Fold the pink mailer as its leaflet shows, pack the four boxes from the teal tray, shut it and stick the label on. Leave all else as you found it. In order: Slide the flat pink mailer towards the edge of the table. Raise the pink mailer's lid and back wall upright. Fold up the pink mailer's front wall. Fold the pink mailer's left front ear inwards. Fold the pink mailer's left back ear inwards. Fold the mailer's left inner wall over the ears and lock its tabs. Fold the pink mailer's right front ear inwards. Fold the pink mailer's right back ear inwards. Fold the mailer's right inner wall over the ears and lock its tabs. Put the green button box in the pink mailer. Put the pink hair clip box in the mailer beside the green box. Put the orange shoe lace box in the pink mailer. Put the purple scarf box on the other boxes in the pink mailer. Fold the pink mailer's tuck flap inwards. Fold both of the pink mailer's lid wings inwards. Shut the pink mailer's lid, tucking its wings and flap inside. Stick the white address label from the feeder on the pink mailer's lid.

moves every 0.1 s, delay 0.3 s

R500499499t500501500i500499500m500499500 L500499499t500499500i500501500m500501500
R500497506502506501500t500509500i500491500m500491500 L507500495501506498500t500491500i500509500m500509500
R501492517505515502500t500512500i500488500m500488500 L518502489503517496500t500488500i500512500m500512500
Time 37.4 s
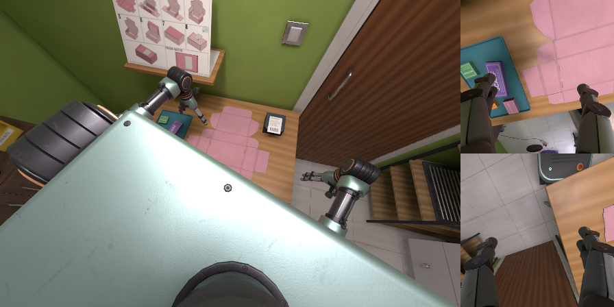C567 R604676285500600500416500554126t500425646i512574647m488574647e562628218 L456668374500600500584500446126t500575645i512426647m488426647e413607307 E532567

R501487528509525504500t500511500i500489500m500489500 L530502486505528494500t500489500i500511500m500511500
R502484537511533506500t500508499i500490499m500490499 L540499488507536492500t500491500i500511500m500511500
R502482543512538508500t500507500i500489500m500489500 L547496489509540491500t500493500i500511500m500511500
R502482544512538510500t500506500i500489500m500489500 L551493493511541492500t500494500i500511500m500511500
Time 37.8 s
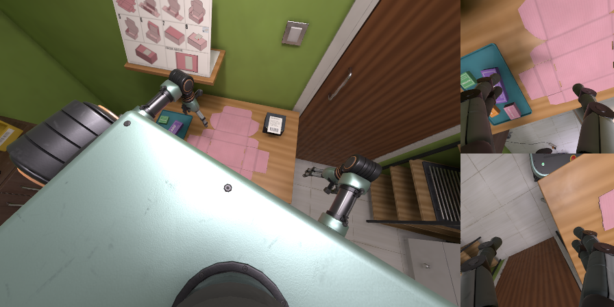C567 R604674290498600504424496565112t500435646i512564647m488564647e563628220 L461669372504600502574498433112t500566646i512436647m488436647e413609306 E532567

R501481544512539513500t500506500i500488500m500488500 L554490497513542492500t500494500i500511500m500511500
R502482542511537514500t500507500i500489500m500489500 L555488502515540492500t500494500i500511500m500511500
R502482544510537516500t500508500i500489500m500489500 L555484508517540493500t500493500i500511500m500511500
R501482544510537518500t500508500i500488500m500488500 L554481515518540495500t500492500i500512500m500512500
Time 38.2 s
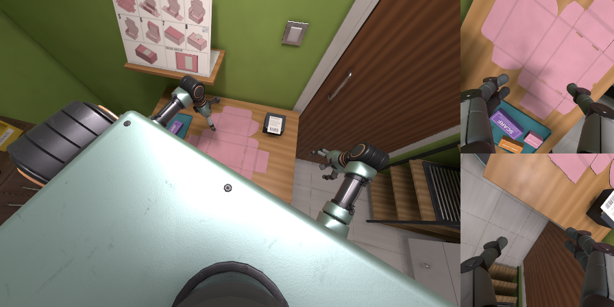C567 R605667309494597524471476592091t500443646i512551647m488551647e566626228 L482667368519598509524504403091t500557646i512448647m488448647e421616300 E532567

R501484539509532517500t500508500i500488500m500488500 L544481520516535497500t500491500i500512500m500512500
R501486532507526515500t500509500i500488500m500488500 L534483520514529499500t500491500i500512500m500512500
R500490520505517510500t500509500i500488500m500488500 L521488514510519500500t500491500i500512500m500512500
R499495507503507505500t500510500i500495500m500495500 L508494506505508500500t500491500i500511500m500511500
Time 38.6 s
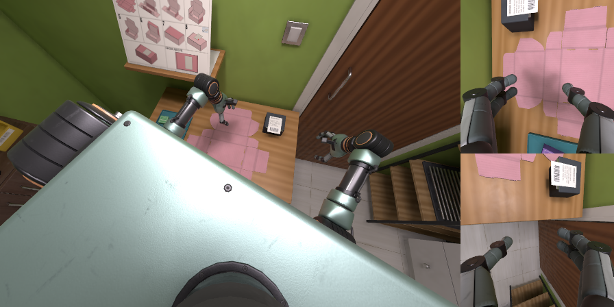C567 R605660328489590542529463588069t500452646i512538647m488538647e570623237 L505661373536592516469527409070t500549646i512461647m488461647e437622300 E532567

Rt500512500i500494500m500494500 Lt500489500i500506500m500506500
Rt500512500i500496500m500496500 Lt500488500i500504500m500504500
Ri500499500m500499500 Lt500488500
Rt500506498i500493498m500493498 L500499499t500494498i500506498m500506498
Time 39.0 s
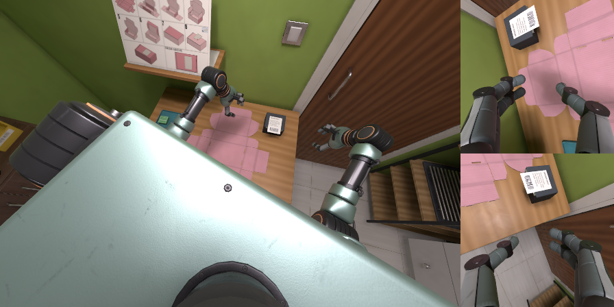C567 R605657336487586549551463578047t500462646i512527647m488527647e571621240 L512657378540590518450537422046t500538646i512474647m488474647e446622303 E532567

Rt500504500i500499500m500499500 Lt500496500i500501500m500501500
R501499499t500506499i500495499m500495499 L500498498t500498500
Rt500511497i500493498m500493498
Rt500502500i500499500m500499500
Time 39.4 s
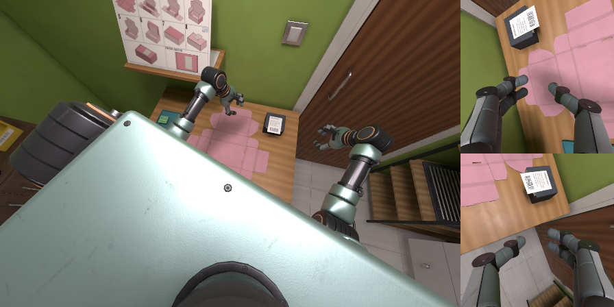C567 R605657336487586550550463578032t500473645i512522646m488522646e571621240 L512657379540590518450537422030t500526645i512479646m488479646e446622304 E532567

Rt500498501i500503501m500503501 Li500499500m500499500
hold
B499500502
B493501511
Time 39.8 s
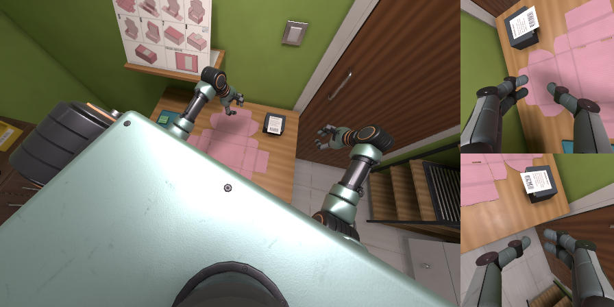C567 R606657336487586550550463578021t500480644i512518645m488518645e572621240 L512656378540590518450537422029t500525646i512478647m488478647e446623304 E532567

B483502527
B472503544
B464504556
B460505563
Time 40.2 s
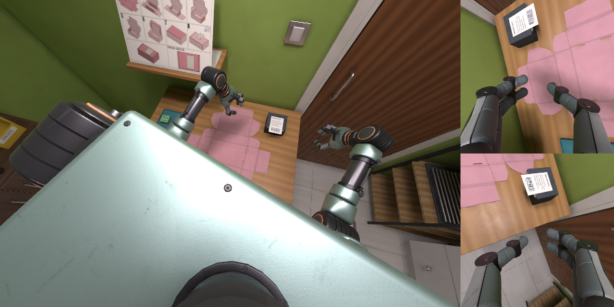C568 R605657335486586549550463578029t500476645i512522647m488522647e571621239 L512657378539590518450537422030t500525646i512477647m488477647e446622304 E532567

B459504565
B461504562
R504501500 B468503551
R503500499500500500500 B479502534
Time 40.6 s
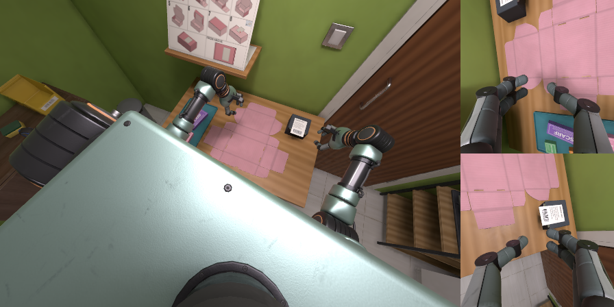C567 R606656335487586550550462578029t500476645i512522647m488522647e574621239 L512656378540590518450538422030t500525646i512477647m488477647e449623306 E532567

B490501518
hold
hold
hold
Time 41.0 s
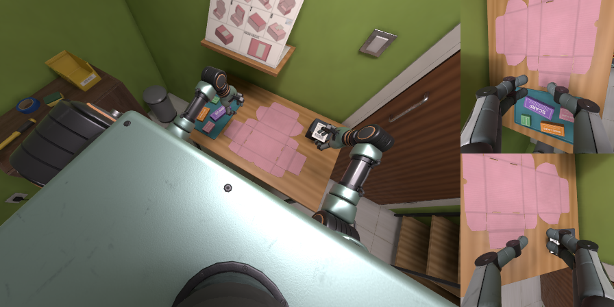C567 R607656336487586550550462578029t500476645i512522647m488522647e574621241 L513656379540590518450538422030t500525646i512477647m488477647e448623306 E532567

hold
hold
hold
hold
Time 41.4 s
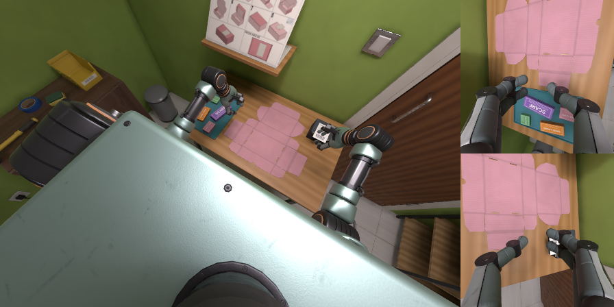C567 R605657336487586549550463578029t500476645i512522647m488522647e571621240 L512657378540590518450537422030t500525646i512477647m488477647e445622303 E532567

hold
hold
hold
R499499498 L499499498
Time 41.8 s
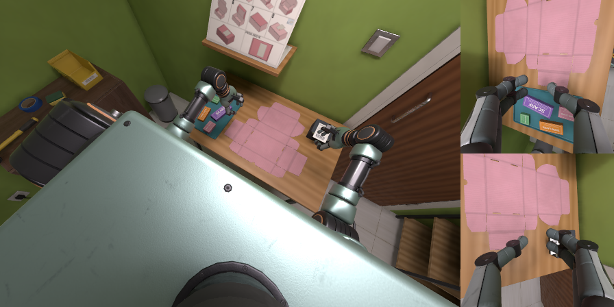C567 R606657336487586550550462578029t500476645i512522647m488522647e572621240 L512656378540590518450538422030t500525646i512477647m488477647e446623304 E532567

R499503498e501504501 L499503498e501505501
R500510499e501511501 L500510499e502511501
R500517499e501517501 L500517499e502518501
R500522499e501520501 L500522500e501521500
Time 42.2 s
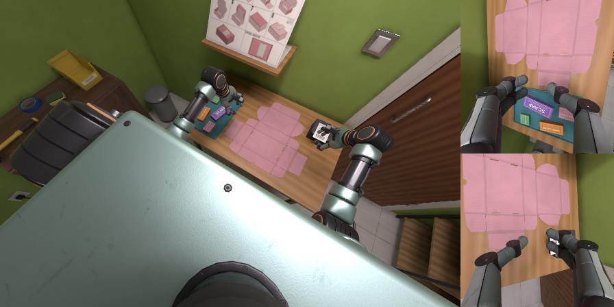C567 R606657336487586550550463578029t500476645i512522647m488522647e571621240 L512657378540590518450537422030t500525646i512477647m488477647e446622303 E532567

R500527499e500521500 L500526499e501522499
R500525499e500521500 L500524498e502522499
R500519499e501520501 L499520498e501521500
R500519499e501521501 L499520499e501521501
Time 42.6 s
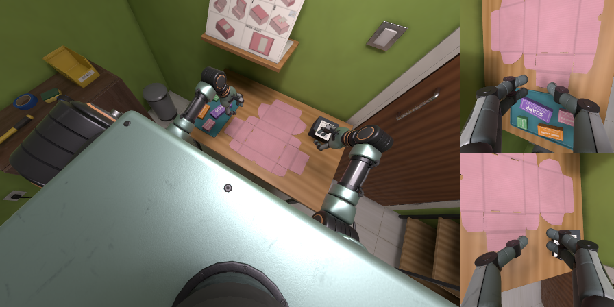C567 R606658336487586549550463578029t500476645i512522647m488522647e571620240 L512658378540590518450538422030t500525646i512477647m488477647e446621303 E532567

R500520499e501521501 L500520499e501521501
R500520499e501521501 L500520499e502521501
R500520499e501521501 L500520499e501521501
R499519499e501521501 L500519499e501521501
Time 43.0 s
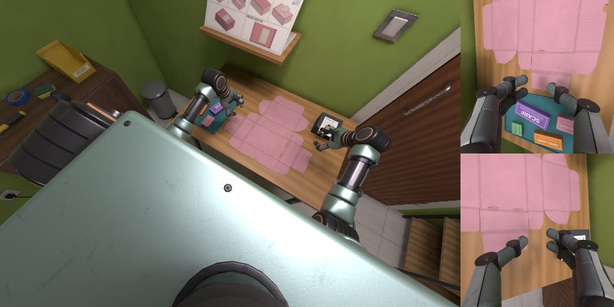C567 R606659336487586550550463578029t500476645i512522647m488522647e571620240 L512658378540590518450538422030t500525646i512477647m488477647e446622303 E532567

R499520499e500521501 L500520499e501521501
R500519499e501520501 L500519499e501520501
R500521499e501521501 L499520499e501521501
R500520499e501521501 L500520499e501521501
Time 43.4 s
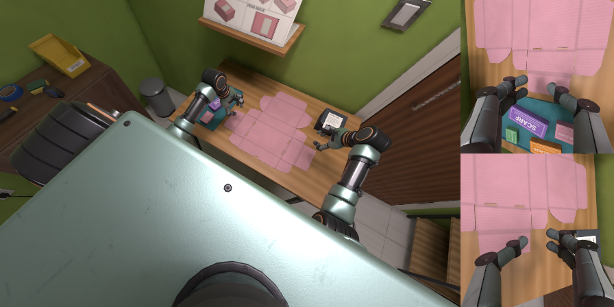C567 R606658336487586550550463578029t500476645i512522647m488522647e571620240 L512658378540590518450537422030t500525646i512477647m488477647e446622303 E532567

R500518499e501521501 L500518499e501521501
R500512499e501519502 L500512499e501519503
R500505499e501511502 L499505499e501511502
hold
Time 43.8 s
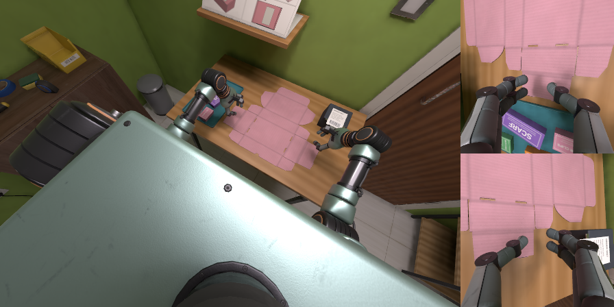C567 R606658336487586550550463578029t500476645i512522647m488522647e571620240 L512658378540590518450537422030t500525646i512477647m488477647e446622303 E532567

L500499499
hold
hold
R508498510498500500500 L509500513
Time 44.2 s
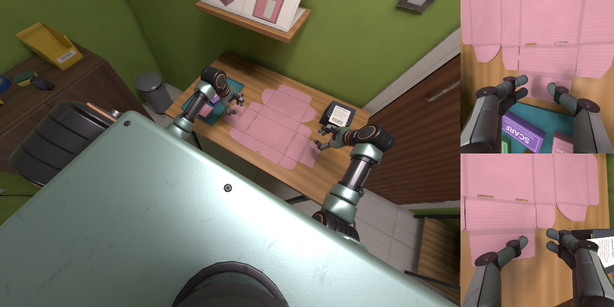C567 R606656336487586550550462578029t500476645i512522647m488522647e572621240 L512656378540590518450537422030t500525646i512477647m488477647e446623304 E532567

R517497522497500499500 L518500528
R520499530499500499500 L527500542
R517504529502500500500 L531501548
R510502518 L528498544
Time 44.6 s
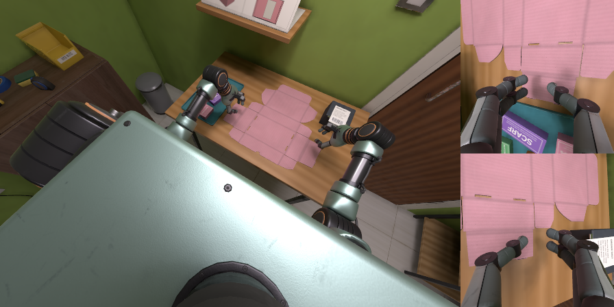C567 R608656339487587548550464579029t500476645i512522647m488522647e573620243 L515656383540590518450538422030t500525646i512477647m488477647e448622306 E532567

R503500504 L521498532
R499498498501500500500 L511497517
hold
hold
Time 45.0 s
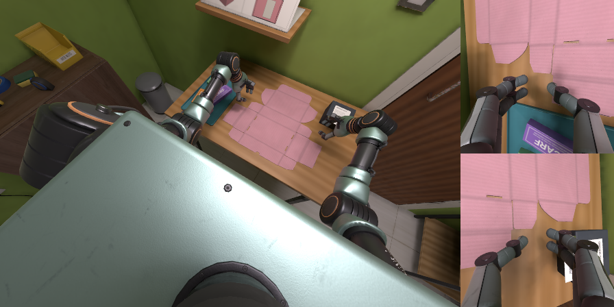C567 R614657348487586549550463578029t500476645i512522647m488522647e579612251 L526657400540590517450537422030t500525646i512477647m488477647e464614318 E532567

hold
E498500
E481496
E452491
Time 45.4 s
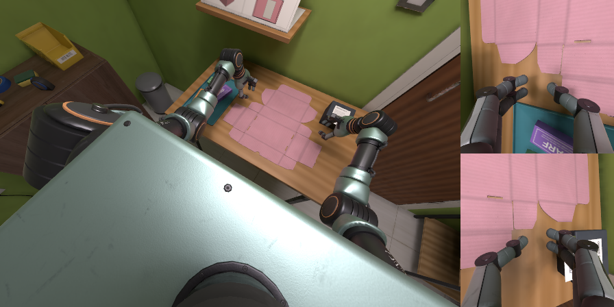C567 R614657349487586549550463578029t500476645i512522647m488522647e580612252 L528657404540590518450537422030t500525646i512477647m488477647e469610323 E532567

E420485
E399481
E397481
E417484
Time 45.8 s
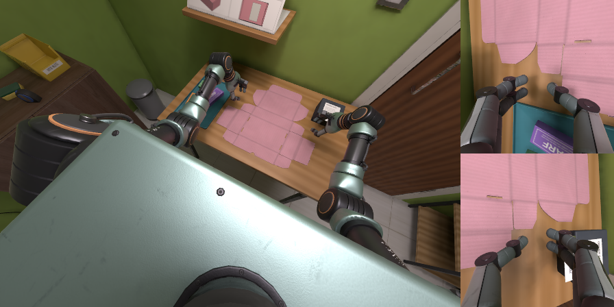C566 R601657359482586548541463583029t500476645i512522647m488522647e577612259 L511657405538590522459537417030t500525646i512477647m488477647e460611318 E526566

hold
hold
hold
hold
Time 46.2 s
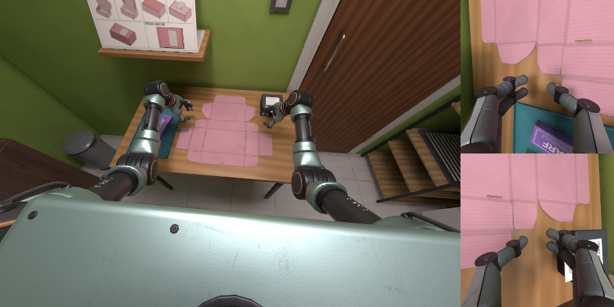C562 R545658387465586537505463593029t500476645i512522647m488522647e563613286 L444658393526590535495537407030t500525646i512477647m488477647e431612293 E503562

hold
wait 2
R500509499 L500510500
R500520500 L500520501
R500525500 L500524501
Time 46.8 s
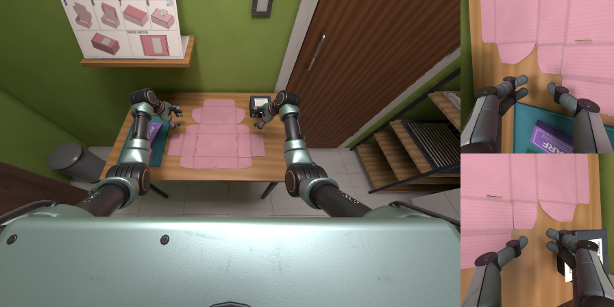C561 R537659389463586535500463593029t500476645i512522647m488522647e560614288 L436658390524590536499537407030t500525646i512477647m488477647e428612289 E500561

R500522501 L500522501
R500513500 L500513500
hold
L500498499
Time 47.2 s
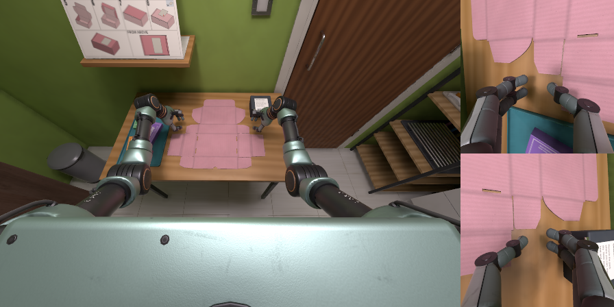C561 R537667389463586535500463593029t500476645i512522647m488522647e560613289 L436667391524590536499537407030t500525646i512477647m488477647e429612290 E500561

hold
hold
hold
hold
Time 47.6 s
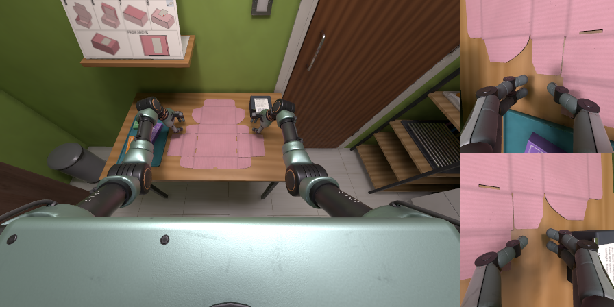C561 R537669389463586535500463593029t500476645i512522647m488522647e560613289 L436669391524590536499537407030t500525646i512477647m488477647e429612290 E500561

hold
R499498499
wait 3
R501504498 L501504499
R501508498 L501508498
R501511498 L500510498
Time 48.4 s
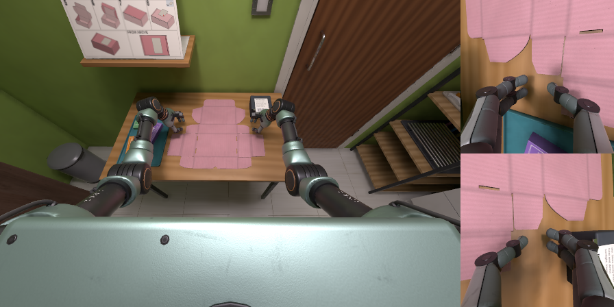C561 R537669389463586535500463593029t500476645i512522647m488522647e560613289 L435669391524590536499537407030t500525646i512477647m488477647e429612290 E500561

R500510498 L500510498
R500510498 L500510498
R500510498 L500510498
R500510499t500498501 L500510498
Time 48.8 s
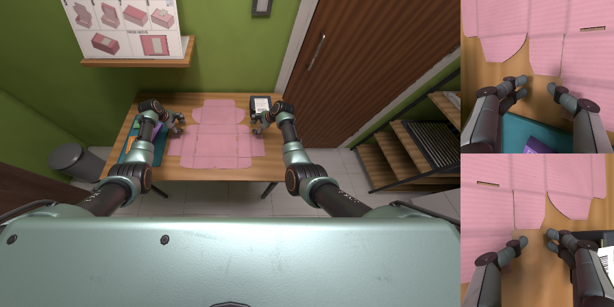C561 R537672389463586535500463593029t500476645i512522647m488522647e560613289 L436672391524590536499537407030t500525646i512477647m488477647e430611290 E500561

Rt500496502 L500509500
Rt500494502 Lt500505502
Rt500493503 Lt500506502
R500508500t500492503 Lt500507503
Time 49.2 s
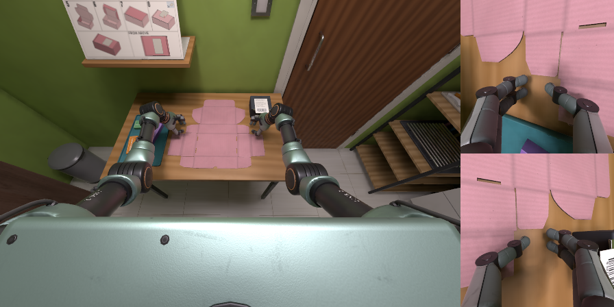C561 R537674390462586535501462593025t500480644i512522647m488522647e560613292 L435674392524590537499538408026t500520644i512477647m488477647e430611293 E500561

R500507497t500492503 L500507498t500508503
R500507493t500491503 L500506493t500509503
R500506483499500500500 L500506483
R500505472t500488504 L500505472499500500500t500511504
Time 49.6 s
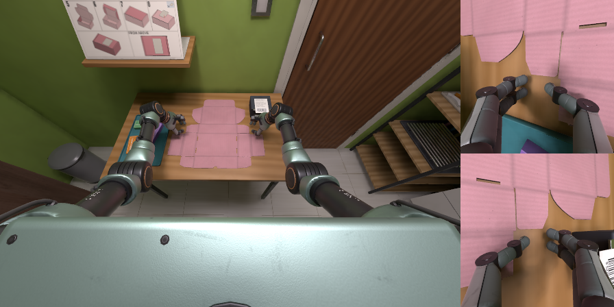C561 R537674391463586535501462593026t500479644i512522647m488522647e560612292 L435674392524590536499538407026t500520644i512477647m488477647e430611293 E500561

R500504464498500500500t500486504 L500505463498500500500t500513504
R500505462t500485504 L500505461497500500500t500515504
R500506462497500500500t500485504 L499506461t500515504
R500506463t500485503 L499506463497500500500t500516503
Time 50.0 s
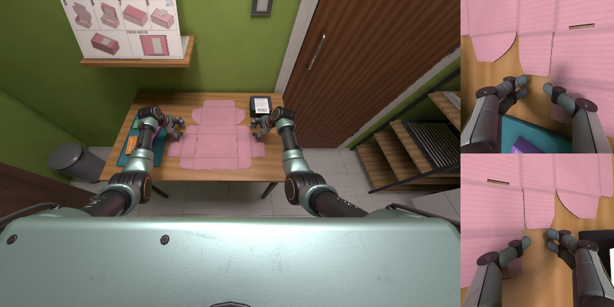C561 R537674382463586535501463593024t500481644i512522647m488522647e560617284 L435674384524590536499538407024t500518644i512477647m488477647e429616284 E500561

R500507463497499499500t500485503 L500506463t500516503
R500507462497499499500t500484503 L500507462497501499500t500516503
R500507461497500500500 L500507461t500516503
R500507462497500500500t500483503 L500507461497500500500t500517503
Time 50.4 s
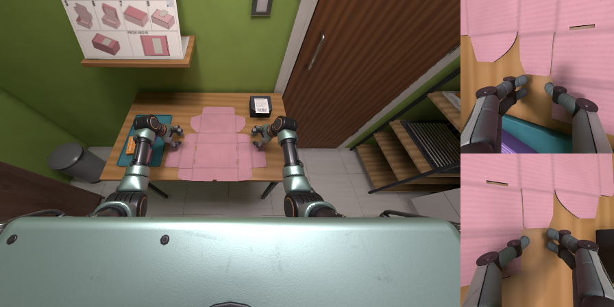C561 R537674369462586533501464593026t500479645i512522647m488522647e559624271 L435674370524591534500535406026t500521645i512477647m488477647e426622272 E500561

R500507465497500500500 L500507464
R500507469t500483503 L499507469497500500500t500517503
R500505476 L500505476t500517503
R500501484498499499500t500483503 L500501485
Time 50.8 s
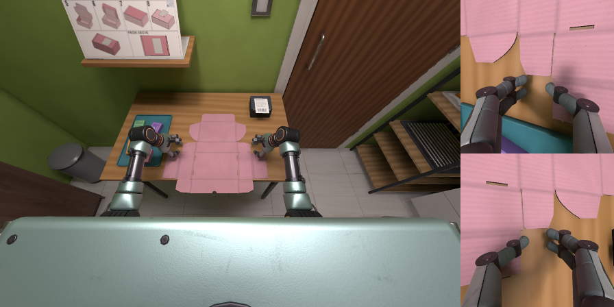C561 R537674355463587531501467594028t500478645i512522647m488522647e558629259 L435674356524591532499534406028t500522645i512477647m488477647e422626259 E500561

R500494493 L500493493498500500500t500517503
R500486499499500500500 L500486499t500513502
R499480501t500494500 L500480501t500506501
R500478500t500508499 L500478500t500491499
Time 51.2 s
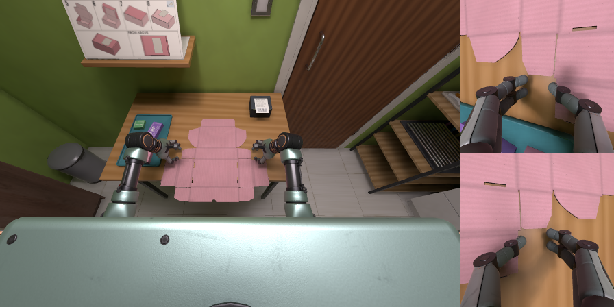C561 R537673347463588530500468595034t500471647i512522647m488522647e558630251 L435673348524592531499532405034t500529646i512477647m488477647e419626251 E500561

R500486499t500513498 L500486499t500487498
Rt500512498 Lt500487498
Rt500508499
R501500499t500504499
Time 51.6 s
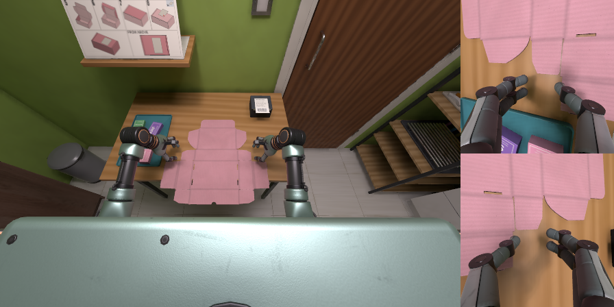C561 R536666347463588529501469595040t500466647i512522647m488522647e557630252 L435666348524592530499531405040t500535648i512477647m488477647e417625252 E500561

hold
hold
hold
R501500499
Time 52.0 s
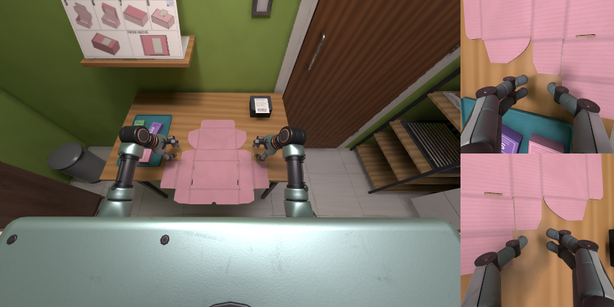C561 R536665347463588529501469595030t500476646i512522647m488522647e557630252 L435666348524592529499531405030t500525646i512477647m488477647e417625252 E500561

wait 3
R500499502493505506500t500493500i500508500m500508500 L510500488502501497500
R499499505485511514500 L521501475504503493500
R500499508478516520500 L530502464506505491500
R500500509473519524500t500497500 L536502458507506489500
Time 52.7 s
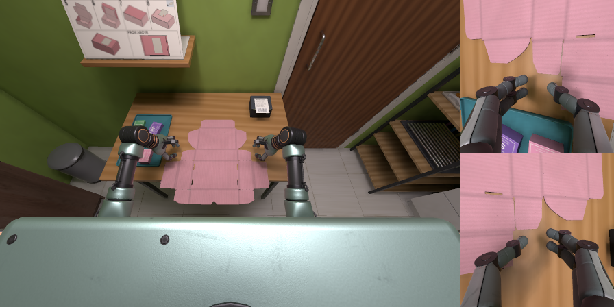C561 R537666347463588529501469595029t500476645i512522647m488522647e557630252 L435666348524592530499531405030t500525646i512477647m488477647e417625252 E500561

R500499510472521526500i500501500m500501500 L539503455507506487500
R499499510471522527500 L540503454508507486500
R499500510470521527500 L540503454508507487500
R498500509471521527500 L539503455508506487500
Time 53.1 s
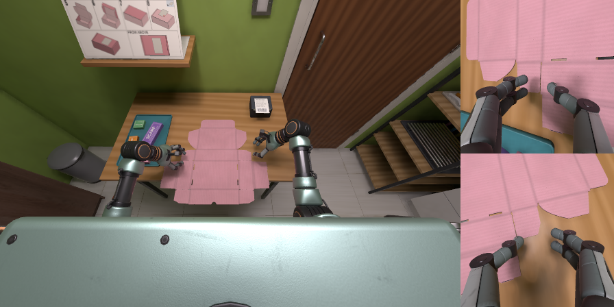C561 R536666350444582513525501597043t500469645i512530647m488530647e567627263 L447666335537586535498538408030t500525646i512477647m488477647e416626236 E500561

R498500509471522527500 L540504454507506486500
R498500508472522526500 L538503456507507487500
R498500508472521526500 L532502463506506489500
R497501508472520525500 L524502471505504492500
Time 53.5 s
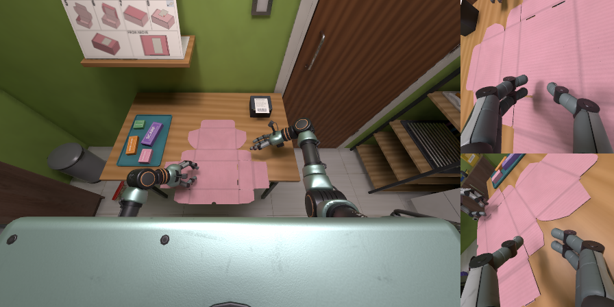C561 R534665354418558504542554573044t500469645i512530647m488530647e576622273 L464668316556573539497549413030t500525646i512477647m488477647e421623214 E500561

R497501507476517521500 L513502484503502495500
R497500505482514517500
R498499502490508510500
R499499500497503503500
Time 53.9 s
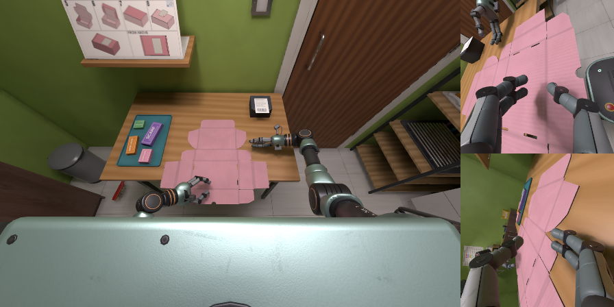C561 R533665358405527514530591530044t500469645i512530647m488530647e578620277 L478668300569560540499557418030t500525646i512477647m488477647e431618199 E500561

L500499499
hold
hold
hold
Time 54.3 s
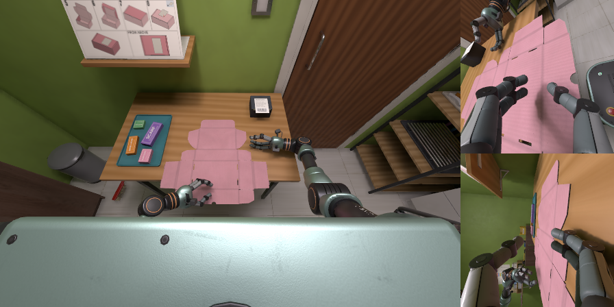C561 R532665360404514523516598510044t500469645i512530647m488530647e577620277 L479669299571558540500557418030t500525646i512477647m488477647e432617198 E500561

R499499499
hold
R499499499
hold
hold
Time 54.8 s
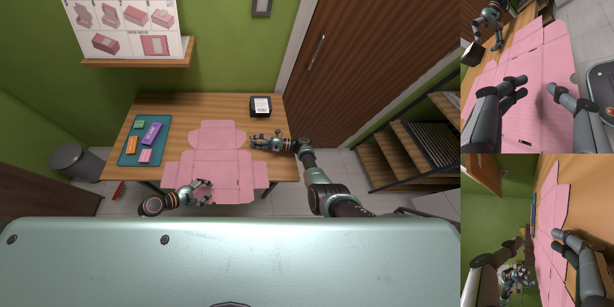C561 R532665360404514523517598510044t500469645i512530647m488530647e577620277 L479669299571558540500557418030t500525646i512477647m488477647e432617198 E500561

L500506499
L499513499
L499516500
L500516500
L500515499
L499515499
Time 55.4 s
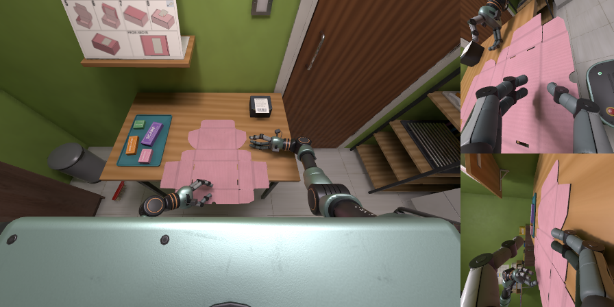C561 R532665360404514523517598510044t500469645i512530647m488530647e577620277 L479671299571558540500557418030t500525646i512477647m488477647e433618198 E500561

L499509499t500501500
hold
L500500499
hold
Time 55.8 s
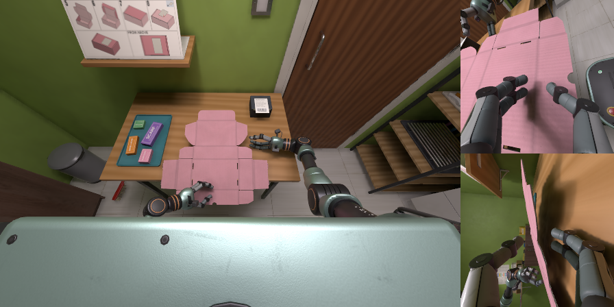C561 R532665360404514523517598510044t500469645i512530647m488530647e577620277 L479678299571558540500557418029t500523646i512477647m488477647e434619200 E500561

R497499500
R485499503
R471499506 Lt500502500
R464499508
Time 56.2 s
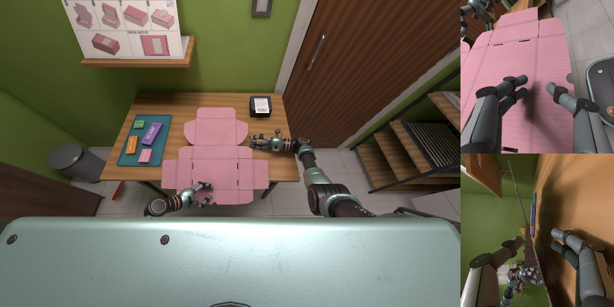C561 R532665360404514523517598510044t500469645i512530647m488530647e577620277 L479679299571558540500557418029t500523645i512477647m488477647e434619200 E500561

R463499508 L500499500500501500500
R463498508
R466499507
R479499504 L500500499
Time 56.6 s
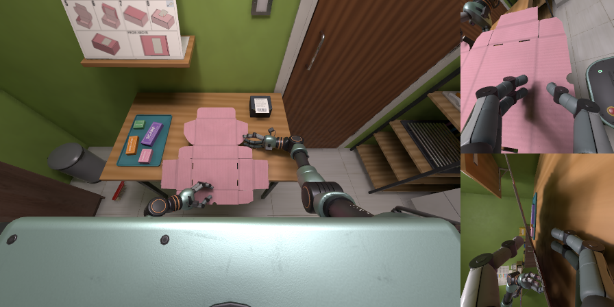C561 R522665363404514523517598510044t500469645i512530647m488530647e571620279 L479679299571558540500557418030t500524645i512477647m488477647e434619200 E500561

R492499501
hold
hold
hold
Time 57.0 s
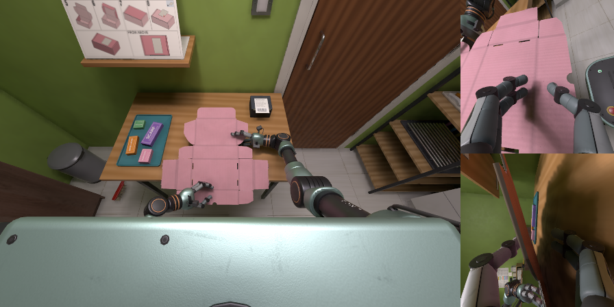C561 R509665366404514523517598510044t500469645i512530647m488530647e564618282 L479679299571558540499557418030t500525645i512477647m488477647e434619200 E500561

Lt500500501
L500493499
R501499498502500500500 L500481499
R501499498504499500500 L500474504498501500500
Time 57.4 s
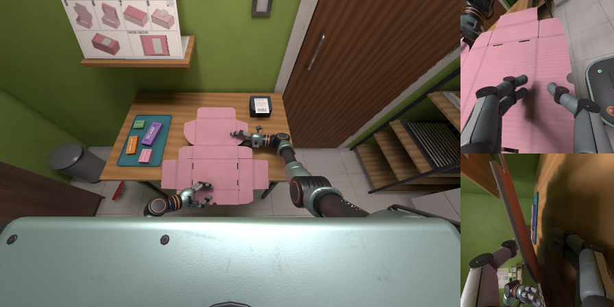C561 R509665366404514523517598510044t500469645i512530647m488530647e564618282 L479679299571558540499557418030t500525645i512477647m488477647e434619200 E500561

R500499498504499500500 L499476512494502499500
R500499498504499500500 L497481520490504498500
R500500498504499500500 L496486525487505498500
R500500498504499499500i500499500 L496489529486506498500t500499499
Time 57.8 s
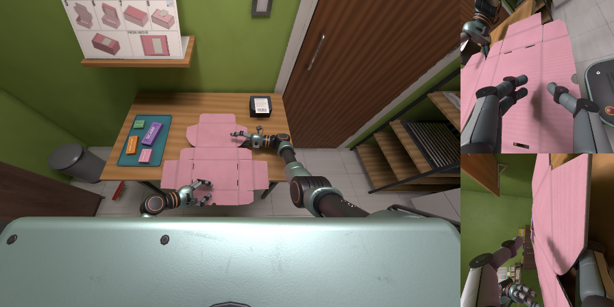C561 R509665366404513523517598514044t500469645i512531647m488530647e564618283 L479671300572559538498555417030t500525646i512477647m488477647e432619200 E500561

R500499498504499499500 L497494529485507498500
R500499497504499500500 L497497528485507497500
R500499497504499500500 L496500529485506497500
R500499497504499500500 L497506524487505498500
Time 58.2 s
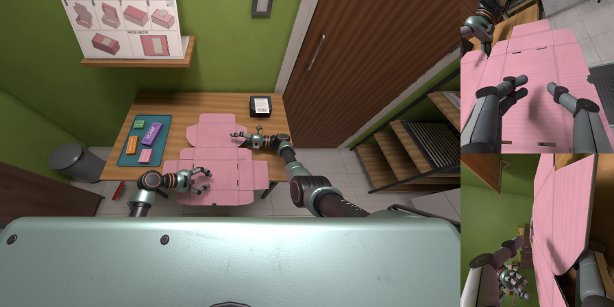C561 R509665365403513522518597519044t500469645i512531647m488530647e564618282 L478666310576562521493539408030t500524646i512477647m488477647e428625216 E500561

R500499497504499500500 L498514516492504499500
R501499497503499500500 L499515508496502500500
R501498498502500500500 L500508502
Ri500499499
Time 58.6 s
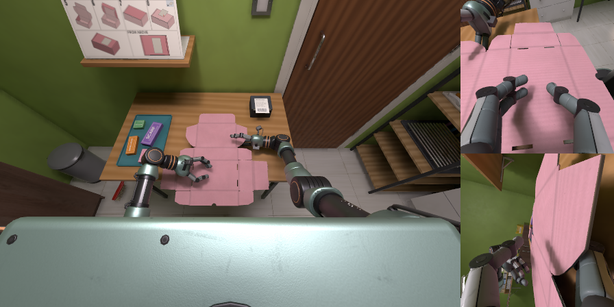C561 R509665364403512522517595525044t500469645i512530647m488530647e564618282 L476668321579561501486520403029t500524645i512477647m488477647e428629239 E500561

hold
Ri500498499 L500500499500500500500
hold
hold
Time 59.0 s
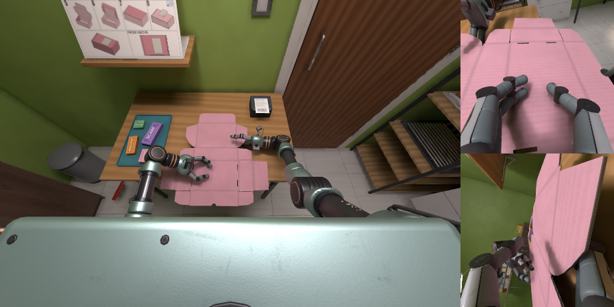C561 R509665364403511522517595528044t500469645i512530647m488530647e564619282 L476671323579562499485518403029t500524645i512477647m488477647e429629244 E500561

Ri500499500
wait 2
L499500499
hold
Ri500498501
hold
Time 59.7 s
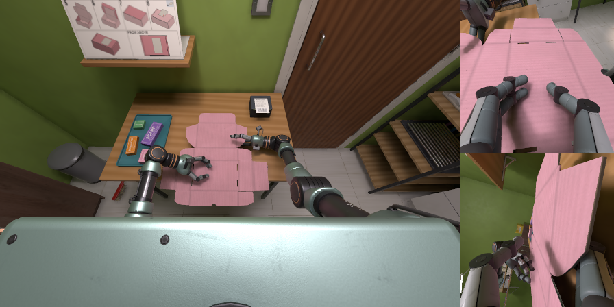C561 R509665364403511522517595527044t500469645i512530646m488530647e564619282 L476672323579561499485518403029t500524645i512477647m488477647e429629244 E500561

L500500499
Ri500498500 L500504499
L500509499
Ri500498499 L501511499m500501499
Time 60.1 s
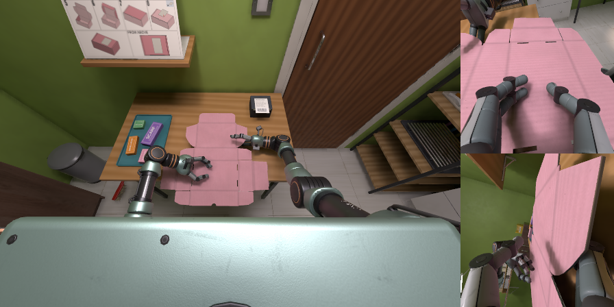C561 R509665364403511522517595527044t500469645i512530647m488530647e564619282 L476672323579561499485518403029t500524645i512477647m488477647e429629244 E500561

L501512499
Rm500498500 L500509498
Lt500501501
Ri500497499 Lt500499500i500502499m500501500
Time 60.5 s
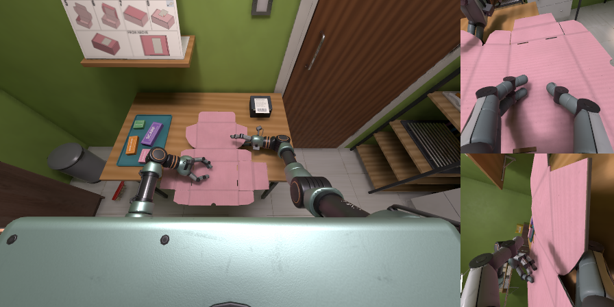C561 R509665364403512522517595527045t500469645i512531647m488532647e564619282 L476674323579561499485518403029t500523645i512477647m488476646e430629244 E500561

Rm500496499 Lt500497500i500505499m500504500
R500498499501499500500t500495500i500501499m500501499 Lt500496499
R499493494507498499500t500487500i500511499m500511499
R499489488514497498500t500479500i500523499m500522499
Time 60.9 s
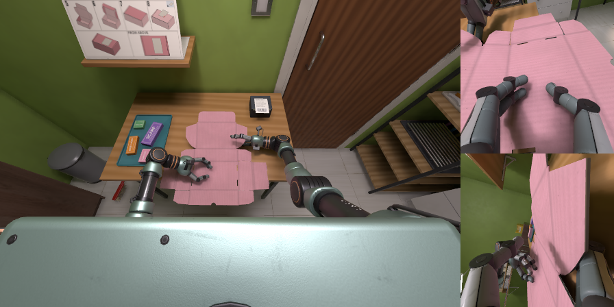C561 R509665364403511522517595528046t500469645i512531647m488532647e564618283 L476675323580561499485518403029t500522644i512478646m488475646e430630245 E500561

R499487485517496498500t500479500i500527498m500527498 Lt500498500i500499500
R499486485517495498500i500523498m500523498 Lt500501501i500498500m500502501
R499485485517495497500i500514498m500508500 Lt500502501m500501501
R499485485518496497500m500498501 Lt500503501i500498500
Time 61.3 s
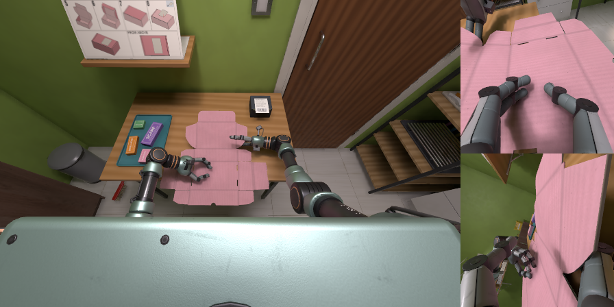C561 R508662361403510520518590541076t500454646i512547646m488546647e564621278 L476675323580561500485519403022t500519644i512482646m488477645e430630245 E500561

R499486484518496497500i500499501m500493501
R499487483518496497500i500496502m500493501 Lt500504501i500498500m500500501
R498488482518497497500i500493502m500493501
R498489481518498498500i500491502m500492501
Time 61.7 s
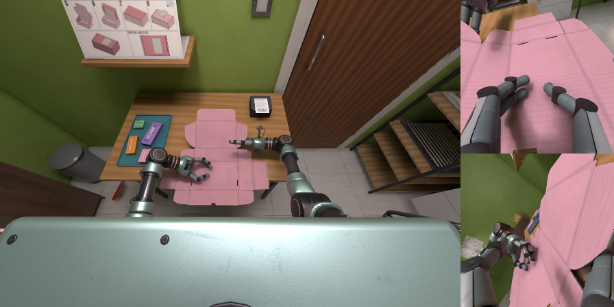C561 R508657354402510516518576563102t500444646i512567644m488561646e564625271 L476675323579561500485519403023t500519644i512480646m488477645e430630245 E500561

R498491480518499499500i500491502m500492501
R498493479518499500500i500491502m500492501
R497495478518499500500i500492502m500492501
R497497478518499500500i500492502
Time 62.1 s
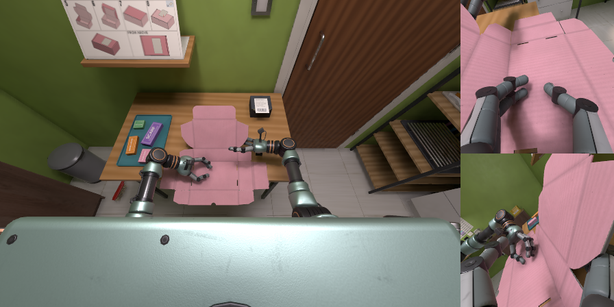C561 R508652347402510516519556581099t500444646i512562645m488558646e564628261 L476675323579561500485519403024t500519644i512478646m488477645e429630245 E500561

R497498477518499500500i500493501
R497500477518499500500
R497502477518499500500
R497503479517499500500
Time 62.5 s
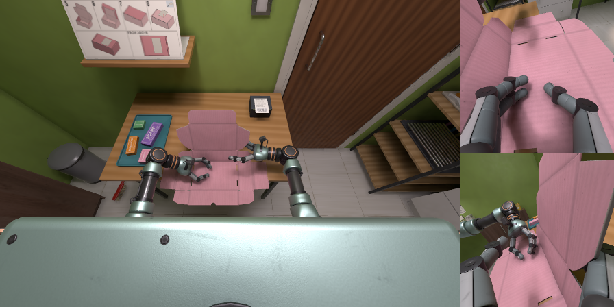C561 R508650338402505518519532593094t500444646i512555647m488554647e564630251 L476675323579561500485519403024t500519644i512478646m488477645e429630245 E500561

R497503487510500500500i500498500m500497500
Ri500499500
Rm500498500
R498500500500499499500i500501500
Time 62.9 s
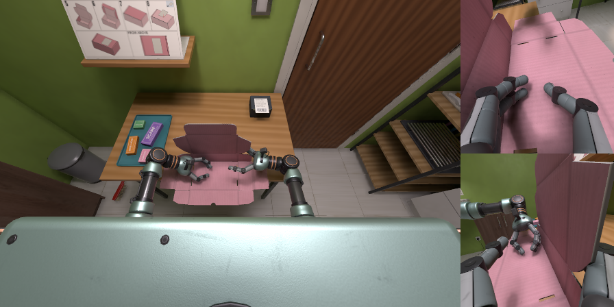C561 R508651329402501519519508598092t500444646i512553647m488553647e564631242 L476675324579561500485519403024t500519644i512478646m488477645e429630245 E500561

Rm500499500
Ri500501500 Lt500503501
R498500500501500499500m500499500
R497502501506500495500m500499500
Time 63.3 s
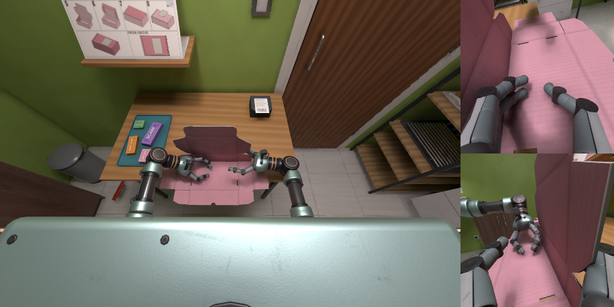C561 R508651329402501519519507598092t500444646i512553647m488553647e564631241 L476675324579561500485519403024t500519644i512478646m488477645e429630245 E500561

R497504502511501491500
R496505503514501489500i500500501m500500501
R496506504515502489500m500501500
R496506504515502489500m500502500
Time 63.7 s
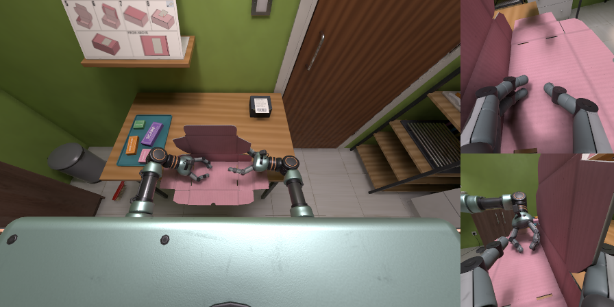C561 R507652329402504519519500598093t500444646i512554647m488553647e564631241 L476675324579561500485519403024t500519644i512478646m488477645e429630245 E500561

R497506504515502488500i500498500
R497507503515501488500
R496508503515501488500
R496509503515502488500i500497500
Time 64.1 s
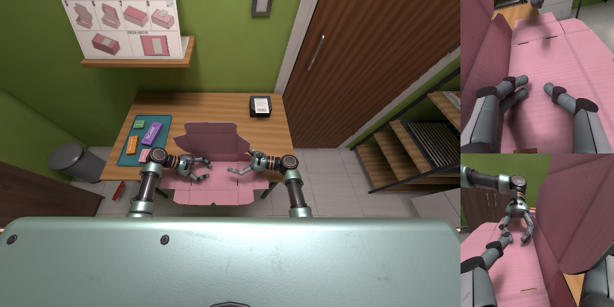C561 R507654331404514524520476595094t500444646i512557647m488554647e562631240 L476675324579561500485519403024t500519644i512478646m488477645e429630245 E500561

R497510503514502488500
R496511503515502488500
R496512503514502489500
R497517503512502491500
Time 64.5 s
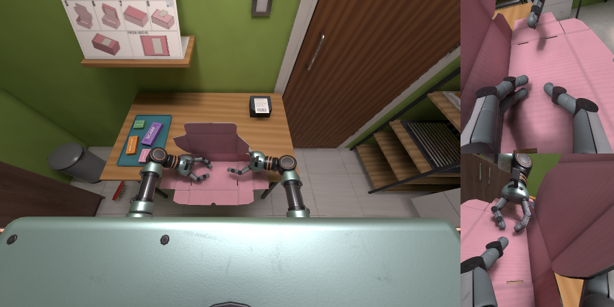C561 R506658333408524530516453587094t500444646i512556647m488555647e560631238 L476675324579561500485519403024t500519644i512478646m488477645e429630245 E500561

R498521502509501492500i500498500
R498515500505501495500
hold
R499503499
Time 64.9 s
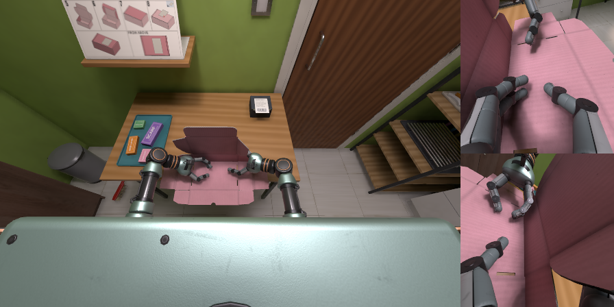C561 R505663335412530537510435576094t500444646i512555647m488555647e557630235 L476675324579561500485519403024t500519644i512478646m488477645e430630245 E500561

hold
R499503499
R499505499i500500501
R499508499
R499510500i500501501
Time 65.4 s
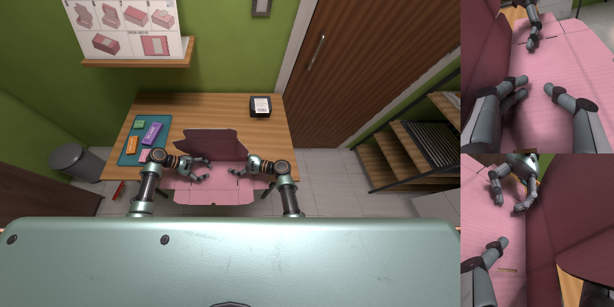C561 R505666335413531538508433574093t500444646i512554646m488555647e556630235 L476675324579561500485519403024t500519644i512478646m488477645e430630245 E500561

R500511500
R500510500
Rt500495500i500499500
Rt500493500 L500507499
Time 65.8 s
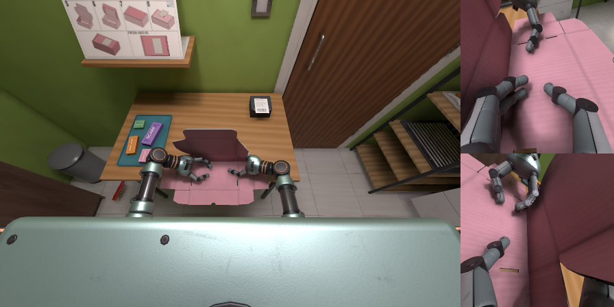C561 R505668335413531538509433574091t500447646i512555647m488555647e556631236 L476675324579561500485519403025t500519644i512478646m488476645e430630245 E500561

hold
Rt500491499i500499499
R500510501t500490499
R500513501t500489499
Rt500488499
Rt500486499
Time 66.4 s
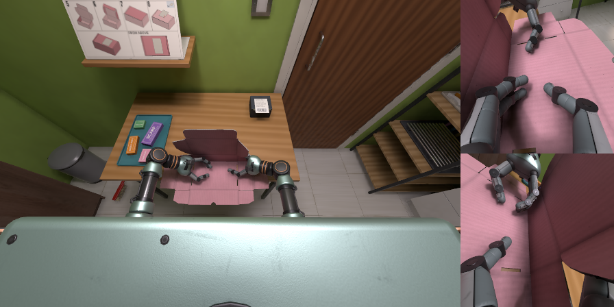C561 R505668335413531538509434575089t500449646i512555647m488555647e556631237 L476675324579561500485519403025t500519644i512478646m488476646e430630246 E500561

Rt500484498
Rt500483498
Rt500482498 L500505499
Rt500481498i500500501 L500496499t500508502i500496501m500498501
Rt500480497 L500487496t500516502i500488501m500491501
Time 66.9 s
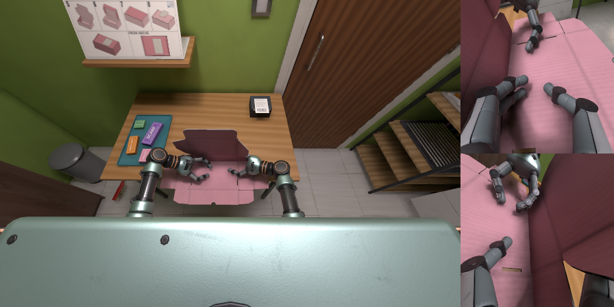C561 R505668335412530537509435575087t500450646i512555646m488555647e556631237 L476675324579561500485520403025t500519644i512478646m488475646e430630246 E500561

Rt500479497 L503486481502499502500t500519501i500483500m500486500
Rt500479496 L504492462506498504500t500515500m500487500
Rt500478496 L505495449508497503500i500491500
Rt500478496i500499500 L505497447510497502500
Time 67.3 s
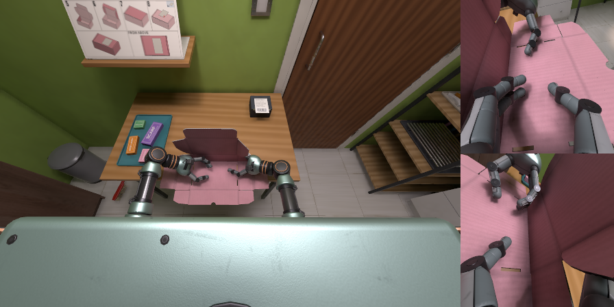C561 R505668335412530537510435576089t500449646i512555647m488555647e557631237 L476672322579562500485518403040t500529646i512472647m488471647e429630244 E500561

Rt500477496 L505501447513496500500
L505506449516495498500
Rt500476495 L503516464518494495500
Rt500476495 L502523482517494495500
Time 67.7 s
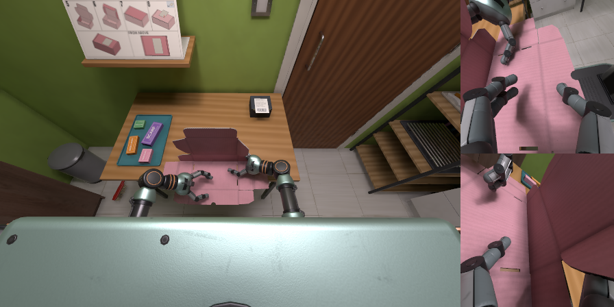C561 R505668336412530537510435575090t500448646i512555647m488555647e557631237 L478670301575565512488531406062t500540645i512460647m488461647e428626220 E500561

R499514499t500475495 L500519494511496497500
Rt500475494
Rt500474494
L500500501
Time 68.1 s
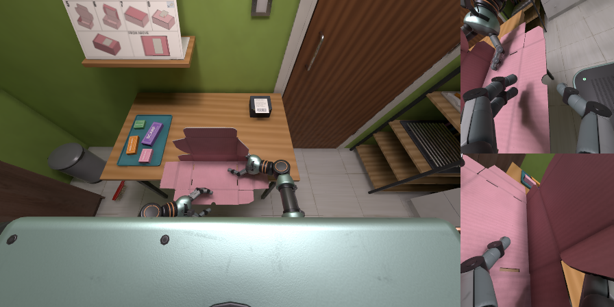C561 R505668336412530537510435575091t500447646i512555647m488555647e557631238 L479677288577555533498553415063t500541645i512460647m488461647e428615197 E500561

Rt500474494
Rt500473494
L500501502
Rt500472493 L500501503
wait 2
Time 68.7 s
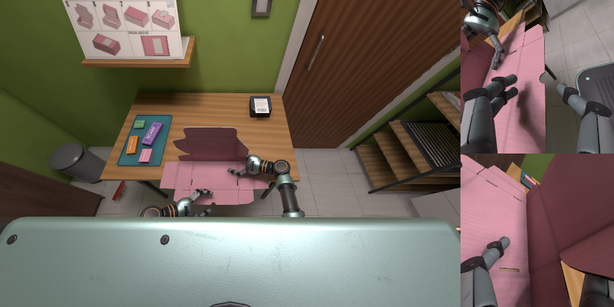C561 R505668336412530537510435575091t500446646i512555647m488555647e556631237 L479677288577554534499555416063t500541645i512460647m488461647e429615196 E500561

Rt500472493
hold
Rt500471492 L500500507
Rt500491499i500498500m500498500 L500500518
Rt500501500i500495500m500496500 L499497523498500500500
Rt500502500 L499492521496500500500
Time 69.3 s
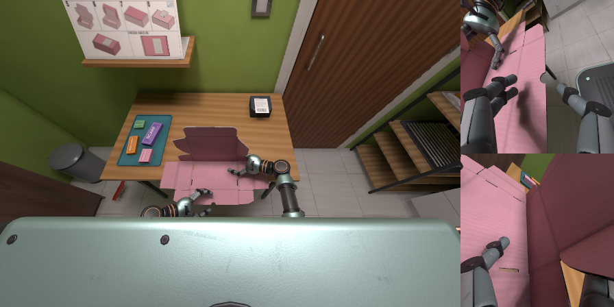C561 R505668336412530537510435575092t500446646i512555647m488555647e556631237 L479678288577554534499555416063t500541645i512460647m488461647e429615196 E500561

Rm500496500 L500485516494500500500
Rm500498500 L500478514492499500500
Rt500491500i500499500m500499500 L501476514490499500500
Rm500501500 L501476517489500500500t500496500
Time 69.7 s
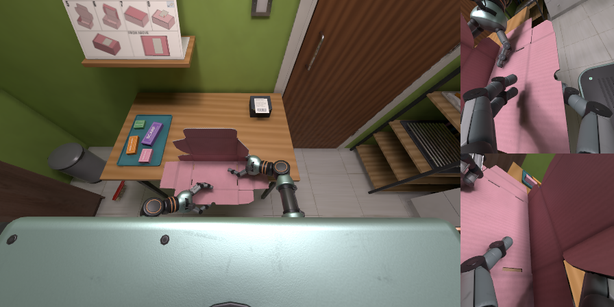C561 R505669335412531537509435576082t500453646i512552647m488552647e557631237 L479676295577555533499552415064t500542645i512460647m488461647e429619202 E500561

Rt500490500i500500501 L501480521489500500500t500495500
Rt500489500m500502500 L501484525489500500500t500494500
L502488528491500499500t500493500
L501493529t500492500
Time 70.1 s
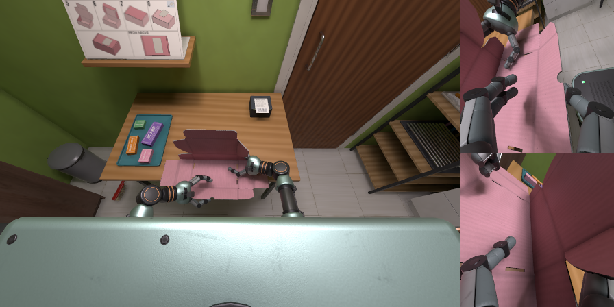C561 R505669335413530538509434575078t500456646i512552646m488550647e556631237 L479667300577559525499540408067t500545645i512460647m488461647e427622208 E500561

Ri500499500 L501497529501499500500
L501502528506499500500t500491500
L501504522507500500500
Rt500488500 L501503512t500493500
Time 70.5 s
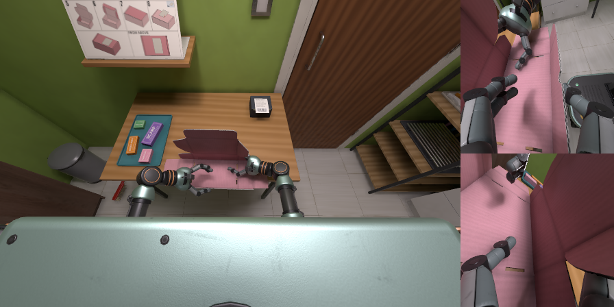C561 R505669335413530538510434574079t500456646i512553647m488552647e556631237 L479663310577562517498529404067t500545645i512460647m488461647e428627221 E500561

Rm500501500
hold
hold
L500495489498499500500t500494499
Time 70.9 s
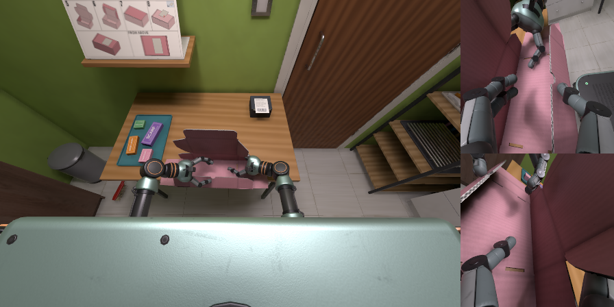C561 R505669335413530538510434574079t500456646i512553647m488552647e556631236 L479663318577561521498535406063t500541646i512460647m488461647e430628227 E500561

L500490476495499500500
R500508499501500498500 L500490468495500500500
L500494467t500497500
L501498465502500499500t500499500
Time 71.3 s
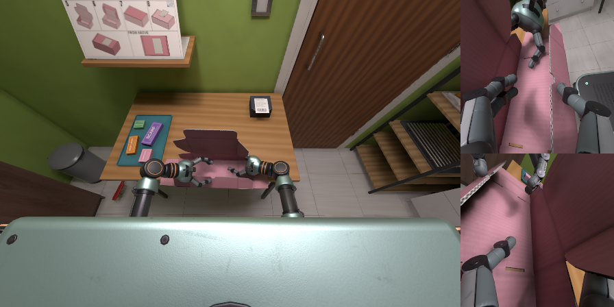C561 R505669335413530538510434574079t500456646i512553647m488552647e556631236 L479663317577561521499534406062t500540646i512460647m488461647e429628226 E500561

L500499467505500499500t500501500
L500500479t500504500
Lt500505500
hold
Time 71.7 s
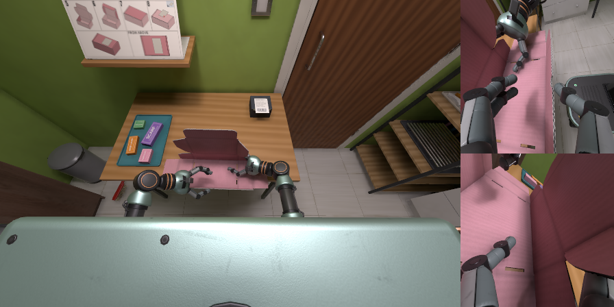C561 R505669335412530538510434575079t500456646i512553647m488552647e556631237 L479660303577561519499531405058t500536645i512460647m488461647e426624213 E500561

L500500501500500500500
hold
L498500500500501500500t500496500i500504500m500504500
L490504501501503500500t500488500i500512500m500512500
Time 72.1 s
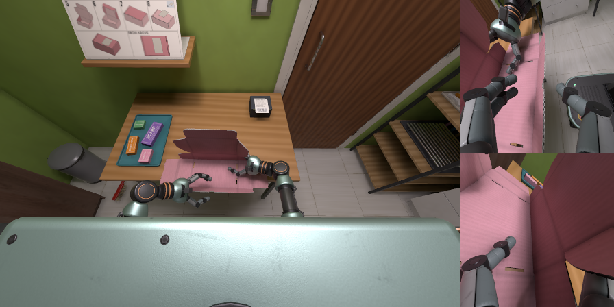C561 R505669335412530538510434575079t500456646i512553647m488552647e556631237 L479660297577560521499534406062t500540645i512460647m488461647e424620207 E500561

L480508503502505500500i500512500m500512500
L470511505502507500500t500488500i500512500m500512500
L462514506502508499500t500497499i500503499m500503499
L458515506503509499500t500490498i500508498m500508498
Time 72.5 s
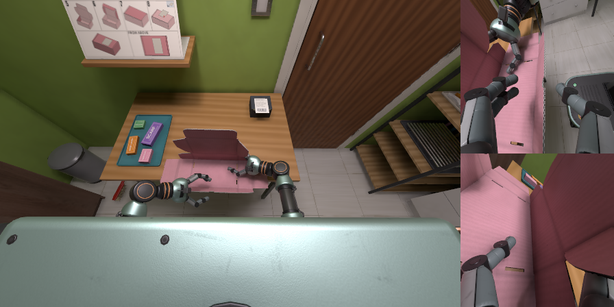C561 R505669335412530538510434575079t500456646i512553647m488552647e556631237 L477661298577560520497535406056t500537645i512464647m488464647e421620208 E500561

L458515506503509500500t500499500i500502500m500501500
L459515506503509500500t500491499i500508499m500507499
L461515505503509500500t500501501i500501501m500501501
L466512504502508500500t500495499i500504499m500504499
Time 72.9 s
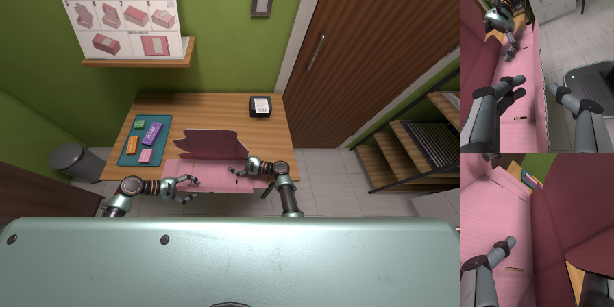C561 R505669335412530538509434575079t500456646i512553647m488552647e557631237 L463666299580559513487538408035t500527644i512474646m488474646e403615215 E500561

L475509503501506500500t500503501i500498501m500499501
L485505502501503500500
Li500498501
hold
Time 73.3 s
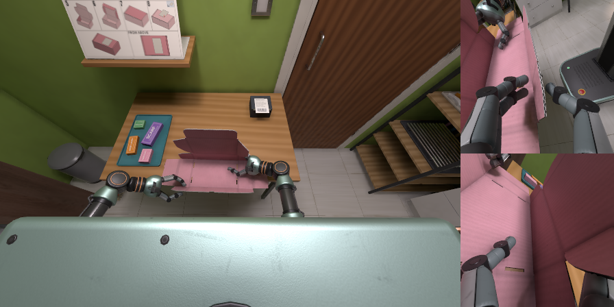C561 R505669335412530538509434575079t500456646i512553647m488552647e557631237 L447672301581558505476542412026t500522644i512478646m488478646e394612224 E500561

hold
hold
hold
hold
L501500500
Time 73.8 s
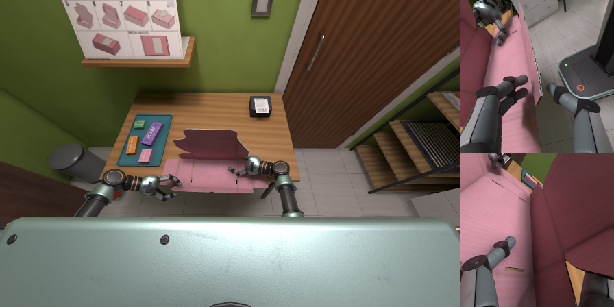C561 R505669335412530538510434575079t500456646i512553647m488552647e557631237 L443673302581558504473542413029t500524645i512477647m488477647e393611226 E500561

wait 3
L501494510
L501488520
L501487526
L502490526
L507492526
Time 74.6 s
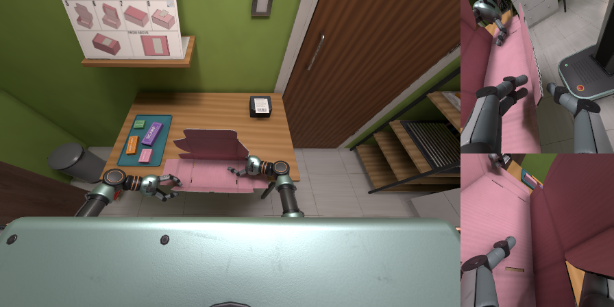C561 R505669335412530538509434575079t500456646i512553647m488552647e557631237 L443673303581558504473542413029t500524645i512477647m488477647e394612227 E500561

L511493524
L517493520t500498500
L522494514
L525493506t500497500
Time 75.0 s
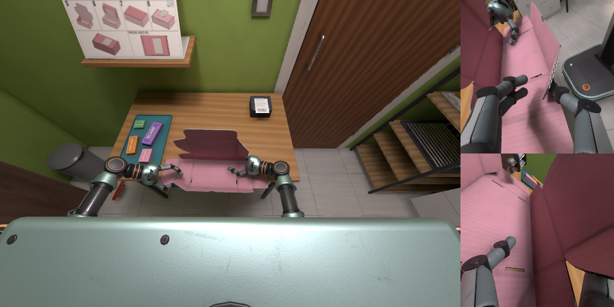C561 R505669335412530538509434575079t500456646i512553647m488552647e557631237 L444668314581558503473542413031t500526646i512477647m488477647e397615235 E500561

L525493498
L525495492
L525498488
L524502485
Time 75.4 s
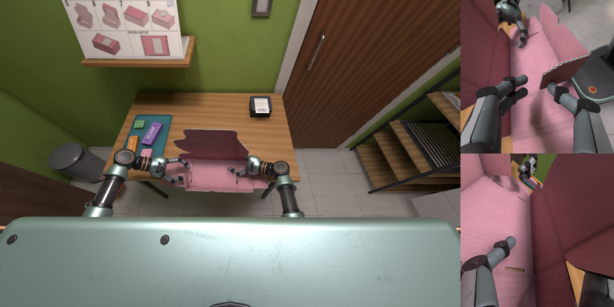C561 R505669335412530538510434575079t500456646i512553647m488552647e557631236 L453665320581558504473542413030t500525646i512477647m488477647e404621239 E500561

L520505484
L512505490t500501500
L503500497
L494487506t500502500
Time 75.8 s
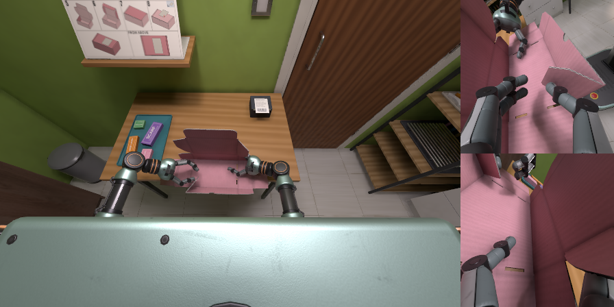C561 R505669335412530538510434575079t500456646i512553647m488552647e556631236 L463665315581558504473542413028t500522645i512477647m488477647e411624234 E500561

L487475512
L484468514
L485470513
L491480509
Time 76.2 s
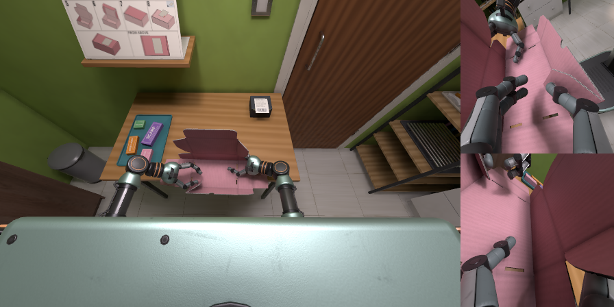C561 R505669335412530538510434575079t500456646i512553647m488552647e556631237 L465664313581558504474542413028t500523645i512477647m488477647e412624232 E500561

hold
hold
hold
L500500500
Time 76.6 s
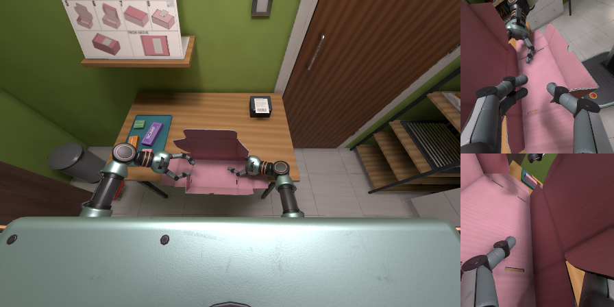C561 R505669335412530538509434575079t500456646i512553647m488552647e557631236 L459652318581559504473542413029t500524645i512477647m488477647e403620238 E500561

hold
hold
L489503505497499501500
L476506511495497502500
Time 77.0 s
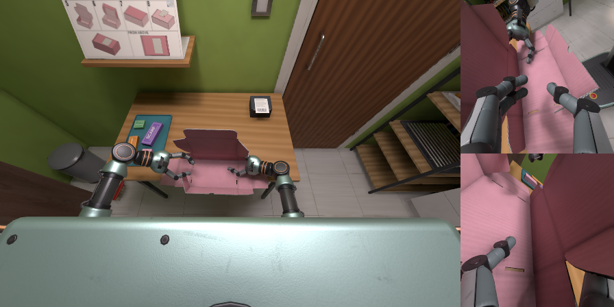C561 R505669335412530538510434575079t500456646i512553647m488552647e556631237 L459652318581558504473542413030t500524645i512477647m488477647e403620238 E500561

L465508518492494502500
L460509524490493502500
L461510531488492503500
L467512535487491504500
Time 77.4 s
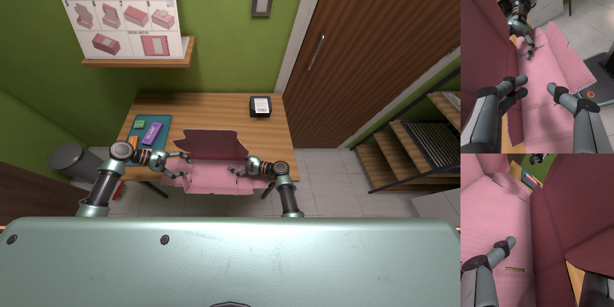C561 R505669335412530538510434575079t500456646i512553647m488552647e556631237 L454654321580560503475539411030t500524645i512477647m488477647e400618240 E500561

L483518537485490505500
L500524535483490505500
L515523524485492504500
L521519513490494503500
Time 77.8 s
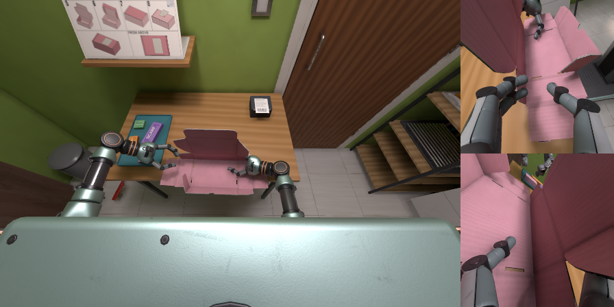C561 R505669335412530538509434575079t500456646i512553647m488552647e557631236 L439658333578563502484522404030t500524645i512477647m488477647e399616253 E500561

L515510504496497502500
L506503501499499501500
hold
L500500500
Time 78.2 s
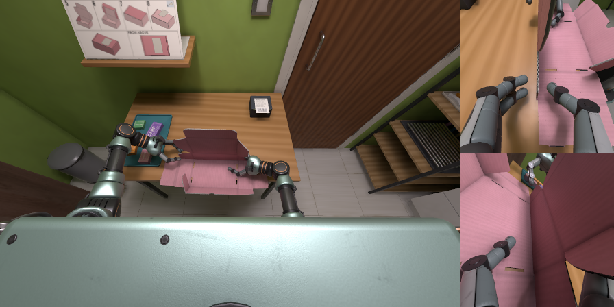C561 R505669335412530538510434575080t500456646i512553647m488552647e556631236 L442667343575566497495501400030t500524645i512477647m488477647e411619267 E500561

L500500498
L499500488
L499500478
L500499473
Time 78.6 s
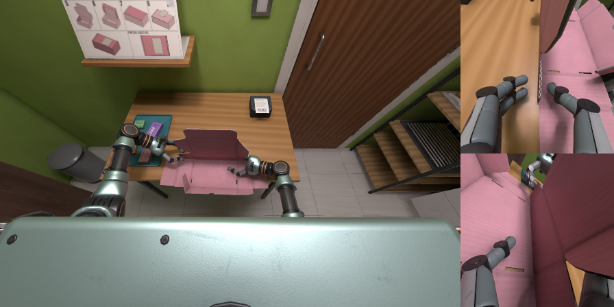C561 R505669335412530538509434575079t500456646i512553647m488552647e556631236 L444668344574567497496500400030t500524645i512477647m488477647e412619268 E500561

L503499473500499500500
L508499475500494499500
L513498478500489499500i500503499
L516497481500485499500i500504499
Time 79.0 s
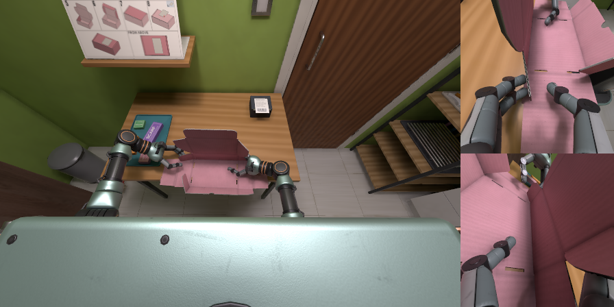C561 R505669335412530538509434575079t500456646i512553647m488552647e557631236 L443668335574567497496500400031t500524645i512475647m488477647e409621260 E500561

L518497486500484498500i500505498
L520497490500484498500
L521497493500483499500i500505499
L522496495500483499500
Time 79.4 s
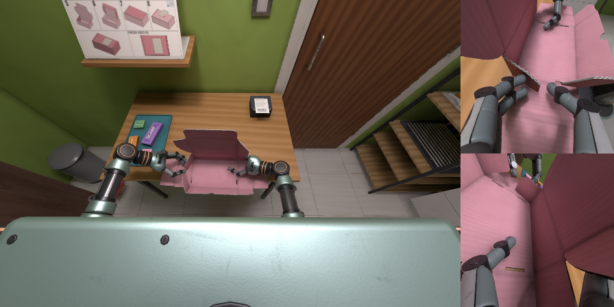C561 R505669335412530538509434575079t500456646i512553647m488552647e557631236 L449668327574567510514500401031t500524645i512475647m488477647e405621244 E500561

L522496498501484498500
L524497503501486498500
L525498508500489499500
L523498514500494500500i500499500
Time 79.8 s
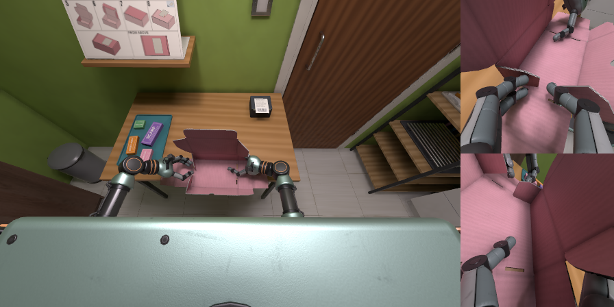C561 R505669335412530538509434575079t500456646i512553647m488552647e557631237 L457666324570565528537500407028t500524645i512479646m488477647e407621231 E500561

L520499516
L512500511i500498501
L504499504500501500500i500497501
L494491497500507501500i500497501
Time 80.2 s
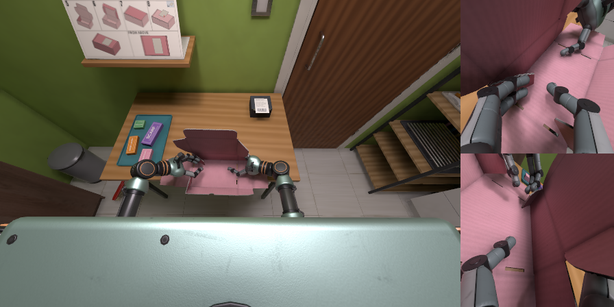C561 R505669335412530538510434575079t500456646i512553647m488552647e556631237 L467665329567564538549500413028t500524645i512480646m488477647e420626227 E500561

L489482492500513501500i500497501
L487478490499517501500
L487479490499518501500i500499500
L487478491499518502500
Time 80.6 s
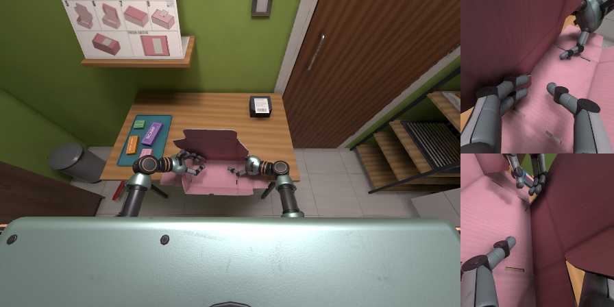C561 R505669335412530538510434575079t500456646i512553647m488552647e556631237 L467663329568565534544501410029t500524645i512478646m488477647e422627230 E500561

L488480491499516502500
L493487494500510501500
L498495498500504500500
hold
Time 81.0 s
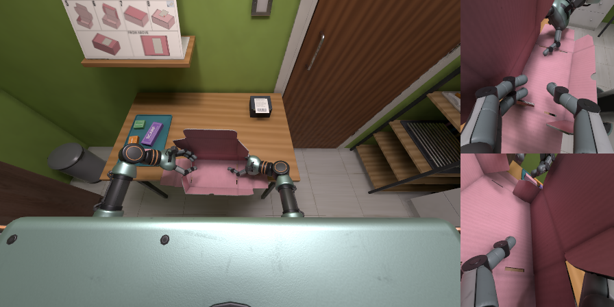C561 R505669335412530538509434575079t500456646i512553647m488552647e556631237 L462654324573567515520500402030t500524645i512477647m488477647e410623237 E500561

hold
hold
hold
L496500497500499499500t500507500i500494500m500493500
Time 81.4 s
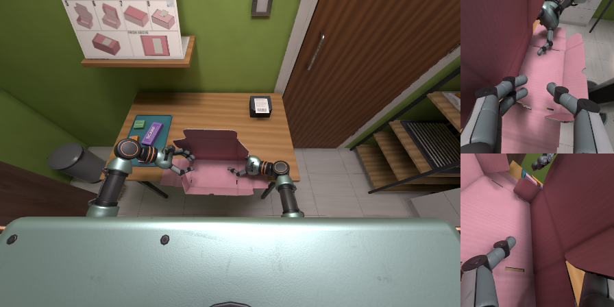C561 R505669335412530538509434575079t500456646i512553647m488552647e556631237 L461652323573567510514500401030t500524645i512477647m488477647e407622239 E500561

L491501493501498498500t500515500i500485500m500485500
L486501489501497498500t500523500i500478500m500477500
L484502487501497497500t500526500i500473500m500473500
L482503486502497497500t500526500i500473500m500472500
L482504487502497497500t500521500i500475499m500479499
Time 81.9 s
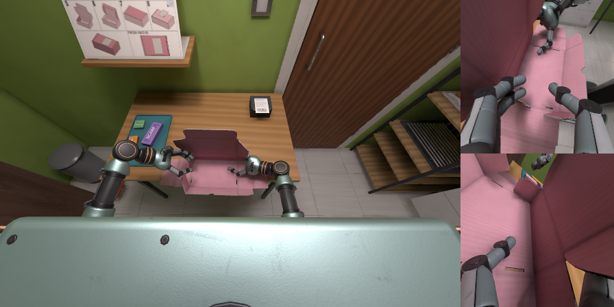C561 R505669335412530538510434575079t500456646i512553647m488552647e556631236 L459652322574566512515500401040t500530646i512472647m488472647e403620237 E500561

L482505487501496497500t500514500i500484499m500484499
L482507487501496497500t500509499
L482507488502497497500t500506500
L482507488502497498500
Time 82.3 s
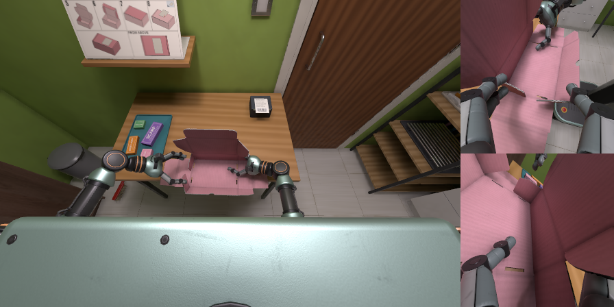C561 R505669335412530538509434575079t500456646i512553647m488552647e557631237 L452653317576563516519502402102t500560646i512440647m488441647e391610230 E500561

L483508489501497498500t500501500
L483509489501497497500
L483510489501497497500
L484510489501497498500
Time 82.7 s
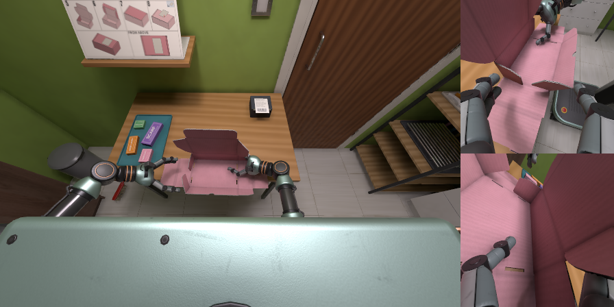C561 R505669335412530538509434575079t500456646i512553647m488552647e557631237 L444656311577559522525503403120t500570646i512433647m488432647e381598225 E500561

L484511489501497498500
L484511489500497498500
L484512489500497498500
L485512490501497498500
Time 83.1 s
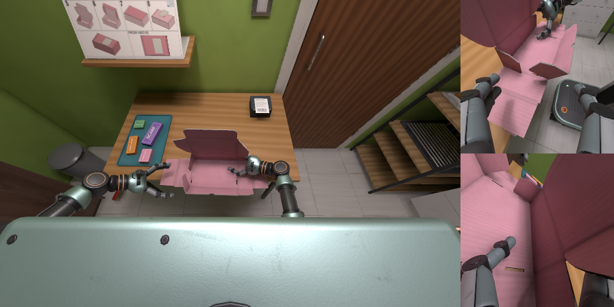C561 R505669335412530538509434575079t500456646i512553647m488552647e557631237 L437660307579556526529504404119t500569646i512433647m488432646e376590223 E500561

L486513491501497498500
L486514490500497498500
L486515490500498498500
L487515491500498498500
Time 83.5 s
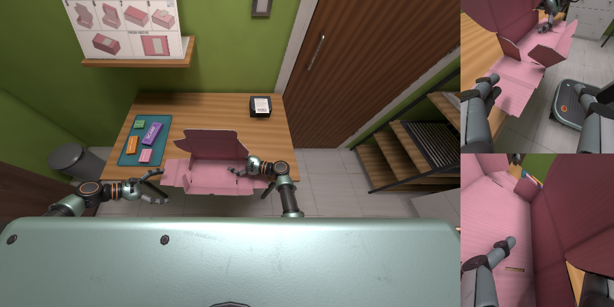C561 R505669335412530538509434575079t500456646i512553647m488552647e557631237 L430665302579553530533504406119t500569646i512433647m488432646e375588221 E500561

L488516492500497498500
L489517491500497498500
L491518491500497499500
L493519492500498499500
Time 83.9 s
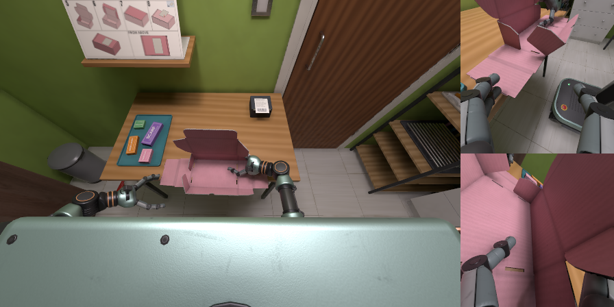C561 R505669335412530538509434575079t500456646i512553647m488552647e557631237 L423671298580551533537503407119t500569646i512433647m488432646e378591218 E500561

L496520493500498499500
L499520493499498499500
L502516495499498500500
L505512496499499500500
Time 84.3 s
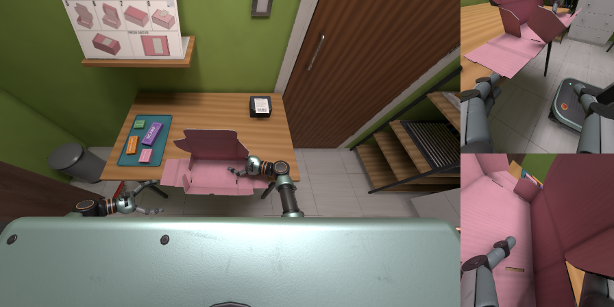C561 R505669335412530538509434575079t500456646i512553647m488552647e557631237 L419679295579549537541502409119t500569646i512433647m488432646e383596216 E500561

L504507499499499500500
hold
hold
L500499500
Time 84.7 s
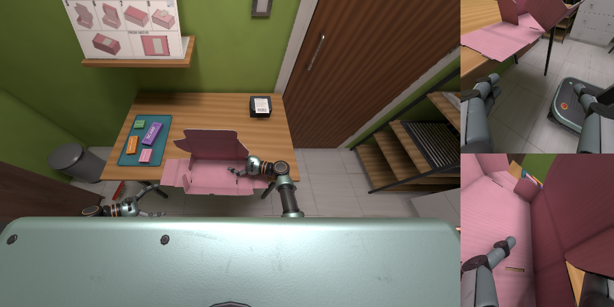C561 R505669335412530538509434575079t500456646i512553647m488552647e557631237 L420686292579548538543501410119t500569646i512433647m488432646e388602216 E500561

L502499500
L512499503
L522498507
L525495508500500502500
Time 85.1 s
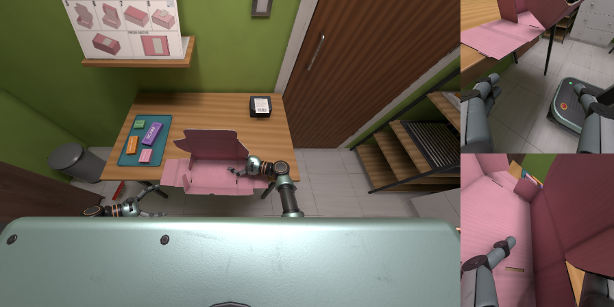C561 R505669335412530538509434575079t500456646i512553647m488552647e557631237 L420687292579548538544500410119t500569646i512433647m488432646e389603216 E500561

R501509499500500498500 L522491508500498504500
L514484505499496509500
L508476503498494513500
L507472502498493515500
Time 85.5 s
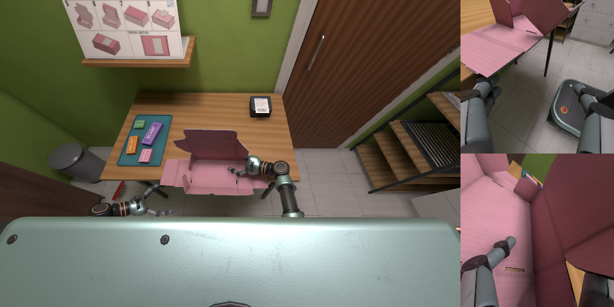C561 R505669335412530538509434575079t500456646i512553647m488552647e557631237 L428686295578550539544501410119t500569646i512432647m488432646e391604214 E500561

R501509499500500498500 L509473503498493515500
L510479503499493512500
L510485504501494509500
L508490503502496507500
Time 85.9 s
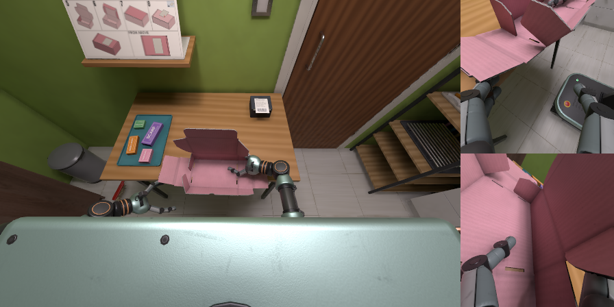C561 R505669335412531537509435575079t500456646i512553647m488552647e557631237 L432676296563564543551508414119t500569646i512432646m488432646e382592210 E500561

L508490503502496506500i500499500
L510490503502495506500
L512489504503494507500
R501509498500501498500 L512489504504493508500
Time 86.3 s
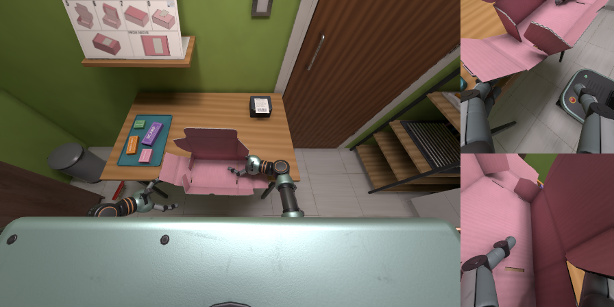C561 R505669336412531537509435576080t500456646i512553647m488552647e557631238 L435671297551571549556516419119t500569646i512432646m488432646e377583211 E500561

L513489505505492508500
L516489507506491508500i500501501
L518489508508492507500
R501509499 L517489513509497506500
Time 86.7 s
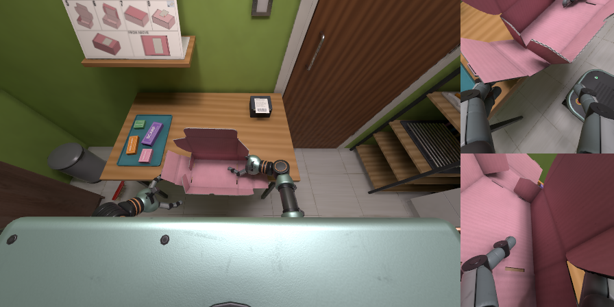C561 R505669335413531537509436576080t500456646i512553647m488552647e557631237 L439666299539573557561525425120t500569646i512431646m488432646e381586205 E500561

L516491518509503504500
R501509499500500498500 L515492521509509502500i500501500
L514493522510513501500
R501509499500500498500 L513494521509516501500i500502500
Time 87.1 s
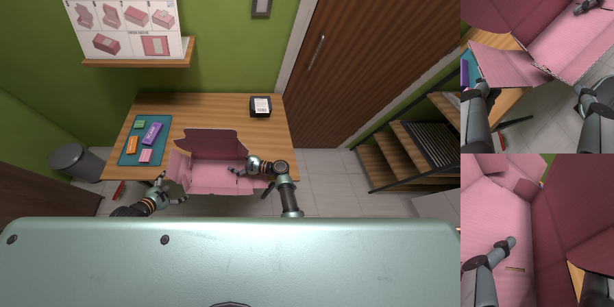C561 R505669336413531537510436576080t500456646i512553647m488552647e556631238 L446661304528568568564540434120t500569646i512431647m488432646e404600192 E500561

L512495518507517501500
R501509499500500498500 L511496515504517502500
L510497513503517502500
L508498509502511501500t500497500
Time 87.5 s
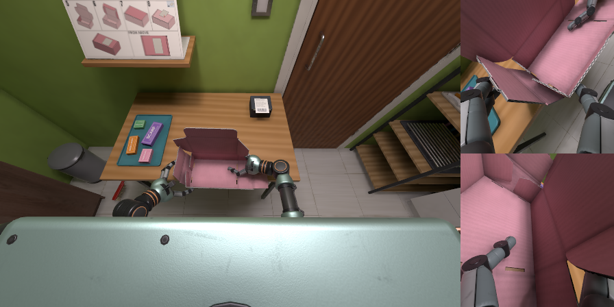C561 R505669336412531537510437577079t500456646i512553647m488552647e557631238 L452659312540560570550550429120t500570645i512432647m488432646e409607195 E500561

R501509499500500498500 Lt500497501i500500499
L502500501500501500500t500496501i500499499
hold
hold
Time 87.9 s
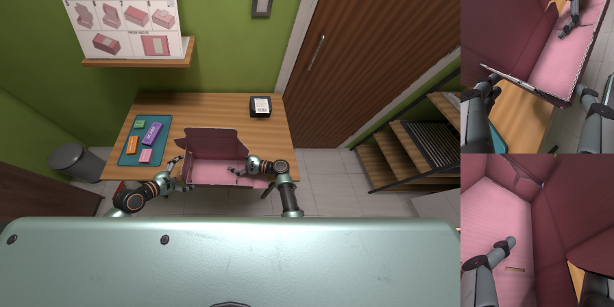C561 R505669336412532536509437577079t500456646i512553647m488552647e557631238 L456658316552558563534554423121t500571645i512433647m488432646e405610203 E500561

L504500501502506501500i500505500m500504500
L507499501504513502500t500498501i500513501m500512500
L509500502503516502500i500514501m500512500
L509501502501516503500i500512501m500511500
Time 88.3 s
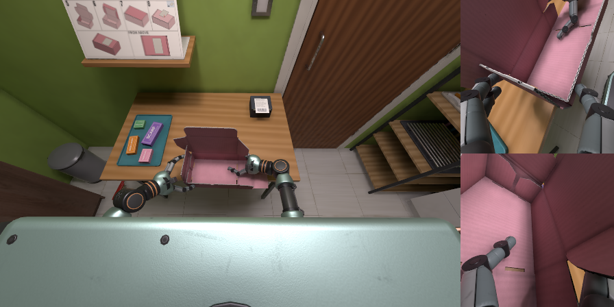C561 R505669336412532536509438577079t500456646i512553647m488552647e557631238 L456658316553558562533554422121t500570645i512432646m488432646e405610204 E500561

L510502502498516505500t500492502i500503501m500500501
L510504502495515506500
L510505502492514507500t500490501i500504501m500500501
L510505503490512509500m500503500
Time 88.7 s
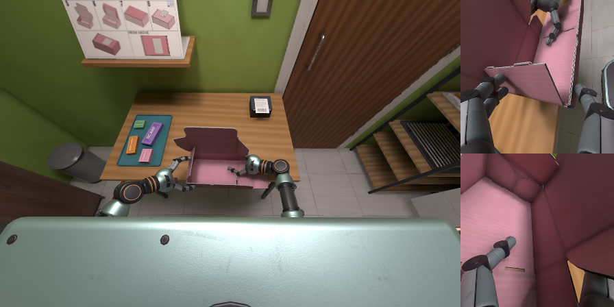C561 R505669336412532536509438578080t500456646i512553647m488552647e557631238 L460657316564558551512558419108t500570645i512443646m488445647e403612209 E500561

L509506503489509510500t500494500
L508507502488507511500t500494500i500504500m500504500
L507508501487505511500t500493500i500504500m500505500
L506507502486504511500t500493501i500504500m500507501
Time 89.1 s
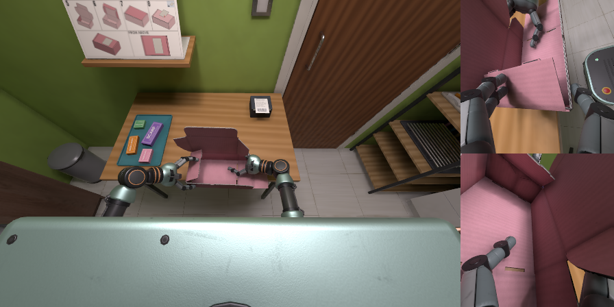C561 R505669336412532536509438578079t500456646i512553647m488552647e557631238 L463660316564570531490548413101t500562646i512445647m488443647e409619219 E500561

L503505501490502507500t500492501i500505500m500508501
Lt500491501i500506500m500509501
L500502500t500490500i500506500m500509500
Lt500490500i500506500m500510500
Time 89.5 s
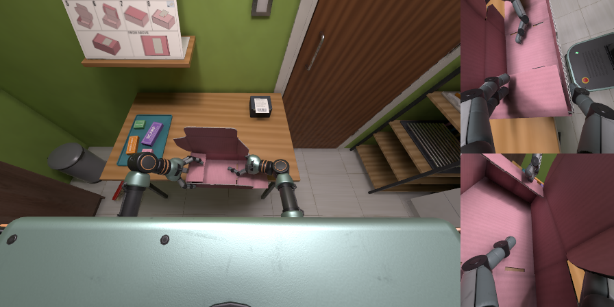C561 R505669336412532536509438578079t500456646i512553647m488552647e557631238 L466662316555582514478531407093t500558646i512449647m488446647e424627229 E500561

Lt500489499i500507499m500511499
Lt500488499i500507499m500511499
Lt500489499
Lt500492500
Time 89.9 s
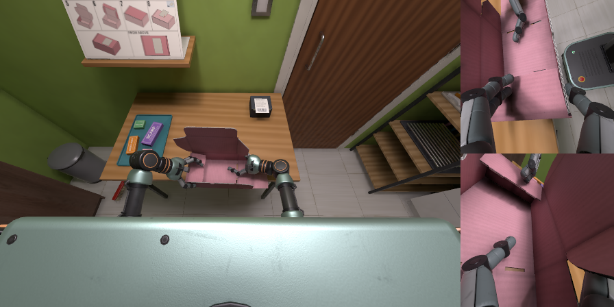C561 R505669336412532536509438578079t500456646i512553647m488552647e557631238 L465663316554583512478529407081t500552646i512456647m488451647e426628231 E500561

Lt500494500i500500501m500504500
Lt500496500i500498500m500502500
L500500498500501503500t500497500m500501500
L497501491501503508500t500500501i500494500m500497501
L495503486502506512500t500505500i500488500m500492501
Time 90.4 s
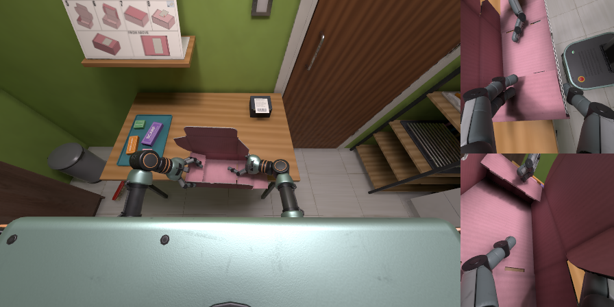C561 R505669336412532536510437577079t500456646i512553647m488552647e557631238 L465663315554583512477528407072t500549646i512462646m488457646e426628231 E500561

L493503490502510511500t500507500i500486500m500491500
L492502497502514509500m500494500
L492501501502515507500m500497500
L492501502503515507500m500498500
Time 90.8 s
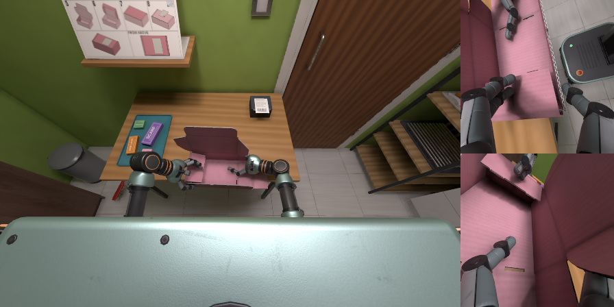C561 R505669336412532536510438578079t500456646i512553647m488552647e556631238 L464663312546588512470528409079t500550646i512456647m488451647e430629228 E500561

L493501503503515507500
L493502504504515506500
L494502504504515506500m500501500
L494502504505515506500
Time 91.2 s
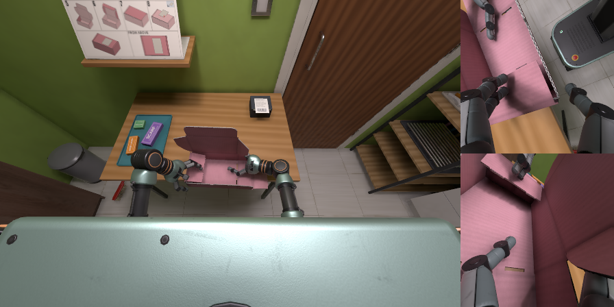C561 R505669336412532536510438578079t500456646i512553647m488552647e557631238 L460664311538592507449527418093t500555646i512446647m488444647e433629231 E500561

L495502506505515506500m500503501
L496502505504513505500
Lm500504501
L500501501500502501500
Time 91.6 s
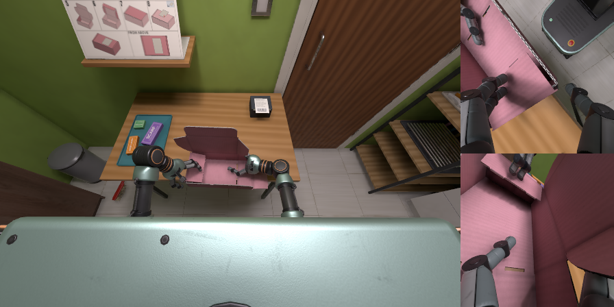C561 R505669336412532536510438578079t500456646i512553647m488552647e557631238 L458665313531595506430527434094t500555646i512446647m488443646e435630233 E500561

Lm500504500
L500500500
Li500501500
L499501501501502500500t500492500i500509500m500510500
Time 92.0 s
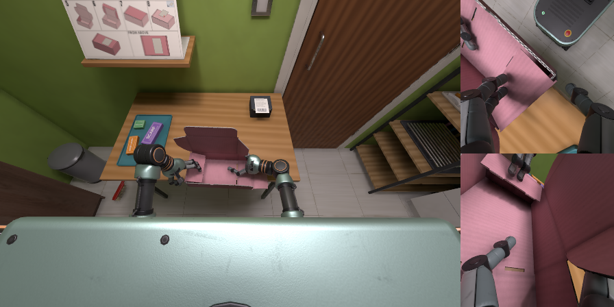C561 R505669336412532536510438578079t500456646i512553647m488552647e556631238 L456665314528596506421527444093t500555646i512446647m488444647e436630235 E500561

L498502504503506501500t500489500i500512500m500513500
L497503506504509501500i500512500m500513500
L497503506504510501500t500493500i500512500m500501501
L497504506504510501500i500512500
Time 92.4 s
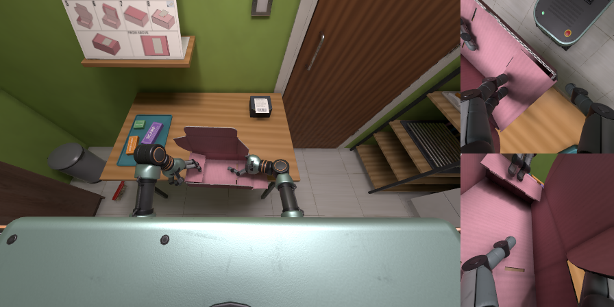C561 R505669336412532536510438578079t500456646i512553647m488552647e556631238 L456665315528596506421527445091t500554646i512447647m488445646e436630235 E500561

L497504507505510501500t500496500i500501500
L497503507505509501500t500495500i500499500
L497502507505510500500t500492500
L498502507504510500500t500489500
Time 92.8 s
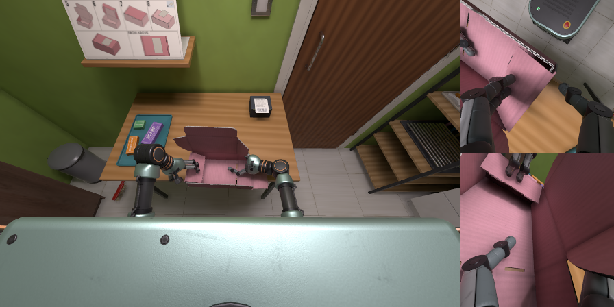C561 R505669336412532536510438578079t500456646i512553647m488552647e556631238 L455666317529595508414529459073t500544646i512458647m488449647e434630235 E500561

L499503507504510500500t500488500
L499503507504509499500t500488499i500501500
L498503507504510499500t500487499i500501500
L499503507504510499500t500487500i500501501m500499500
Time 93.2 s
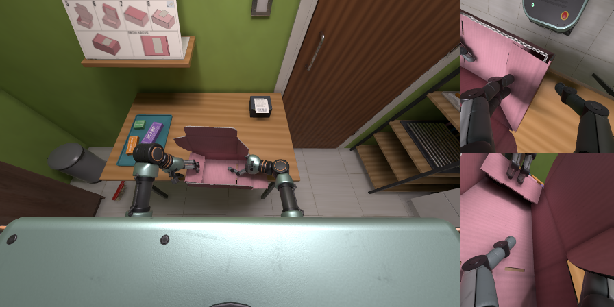C561 R505669336412532536510438578079t500456646i512553647m488552647e556631238 L455667319530595510409532474067t500536646i512455646m488448647e432630237 E500561

L500502508504510499500t500488500i500501500
L500502508504510499500t500500499i500504500m500503500
L500502507504510499500t500502498i500507500m500505500
L500501506503507499500t500499498i500511500m500508500
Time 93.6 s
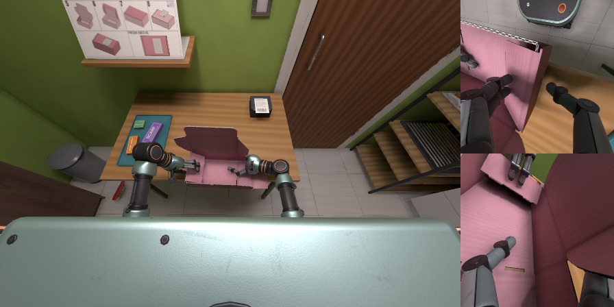C561 R505669336412532536510438578079t500456646i512553647m488552647e556631238 L454668322533594511407534490053t500521645i512453646m488447647e430630238 E500561

Lt500497499
hold
Lm500502500
hold
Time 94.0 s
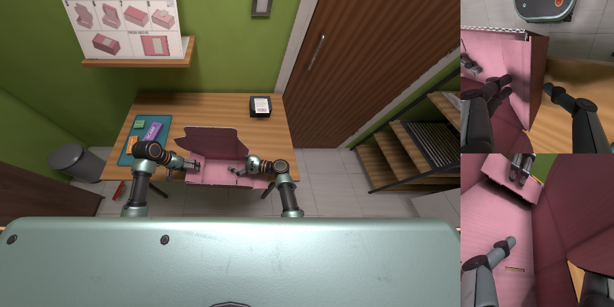C561 R505669336412532536510438578079t500456646i512553647m488552647e556631238 L455669324537592511407537504049t500518644i512453646m488451647e428629240 E500561

hold
hold
hold
hold
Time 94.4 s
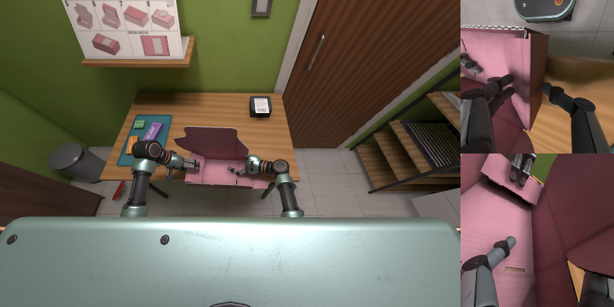C561 R505669336412532536510438578079t500456646i512553647m488552647e556631238 L455669325537592511407537505043t500515644i512455646m488455647e428629241 E500561

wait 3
L500503500501501501500
L501505500501503501500
L502506500501503501500
L502505500501503501500
Lt500498500i500507500m500502500
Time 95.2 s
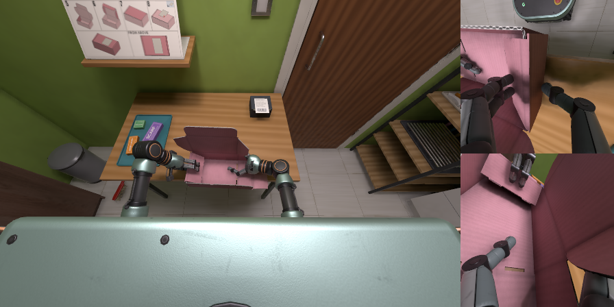C561 R505669336412532536510438578079t500456646i512553647m488552647e556631238 L455669325537592511407536506042t500515644i512456646m488455647e428629240 E500561

L500502500
Lm500502500
Lt500498500i500506500m500502500
Li500506500m500502500
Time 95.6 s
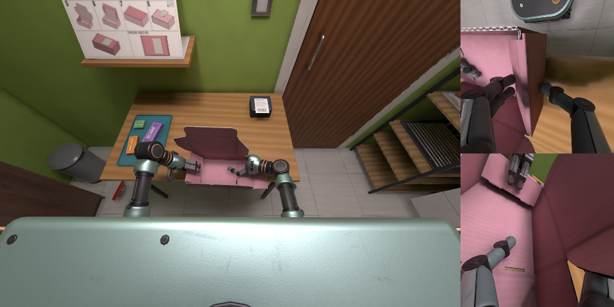C561 R505669336412532536510438578079t500456646i512553647m488552647e556631238 L456671325537592511407536510040t500515644i512459646m488456647e430630240 E500561

L500502500500500501500
L500503500500499504500t500498500i500507500m500503500
L501505500500499507500t500497500i500508500m500503500
L502505500501499508500t500496499i500509500m500504500
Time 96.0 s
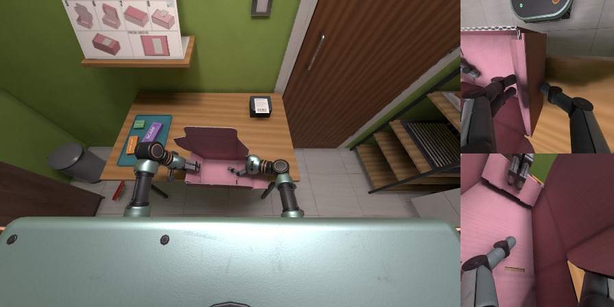C561 R505669336412532536510438578079t500456646i512553647m488552647e556631238 L456671325536592511407535510036t500513644i512460646m488458647e430630240 E500561

L502505500501499508500t500495498i500509499m500505499
L502505500500499508500t500493498i500509499m500505499
L502506500500499508500t500492498i500508499m500505499
L502506500500499508500t500492498i500508500m500505500
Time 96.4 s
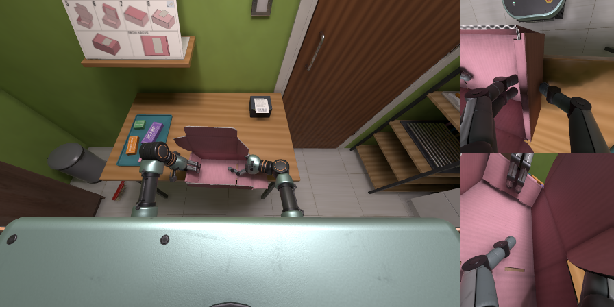C561 R505669336412532536510438578079t500456646i512553647m488552647e556631238 L456672325528595512404527509031t500511643i512465646m488461647e435630240 E500561

L503505499500499507500t500492497i500508499m500505499
L503504499500499504500t500492497i500508499m500505499
Lt500495499i500506500m500501500
Lt500498500i500504500m500497501
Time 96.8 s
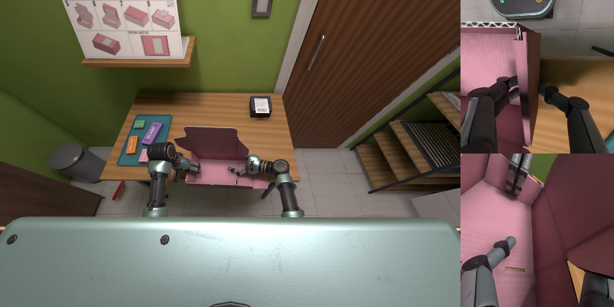C561 R505669336412532536510438578079t500456646i512553647m488552647e557631238 L455674325517598513402516508022t500507643i512469646m488467646e444631240 E500561

Lt500499501i500502501m500496501
L502503500500500498500t500495499i500505500m500499500
L501502500500501495500t500488494i500511498m500507499
L500501500499501492500t500484492i500513497m500510498
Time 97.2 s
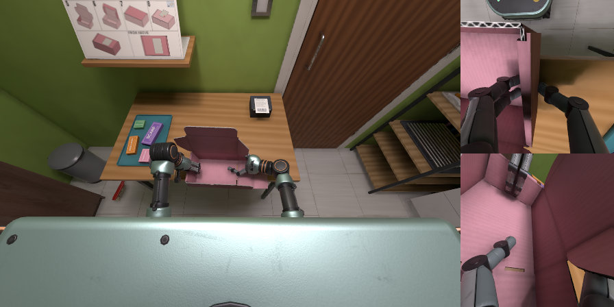C561 R505669336412532536510438578079t500456646i512553647m488552647e557631238 L455674325514598513401514507023t500508644i512469646m488467646e447631239 E500561

L500500500499501491500t500482491i500516496m500511498
L500499500500501490500i500517496
L500498500500502490500i500518496m500510498
L500497500499502491500t500483491i500519495
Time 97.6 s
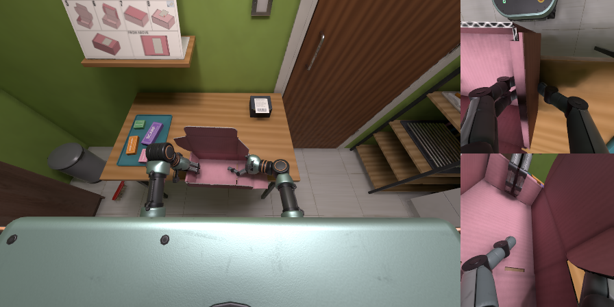C561 R505669336412532536510438578079t500456646i512553647m488552647e557631238 L455675325522597512403521508021t500507643i512469646m488469646e442631239 E500561

L501497500500501494500t500483491m500511498
hold
L502497500500500499500
hold
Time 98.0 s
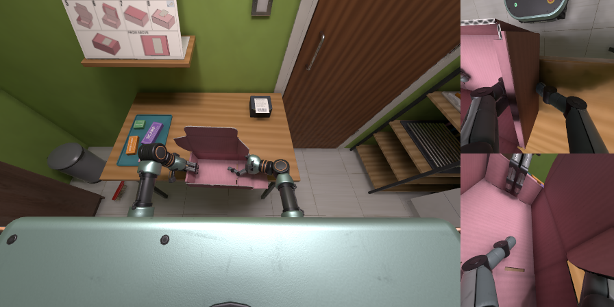C561 R505669336412532536509438578079t500456646i512553647m488552647e557631238 L455675325533594511406532510016t500505643i512471647m488471646e433630240 E500561

hold
hold
L505497500501500502500t500492496i500507498m500504499
L507497500501499505500t500500499i500499500m500499500
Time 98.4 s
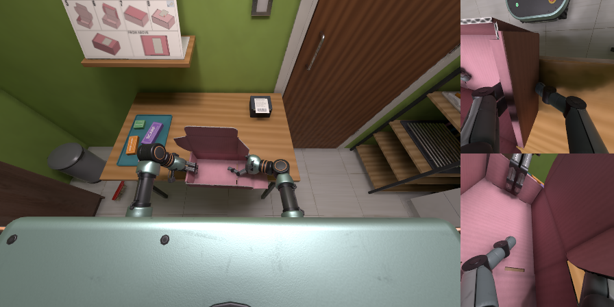C561 R505669336412532536510438578079t500456646i512553647m488552647e557631238 L455675325534593511406533510014t500504643i512473646m488473646e431630240 E500561

L508497499500499506500t500501500i500498500m500498500
L508497500500499506500t500501499i500496500m500496500
L507498500t500499499i500497500m500496500
Li500498500
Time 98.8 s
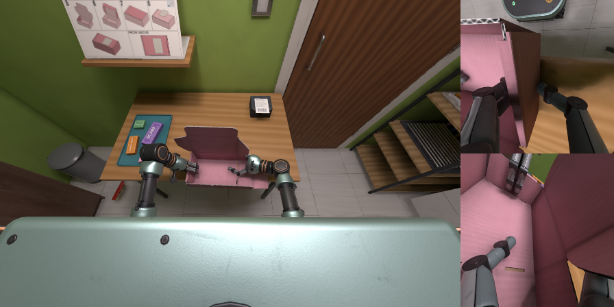C561 R505669336412532536509438578079t500456646i512553647m488552647e557631238 L456674325529595512405528509017t500508644i512473646m488474646e435630239 E500561

L502500500500500500500t500495497
Lt500493497
Lt500493497
L502501500500500503500t500492497
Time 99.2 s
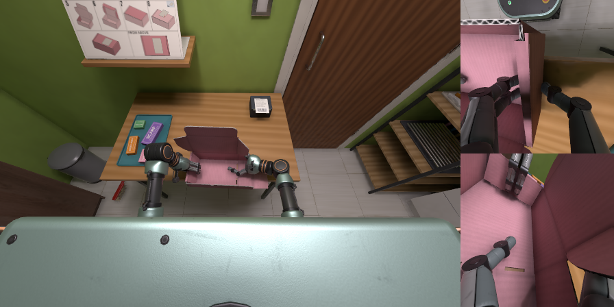C561 R505669336412532536509438578079t500456646i512553647m488552647e557631238 L456674325525596512403524508027t500513645i512468646m488469646e441631239 E500561

L501502501500499506500t500491496i500501500
L500502501501499507500t500491496
L500502500501499506500
L500501500500499504500t500492497i500502500
hold
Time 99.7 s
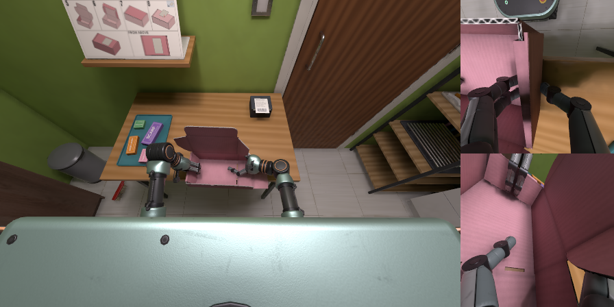C561 R505669336412532536509438578079t500456646i512553647m488552647e557631238 L456674325520597512402520508025t500511644i512468646m488469646e444631239 E500561

hold
Li500502500
Lt500503502i500501500m500503501
L501500500500501496500t500506503i500500501m500504501
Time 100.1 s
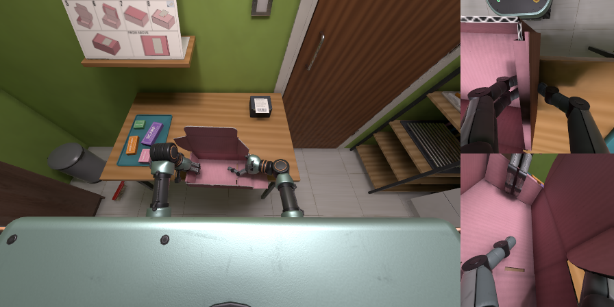C561 R505669336412532536509438578079t500456646i512553647m488552647e557631238 L455675325514598513401514507022t500507642i512468646m488469646e447631239 E500561

L500499500500501492500
L499499500500501491500t500499500i500503500m500501500
L498499500500501491500t500489496i500510498m500508498
L498499500499501490500t500482491i500516496m500515496
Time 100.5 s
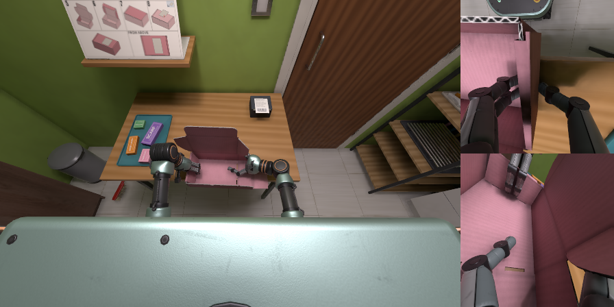C561 R505669336412532536510438578079t500456646i512553647m488552647e556631238 L455675325517598513402516508024t500510644i512468647m488470646e446631239 E500561

L498498500499501491500t500481489i500517495m500517495
L499497500500501494500t500481490i500516496m500516496
L500497500i500515496
hold
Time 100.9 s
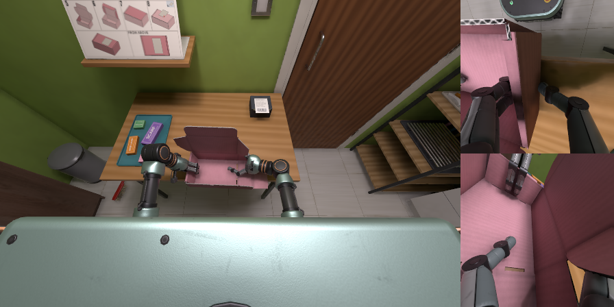C561 R505669336412532536510438578079t500456646i512553647m488552647e557631238 L455675325530595512405529509018t500508644i512472646m488473646e435630239 E500561

Lt500482491m500514496
hold
hold
hold
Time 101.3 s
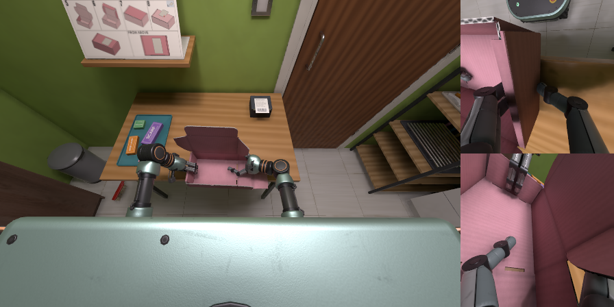C561 R505669336412532536510438578079t500456646i512553647m488552647e557631238 L455675325534593511406533510013t500507643i512476646m488477646e431630239 E500561

hold
L501500500500500502500
L502502500500499505500
L502502500500499507500
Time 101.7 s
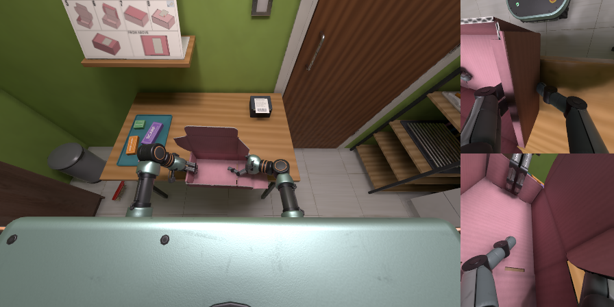C561 R505669336412532536510438578079t500456646i512553647m488552647e557631238 L455674325534593511406533510012t500506644i512477646m488477646e431630239 E500561

L503504500500499507500
L502505500500499508500
L502507500500499508500
L503509500500498508500
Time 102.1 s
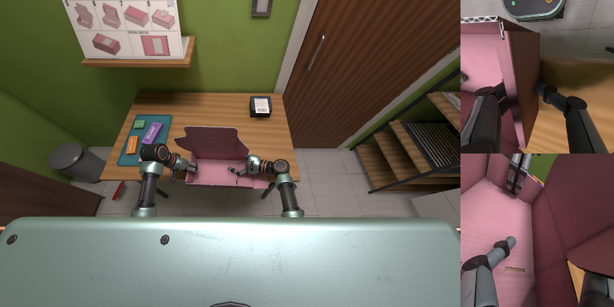C561 R505670336412532536509438578079t500456646i512553647m488552647e557631238 L455675325529595512404528509011t500506644i512477645m488478645e436630240 E500561

L503510500500499507500
hold
hold
L502509500498499501500
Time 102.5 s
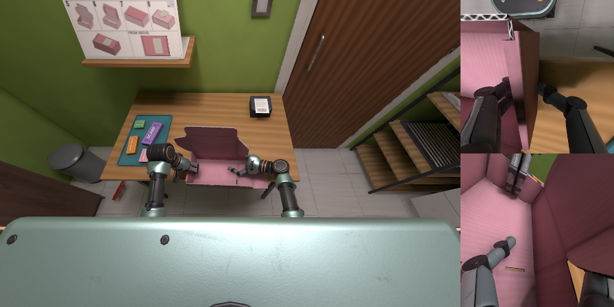C561 R505670336412532536509437577079t500456646i512553647m488552647e557631239 L455675325518597514402517508011t500506643i512477645m488478645e444631239 E500561

hold
hold
L503506500499500498500t500487494i500510498m500509498
L504502499499501495500t500495498i500503499m500503499
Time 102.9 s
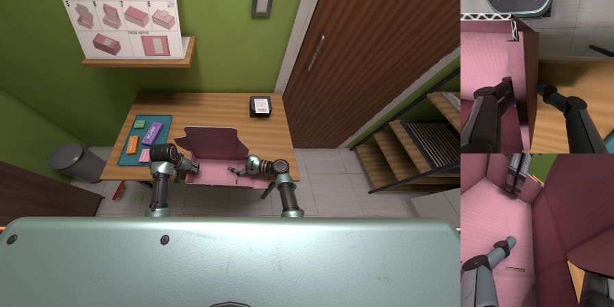C561 R505670336412532536509437577079t500457646i512553647m488552647e557631239 L455675326515598514401514508011t500505643i512477645m488478645e446631240 E500561

L505499499499501493500t500501500i500499500m500499500
L506496499499501493500t500501499i500497500m500498500
L506496500t500501499i500496500m500496500
L504498500i500498500m500498500
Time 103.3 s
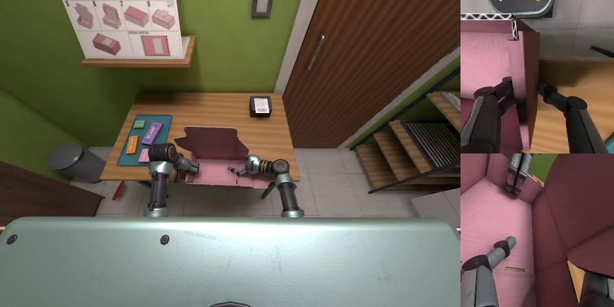C561 R505669336412532536509437577079t500456646i512553647m488552647e557631238 L455675325518597514402517508012t500507644i512477645m488478645e444631239 E500561

L503499500500500499500i500501500m500501500
Lt500494497i500504500m500504500
L501500500t500492497i500506500m500506500
Lt500491496i500506500
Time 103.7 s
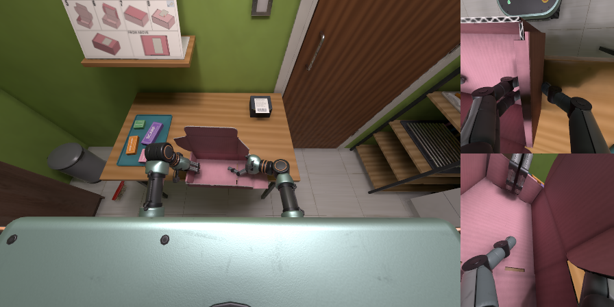C561 R505669336412532536509438578079t500456646i512553647m488552647e557631238 L457674325524596512403523509022t500514645i512474645m488475645e441631239 E500561

L501501500500500503500t500491496
L501501500500499506500t500490496
L501501500500499507500
L501502500500499506500t500491496
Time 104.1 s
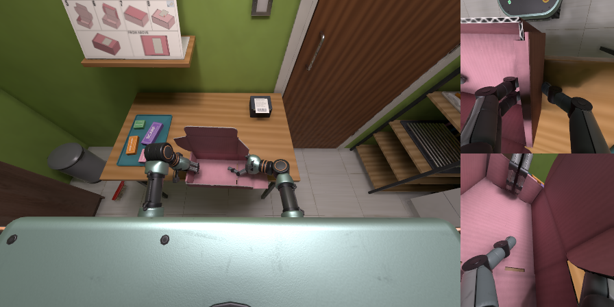C561 R505669336412532536509438578079t500456646i512553647m488552647e557631238 L457674325525596513403524509017t500514645i512479645m488480645e441631239 E500561

L500501500500499504500t500491496
Lt500491496m500501500
L501501500500500501500t500491496
Lt500491496m500502499
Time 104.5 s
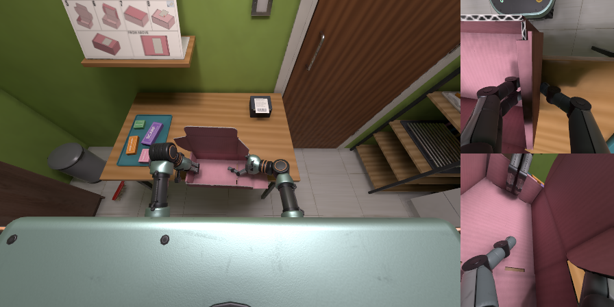C561 R505669336412532536509438578079t500456646i512553647m488552647e557631238 L456675325516598513401515507013t500511644i512480645m488481645e447631239 E500561

Li500503499
Lm500503499
L501500500500500499500t500496499i500502500m500502501
L500500500500501495500t500491496i500508498m500508498
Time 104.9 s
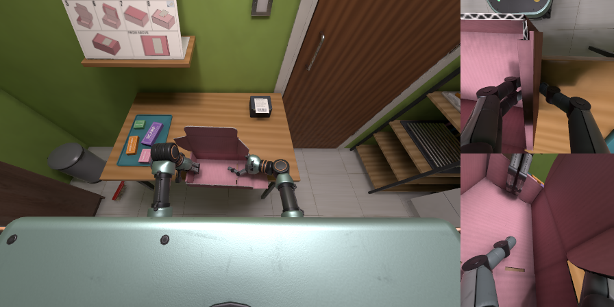C561 R505669336412532536509438578079t500456646i512553647m488552647e557631238 L456675325514598513401514507013t500510644i512480646m488480645e448631239 E500561

L499500500500501492500t500484492i500514496m500514496
L497500500499501491500t500482490i500515495m500514495
L497499500499502491500t500481490m500514495
L498498500499502490500t500482491i500514495m500513495
L499497500500501491500i500510497
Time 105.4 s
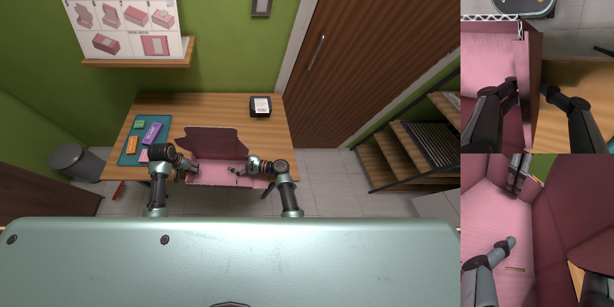C561 R505669336412532536509438578079t500456646i512553647m488552647e557631238 L456675325521597513402520508012t500510644i512481646m488481646e443631239 E500561

L499497500i500511496
hold
Lt500484492i500513495m500513495
hold
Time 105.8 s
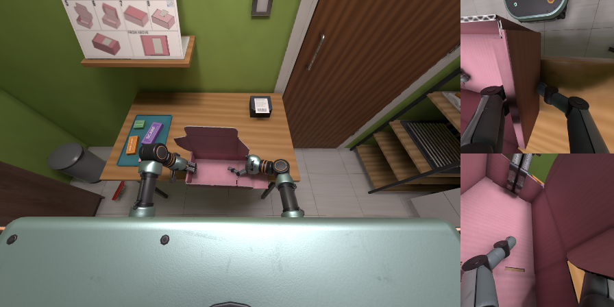C561 R505669336412532536509438578079t500456646i512553647m488552647e557631238 L455675325533594511406532510004t500507642i512485645m488485645e432630240 E500561

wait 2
L501500500500500502500
L502502500500499505500
L502502499500499507500
L502504499500499507500
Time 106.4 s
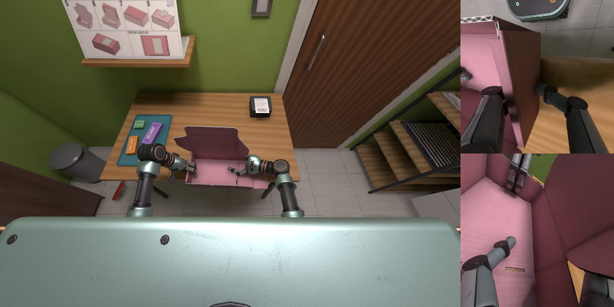C561 R505669336412532536510438578079t500456646i512553647m488552647e557631238 L455675325534593512406533510004t500506643i512485645m488485645e431630239 E500561

L502506499500499507500
L502507499500499507500
L502509499500499508500
L502510499499499507500
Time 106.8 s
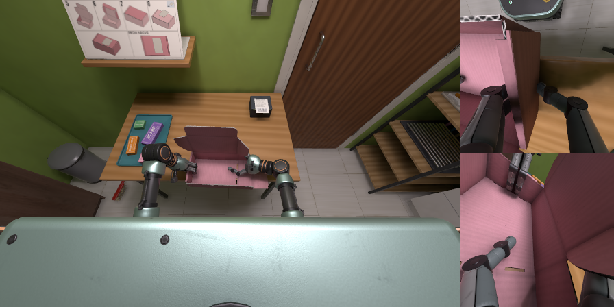C561 R505670336412532536509438578079t500456646i512553647m488552647e557631238 L455675325526596512404525509003t500506643i512485645m488485645e438631240 E500561

L502510499
L502510499499500502500
hold
hold
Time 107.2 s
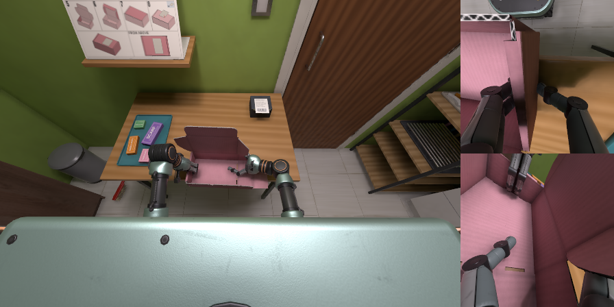C561 R505670336412532536509437577079t500457646i512553647m488552647e556631239 L455676326516598514401515508003t500506642i512485645m488485645e445631239 E500561

R503498502500500499500 L501506499498500498500
R507487505498500501500 L500502499498500495500
R517476507495501502500 L500499499499501493500
R525470507492502502500i500502500m500502500 L500496499499501493500
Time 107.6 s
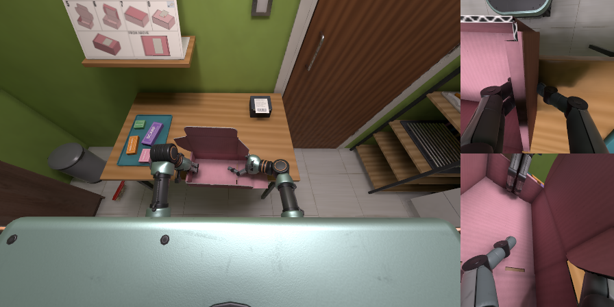C561 R505670336412532536509437577079t500457646i512553647m488552647e557631239 L455676326515598515401514508003t500506642i512485645m488485645e447631239 E500561

R527470504489502502500 L500495498
R525471503486501503500t500499500m500502500
R522474503484501503500
R519476503484501503500
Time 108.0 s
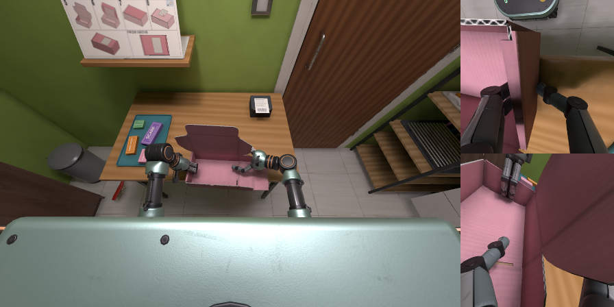C561 R512661337412532535512444582091t500445646i512553647m488553647e563631238 L456675324524596512403523509003t500505642i512485645m488484645e440631239 E500561

R515481503485504503500
R510485503486507504500
R506490503488510504500
R504492504489512504500 L499499499
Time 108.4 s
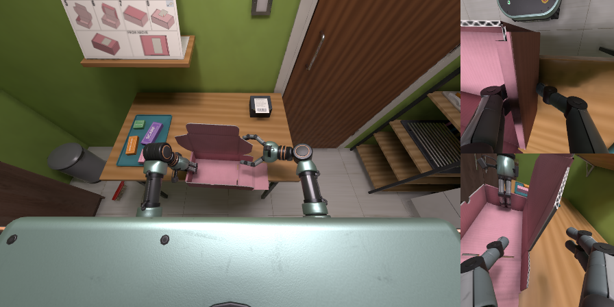C561 R521650339411536529515464592093t500444646i512554647m488554647e573630242 L455674324524596512403524508003t500505642i512484645m488484645e439631239 E500561

R503493504489512504500
R502494504490510504500
R501496506494501502500
R500498507498491501500
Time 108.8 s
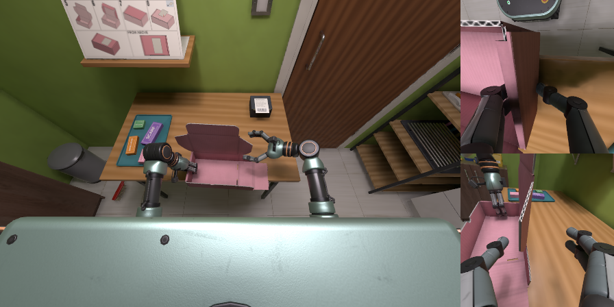C561 R525645341414537534530483594093t500444646i512554647m488554647e577629242 L455674324524596512403523508003t500505642i512484645m488484645e439631239 E500561

R505499506500486500500
R513499503500487500500
R526499497500490500500
R533499492501493500500
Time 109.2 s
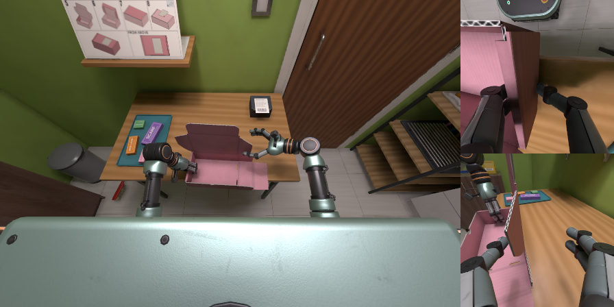C561 R525644344413537532532493594093t500444646i512554647m488554647e577629246 L455674324524596512403523508003t500505642i512484645m488484645e439631239 E500561

R523499493
R508499497500499500500 Lt500486493i500514494m500515494
R500499499
hold
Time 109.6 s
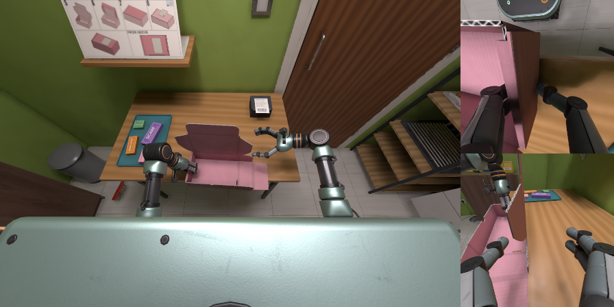C561 R534643343409537519517493598093t500444646i512554647m488554647e587626252 L455674324524596512403524508003t500505642i512484645m488484645e439631239 E500561

hold
hold
hold
L500498498
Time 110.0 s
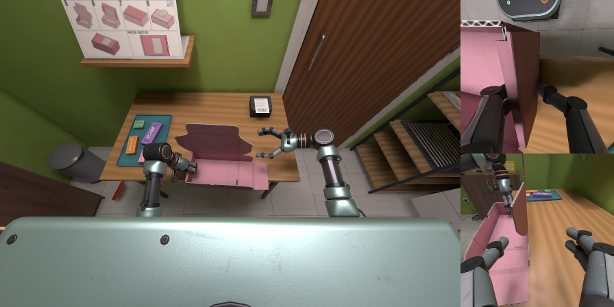C561 R537643342409537518516493598093t500444646i512554647m488554647e589625252 L455674324524596512403523508003t500505643i512484645m488484645e439631239 E500561

hold
hold
hold
L500499495500497499500
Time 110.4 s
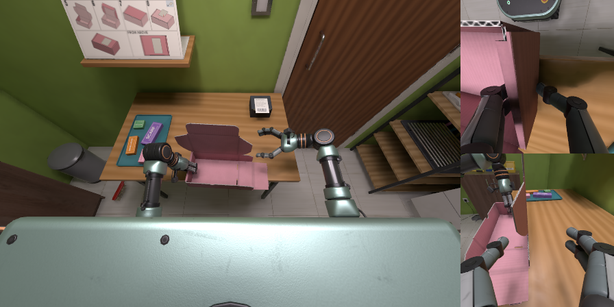C561 R537643342409537518516493598093t500444646i512554647m488554647e589625252 L455674324524596512403523508003t500505643i512484645m488484645e439631239 E500561

L500499491500494499500
L499499493501495500500
L500499497
L500499499
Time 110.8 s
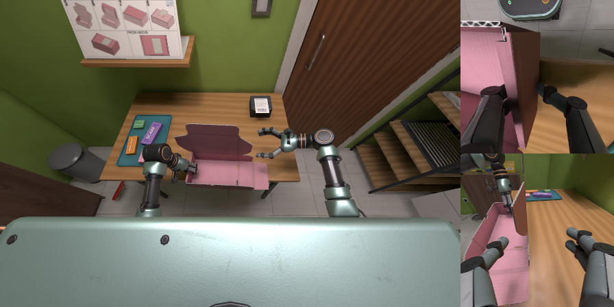C561 R537643342409537518516493598093t500444646i512554647m488554647e589625252 L455674323525596512403524506003t500505643i512484645m488484645e439631238 E500561

hold
hold
hold
Rt500510500i500493500m500492500 Lt500493497i500508497m500508497
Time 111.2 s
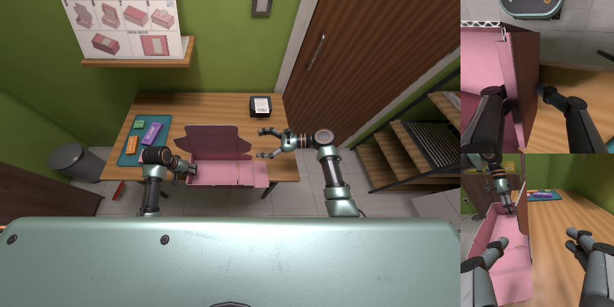C561 R537643342409537518516493598093t500444646i512554647m488554647e589625252 L455674322524596514403524503003t500505643i512484645m488484645e439631235 E500561

Rt500513500i500489500m500489500 Lt500501500i500501500m500501500
Ri500489500m500489500 L500498499t500501500i500498500m500498500
Ri500489500m500488500 Lt500503500i500497500m500497500
Rt500503500i500489500m500488500 Lt500503500i500496500m500496500
Rt500503500i500488500m500488500 Lt500513501i500492500m500493500
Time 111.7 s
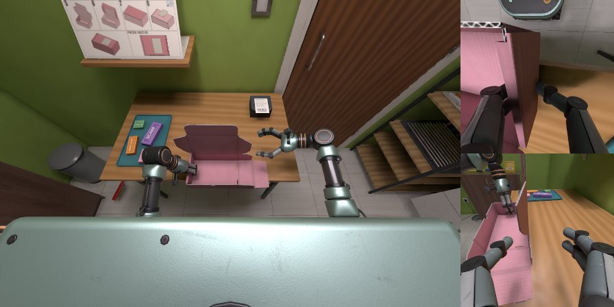C561 R537643342409537518516493598076t500453646i512547647m488547647e589625252 L455674322524596514403524503006t500506643i512484646m488483646e439631235 E500561

Rt500505500i500488500m500488500 Lt500514501
Rt500511500i500488500m500488500 Lt500512502i500497501m500497501
Rt500512500i500494500m500494500 Lt500507501i500501500m500500501
R504499495t500512500i500494500m500494500 L500496499500500499500t500503501
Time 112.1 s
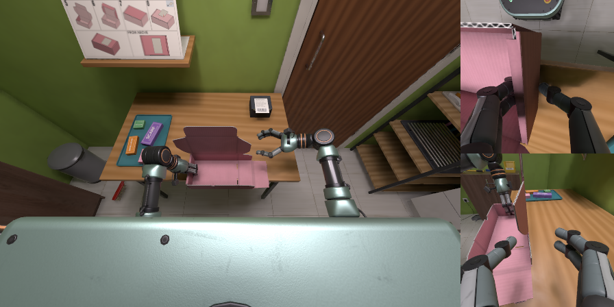C561 R537643342409537518516493598059t500458646i512535647m488534647e589625252 L455673322524596514403524503019t500514644i512478646m488478646e439631235 E500561

R519499485t500502499i500497499m500497499 L500487500500500497500i500501500
R529498479t500507498i500491498m500491498 L501477500501501495500
R521498485t500505500i500498500m500499500 L502468500502502493500t500501500
Rt500508498i500496499m500496499 L503464500500499491500
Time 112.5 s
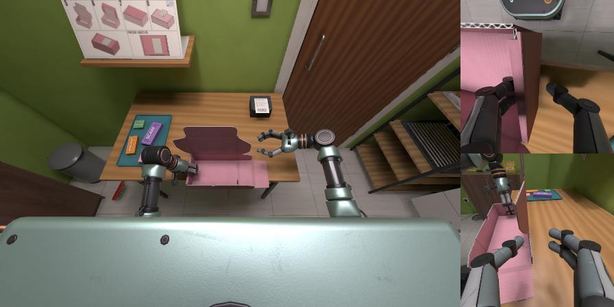C561 R538643341409537518516493598037t500471646i512526647m488525647e589625252 L455672322525596514403525503029t500523645i512477646m488476647e439630235 E500561

R499500499t500499501i500502501m500503501 L504467500495490487500
Rt500500501 L506473498489480484500
Rt500499501 L508481495484473483500
L510486494482470483500
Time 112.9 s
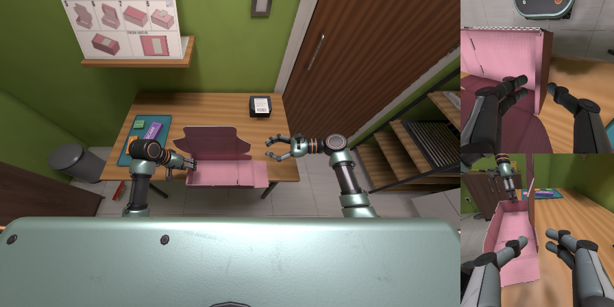C561 R545643336409537518516493598027t500477645i512521646m488521646e598622246 L456659322535592515406535501030t500524645i512477646m488477647e430630238 E500561

L510488494481469484500
L509489494481470484500
L507492496484475487500
L505494497489482490500
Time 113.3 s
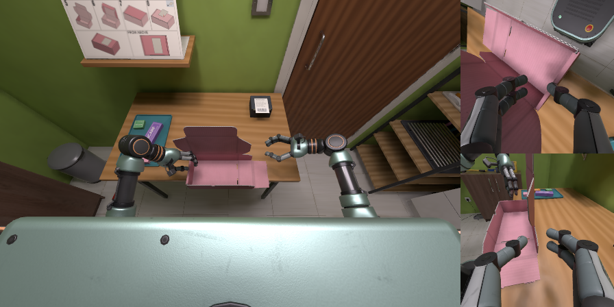C561 R545643336409537518516493598030t500476646i512522647m488523647e598622246 L461651320551585512425551457030t500524645i512477646m488477647e420627240 E500561

L503496498495491495500
hold
hold
hold
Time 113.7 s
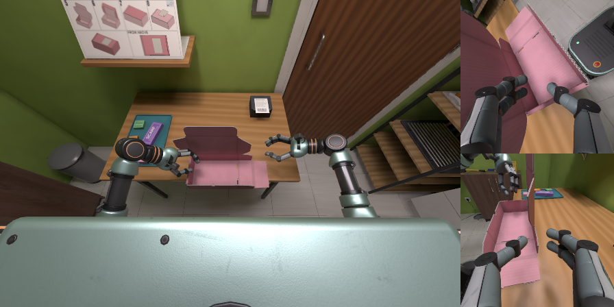C561 R545643336409537518516493598030t500476645i512523647m488523647e599622246 L464648319561578513453549426030t500524645i512477646m488477647e414625237 E500561

B495501504
B482504515
B467507527
B454509537
B446510543
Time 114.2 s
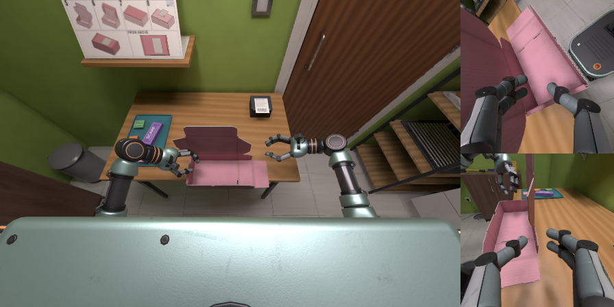C561 R545643336409537518516493598030t500476645i512523647m488523647e598622245 L464648319561578513454549426030t500524645i512477646m488477647e413625236 E500561

B444510545
B448510542
B459508534
B472506523
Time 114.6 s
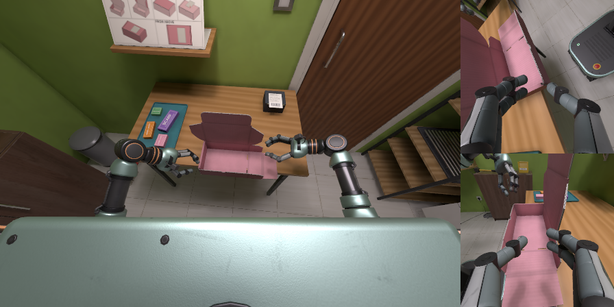C561 R545643335409537518516493598030t500476645i512523647m488523647e599622245 L464648318561578513454549426030t500524645i512477646m488477647e413625236 E500561

L502501503499500500500 B487502511
hold
hold
hold
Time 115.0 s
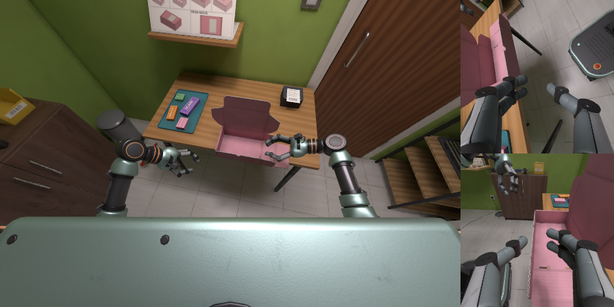C561 R545643337409537518516493598030t500476645i512523647m488523647e599622248 L464648320561578514454549426030t500524645i512477646m488477647e414625239 E500561

hold
hold
hold
R500499500
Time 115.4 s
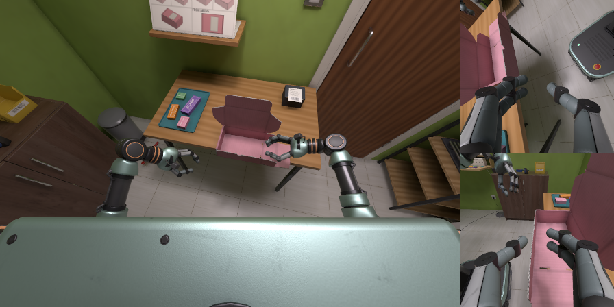C561 R545644336409537518516493598030t500476645i512523647m488523647e598622245 L464648319561578513454549426030t500524645i512477646m488477647e413625236 E500561

hold
hold
hold
hold
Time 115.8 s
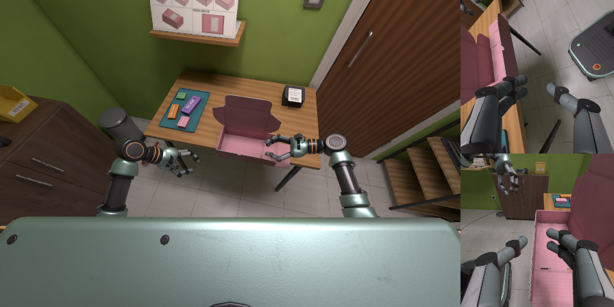C561 R545643336409537518516493598030t500476645i512523647m488523647e598622246 L464648319561578513454549426030t500524645i512477646m488477647e414625237 E500561

hold
hold
hold
hold
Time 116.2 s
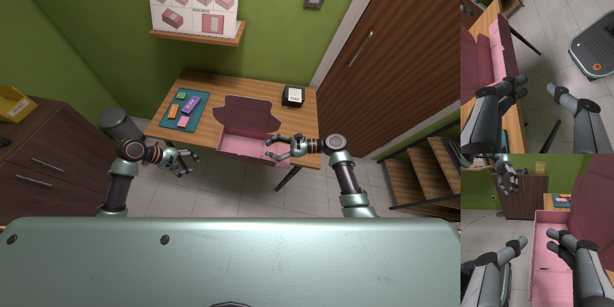C561 R545643336409537518516493598030t500476645i512523647m488523647e598622246 L464648319561578513454549426030t500524645i512477646m488477647e414625237 E500561

R507521493510497491500 L508501509498500498500
R514544487519493482500 L517502521494500497500
R517554485523492478500 L525502532491499496500
R516550486522492479500 L531502538489499496500
R510531490514495487500 L533503541488499496500
R503510496505498495500 L533504540488499498500
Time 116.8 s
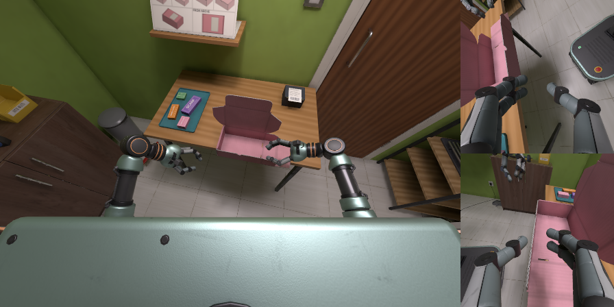C561 R548652334413546519510478597030t500476645i512523647m488523647e599622243 L468649324563577510455547424030t500524645i512477646m488477647e422628243 E500561

L534507539488499500500
L535511536489499502500
L536517533491498503500
L537522529493497505500
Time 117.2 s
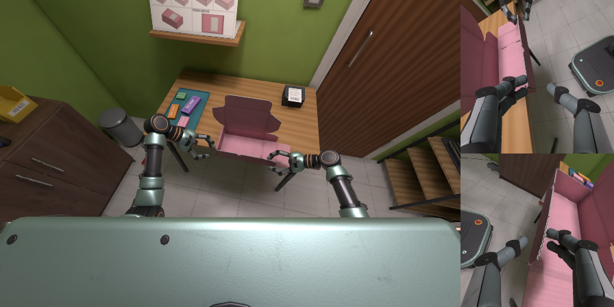C561 R553667330422558524496458590030t500476645i512523647m488523647e597623237 L481650340567574497458535416030t500524645i512477646m488477647e441627264 E500561

L535528524495497506500
L534530520496498506500
L528528515498498505500
L521523510500498504500
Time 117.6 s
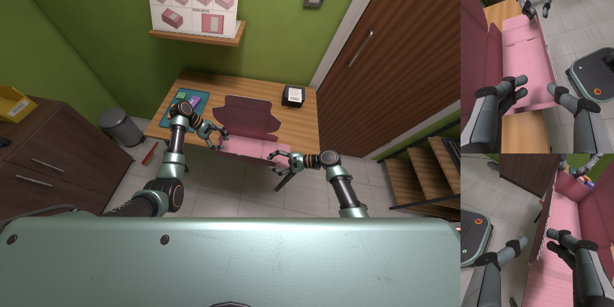C561 R552667330422558524496458591030t500476645i512523647m488523647e597623237 L497658354565575487459520411030t500524645i512477646m488477647e454618282 E500561

L510514504
L503504501501499501500
L499499499
hold
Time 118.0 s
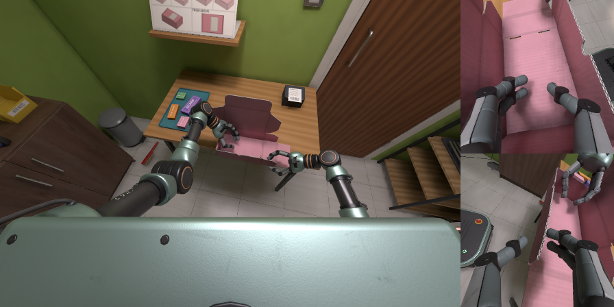C561 R552667330422558524496458591030t500476645i512523647m488523647e597623236 L509670361559579485460513410030t500524645i512477646m488477647e461609292 E500561

hold
hold
hold
L498499500
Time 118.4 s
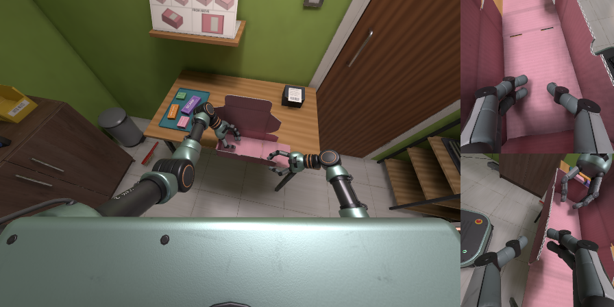C561 R552667330422558524496458591030t500476645i512523647m488523647e597623237 L510671361559580486460514409030t500524645i512477646m488477647e462609293 E500561

hold
hold
L499499499
hold
hold
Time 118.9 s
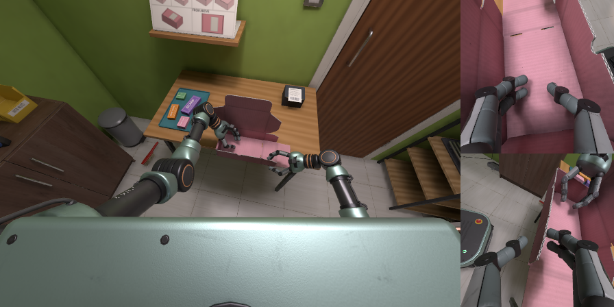C561 R552667330422558524496458591030t500476645i512523647m488523647e597623237 L510671362559580486460514409030t500524645i512477646m488477647e461609293 E500561

L500505498
L500511498
L500513498
L500511498500500500500
L499509497
hold
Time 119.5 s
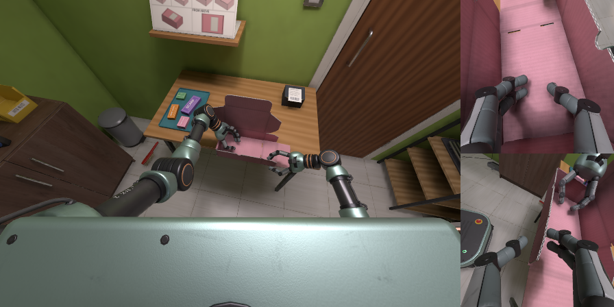C561 R552667330422558524496458591030t500476645i512523647m488523647e597623237 L510674361559580486460513409030t500524645i512477646m488477647e461608293 E500561

L499509498t500499500i500501500m500502500
R500500501 Lt500496499i500504499m500505499
Lt500494499i500505499m500505499
R500499502 L499509497t500493499i500505499m500506499
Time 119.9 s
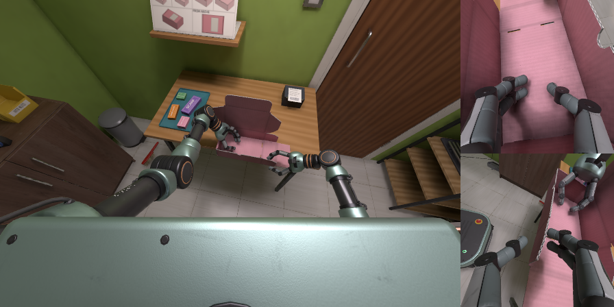C561 R552667331422558524496458590030t500476645i512523647m488523647e597623238 L510674363559580486460514409030t500524645i512477646m488477646e461607296 E500561

R504498512
R506498524 Lt500498500i500501500m500503500
R504497530 Lt500501500i500499500m500501501
R498497531500499500500 Lt500503501i500498500m500500501
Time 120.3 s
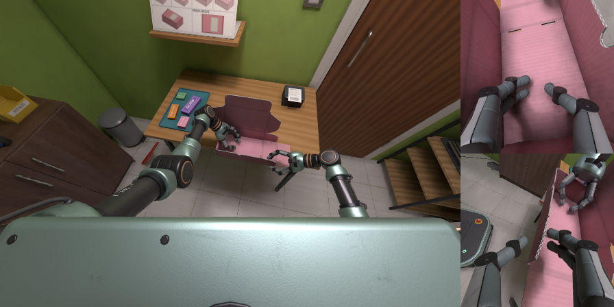C561 R553667331422558524496458591030t500476645i512523647m488523647e597623238 L511675363559580487460515409022t500519644i512481645m488479645e461607296 E500561

R490496529499496499500 Li500497500
R483494526497492499500 Lt500504502i500497501m500499502
R477492520496489499500t500502500
R472492514496488499500t500503500
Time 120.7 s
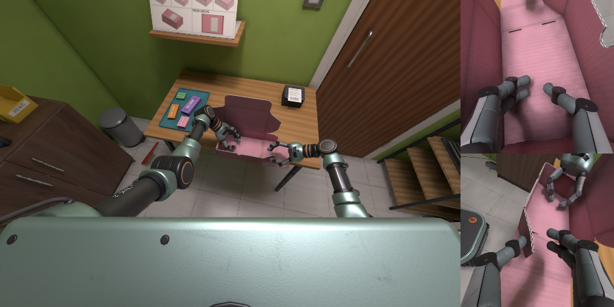C561 R554666343422558522495458591031t500474646i512523647m488523647e594624249 L511675363559580487460515410021t500518644i512481645m488480645e461607295 E500561

R469493506496488499500 Lt500505501
R469494500497489499500 Li500499500m500498501
R470497492498493499500
R474499486t500501499
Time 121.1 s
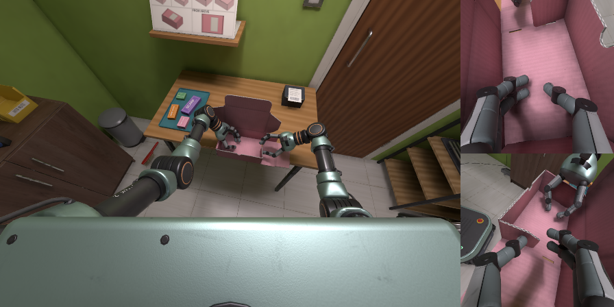C561 R544664350420559507480463591030t500475646i512523647m488523647e584623266 L511675363559580487460515410022t500519644i512478646m488480645e461607295 E500561

R484500488 Lm500498502
R496498495500501500500t500499500
R508490501502507500500t500498500 Lm500498502
R517480502504514501500 Lt500504502
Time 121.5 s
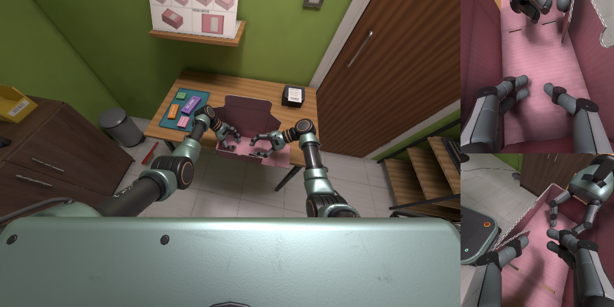C561 R533663347420560499472465590028t500478645i512523647m488523647e575624269 L511675362559579487460515410023t500519644i512478646m488480645e461607295 E500561

R522475502506517501500t500498500
R521476502506516501500
R512484501504511501500
hold
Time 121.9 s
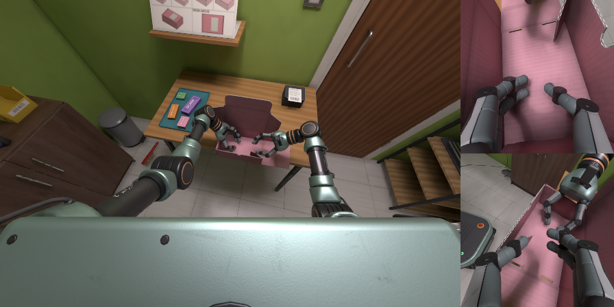C561 R537657347421560511484462591029t500477645i512523647m488523647e579626263 L511675362559579487460515410023t500520644i512478646m488480645e461607295 E500561

R499499501
hold
hold
hold
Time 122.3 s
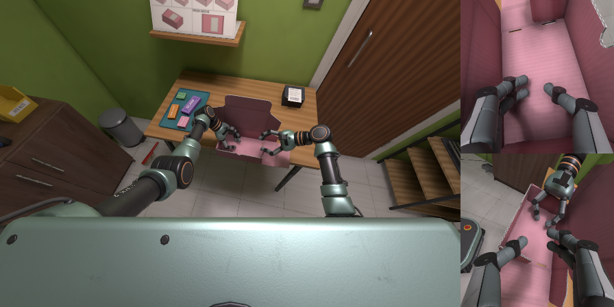C561 R542652348423558524496457590030t500476645i512523647m488523647e586626255 L511675363559580487460515410023t500519644i512478646m488479645e461607295 E500561

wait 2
R500500501
hold
R499500500
hold
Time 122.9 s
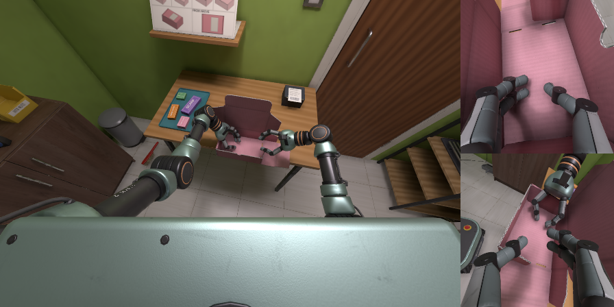C561 R541652348422558524496457590030t500476645i512523647m488523647e586626255 L511675363559580487460515410023t500519644i512478646m488479645e461607295 E500561

R506501499499502501500
R518503498498505503500
R532506501496508504500
R542507508494510504500
R545508518491510503500
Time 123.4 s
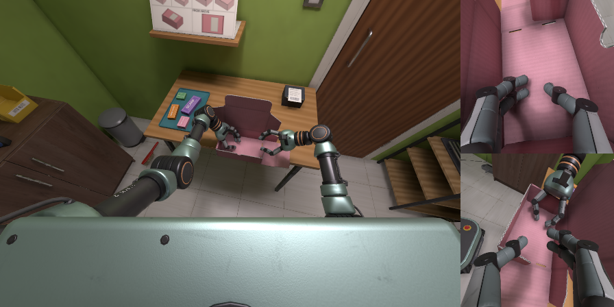C561 R542652348422558525497458591030t500476645i512523647m488523647e587625255 L511675363559579487460515410023t500519644i512478646m488479645e461607295 E500561

R543510527488509502500
R530515532485508500500
R515521535482507498500
R500524532482505498500
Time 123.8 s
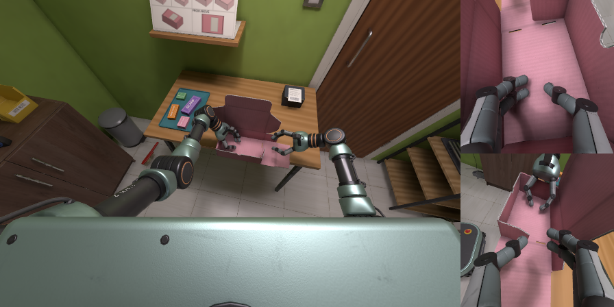C561 R559655352423556530512466593030t500476645i512523647m488523647e598621255 L510675363559580487460515410023t500519644i512478646m488479645e461607295 E500561

R488522524484503497500
R483518516488502497500
R488509507494501497500
R496502501
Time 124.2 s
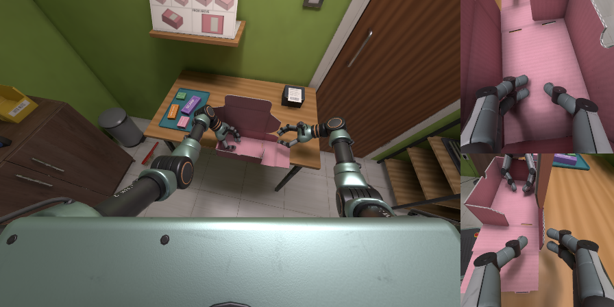C561 R567664365425562523521489597030t500476645i512523647m488523647e593615275 L511675363559580487460515410023t500519644i512478646m488480645e461607295 E500561

hold
hold
R497499489
R495499478
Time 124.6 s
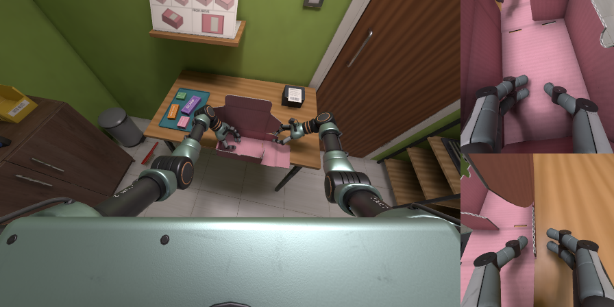C561 R563668369427567517522500598030t500476645i512523647m488523647e588613283 L511675362559579487460515410023t500519644i512478646m488480645e461607295 E500561

R493499472
R491498475500501500500
R485499478499505501500
R481498481500511501500
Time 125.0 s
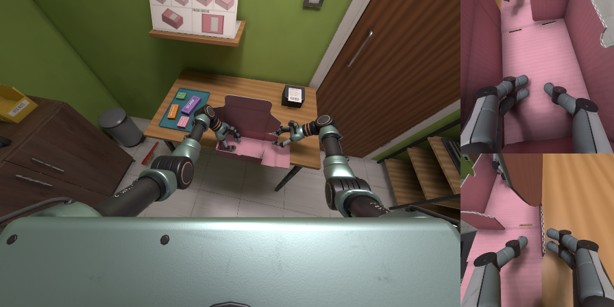C561 R562668364428567517522500598030t500476645i512523647m488523647e589616277 L511675362559579487460515410023t500519644i512478646m488480645e461607295 E500561

R479496486500515501500i500496499
R478496491500516502500i500495498
R477496495501516502500
R477496498501517501500i500496499
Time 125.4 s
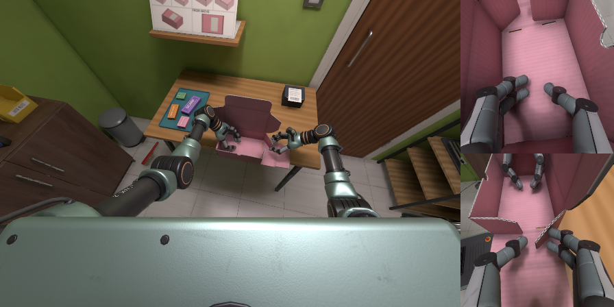C561 R557668355429567523530500595031t500476645i512526648m488523647e589622263 L511675362559580487460515410023t500519644i512478646m488480645e461607295 E500561

R477496501501517501500i500497499
R477496505501517501500
R477497509501514501500t500500501i500498500
R478498513500511501500i500499501
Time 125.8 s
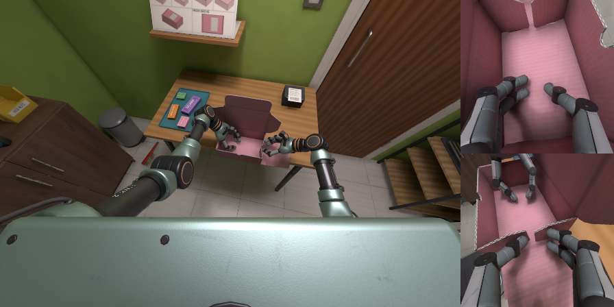C561 R548666353436566540553500585030t500476645i512523646m488523647e583627250 L511675363559580487460515410023t500519644i512478646m488479645e461607295 E500561

R481499519500506500500i500500501
R484500521i500502501
R491500514
R498499504500499500500i500503501
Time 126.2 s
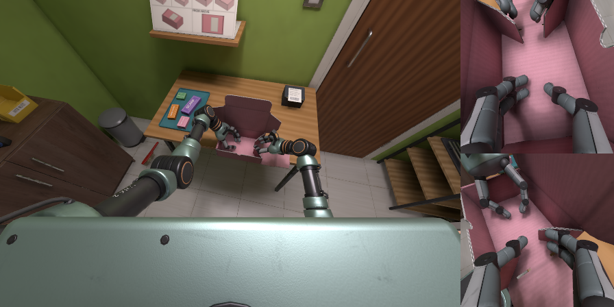C561 R539665357444564553569500572028t500476646i512520646m488523647e571630247 L511675363559580487460515410023t500519644i512478646m488479645e461607295 E500561

R505491495500493499500i500503501
R508483489500487499500i500503501
R509479487499483499500i500503500
R509479486499482499500i500501500
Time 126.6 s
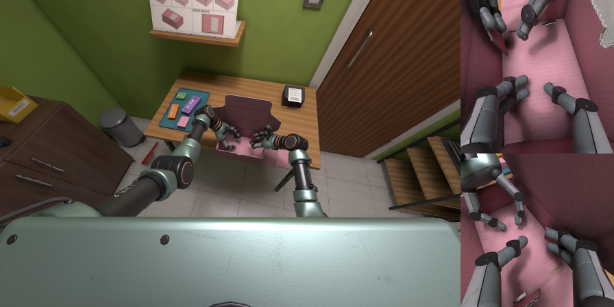C561 R535665363445564554570500571029t500476646i512521646m488523647e566630252 L511675363559579487460515410023t500519644i512478646m488479645e461607295 E500561

R509478486499482499500
R509480487499484499500
R505486492499489499500
hold
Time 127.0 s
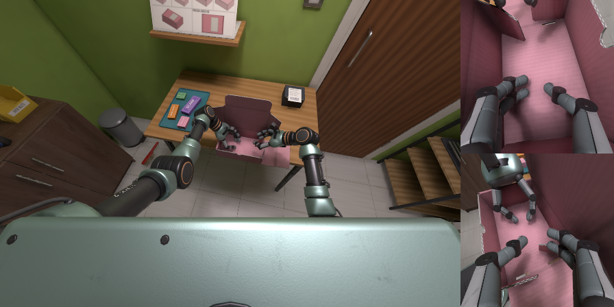C561 R538657357436566540553499585030t500476646i512524647m488523647e575628255 L511675363559579487460515410023t500519644i512478646m488479645e461607295 E500561

hold
hold
hold
hold
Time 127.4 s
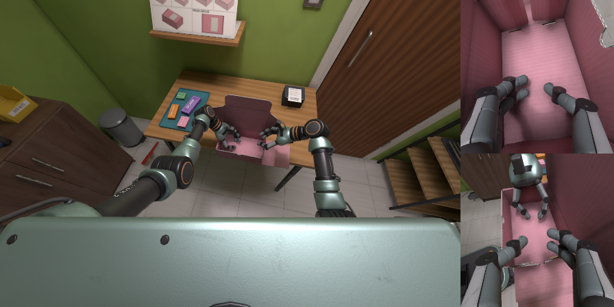C561 R541652353431567529539500592030t500476646i512524647m488523647e581626258 L511675363559580487460515410023t500519644i512478646m488479645e461607295 E500561

R500500501
hold
hold
hold
R507498493503506502500t500492500i500507500m500508500
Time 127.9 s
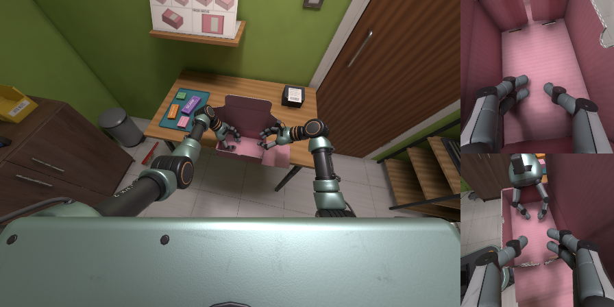C561 R541652353431567529539500592030t500476646i512524647m488523647e581626258 L511675363559579487460515410023t500519644i512478646m488479645e461607295 E500561

R517494486506512504500t500490500i500509500m500510500
R530491484508513505500
R538489492508510507500
R541490505508506508500
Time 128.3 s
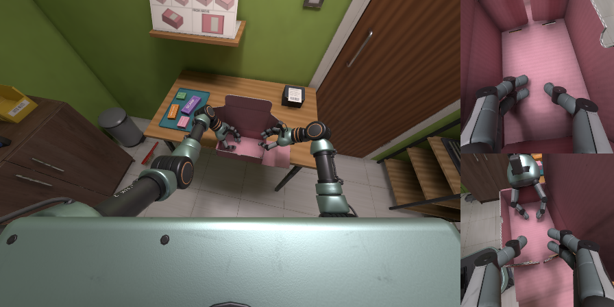C561 R543651352432565535544498590036t500473646i512526647m488526647e583627256 L511675362559579487460515410023t500519644i512478646m488480645e461607295 E500561

R536490519508502509500
R522491533508498510500
R506493540507495510500
R493495538505494509500
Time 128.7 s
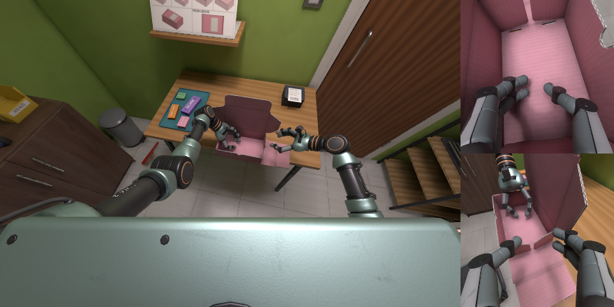C561 R559647351432553550555493583049t500466646i512532647m488533647e601621243 L510675363559580487460515410023t500519644i512478646m488479645e461607295 E500561

R488498528503496506500
R490499515
R496499504500499500500
hold
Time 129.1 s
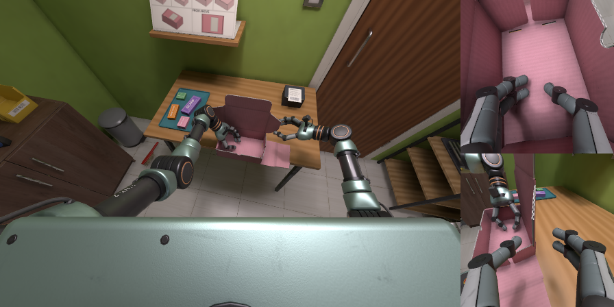C561 R561644366422538549550493586049t500466646i512532647m488533647e600619257 L511675363559579487460515410023t500519644i512478646m488480645e461607295 E500561

hold
R501500507500493500500
R503500513500486500500
R503499518500484500500
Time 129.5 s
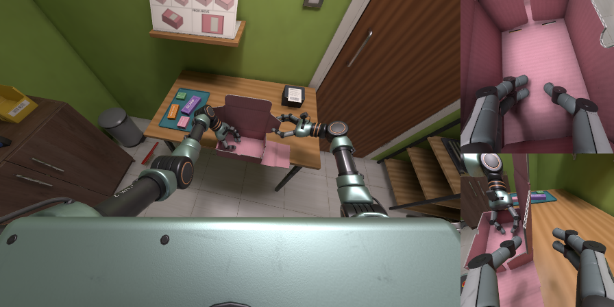C561 R559644368421537548549493587049t500466646i512532647m488533647e596620262 L511675363559580487460515410023t500519644i512478646m488480645e461607295 E500561

R503499519500485499500
R502499521500489499500
R501499522500493499500
R501499516500496500500t500501499
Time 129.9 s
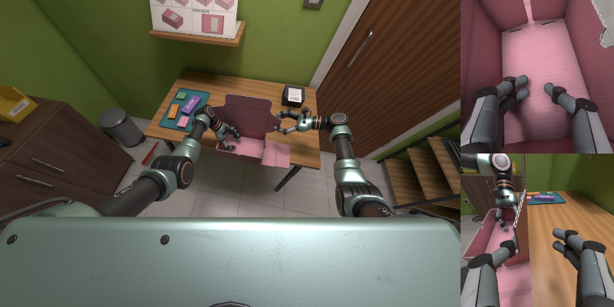C561 R560644374413537533532493594050t500466646i512532647m488533647e594615275 L511675363559580487460515410023t500519644i512478646m488480645e461607295 E500561

R503499496
R505500477499501499500
R513501466499504499500t500502500
R525500465500508500500t500501500
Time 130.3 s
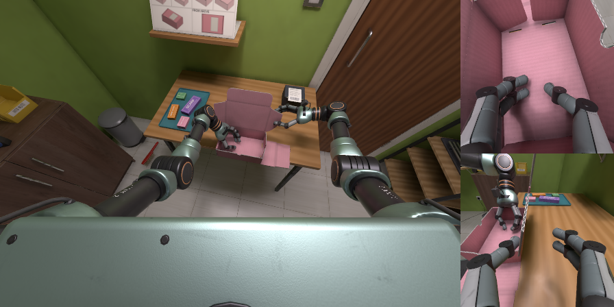C561 R561643380410536524523493597051t500464646i512532647m488533647e591604292 L511675362559579487460515410023t500519644i512478646m488480645e461607295 E500561

R528500471500509500500
R516500485
R503500496
R498499501500500501500
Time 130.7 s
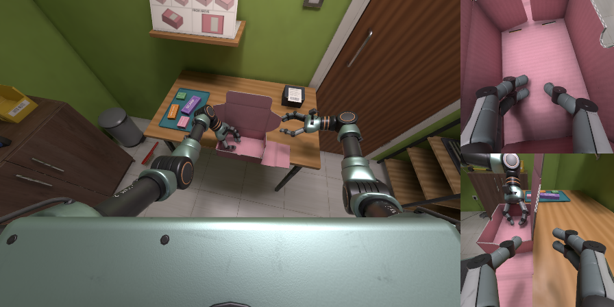C561 R569644367413538531530493595049t500466645i512532647m488533647e598613276 L511675363559580487460515410023t500519644i512478646m488479645e461607295 E500561

hold
hold
hold
R504510490509497496500
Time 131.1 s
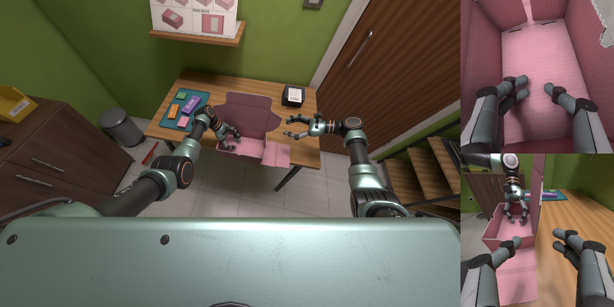C561 R571644365413537533533493594049t500466645i512532647m488533647e602613269 L511675362559579487460515410023t500519644i512478646m488479645e461607295 E500561

R508521479519493492500
R513531468527491490500
R515535461531489488500
R516537458531489488500
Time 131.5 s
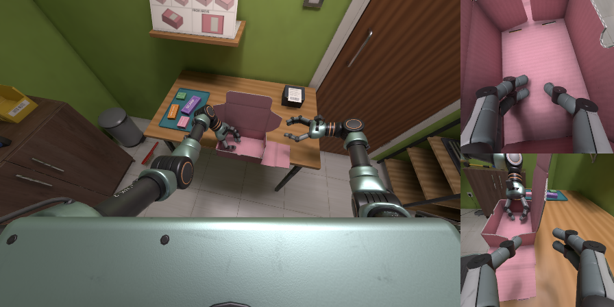C561 R573647362414538534529484594049t500466645i512532647m488533647e603614268 L511675362559579487460515410023t500519644i512478646m488480645e461607295 E500561

R516538457531489488500
R515540458531490488500
R515542460531490488500
R512541467531490489500
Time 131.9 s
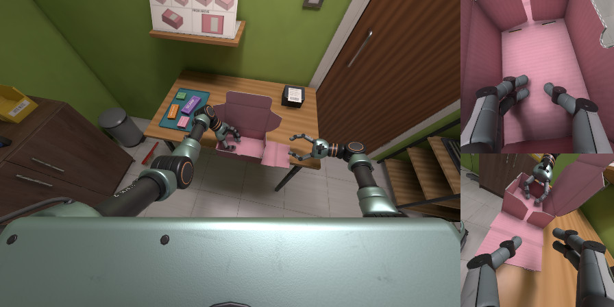C561 R579661346415537537510442581049t500466645i512532647m488533647e607615254 L510675363559580487460515410023t500519644i512478646m488479645e461607295 E500561

R510542472531490488500
R507538482528491489500
R504532491523492490500
R501525496519494492500
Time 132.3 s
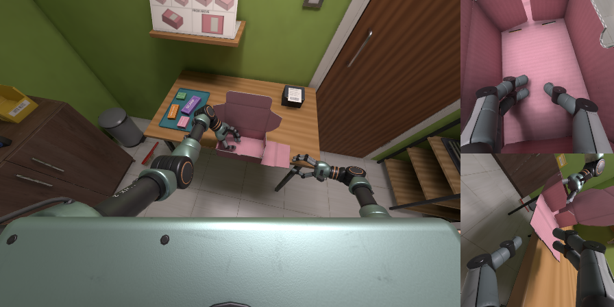C561 R585679331415533541488412546049t500466645i512532647m488533647e607617246 L510675363559580487460515410023t500519644i512478646m488479645e461607295 E500561

R500512499510497496500
R499504499
hold
hold
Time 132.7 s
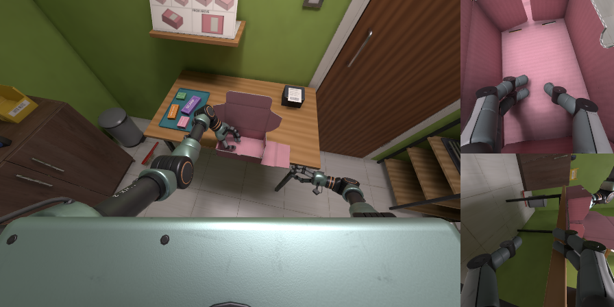C561 R587692327415530543474405515049t500466645i512532647m488533647e602618255 L510675363559580487460515410023t500519644i512478646m488479645e461607295 E500561

R500499500500500499500
R499499500
R491499504
R480498509
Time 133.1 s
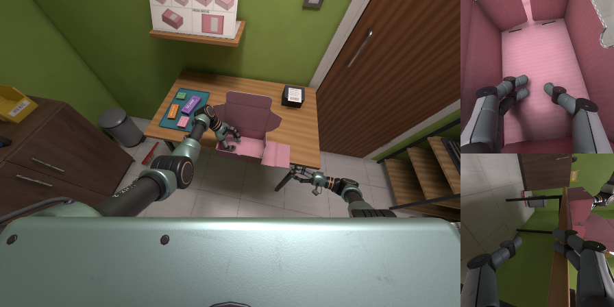C561 R587692327415530543473405514049t500466645i512532647m488533647e601618258 L510675363559580487460515410023t500519644i512478646m488479645e461607295 E500561

R475496510
R475492509
R482484507499500498500
R487475506498500497500i500503500
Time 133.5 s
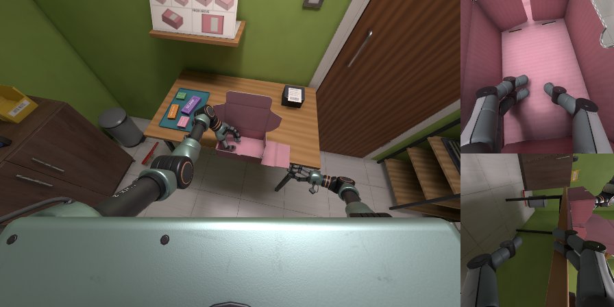C561 R582692329415531543472405514049t500466645i512532647m488533647e600619255 L510675363559580487460515410023t500519644i512478646m488479645e461607295 E500561

R491469504498500496500i500504500
R491469503498500496500
R490469504499500495500i500503501
R489470504499499495500
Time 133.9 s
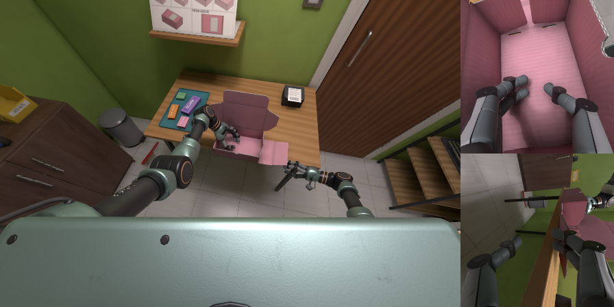C561 R577684331416533542470406515048t500466645i512531646m488533647e601620247 L510675363559580487460515409023t500519644i512478646m488479645e460607296 E500561

R488472508500496494500i500502501
R488474512500494493500
R487476517500494492500
R487478519500494490500
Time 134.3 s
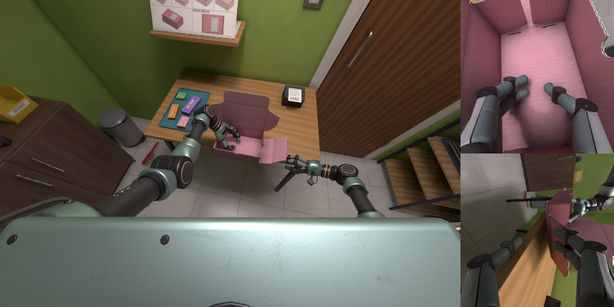C561 R573672332417540540464408516050t500466645i512533647m488533647e606617237 L510675363559580487460515409023t500519644i512478646m488479645e461607295 E500561

R486480520499494490500
R484482520499495490500i500501500
R482483521500495489500
R481485522500495489500
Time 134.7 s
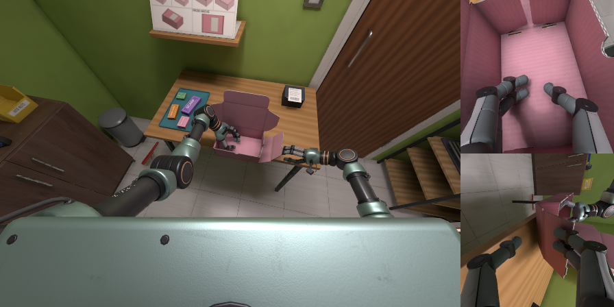C561 R568662339420550533451414512050t500466645i512534647m488533647e607617241 L510675363559580487460515409023t500519644i512478646m488479645e461607295 E500561

R479488519501495489500
R476489516501496488500
R482492510501498491500i500501499
R491496504
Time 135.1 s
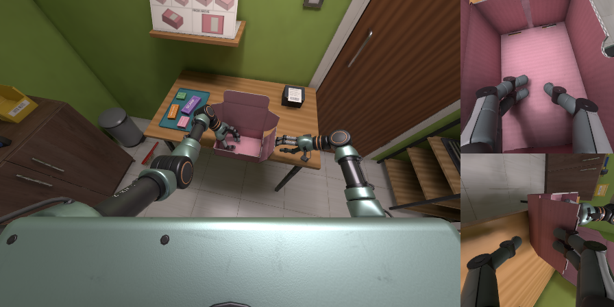C561 R561656348426562527438422508050t500466645i512533647m488533647e601620251 L510675363559580487460515409024t500519644i512478646m488479645e461607295 E500561

Ri500501500
Ri500501500
hold
hold
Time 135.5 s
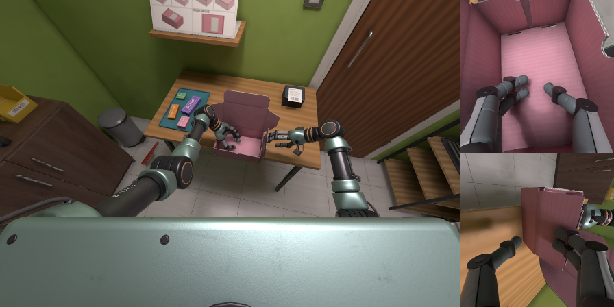C561 R556654351432569526430429505050t500466645i512533646m488533647e594622257 L510675363559580487460515409024t500519644i512478646m488479645e461607295 E500561

hold
R499500499i500500501
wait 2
R489499503499501497500
R479499506498501494500
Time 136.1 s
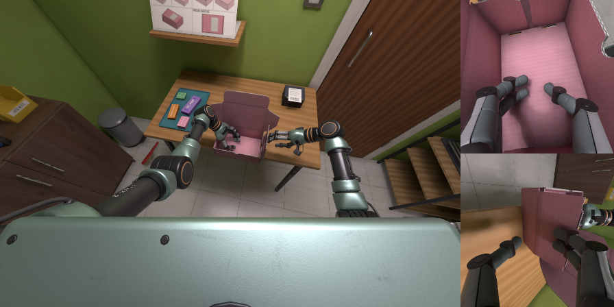C561 R555654351432569526430429505050t500466645i512533646m488533647e594622257 L510675363559580487460515409024t500519644i512478646m488479645e461607295 E500561

R474499508498502491500
R475502507498502489500i500501500
R477507506497502488500
R478512505497502487500i500504501
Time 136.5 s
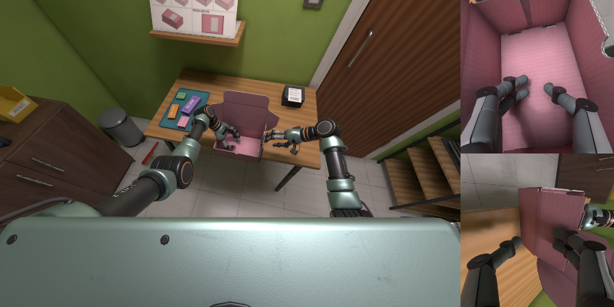C561 R551654352435572525427432507049t500466645i512532647m488533647e588624259 L510675363559580487460515409024t500519644i512478646m488479645e461607295 E500561

R482517503497502487500i500505501
R486520502497502488500i500505501
R492523501497502488500i500504501
R497523499497502488500
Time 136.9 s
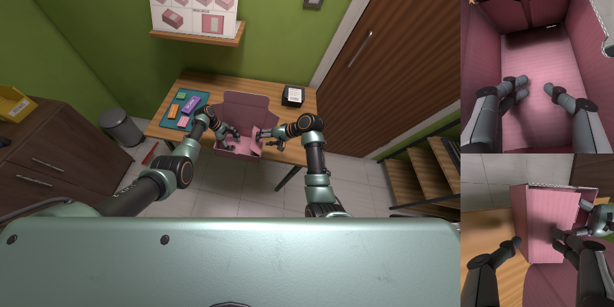C561 R542657355449582524417445511048t500466645i512530646m488533647e572627263 L510675363559580487460515409024t500519644i512478646m488479645e461607295 E500561

R499515499498501492500
R500506499
Ri500499500
hold
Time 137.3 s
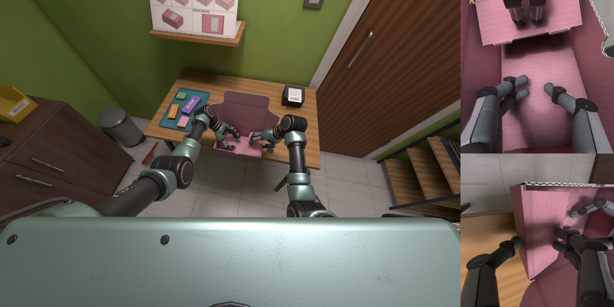C561 R539666355464591521410460516051t500466645i512536647m488533647e560627264 L510675363559580487460515409024t500519644i512478646m488479645e461607295 E500561

R501502500t500504500i500500499m500496500
R501505499500500497500t500508500i500499499m500493500
R502507499499501494500t500505499i500494499m500496499
R501509499498501493500m500496499
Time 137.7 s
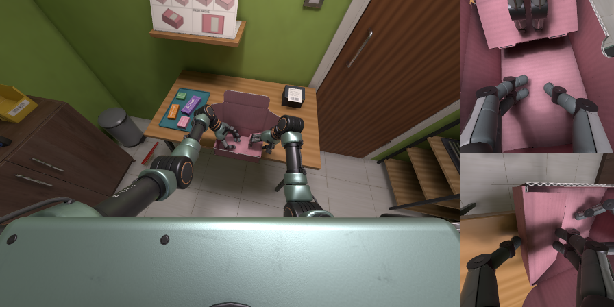C561 R539667355466592521409463516052t500466645i512536647m488533647e558627264 L510675363559580487460515409024t500519644i512478646m488479645e461607295 E500561

R501510499498501493500t500503499i500492499m500494498
R502510498498501493500t500503500i500494500m500495500
R502510498498501493500t500503500
R502510498498502493500t500503500i500497500m500497500
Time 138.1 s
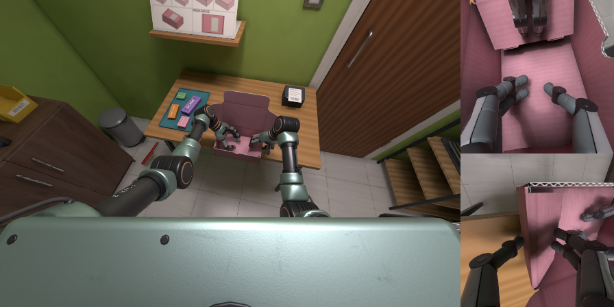C561 R540670355474594520406470517043t500471645i512533646m488530646e556627265 L510675363559580487460515409023t500519644i512478646m488479645e461607295 E500561

R502508499499501493500t500504500i500496500m500496500
R502506499t500504499i500496499m500495499
Rt500505499i500495499m500494499
Rt500505499i500494499m500494499
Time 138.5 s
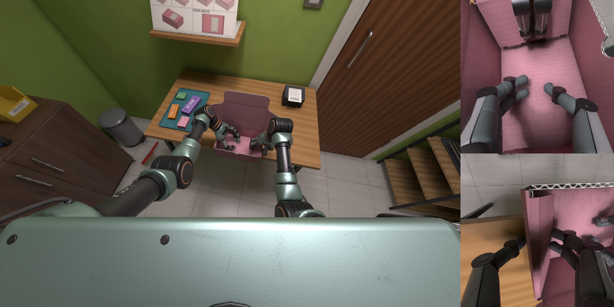C561 R540673354483597518404480520037t500474645i512529646m488527646e552626265 L510675363559580487460515409023t500519644i512478646m488479645e461607295 E500561

Rt500505499m500494499
Rt500506498i500494499m500493499
Rt500507498i500494499m500493499 L500499500500500500500
Rt500508498i500494499m500493499
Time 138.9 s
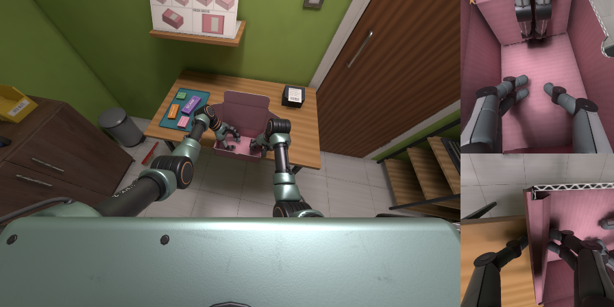C561 R541674354486597518404482520029t500478644i512525645m488523645e550626265 L510675363559580487460515409023t500519644i512478646m488479645e461607295 E500561

Rt500509498i500494499m500493498
Rt500509498i500493499m500492498
Rt500511497i500492499m500490498
Ri500492498 L501502496
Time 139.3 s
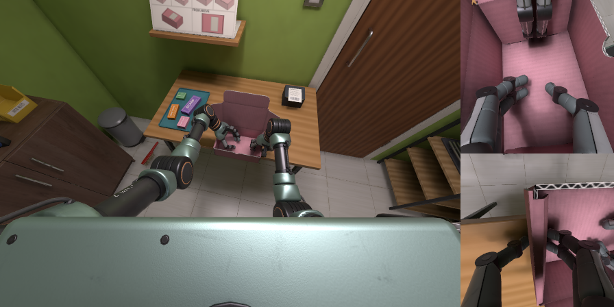C561 R541674354486597517404482520024t500480644i512522645m488521646e550626264 L510674363559580487460515409027t500522645i512478646m488478646e461607294 E500561

R500499500t500508498i500495499m500493499 L502507494499500500500
Rt500505499i500498500m500496499 L503510491498500500500
Rt500503499i500501500m500498499 L503511492
Rt500501500m500500499
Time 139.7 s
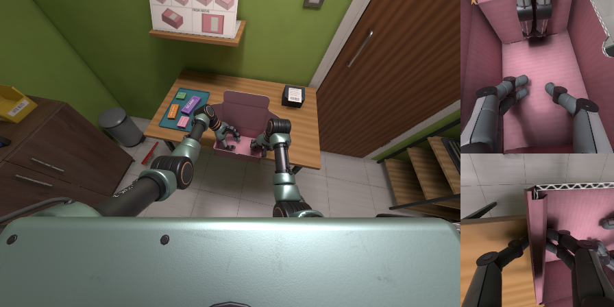C561 R541674354486597518404483520022t500480644i512521646m488519646e550626264 L510674363559580488460515409026t500521645i512478646m488477646e461607294 E500561

Rt500501500i500502500m500501500
Rt500501500
Rt500500499
R501500500500500501500t500505498i500497499m500496499
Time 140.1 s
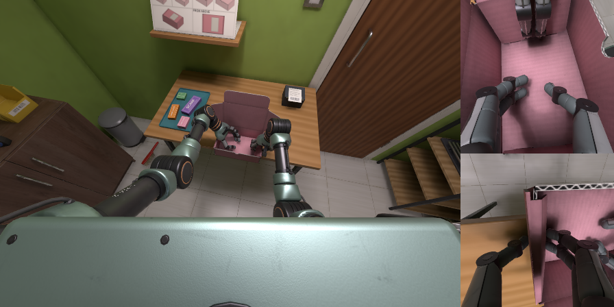C561 R541674354486597518404483520025t500479645i512522646m488520646e550626265 L511675363559580488461515409026t500520644i512478646m488476646e461607295 E500561

R503500500501500504500t500513495i500491498m500490497
R505500499501499507500t500521492i500486496m500484495
R506499499502499508500t500521492i500486496m500484495
R507499499502499508500t500519492i500485495m500483494
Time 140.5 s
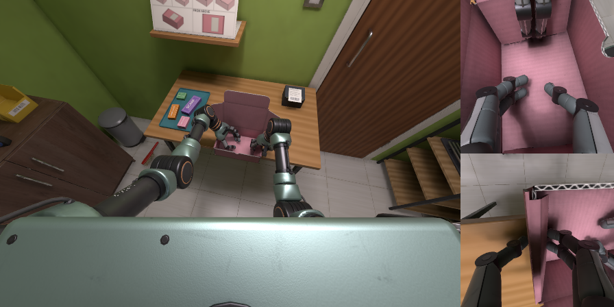C561 R541674354485597518404481520026t500478645i512523646m488521646e551626265 L511675363559580487461515409026t500520644i512478646m488476646e462607295 E500561

R507498499502499508500i500484494m500481493
R506498499501499506500i500483494 L501510493498500501500
Ri500483494m500481493
R502497500501500501500
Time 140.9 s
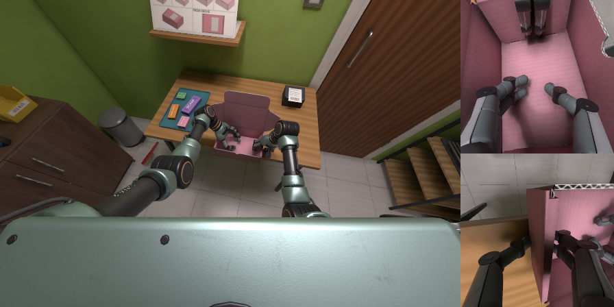C561 R543674354474594520406470518020t500484643i512521646m488520646e557627263 L511675363559579487460515409026t500520644i512478646m488476646e462607295 E500561

Rt500516493m500483494
hold
hold
Rt500517493i500489496
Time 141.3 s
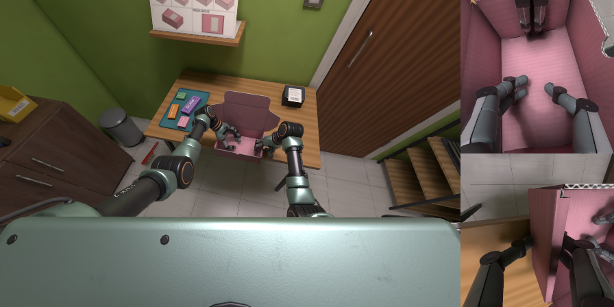C561 R544675353470593521407466517012t500486643i512516645m488515645e561628262 L511675363559580487460515409026t500520644i512478646m488476646e462607295 E500561

hold
hold
R500497500500500500500t500517492i500490497m500486495
R499499501499500498500t500515493i500492497m500488495
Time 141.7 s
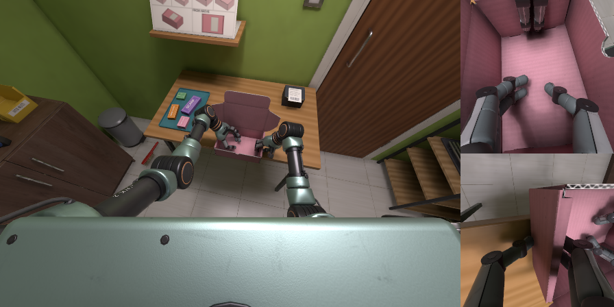C561 R544675353470593521407466517008t500488643i512513644m488512645e561628262 L511675363559580487460515409026t500520644i512478646m488476646e461607295 E500561

R498500501499501495500t500511495i500496499m500492497
R498501501499501493500t500512495i500495499m500491497
R498503501498501493500t500514494i500493498m500489496
R498504501498501493500t500516492i500491497m500487495 L500510494
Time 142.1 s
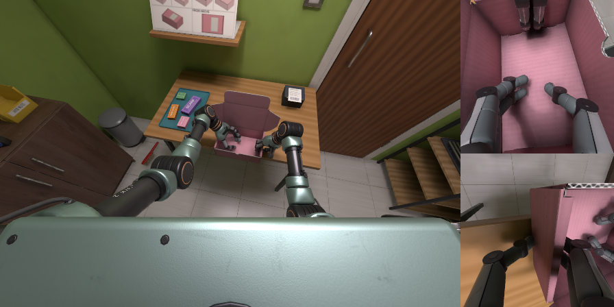C561 R544675353472594520407469517005t500489643i512511644m488511645e560628263 L511675363559580487461515409026t500520644i512478646m488476646e461607295 E500561

R498506501498501493500t500517491i500491496m500487494
R498507501498501493500
R497508500498501494500t500517492i500490497m500486494
R498507500499501496500i500490497
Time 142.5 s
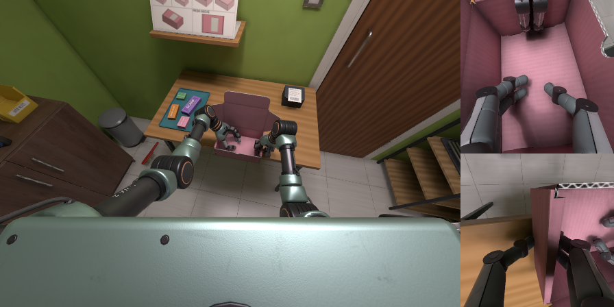C561 R544675354482597519404479519004t500489643i512511645m488510645e555627264 L511675363559580488461515409026t500520644i512478646m488475646e461607295 E500561

R498507500
hold
hold
R499503500500500504500 L500504495
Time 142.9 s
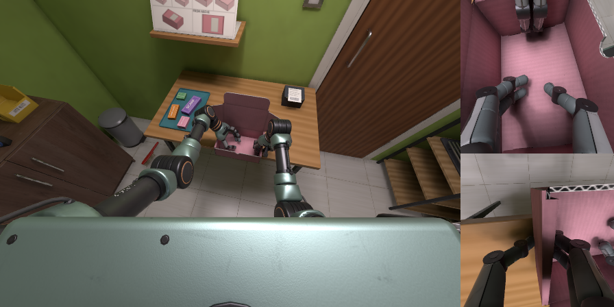C561 R544675354489598518403486521003t500490643i512510645m488510645e551626265 L511675363559580488461515409026t500519644i512478646m488475646e461607296 E500561

R500500500501499508500 L500498496499500500500
R502497499501498511500 L501492497
R502494498501498510500 L501487498
R502494497501499506500i500489495m500484493 L500488499501500500500t500502500
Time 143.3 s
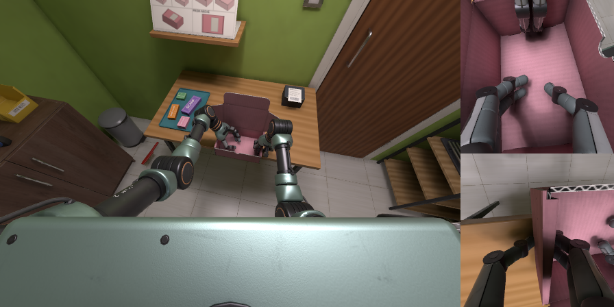C561 R544675354486597518404482520004t500490643i512510645m488510645e552626264 L511674362559580487461515409027t500520645i512478646m488474647e462607295 E500561

R500496497501500503500t500511495i500493497m500488495
Rt500510496
hold
hold
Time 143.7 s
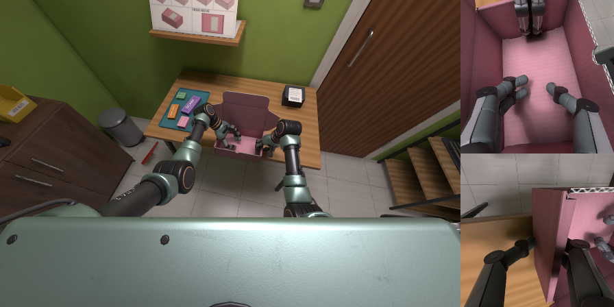C561 R544673353475595519406471518004t500491643i512512646m488512646e558627262 L511671361559580488461515409029t500523645i512478646m488477647e462609291 E500561

hold
R501499499 L500499498
hold
hold
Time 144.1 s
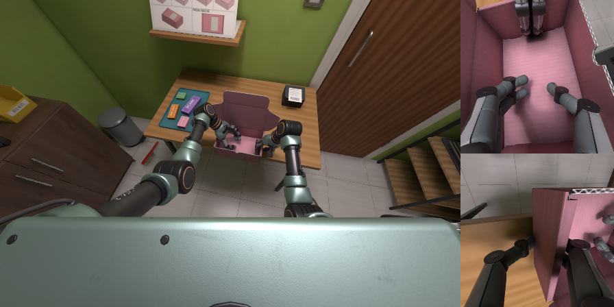C561 R544673353474595520406471518005t500490643i512512646m488512646e559627262 L511671361559580488461515409029t500524645i512478646m488477647e462609291 E500561

hold
R501499504 L495494500504503499500
R503499511 L489487500508506498500
R504499517 L483482500511508497500
R504499521500499500500 L481478501513509497500
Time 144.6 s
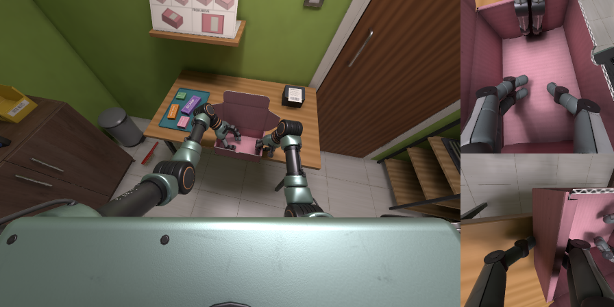C561 R544673353474595520406471518005t500490643i512512646m488512646e559627262 L511671361559580488461515409029t500524645i512478646m488477647e462610291 E500561

R504499523i500492496m500486494 L481474502512508497500
R505498522t500513494i500490495m500484493 L482471502509505497500
R505498518t500515493i500489495m500483492 L486468503504501498500
R504498514501500500500t500516492i500488494m500482491 L488467503501498499500
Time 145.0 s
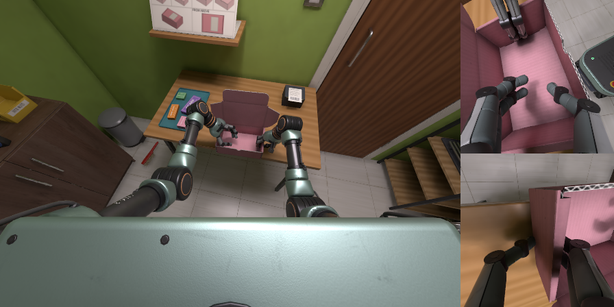C561 R546673360474595519406471517005t500490644i512512646m488512646e561625269 L505664362561579493452530417029t500524645i512478646m488477647e460614287 E500561

R501499507i500487494m500481491 L492472503499497499500
Rt500511496i500491497m500486494 L493477502499497500500
Rt500510496 L496486501
hold
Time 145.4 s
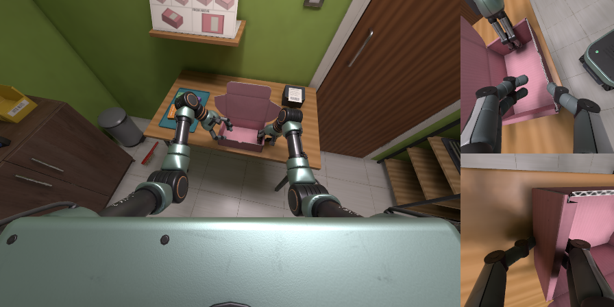C561 R548673368475595519406471517004t500491643i512512645m488512646e562621277 L499651364563578498451538421029t500524645i512478646m488477647e456615286 E500561

hold
hold
hold
hold
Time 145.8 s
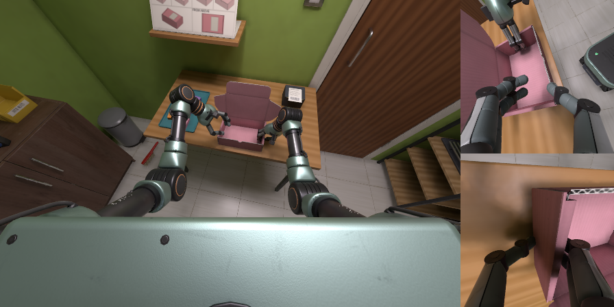C561 R548673369475595519406471517004t500490644i512512646m488512646e562621277 L497645365563578499453537420029t500524645i512478646m488477647e455614287 E500561

R499498499 L500500498
hold
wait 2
R499498499t500505498i500495498m500493497
R498498499t500501500i500499500m500499500
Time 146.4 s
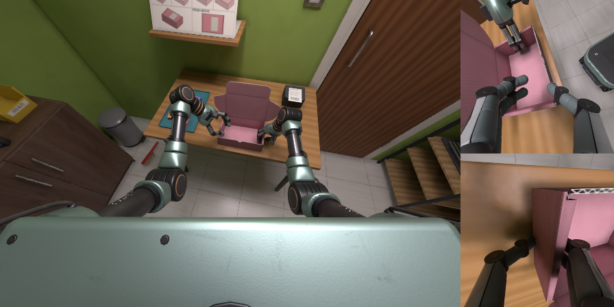C561 R548673369475595519406471517004t500490644i512512646m488512646e562621277 L497645365563578499453537420029t500524645i512478646m488477647e455615287 E500561

R497497499t500498500i500502500m500501500
R497497500t500497500i500503500m500503500
R498498500t500496500i500504500m500504500
Rt500491501i500508500m500508500
Rt500491501i500506500
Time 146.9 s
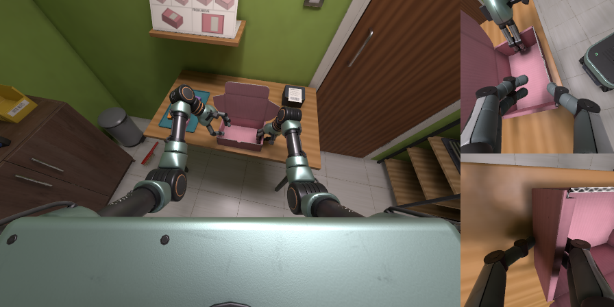C561 R547673369474595519406471517008t500489644i512514647m488513647e562621277 L497645365563578499453537420029t500524645i512478646m488477647e455615287 E500561

Ri500505500
hold
R500496499t500498500 L496499498t500506500i500493500m500494500
R500487499501500501500 L481500496502500502500t500514500i500485500m500485500
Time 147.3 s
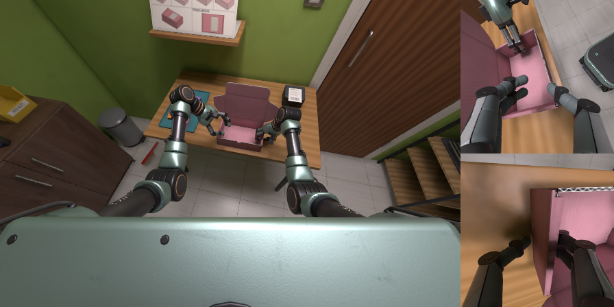C561 R546672369474595520406471517023t500480645i512520646m488520647e561621278 L497645365563578499453537420029t500524645i512478646m488477647e455615287 E500561

R500477500502500502500 L464502493503501505500t500516500i500483500m500483500
R499467500502500502500 L449503490504501508500i500488500
R499460500502499502500 L440504488505501509500
R499452500502499502500 L436505488506502510500
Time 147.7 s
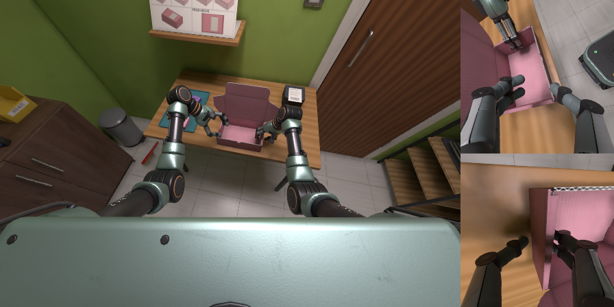C561 R546669369473594520406470517027t500477645i512522647m488522647e561621277 L491646364561579500452537420046t500532645i512469647m488469647e453615286 E500561

R499451500502500502500 L437505488505502510500m500499500
R500460500 L436505488505502510500
R500474499 L437505488505502510500
R500488499 L438505488505502510500
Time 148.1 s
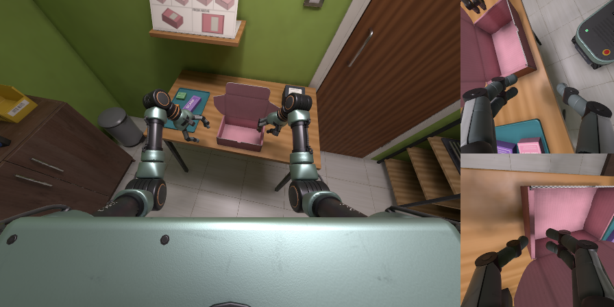C561 R546652369471593523407467515027t500477645i512522647m488522647e563620279 L466648360550586506446537424063t500541645i512461646m488460647e439620281 E500561

L437505488505502510500
L437504488505502510500
L438504488505502510500
L438505488505502510500
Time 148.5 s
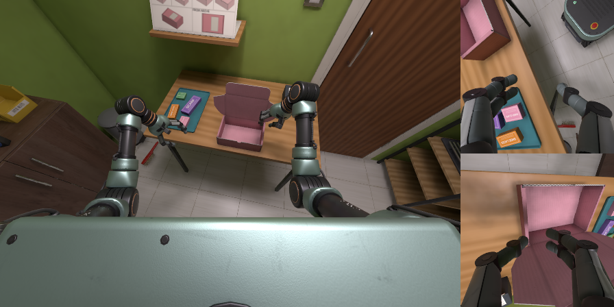C561 R546642370470592524407466515027t500477645i512522647m488522647e563618282 L439651355537592511438534429063t500541645i512461646m488460647e420620273 E500561

L438505488504501511500
L437505488504501511500
L438505488504502510500
L438505488505502510500
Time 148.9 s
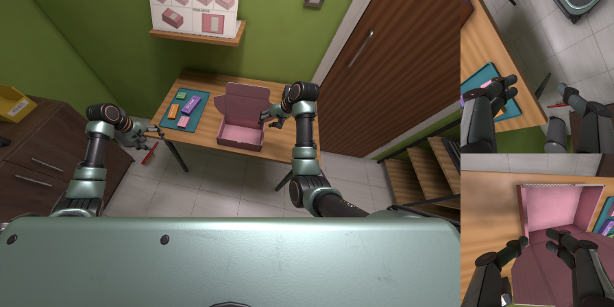C561 R547643370470592524407466515027t500477645i512522647m488522647e564618282 L412653351524596517432529433063t500541645i512461646m488460647e401614264 E500561

L438504487505502511500
L439504487504502511500
L437505488504502511500
L438505488504502511500
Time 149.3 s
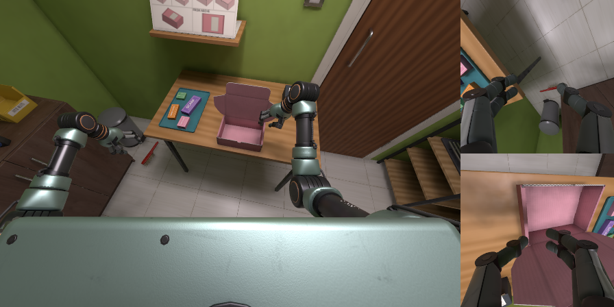C561 R547643370470592524407466515027t500477645i512522647m488522647e564618282 L384656347510597523426523436063t500541645i512461646m488460647e385603255 E500561

L437505488504502511500
L437504487504502511500
L439504488504501511500
L437504488504501511500
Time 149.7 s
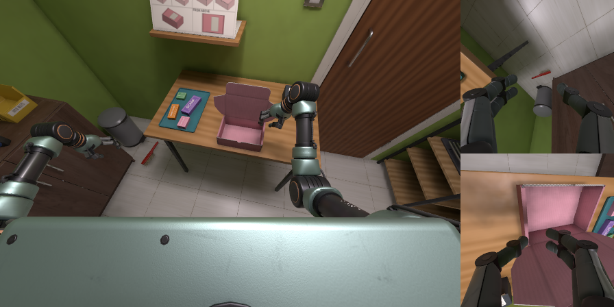C561 R547643370470592524407466515027t500477645i512522647m488522647e564618282 L357658342496596528421514440063t500541645i512461646m488460647e376593249 E500561

L441505488503502511500
L451504490503501509500
L464503492502501507500
L483500496501500504500
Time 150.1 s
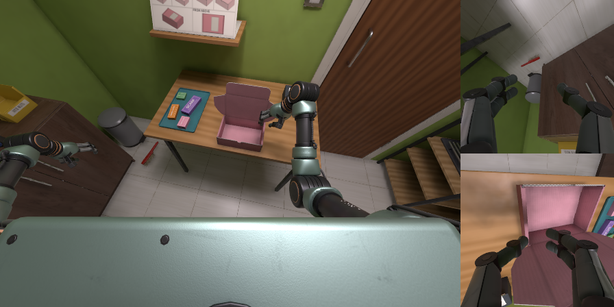C561 R547643370470592524407466515027t500477645i512522647m488522647e564618282 L330661338483593534418506443063t500541645i512461646m488460647e373588248 E500561

hold
hold
L502499499
hold
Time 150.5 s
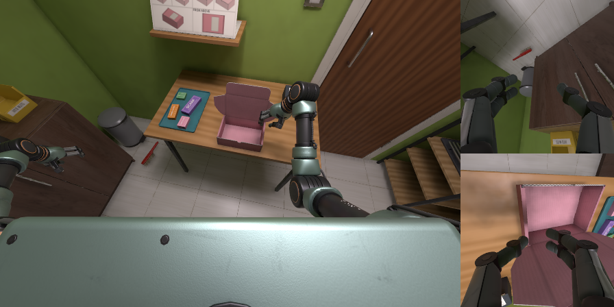C561 R547643370470592524407466515027t500477645i512522647m488522647e564618282 L317662336476590536417500444063t500541645i512461646m488460647e374588250 E500561

hold
R501499499 L502498500
R502499499
hold
hold
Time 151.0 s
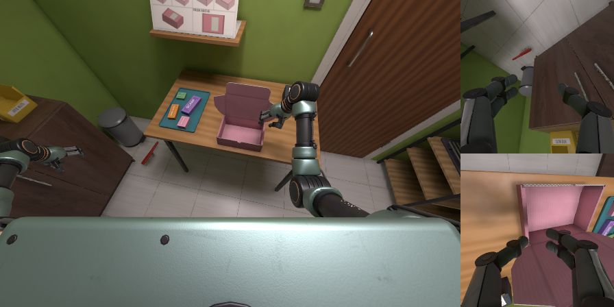C561 R547643370470592524407466515027t500477645i512522647m488522647e564618282 L317662336475590536418500443063t500541645i512461646m488460647e374589251 E500561

hold
B501501496
B502503487
L501498499 B504505475
B506508462
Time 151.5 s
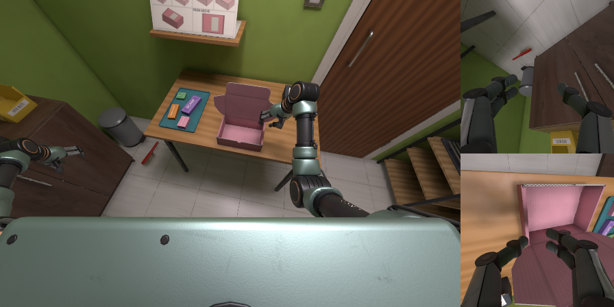C561 R547643370470592524407466515027t500477645i512522647m488522647e564618282 L317662336475590536418500443063t500541645i512461646m488460647e374589251 E500561

B508510452
B509512443
B511513434
R501499499 B512515428
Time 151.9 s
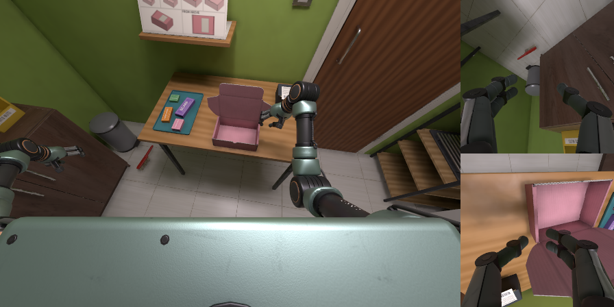C561 R547642370470592524407466515027t500477645i512522647m488522647e564618283 L317662336475590536418500443063t500541645i512461646m488460647e374589251 E500561

B513516423
B513516420
B513515421
B513515424
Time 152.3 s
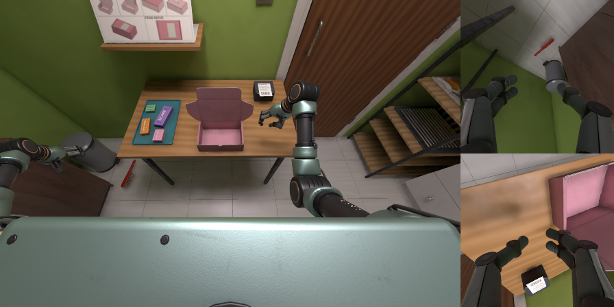C561 R547642370470592524407466515027t500477645i512522647m488522647e564618282 L317662336476590536418500443063t500541645i512461646m488460647e374589251 E500561

B513515426
B511514434
B509512440
B508511448
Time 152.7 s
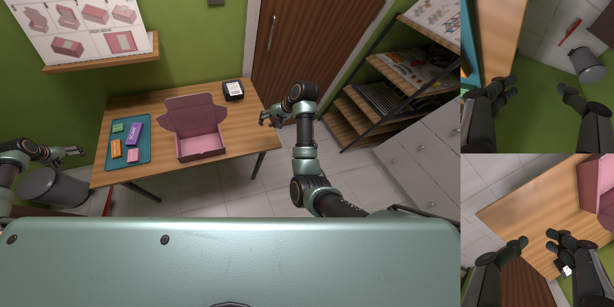C561 R547642370470592524407466515027t500477645i512522647m488522647e564618282 L317662336476590536418500443063t500541645i512461646m488460647e374589251 E500561

B507508460
B505506470
B502503483
hold
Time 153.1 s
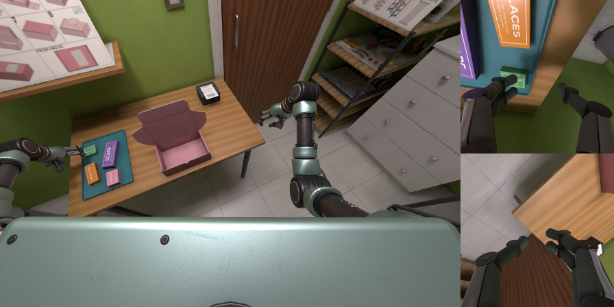C561 R547643370470592524407466515027t500477645i512522647m488522647e564618282 L317662336475590536418500443063t500541645i512461646m488460647e374589250 E500561

hold
hold
hold
hold
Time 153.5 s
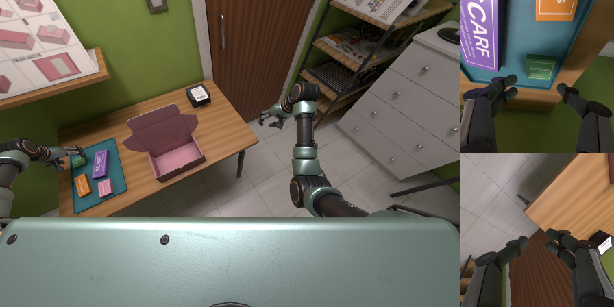C561 R547643370470592524407466515027t500477645i512522647m488522647e564618281 L317662336475590536418500443063t500541645i512461646m488460647e374588250 E500561

hold
hold
hold
L499495500
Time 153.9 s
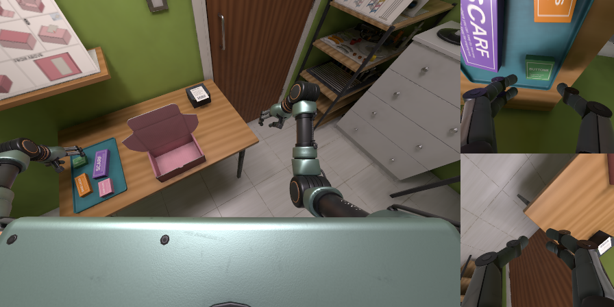C561 R547643370470592524407466515027t500477645i512522647m488522647e564618282 L317662336475590536418500443063t500541645i512461646m488460647e374589250 E500561

L498493501
L499494500500501501500
hold
L501499499
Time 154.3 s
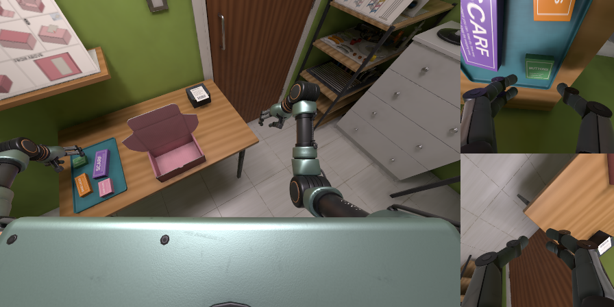C561 R547642370470592524407466515027t500477645i512522647m488522647e564618282 L316661336475590536418500443063t500541645i512461646m488460647e374589251 E500561

hold
hold
L499508499501501500500
L498517500501502500500
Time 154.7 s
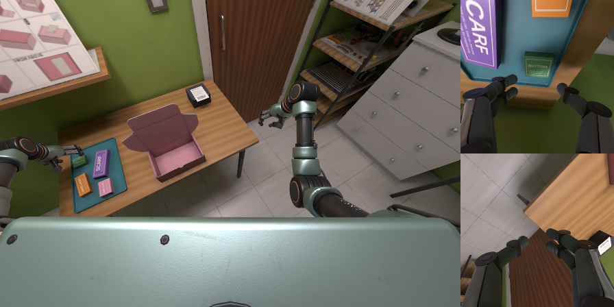C561 R547642370470592524407466515027t500477645i512522647m488522647e564618282 L316661336475590536417499444063t500541645i512461646m488460647e374588251 E500561

L499520500500502500500
L500518500
L501516499
L501514498
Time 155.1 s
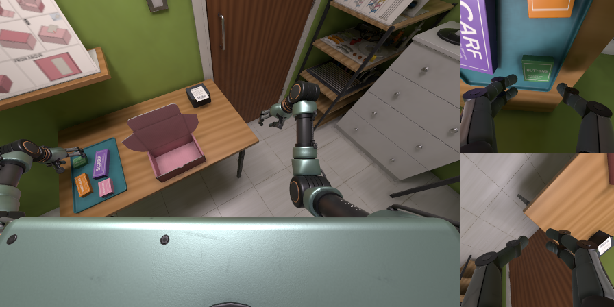C561 R547642370470592524407466515027t500477645i512522647m488522647e564618282 L315666337476590537416500446063t500541645i512461646m488460647e376591253 E500561

L501508498500500500500
hold
hold
Lt500496500i500504500m500504500
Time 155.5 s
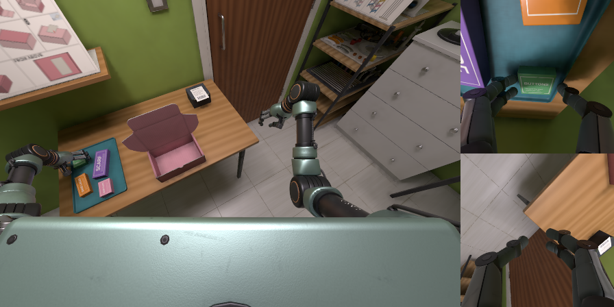C561 R547643370470592524407466515027t500477645i512522647m488522647e564618282 L315673337476590537416500446063t500541645i512461646m488460647e379594258 E500561

Lt500488500i500512500m500512500
Lm500512500
Lt500496500i500502500m500502500
Lt500490498i500504499m500504499
Lt500482495i500511497m500510497
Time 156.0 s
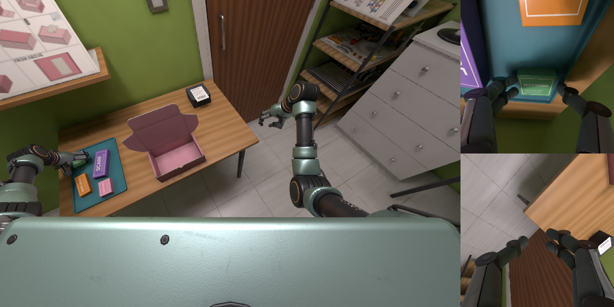C561 R547643370470592524407466515027t500477645i512522647m488522647e564618282 L315673337476590537416500446058t500539645i512464647m488463647e379595259 E500561

Lt500480495i500514497m500513497
Lt500477494i500518496m500517496
Li500518496
hold
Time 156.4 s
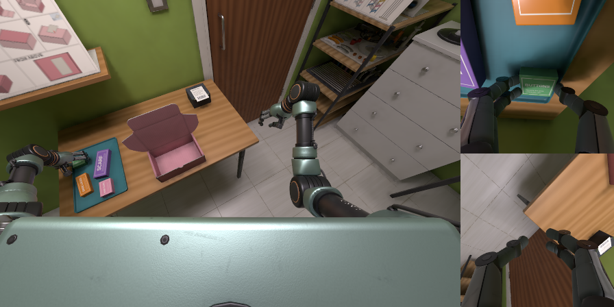C561 R547643370470592524407466515027t500477645i512522647m488522647e564618282 L315673337476590537416500446049t500534645i512467646m488468646e379595259 E500561

Li500519496m500513498
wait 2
L501490499
L501480499
L501472500
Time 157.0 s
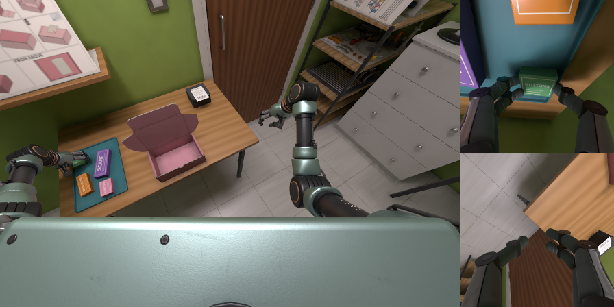C561 R547643370470592524407466515027t500477645i512522647m488522647e564618282 L315673337476590537416500446046t500533645i512468647m488471645e379595259 E500561

L501474499
L501482499
hold
hold
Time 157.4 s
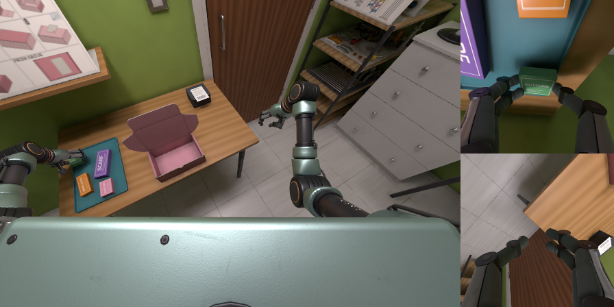C561 R547643370470592524407466515027t500477645i512522647m488522647e564618282 L315667337476590537416500446046t500532645i512467647m488471646e377592255 E500561

hold
L501498499
R501494499e500495501 L501493498e500496501
R501487499e500487501 L501486498e500488501
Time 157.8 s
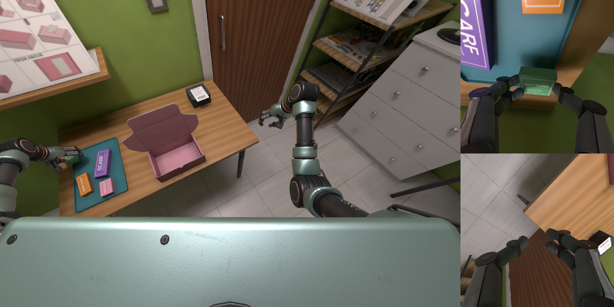C561 R547643370470592524407466515027t500477645i512522647m488522647e564618282 L315663337476590537416500446046t500532645i512467647m488471646e375590253 E500561

R501479499e500480501 L501478499e500481501
R501474499e500477502 L501473499e499477500
R501473499e500477502 L501472498e499477499
R501476499e500478502 L501475498e500478500
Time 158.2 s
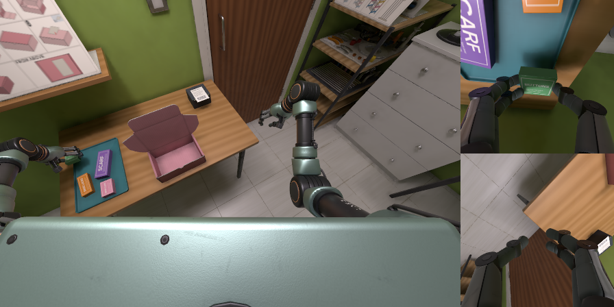C561 R547642370470592524407466515027t500477645i512522647m488522647e564618282 L315662337476590537416500446046t500532645i512467647m488471646e375589253 E500561

R501479499e500479501 L501477499e501480501
R501480499e500479501 L501479499e501482502
R501481499e500479500 L501480499e502482503
R501487499e499481498 L502486499e504486504
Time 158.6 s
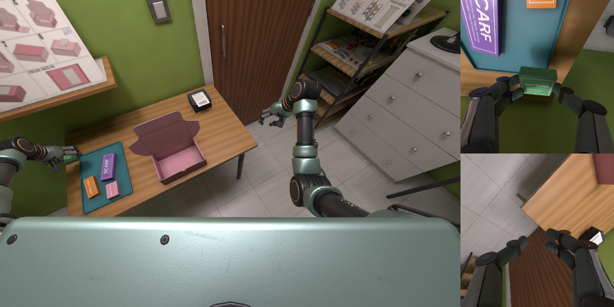C561 R547641370470592524407466515027t500477645i512522647m488522647e564618283 L315661337476590537416500446046t500532645i512467647m488471646e374588252 E500561

R501494498
L501498499
hold
hold
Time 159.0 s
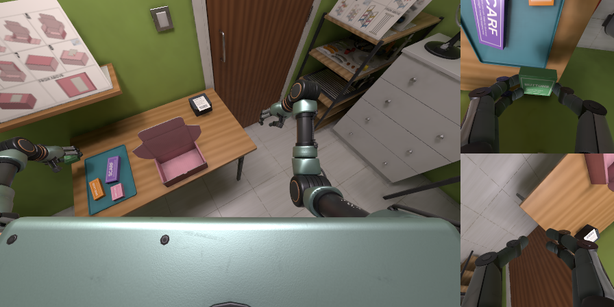C561 R547642370470592524407466515027t500477645i512522647m488522647e564618282 L315662337476590537416500446046t500532645i512467647m488471646e375589253 E500561

hold
L513503497500499500500t500480494i500520494m500511497
L526508496500497499500
L538513492500496498500
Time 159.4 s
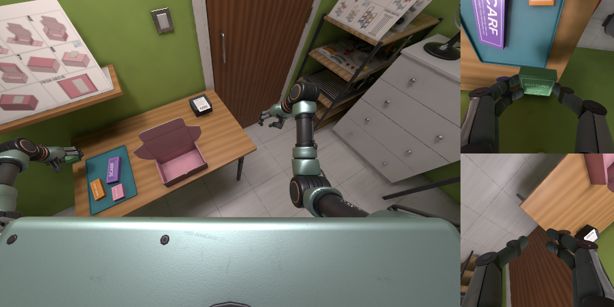C561 R547643370470592524407466515027t500477645i512522647m488522647e564618282 L315663337476590537416500446046t500532645i512467647m488471646e375590253 E500561

L546515490500496497500
L549514487498498496500
L549511484497499496500
L549506481496500497500
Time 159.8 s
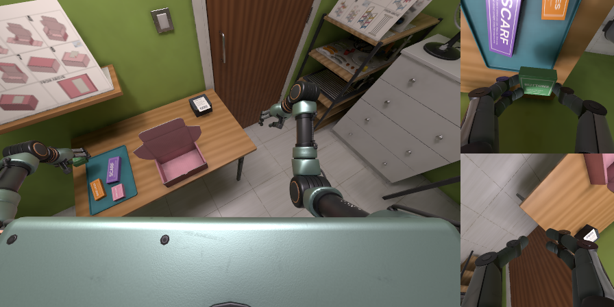C561 R547642370470592524407466515027t500477645i512522647m488522647e564618282 L324667335476590536418501443046t500532645i512467647m488471646e375590247 E500561

L549502479495501497500
R501499499 L549497478495503497500
L549494479495504498500
L550490482496505499500
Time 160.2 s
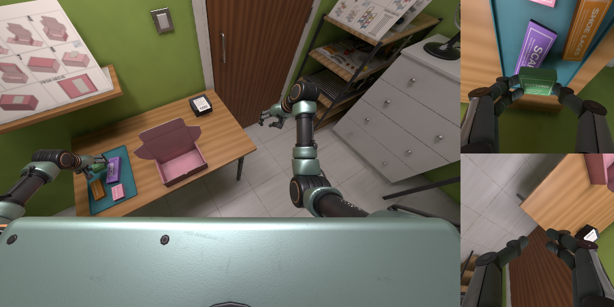C561 R547643370470592524407466515027t500477645i512522647m488522647e564618282 L345672329479593532419502441046t500532645i512467647m488471646e373588238 E500561

L549488487497505499500
L551487491498506500500
L551487496499505501500
L552489502500505501500
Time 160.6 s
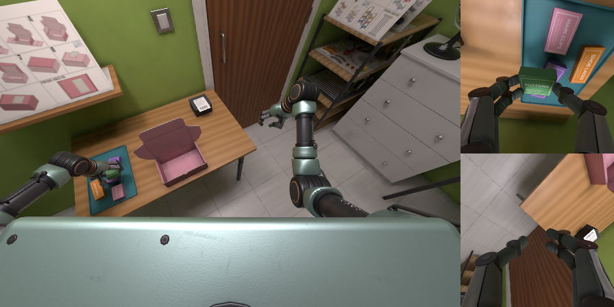C561 R547642370470592524407466515027t500477645i512522647m488522647e564618282 L365671321483595527416500445046t500532645i512467647m488471646e369580234 E500561

L551491508501504501500
L548494513502503502500
L544497516503502502500
L543500521503501502500
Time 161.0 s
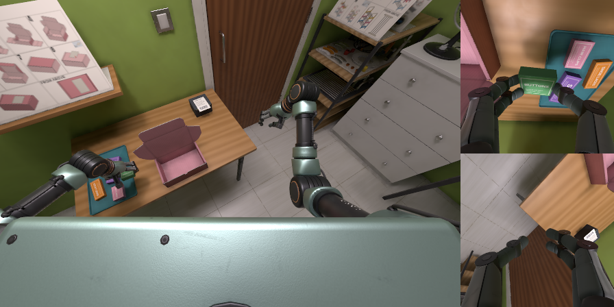C561 R547642370470592524407466515027t500477645i512522647m488522647e564618282 L387666319484595526412499452046t500532645i512467647m488471646e373588231 E500561

L542503525503500501500
L540507530502499501500
L537511533502498500500
L531512531502498500500
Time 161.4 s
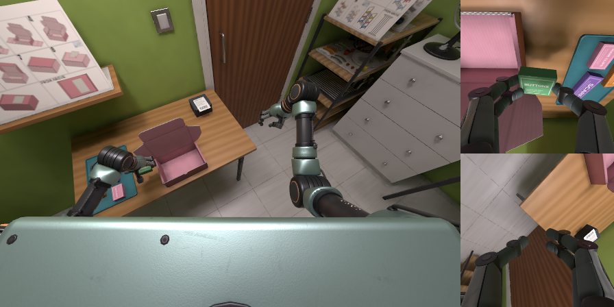C561 R547642370470592524407466515027t500477645i512522647m488522647e564618282 L406665326482594530411498455046t500532645i512467647m488471646e398616231 E500561

L524512527502498500500
L514508517
L506503507
hold
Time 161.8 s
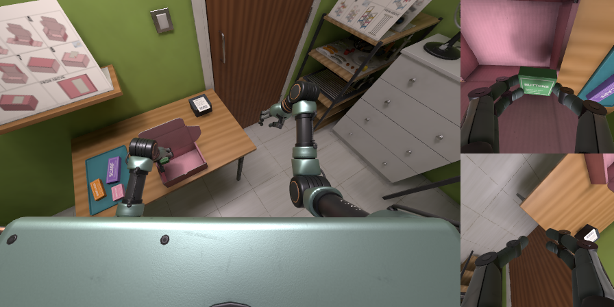C561 R547643370470592524407466515027t500477645i512522647m488522647e563618282 L421669340482593532412499453046t500532645i512467647m488471646e427629242 E500561

hold
hold
L500499499500500499500t500479495i500521494m500512498
L500502499
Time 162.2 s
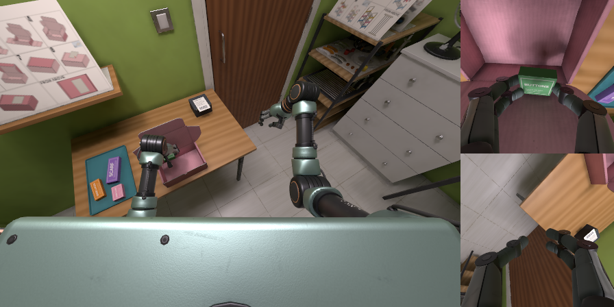C561 R547643370470592524407466515027t500477645i512522647m488522647e564618282 L425672344481593533412499452046t500532645i512467647m488471646e434630246 E500561

L500513499
L500525498500499500500
L500531498
L500532499t500481495m500511498
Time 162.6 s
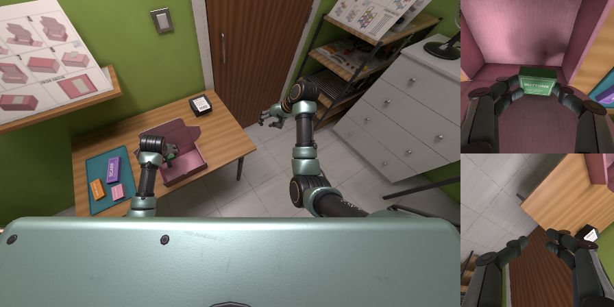C561 R547643370470592524407466515027t500477645i512522647m488522647e564618282 L425672344482593533412500452046t500532645i512467647m488471646e433630246 E500561

L500529499
L500525499
L500519499
L501512499
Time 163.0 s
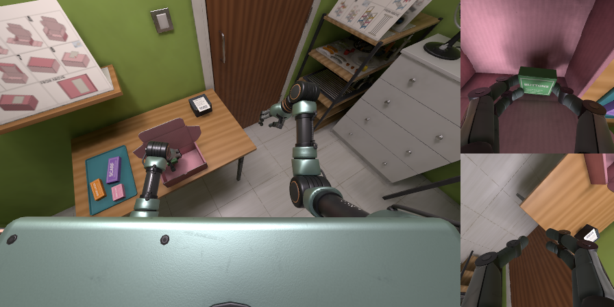C561 R547643370470592524407466515027t500477645i512522647m488522647e564618282 L425684344482593532413500451046t500532645i512467647m488471646e435630246 E500561

L501505499t500482495i500520494m500510498
hold
Lt500481495
L500503499
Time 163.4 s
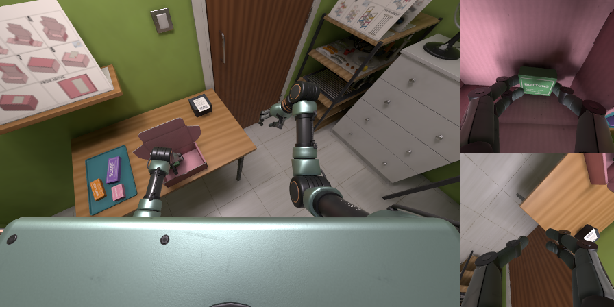C561 R547642370470592524407466515027t500477645i512522647m488522647e564618282 L425693345482593533413500451046t500532645i512467647m488471646e435630246 E500561

L500500500500500500500
hold
hold
L500500499
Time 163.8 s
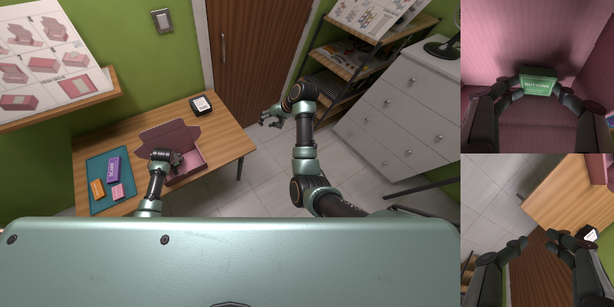C561 R547643370470592524407466515027t500477645i512522647m488522647e564618282 L425693345482592534413501451046t500533645i512467647m488471646e435630246 E500561

hold
L500499499500500500500
hold
hold
hold
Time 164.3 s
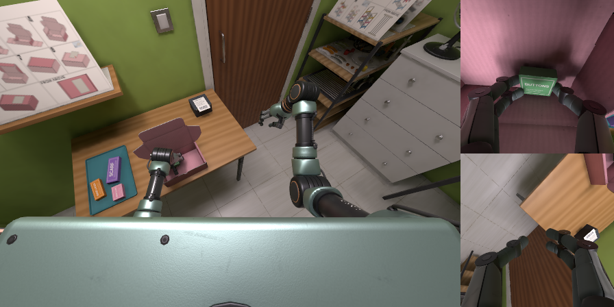C561 R547642370470592524407466515027t500477645i512522647m488522647e564618282 L425693345482592534413501451046t500532645i512467647m488471646e435630246 E500561

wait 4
Lt500484496i500517496m500508499
Lt500494499i500506499m500503500
Lt500501500i500499500m500499500
Lt500502500i500498500m500498500
Lt500503500i500497500m500496500
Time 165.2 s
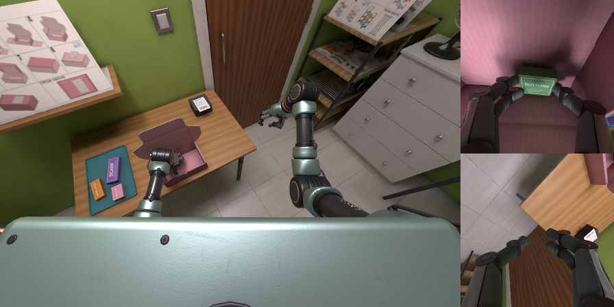C561 R547643370470592524407466515027t500477645i512522647m488522647e564618282 L425693345482592534413501451046t500532645i512467647m488471646e435630245 E500561

Lt500504500i500497500m500495500
Lt500505500i500495500m500492500
Li500498500
Lt500502500
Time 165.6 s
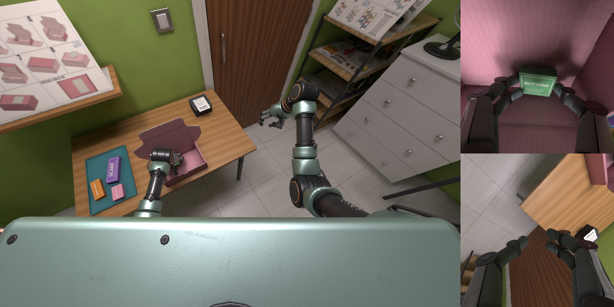C561 R547643370470592524407466515027t500477645i512522647m488522647e564618282 L425693344482592534413501451051t500535645i512464647m488469646e436630245 E500561

hold
hold
hold
L500489499499500500500t500502500i500499500m500498500
L500478498
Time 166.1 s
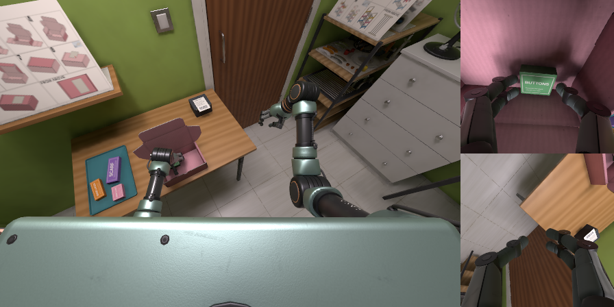C561 R547642370470592524407466515027t500477645i512522647m488522647e564618282 L425693345482592534413501451060t500539645i512461647m488462646e436630245 E500561

L500466499
L499459497499500500500
L492458487498502500500
L482466475497504500500
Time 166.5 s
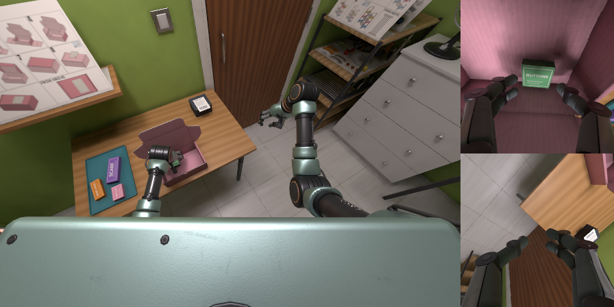C561 R547643370470592524407466515027t500477645i512522647m488522647e564618282 L425687344482593533413500451062t500541645i512461647m488461646e435630245 E500561

L470480465495505500500
L461488460494505499500
L456494462493504498500
L454497466492504498500
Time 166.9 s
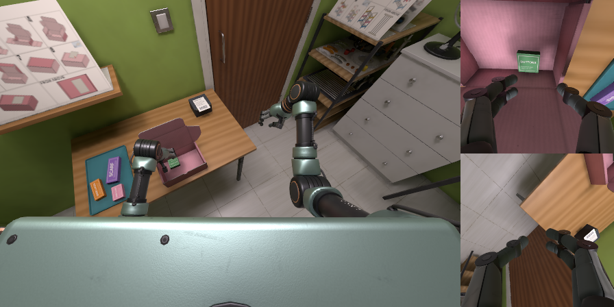C561 R547643370470592524407466515027t500477645i512522647m488522647e563618282 L420671337483593531411499454063t500541645i512461647m488460646e427629241 E500561

L452500473491503497500
L447502475490502496500
L446505478491500495500
L445509479491500494500
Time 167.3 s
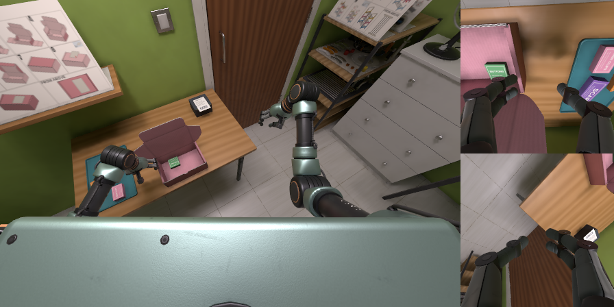C561 R547642370470592524407466515027t500477645i512522647m488522647e564618282 L402670322487597522408496461063t500541645i512461647m488460646e397615232 E500561

L447515476491501494500
L452521472492502495500
L461521475494503496500
L468517482496503497500
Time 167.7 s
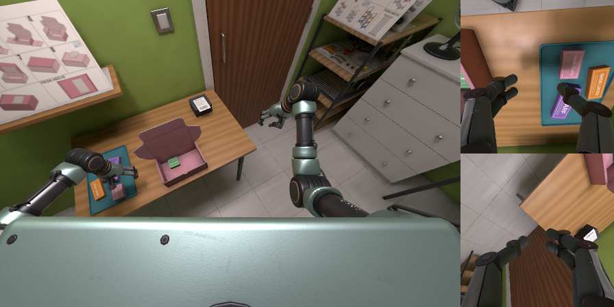C561 R547642370470592524407466515027t500477645i512522647m488522647e564618282 L378673313494599508408498462063t500541645i512461647m488460646e375591233 E500561

L481509491
L494503496
hold
hold
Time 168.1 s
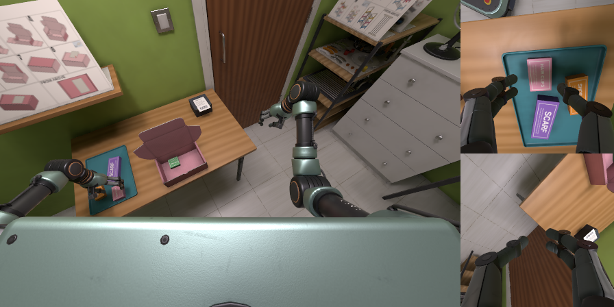C561 R547642370470592524407466515027t500477645i512522647m488522647e564618282 L362682304500600500406500465063t500541645i512461647m488460646e373587234 E500561

L500508498500495501500
L499518497500490500500
L501520498500491500500
L501518499
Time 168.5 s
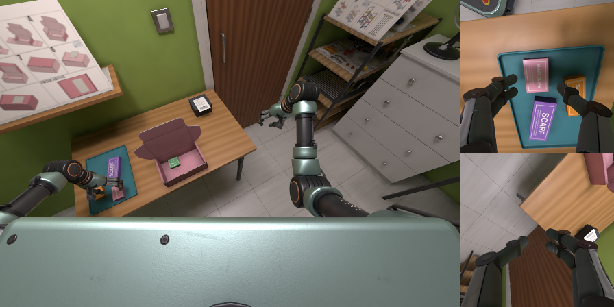C561 R547643370470592524407466515027t500477645i512522647m488522647e564618282 L361683304500600500406500465063t500541645i512461647m488460646e373587233 E500561

L501516499500498500500
L501514499500499500500
L501508499
hold
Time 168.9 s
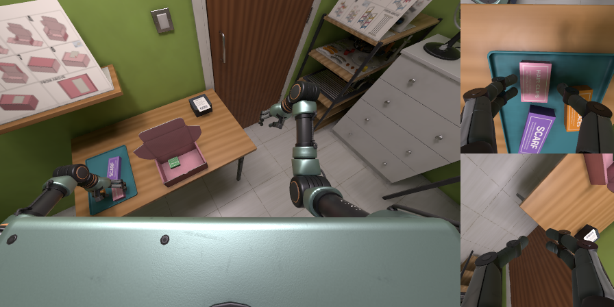C561 R547642370470592524407466515027t500477645i512522647m488522647e564618282 L361692303500600500410500456063t500541645i512461647m488460646e378596234 E500561

hold
hold
L501499499
Lt500496500i500504500m500504500
Lt500488500i500512500m500512500
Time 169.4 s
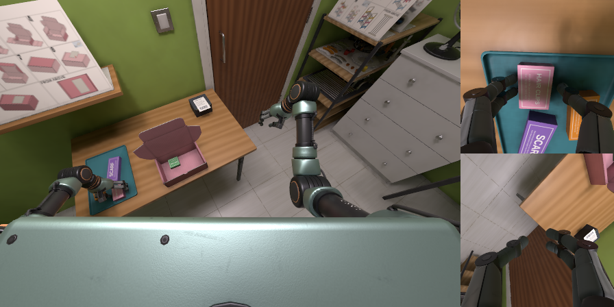C561 R547642370470592524407466515027t500477645i512522647m488522647e564618282 L361695303500600500411500455063t500541645i512461647m488460646e381600235 E500561

Lt500488500
Lt500489500i500511500m500511500
Lt500495499i500504499m500503500
Lt500487496i500509497m500509498
Lt500479493i500515495m500515496
Lt500479493i500516495
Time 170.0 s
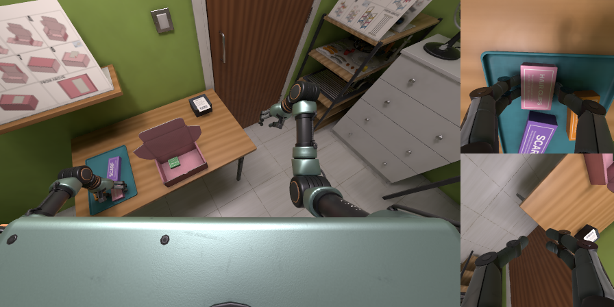C561 R547642370470592524407466515027t500477645i512522647m488522647e564618282 L361695303500600500411500455046t500533646i512469647m488469647e381600235 E500561

Lt500478493i500518495m500518495
Li500518496
hold
hold
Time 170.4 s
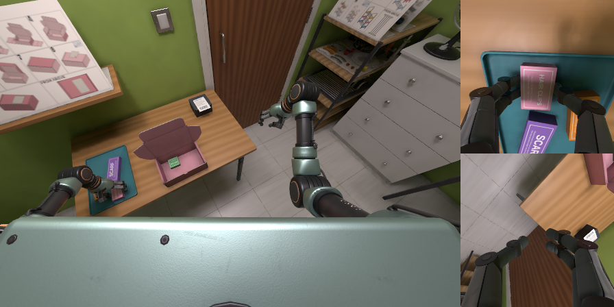C561 R547642370470592524407466515027t500477645i512522647m488522647e564618282 L361695303500600500411500455043t500531645i512470646m488470646e381600235 E500561

L501490499
L501481499
L503472500
L509468502
L523468507500499500500
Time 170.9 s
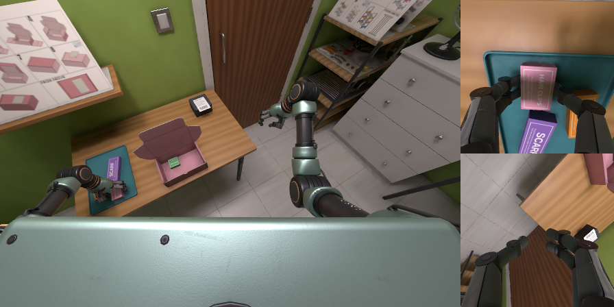C561 R547643370470592524407466515027t500477645i512522647m488522647e564618282 L361692303500600500411500455043t500531645i512470646m488470646e380599234 E500561

L536472510500498499500
L544474511499498498500
L545477510498499498500
L546479510498499497500
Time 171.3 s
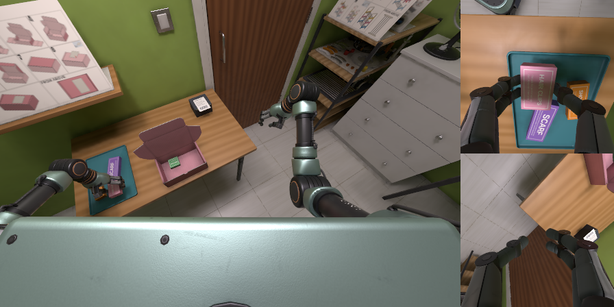C561 R547642370470592524407466515027t500477645i512522647m488522647e564618282 L368680306500600500411500454043t500531645i512470646m488470646e374589233 E500561

L546480509499499497500
L545481509499499498500
L547482510
L547486514500499500500
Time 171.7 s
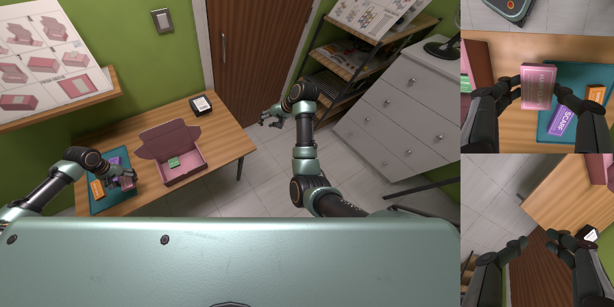C561 R547643370470592524407466515027t500477645i512522647m488522647e564618282 L387671310503600498412502452043t500531645i512470646m488470646e375591234 E500561

L547491517501499502500
L545498520502500503500
L544505522502500502500
L543511522501500502500
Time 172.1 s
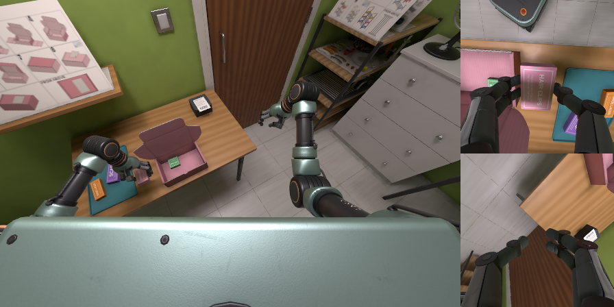C561 R547642370470592524407466515027t500477645i512522647m488522647e564618282 L406665315504600498413502451043t500531645i512470647m488470646e386606238 E500561

L542515522
L534514518
L526512513501500501500
L513507506
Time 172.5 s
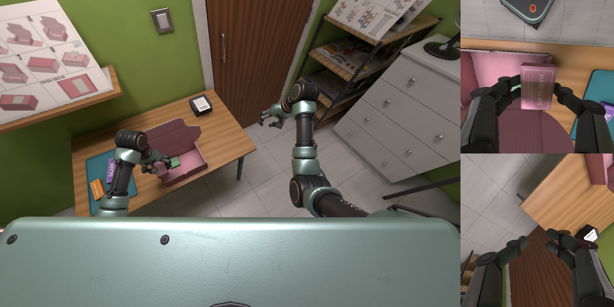C561 R547642370470592524407466515027t500477645i512522647m488522647e564618282 L424668325501600500413500451043t500531645i512470647m488470646e414625246 E500561

L504502501
hold
hold
hold
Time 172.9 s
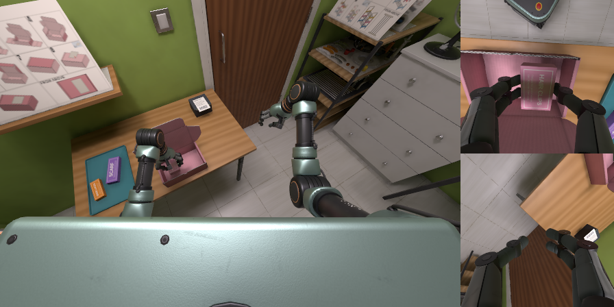C561 R547643370470592524407466515027t500477645i512522647m488522647e563618282 L433673330499600500413500451043t500531645i512470647m488470646e431629251 E500561

hold
hold
L500500499
hold
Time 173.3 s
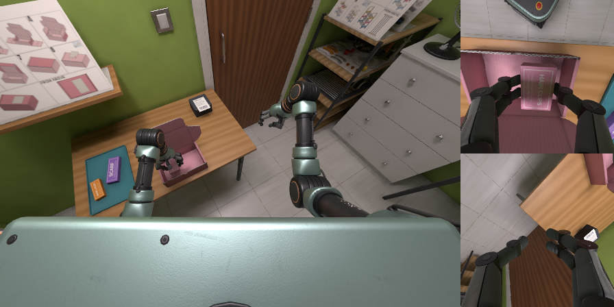C561 R547643370470592524407466515027t500477645i512522647m488522647e564618282 L433673330500600500413500451043t500531645i512470647m488470646e431629251 E500561

hold
L500499499
hold
L500506499
L500518499
L501528499
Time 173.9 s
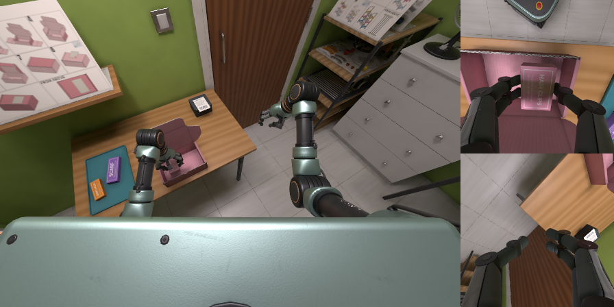C561 R547643370470592524407466515027t500477645i512522647m488522647e564618282 L433673330500600500413500451043t500531645i512470647m488470646e431629251 E500561

L501531499
L500531499
L499528499
L500522499
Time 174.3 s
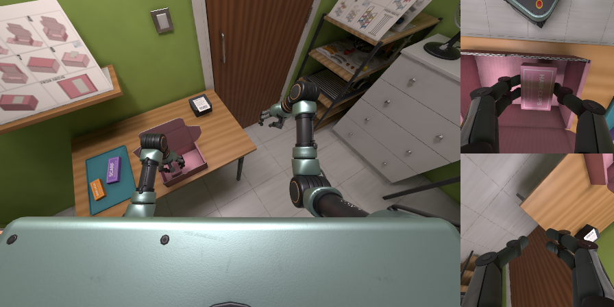C561 R547642370470592524407466515027t500477645i512522647m488522647e564618282 L433682330500600500413500451043t500531645i512470647m488470646e432629250 E500561

L501516499
L501510499
L500503500
hold
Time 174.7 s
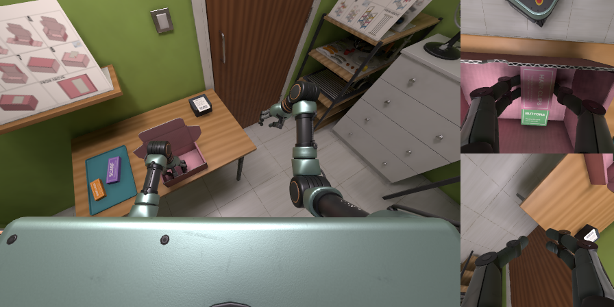C561 R547643370470592524407466515027t500477645i512522647m488522647e564618282 L433693330500600500413500451043t500531645i512470647m488470646e433629250 E500561

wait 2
Lt500489497i500509498m500509498
Lt500501500i500501500m500501500
Lt500502500i500499500m500499500
Lt500502500i500497500m500497500
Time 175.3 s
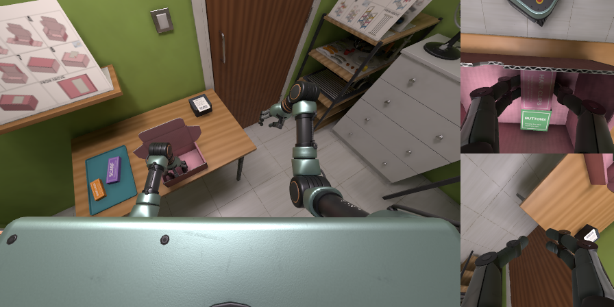C561 R547643370470592524407466515027t500477645i512522647m488522647e564618282 L433695330500600500413500451043t500531645i512470647m488470646e434630250 E500561

Lt500502500i500496500m500496500
Lt500503500i500496500m500496500
hold
Li500498500
hold
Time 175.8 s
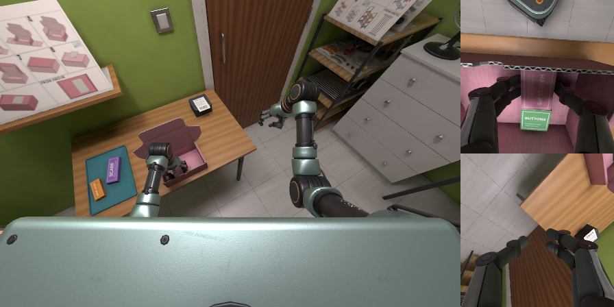C561 R547643370470592524407466515027t500477645i512522647m488522647e564618282 L433695330500600500413500451049t500534645i512467647m488467646e434630250 E500561

hold
L500487499t500502500i500498500m500498500
L500474499
L500461499
L499455497
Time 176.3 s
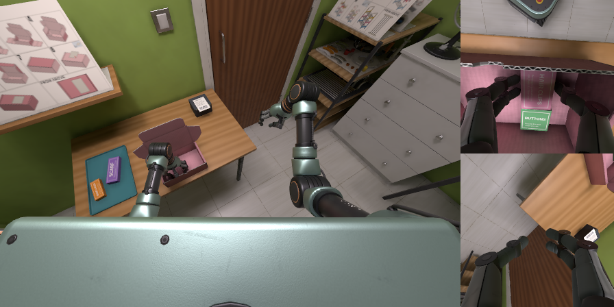C561 R547643370470592524407466515027t500477645i512522647m488522647e564618282 L433695330500600500413500451054t500537645i512465647m488465646e434630250 E500561

L491456488500502500500
L480461478500503501500
L464473474
L451481474500501501500
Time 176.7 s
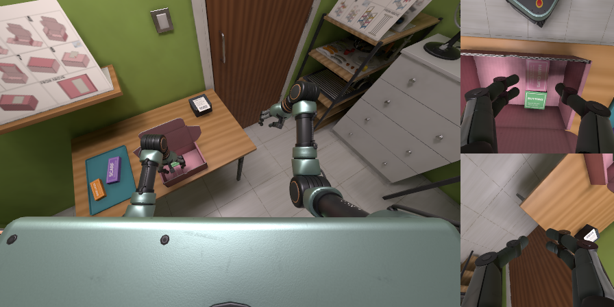C561 R547643370470592524407466515027t500477645i512522647m488522647e564618282 L433678329500600501413500451058t500538645i512463647m488463646e432629250 E500561

L443489478
L441493483501499500500
L439497487
L440500490501499501500
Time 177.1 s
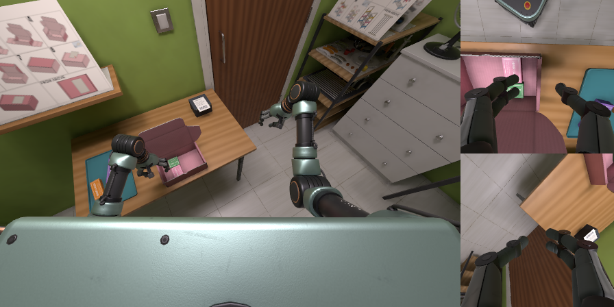C561 R547642370470592524407466515027t500477645i512522647m488522647e564618282 L416667319498600502411499454058t500538645i512463647m488463646e410623242 E500561

L440503492502499501500
L440507493502498501500
L440511493503498502500
L441514493504498503500
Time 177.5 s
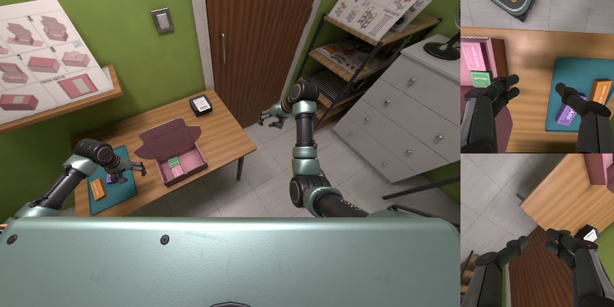C561 R547642370470592524407466515027t500477645i512522647m488522647e564618282 L391667315497600503412499453058t500538645i512463647m488463646e380599236 E500561

L443516492504498503500
L442518490504496503500
L444517489504495502500
L445516488504494502500
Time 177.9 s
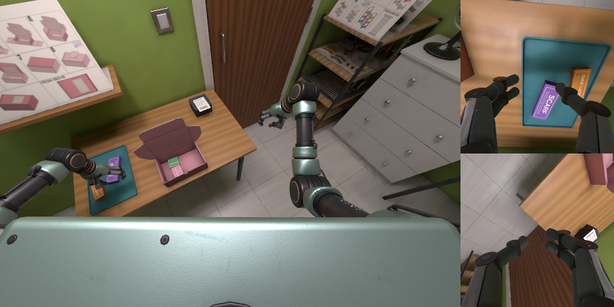C561 R547642370470592524407466515027t500477645i512522647m488522647e564618282 L365673312494600507413499450058t500538645i512463647m488463646e370582235 E500561

L451513488503493502500
L463508490502494501500
L481503494
hold
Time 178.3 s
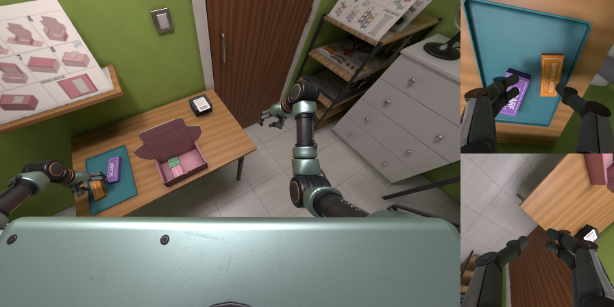C561 R547642370470592524407466515027t500477645i512522647m488522647e564618282 L340681308492599512418500443058t500538645i512463647m488463646e371584236 E500561

hold
hold
hold
hold
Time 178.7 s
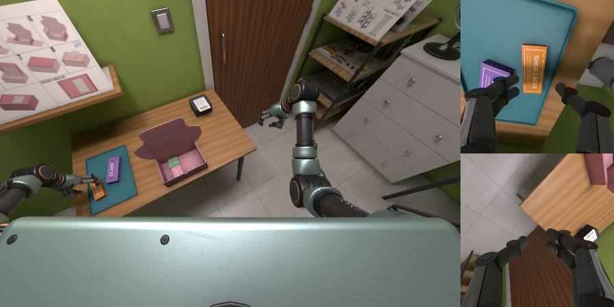C561 R547643370470592524407466515027t500477645i512522647m488522647e564618282 L333682306491599513420500440058t500538645i512463647m488463646e373587237 E500561

L501498499
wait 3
L503508501
L505517502500501500500
L505520502501502500500
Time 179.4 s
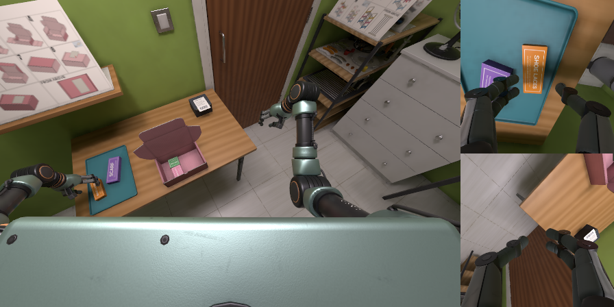C561 R547642370470592524407466515027t500477645i512522647m488522647e564618282 L333682306491599512420500440058t500538645i512463647m488463646e372587237 E500561

L503518501
L502516500
L502514499
L501508499
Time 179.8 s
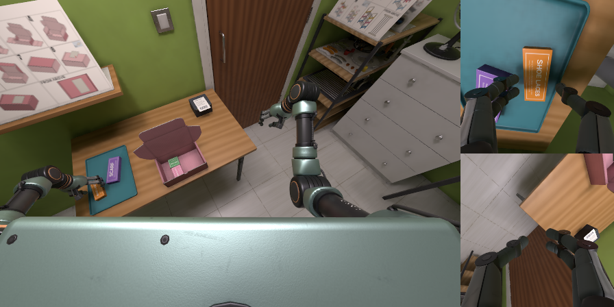C561 R547643370470592524407466515027t500477645i512522647m488522647e564618282 L334689307491599513419500441058t500538645i512463647m488463646e376593239 E500561

L501502499
hold
hold
Lt500492500i500508500m500508500
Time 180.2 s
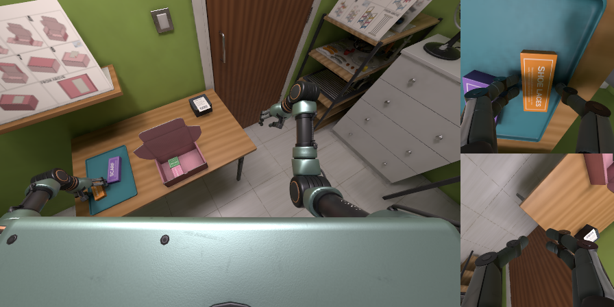C561 R547642370470592524407466515027t500477645i512522647m488522647e564618282 L334694308491599513419500442057t500538645i512463647m488463646e380599242 E500561

Lt500488500i500512500m500512500
Lt500488500i500512500m500512500
Lt500499500i500502500m500501500
Lt500493498i500505498m500505498
Lt500485495i500511497m500511497
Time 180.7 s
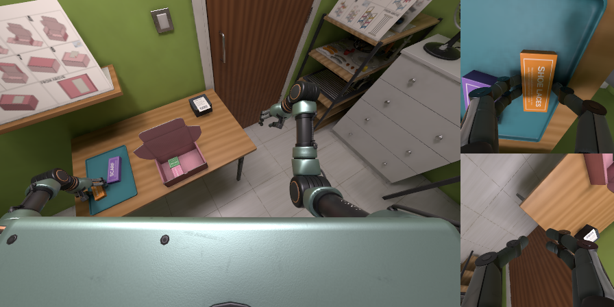C561 R547643370470592524407466515027t500477645i512522647m488522647e564618282 L334695308491599513419500441043t500530645i512470647m488470647e380599242 E500561

Lt500479493i500515496m500515496
hold
Lt500479494i500517496m500517496
hold
hold
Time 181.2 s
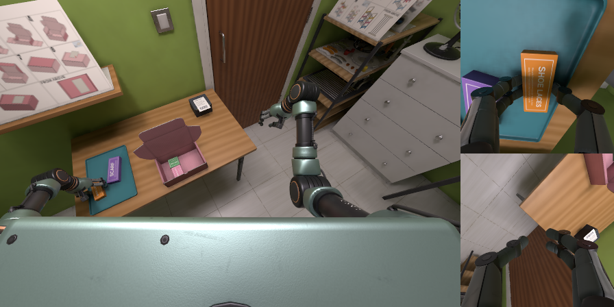C561 R547642370470592524407466515027t500477645i512522647m488522647e564618282 L334695307491599513419500441039t500528645i512472646m488472646e380599242 E500561

Li500517495
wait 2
L500490499
L501480499
R501499499 L505471499
L512467501
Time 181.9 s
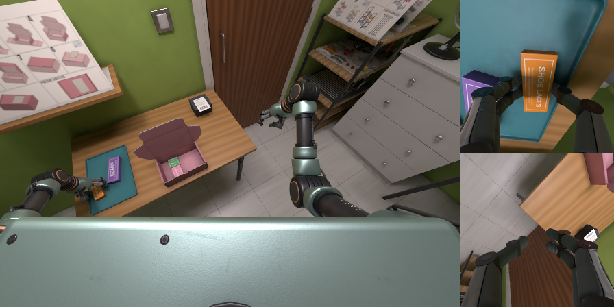C561 R547642370470592524407466515027t500477645i512522647m488522647e564618282 L335694308491599513419500441038t500528645i512472646m488472646e380599242 E500561

L526468506499500500500
L540472509
L547476509499501499500
L548478507498501498500
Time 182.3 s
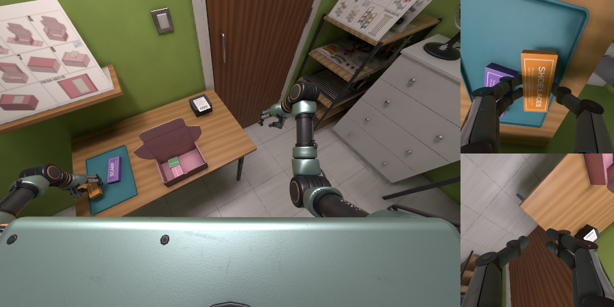C561 R547642370470592524407466515027t500477645i512522647m488522647e564618282 L338683308490599513419500441038t500528645i512472646m488472646e374589237 E500561

L549479505
L549481504498501498500
L550483501497501498500
L550485500496502498500
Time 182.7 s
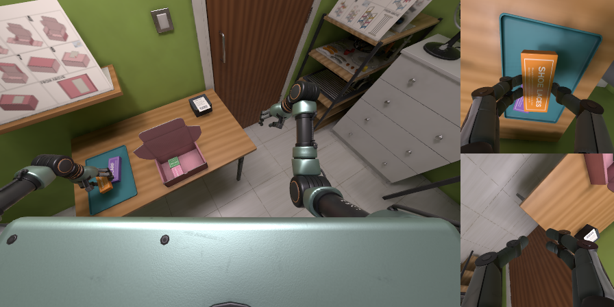C561 R547643370470592524407466515027t500477645i512522647m488522647e564618282 L357673312491599511418499442038t500528645i512472646m488472646e368578236 E500561

L551487499496502498500
L551488498497502498500
L551490499498503499500
L551491502499503499500
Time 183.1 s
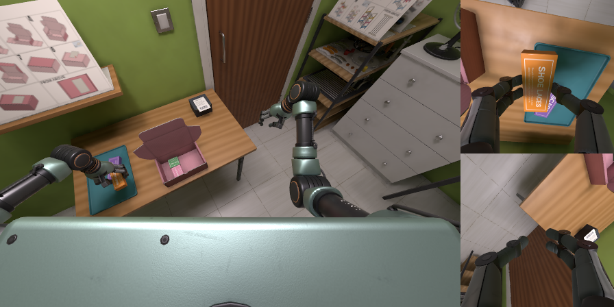C561 R547642370470592524407466515027t500477645i512522647m488522647e564618282 L378667313494600506417498444038t500528645i512472646m488472646e368578236 E500561

L552492506500503500500
L551493511502503501500
L548495516503502501500
L548497521503502501500
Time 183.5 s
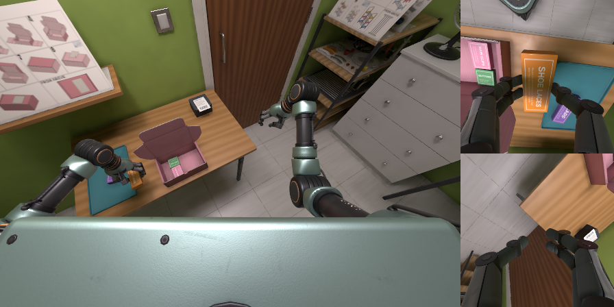C561 R547642370470592524407466515027t500477645i512522647m488522647e564618282 L400663313496600504415499447038t500528645i512472646m488472646e378596234 E500561

L546500525503502501500
L545503528503501502500
L542507530503501502500
L539510531503501501500
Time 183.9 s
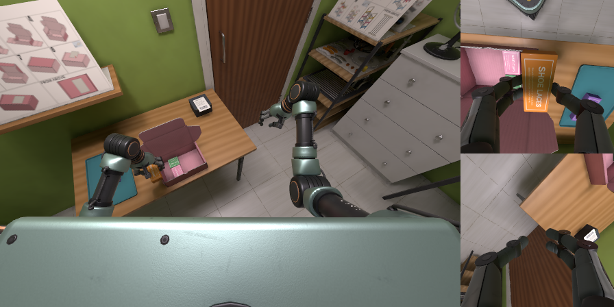C561 R547642370470592524407466515027t500477645i512522647m488522647e564618282 L420662321495599508413499450038t500528645i512472646m488472646e404621239 E500561

L535515533503501501500
L532518533
L526517528
L519514522
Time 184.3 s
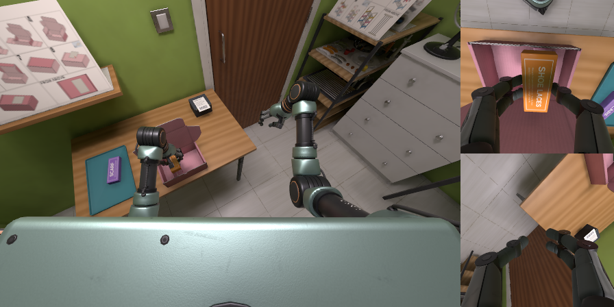C561 R547643370470592524407466515027t500477645i512522647m488522647e563618282 L437665334493599512413500451038t500528645i512472646m488472646e436630249 E500561

L510507512
hold
hold
L499499498501500500500
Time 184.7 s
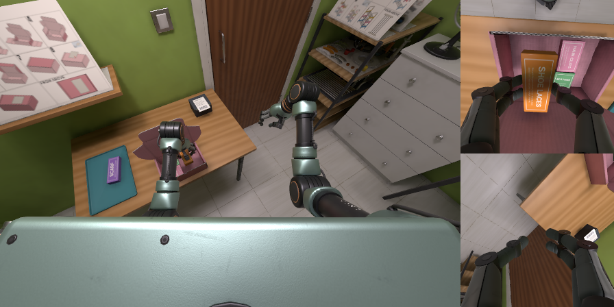C561 R547643370470592524407466515027t500477645i512522647m488522647e563618282 L447672345492599513412500452038t500528645i512472646m488472646e450628259 E500561

hold
L500502499
L501513499
L501524499
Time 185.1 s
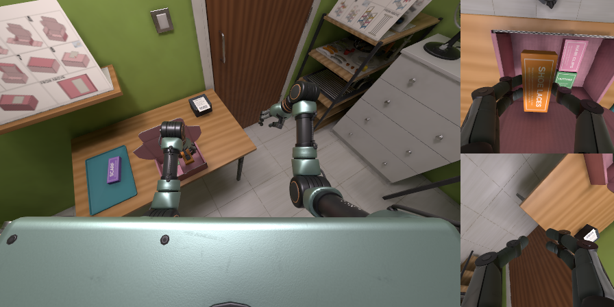C561 R547643370470592524407466515027t500477645i512522647m488522647e564618282 L447672346492599514412500452038t500528645i512472646m488472646e451628259 E500561

L501530499
L500531499
L500530498
L500526498
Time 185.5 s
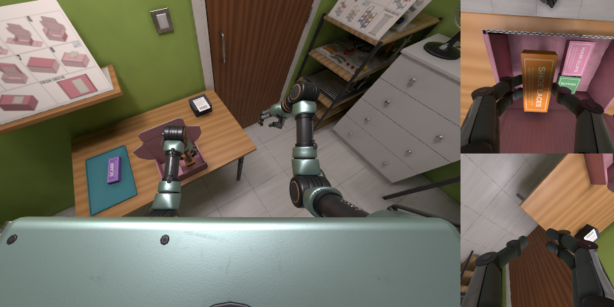C561 R547643370470592524407466515027t500477645i512522647m488522647e563618282 L448680346492599514412500452038t500528645i512472646m488472646e451628258 E500561

L500520499
L499512500
L499506499
hold
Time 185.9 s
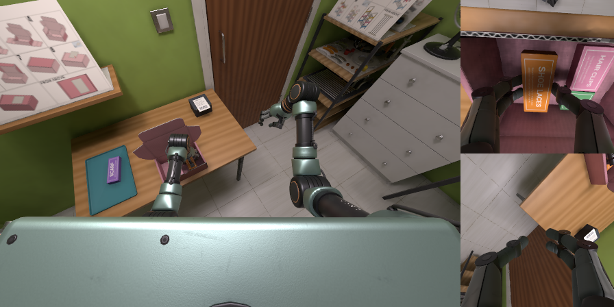C561 R547643370470592524407466515027t500477645i512522647m488522647e564618282 L448692346492599514412500452038t500528645i512472646m488472646e450628258 E500561

hold
hold
Lt500489497i500508498m500508498
Lt500499500i500501500m500501500
Lt500501500i500499500m500499500
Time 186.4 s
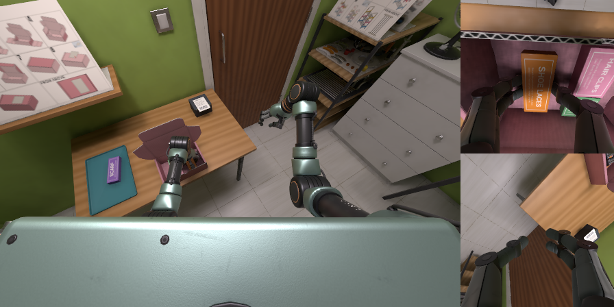C561 R547643370470592524407466515027t500477645i512522647m488522647e564618282 L447695346492599514412500452040t500529645i512472646m488472646e450628258 E500561

Lt500503500i500497500m500497500
Lt500503500i500496500m500496500
Lt500503500
hold
Lt500502500
Li500499500m500499500
hold
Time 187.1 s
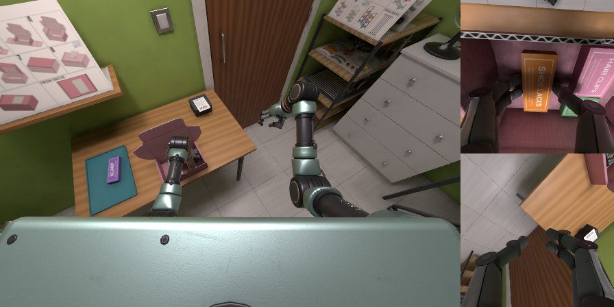C561 R547643370470592524407466515027t500477645i512522647m488522647e564618282 L447695346492599514412500452047t500533645i512468647m488468646e450628258 E500561

hold
hold
hold
L500500500
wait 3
L500486499t500509500i500490500m500491500
L500472499t500510500i500487500m500490500
L500460499i500490500
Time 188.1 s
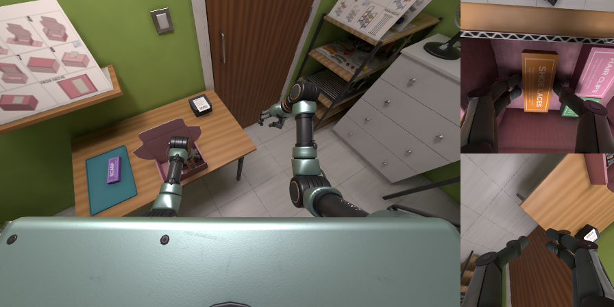C561 R547643370470592524407466515027t500477645i512522647m488522647e564618282 L448695346492599514412500452050t500534645i512467646m488467646e450628258 E500561

L497455497i500496500
L484456492500503500500
L468464484500507500500i500501500
L453474476501509499500
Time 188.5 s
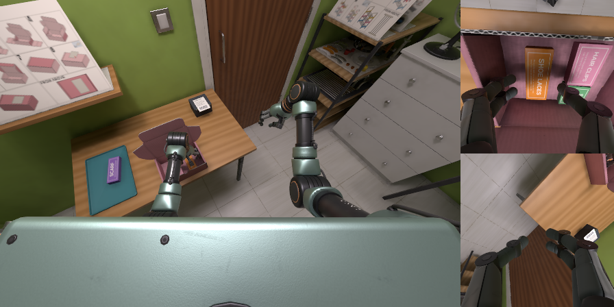C561 R547643370470592524407466515027t500477645i512522647m488522647e564618282 L447685346492599514412500452067t500543645i512457647m488459647e450628258 E500561

L448482471502509498500
L451489470502508497500
L455493470502506496500
L458497473502505496500
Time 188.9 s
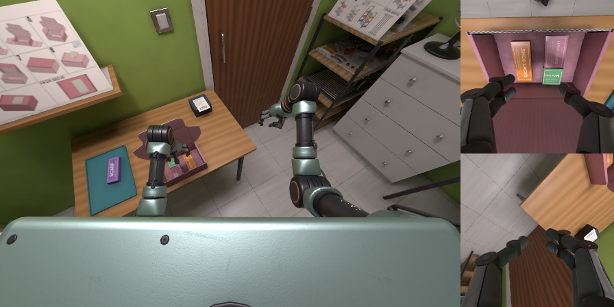C561 R546643370470592524407466515027t500477645i512522647m488522647e563618282 L435670340494599516409501459069t500544645i512457647m488457646e437629253 E500561

L457500476503504497500
L453503477503504498500
L448507482502503500500
L443510489502503502500
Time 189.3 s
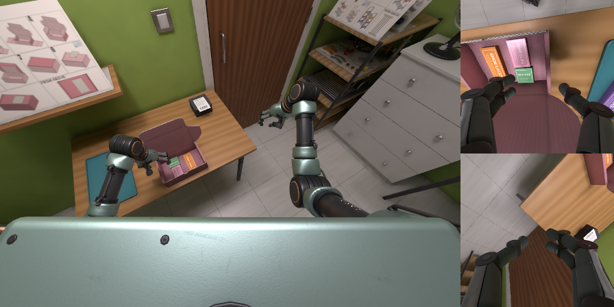C561 R547642370470592524407466515027t500477645i512522647m488522647e564618282 L416667329500598519405507468069t500544645i512457647m488457646e403620239 E500561

L439511497502503503500
L438512503502502504500
L440512508502501505500
L441512512501500506500
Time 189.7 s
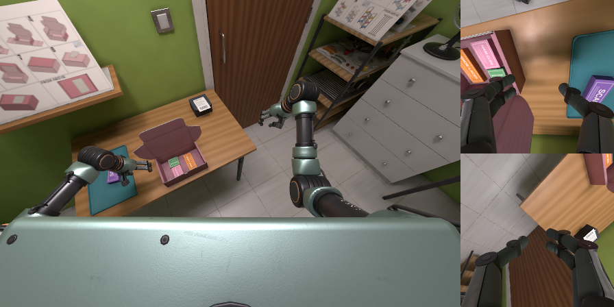C561 R547642370470592524407466515027t500477645i512522647m488522647e564618282 L394670322502597523404508473069t500544645i512457647m488457646e378595232 E500561

L441513516501498505500
L443514519502497504500
L454512518502496502500
L465510515501496501500
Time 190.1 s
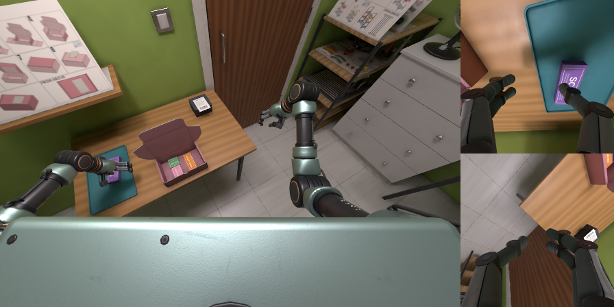C561 R547642370470592524407466515027t500477645i512522647m488522647e564618282 L368675325496597525403502475069t500544645i512457647m488457646e375591236 E500561

L481506509
hold
hold
hold
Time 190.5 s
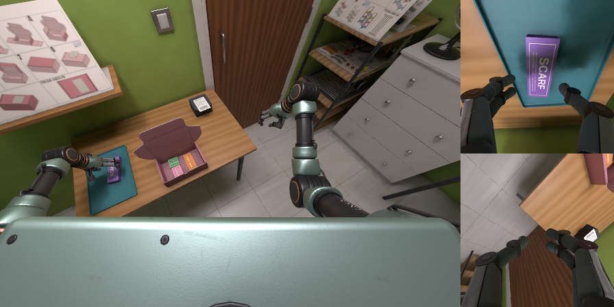C561 R547643370470592524407466515027t500477645i512522647m488522647e564618282 L347681333493596527404501470069t500544645i512457647m488457646e381600247 E500561

hold
hold
L502498500
hold
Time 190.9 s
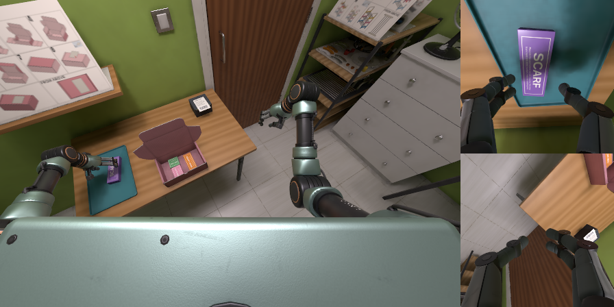C561 R547642370470592524407466515027t500477645i512522647m488522647e564618282 L345682334492596526405500470069t500544645i512457647m488457646e382601250 E500561

L502498499
hold
hold
L503509499
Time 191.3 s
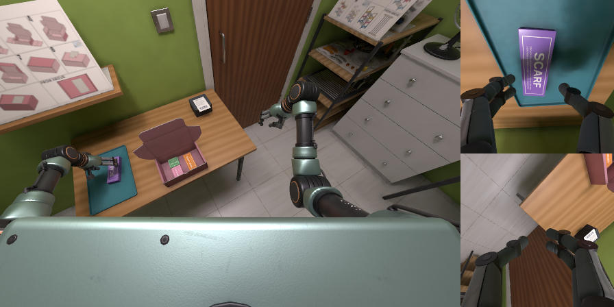C561 R547643370470592524407466515027t500477645i512522647m488522647e564618282 L345682334492596526405500470069t500544645i512457647m488457646e382601249 E500561

L505518499500501500500
L505521499
L503518499
L501515499
L501514499
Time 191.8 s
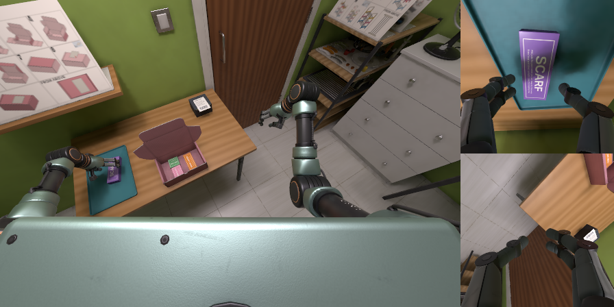C561 R547642370470592524407466515027t500477645i512522647m488522647e564618282 L346686334492596526404500470069t500544645i512457647m488457646e384603251 E500561

L501508499
hold
hold
hold
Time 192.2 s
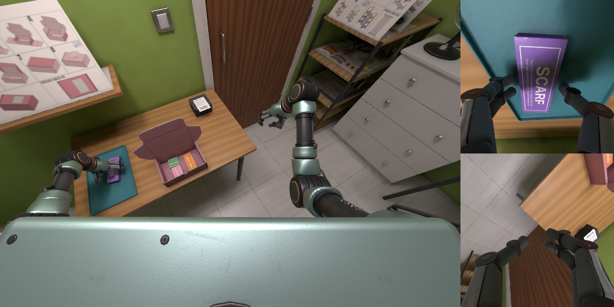C561 R547642370470592524407466515027t500477645i512522647m488522647e564618282 L346693334492596526404500471069t500544645i512457647m488457646e388606255 E500561

hold
L500498499
L499498499
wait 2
L501498499
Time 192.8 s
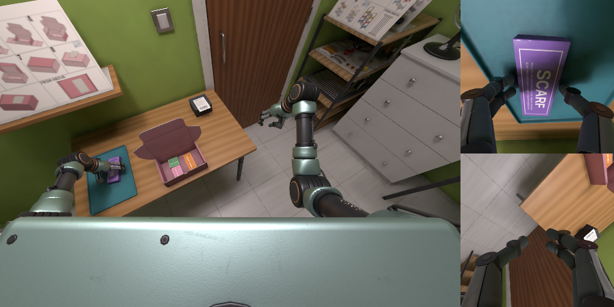C561 R547643370470592524407466515027t500477645i512522647m488522647e564618282 L346694334492596526404500471069t500544645i512457647m488457646e388606255 E500561

hold
Lt500491500i500508500m500509500
Lt500488500i500512500m500512500
Lt500488500i500512500m500512500
Lt500498500i500502500m500502500
Lt500492498i500505499m500505499
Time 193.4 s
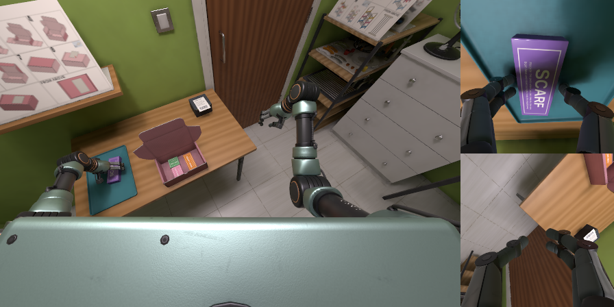C561 R547642370470592524407466515027t500477645i512522647m488522647e564618282 L346694334492596526404500471067t500543645i512458647m488458646e388606255 E500561

Lt500484496i500511498m500511498
Lt500478494i500516496m500516496
hold
Lt500478494i500518496m500519496
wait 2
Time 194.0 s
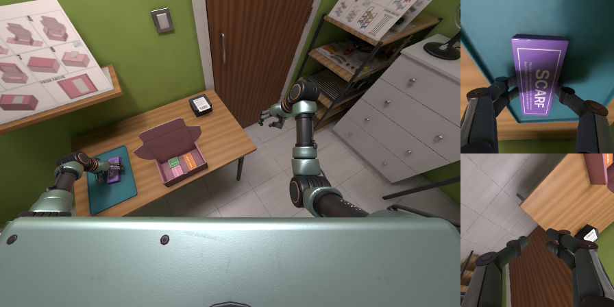C561 R547642370470592524407466515027t500477645i512522647m488522647e564618282 L346694334492596526404500471050t500533645i512466646m488466646e388606255 E500561

hold
L501489499
L502480499
L506472497500501500500
L514468494500503500500
L529471487498505501500
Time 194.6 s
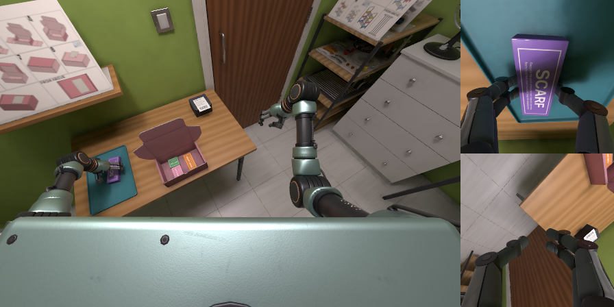C561 R547643370470592524407466515027t500477645i512522647m488522647e564618282 L346693334492596526404500471049t500533645i512467646m488467646e387606254 E500561

L541477481497507503500
L545480476496509504500
L544479473495511504500
L541479472494512505500
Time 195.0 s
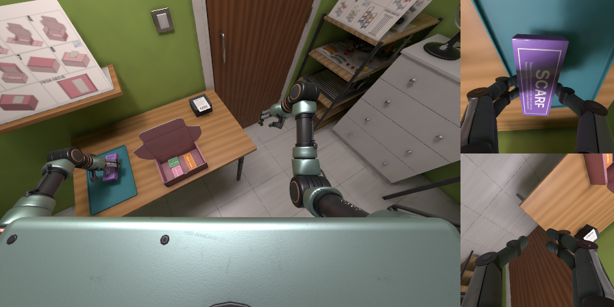C561 R547642370470592524407466515027t500477645i512522647m488522647e564618282 L352681331492596526403499475049t500533645i512467646m488467646e381600244 E500561

L541478470494513506500
L540479470494514506500
L541479469493516506500
L542480472492519506500
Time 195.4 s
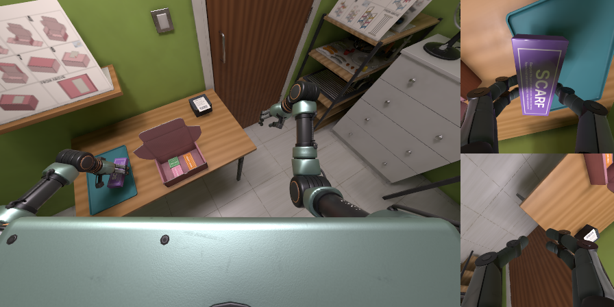C561 R547643370470592524407466515027t500477645i512522647m488522647e564618282 L370673321488597521401490490049t500533645i512467646m488467646e373589234 E500561

L543482476491522505500
L547485483492525502500
L549489493493528499500
L545496507495527496500
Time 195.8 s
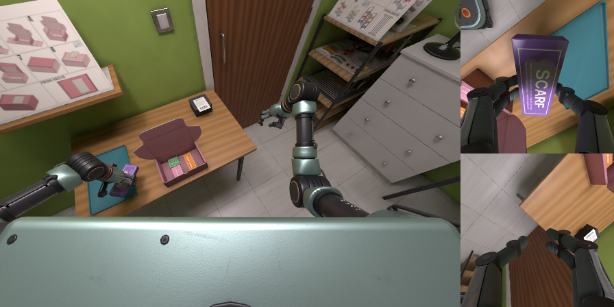C561 R547643370470592524407466515027t500477645i512522647m488522647e564618282 L387665308483597515403481514049t500533645i512467646m488467646e368575233 E500561

L543501519497526493500
L539507528499524491500
L536510534501521490500
L533512538503518489500
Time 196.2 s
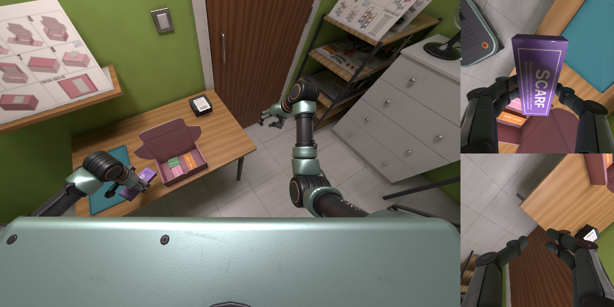C561 R547642370470592524407466515027t500477645i512522647m488522647e564618282 L407661305488599511416485551049t500533645i512467646m488467646e380598227 E500561

L531512540504517489500
L529512540504514491500
L528512540504512492500
L525510535503509494500
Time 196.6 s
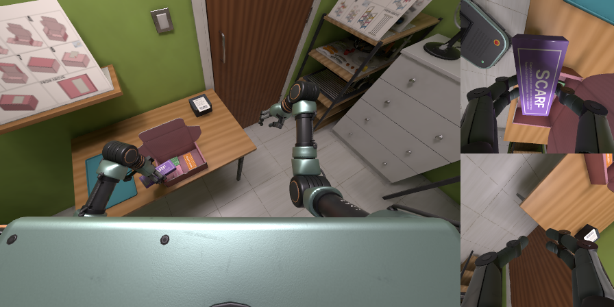C561 R547643370470592524407466515027t500477645i512522647m488522647e564618282 L423665319507599512434495575049t500533645i512467646m488467646e403619235 E500561

L521508528502506495500
L513504516501503497500
L504501505
hold
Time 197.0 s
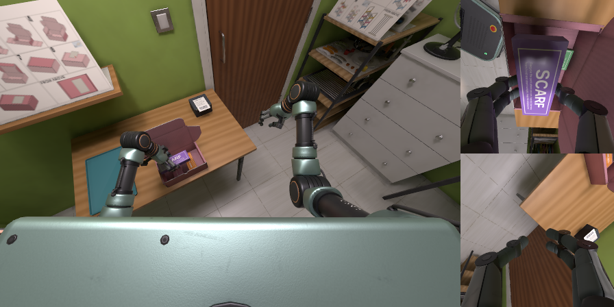C561 R547643370470592524407466515027t500477645i512522647m488522647e564618282 L435671336521597514449499586049t500533645i512467646m488467646e418626249 E500561

hold
L500498499
hold
L500504500
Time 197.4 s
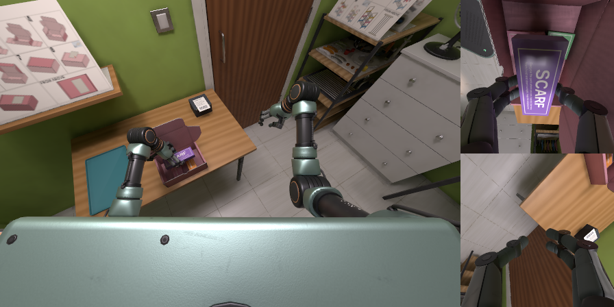C561 R547643370470592524407466515027t500477645i512522647m488522647e564618282 L438672340524596513451500587049t500533645i512467646m488467646e422627253 E500561

L499517500
L498528499
L499531499
L500527499
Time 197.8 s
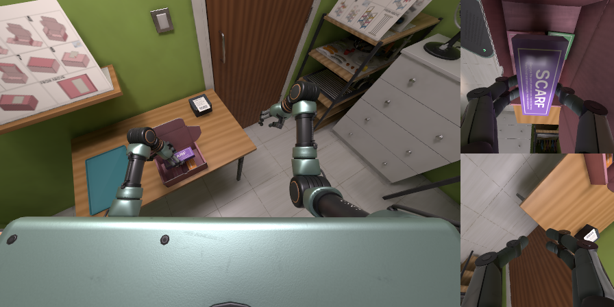C561 R547643370470592524407466515027t500477645i512522647m488522647e564618282 L438673341524596514451500587049t500533645i512467646m488467646e422627253 E500561

L501519499
L500512499
L500505499
hold
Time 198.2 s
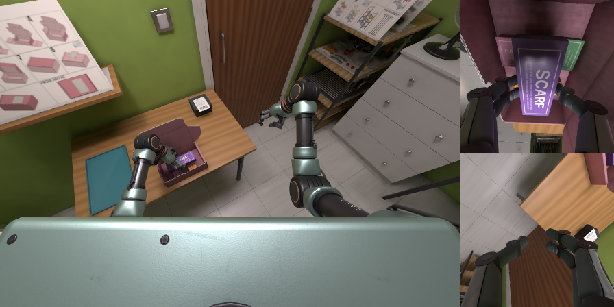C561 R547642370470592524407466515027t500477645i512522647m488522647e564618282 L438685341524596513451500587049t500533645i512467646m488467646e425627253 E500561

hold
Lt500481495i500515497m500515497
Lt500492499i500506499m500506499
Lt500501500i500499500m500499500
Lt500502500i500498500m500498500
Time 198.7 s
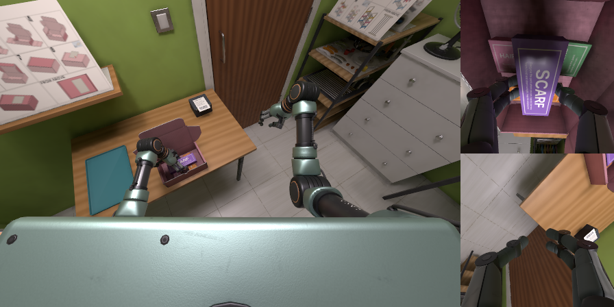C561 R547643370470592524407466515027t500477645i512522647m488522647e564618282 L438689341524596514451500587049t500533645i512467646m488467646e425628253 E500561

Lt500503500i500497500m500497500
Lt500503500i500496500m500496500
Lt500503500
Li500498500
hold
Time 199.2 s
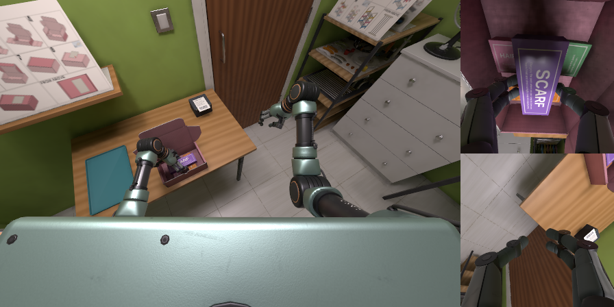C561 R547643370470592524407466515027t500477645i512522647m488522647e564618282 L438689341524596514451500587055t500536645i512464646m488464646e425628253 E500561

Lt500501500
Li500499500
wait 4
L500500499
hold
hold
hold
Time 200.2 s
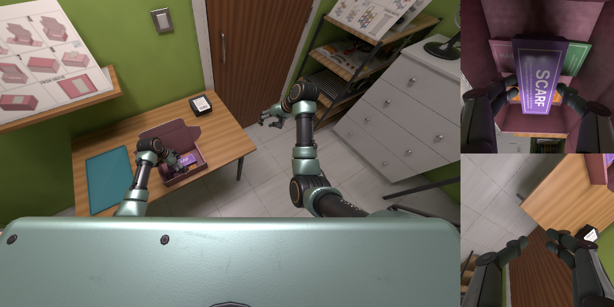C561 R547643370470592524407466515027t500477645i512522647m488522647e564618282 L438689341524596514451500587061t500540645i512461646m488461646e425628253 E500561

L500486499t500493500i500507500m500507500
L500472499t500488500i500512500m500512500
L502461499499497498500t500488500i500512500m500512500
L504457498496491495500t500488500i500512500m500512500
L508462496492479488500t500498500i500501500m500501500
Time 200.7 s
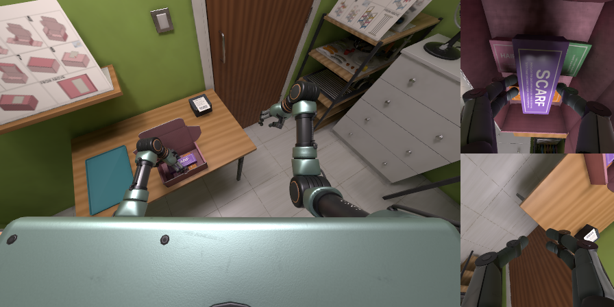C561 R547643370470592524407466515027t500477645i512522647m488522647e564618282 L438687341524596514451500587059t500539645i512462646m488462646e425628253 E500561

L511474495487470482500t500492498i500506499m500506499
L513479494483466479500t500496500i500505500m500505500
L513479494481465479500i500504500m500504500
L513479493479466480500i500503501m500503501
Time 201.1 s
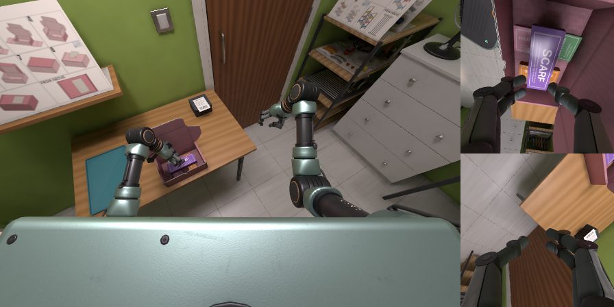C561 R547643370470592524407466515027t500477645i512522647m488522647e564618282 L440671340530595513438509578033t500525645i512475646m488475646e420626254 E500561

L514479493477467480500t500494498i500505499m500505499
L514479493475469480500t500500501i500502500m500501500
L514479493472469480500t500501501
L513480494471472481500
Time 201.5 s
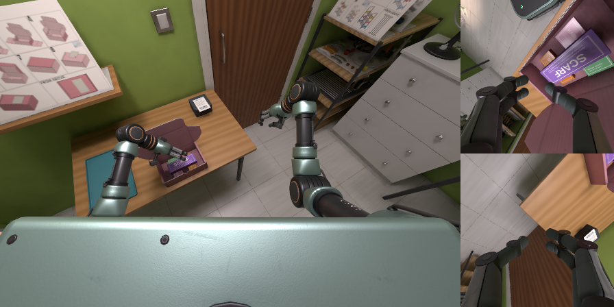C561 R547643370470592524407466515027t500477645i512522647m488522647e564618282 L446662337552585509418546533025t500521645i512478646m488479646e412623253 E500561

L514480494469473481500t500501500
L514480494467475482500
L515480493466477482500
L515479493465479483500
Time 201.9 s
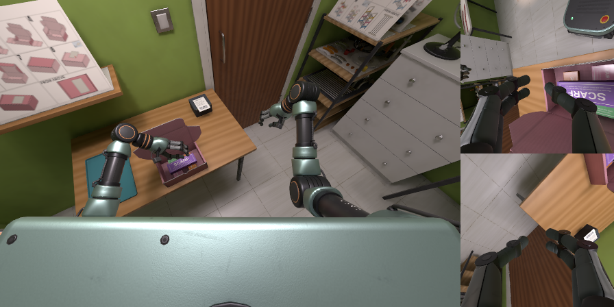C561 R547643370470592524407466515027t500477645i512522647m488522647e564618282 L452653335571571505433569474023t500521646i512481646m488480646e408621253 E500561

L514480493464481483500
L514480494463483483500
L514480494462485484500
L512483494467489486500
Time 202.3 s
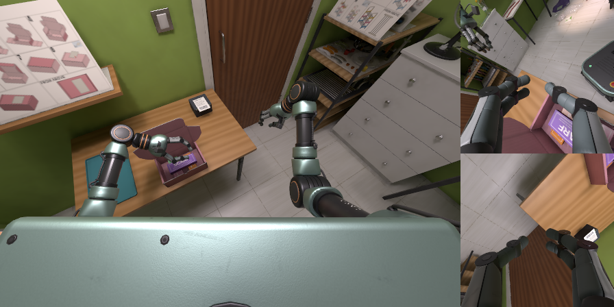C561 R547643370470592524407466515027t500477645i512522647m488522647e564618282 L458644332586552501468556424023t500521645i512481646m488480646e406621252 E500561

L510487495474492489500
L506492497485496494500
hold
hold
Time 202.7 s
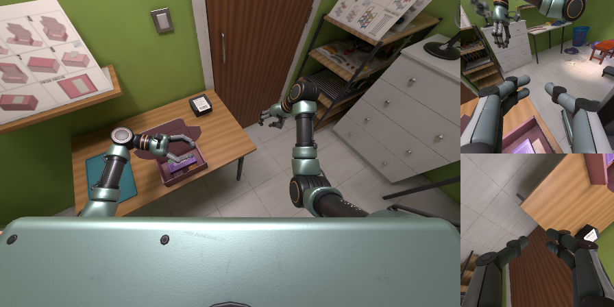C561 R547643370470592524407466515027t500477645i512522647m488522647e564618282 L464636330595531499495512401023t500521645i512481646m488480646e407621251 E500561

hold
B501500503
B506501513
B512503528
B518505543
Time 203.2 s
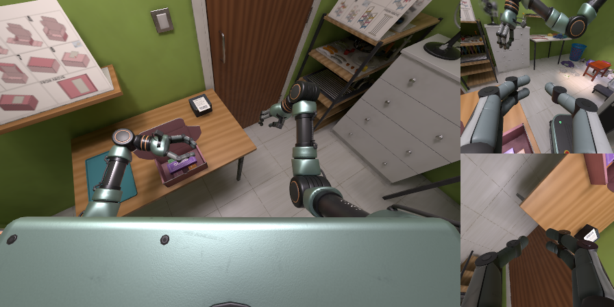C561 R547643370470592524407466515027t500477645i512522647m488522647e564618282 L465634330596526499499499400023t500521645i512481646m488480646e408622251 E500561

B524507555
B528508564
B530509571
B530510573
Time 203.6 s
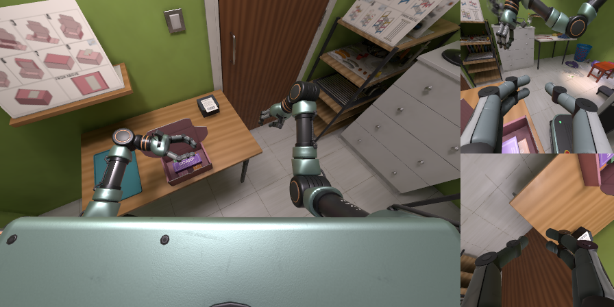C561 R546643370470592524407466515027t500477645i512522647m488522647e563618283 L465634330596527499499499400023t500521645i512481646m488480646e407622252 E500561

B530510573
B529509570
B527508563
B523507555
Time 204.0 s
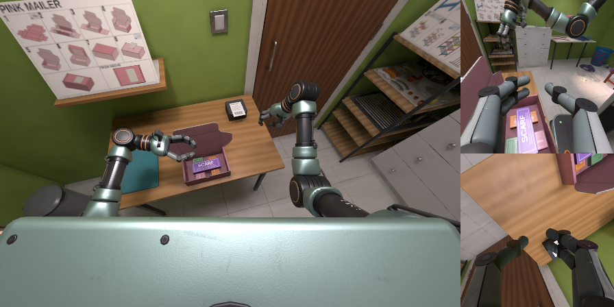C561 R547643370470592524407466515027t500477645i512522647m488522647e563618281 L465634330596526498499499400023t500521645i512481646m488480646e408622250 E500561

B517505541
B511503527
L502498496 B505501512
hold
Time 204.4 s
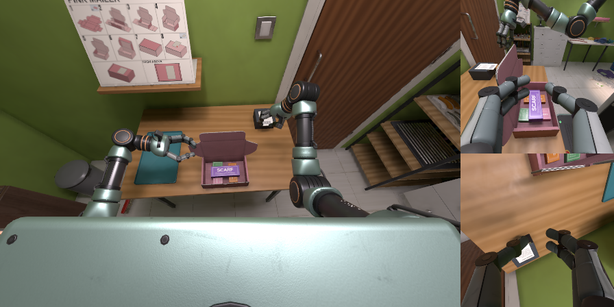C561 R547643369470593524407466515027t500477645i512522647m488522647e564618281 L465634329596526499499499400023t500521645i512481646m488480646e408622250 E500561

hold
hold
hold
hold
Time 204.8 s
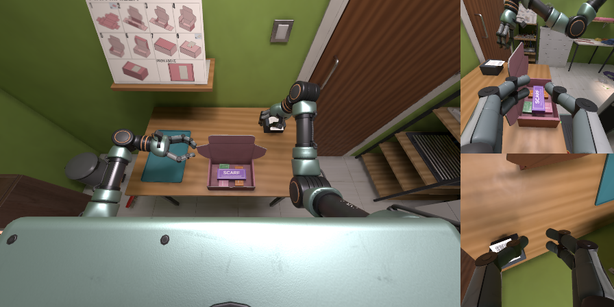C561 R547642369470593524407466515027t500477645i512522647m488522647e564618281 L465634329596526499499499400023t500521645i512481646m488480646e408622250 E500561

hold
hold
hold
hold
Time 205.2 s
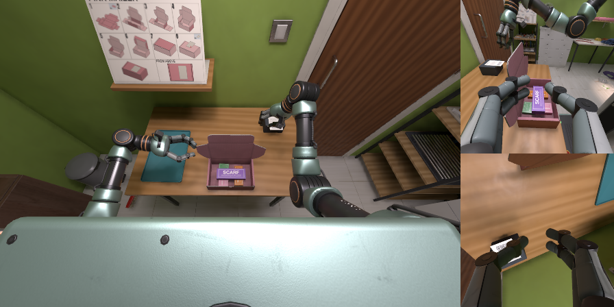C561 R547643370470592524407466515027t500477645i512522647m488522647e564618282 L465634330596526499499499400023t500521645i512481646m488480646e408622251 E500561

hold
R502497498496507506500t500501500i500499500m500498500 L492491512501500499500
R504493497492514513500t500504499i500496499m500496499 L487486525502499498500
R507490494486520520500t500501500i500499500m500498500 L497495536500499499500
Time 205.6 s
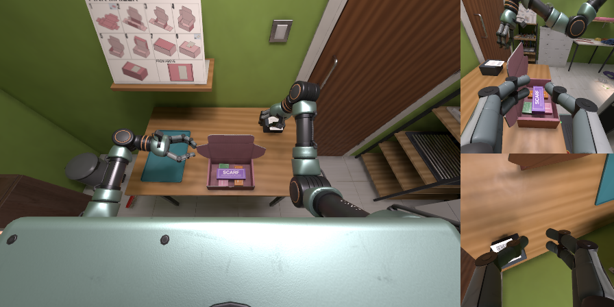C561 R547642370470592524407466515027t500477645i512522647m488522647e564618282 L465634330596526499499499400023t500521645i512481646m488480646e408622251 E500561

R508489489482522523500t500505499i500496499m500496499 L513509535498500501500
R510487484480522525500t500500501i500500501m500501500 L514509522
R510485481478522526500
R507484478476520526500t500498501 L500499498
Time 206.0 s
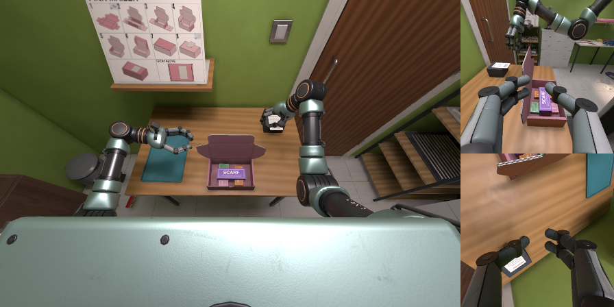C561 R548640369459589520418454535023t500479645i512520646m488519646e571617283 L463632339597525499499500400023t500521645i512481646m488480646e410621260 E500561

R503485478475517527500
R500489479475515527500
R498493479473514527500
R492499477471512526500
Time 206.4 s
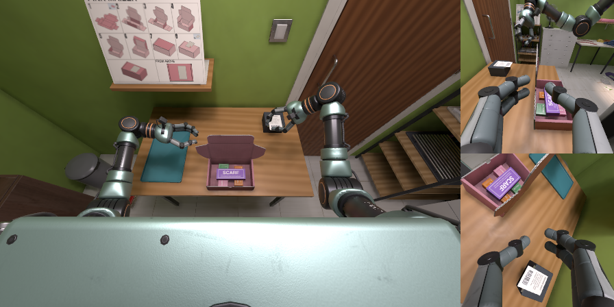C561 R550634361433574511455448573023t500480646i512520647m488520646e586616279 L466634344597526499499499400023t500521645i512481646m488480646e415621265 E500561

R487505474470510525500
R485509475474508520500
R485509478479506514500
R490506487487503507500
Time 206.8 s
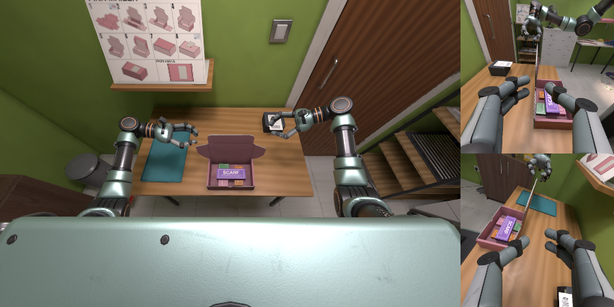C561 R549631352411546503489471595024t500479646i512520647m488520646e594617271 L466634345597526499499499400023t500521645i512481646m488480646e415621266 E500561

hold
hold
hold
R490502500 L510502500
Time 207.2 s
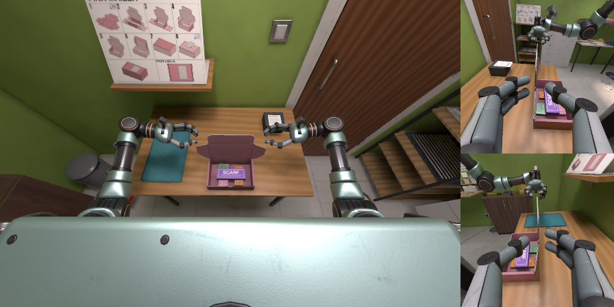C561 R543634344403526501501501600024t500479646i512520647m488520646e592621264 L466634345597526499499499400023t500521645i512481646m488480646e415621266 E500561

R480504500 L519504500
R476505500 L523505500500501500500
R476505500 L523505500
R476505499 L524505500
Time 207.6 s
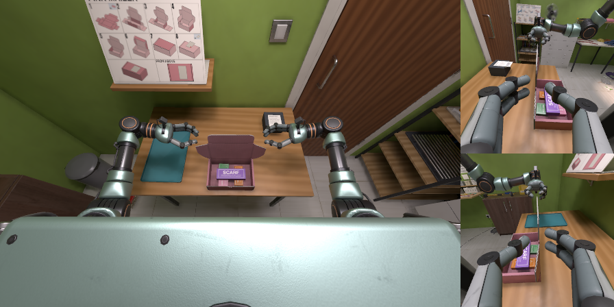C561 R541635344403526501501501600024t500479646i512520647m488520646e591621264 L467635345597526499499499400023t500521645i512481646m488480646e416621266 E500561

R478505499 L522505499
R486503499 L514503498
hold
hold
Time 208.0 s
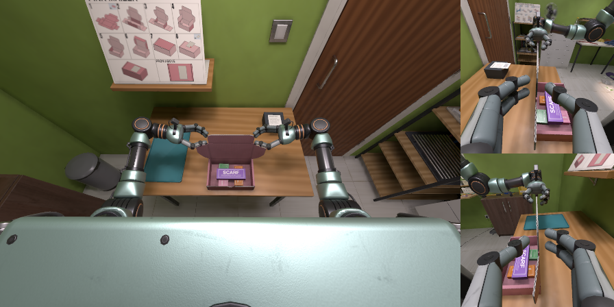C561 R531637345403526501501501600024t500479646i512520647m488520646e583624264 L477637345597526498498499400023t500521645i512481646m488480646e424624267 E500561

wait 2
Rt500505500i500494499m500496500 Lt500496500i500504500m500504500
Lt500495500
Rt500505500i500494500m500496501 Li500504500m500504500
Rt500505500i500495500m500495500 Lt500495500i500504500m500505500
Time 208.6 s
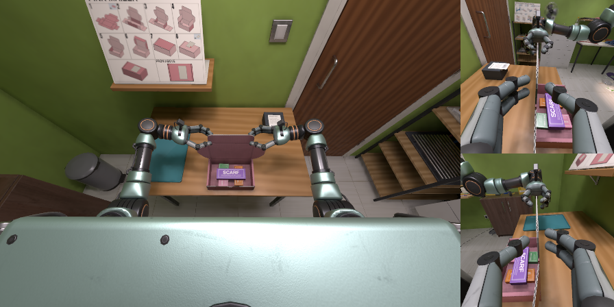C561 R528638345403526501501501600024t500479646i512520647m488520646e580625265 L480638345597526498498499400023t500521645i512481646m488480646e427624267 E500561

Rt500505500i500495500m500495500 Lt500495500i500504500
Rt500505500i500494500m500494500 Lt500495500i500504500m500505500
Rt500505500i500495500m500495500 Lt500495500i500504500m500505500
Rt500505500i500495500m500495500 Lt500495500i500504500m500505500
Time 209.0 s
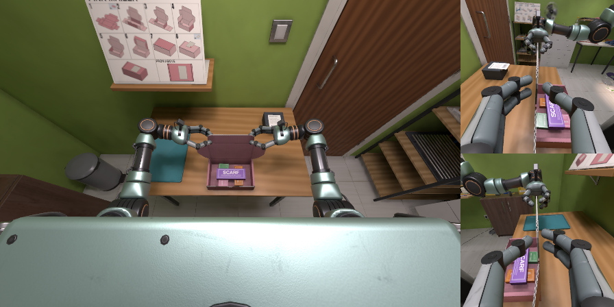C561 R528638345403526501501501600013t500485646i512514647m488516647e580625265 L480638345597526498498499400014t500516645i512485646m488484646e427624267 E500561

Rt500505500i500495500m500494500 Lt500495500i500505500m500505500
Rt500500499i500499500m500494500 Lt500497500i500505500m500505500
Rt500505497i500495497m500496498 Lt500501500i500505500m500505500
Rt500511494i500491495m500493496 Lt500496498i500502499m500502499
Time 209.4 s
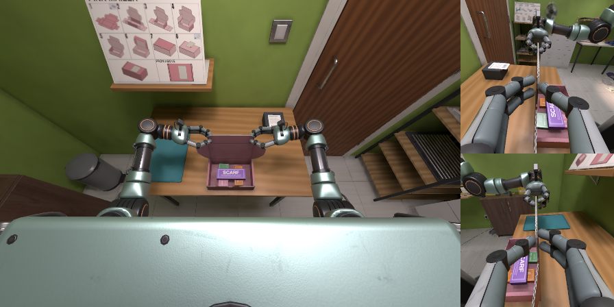C561 R528638345403526501501501600002t500490646i512509647m488510647e580625265 L480638345597526498498499400003t500510645i512489646m488490647e427624267 E500561

Rt500517492i500488494m500491494 Lt500489495i500505497m500506497
Ri500489495 Lt500483492i500508495m500509495
Rt500515493 Lt500484492i500510495m500510495
Rt500514493 Lm500511494
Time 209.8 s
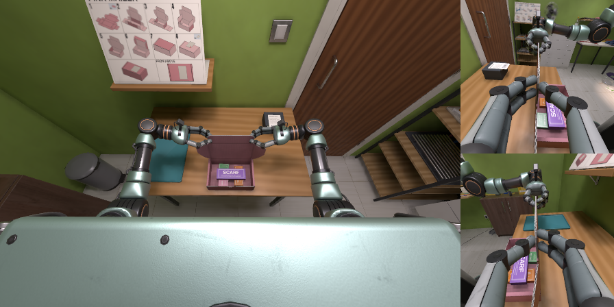C561 R528638345403526501501501600000t500491645i512507646m488507647e580625265 L480638345597526498498499400000t500510646i512493647m488493647e427624267 E500561

Rm500490496 Lm500511495
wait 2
R500499496508500500500 L499499497507500500500
R500499493515500500500 L499499494515500500500
R500500492519500500500 L499500492519500500500
R500500492519500500500 L500500492519500500500
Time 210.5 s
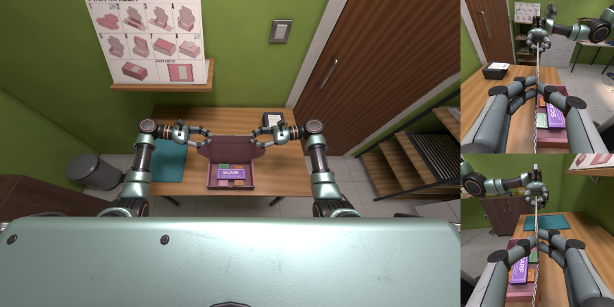C561 R528638345403526501501501600000t500492645i512507646m488507646e580625264 L481638345597526498498499400000t500507645i512492646m488493646e427625266 E500561

R500501493519500500500 L500501493518500500500
R500502494519500500500i500486494m500492496 L500502494519500500500i500512495
R500502495519500500500 L499502494519500500500
R500503494518500500500 L499503494518500500500
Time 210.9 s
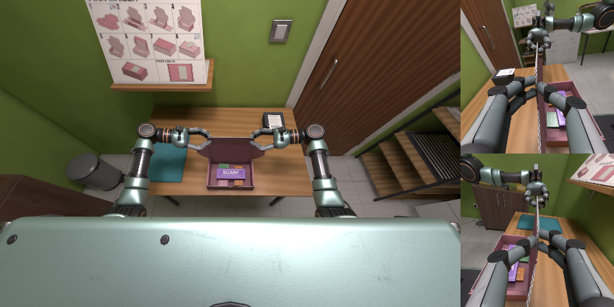C561 R528638343404525507501477597000t500492645i512508647m488506646e581626259 L480638343597525504498523403000t500507645i512491646m488493646e426626261 E500561

R500504494518500500500 L500504495519500500500t500486493i500514494m500509496
R500505495519500499500 L500505495519500500500
R500505495519500499500 L500505495519500500500
R500506496518500500500 L500505496518500500500
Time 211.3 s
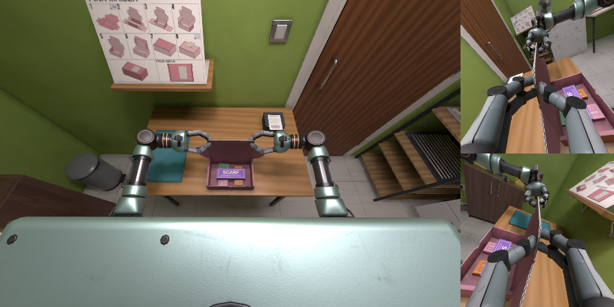C561 R528639341403522514502452588000t500492645i512509647m488506646e582627253 L480639341597523511499548412000t500507645i512490647m488494646e424627255 E500561

R500506496518500500500 L500506496518500500500
R500506496519500499500 L500506496519500500500
R500507496519500499500 L500506496518500500500
R500507496518500500500 L500507496518500500500
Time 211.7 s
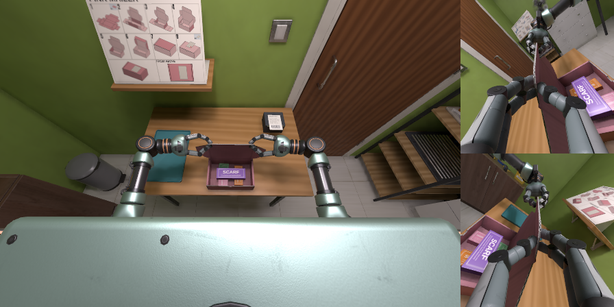C561 R528640339404518519501430571000t500493645i512509647m488506646e583628248 L480640340597518517499570429000t500507645i512490647m488494646e424628251 E500561

R500507496518500500500 L500507496519500500500
R500507497519500499500t500513494i500484493 L500507497519499500500
R500507498519500499500 L500507497518499500500
R500507498519500500500 L500506498519500501500
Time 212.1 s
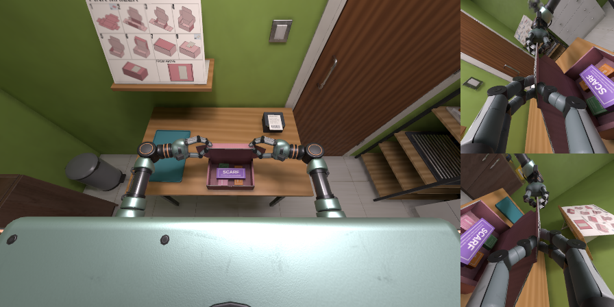C561 R528642338404512524501413549000t500493645i512509647m488507646e582628245 L480642338597512521500587451000t500507645i512490647m488493646e424628247 E500561

R500507498518501500500 L500506498519500501500
R500507498518501500500 L500506499518500500500
R500507499519500499500 L500507499518500500500
R500507499519500499500 L500506499519500500500
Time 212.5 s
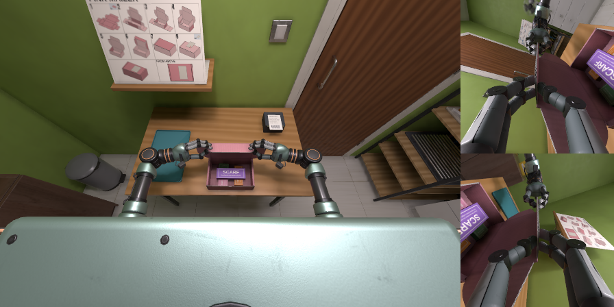C561 R528644337404506526501403523000t500493645i512509647m488507646e581628243 L480645337597506524500597476000t500507645i512491646m488493646e425629245 E500561

R500506500518500500500 L500506500519500500500t500487494m500511495
R500506500518500500500 L500506500518500500500
R500506501519500500500 L500506501518500500500
R500506501518500500500 L500506501518500500500
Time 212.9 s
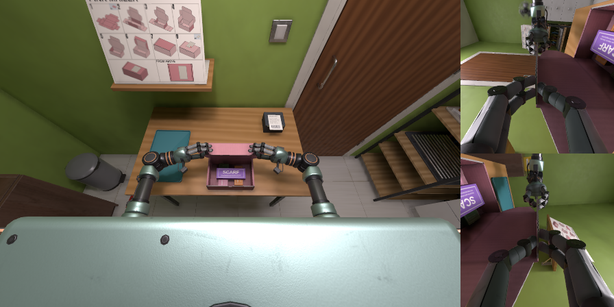C561 R528647336404499527500400496000t500493645i512508647m488507646e580629243 L480647337597499525500600504000t500507645i512491646m488492646e426629245 E500561

R500506501518500499500 L500505501519500500500
R500505502517500499500 L500505501517500500500
R500503501511500500500 L500503501511500500500
hold
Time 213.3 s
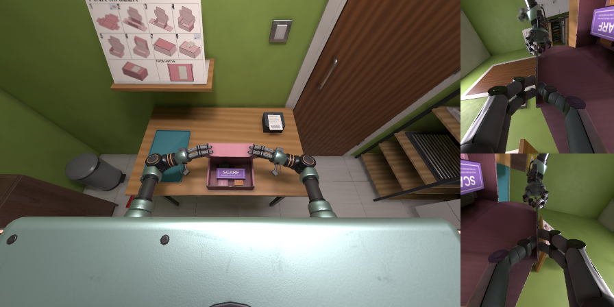C561 R528649337404491526500405470000t500493645i512508647m488507646e578629246 L480649337597492524501595530000t500507645i512491646m488492647e428629248 E500561

hold
hold
hold
hold
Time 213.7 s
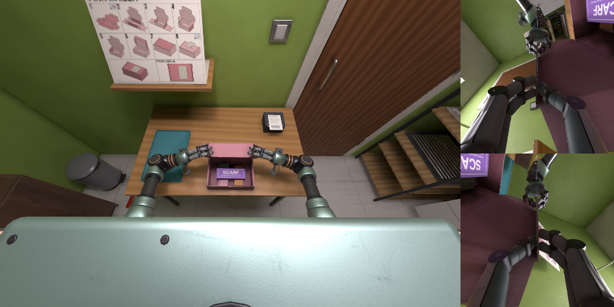C561 R528651337404487524500411454000t500493645i512508647m488508646e577629249 L480651338597487522501589546000t500507645i512491646m488492646e429629251 E500561

L500500499
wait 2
Rt500506497i500492497m500495498 Lt500493497i500507497m500506497
Rt500501500i500499500m500499500 Lt500501500i500501500m500501500
Rt500498500i500502500m500501500 Lt500502500i500498500m500499500
Rt500497500i500503500m500503500 L500500499t500503500i500497500m500497500
Rt500496499i500503499m500504499 Lt500503500i500496500m500496500
Rt500492500i500507499m500508499 Lt500508500i500493500m500492500
Rt500489500i500510499m500512500 Lt500511500i500489499m500489499
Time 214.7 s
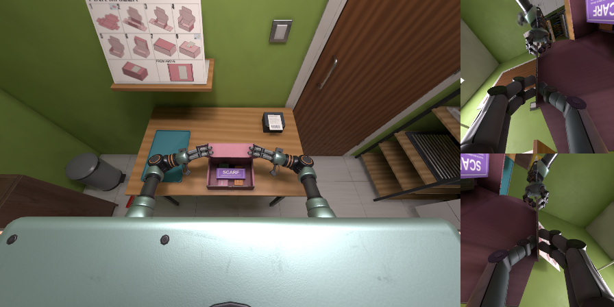C561 R528651337404488524500411455000t500492646i512510647m488509647e578629249 L480651338597488522501589546001t500508646i512490647m488491647e429629251 E500561

Ri500509499m500509501 Li500490499m500491499
Rt500494500i500506499m500504501 Li500492499m500496500
Rt500496500
R505499498498500500500 L495499498498500500500i500499499
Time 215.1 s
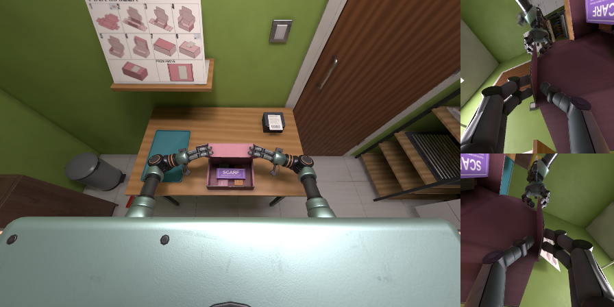C561 R528651337404488524500411455015t500485645i512518647m488516646e578629249 L480651338597488522501589546015t500515645i512481647m488484647e429629251 E500561

R513499495494500500500t500502500m500498500 L488498495493500500500i500502500
R519498493489500500500t500507499i500494499m500496499 L481497493489500500500i500503500
R523496491486500500500t500511497i500491498m500493498 L477496492486500500500i500504500
R524495490485500500500 L476495491485500500500i500504500
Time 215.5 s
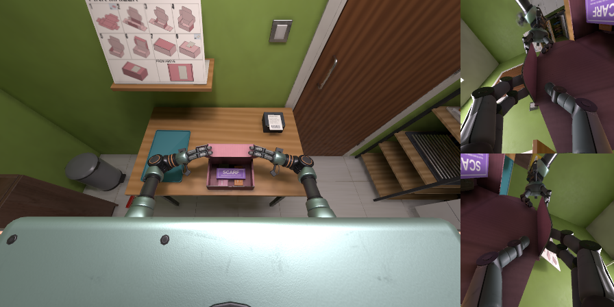C561 R528651337404488525500410456027t500478645i512526646m488520647e578629248 L480651337597488522501589545027t500521645i512473646m488480647e428629251 E500561

R524494491485500500500t500495501i500498501m500503501 L476494491485500500500i500505500
R518496493488500500500 L481495493488500500500
R509498496
R502499499
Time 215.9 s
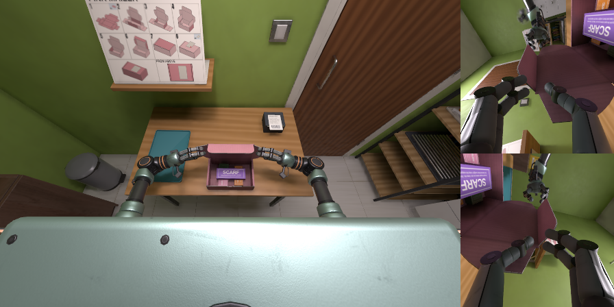C561 R537650334404493526500404473012t500487643i512519645m488515645e586627244 L471650335597493524500596527025t500521645i512476646m488480647e421627246 E500561

R500499500m500501500
hold
hold
hold
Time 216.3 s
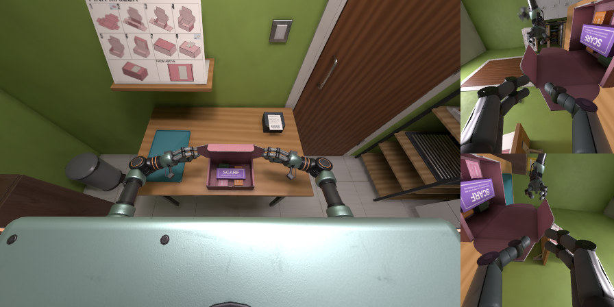C561 R542649332404496527500401484023t500480645i512520647m488520647e590626241 L466649333597496525500599516023t500521645i512480646m488480647e416626244 E500561

L499499498
hold
hold
hold
R502500500489501501500 L498500502489500500500
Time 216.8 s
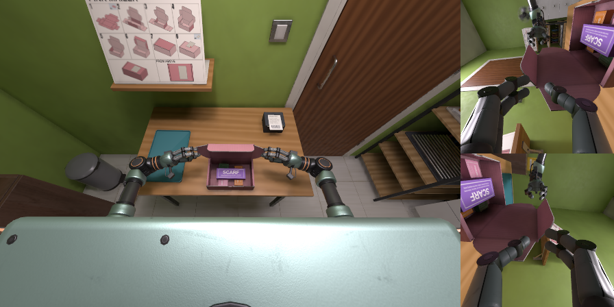C561 R542649332404496527500401484024t500479645i512520647m488520647e590626241 L466649333597496524500599517023t500521645i512480646m488480647e416626244 E500561

R504501501477502502500 L495500504477499501500
R507501503466504502500 L493500507466499502500
R509501504459505502500 L492501508459499502500
R509501504457505502500 L491501509457498502500
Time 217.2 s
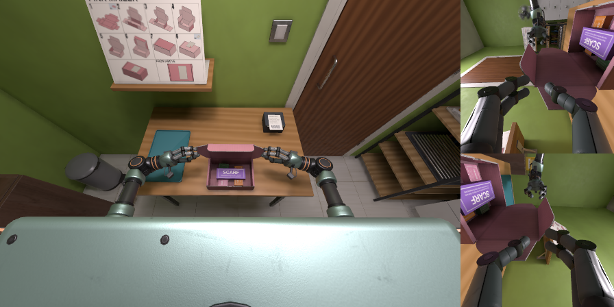C561 R542649332404498528501400494024t500479645i512520647m488520647e591626241 L465649334597498525500600506023t500521645i512480646m488480647e416626244 E500561

R509501506455505503500 L490501510455498503500
R509501506455506503500 L491501511455498503500
R509502506456506502500 L491501511456498502500
R509502505456505502500 L491501510456498502500
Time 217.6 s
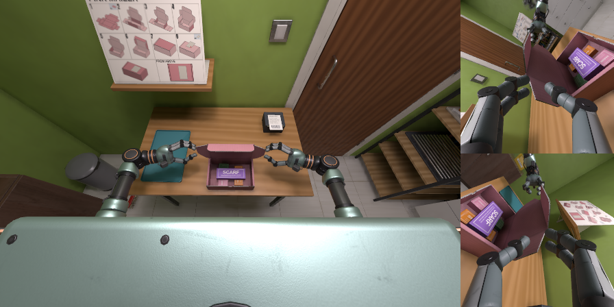C561 R546650335406513531505414551024t500479645i512520647m488520647e595624239 L461651338596517522497586449023t500521645i512480646m488480647e412624246 E500561

R509501505457505503500 L491501510457498502500
R507501505462505503500 L492501509462499502500
R505501504471504502500 L495501506471499502500
R503500501483502501500 L497500502484499501500
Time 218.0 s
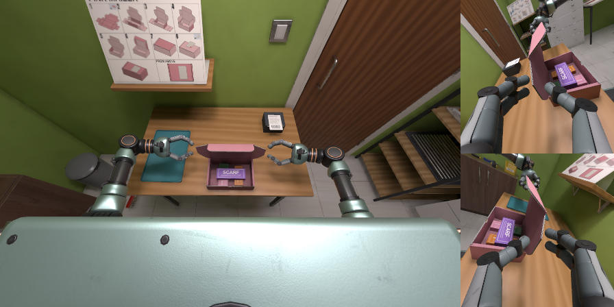C561 R550652337407528525514463592024t500479645i512520647m488520647e598622243 L458652342595531509497537407023t500521645i512480646m488480647e411622257 E500561

hold
hold
L500499499500500500500
hold
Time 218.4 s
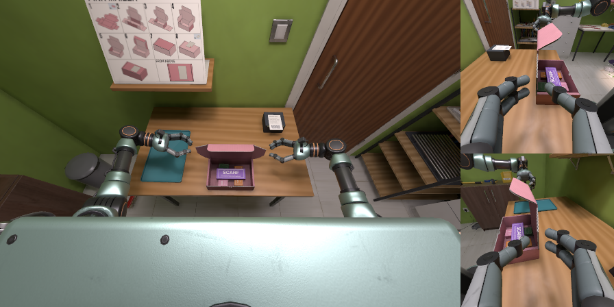C561 R552653338408533518519498598024t500479645i512520647m488520647e598622248 L455653344594534499498502400023t500521645i512480646m488480647e413620267 E500561

hold
hold
hold
R489502501 L511502498
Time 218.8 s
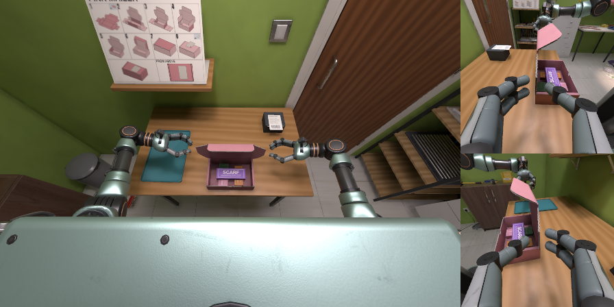C561 R552653338408533518519498598024t500479645i512520647m488520647e599622249 L455653344594534499498502400023t500521645i512480646m488480647e413620268 E500561

R478507503 L522507498
R474509504 L527509499
R476508504 L525509499
R485504503 L515505499
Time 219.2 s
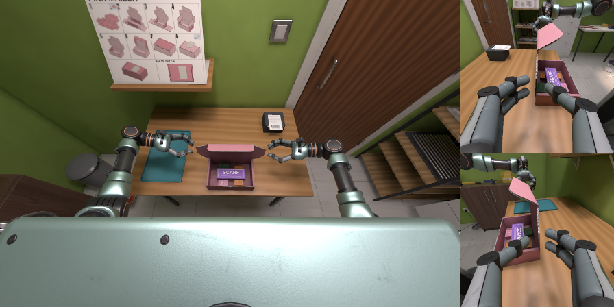C561 R549653339408533518519498598024t500479645i512520647m488520647e597622249 L458653344594534498497502400023t500521645i512480646m488480647e414620267 E500561

L505501499
hold
R500499498
Rt500504500i500495500m500495500 Lt500496500i500503500m500505500
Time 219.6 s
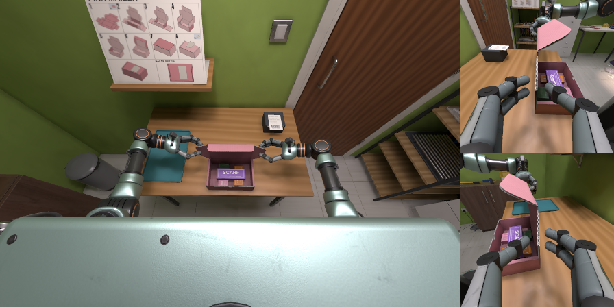C561 R541656341408533518519498598024t500479645i512520647m488520647e589625251 L467657344594534498498502400023t500521645i512480646m488480647e421623267 E500561

L500499499t500495500i500504500
Rt500504500i500495500m500495500 Lt500495500m500505500
Rt500504500i500494500m500494500 Lt500495500i500504500m500505500
Rt500504500i500495500m500494500 Lt500495500i500504500m500505500
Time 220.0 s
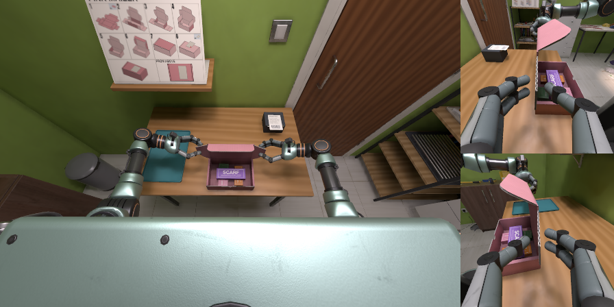C561 R541656341408533518519498598020t500481645i512518647m488518647e589625251 L467657344594534499498502400020t500519645i512481646m488482647e421623267 E500561

Rt500504501i500494500m500494500 Lt500495500i500504500m500505500
Rt500504501i500494500m500494500 Lt500495500i500504500m500506500
Rt500505500i500494500m500494500 Lt500495500i500504500m500506500
Rt500506500i500494500m500494500 Lt500495500i500504500m500506500
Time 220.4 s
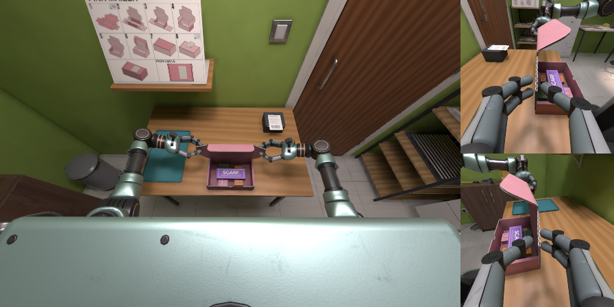C561 R541656341408533518519498598009t500486645i512512647m488512647e589625251 L467657344594534499498502400009t500513645i512486646m488487647e421623267 E500561

Rt500506499 Lt500499500i500504500m500501499
Rt500506497i500495497m500495497 Li500504500
Rt500511494i500491495m500491495 Lt500501499i500504500
Rt500515491i500488493m500488493 Lt500496498i500501499m500504498
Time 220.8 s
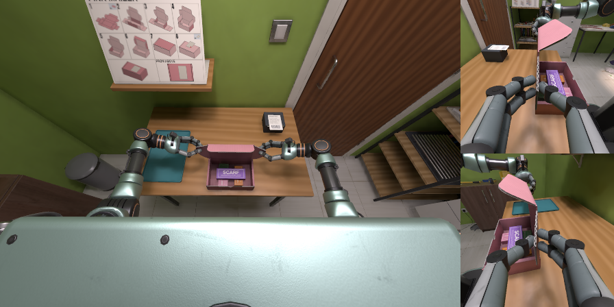C561 R541656341408533518519498598000t500490646i512507648m488507648e589625251 L467657344594534499498502400001t500509646i512490646m488492648e421623267 E500561

Rt500515492 Lt500489496i500505498m500508498
Lt500484493i500508496m500512496
Ri500489495 Lt500484492i500510495m500513495
Lt500485493
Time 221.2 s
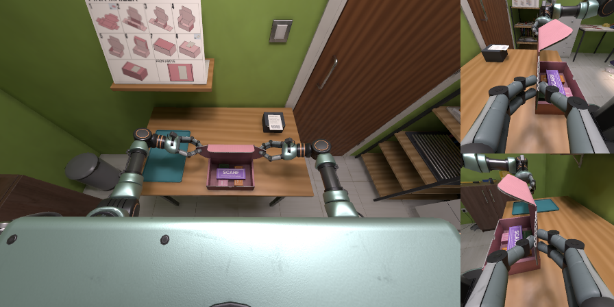C561 R541657341408533518519498598000t500491645i512506646m488506646e589625251 L467657344594534499498502400000t500509646i512492646m488492646e421623267 E500561

Lm500513494
Lt500486493
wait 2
R499499496500506500500 L500499495500493500500
R498499493500513500500 L501499492500485500500
R498499490500516500500 L501499488500481500500
R497499491500516501500 L502499488500481499500
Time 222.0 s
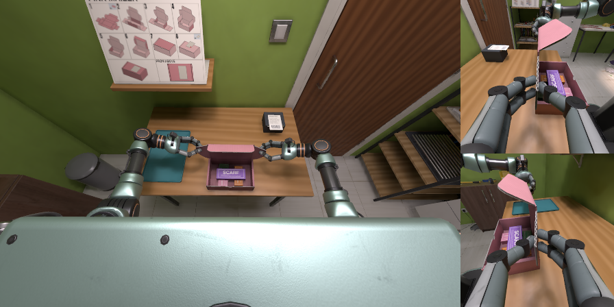C561 R541657341408533519520498598000t500491645i512506646m488506646e589625251 L467657344594534500499502400000t500507645i512492646m488493647e421623267 E500561

R496500493500516501500 L503500490500481499500
R495500494500516501500 L503500492500481499500
R495500494500516501500 L504500492500480499500
R495499493500516501500 L505500491500481499500t500487494m500515493
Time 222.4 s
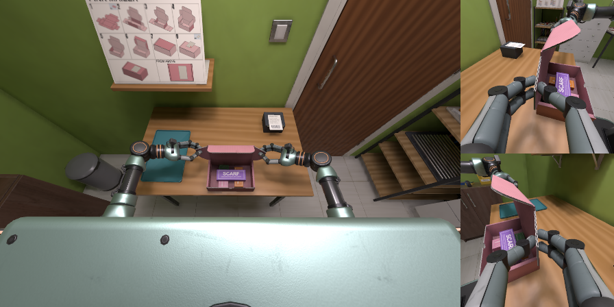C561 R540657338414533539541498591000t500492645i512506646m488506646e590626238 L467657341591534524525502403000t500507645i512492646m488492647e417626250 E500561

R494499493501516500500 L506500491500481499500
R493499494501516500500 L507500492500481499500
R492500494500516501500 L509500492501481499500
R491500494500516501500 L510500493501481499500
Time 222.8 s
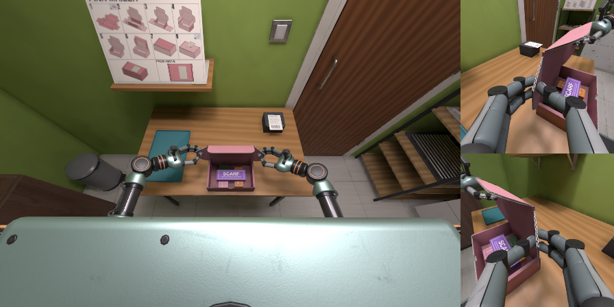C561 R539657336426533558561498579000t500492645i512506646m488507646e587626225 L468657338581534548551502414000t500506645i512492646m488491647e417626233 E500561

R490500494500516501500 L511500493500481499500
R488500494500515501500 L513500493500481499500
R483500494500512501500t500513494i500487494m500488495 L518500493500484499500
R480500495500509500500 L522500494500488499500
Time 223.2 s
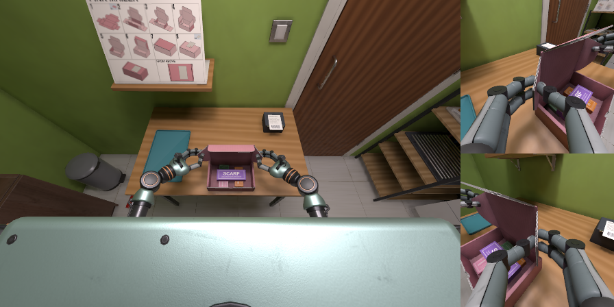C561 R537657334441532574578498563000t500492644i512507646m488506646e576625214 L470657336565533569572502431000t500506645i512491646m488491647e426626219 E500561

R485500497 L517500496500493499500
R492500499
hold
hold
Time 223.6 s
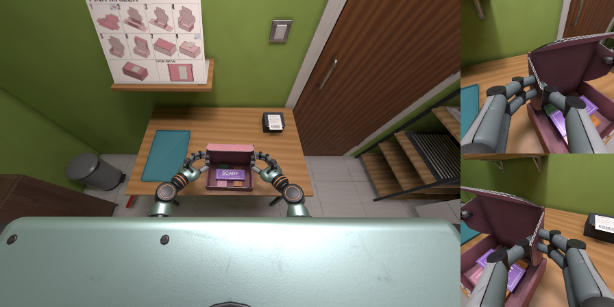C561 R531656333455532583588499548000t500491645i512509647m488505646e556623206 L476656334548532582586501449000t500508646i512489646m488493646e447624209 E500561

Rt500511495i500489496m500492497 Lt500489494i500510496m500510496
Rt500504498i500496499m500497499 Lt500496498i500504499m500503499
Rt500499500i500501500m500501500 Lt500501500i500499500m500499500
Rt500498500i500502500m500502500 Lt500502500i500498500m500498500
R498500501500499500500t500497500i500503500m500503500 Lt500503500i500497500m500497500
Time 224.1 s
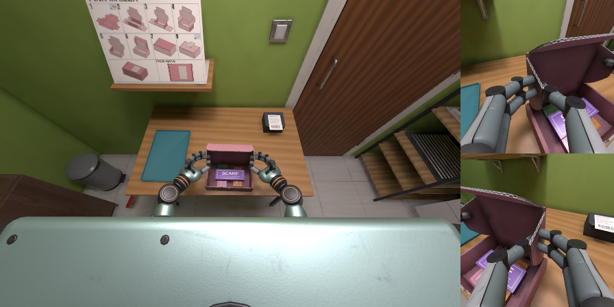C561 R531656332455532584588499547000t500490646i512509647m488506646e553623205 L476656333547532582587501450000t500508646i512489646m488493646e451623207 E500561

Rt500496500i500503500m500504500 Lt500504500i500496500m500496500
Rt500489500i500512500m500514500 Lt500513500i500488500m500488500
Rt500481500i500518499m500525499 Lt500520499i500478499m500478499
Rt500481499i500521498m500524498 Lt500520499i500474498m500478499
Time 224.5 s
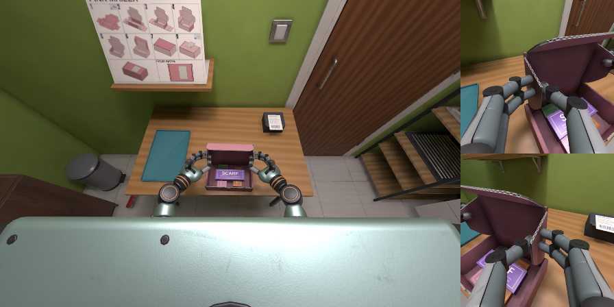C561 R530656332455532583588499548006t500488646i512513647m488509646e553623206 L477656333548532582586501449006t500511646i512485647m488489646e451623207 E500561

R499500500i500522497m500524497 Li500482499m500477498
Rt500494500i500516498m500508500 Li500496500m500483498
Rt500498500i500502500m500499501 Li500506501
Ri500494501 Lm500503501
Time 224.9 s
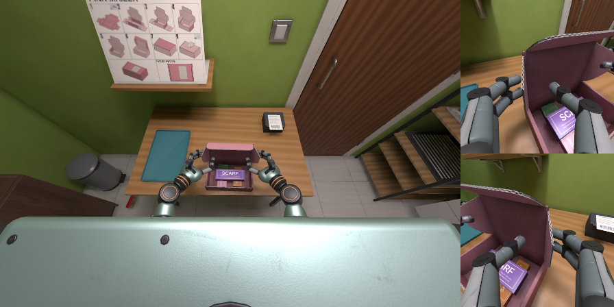C561 R530657332455532583588499548045t500470646i512532646m488532645e553623206 L477657333548532582586501449047t500530646i512463646m488468646e451623207 E500561

Ri500491502m500495501 Li500507501m500510502
Li500506500
Rm500497501 Lm500507501
R501499499 Li500504500
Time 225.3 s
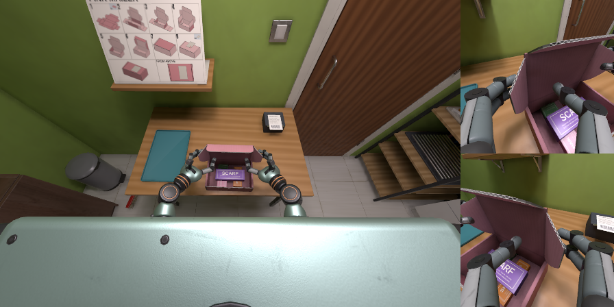C561 R530657332454532583587499548053t500466645i512537646m488536646e553623206 L477657333548532582586501449056t500534645i512464647m488458645e451623208 E500561

R506498497500498500500m500497500 L494498497500502500500i500504500
R512497494500496500500 L488497494500504500500
R518495490500494500500m500499500 L482495491500507501500
R521493488500492500500m500501500 L479493489500508501500i500499500
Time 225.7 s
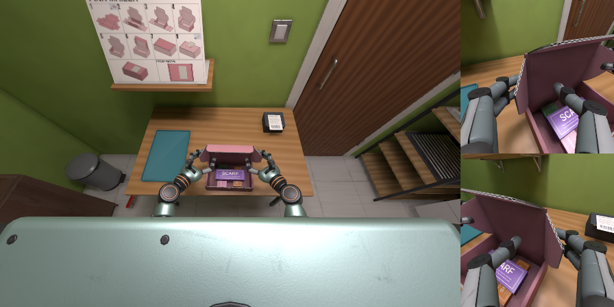C561 R530657332454532583587499549050t500466645i512533647m488534647e553623206 L477657333549532581586501448050t500534645i512467647m488466647e451623208 E500561

R523492487500491500500 L476491487500509500500i500498500
R523491487500491500500 L476492487500509500500
R515494491500494500500 L485494492500506500500i500498500
hold
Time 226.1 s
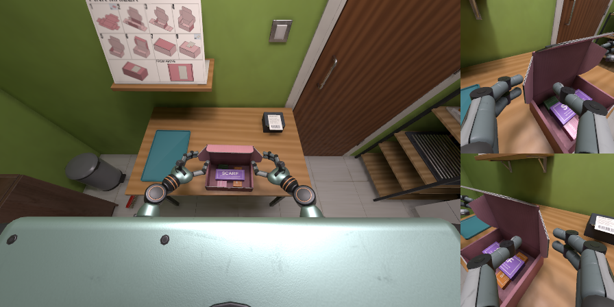C561 R538654328446532578582499557049t500466645i512533647m488532647e570622204 L469654329556532576580501440049t500534645i512469647m488467647e435623207 E500561

hold
L500500500
hold
hold
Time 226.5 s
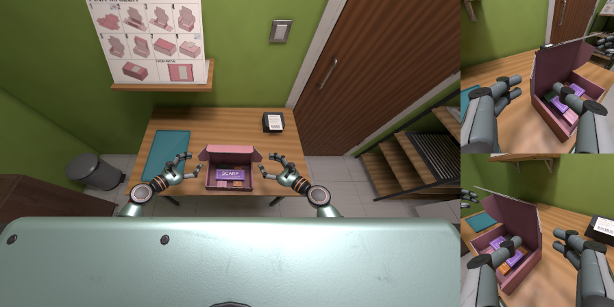C561 R543653325441532574578499563050t500466645i512533647m488533647e587618204 L464653326562532571575501434050t500534645i512467647m488467647e418619207 E500561

R500500501 L500500500
L500500501
hold
hold
hold
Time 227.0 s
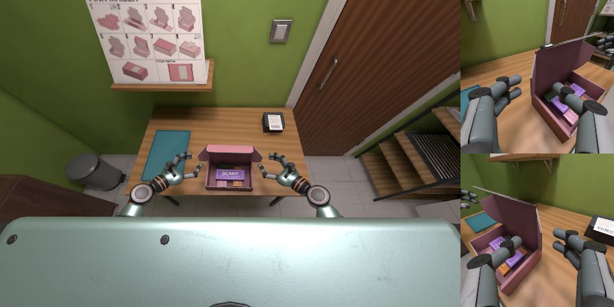C561 R543653325441532574578499563050t500466645i512533647m488533647e586619204 L464653326562532572575501434050t500534645i512467647m488467647e418619207 E500561

R500498502490500503500 L500498502491500497500
R500497505480500507500 L499496505480500494500
R501496507473500510500 L498495509472500492500
R502496509468501511500 L497496510467500491500
R502495510464501512500 L497496511464500489500
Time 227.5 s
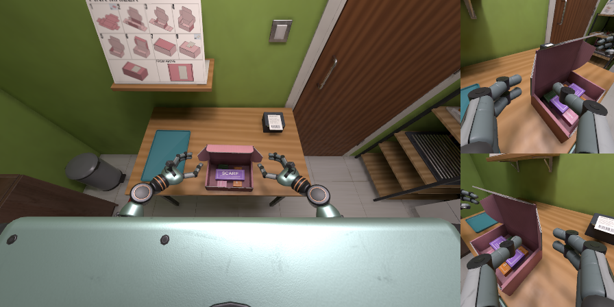C561 R543653326440535572578504563050t500466645i512533647m488533647e587619206 L464653327562535570575497434050t500534645i512467647m488467647e417619209 E500561

R502495510461501513500 L497495512461500488500
R502495510460501514500 L497495512459500488500
R502495510459501514500 L497495512458500488500
R502496510459500514500 L497495511458500488500
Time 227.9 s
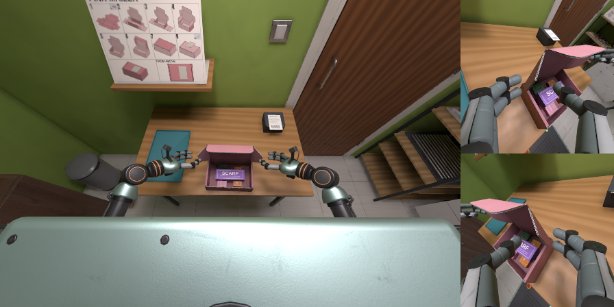C561 R543652329434553553575541552050t500466645i512533647m488533647e595621219 L463652330568553550572459444050t500534645i512467647m488467647e410621223 E500561

R502496510460500514500 L497495511459500488500
R502496509461500513500 L498496511460500488500
R501496509461500513500 L498497510461501488500
R501497508464500512500 L498497508464501490500
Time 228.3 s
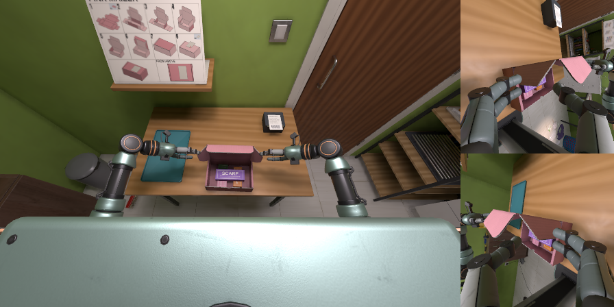C561 R544650332422559519562577515050t500466645i512533647m488533647e595624242 L462650335579560514562423482050t500534645i512467647m488467647e411624248 E500561

R500498506470500510500 L498498507470500492500
R500498502482500506500 L499498504481500495500
R500498500492500503500
hold
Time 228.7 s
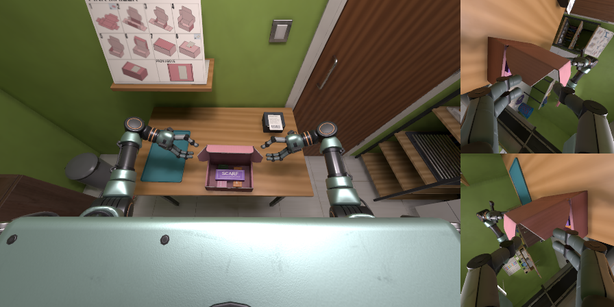C561 R544649335411544489545583468050t500466645i512533647m488533647e590622262 L462649338588544483548417529050t500534645i512467647m488467647e418621269 E500561

hold
R498499498 L502500499
R487500499 L513500499
R475500498 L525500496
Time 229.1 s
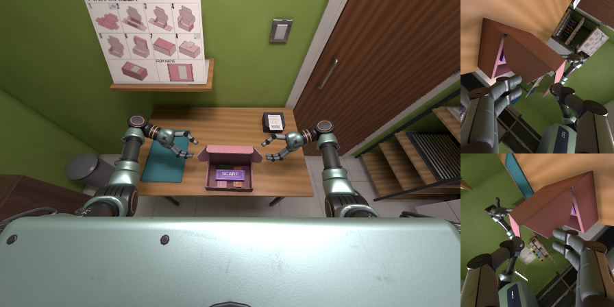C561 R544648336408536482540579454050t500466645i512533647m488533647e588621267 L461648339590537475544421543050t500534645i512467647m488467647e419619275 E500561

R470499492501501500500 L529500489
R471500485503501500500 L528500482502500500500
R476502479508500500500 L523502478508500499500
R481505478512500500500 L517505477513500499500
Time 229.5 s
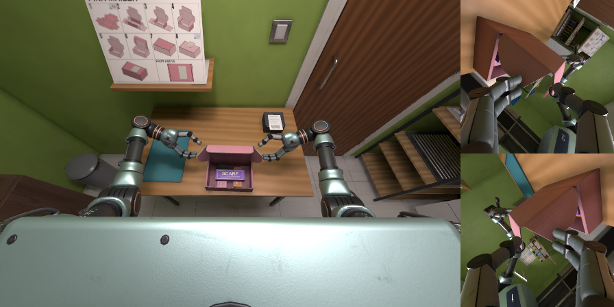C561 R539648336409536482540579454050t500466645i512533647m488533647e585622267 L467648339590537476544421542050t500534645i512467647m488467647e422620274 E500561

R488507477516500500500 L510507477516500499500
R495509478518500499500 L503508478518500499500
R499510478518500499500 L500510479518500499500i500502500
R499512479518500500500 L500512479518500499500
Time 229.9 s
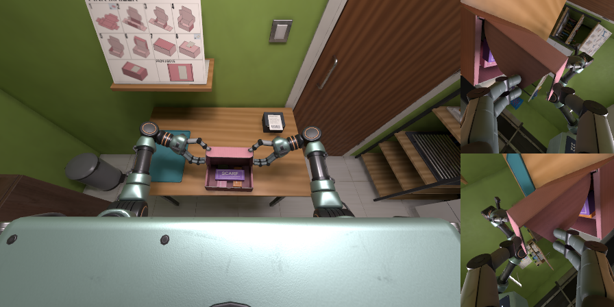C561 R529650329409539487541583462051t500466645i512534647m488534647e579627257 L476650331590539479544417534051t500534645i512466647m488466647e427625263 E500561

R499513480518500500500i500498500 L500514480518500499500
R499514482518500500500 L500514481518500499500
R499516483519499500500 L500516482519500499500i500502499
R499517484518499500500 L500517484518500499500t500499500
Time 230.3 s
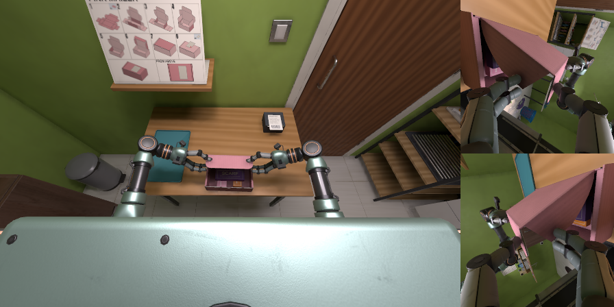C561 R528654321409542498542590486051t500465645i512534647m488534647e581629242 L477654323590542490543410511051t500535645i512466647m488467647e424628249 E500561

R499519485518500499500 L500519485518500499500
R499519486518500499500 L500519486518500499500
R499519487518500500500 L500519487518500499500t500498500
R498520488518501499500t500502501 L501520488518500501500i500501501
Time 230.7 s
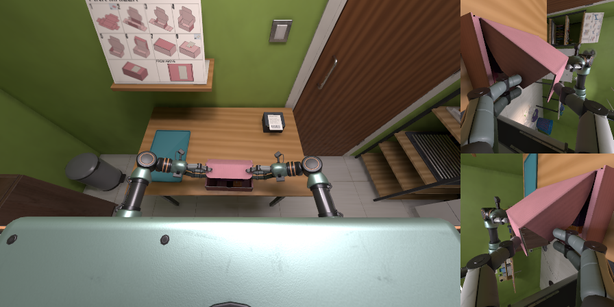C561 R527661314410542509543590510051t500465645i512533647m488534647e582628230 L477661316591542502542410487051t500535645i512467646m488467647e422628236 E500561

R496513492512503493500 L503514492512497506500
R494506496506505487500 L505507496506495512500
R493502499502507485500 L506502499503493515500
R493501501500508484500t500501499 L507500500501492517500
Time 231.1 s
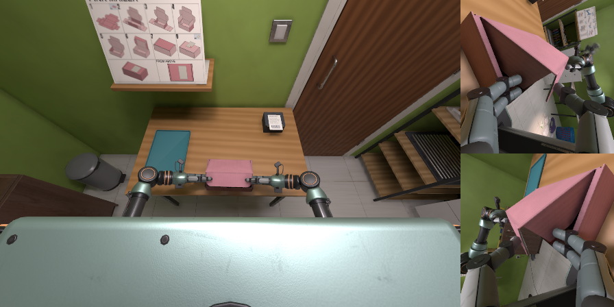C561 R527669309410540520544583533051t500465646i512533647m488534647e581626220 L476669311591540513542417463050t500535646i512467646m488467647e422626226 E500561

R494500502499508483500i500498499 L507500501500492517500
R495500502499508484500 L506500502500492516500
R497500502499505490500 L504500501500495510500
hold
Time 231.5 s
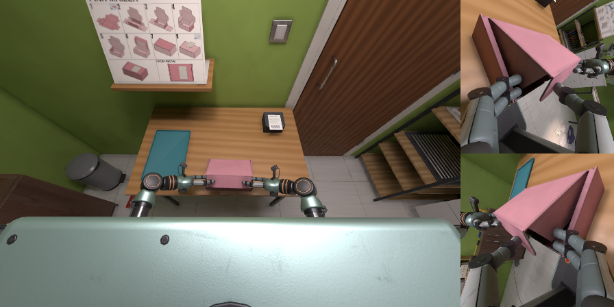C561 R525672309423555531563570532050t500466646i512534647m488533647e572625213 L478672310579556524561430463050t500534646i512467647m488467647e428626218 E500561

Ri500497500
Ri500496500
Li500503499
R500497501498500501500t500499500 L499498501498500499500
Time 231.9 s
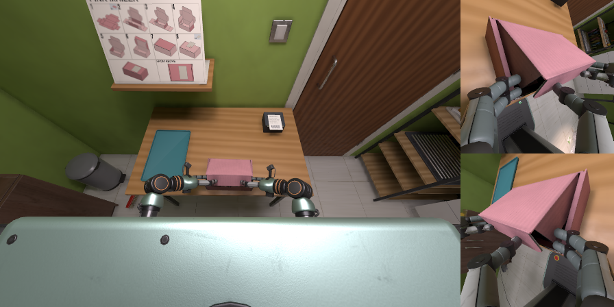C561 R524672309434567535575560527050t500467645i512534646m488533647e562625210 L480672311568567530573440467050t500534645i512466647m488467647e437626215 E500561

R504491504493499504500i500496500 L496491504492501496500
R509485507488498508500 L492485508487502493500
R513483508485497509500i500496500 L488483510485503492500t500499500
R515484508485497509500t500501500 L485484510485503492500i500502500
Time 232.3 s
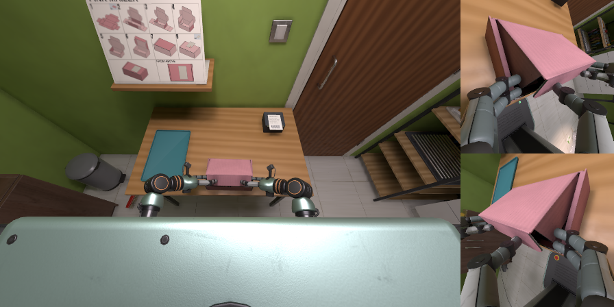C561 R524672309434567534575561526050t500466645i512534646m488533647e562625210 L479672311569567529573439468050t500534645i512466647m488467647e436626215 E500561

R519484509486497510500i500501500 L481484510485503491500i500499500
R523485508487498510500t500502500 L477484510486502491500
R529486508488499508500i500503500 L472486510488501493500
R528489507490499505500t500501500 L473489508490501496500
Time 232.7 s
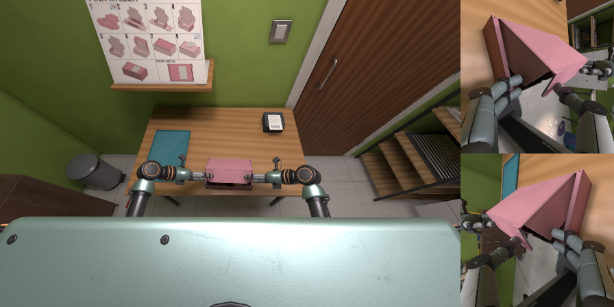C561 R529665312425563519566574516050t500465645i512530647m488533647e577627221 L475665314577563513564426479050t500535646i512469646m488467647e424627227 E500561

R517493503 L484493504495500498500t500501500
R505497500499500501500
R500499498t500499500 L499499498500500500500
hold
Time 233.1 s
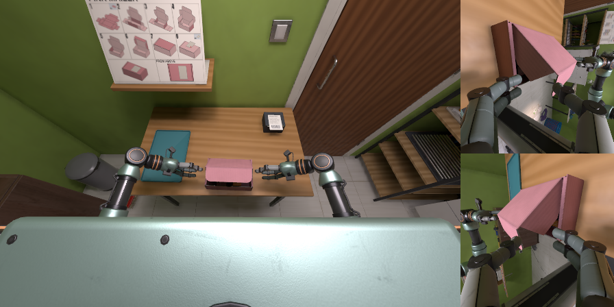C561 R540660315418556507557582503049t500466645i512532647m488533647e593624231 L464660318583556500556418492049t500534646i512468646m488467647e411624238 E500561

hold
R495494505507495499500t500501500 L505501512500501500500t500494500i500505501m500506500
R489488511516489498500t500505499i500496499m500496499 L509502524t500488500i500511501m500512500
R482484515524483498500t500503500i500497500m500497500 L514504536499502500500t500488500i500512500m500512500
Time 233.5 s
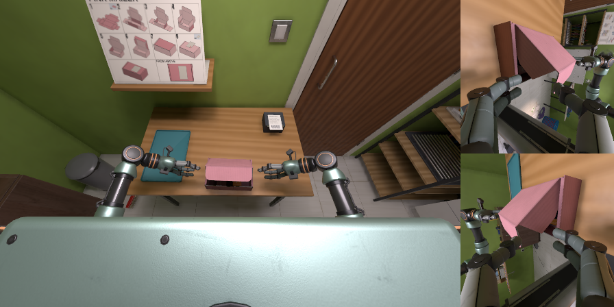C561 R541659315417556506556583502050t500466645i512533647m488533647e595624232 L463659318583556500556417494050t500534646i512467646m488467647e410624239 E500561

R477482515528479498500t500505499i500496499m500496499 L518506541498503501500t500487500i500513500m500512500
R473483512530477498500t500500501i500499500m500499500 L525507541498503501500t500487500i500513500m500512500
R470485507531477498500 L529510538498502501500t500497499i500502499m500502499
R468490501531477498500 L533514532498500501500t500493497i500506498m500506498
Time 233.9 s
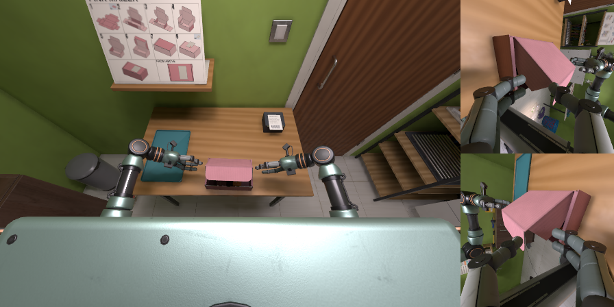C561 R537655319417556506555579527045t500469645i512531646m488531646e590626237 L466660327583556498555417493032t500525646i512475647m488475647e418626249 E500561

R466493498531477499500i500500501 L535517527498499502500t500498500i500502500m500503500
R464498495531477500500 L537521522497499502500t500493498i500506499m500505499
R464502493530477500500 L538524519497499501500t500490497i500508498m500508498
R468505493526480500500 L538528516497498501500t500499501i500502501m500502501
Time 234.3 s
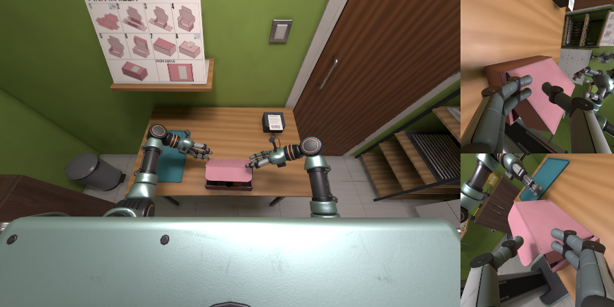C561 R524649323418557503540554574044t500469646i512530646m488530646e574630242 L478665343583556493555417495015t500516645i512484646m488484646e433625268 E500561

R475505494520485501500 L535529513498497501500t500500501i500501500m500501500
R487503496511492501500 L529525510498497501500t500496499i500504499m500504499
R496500497504497500500 L524520507t500503501i500499500m500500501
L513511503499499501500i500498501m500499501
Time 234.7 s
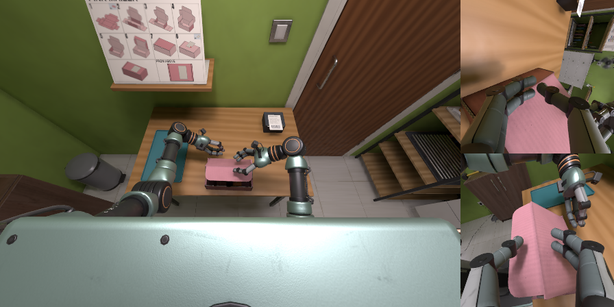C561 R509650321417556501512516598044t500469646i512530647m488530646e556630242 L495676352582556491556417500000t500507643i512491645m488490645e445620281 E500561

L504503500500499501500t500505502
hold
L499499498
hold
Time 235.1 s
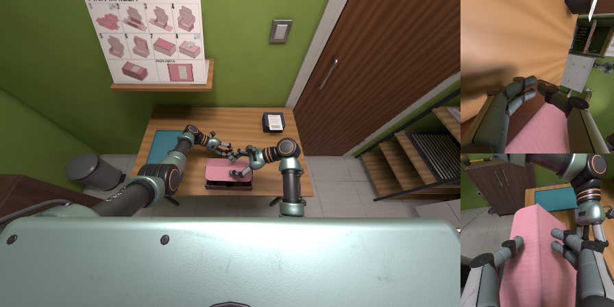C561 R506651320417556500505506600044t500469646i512530647m488530646e551630241 L504684355582556491557418503002t500510644i512491646m488490646e450612291 E500561

hold
hold
L500498498
L500498498
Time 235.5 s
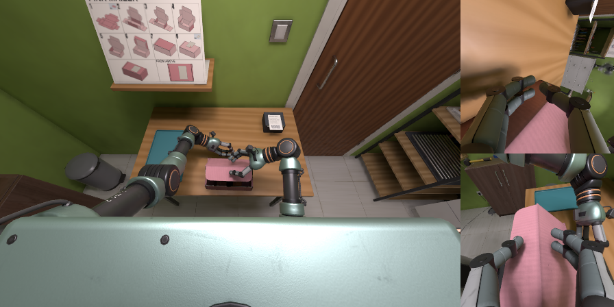C561 R506651320417556500505507600044t500469646i512530647m488530646e552630241 L504685355582557492557418503005t500512645i512489646m488489646e450613290 E500561

hold
hold
R500502499499500500500 L500502494
R500506499498500500500 L500506488
R501507499498500500500 L500508485
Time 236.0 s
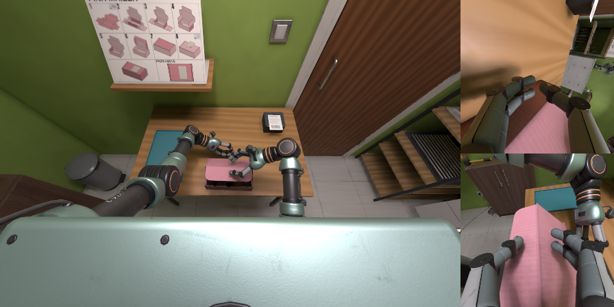C561 R506651320417556500505507600044t500469646i512530647m488530646e552630241 L504685355582557492557418503005t500512645i512489646m488489646e450613290 E500561

R501506498498500500500 L501506486
L501503491
R500501499499500500500
hold
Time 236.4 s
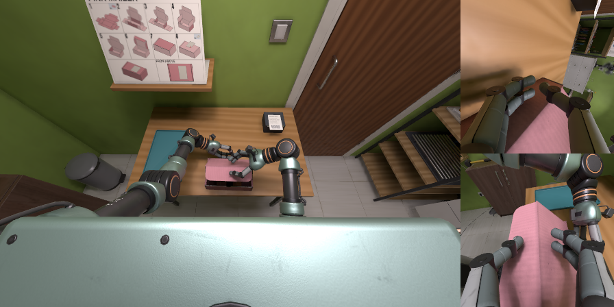C561 R506653320417556499505509599044t500469646i512530647m488530646e552630241 L504687352582557492557418503005t500512645i512489646m488489646e450616286 E500561

hold
hold
hold
R500498498
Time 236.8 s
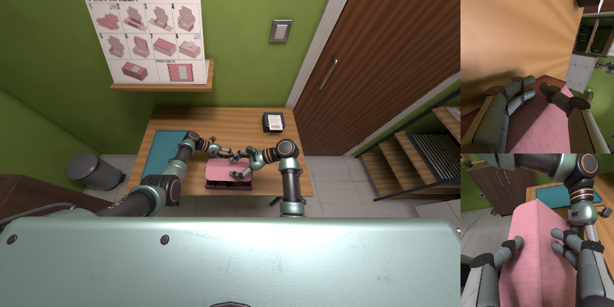C561 R506654320417556498505511599044t500469646i512530647m488530646e553630242 L505688350582557492557418503005t500512645i512489646m488489646e451618284 E500561

hold
hold
hold
R499507496507500500500
R499514494515500500500
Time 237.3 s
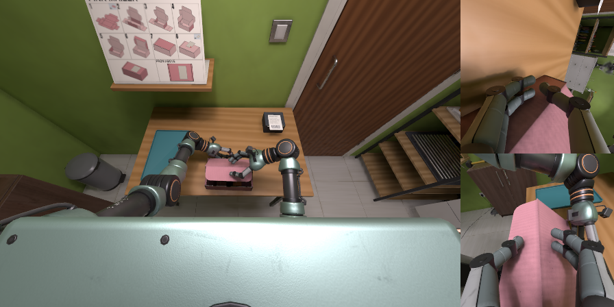C561 R506654319417556498505511599044t500469646i512530647m488530646e553630241 L504688350582557492557418503005t500512645i512489646m488489646e451618284 E500561

R500516493519500499500
R500515494519500499500
R500518495519500499500
R500522496519500499500t500501499
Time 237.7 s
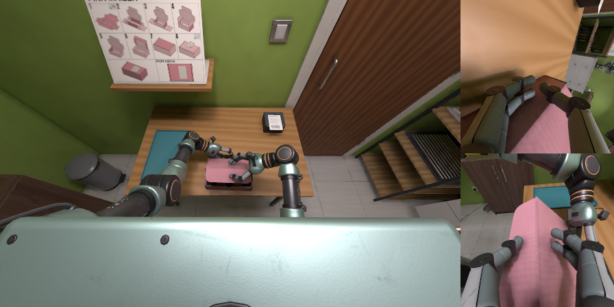C561 R506658318417556505504497600044t500468646i512530647m488530646e552630237 L504688350582557492557418503005t500512645i512489646m488489646e451618284 E500561

R500522496519501499500
R500522494519501499500t500502499
R499521492519500499500t500503500
R500518492518500499500t500503500
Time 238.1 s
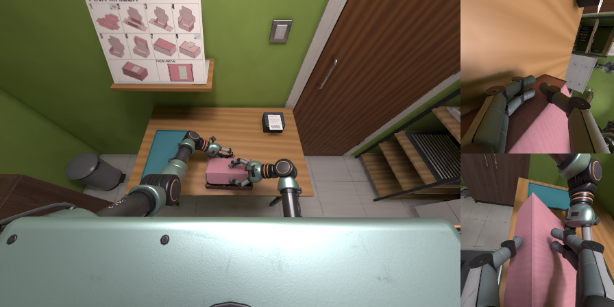C561 R506665317418553520504470595046t500467646i512530647m488530646e551629227 L504688350582557492557418503005t500512645i512489646m488489646e450617284 E500561

R500511495512500500500t500503500
Rt500503500
hold
hold
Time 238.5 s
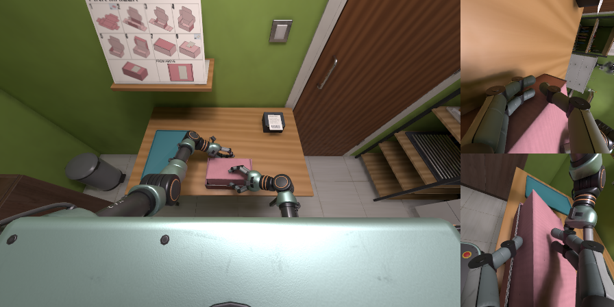C561 R506673314418547533504447585045t500468645i512530647m488531646e552627218 L504688350582557492557418503005t500512645i512489646m488489646e451617285 E500561

Rm500498501
Rt500503500
R501501498495500500500
R501502495488500500500m500498500
R501504494484500500500m500497499
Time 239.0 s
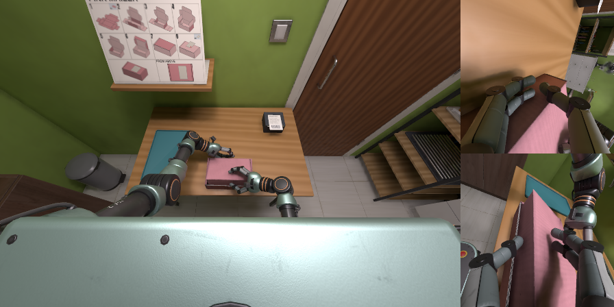C561 R506674314418547534504446584045t500469645i512530647m488531647e552627217 L504688350582557492557418503005t500512645i512489646m488489646e451617284 E500561

R501507493482499500500m500495499
R501511493484499501500t500499500 L500499499
R500514494488500501500t500498500m500493499
R500512495493500500500m500492498
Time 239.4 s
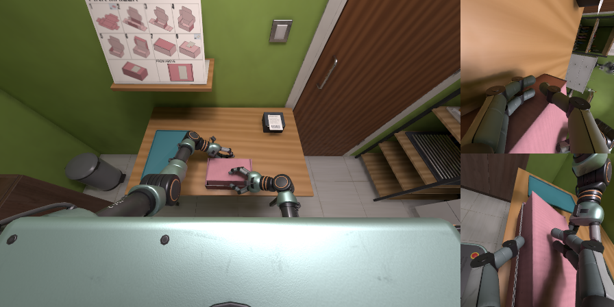C561 R506675312418551527504457590044t500471646i512530647m488533648e552627218 L504688350582557492557418503005t500512645i512489646m488489646e451617284 E500561

hold
R500501498m500493498
R500501498499500500500
hold
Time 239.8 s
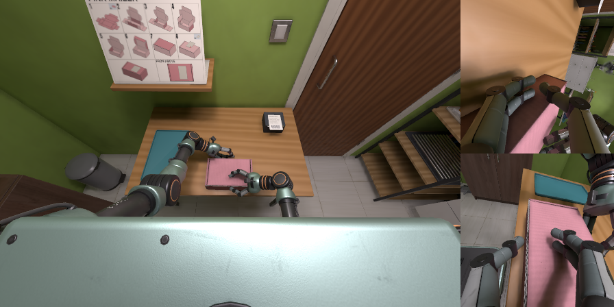C561 R506679310418554518504473596044t500470646i512530647m488532647e553628222 L504688350582557492557418503005t500512645i512489646m488489646e450618284 E500561

hold
R503489498t500502500i500498500m500495500 L500496504
R507477498t500510500i500489500m500490500 L499491509
R514468503t500503500i500497500m500501501 L495481511500499500500
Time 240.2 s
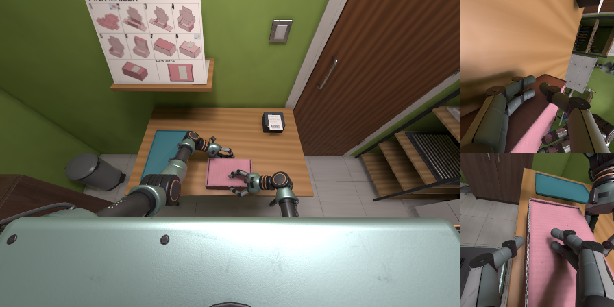C561 R506680310418554518503473596043t500469646i512530647m488530646e553628222 L504688350582557492557418503005t500512645i512489646m488489646e451618284 E500561

R523467509t500508498i500493498m500497499 L491471509
R537476518501500501500t500505500i500495500m500496501 L488464506
R547486526m500496500 L487461505
R545492526m500497501 L489466504
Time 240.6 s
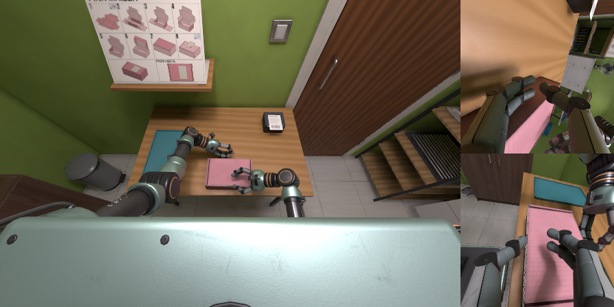C561 R511670311418554518504474596032t500475646i512524647m488524646e556628221 L503683354582557493557418504005t500512645i512489646m488489646e450616286 E500561

R536494521t500503499i500497499m500498499 L491473503
R519497511t500501500i500499500m500498500 L494485501
R505498503t500499500
Ri500501500
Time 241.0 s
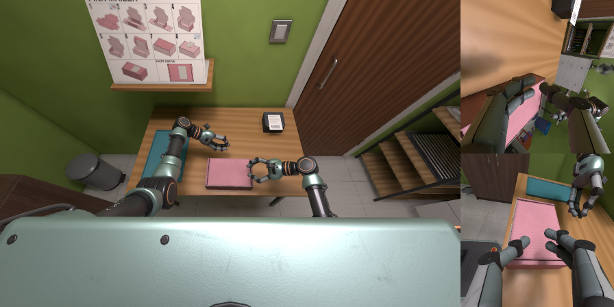C561 R529664321417553518504474596023t500480645i512519647m488521646e577629230 L498668356582557493558418504005t500512645i512489646m488489646e447619282 E500561

Rt500499500
hold
hold
R500500499
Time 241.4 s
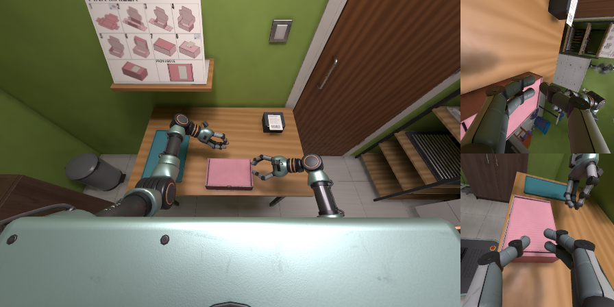C561 R532664323417553518504473596022t500480645i512519647m488519646e582628233 L497666356582557493557418504005t500512645i512489646m488489646e447619282 E500561

L500499500
hold
hold
hold
B503497500
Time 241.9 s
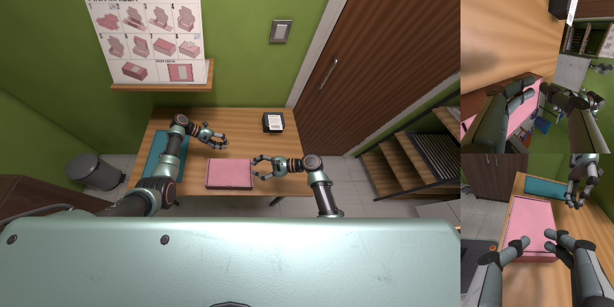C561 R532664323417553518504473596022t500480645i512519646m488519646e582628232 L497666357582557493557418504005t500512645i512489646m488489646e447619282 E500561

B510487500
B520473500
B527463501
B530459501
B527463501
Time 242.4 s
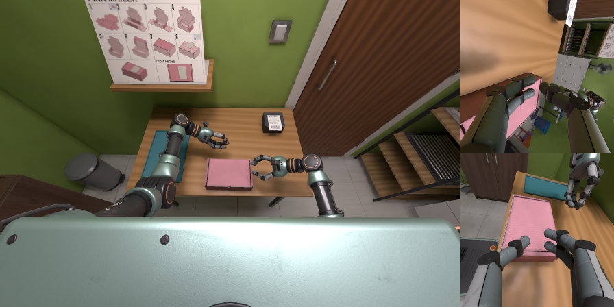C561 R533664323418554518504473596022t500480645i512519646m488519646e584628234 L498665357582557493557418503005t500512645i512489646m488489646e448619284 E500561

B520474500
B510488500
hold
R494497496
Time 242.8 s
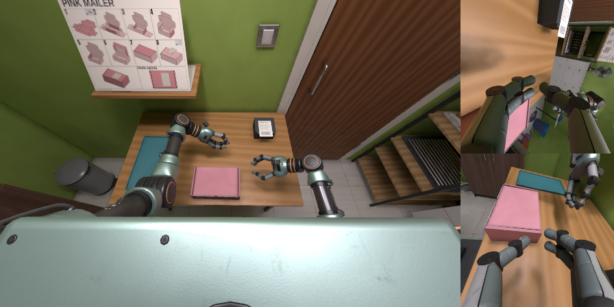C561 R531665322417553518504474596022t500480645i512519646m488519646e580628231 L496666356582557493558418504005t500512645i512489646m488489646e445619281 E500561

hold
hold
hold
hold
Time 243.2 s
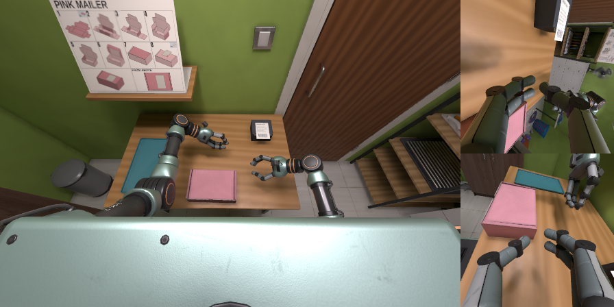C561 R532664322417553518504473596022t500480645i512519646m488519646e582628232 L497665356582557493557418504005t500512645i512489646m488489646e447619282 E500561

hold
hold
hold
hold
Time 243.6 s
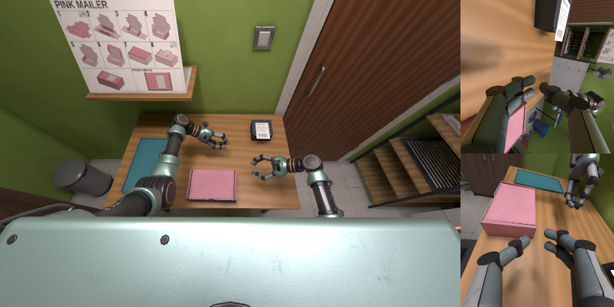C561 R532664323417553518504473596022t500480645i512519646m488519646e581628232 L497666357582557493557418504005t500512645i512489646m488489646e446619282 E500561

R500501500 L500501500
R500507500e500508501 L500506500e500507501
R500514499e500516501 L500514499e500516501
R500521499e500522501 L500522498e500521501
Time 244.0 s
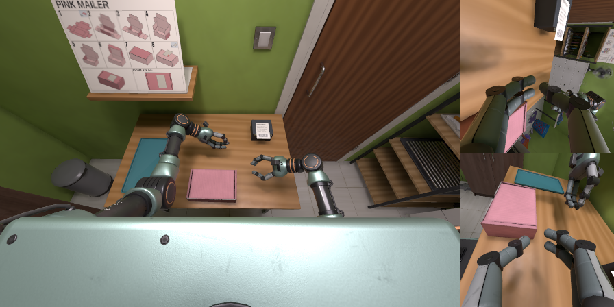C561 R532664323417553518504473596022t500480645i512519646m488519646e582628233 L497666357582557493557418504005t500512645i512489646m488489646e447619282 E500561

R499526499e498522501 L500526499e500520502
R499524499e498521501 L500524499e500520502
R500521499e499521501 L499521499e500520501
R500519499e500521501 L499518499e500520501
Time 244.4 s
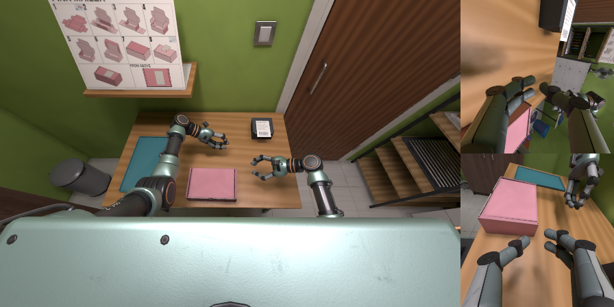C561 R532665323417553518504473596022t500480645i512519646m488519646e582628233 L497666357582557493557418504005t500512645i512489646m488489646e447619282 E500561

R500519499e500521501 L499518499e500521501
R500513499e502521501 L500513499e500521500
R500506499 L500506499e500513500
hold
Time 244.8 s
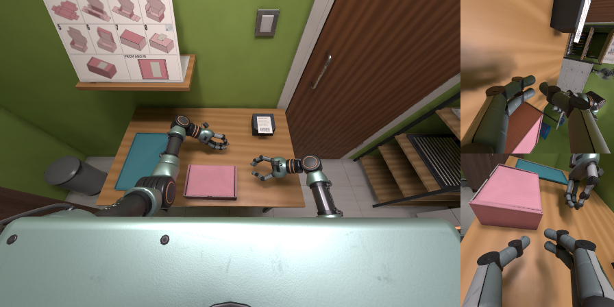C561 R532666323417553518504473596022t500480645i512519646m488519646e582628233 L497668357582557493557418504005t500512645i512489646m488489646e447619283 E500561

hold
hold
hold
R509494510510497499500
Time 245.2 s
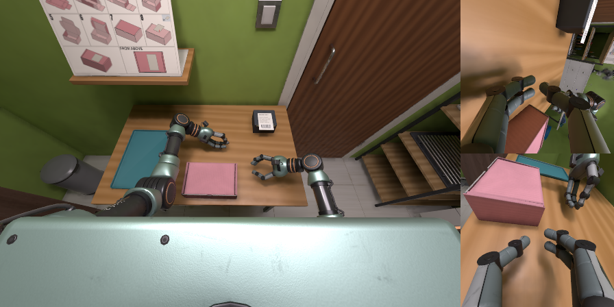C561 R532664323417553518504473596022t500480645i512519646m488519646e582628232 L497665357582557493557418504005t500512645i512489646m488489646e447619282 E500561

R518489521520495499500
R524490532531494497500
R524494538537494496500
R523494543540495498500
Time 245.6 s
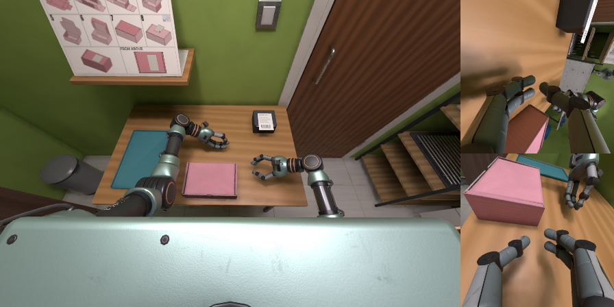C561 R533663324417553519502469595022t500480645i512519646m488519646e583628233 L497666357582557493557418504005t500512645i512489646m488489646e447619282 E500561

R521494543539497500500
R522497545539497499500
R523501546537497498500
R519504543531498497500
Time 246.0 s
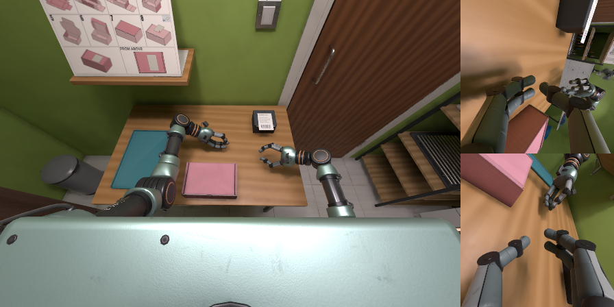C561 R543660340417542536493427568022t500480645i512519646m488519646e590626240 L497666357582557493557418504005t500512645i512489646m488489646e446619282 E500561

R516507537524499495500
R509506522515499495500
R503502508
hold
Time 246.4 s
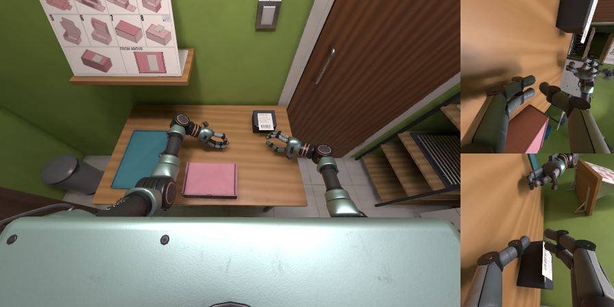C561 R553660360415520549489403522022t500480645i512519646m488519646e590624256 L497666357582557493557418504005t500512645i512489646m488489646e446619282 E500561

R500499498
hold
hold
R497499506
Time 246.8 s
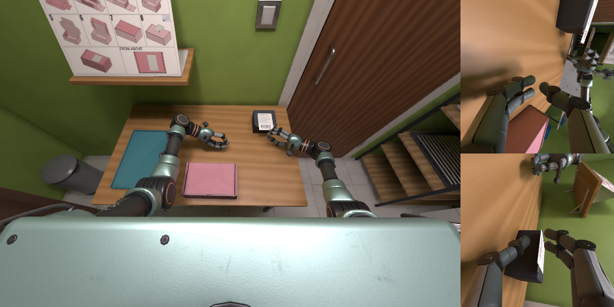C561 R555661366415517551485402509022t500480645i512519646m488519646e589622263 L497666356582557493557418504005t500512645i512489646m488489646e447619282 E500561

R494499512
R493498515
R494499515
R494499515
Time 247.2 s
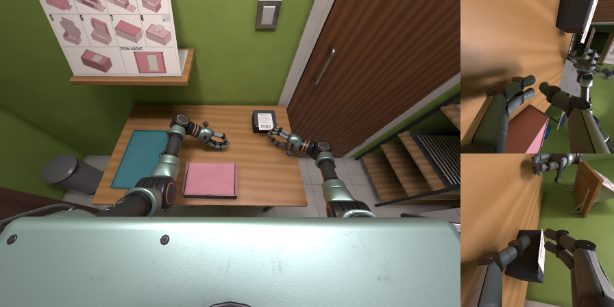C561 R555662367416518551485402509022t500480645i512519646m488519646e588622264 L497666357582557493557418504005t500512645i512489646m488489646e446619282 E500561

R494499514
R496498508
hold
R500499499
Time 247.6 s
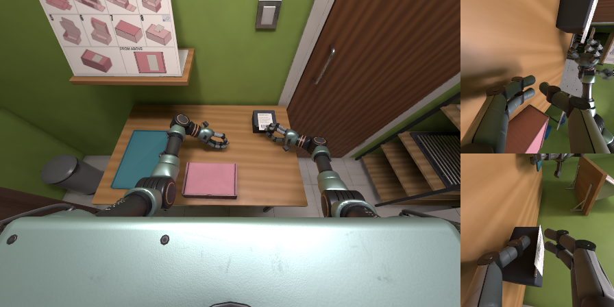C561 R552662373416518551485402509022t500480645i512519646m488519646e585620272 L497666357582557493557418504005t500512645i512489646m488489646e447619282 E500561

hold
hold
hold
hold
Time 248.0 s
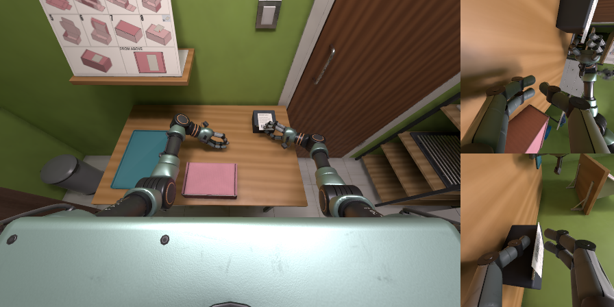C561 R552661376416518551485402509022t500480645i512519646m488519646e584619275 L497666356582557493557418504005t500512645i512489646m488489646e447619282 E500561

hold
R500498499
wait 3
Rt500504500i500496500m500496500
hold
Rt500504500i500496500m500495500
Rt500504500i500496500m500495500
Rt500504500i500496500m500495500
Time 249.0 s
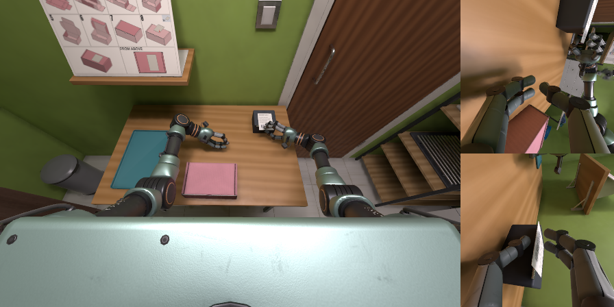C561 R552661376416518551485402509019t500481645i512518646m488517646e585619275 L497666356582557493557418504005t500512645i512489646m488489646e447619282 E500561

Rt500504500i500496500m500495500
Rt500504500i500495500m500495500
Rt500504500i500495500m500495500
Rt500504500i500495500m500495500
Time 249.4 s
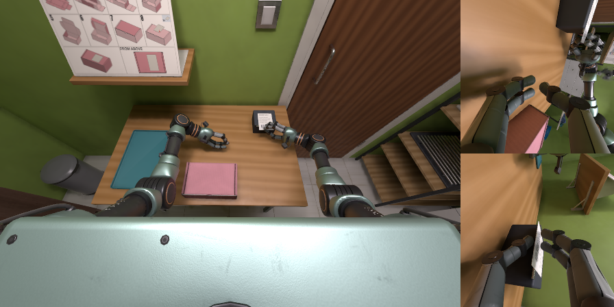C561 R552661376416518551485402509009t500486645i512513646m488512647e585619275 L497666356582557493557418504005t500512645i512489646m488489646e447619282 E500561

Rt500504500i500495500m500496500
Rt500504500i500496500m500499500
Rt500501499i500499499m500498499
Rt500504498i500498498m500496498
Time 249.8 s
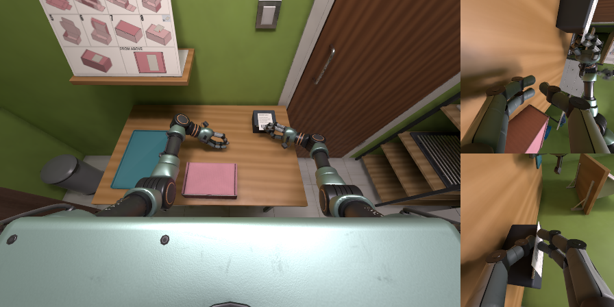C561 R552661376416518551485402509000t500491645i512508647m488507647e584619275 L497666356582557493557418504005t500512645i512489646m488489646e447619282 E500561

hold
Rt500505498i500496499m500495498
hold
hold
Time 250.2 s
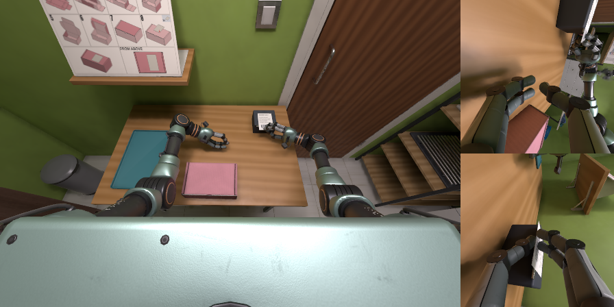C561 R552661376416518551485402509000t500491645i512507646m488507647e585619275 L497666356582557493557418504005t500512645i512489646m488489646e447619282 E500561

hold
R499494499i500497499 L498495500509506499500
R499488499 L497490501519512498500
R499483499 L495486502527517496500
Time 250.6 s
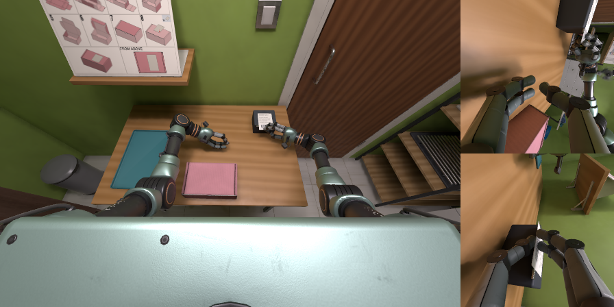C561 R552661376416518551485402509000t500491645i512506647m488507647e585619275 L497666356582557493557418504005t500512645i512489646m488489646e447619282 E500561

R499480498m500497499 L494483502532521495500
R500478498 L494482503535522496500
R500478499 L494482503537522496500
R500478499 L494482503537522496500
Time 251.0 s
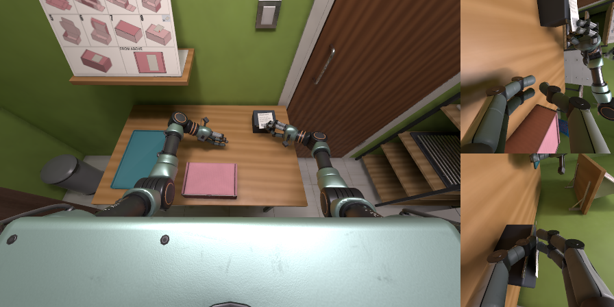C561 R551657376416518551485402510000t500492645i512506647m488505646e585620273 L496662357583555494551420469005t500512645i512489646m488489646e446619282 E500561

R499479499501500501500 L493481503537522496500
R499482499 L494481503536522496500
R500486499 L494483503535521496500
R500492499 L495485502531517497500
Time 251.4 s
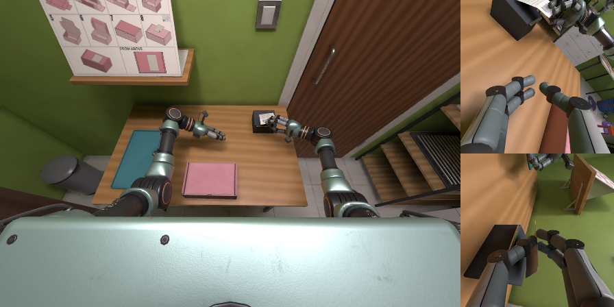C561 R552648376416518551485402509000t500492645i512506647m488505646e587620269 L493654359585553496528449419005t500512645i512489646m488489646e443619282 E500561

L496488502525513498500
L498493500514508498500
hold
L500499499
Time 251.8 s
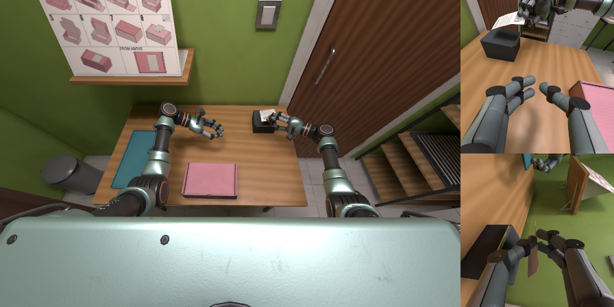C561 R552643376416517551485401509000t500492645i512506647m488505646e589620268 L491648361586551497502492400005t500512645i512489646m488489646e441619283 E500561

hold
hold
B493503500
B482508500
B468515500
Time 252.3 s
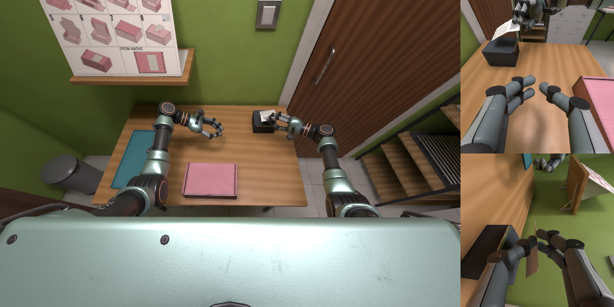C561 R552643376416517551486401509000t500492645i512506647m488505646e589620268 L491646361587550497496500400005t500512645i512489646m488489646e441618283 E500561

B457520500
B449524500
R498497497500500499500 B445526500
B443526499
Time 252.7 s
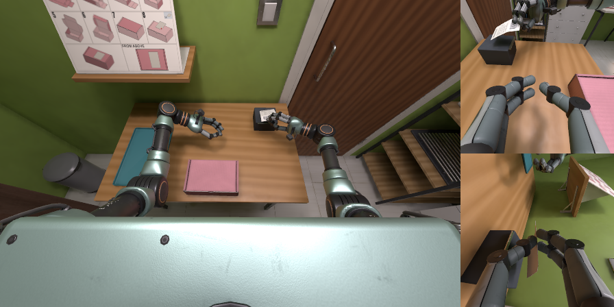C562 R551644375415517551486401509000t500492645i512506647m488505646e588620266 L491647360587550497496500400005t500512645i512489646m488489646e440618280 E500561

B447524499
B452522500
B461518500
B471513500
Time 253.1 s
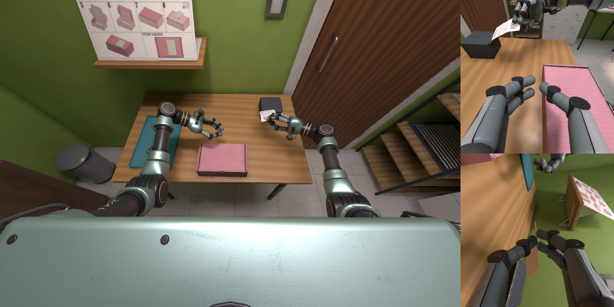C561 R552643376416517551485402509000t500492645i512506647m488505646e589621269 L491646361587550497497500400005t500512645i512489646m488489646e441619283 E500561

Ri500496498m500498499 B485507500
hold
hold
hold
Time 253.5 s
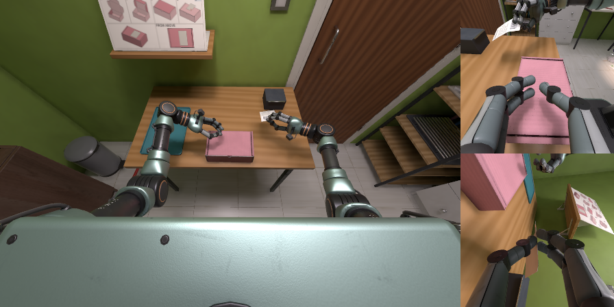C561 R552643377416517551485402509000t500492645i512506647m488505646e589621270 L491646362587549497497500400005t500512645i512489646m488489646e442618285 E500561

hold
hold
hold
hold
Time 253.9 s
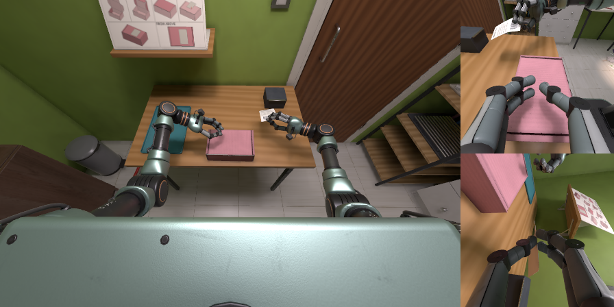C561 R551644376416518551485402509000t500492645i512506646m488506647e588620268 L491647361587550497497500400005t500512645i512489646m488489646e440618282 E500561

hold
hold
hold
R490498492500500501500 L498498498
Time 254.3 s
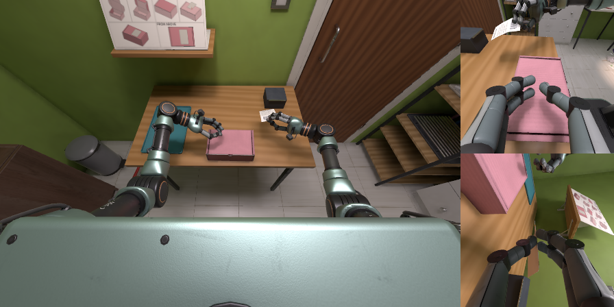C561 R552643376416518551485402509000t500492645i512506646m488506647e589621268 L491646361587550497497500400005t500512645i512489646m488489646e441618283 E500561

R480498485499501502500 L497498498
R470498479499501503500
R464497476499501504500
R462497474499502504500
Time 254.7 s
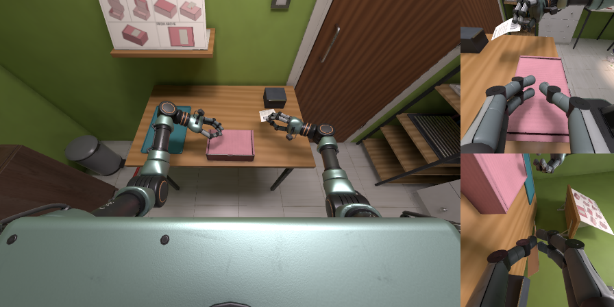C561 R550643375415517551485401509000t500492645i512506646m488506647e588621267 L491646361587550497497500400005t500512645i512489646m488489646e440618283 E500561

R462498473499502504500
R463498474499501504500
R463498475499501504500
R462497474499501504500
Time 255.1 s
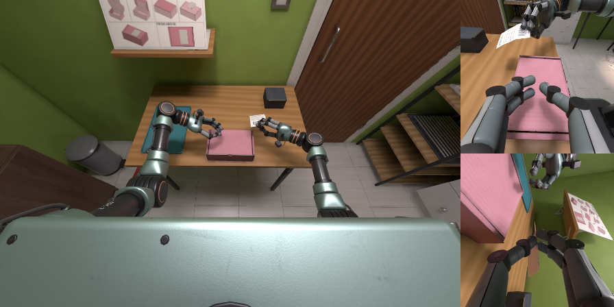C561 R536642366416514552491401511000t500492645i512506646m488506647e581627256 L490646361587550497497500400005t500512645i512489646m488489646e440618283 E500561

R462497474499501504500
R469498478499500504500
R476498483500500503500
R487499491
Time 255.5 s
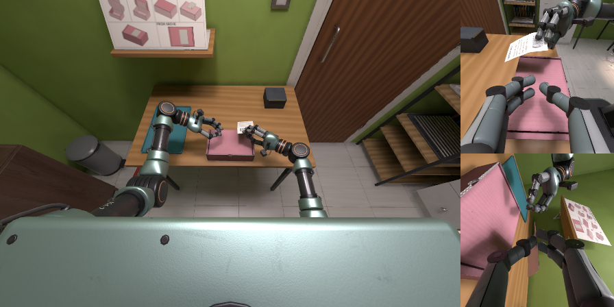C561 R520642355416510554497401513000t500492645i512506646m488506647e568630244 L490646361587550497497500400005t500512645i512489646m488489646e440618283 E500561

R496499497
hold
hold
hold
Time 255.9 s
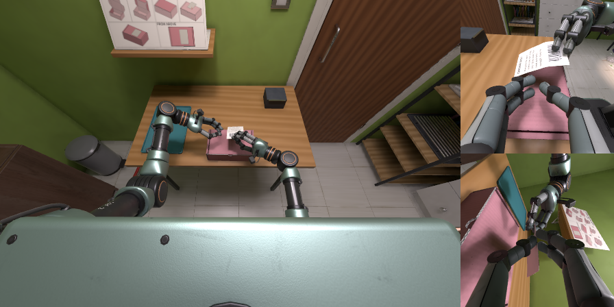C561 R510641349417507555501401513000t500492645i512506646m488506647e558631237 L490646361587550497497500400005t500512645i512489646m488489646e441618283 E500561

hold
hold
R500499499 L500499498
hold
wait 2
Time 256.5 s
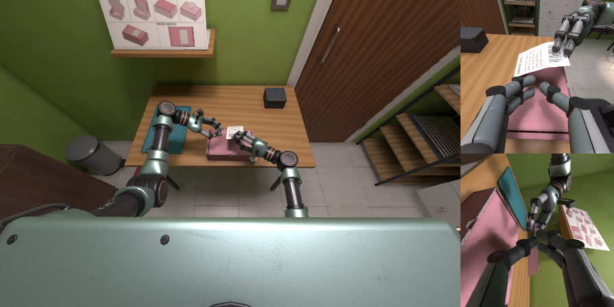C561 R510641349416507554501401514000t500492645i512506646m488506647e558631237 L490646361587550497497500400005t500512645i512489646m488489646e440618283 E500561

R500504499496500500500 L505500501
R501510500492500501500 L510502502
R502512501490500501500 L512503503
R502512502489500500500 L512503503
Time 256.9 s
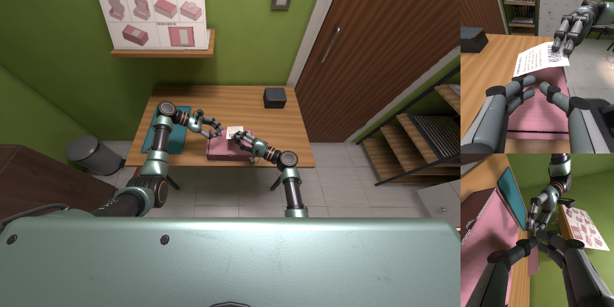C561 R510641348416507554501401514000t500492645i512506646m488506647e558631237 L490646361587550497497500400005t500512645i512489646m488489646e440619283 E500561

R501510501486500500500 L512503503
R500509501483500501500 L512503502
R500510499482500501500 L512503502
R500510498482500501500 L511503503
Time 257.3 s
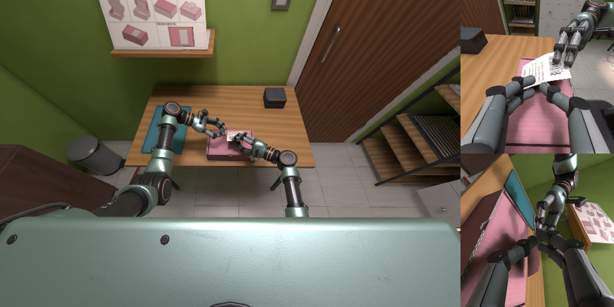C561 R510647349416515553502404529000t500492645i512506646m488506647e558631239 L495648362587550497496500400005t500512645i512489646m488489646e443618284 E500561

R500509498481500501500 L512503503
R500508498481500500500 L512503503500499501500
R500508498482500500500 L511503503
R500506499483500501500 L510502502
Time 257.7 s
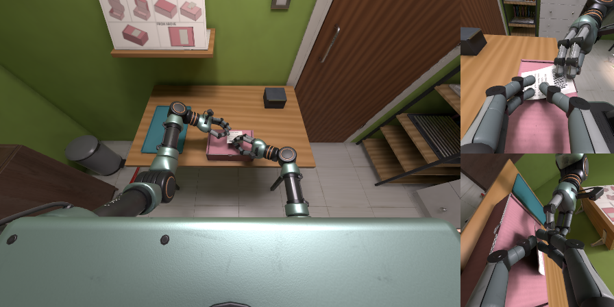C561 R510652349416526547503416553000t500492645i512506646m488506647e559631241 L500650364587550497496500400005t500512645i512489646m488489646e447616286 E500561

R500504500489500501500 L507501501
hold
hold
hold
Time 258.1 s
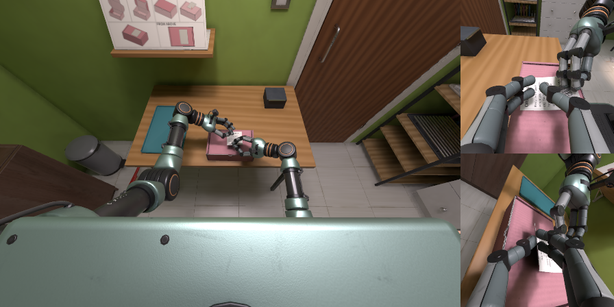C561 R510655349416537539504432573000t500492645i512506646m488506647e559630245 L505651365586550497497500400005t500512645i512489646m488489646e450615287 E500561

L504503498
R500499499 L508507499
L509509499
L508509499
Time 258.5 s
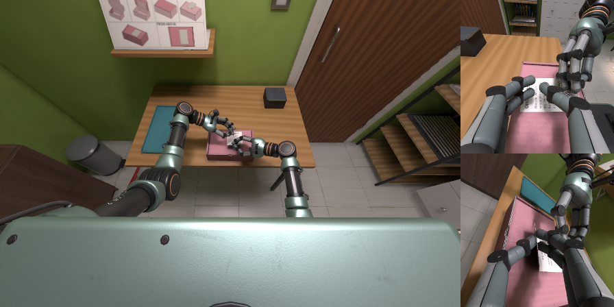C561 R510656349415537539504433574000t500492645i512506646m488506647e559630246 L505652365586550498497500400005t500512645i512489646m488489646e450615288 E500561

L505511498
L502511499
L500507499
L499505498500500500500
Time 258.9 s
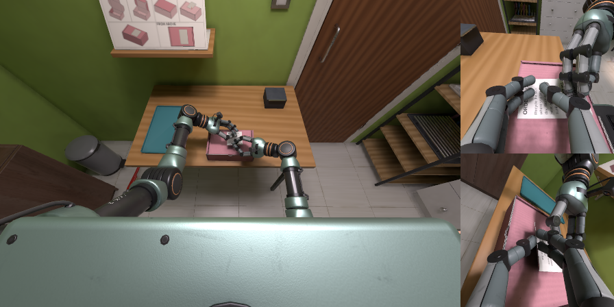C561 R510656349415537539504433574000t500492645i512506646m488506647e559630246 L509656365586550497497500400005t500512645i512489646m488489646e452614288 E500561

Lm500498501
hold
Rt500503499i500498500 Lm500497502
R500498500t500501500i500499500m500499500
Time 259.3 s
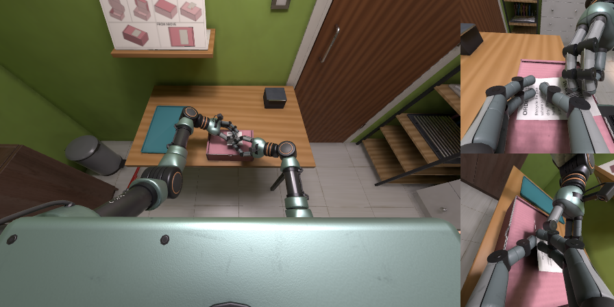C561 R510656349415537539504433574000t500492645i512506646m488506647e559630247 L509658366587549498497501400005t500512645i512489646m488490646e452614289 E500561

R500498501t500499500i500501500m500501500
R500497502t500498500i500502500m500502500 Lm500496502
R500497502t500496500i500504500m500504500
R500498502t500495500i500505500m500505500
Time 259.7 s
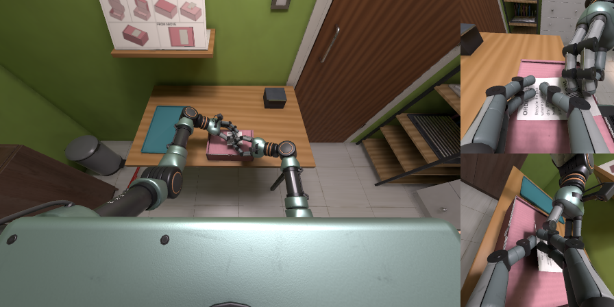C561 R510655349415537539504433574000t500492645i512506647m488507647e559630247 L509658366587549498497501400005t500512645i512489646m488491646e452614289 E500561

R500498502t500489500i500510500m500510500 Lm500495503
R500497502t500489500
R500497501499500500500t500490500
R499499501493500500500t500493500 Lm500494503
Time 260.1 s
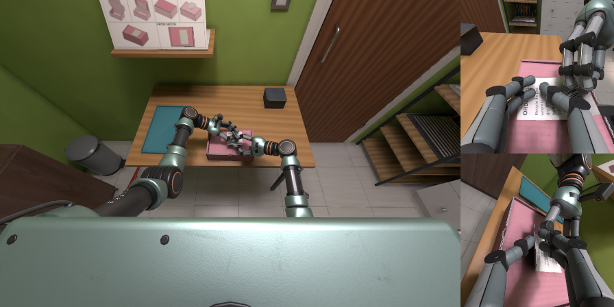C561 R510655350415537539504433574006t500488645i512510646m488510647e559630248 L509658366587549498497501400005t500512645i512489646m488491646e452614289 E500561

R499501502488500500500
R499502503485500500500i500501500
R500502502485500500500t500499501 Lm500493503
R500501501491500500500t500500501
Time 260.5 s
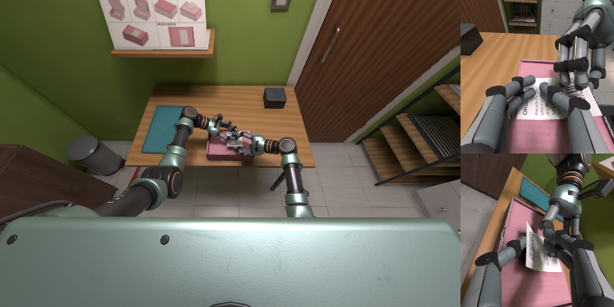C561 R510654351415539536504438578023t500477645i512517646m488518647e559630250 L509658366587549498497501400005t500512645i512489646m488490646e452614289 E500561

Rt500502501
Lm500492503
Rt500503500
hold
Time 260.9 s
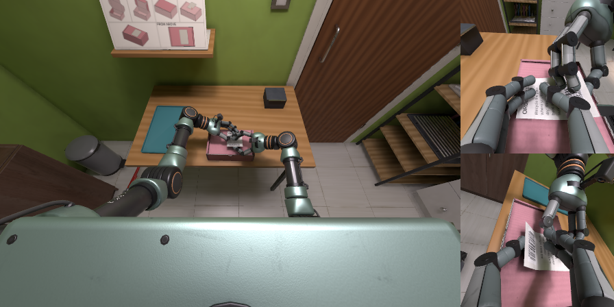C561 R510655351415545529504452587025t500476645i512518647m488518647e559629255 L509657366587549498497501400005t500512645i512489646m488491646e452614289 E500561

R500500499499500500500t500502500 Lm500492503
R500501498495500501500 Lm500491503
R500502497491500501500t500501500
R500503497490500500500t500501500
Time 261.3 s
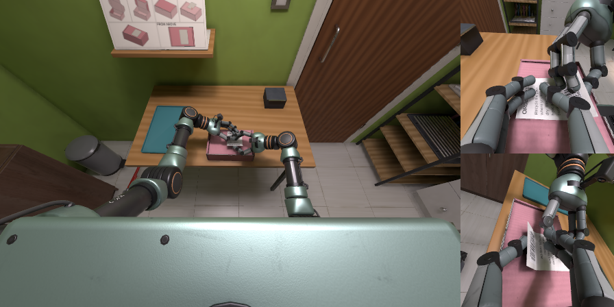C561 R510655351415545529504452587022t500479646i512518647m488518647e559629255 L509657366587549498497501400005t500512645i512489646m488490646e452614289 E500561

R500502497491500500500
R500501496494500500500 Lm500490503
R500500495497500500500
R500500493t500499500
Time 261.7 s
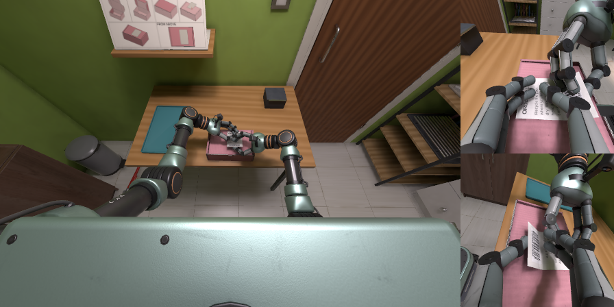C561 R510657350415547523505462593020t500481646i512518647m488518647e560629256 L509657366587549498497501400005t500512645i512489646m488490646e452614289 E500561

R500499493499499500500t500498500
R500498492t500497500 Lm500490503
R500498493499500500500t500495501
R500499493 Lm500490503
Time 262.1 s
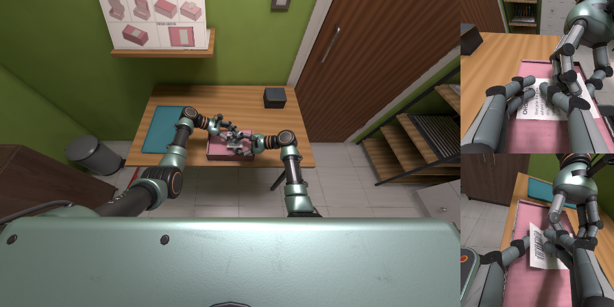C561 R510657348415548522505467594018t500483645i512518647m488518647e560629256 L510657366587549498497501400005t500512645i512489646m488490646e452614289 E500561

R499499493499500501500t500494501 Lm500490504
R499499492
R500499494499500500500t500499500
Rt500502500 Lm500492503
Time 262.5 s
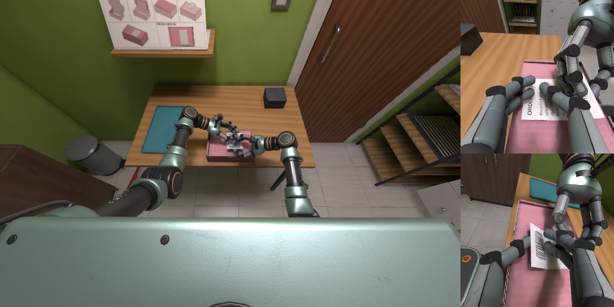C561 R510657346415549521505468595019t500482645i512518647m488518647e559629254 L510657366587549498497501400006t500512645i512489646m488488646e452614289 E500561

R500500500 Lm500493503
Rt500502500
Lm500493503
Lm500493503
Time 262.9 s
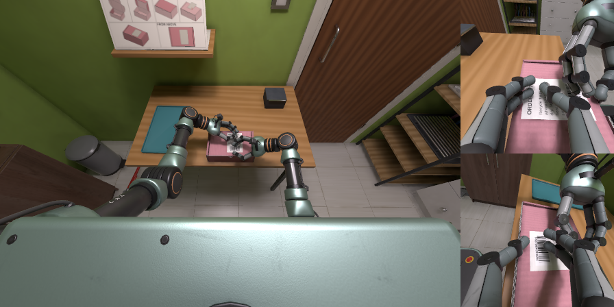C561 R510657345415549520505469595021t500479646i512518647m488518647e559630253 L509657366587549498497501400006t500512645i512489646m488487647e452614289 E500561

hold
R501500500 Lm500494503
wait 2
R501499500
R509496499 Lm500494502
R519492498 L500503497
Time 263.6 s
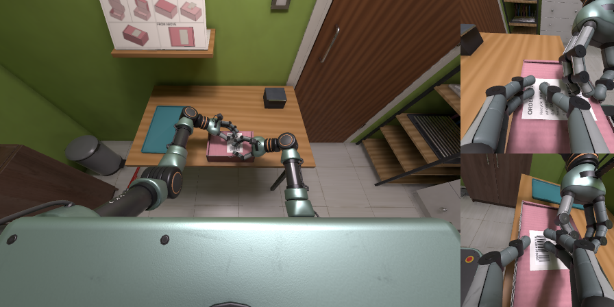C561 R510657345415549520505469595020t500481646i512518647m488518647e560630253 L509657366587549498497501400006t500512645i512489646m488488647e452614289 E500561

R529488497 L500497490
R535485496 L500491481499499501500
R537483495 L501491471m500499500
R537484495 L500496467m500504498
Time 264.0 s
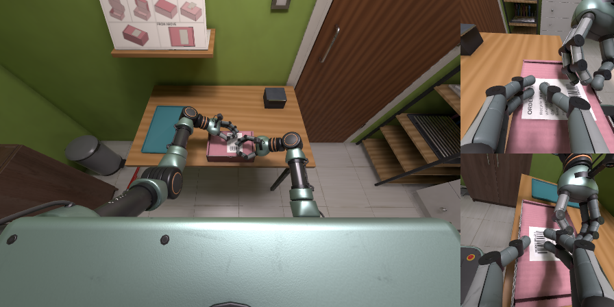C561 R515655344415549520505469595020t500481646i512518647m488518647e563630253 L509657365587550498497501400007t500512645i512489646m488487648e452614289 E500561

R537484495 L499506476m500505498
R537484496 L499512490m500505498
R531487498 L500510498
R523490498
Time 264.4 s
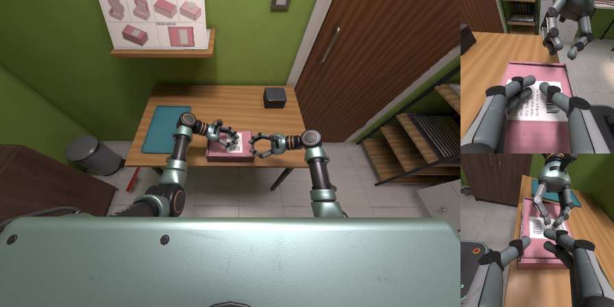C561 R531649342415549520505469595020t500481646i512518647m488518647e579628251 L509655354586550499498500400007t500512645i512489646m488485648e454621277 E500561

R512494498
hold
hold
hold
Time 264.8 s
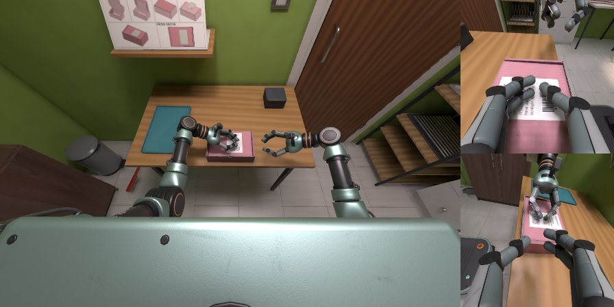C561 R543644341415549520505469595020t500481646i512518647m488518647e593624250 L509658353587550499498501400006t500512645i512489646m488489646e453622275 E500561

Lm500501501
L499502497
L499495493
L499489486
L500490478
L500499474
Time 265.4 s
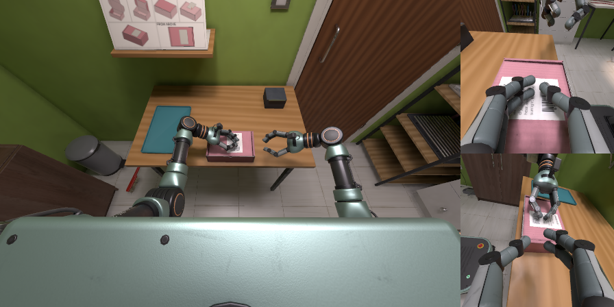C561 R544644341415548520505469595020t500481646i512518647m488518647e595623250 L509658353587550499498501400006t500512645i512489646m488488647e453622275 E500561

L499508481m500500499
L499512493
L499510499
hold
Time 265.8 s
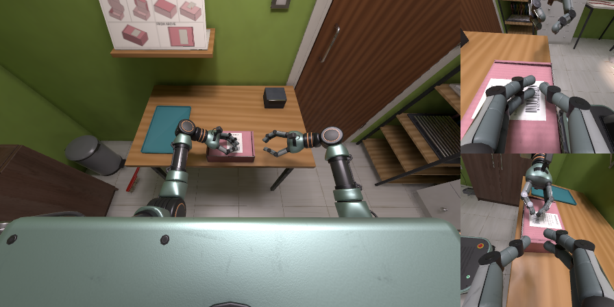C561 R543644341415548520505469595020t500481646i512518647m488518647e594623250 L509656345586550499498500400005t500512645i512489646m488489647e455626266 E500561

Lm500498501
Lm500497502
L498502498t500505500i500495500m500492502
L498496498t500512500i500488500m500482502
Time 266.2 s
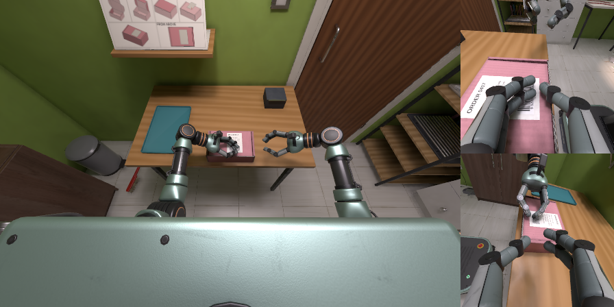C561 R544644341415548520505469595020t500481646i512518647m488518647e594623250 L509658344587550499498501400004t500512645i512489646m488491645e454626265 E500561

L496488499m500480501
L485479499m500485500
L471473498m500497499
L460473496m500503500
L456475496
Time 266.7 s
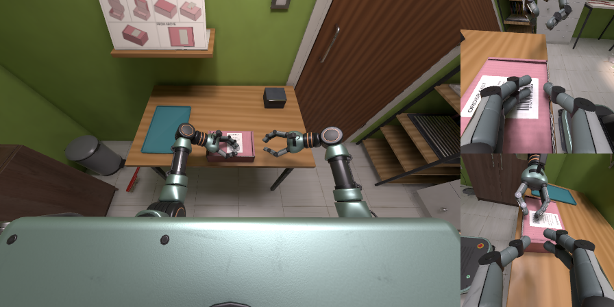C561 R544644341415548520505469595020t500481646i512518647m488518647e594623250 L508656343587550498498500400024t500521645i512481646m488478647e454626265 E500561

L455476496m500503500
L457477497
L463480497
L471484497
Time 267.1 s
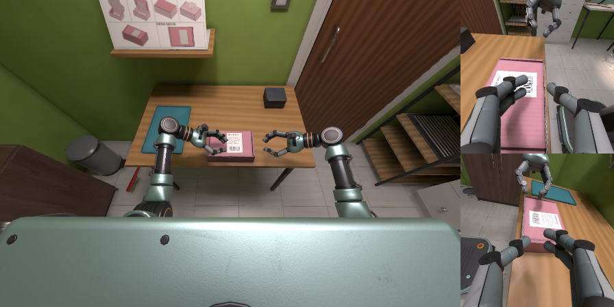C561 R544644341415548520505469595020t500481646i512518647m488518647e595623250 L493646343586550499498500400030t500524645i512477647m488475647e442627264 E500561

L483491498
hold
hold
L501499499
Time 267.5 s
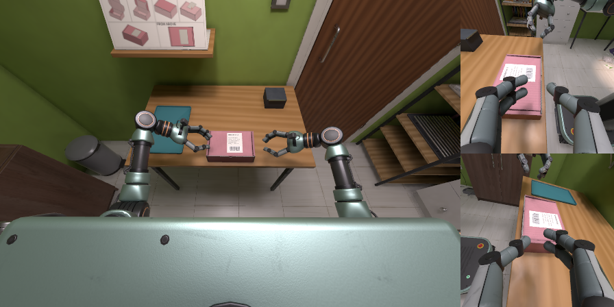C561 R544644341415549520505469595020t500481646i512518647m488518647e595623250 L478637342586550499498500400030t500524645i512477647m488477647e426625265 E500561

hold
hold
hold
hold
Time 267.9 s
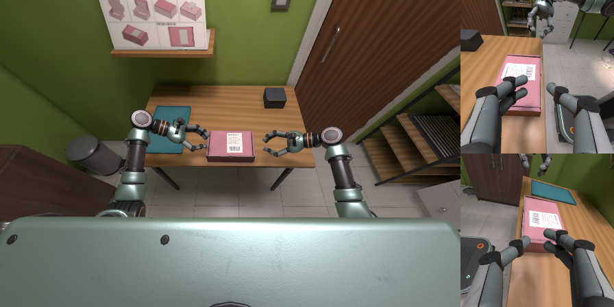C561 R544644341415549520505469595020t500481646i512518647m488518647e595623250 L476637342587550498498500400030t500524645i512477647m488477647e425625265 E500561

hold
hold
hold
hold
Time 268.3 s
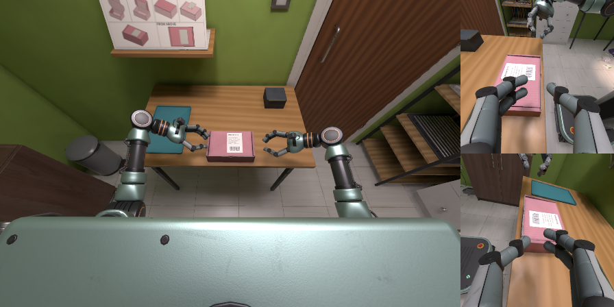C561 R544644341415549520505469595020t500481646i512518647m488518647e595623250 L476637342587550498498500400030t500524645i512477647m488477647e425625265 E500561

hold
hold
hold
hold
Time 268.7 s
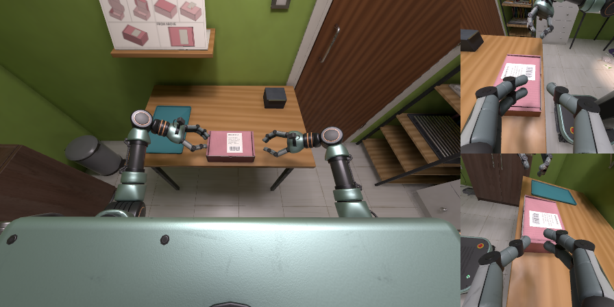C561 R544644341415549520505469595020t500481646i512518647m488518647e595623250 L476637342587550498498500400030t500524645i512477647m488477647e425625265 E500561

done
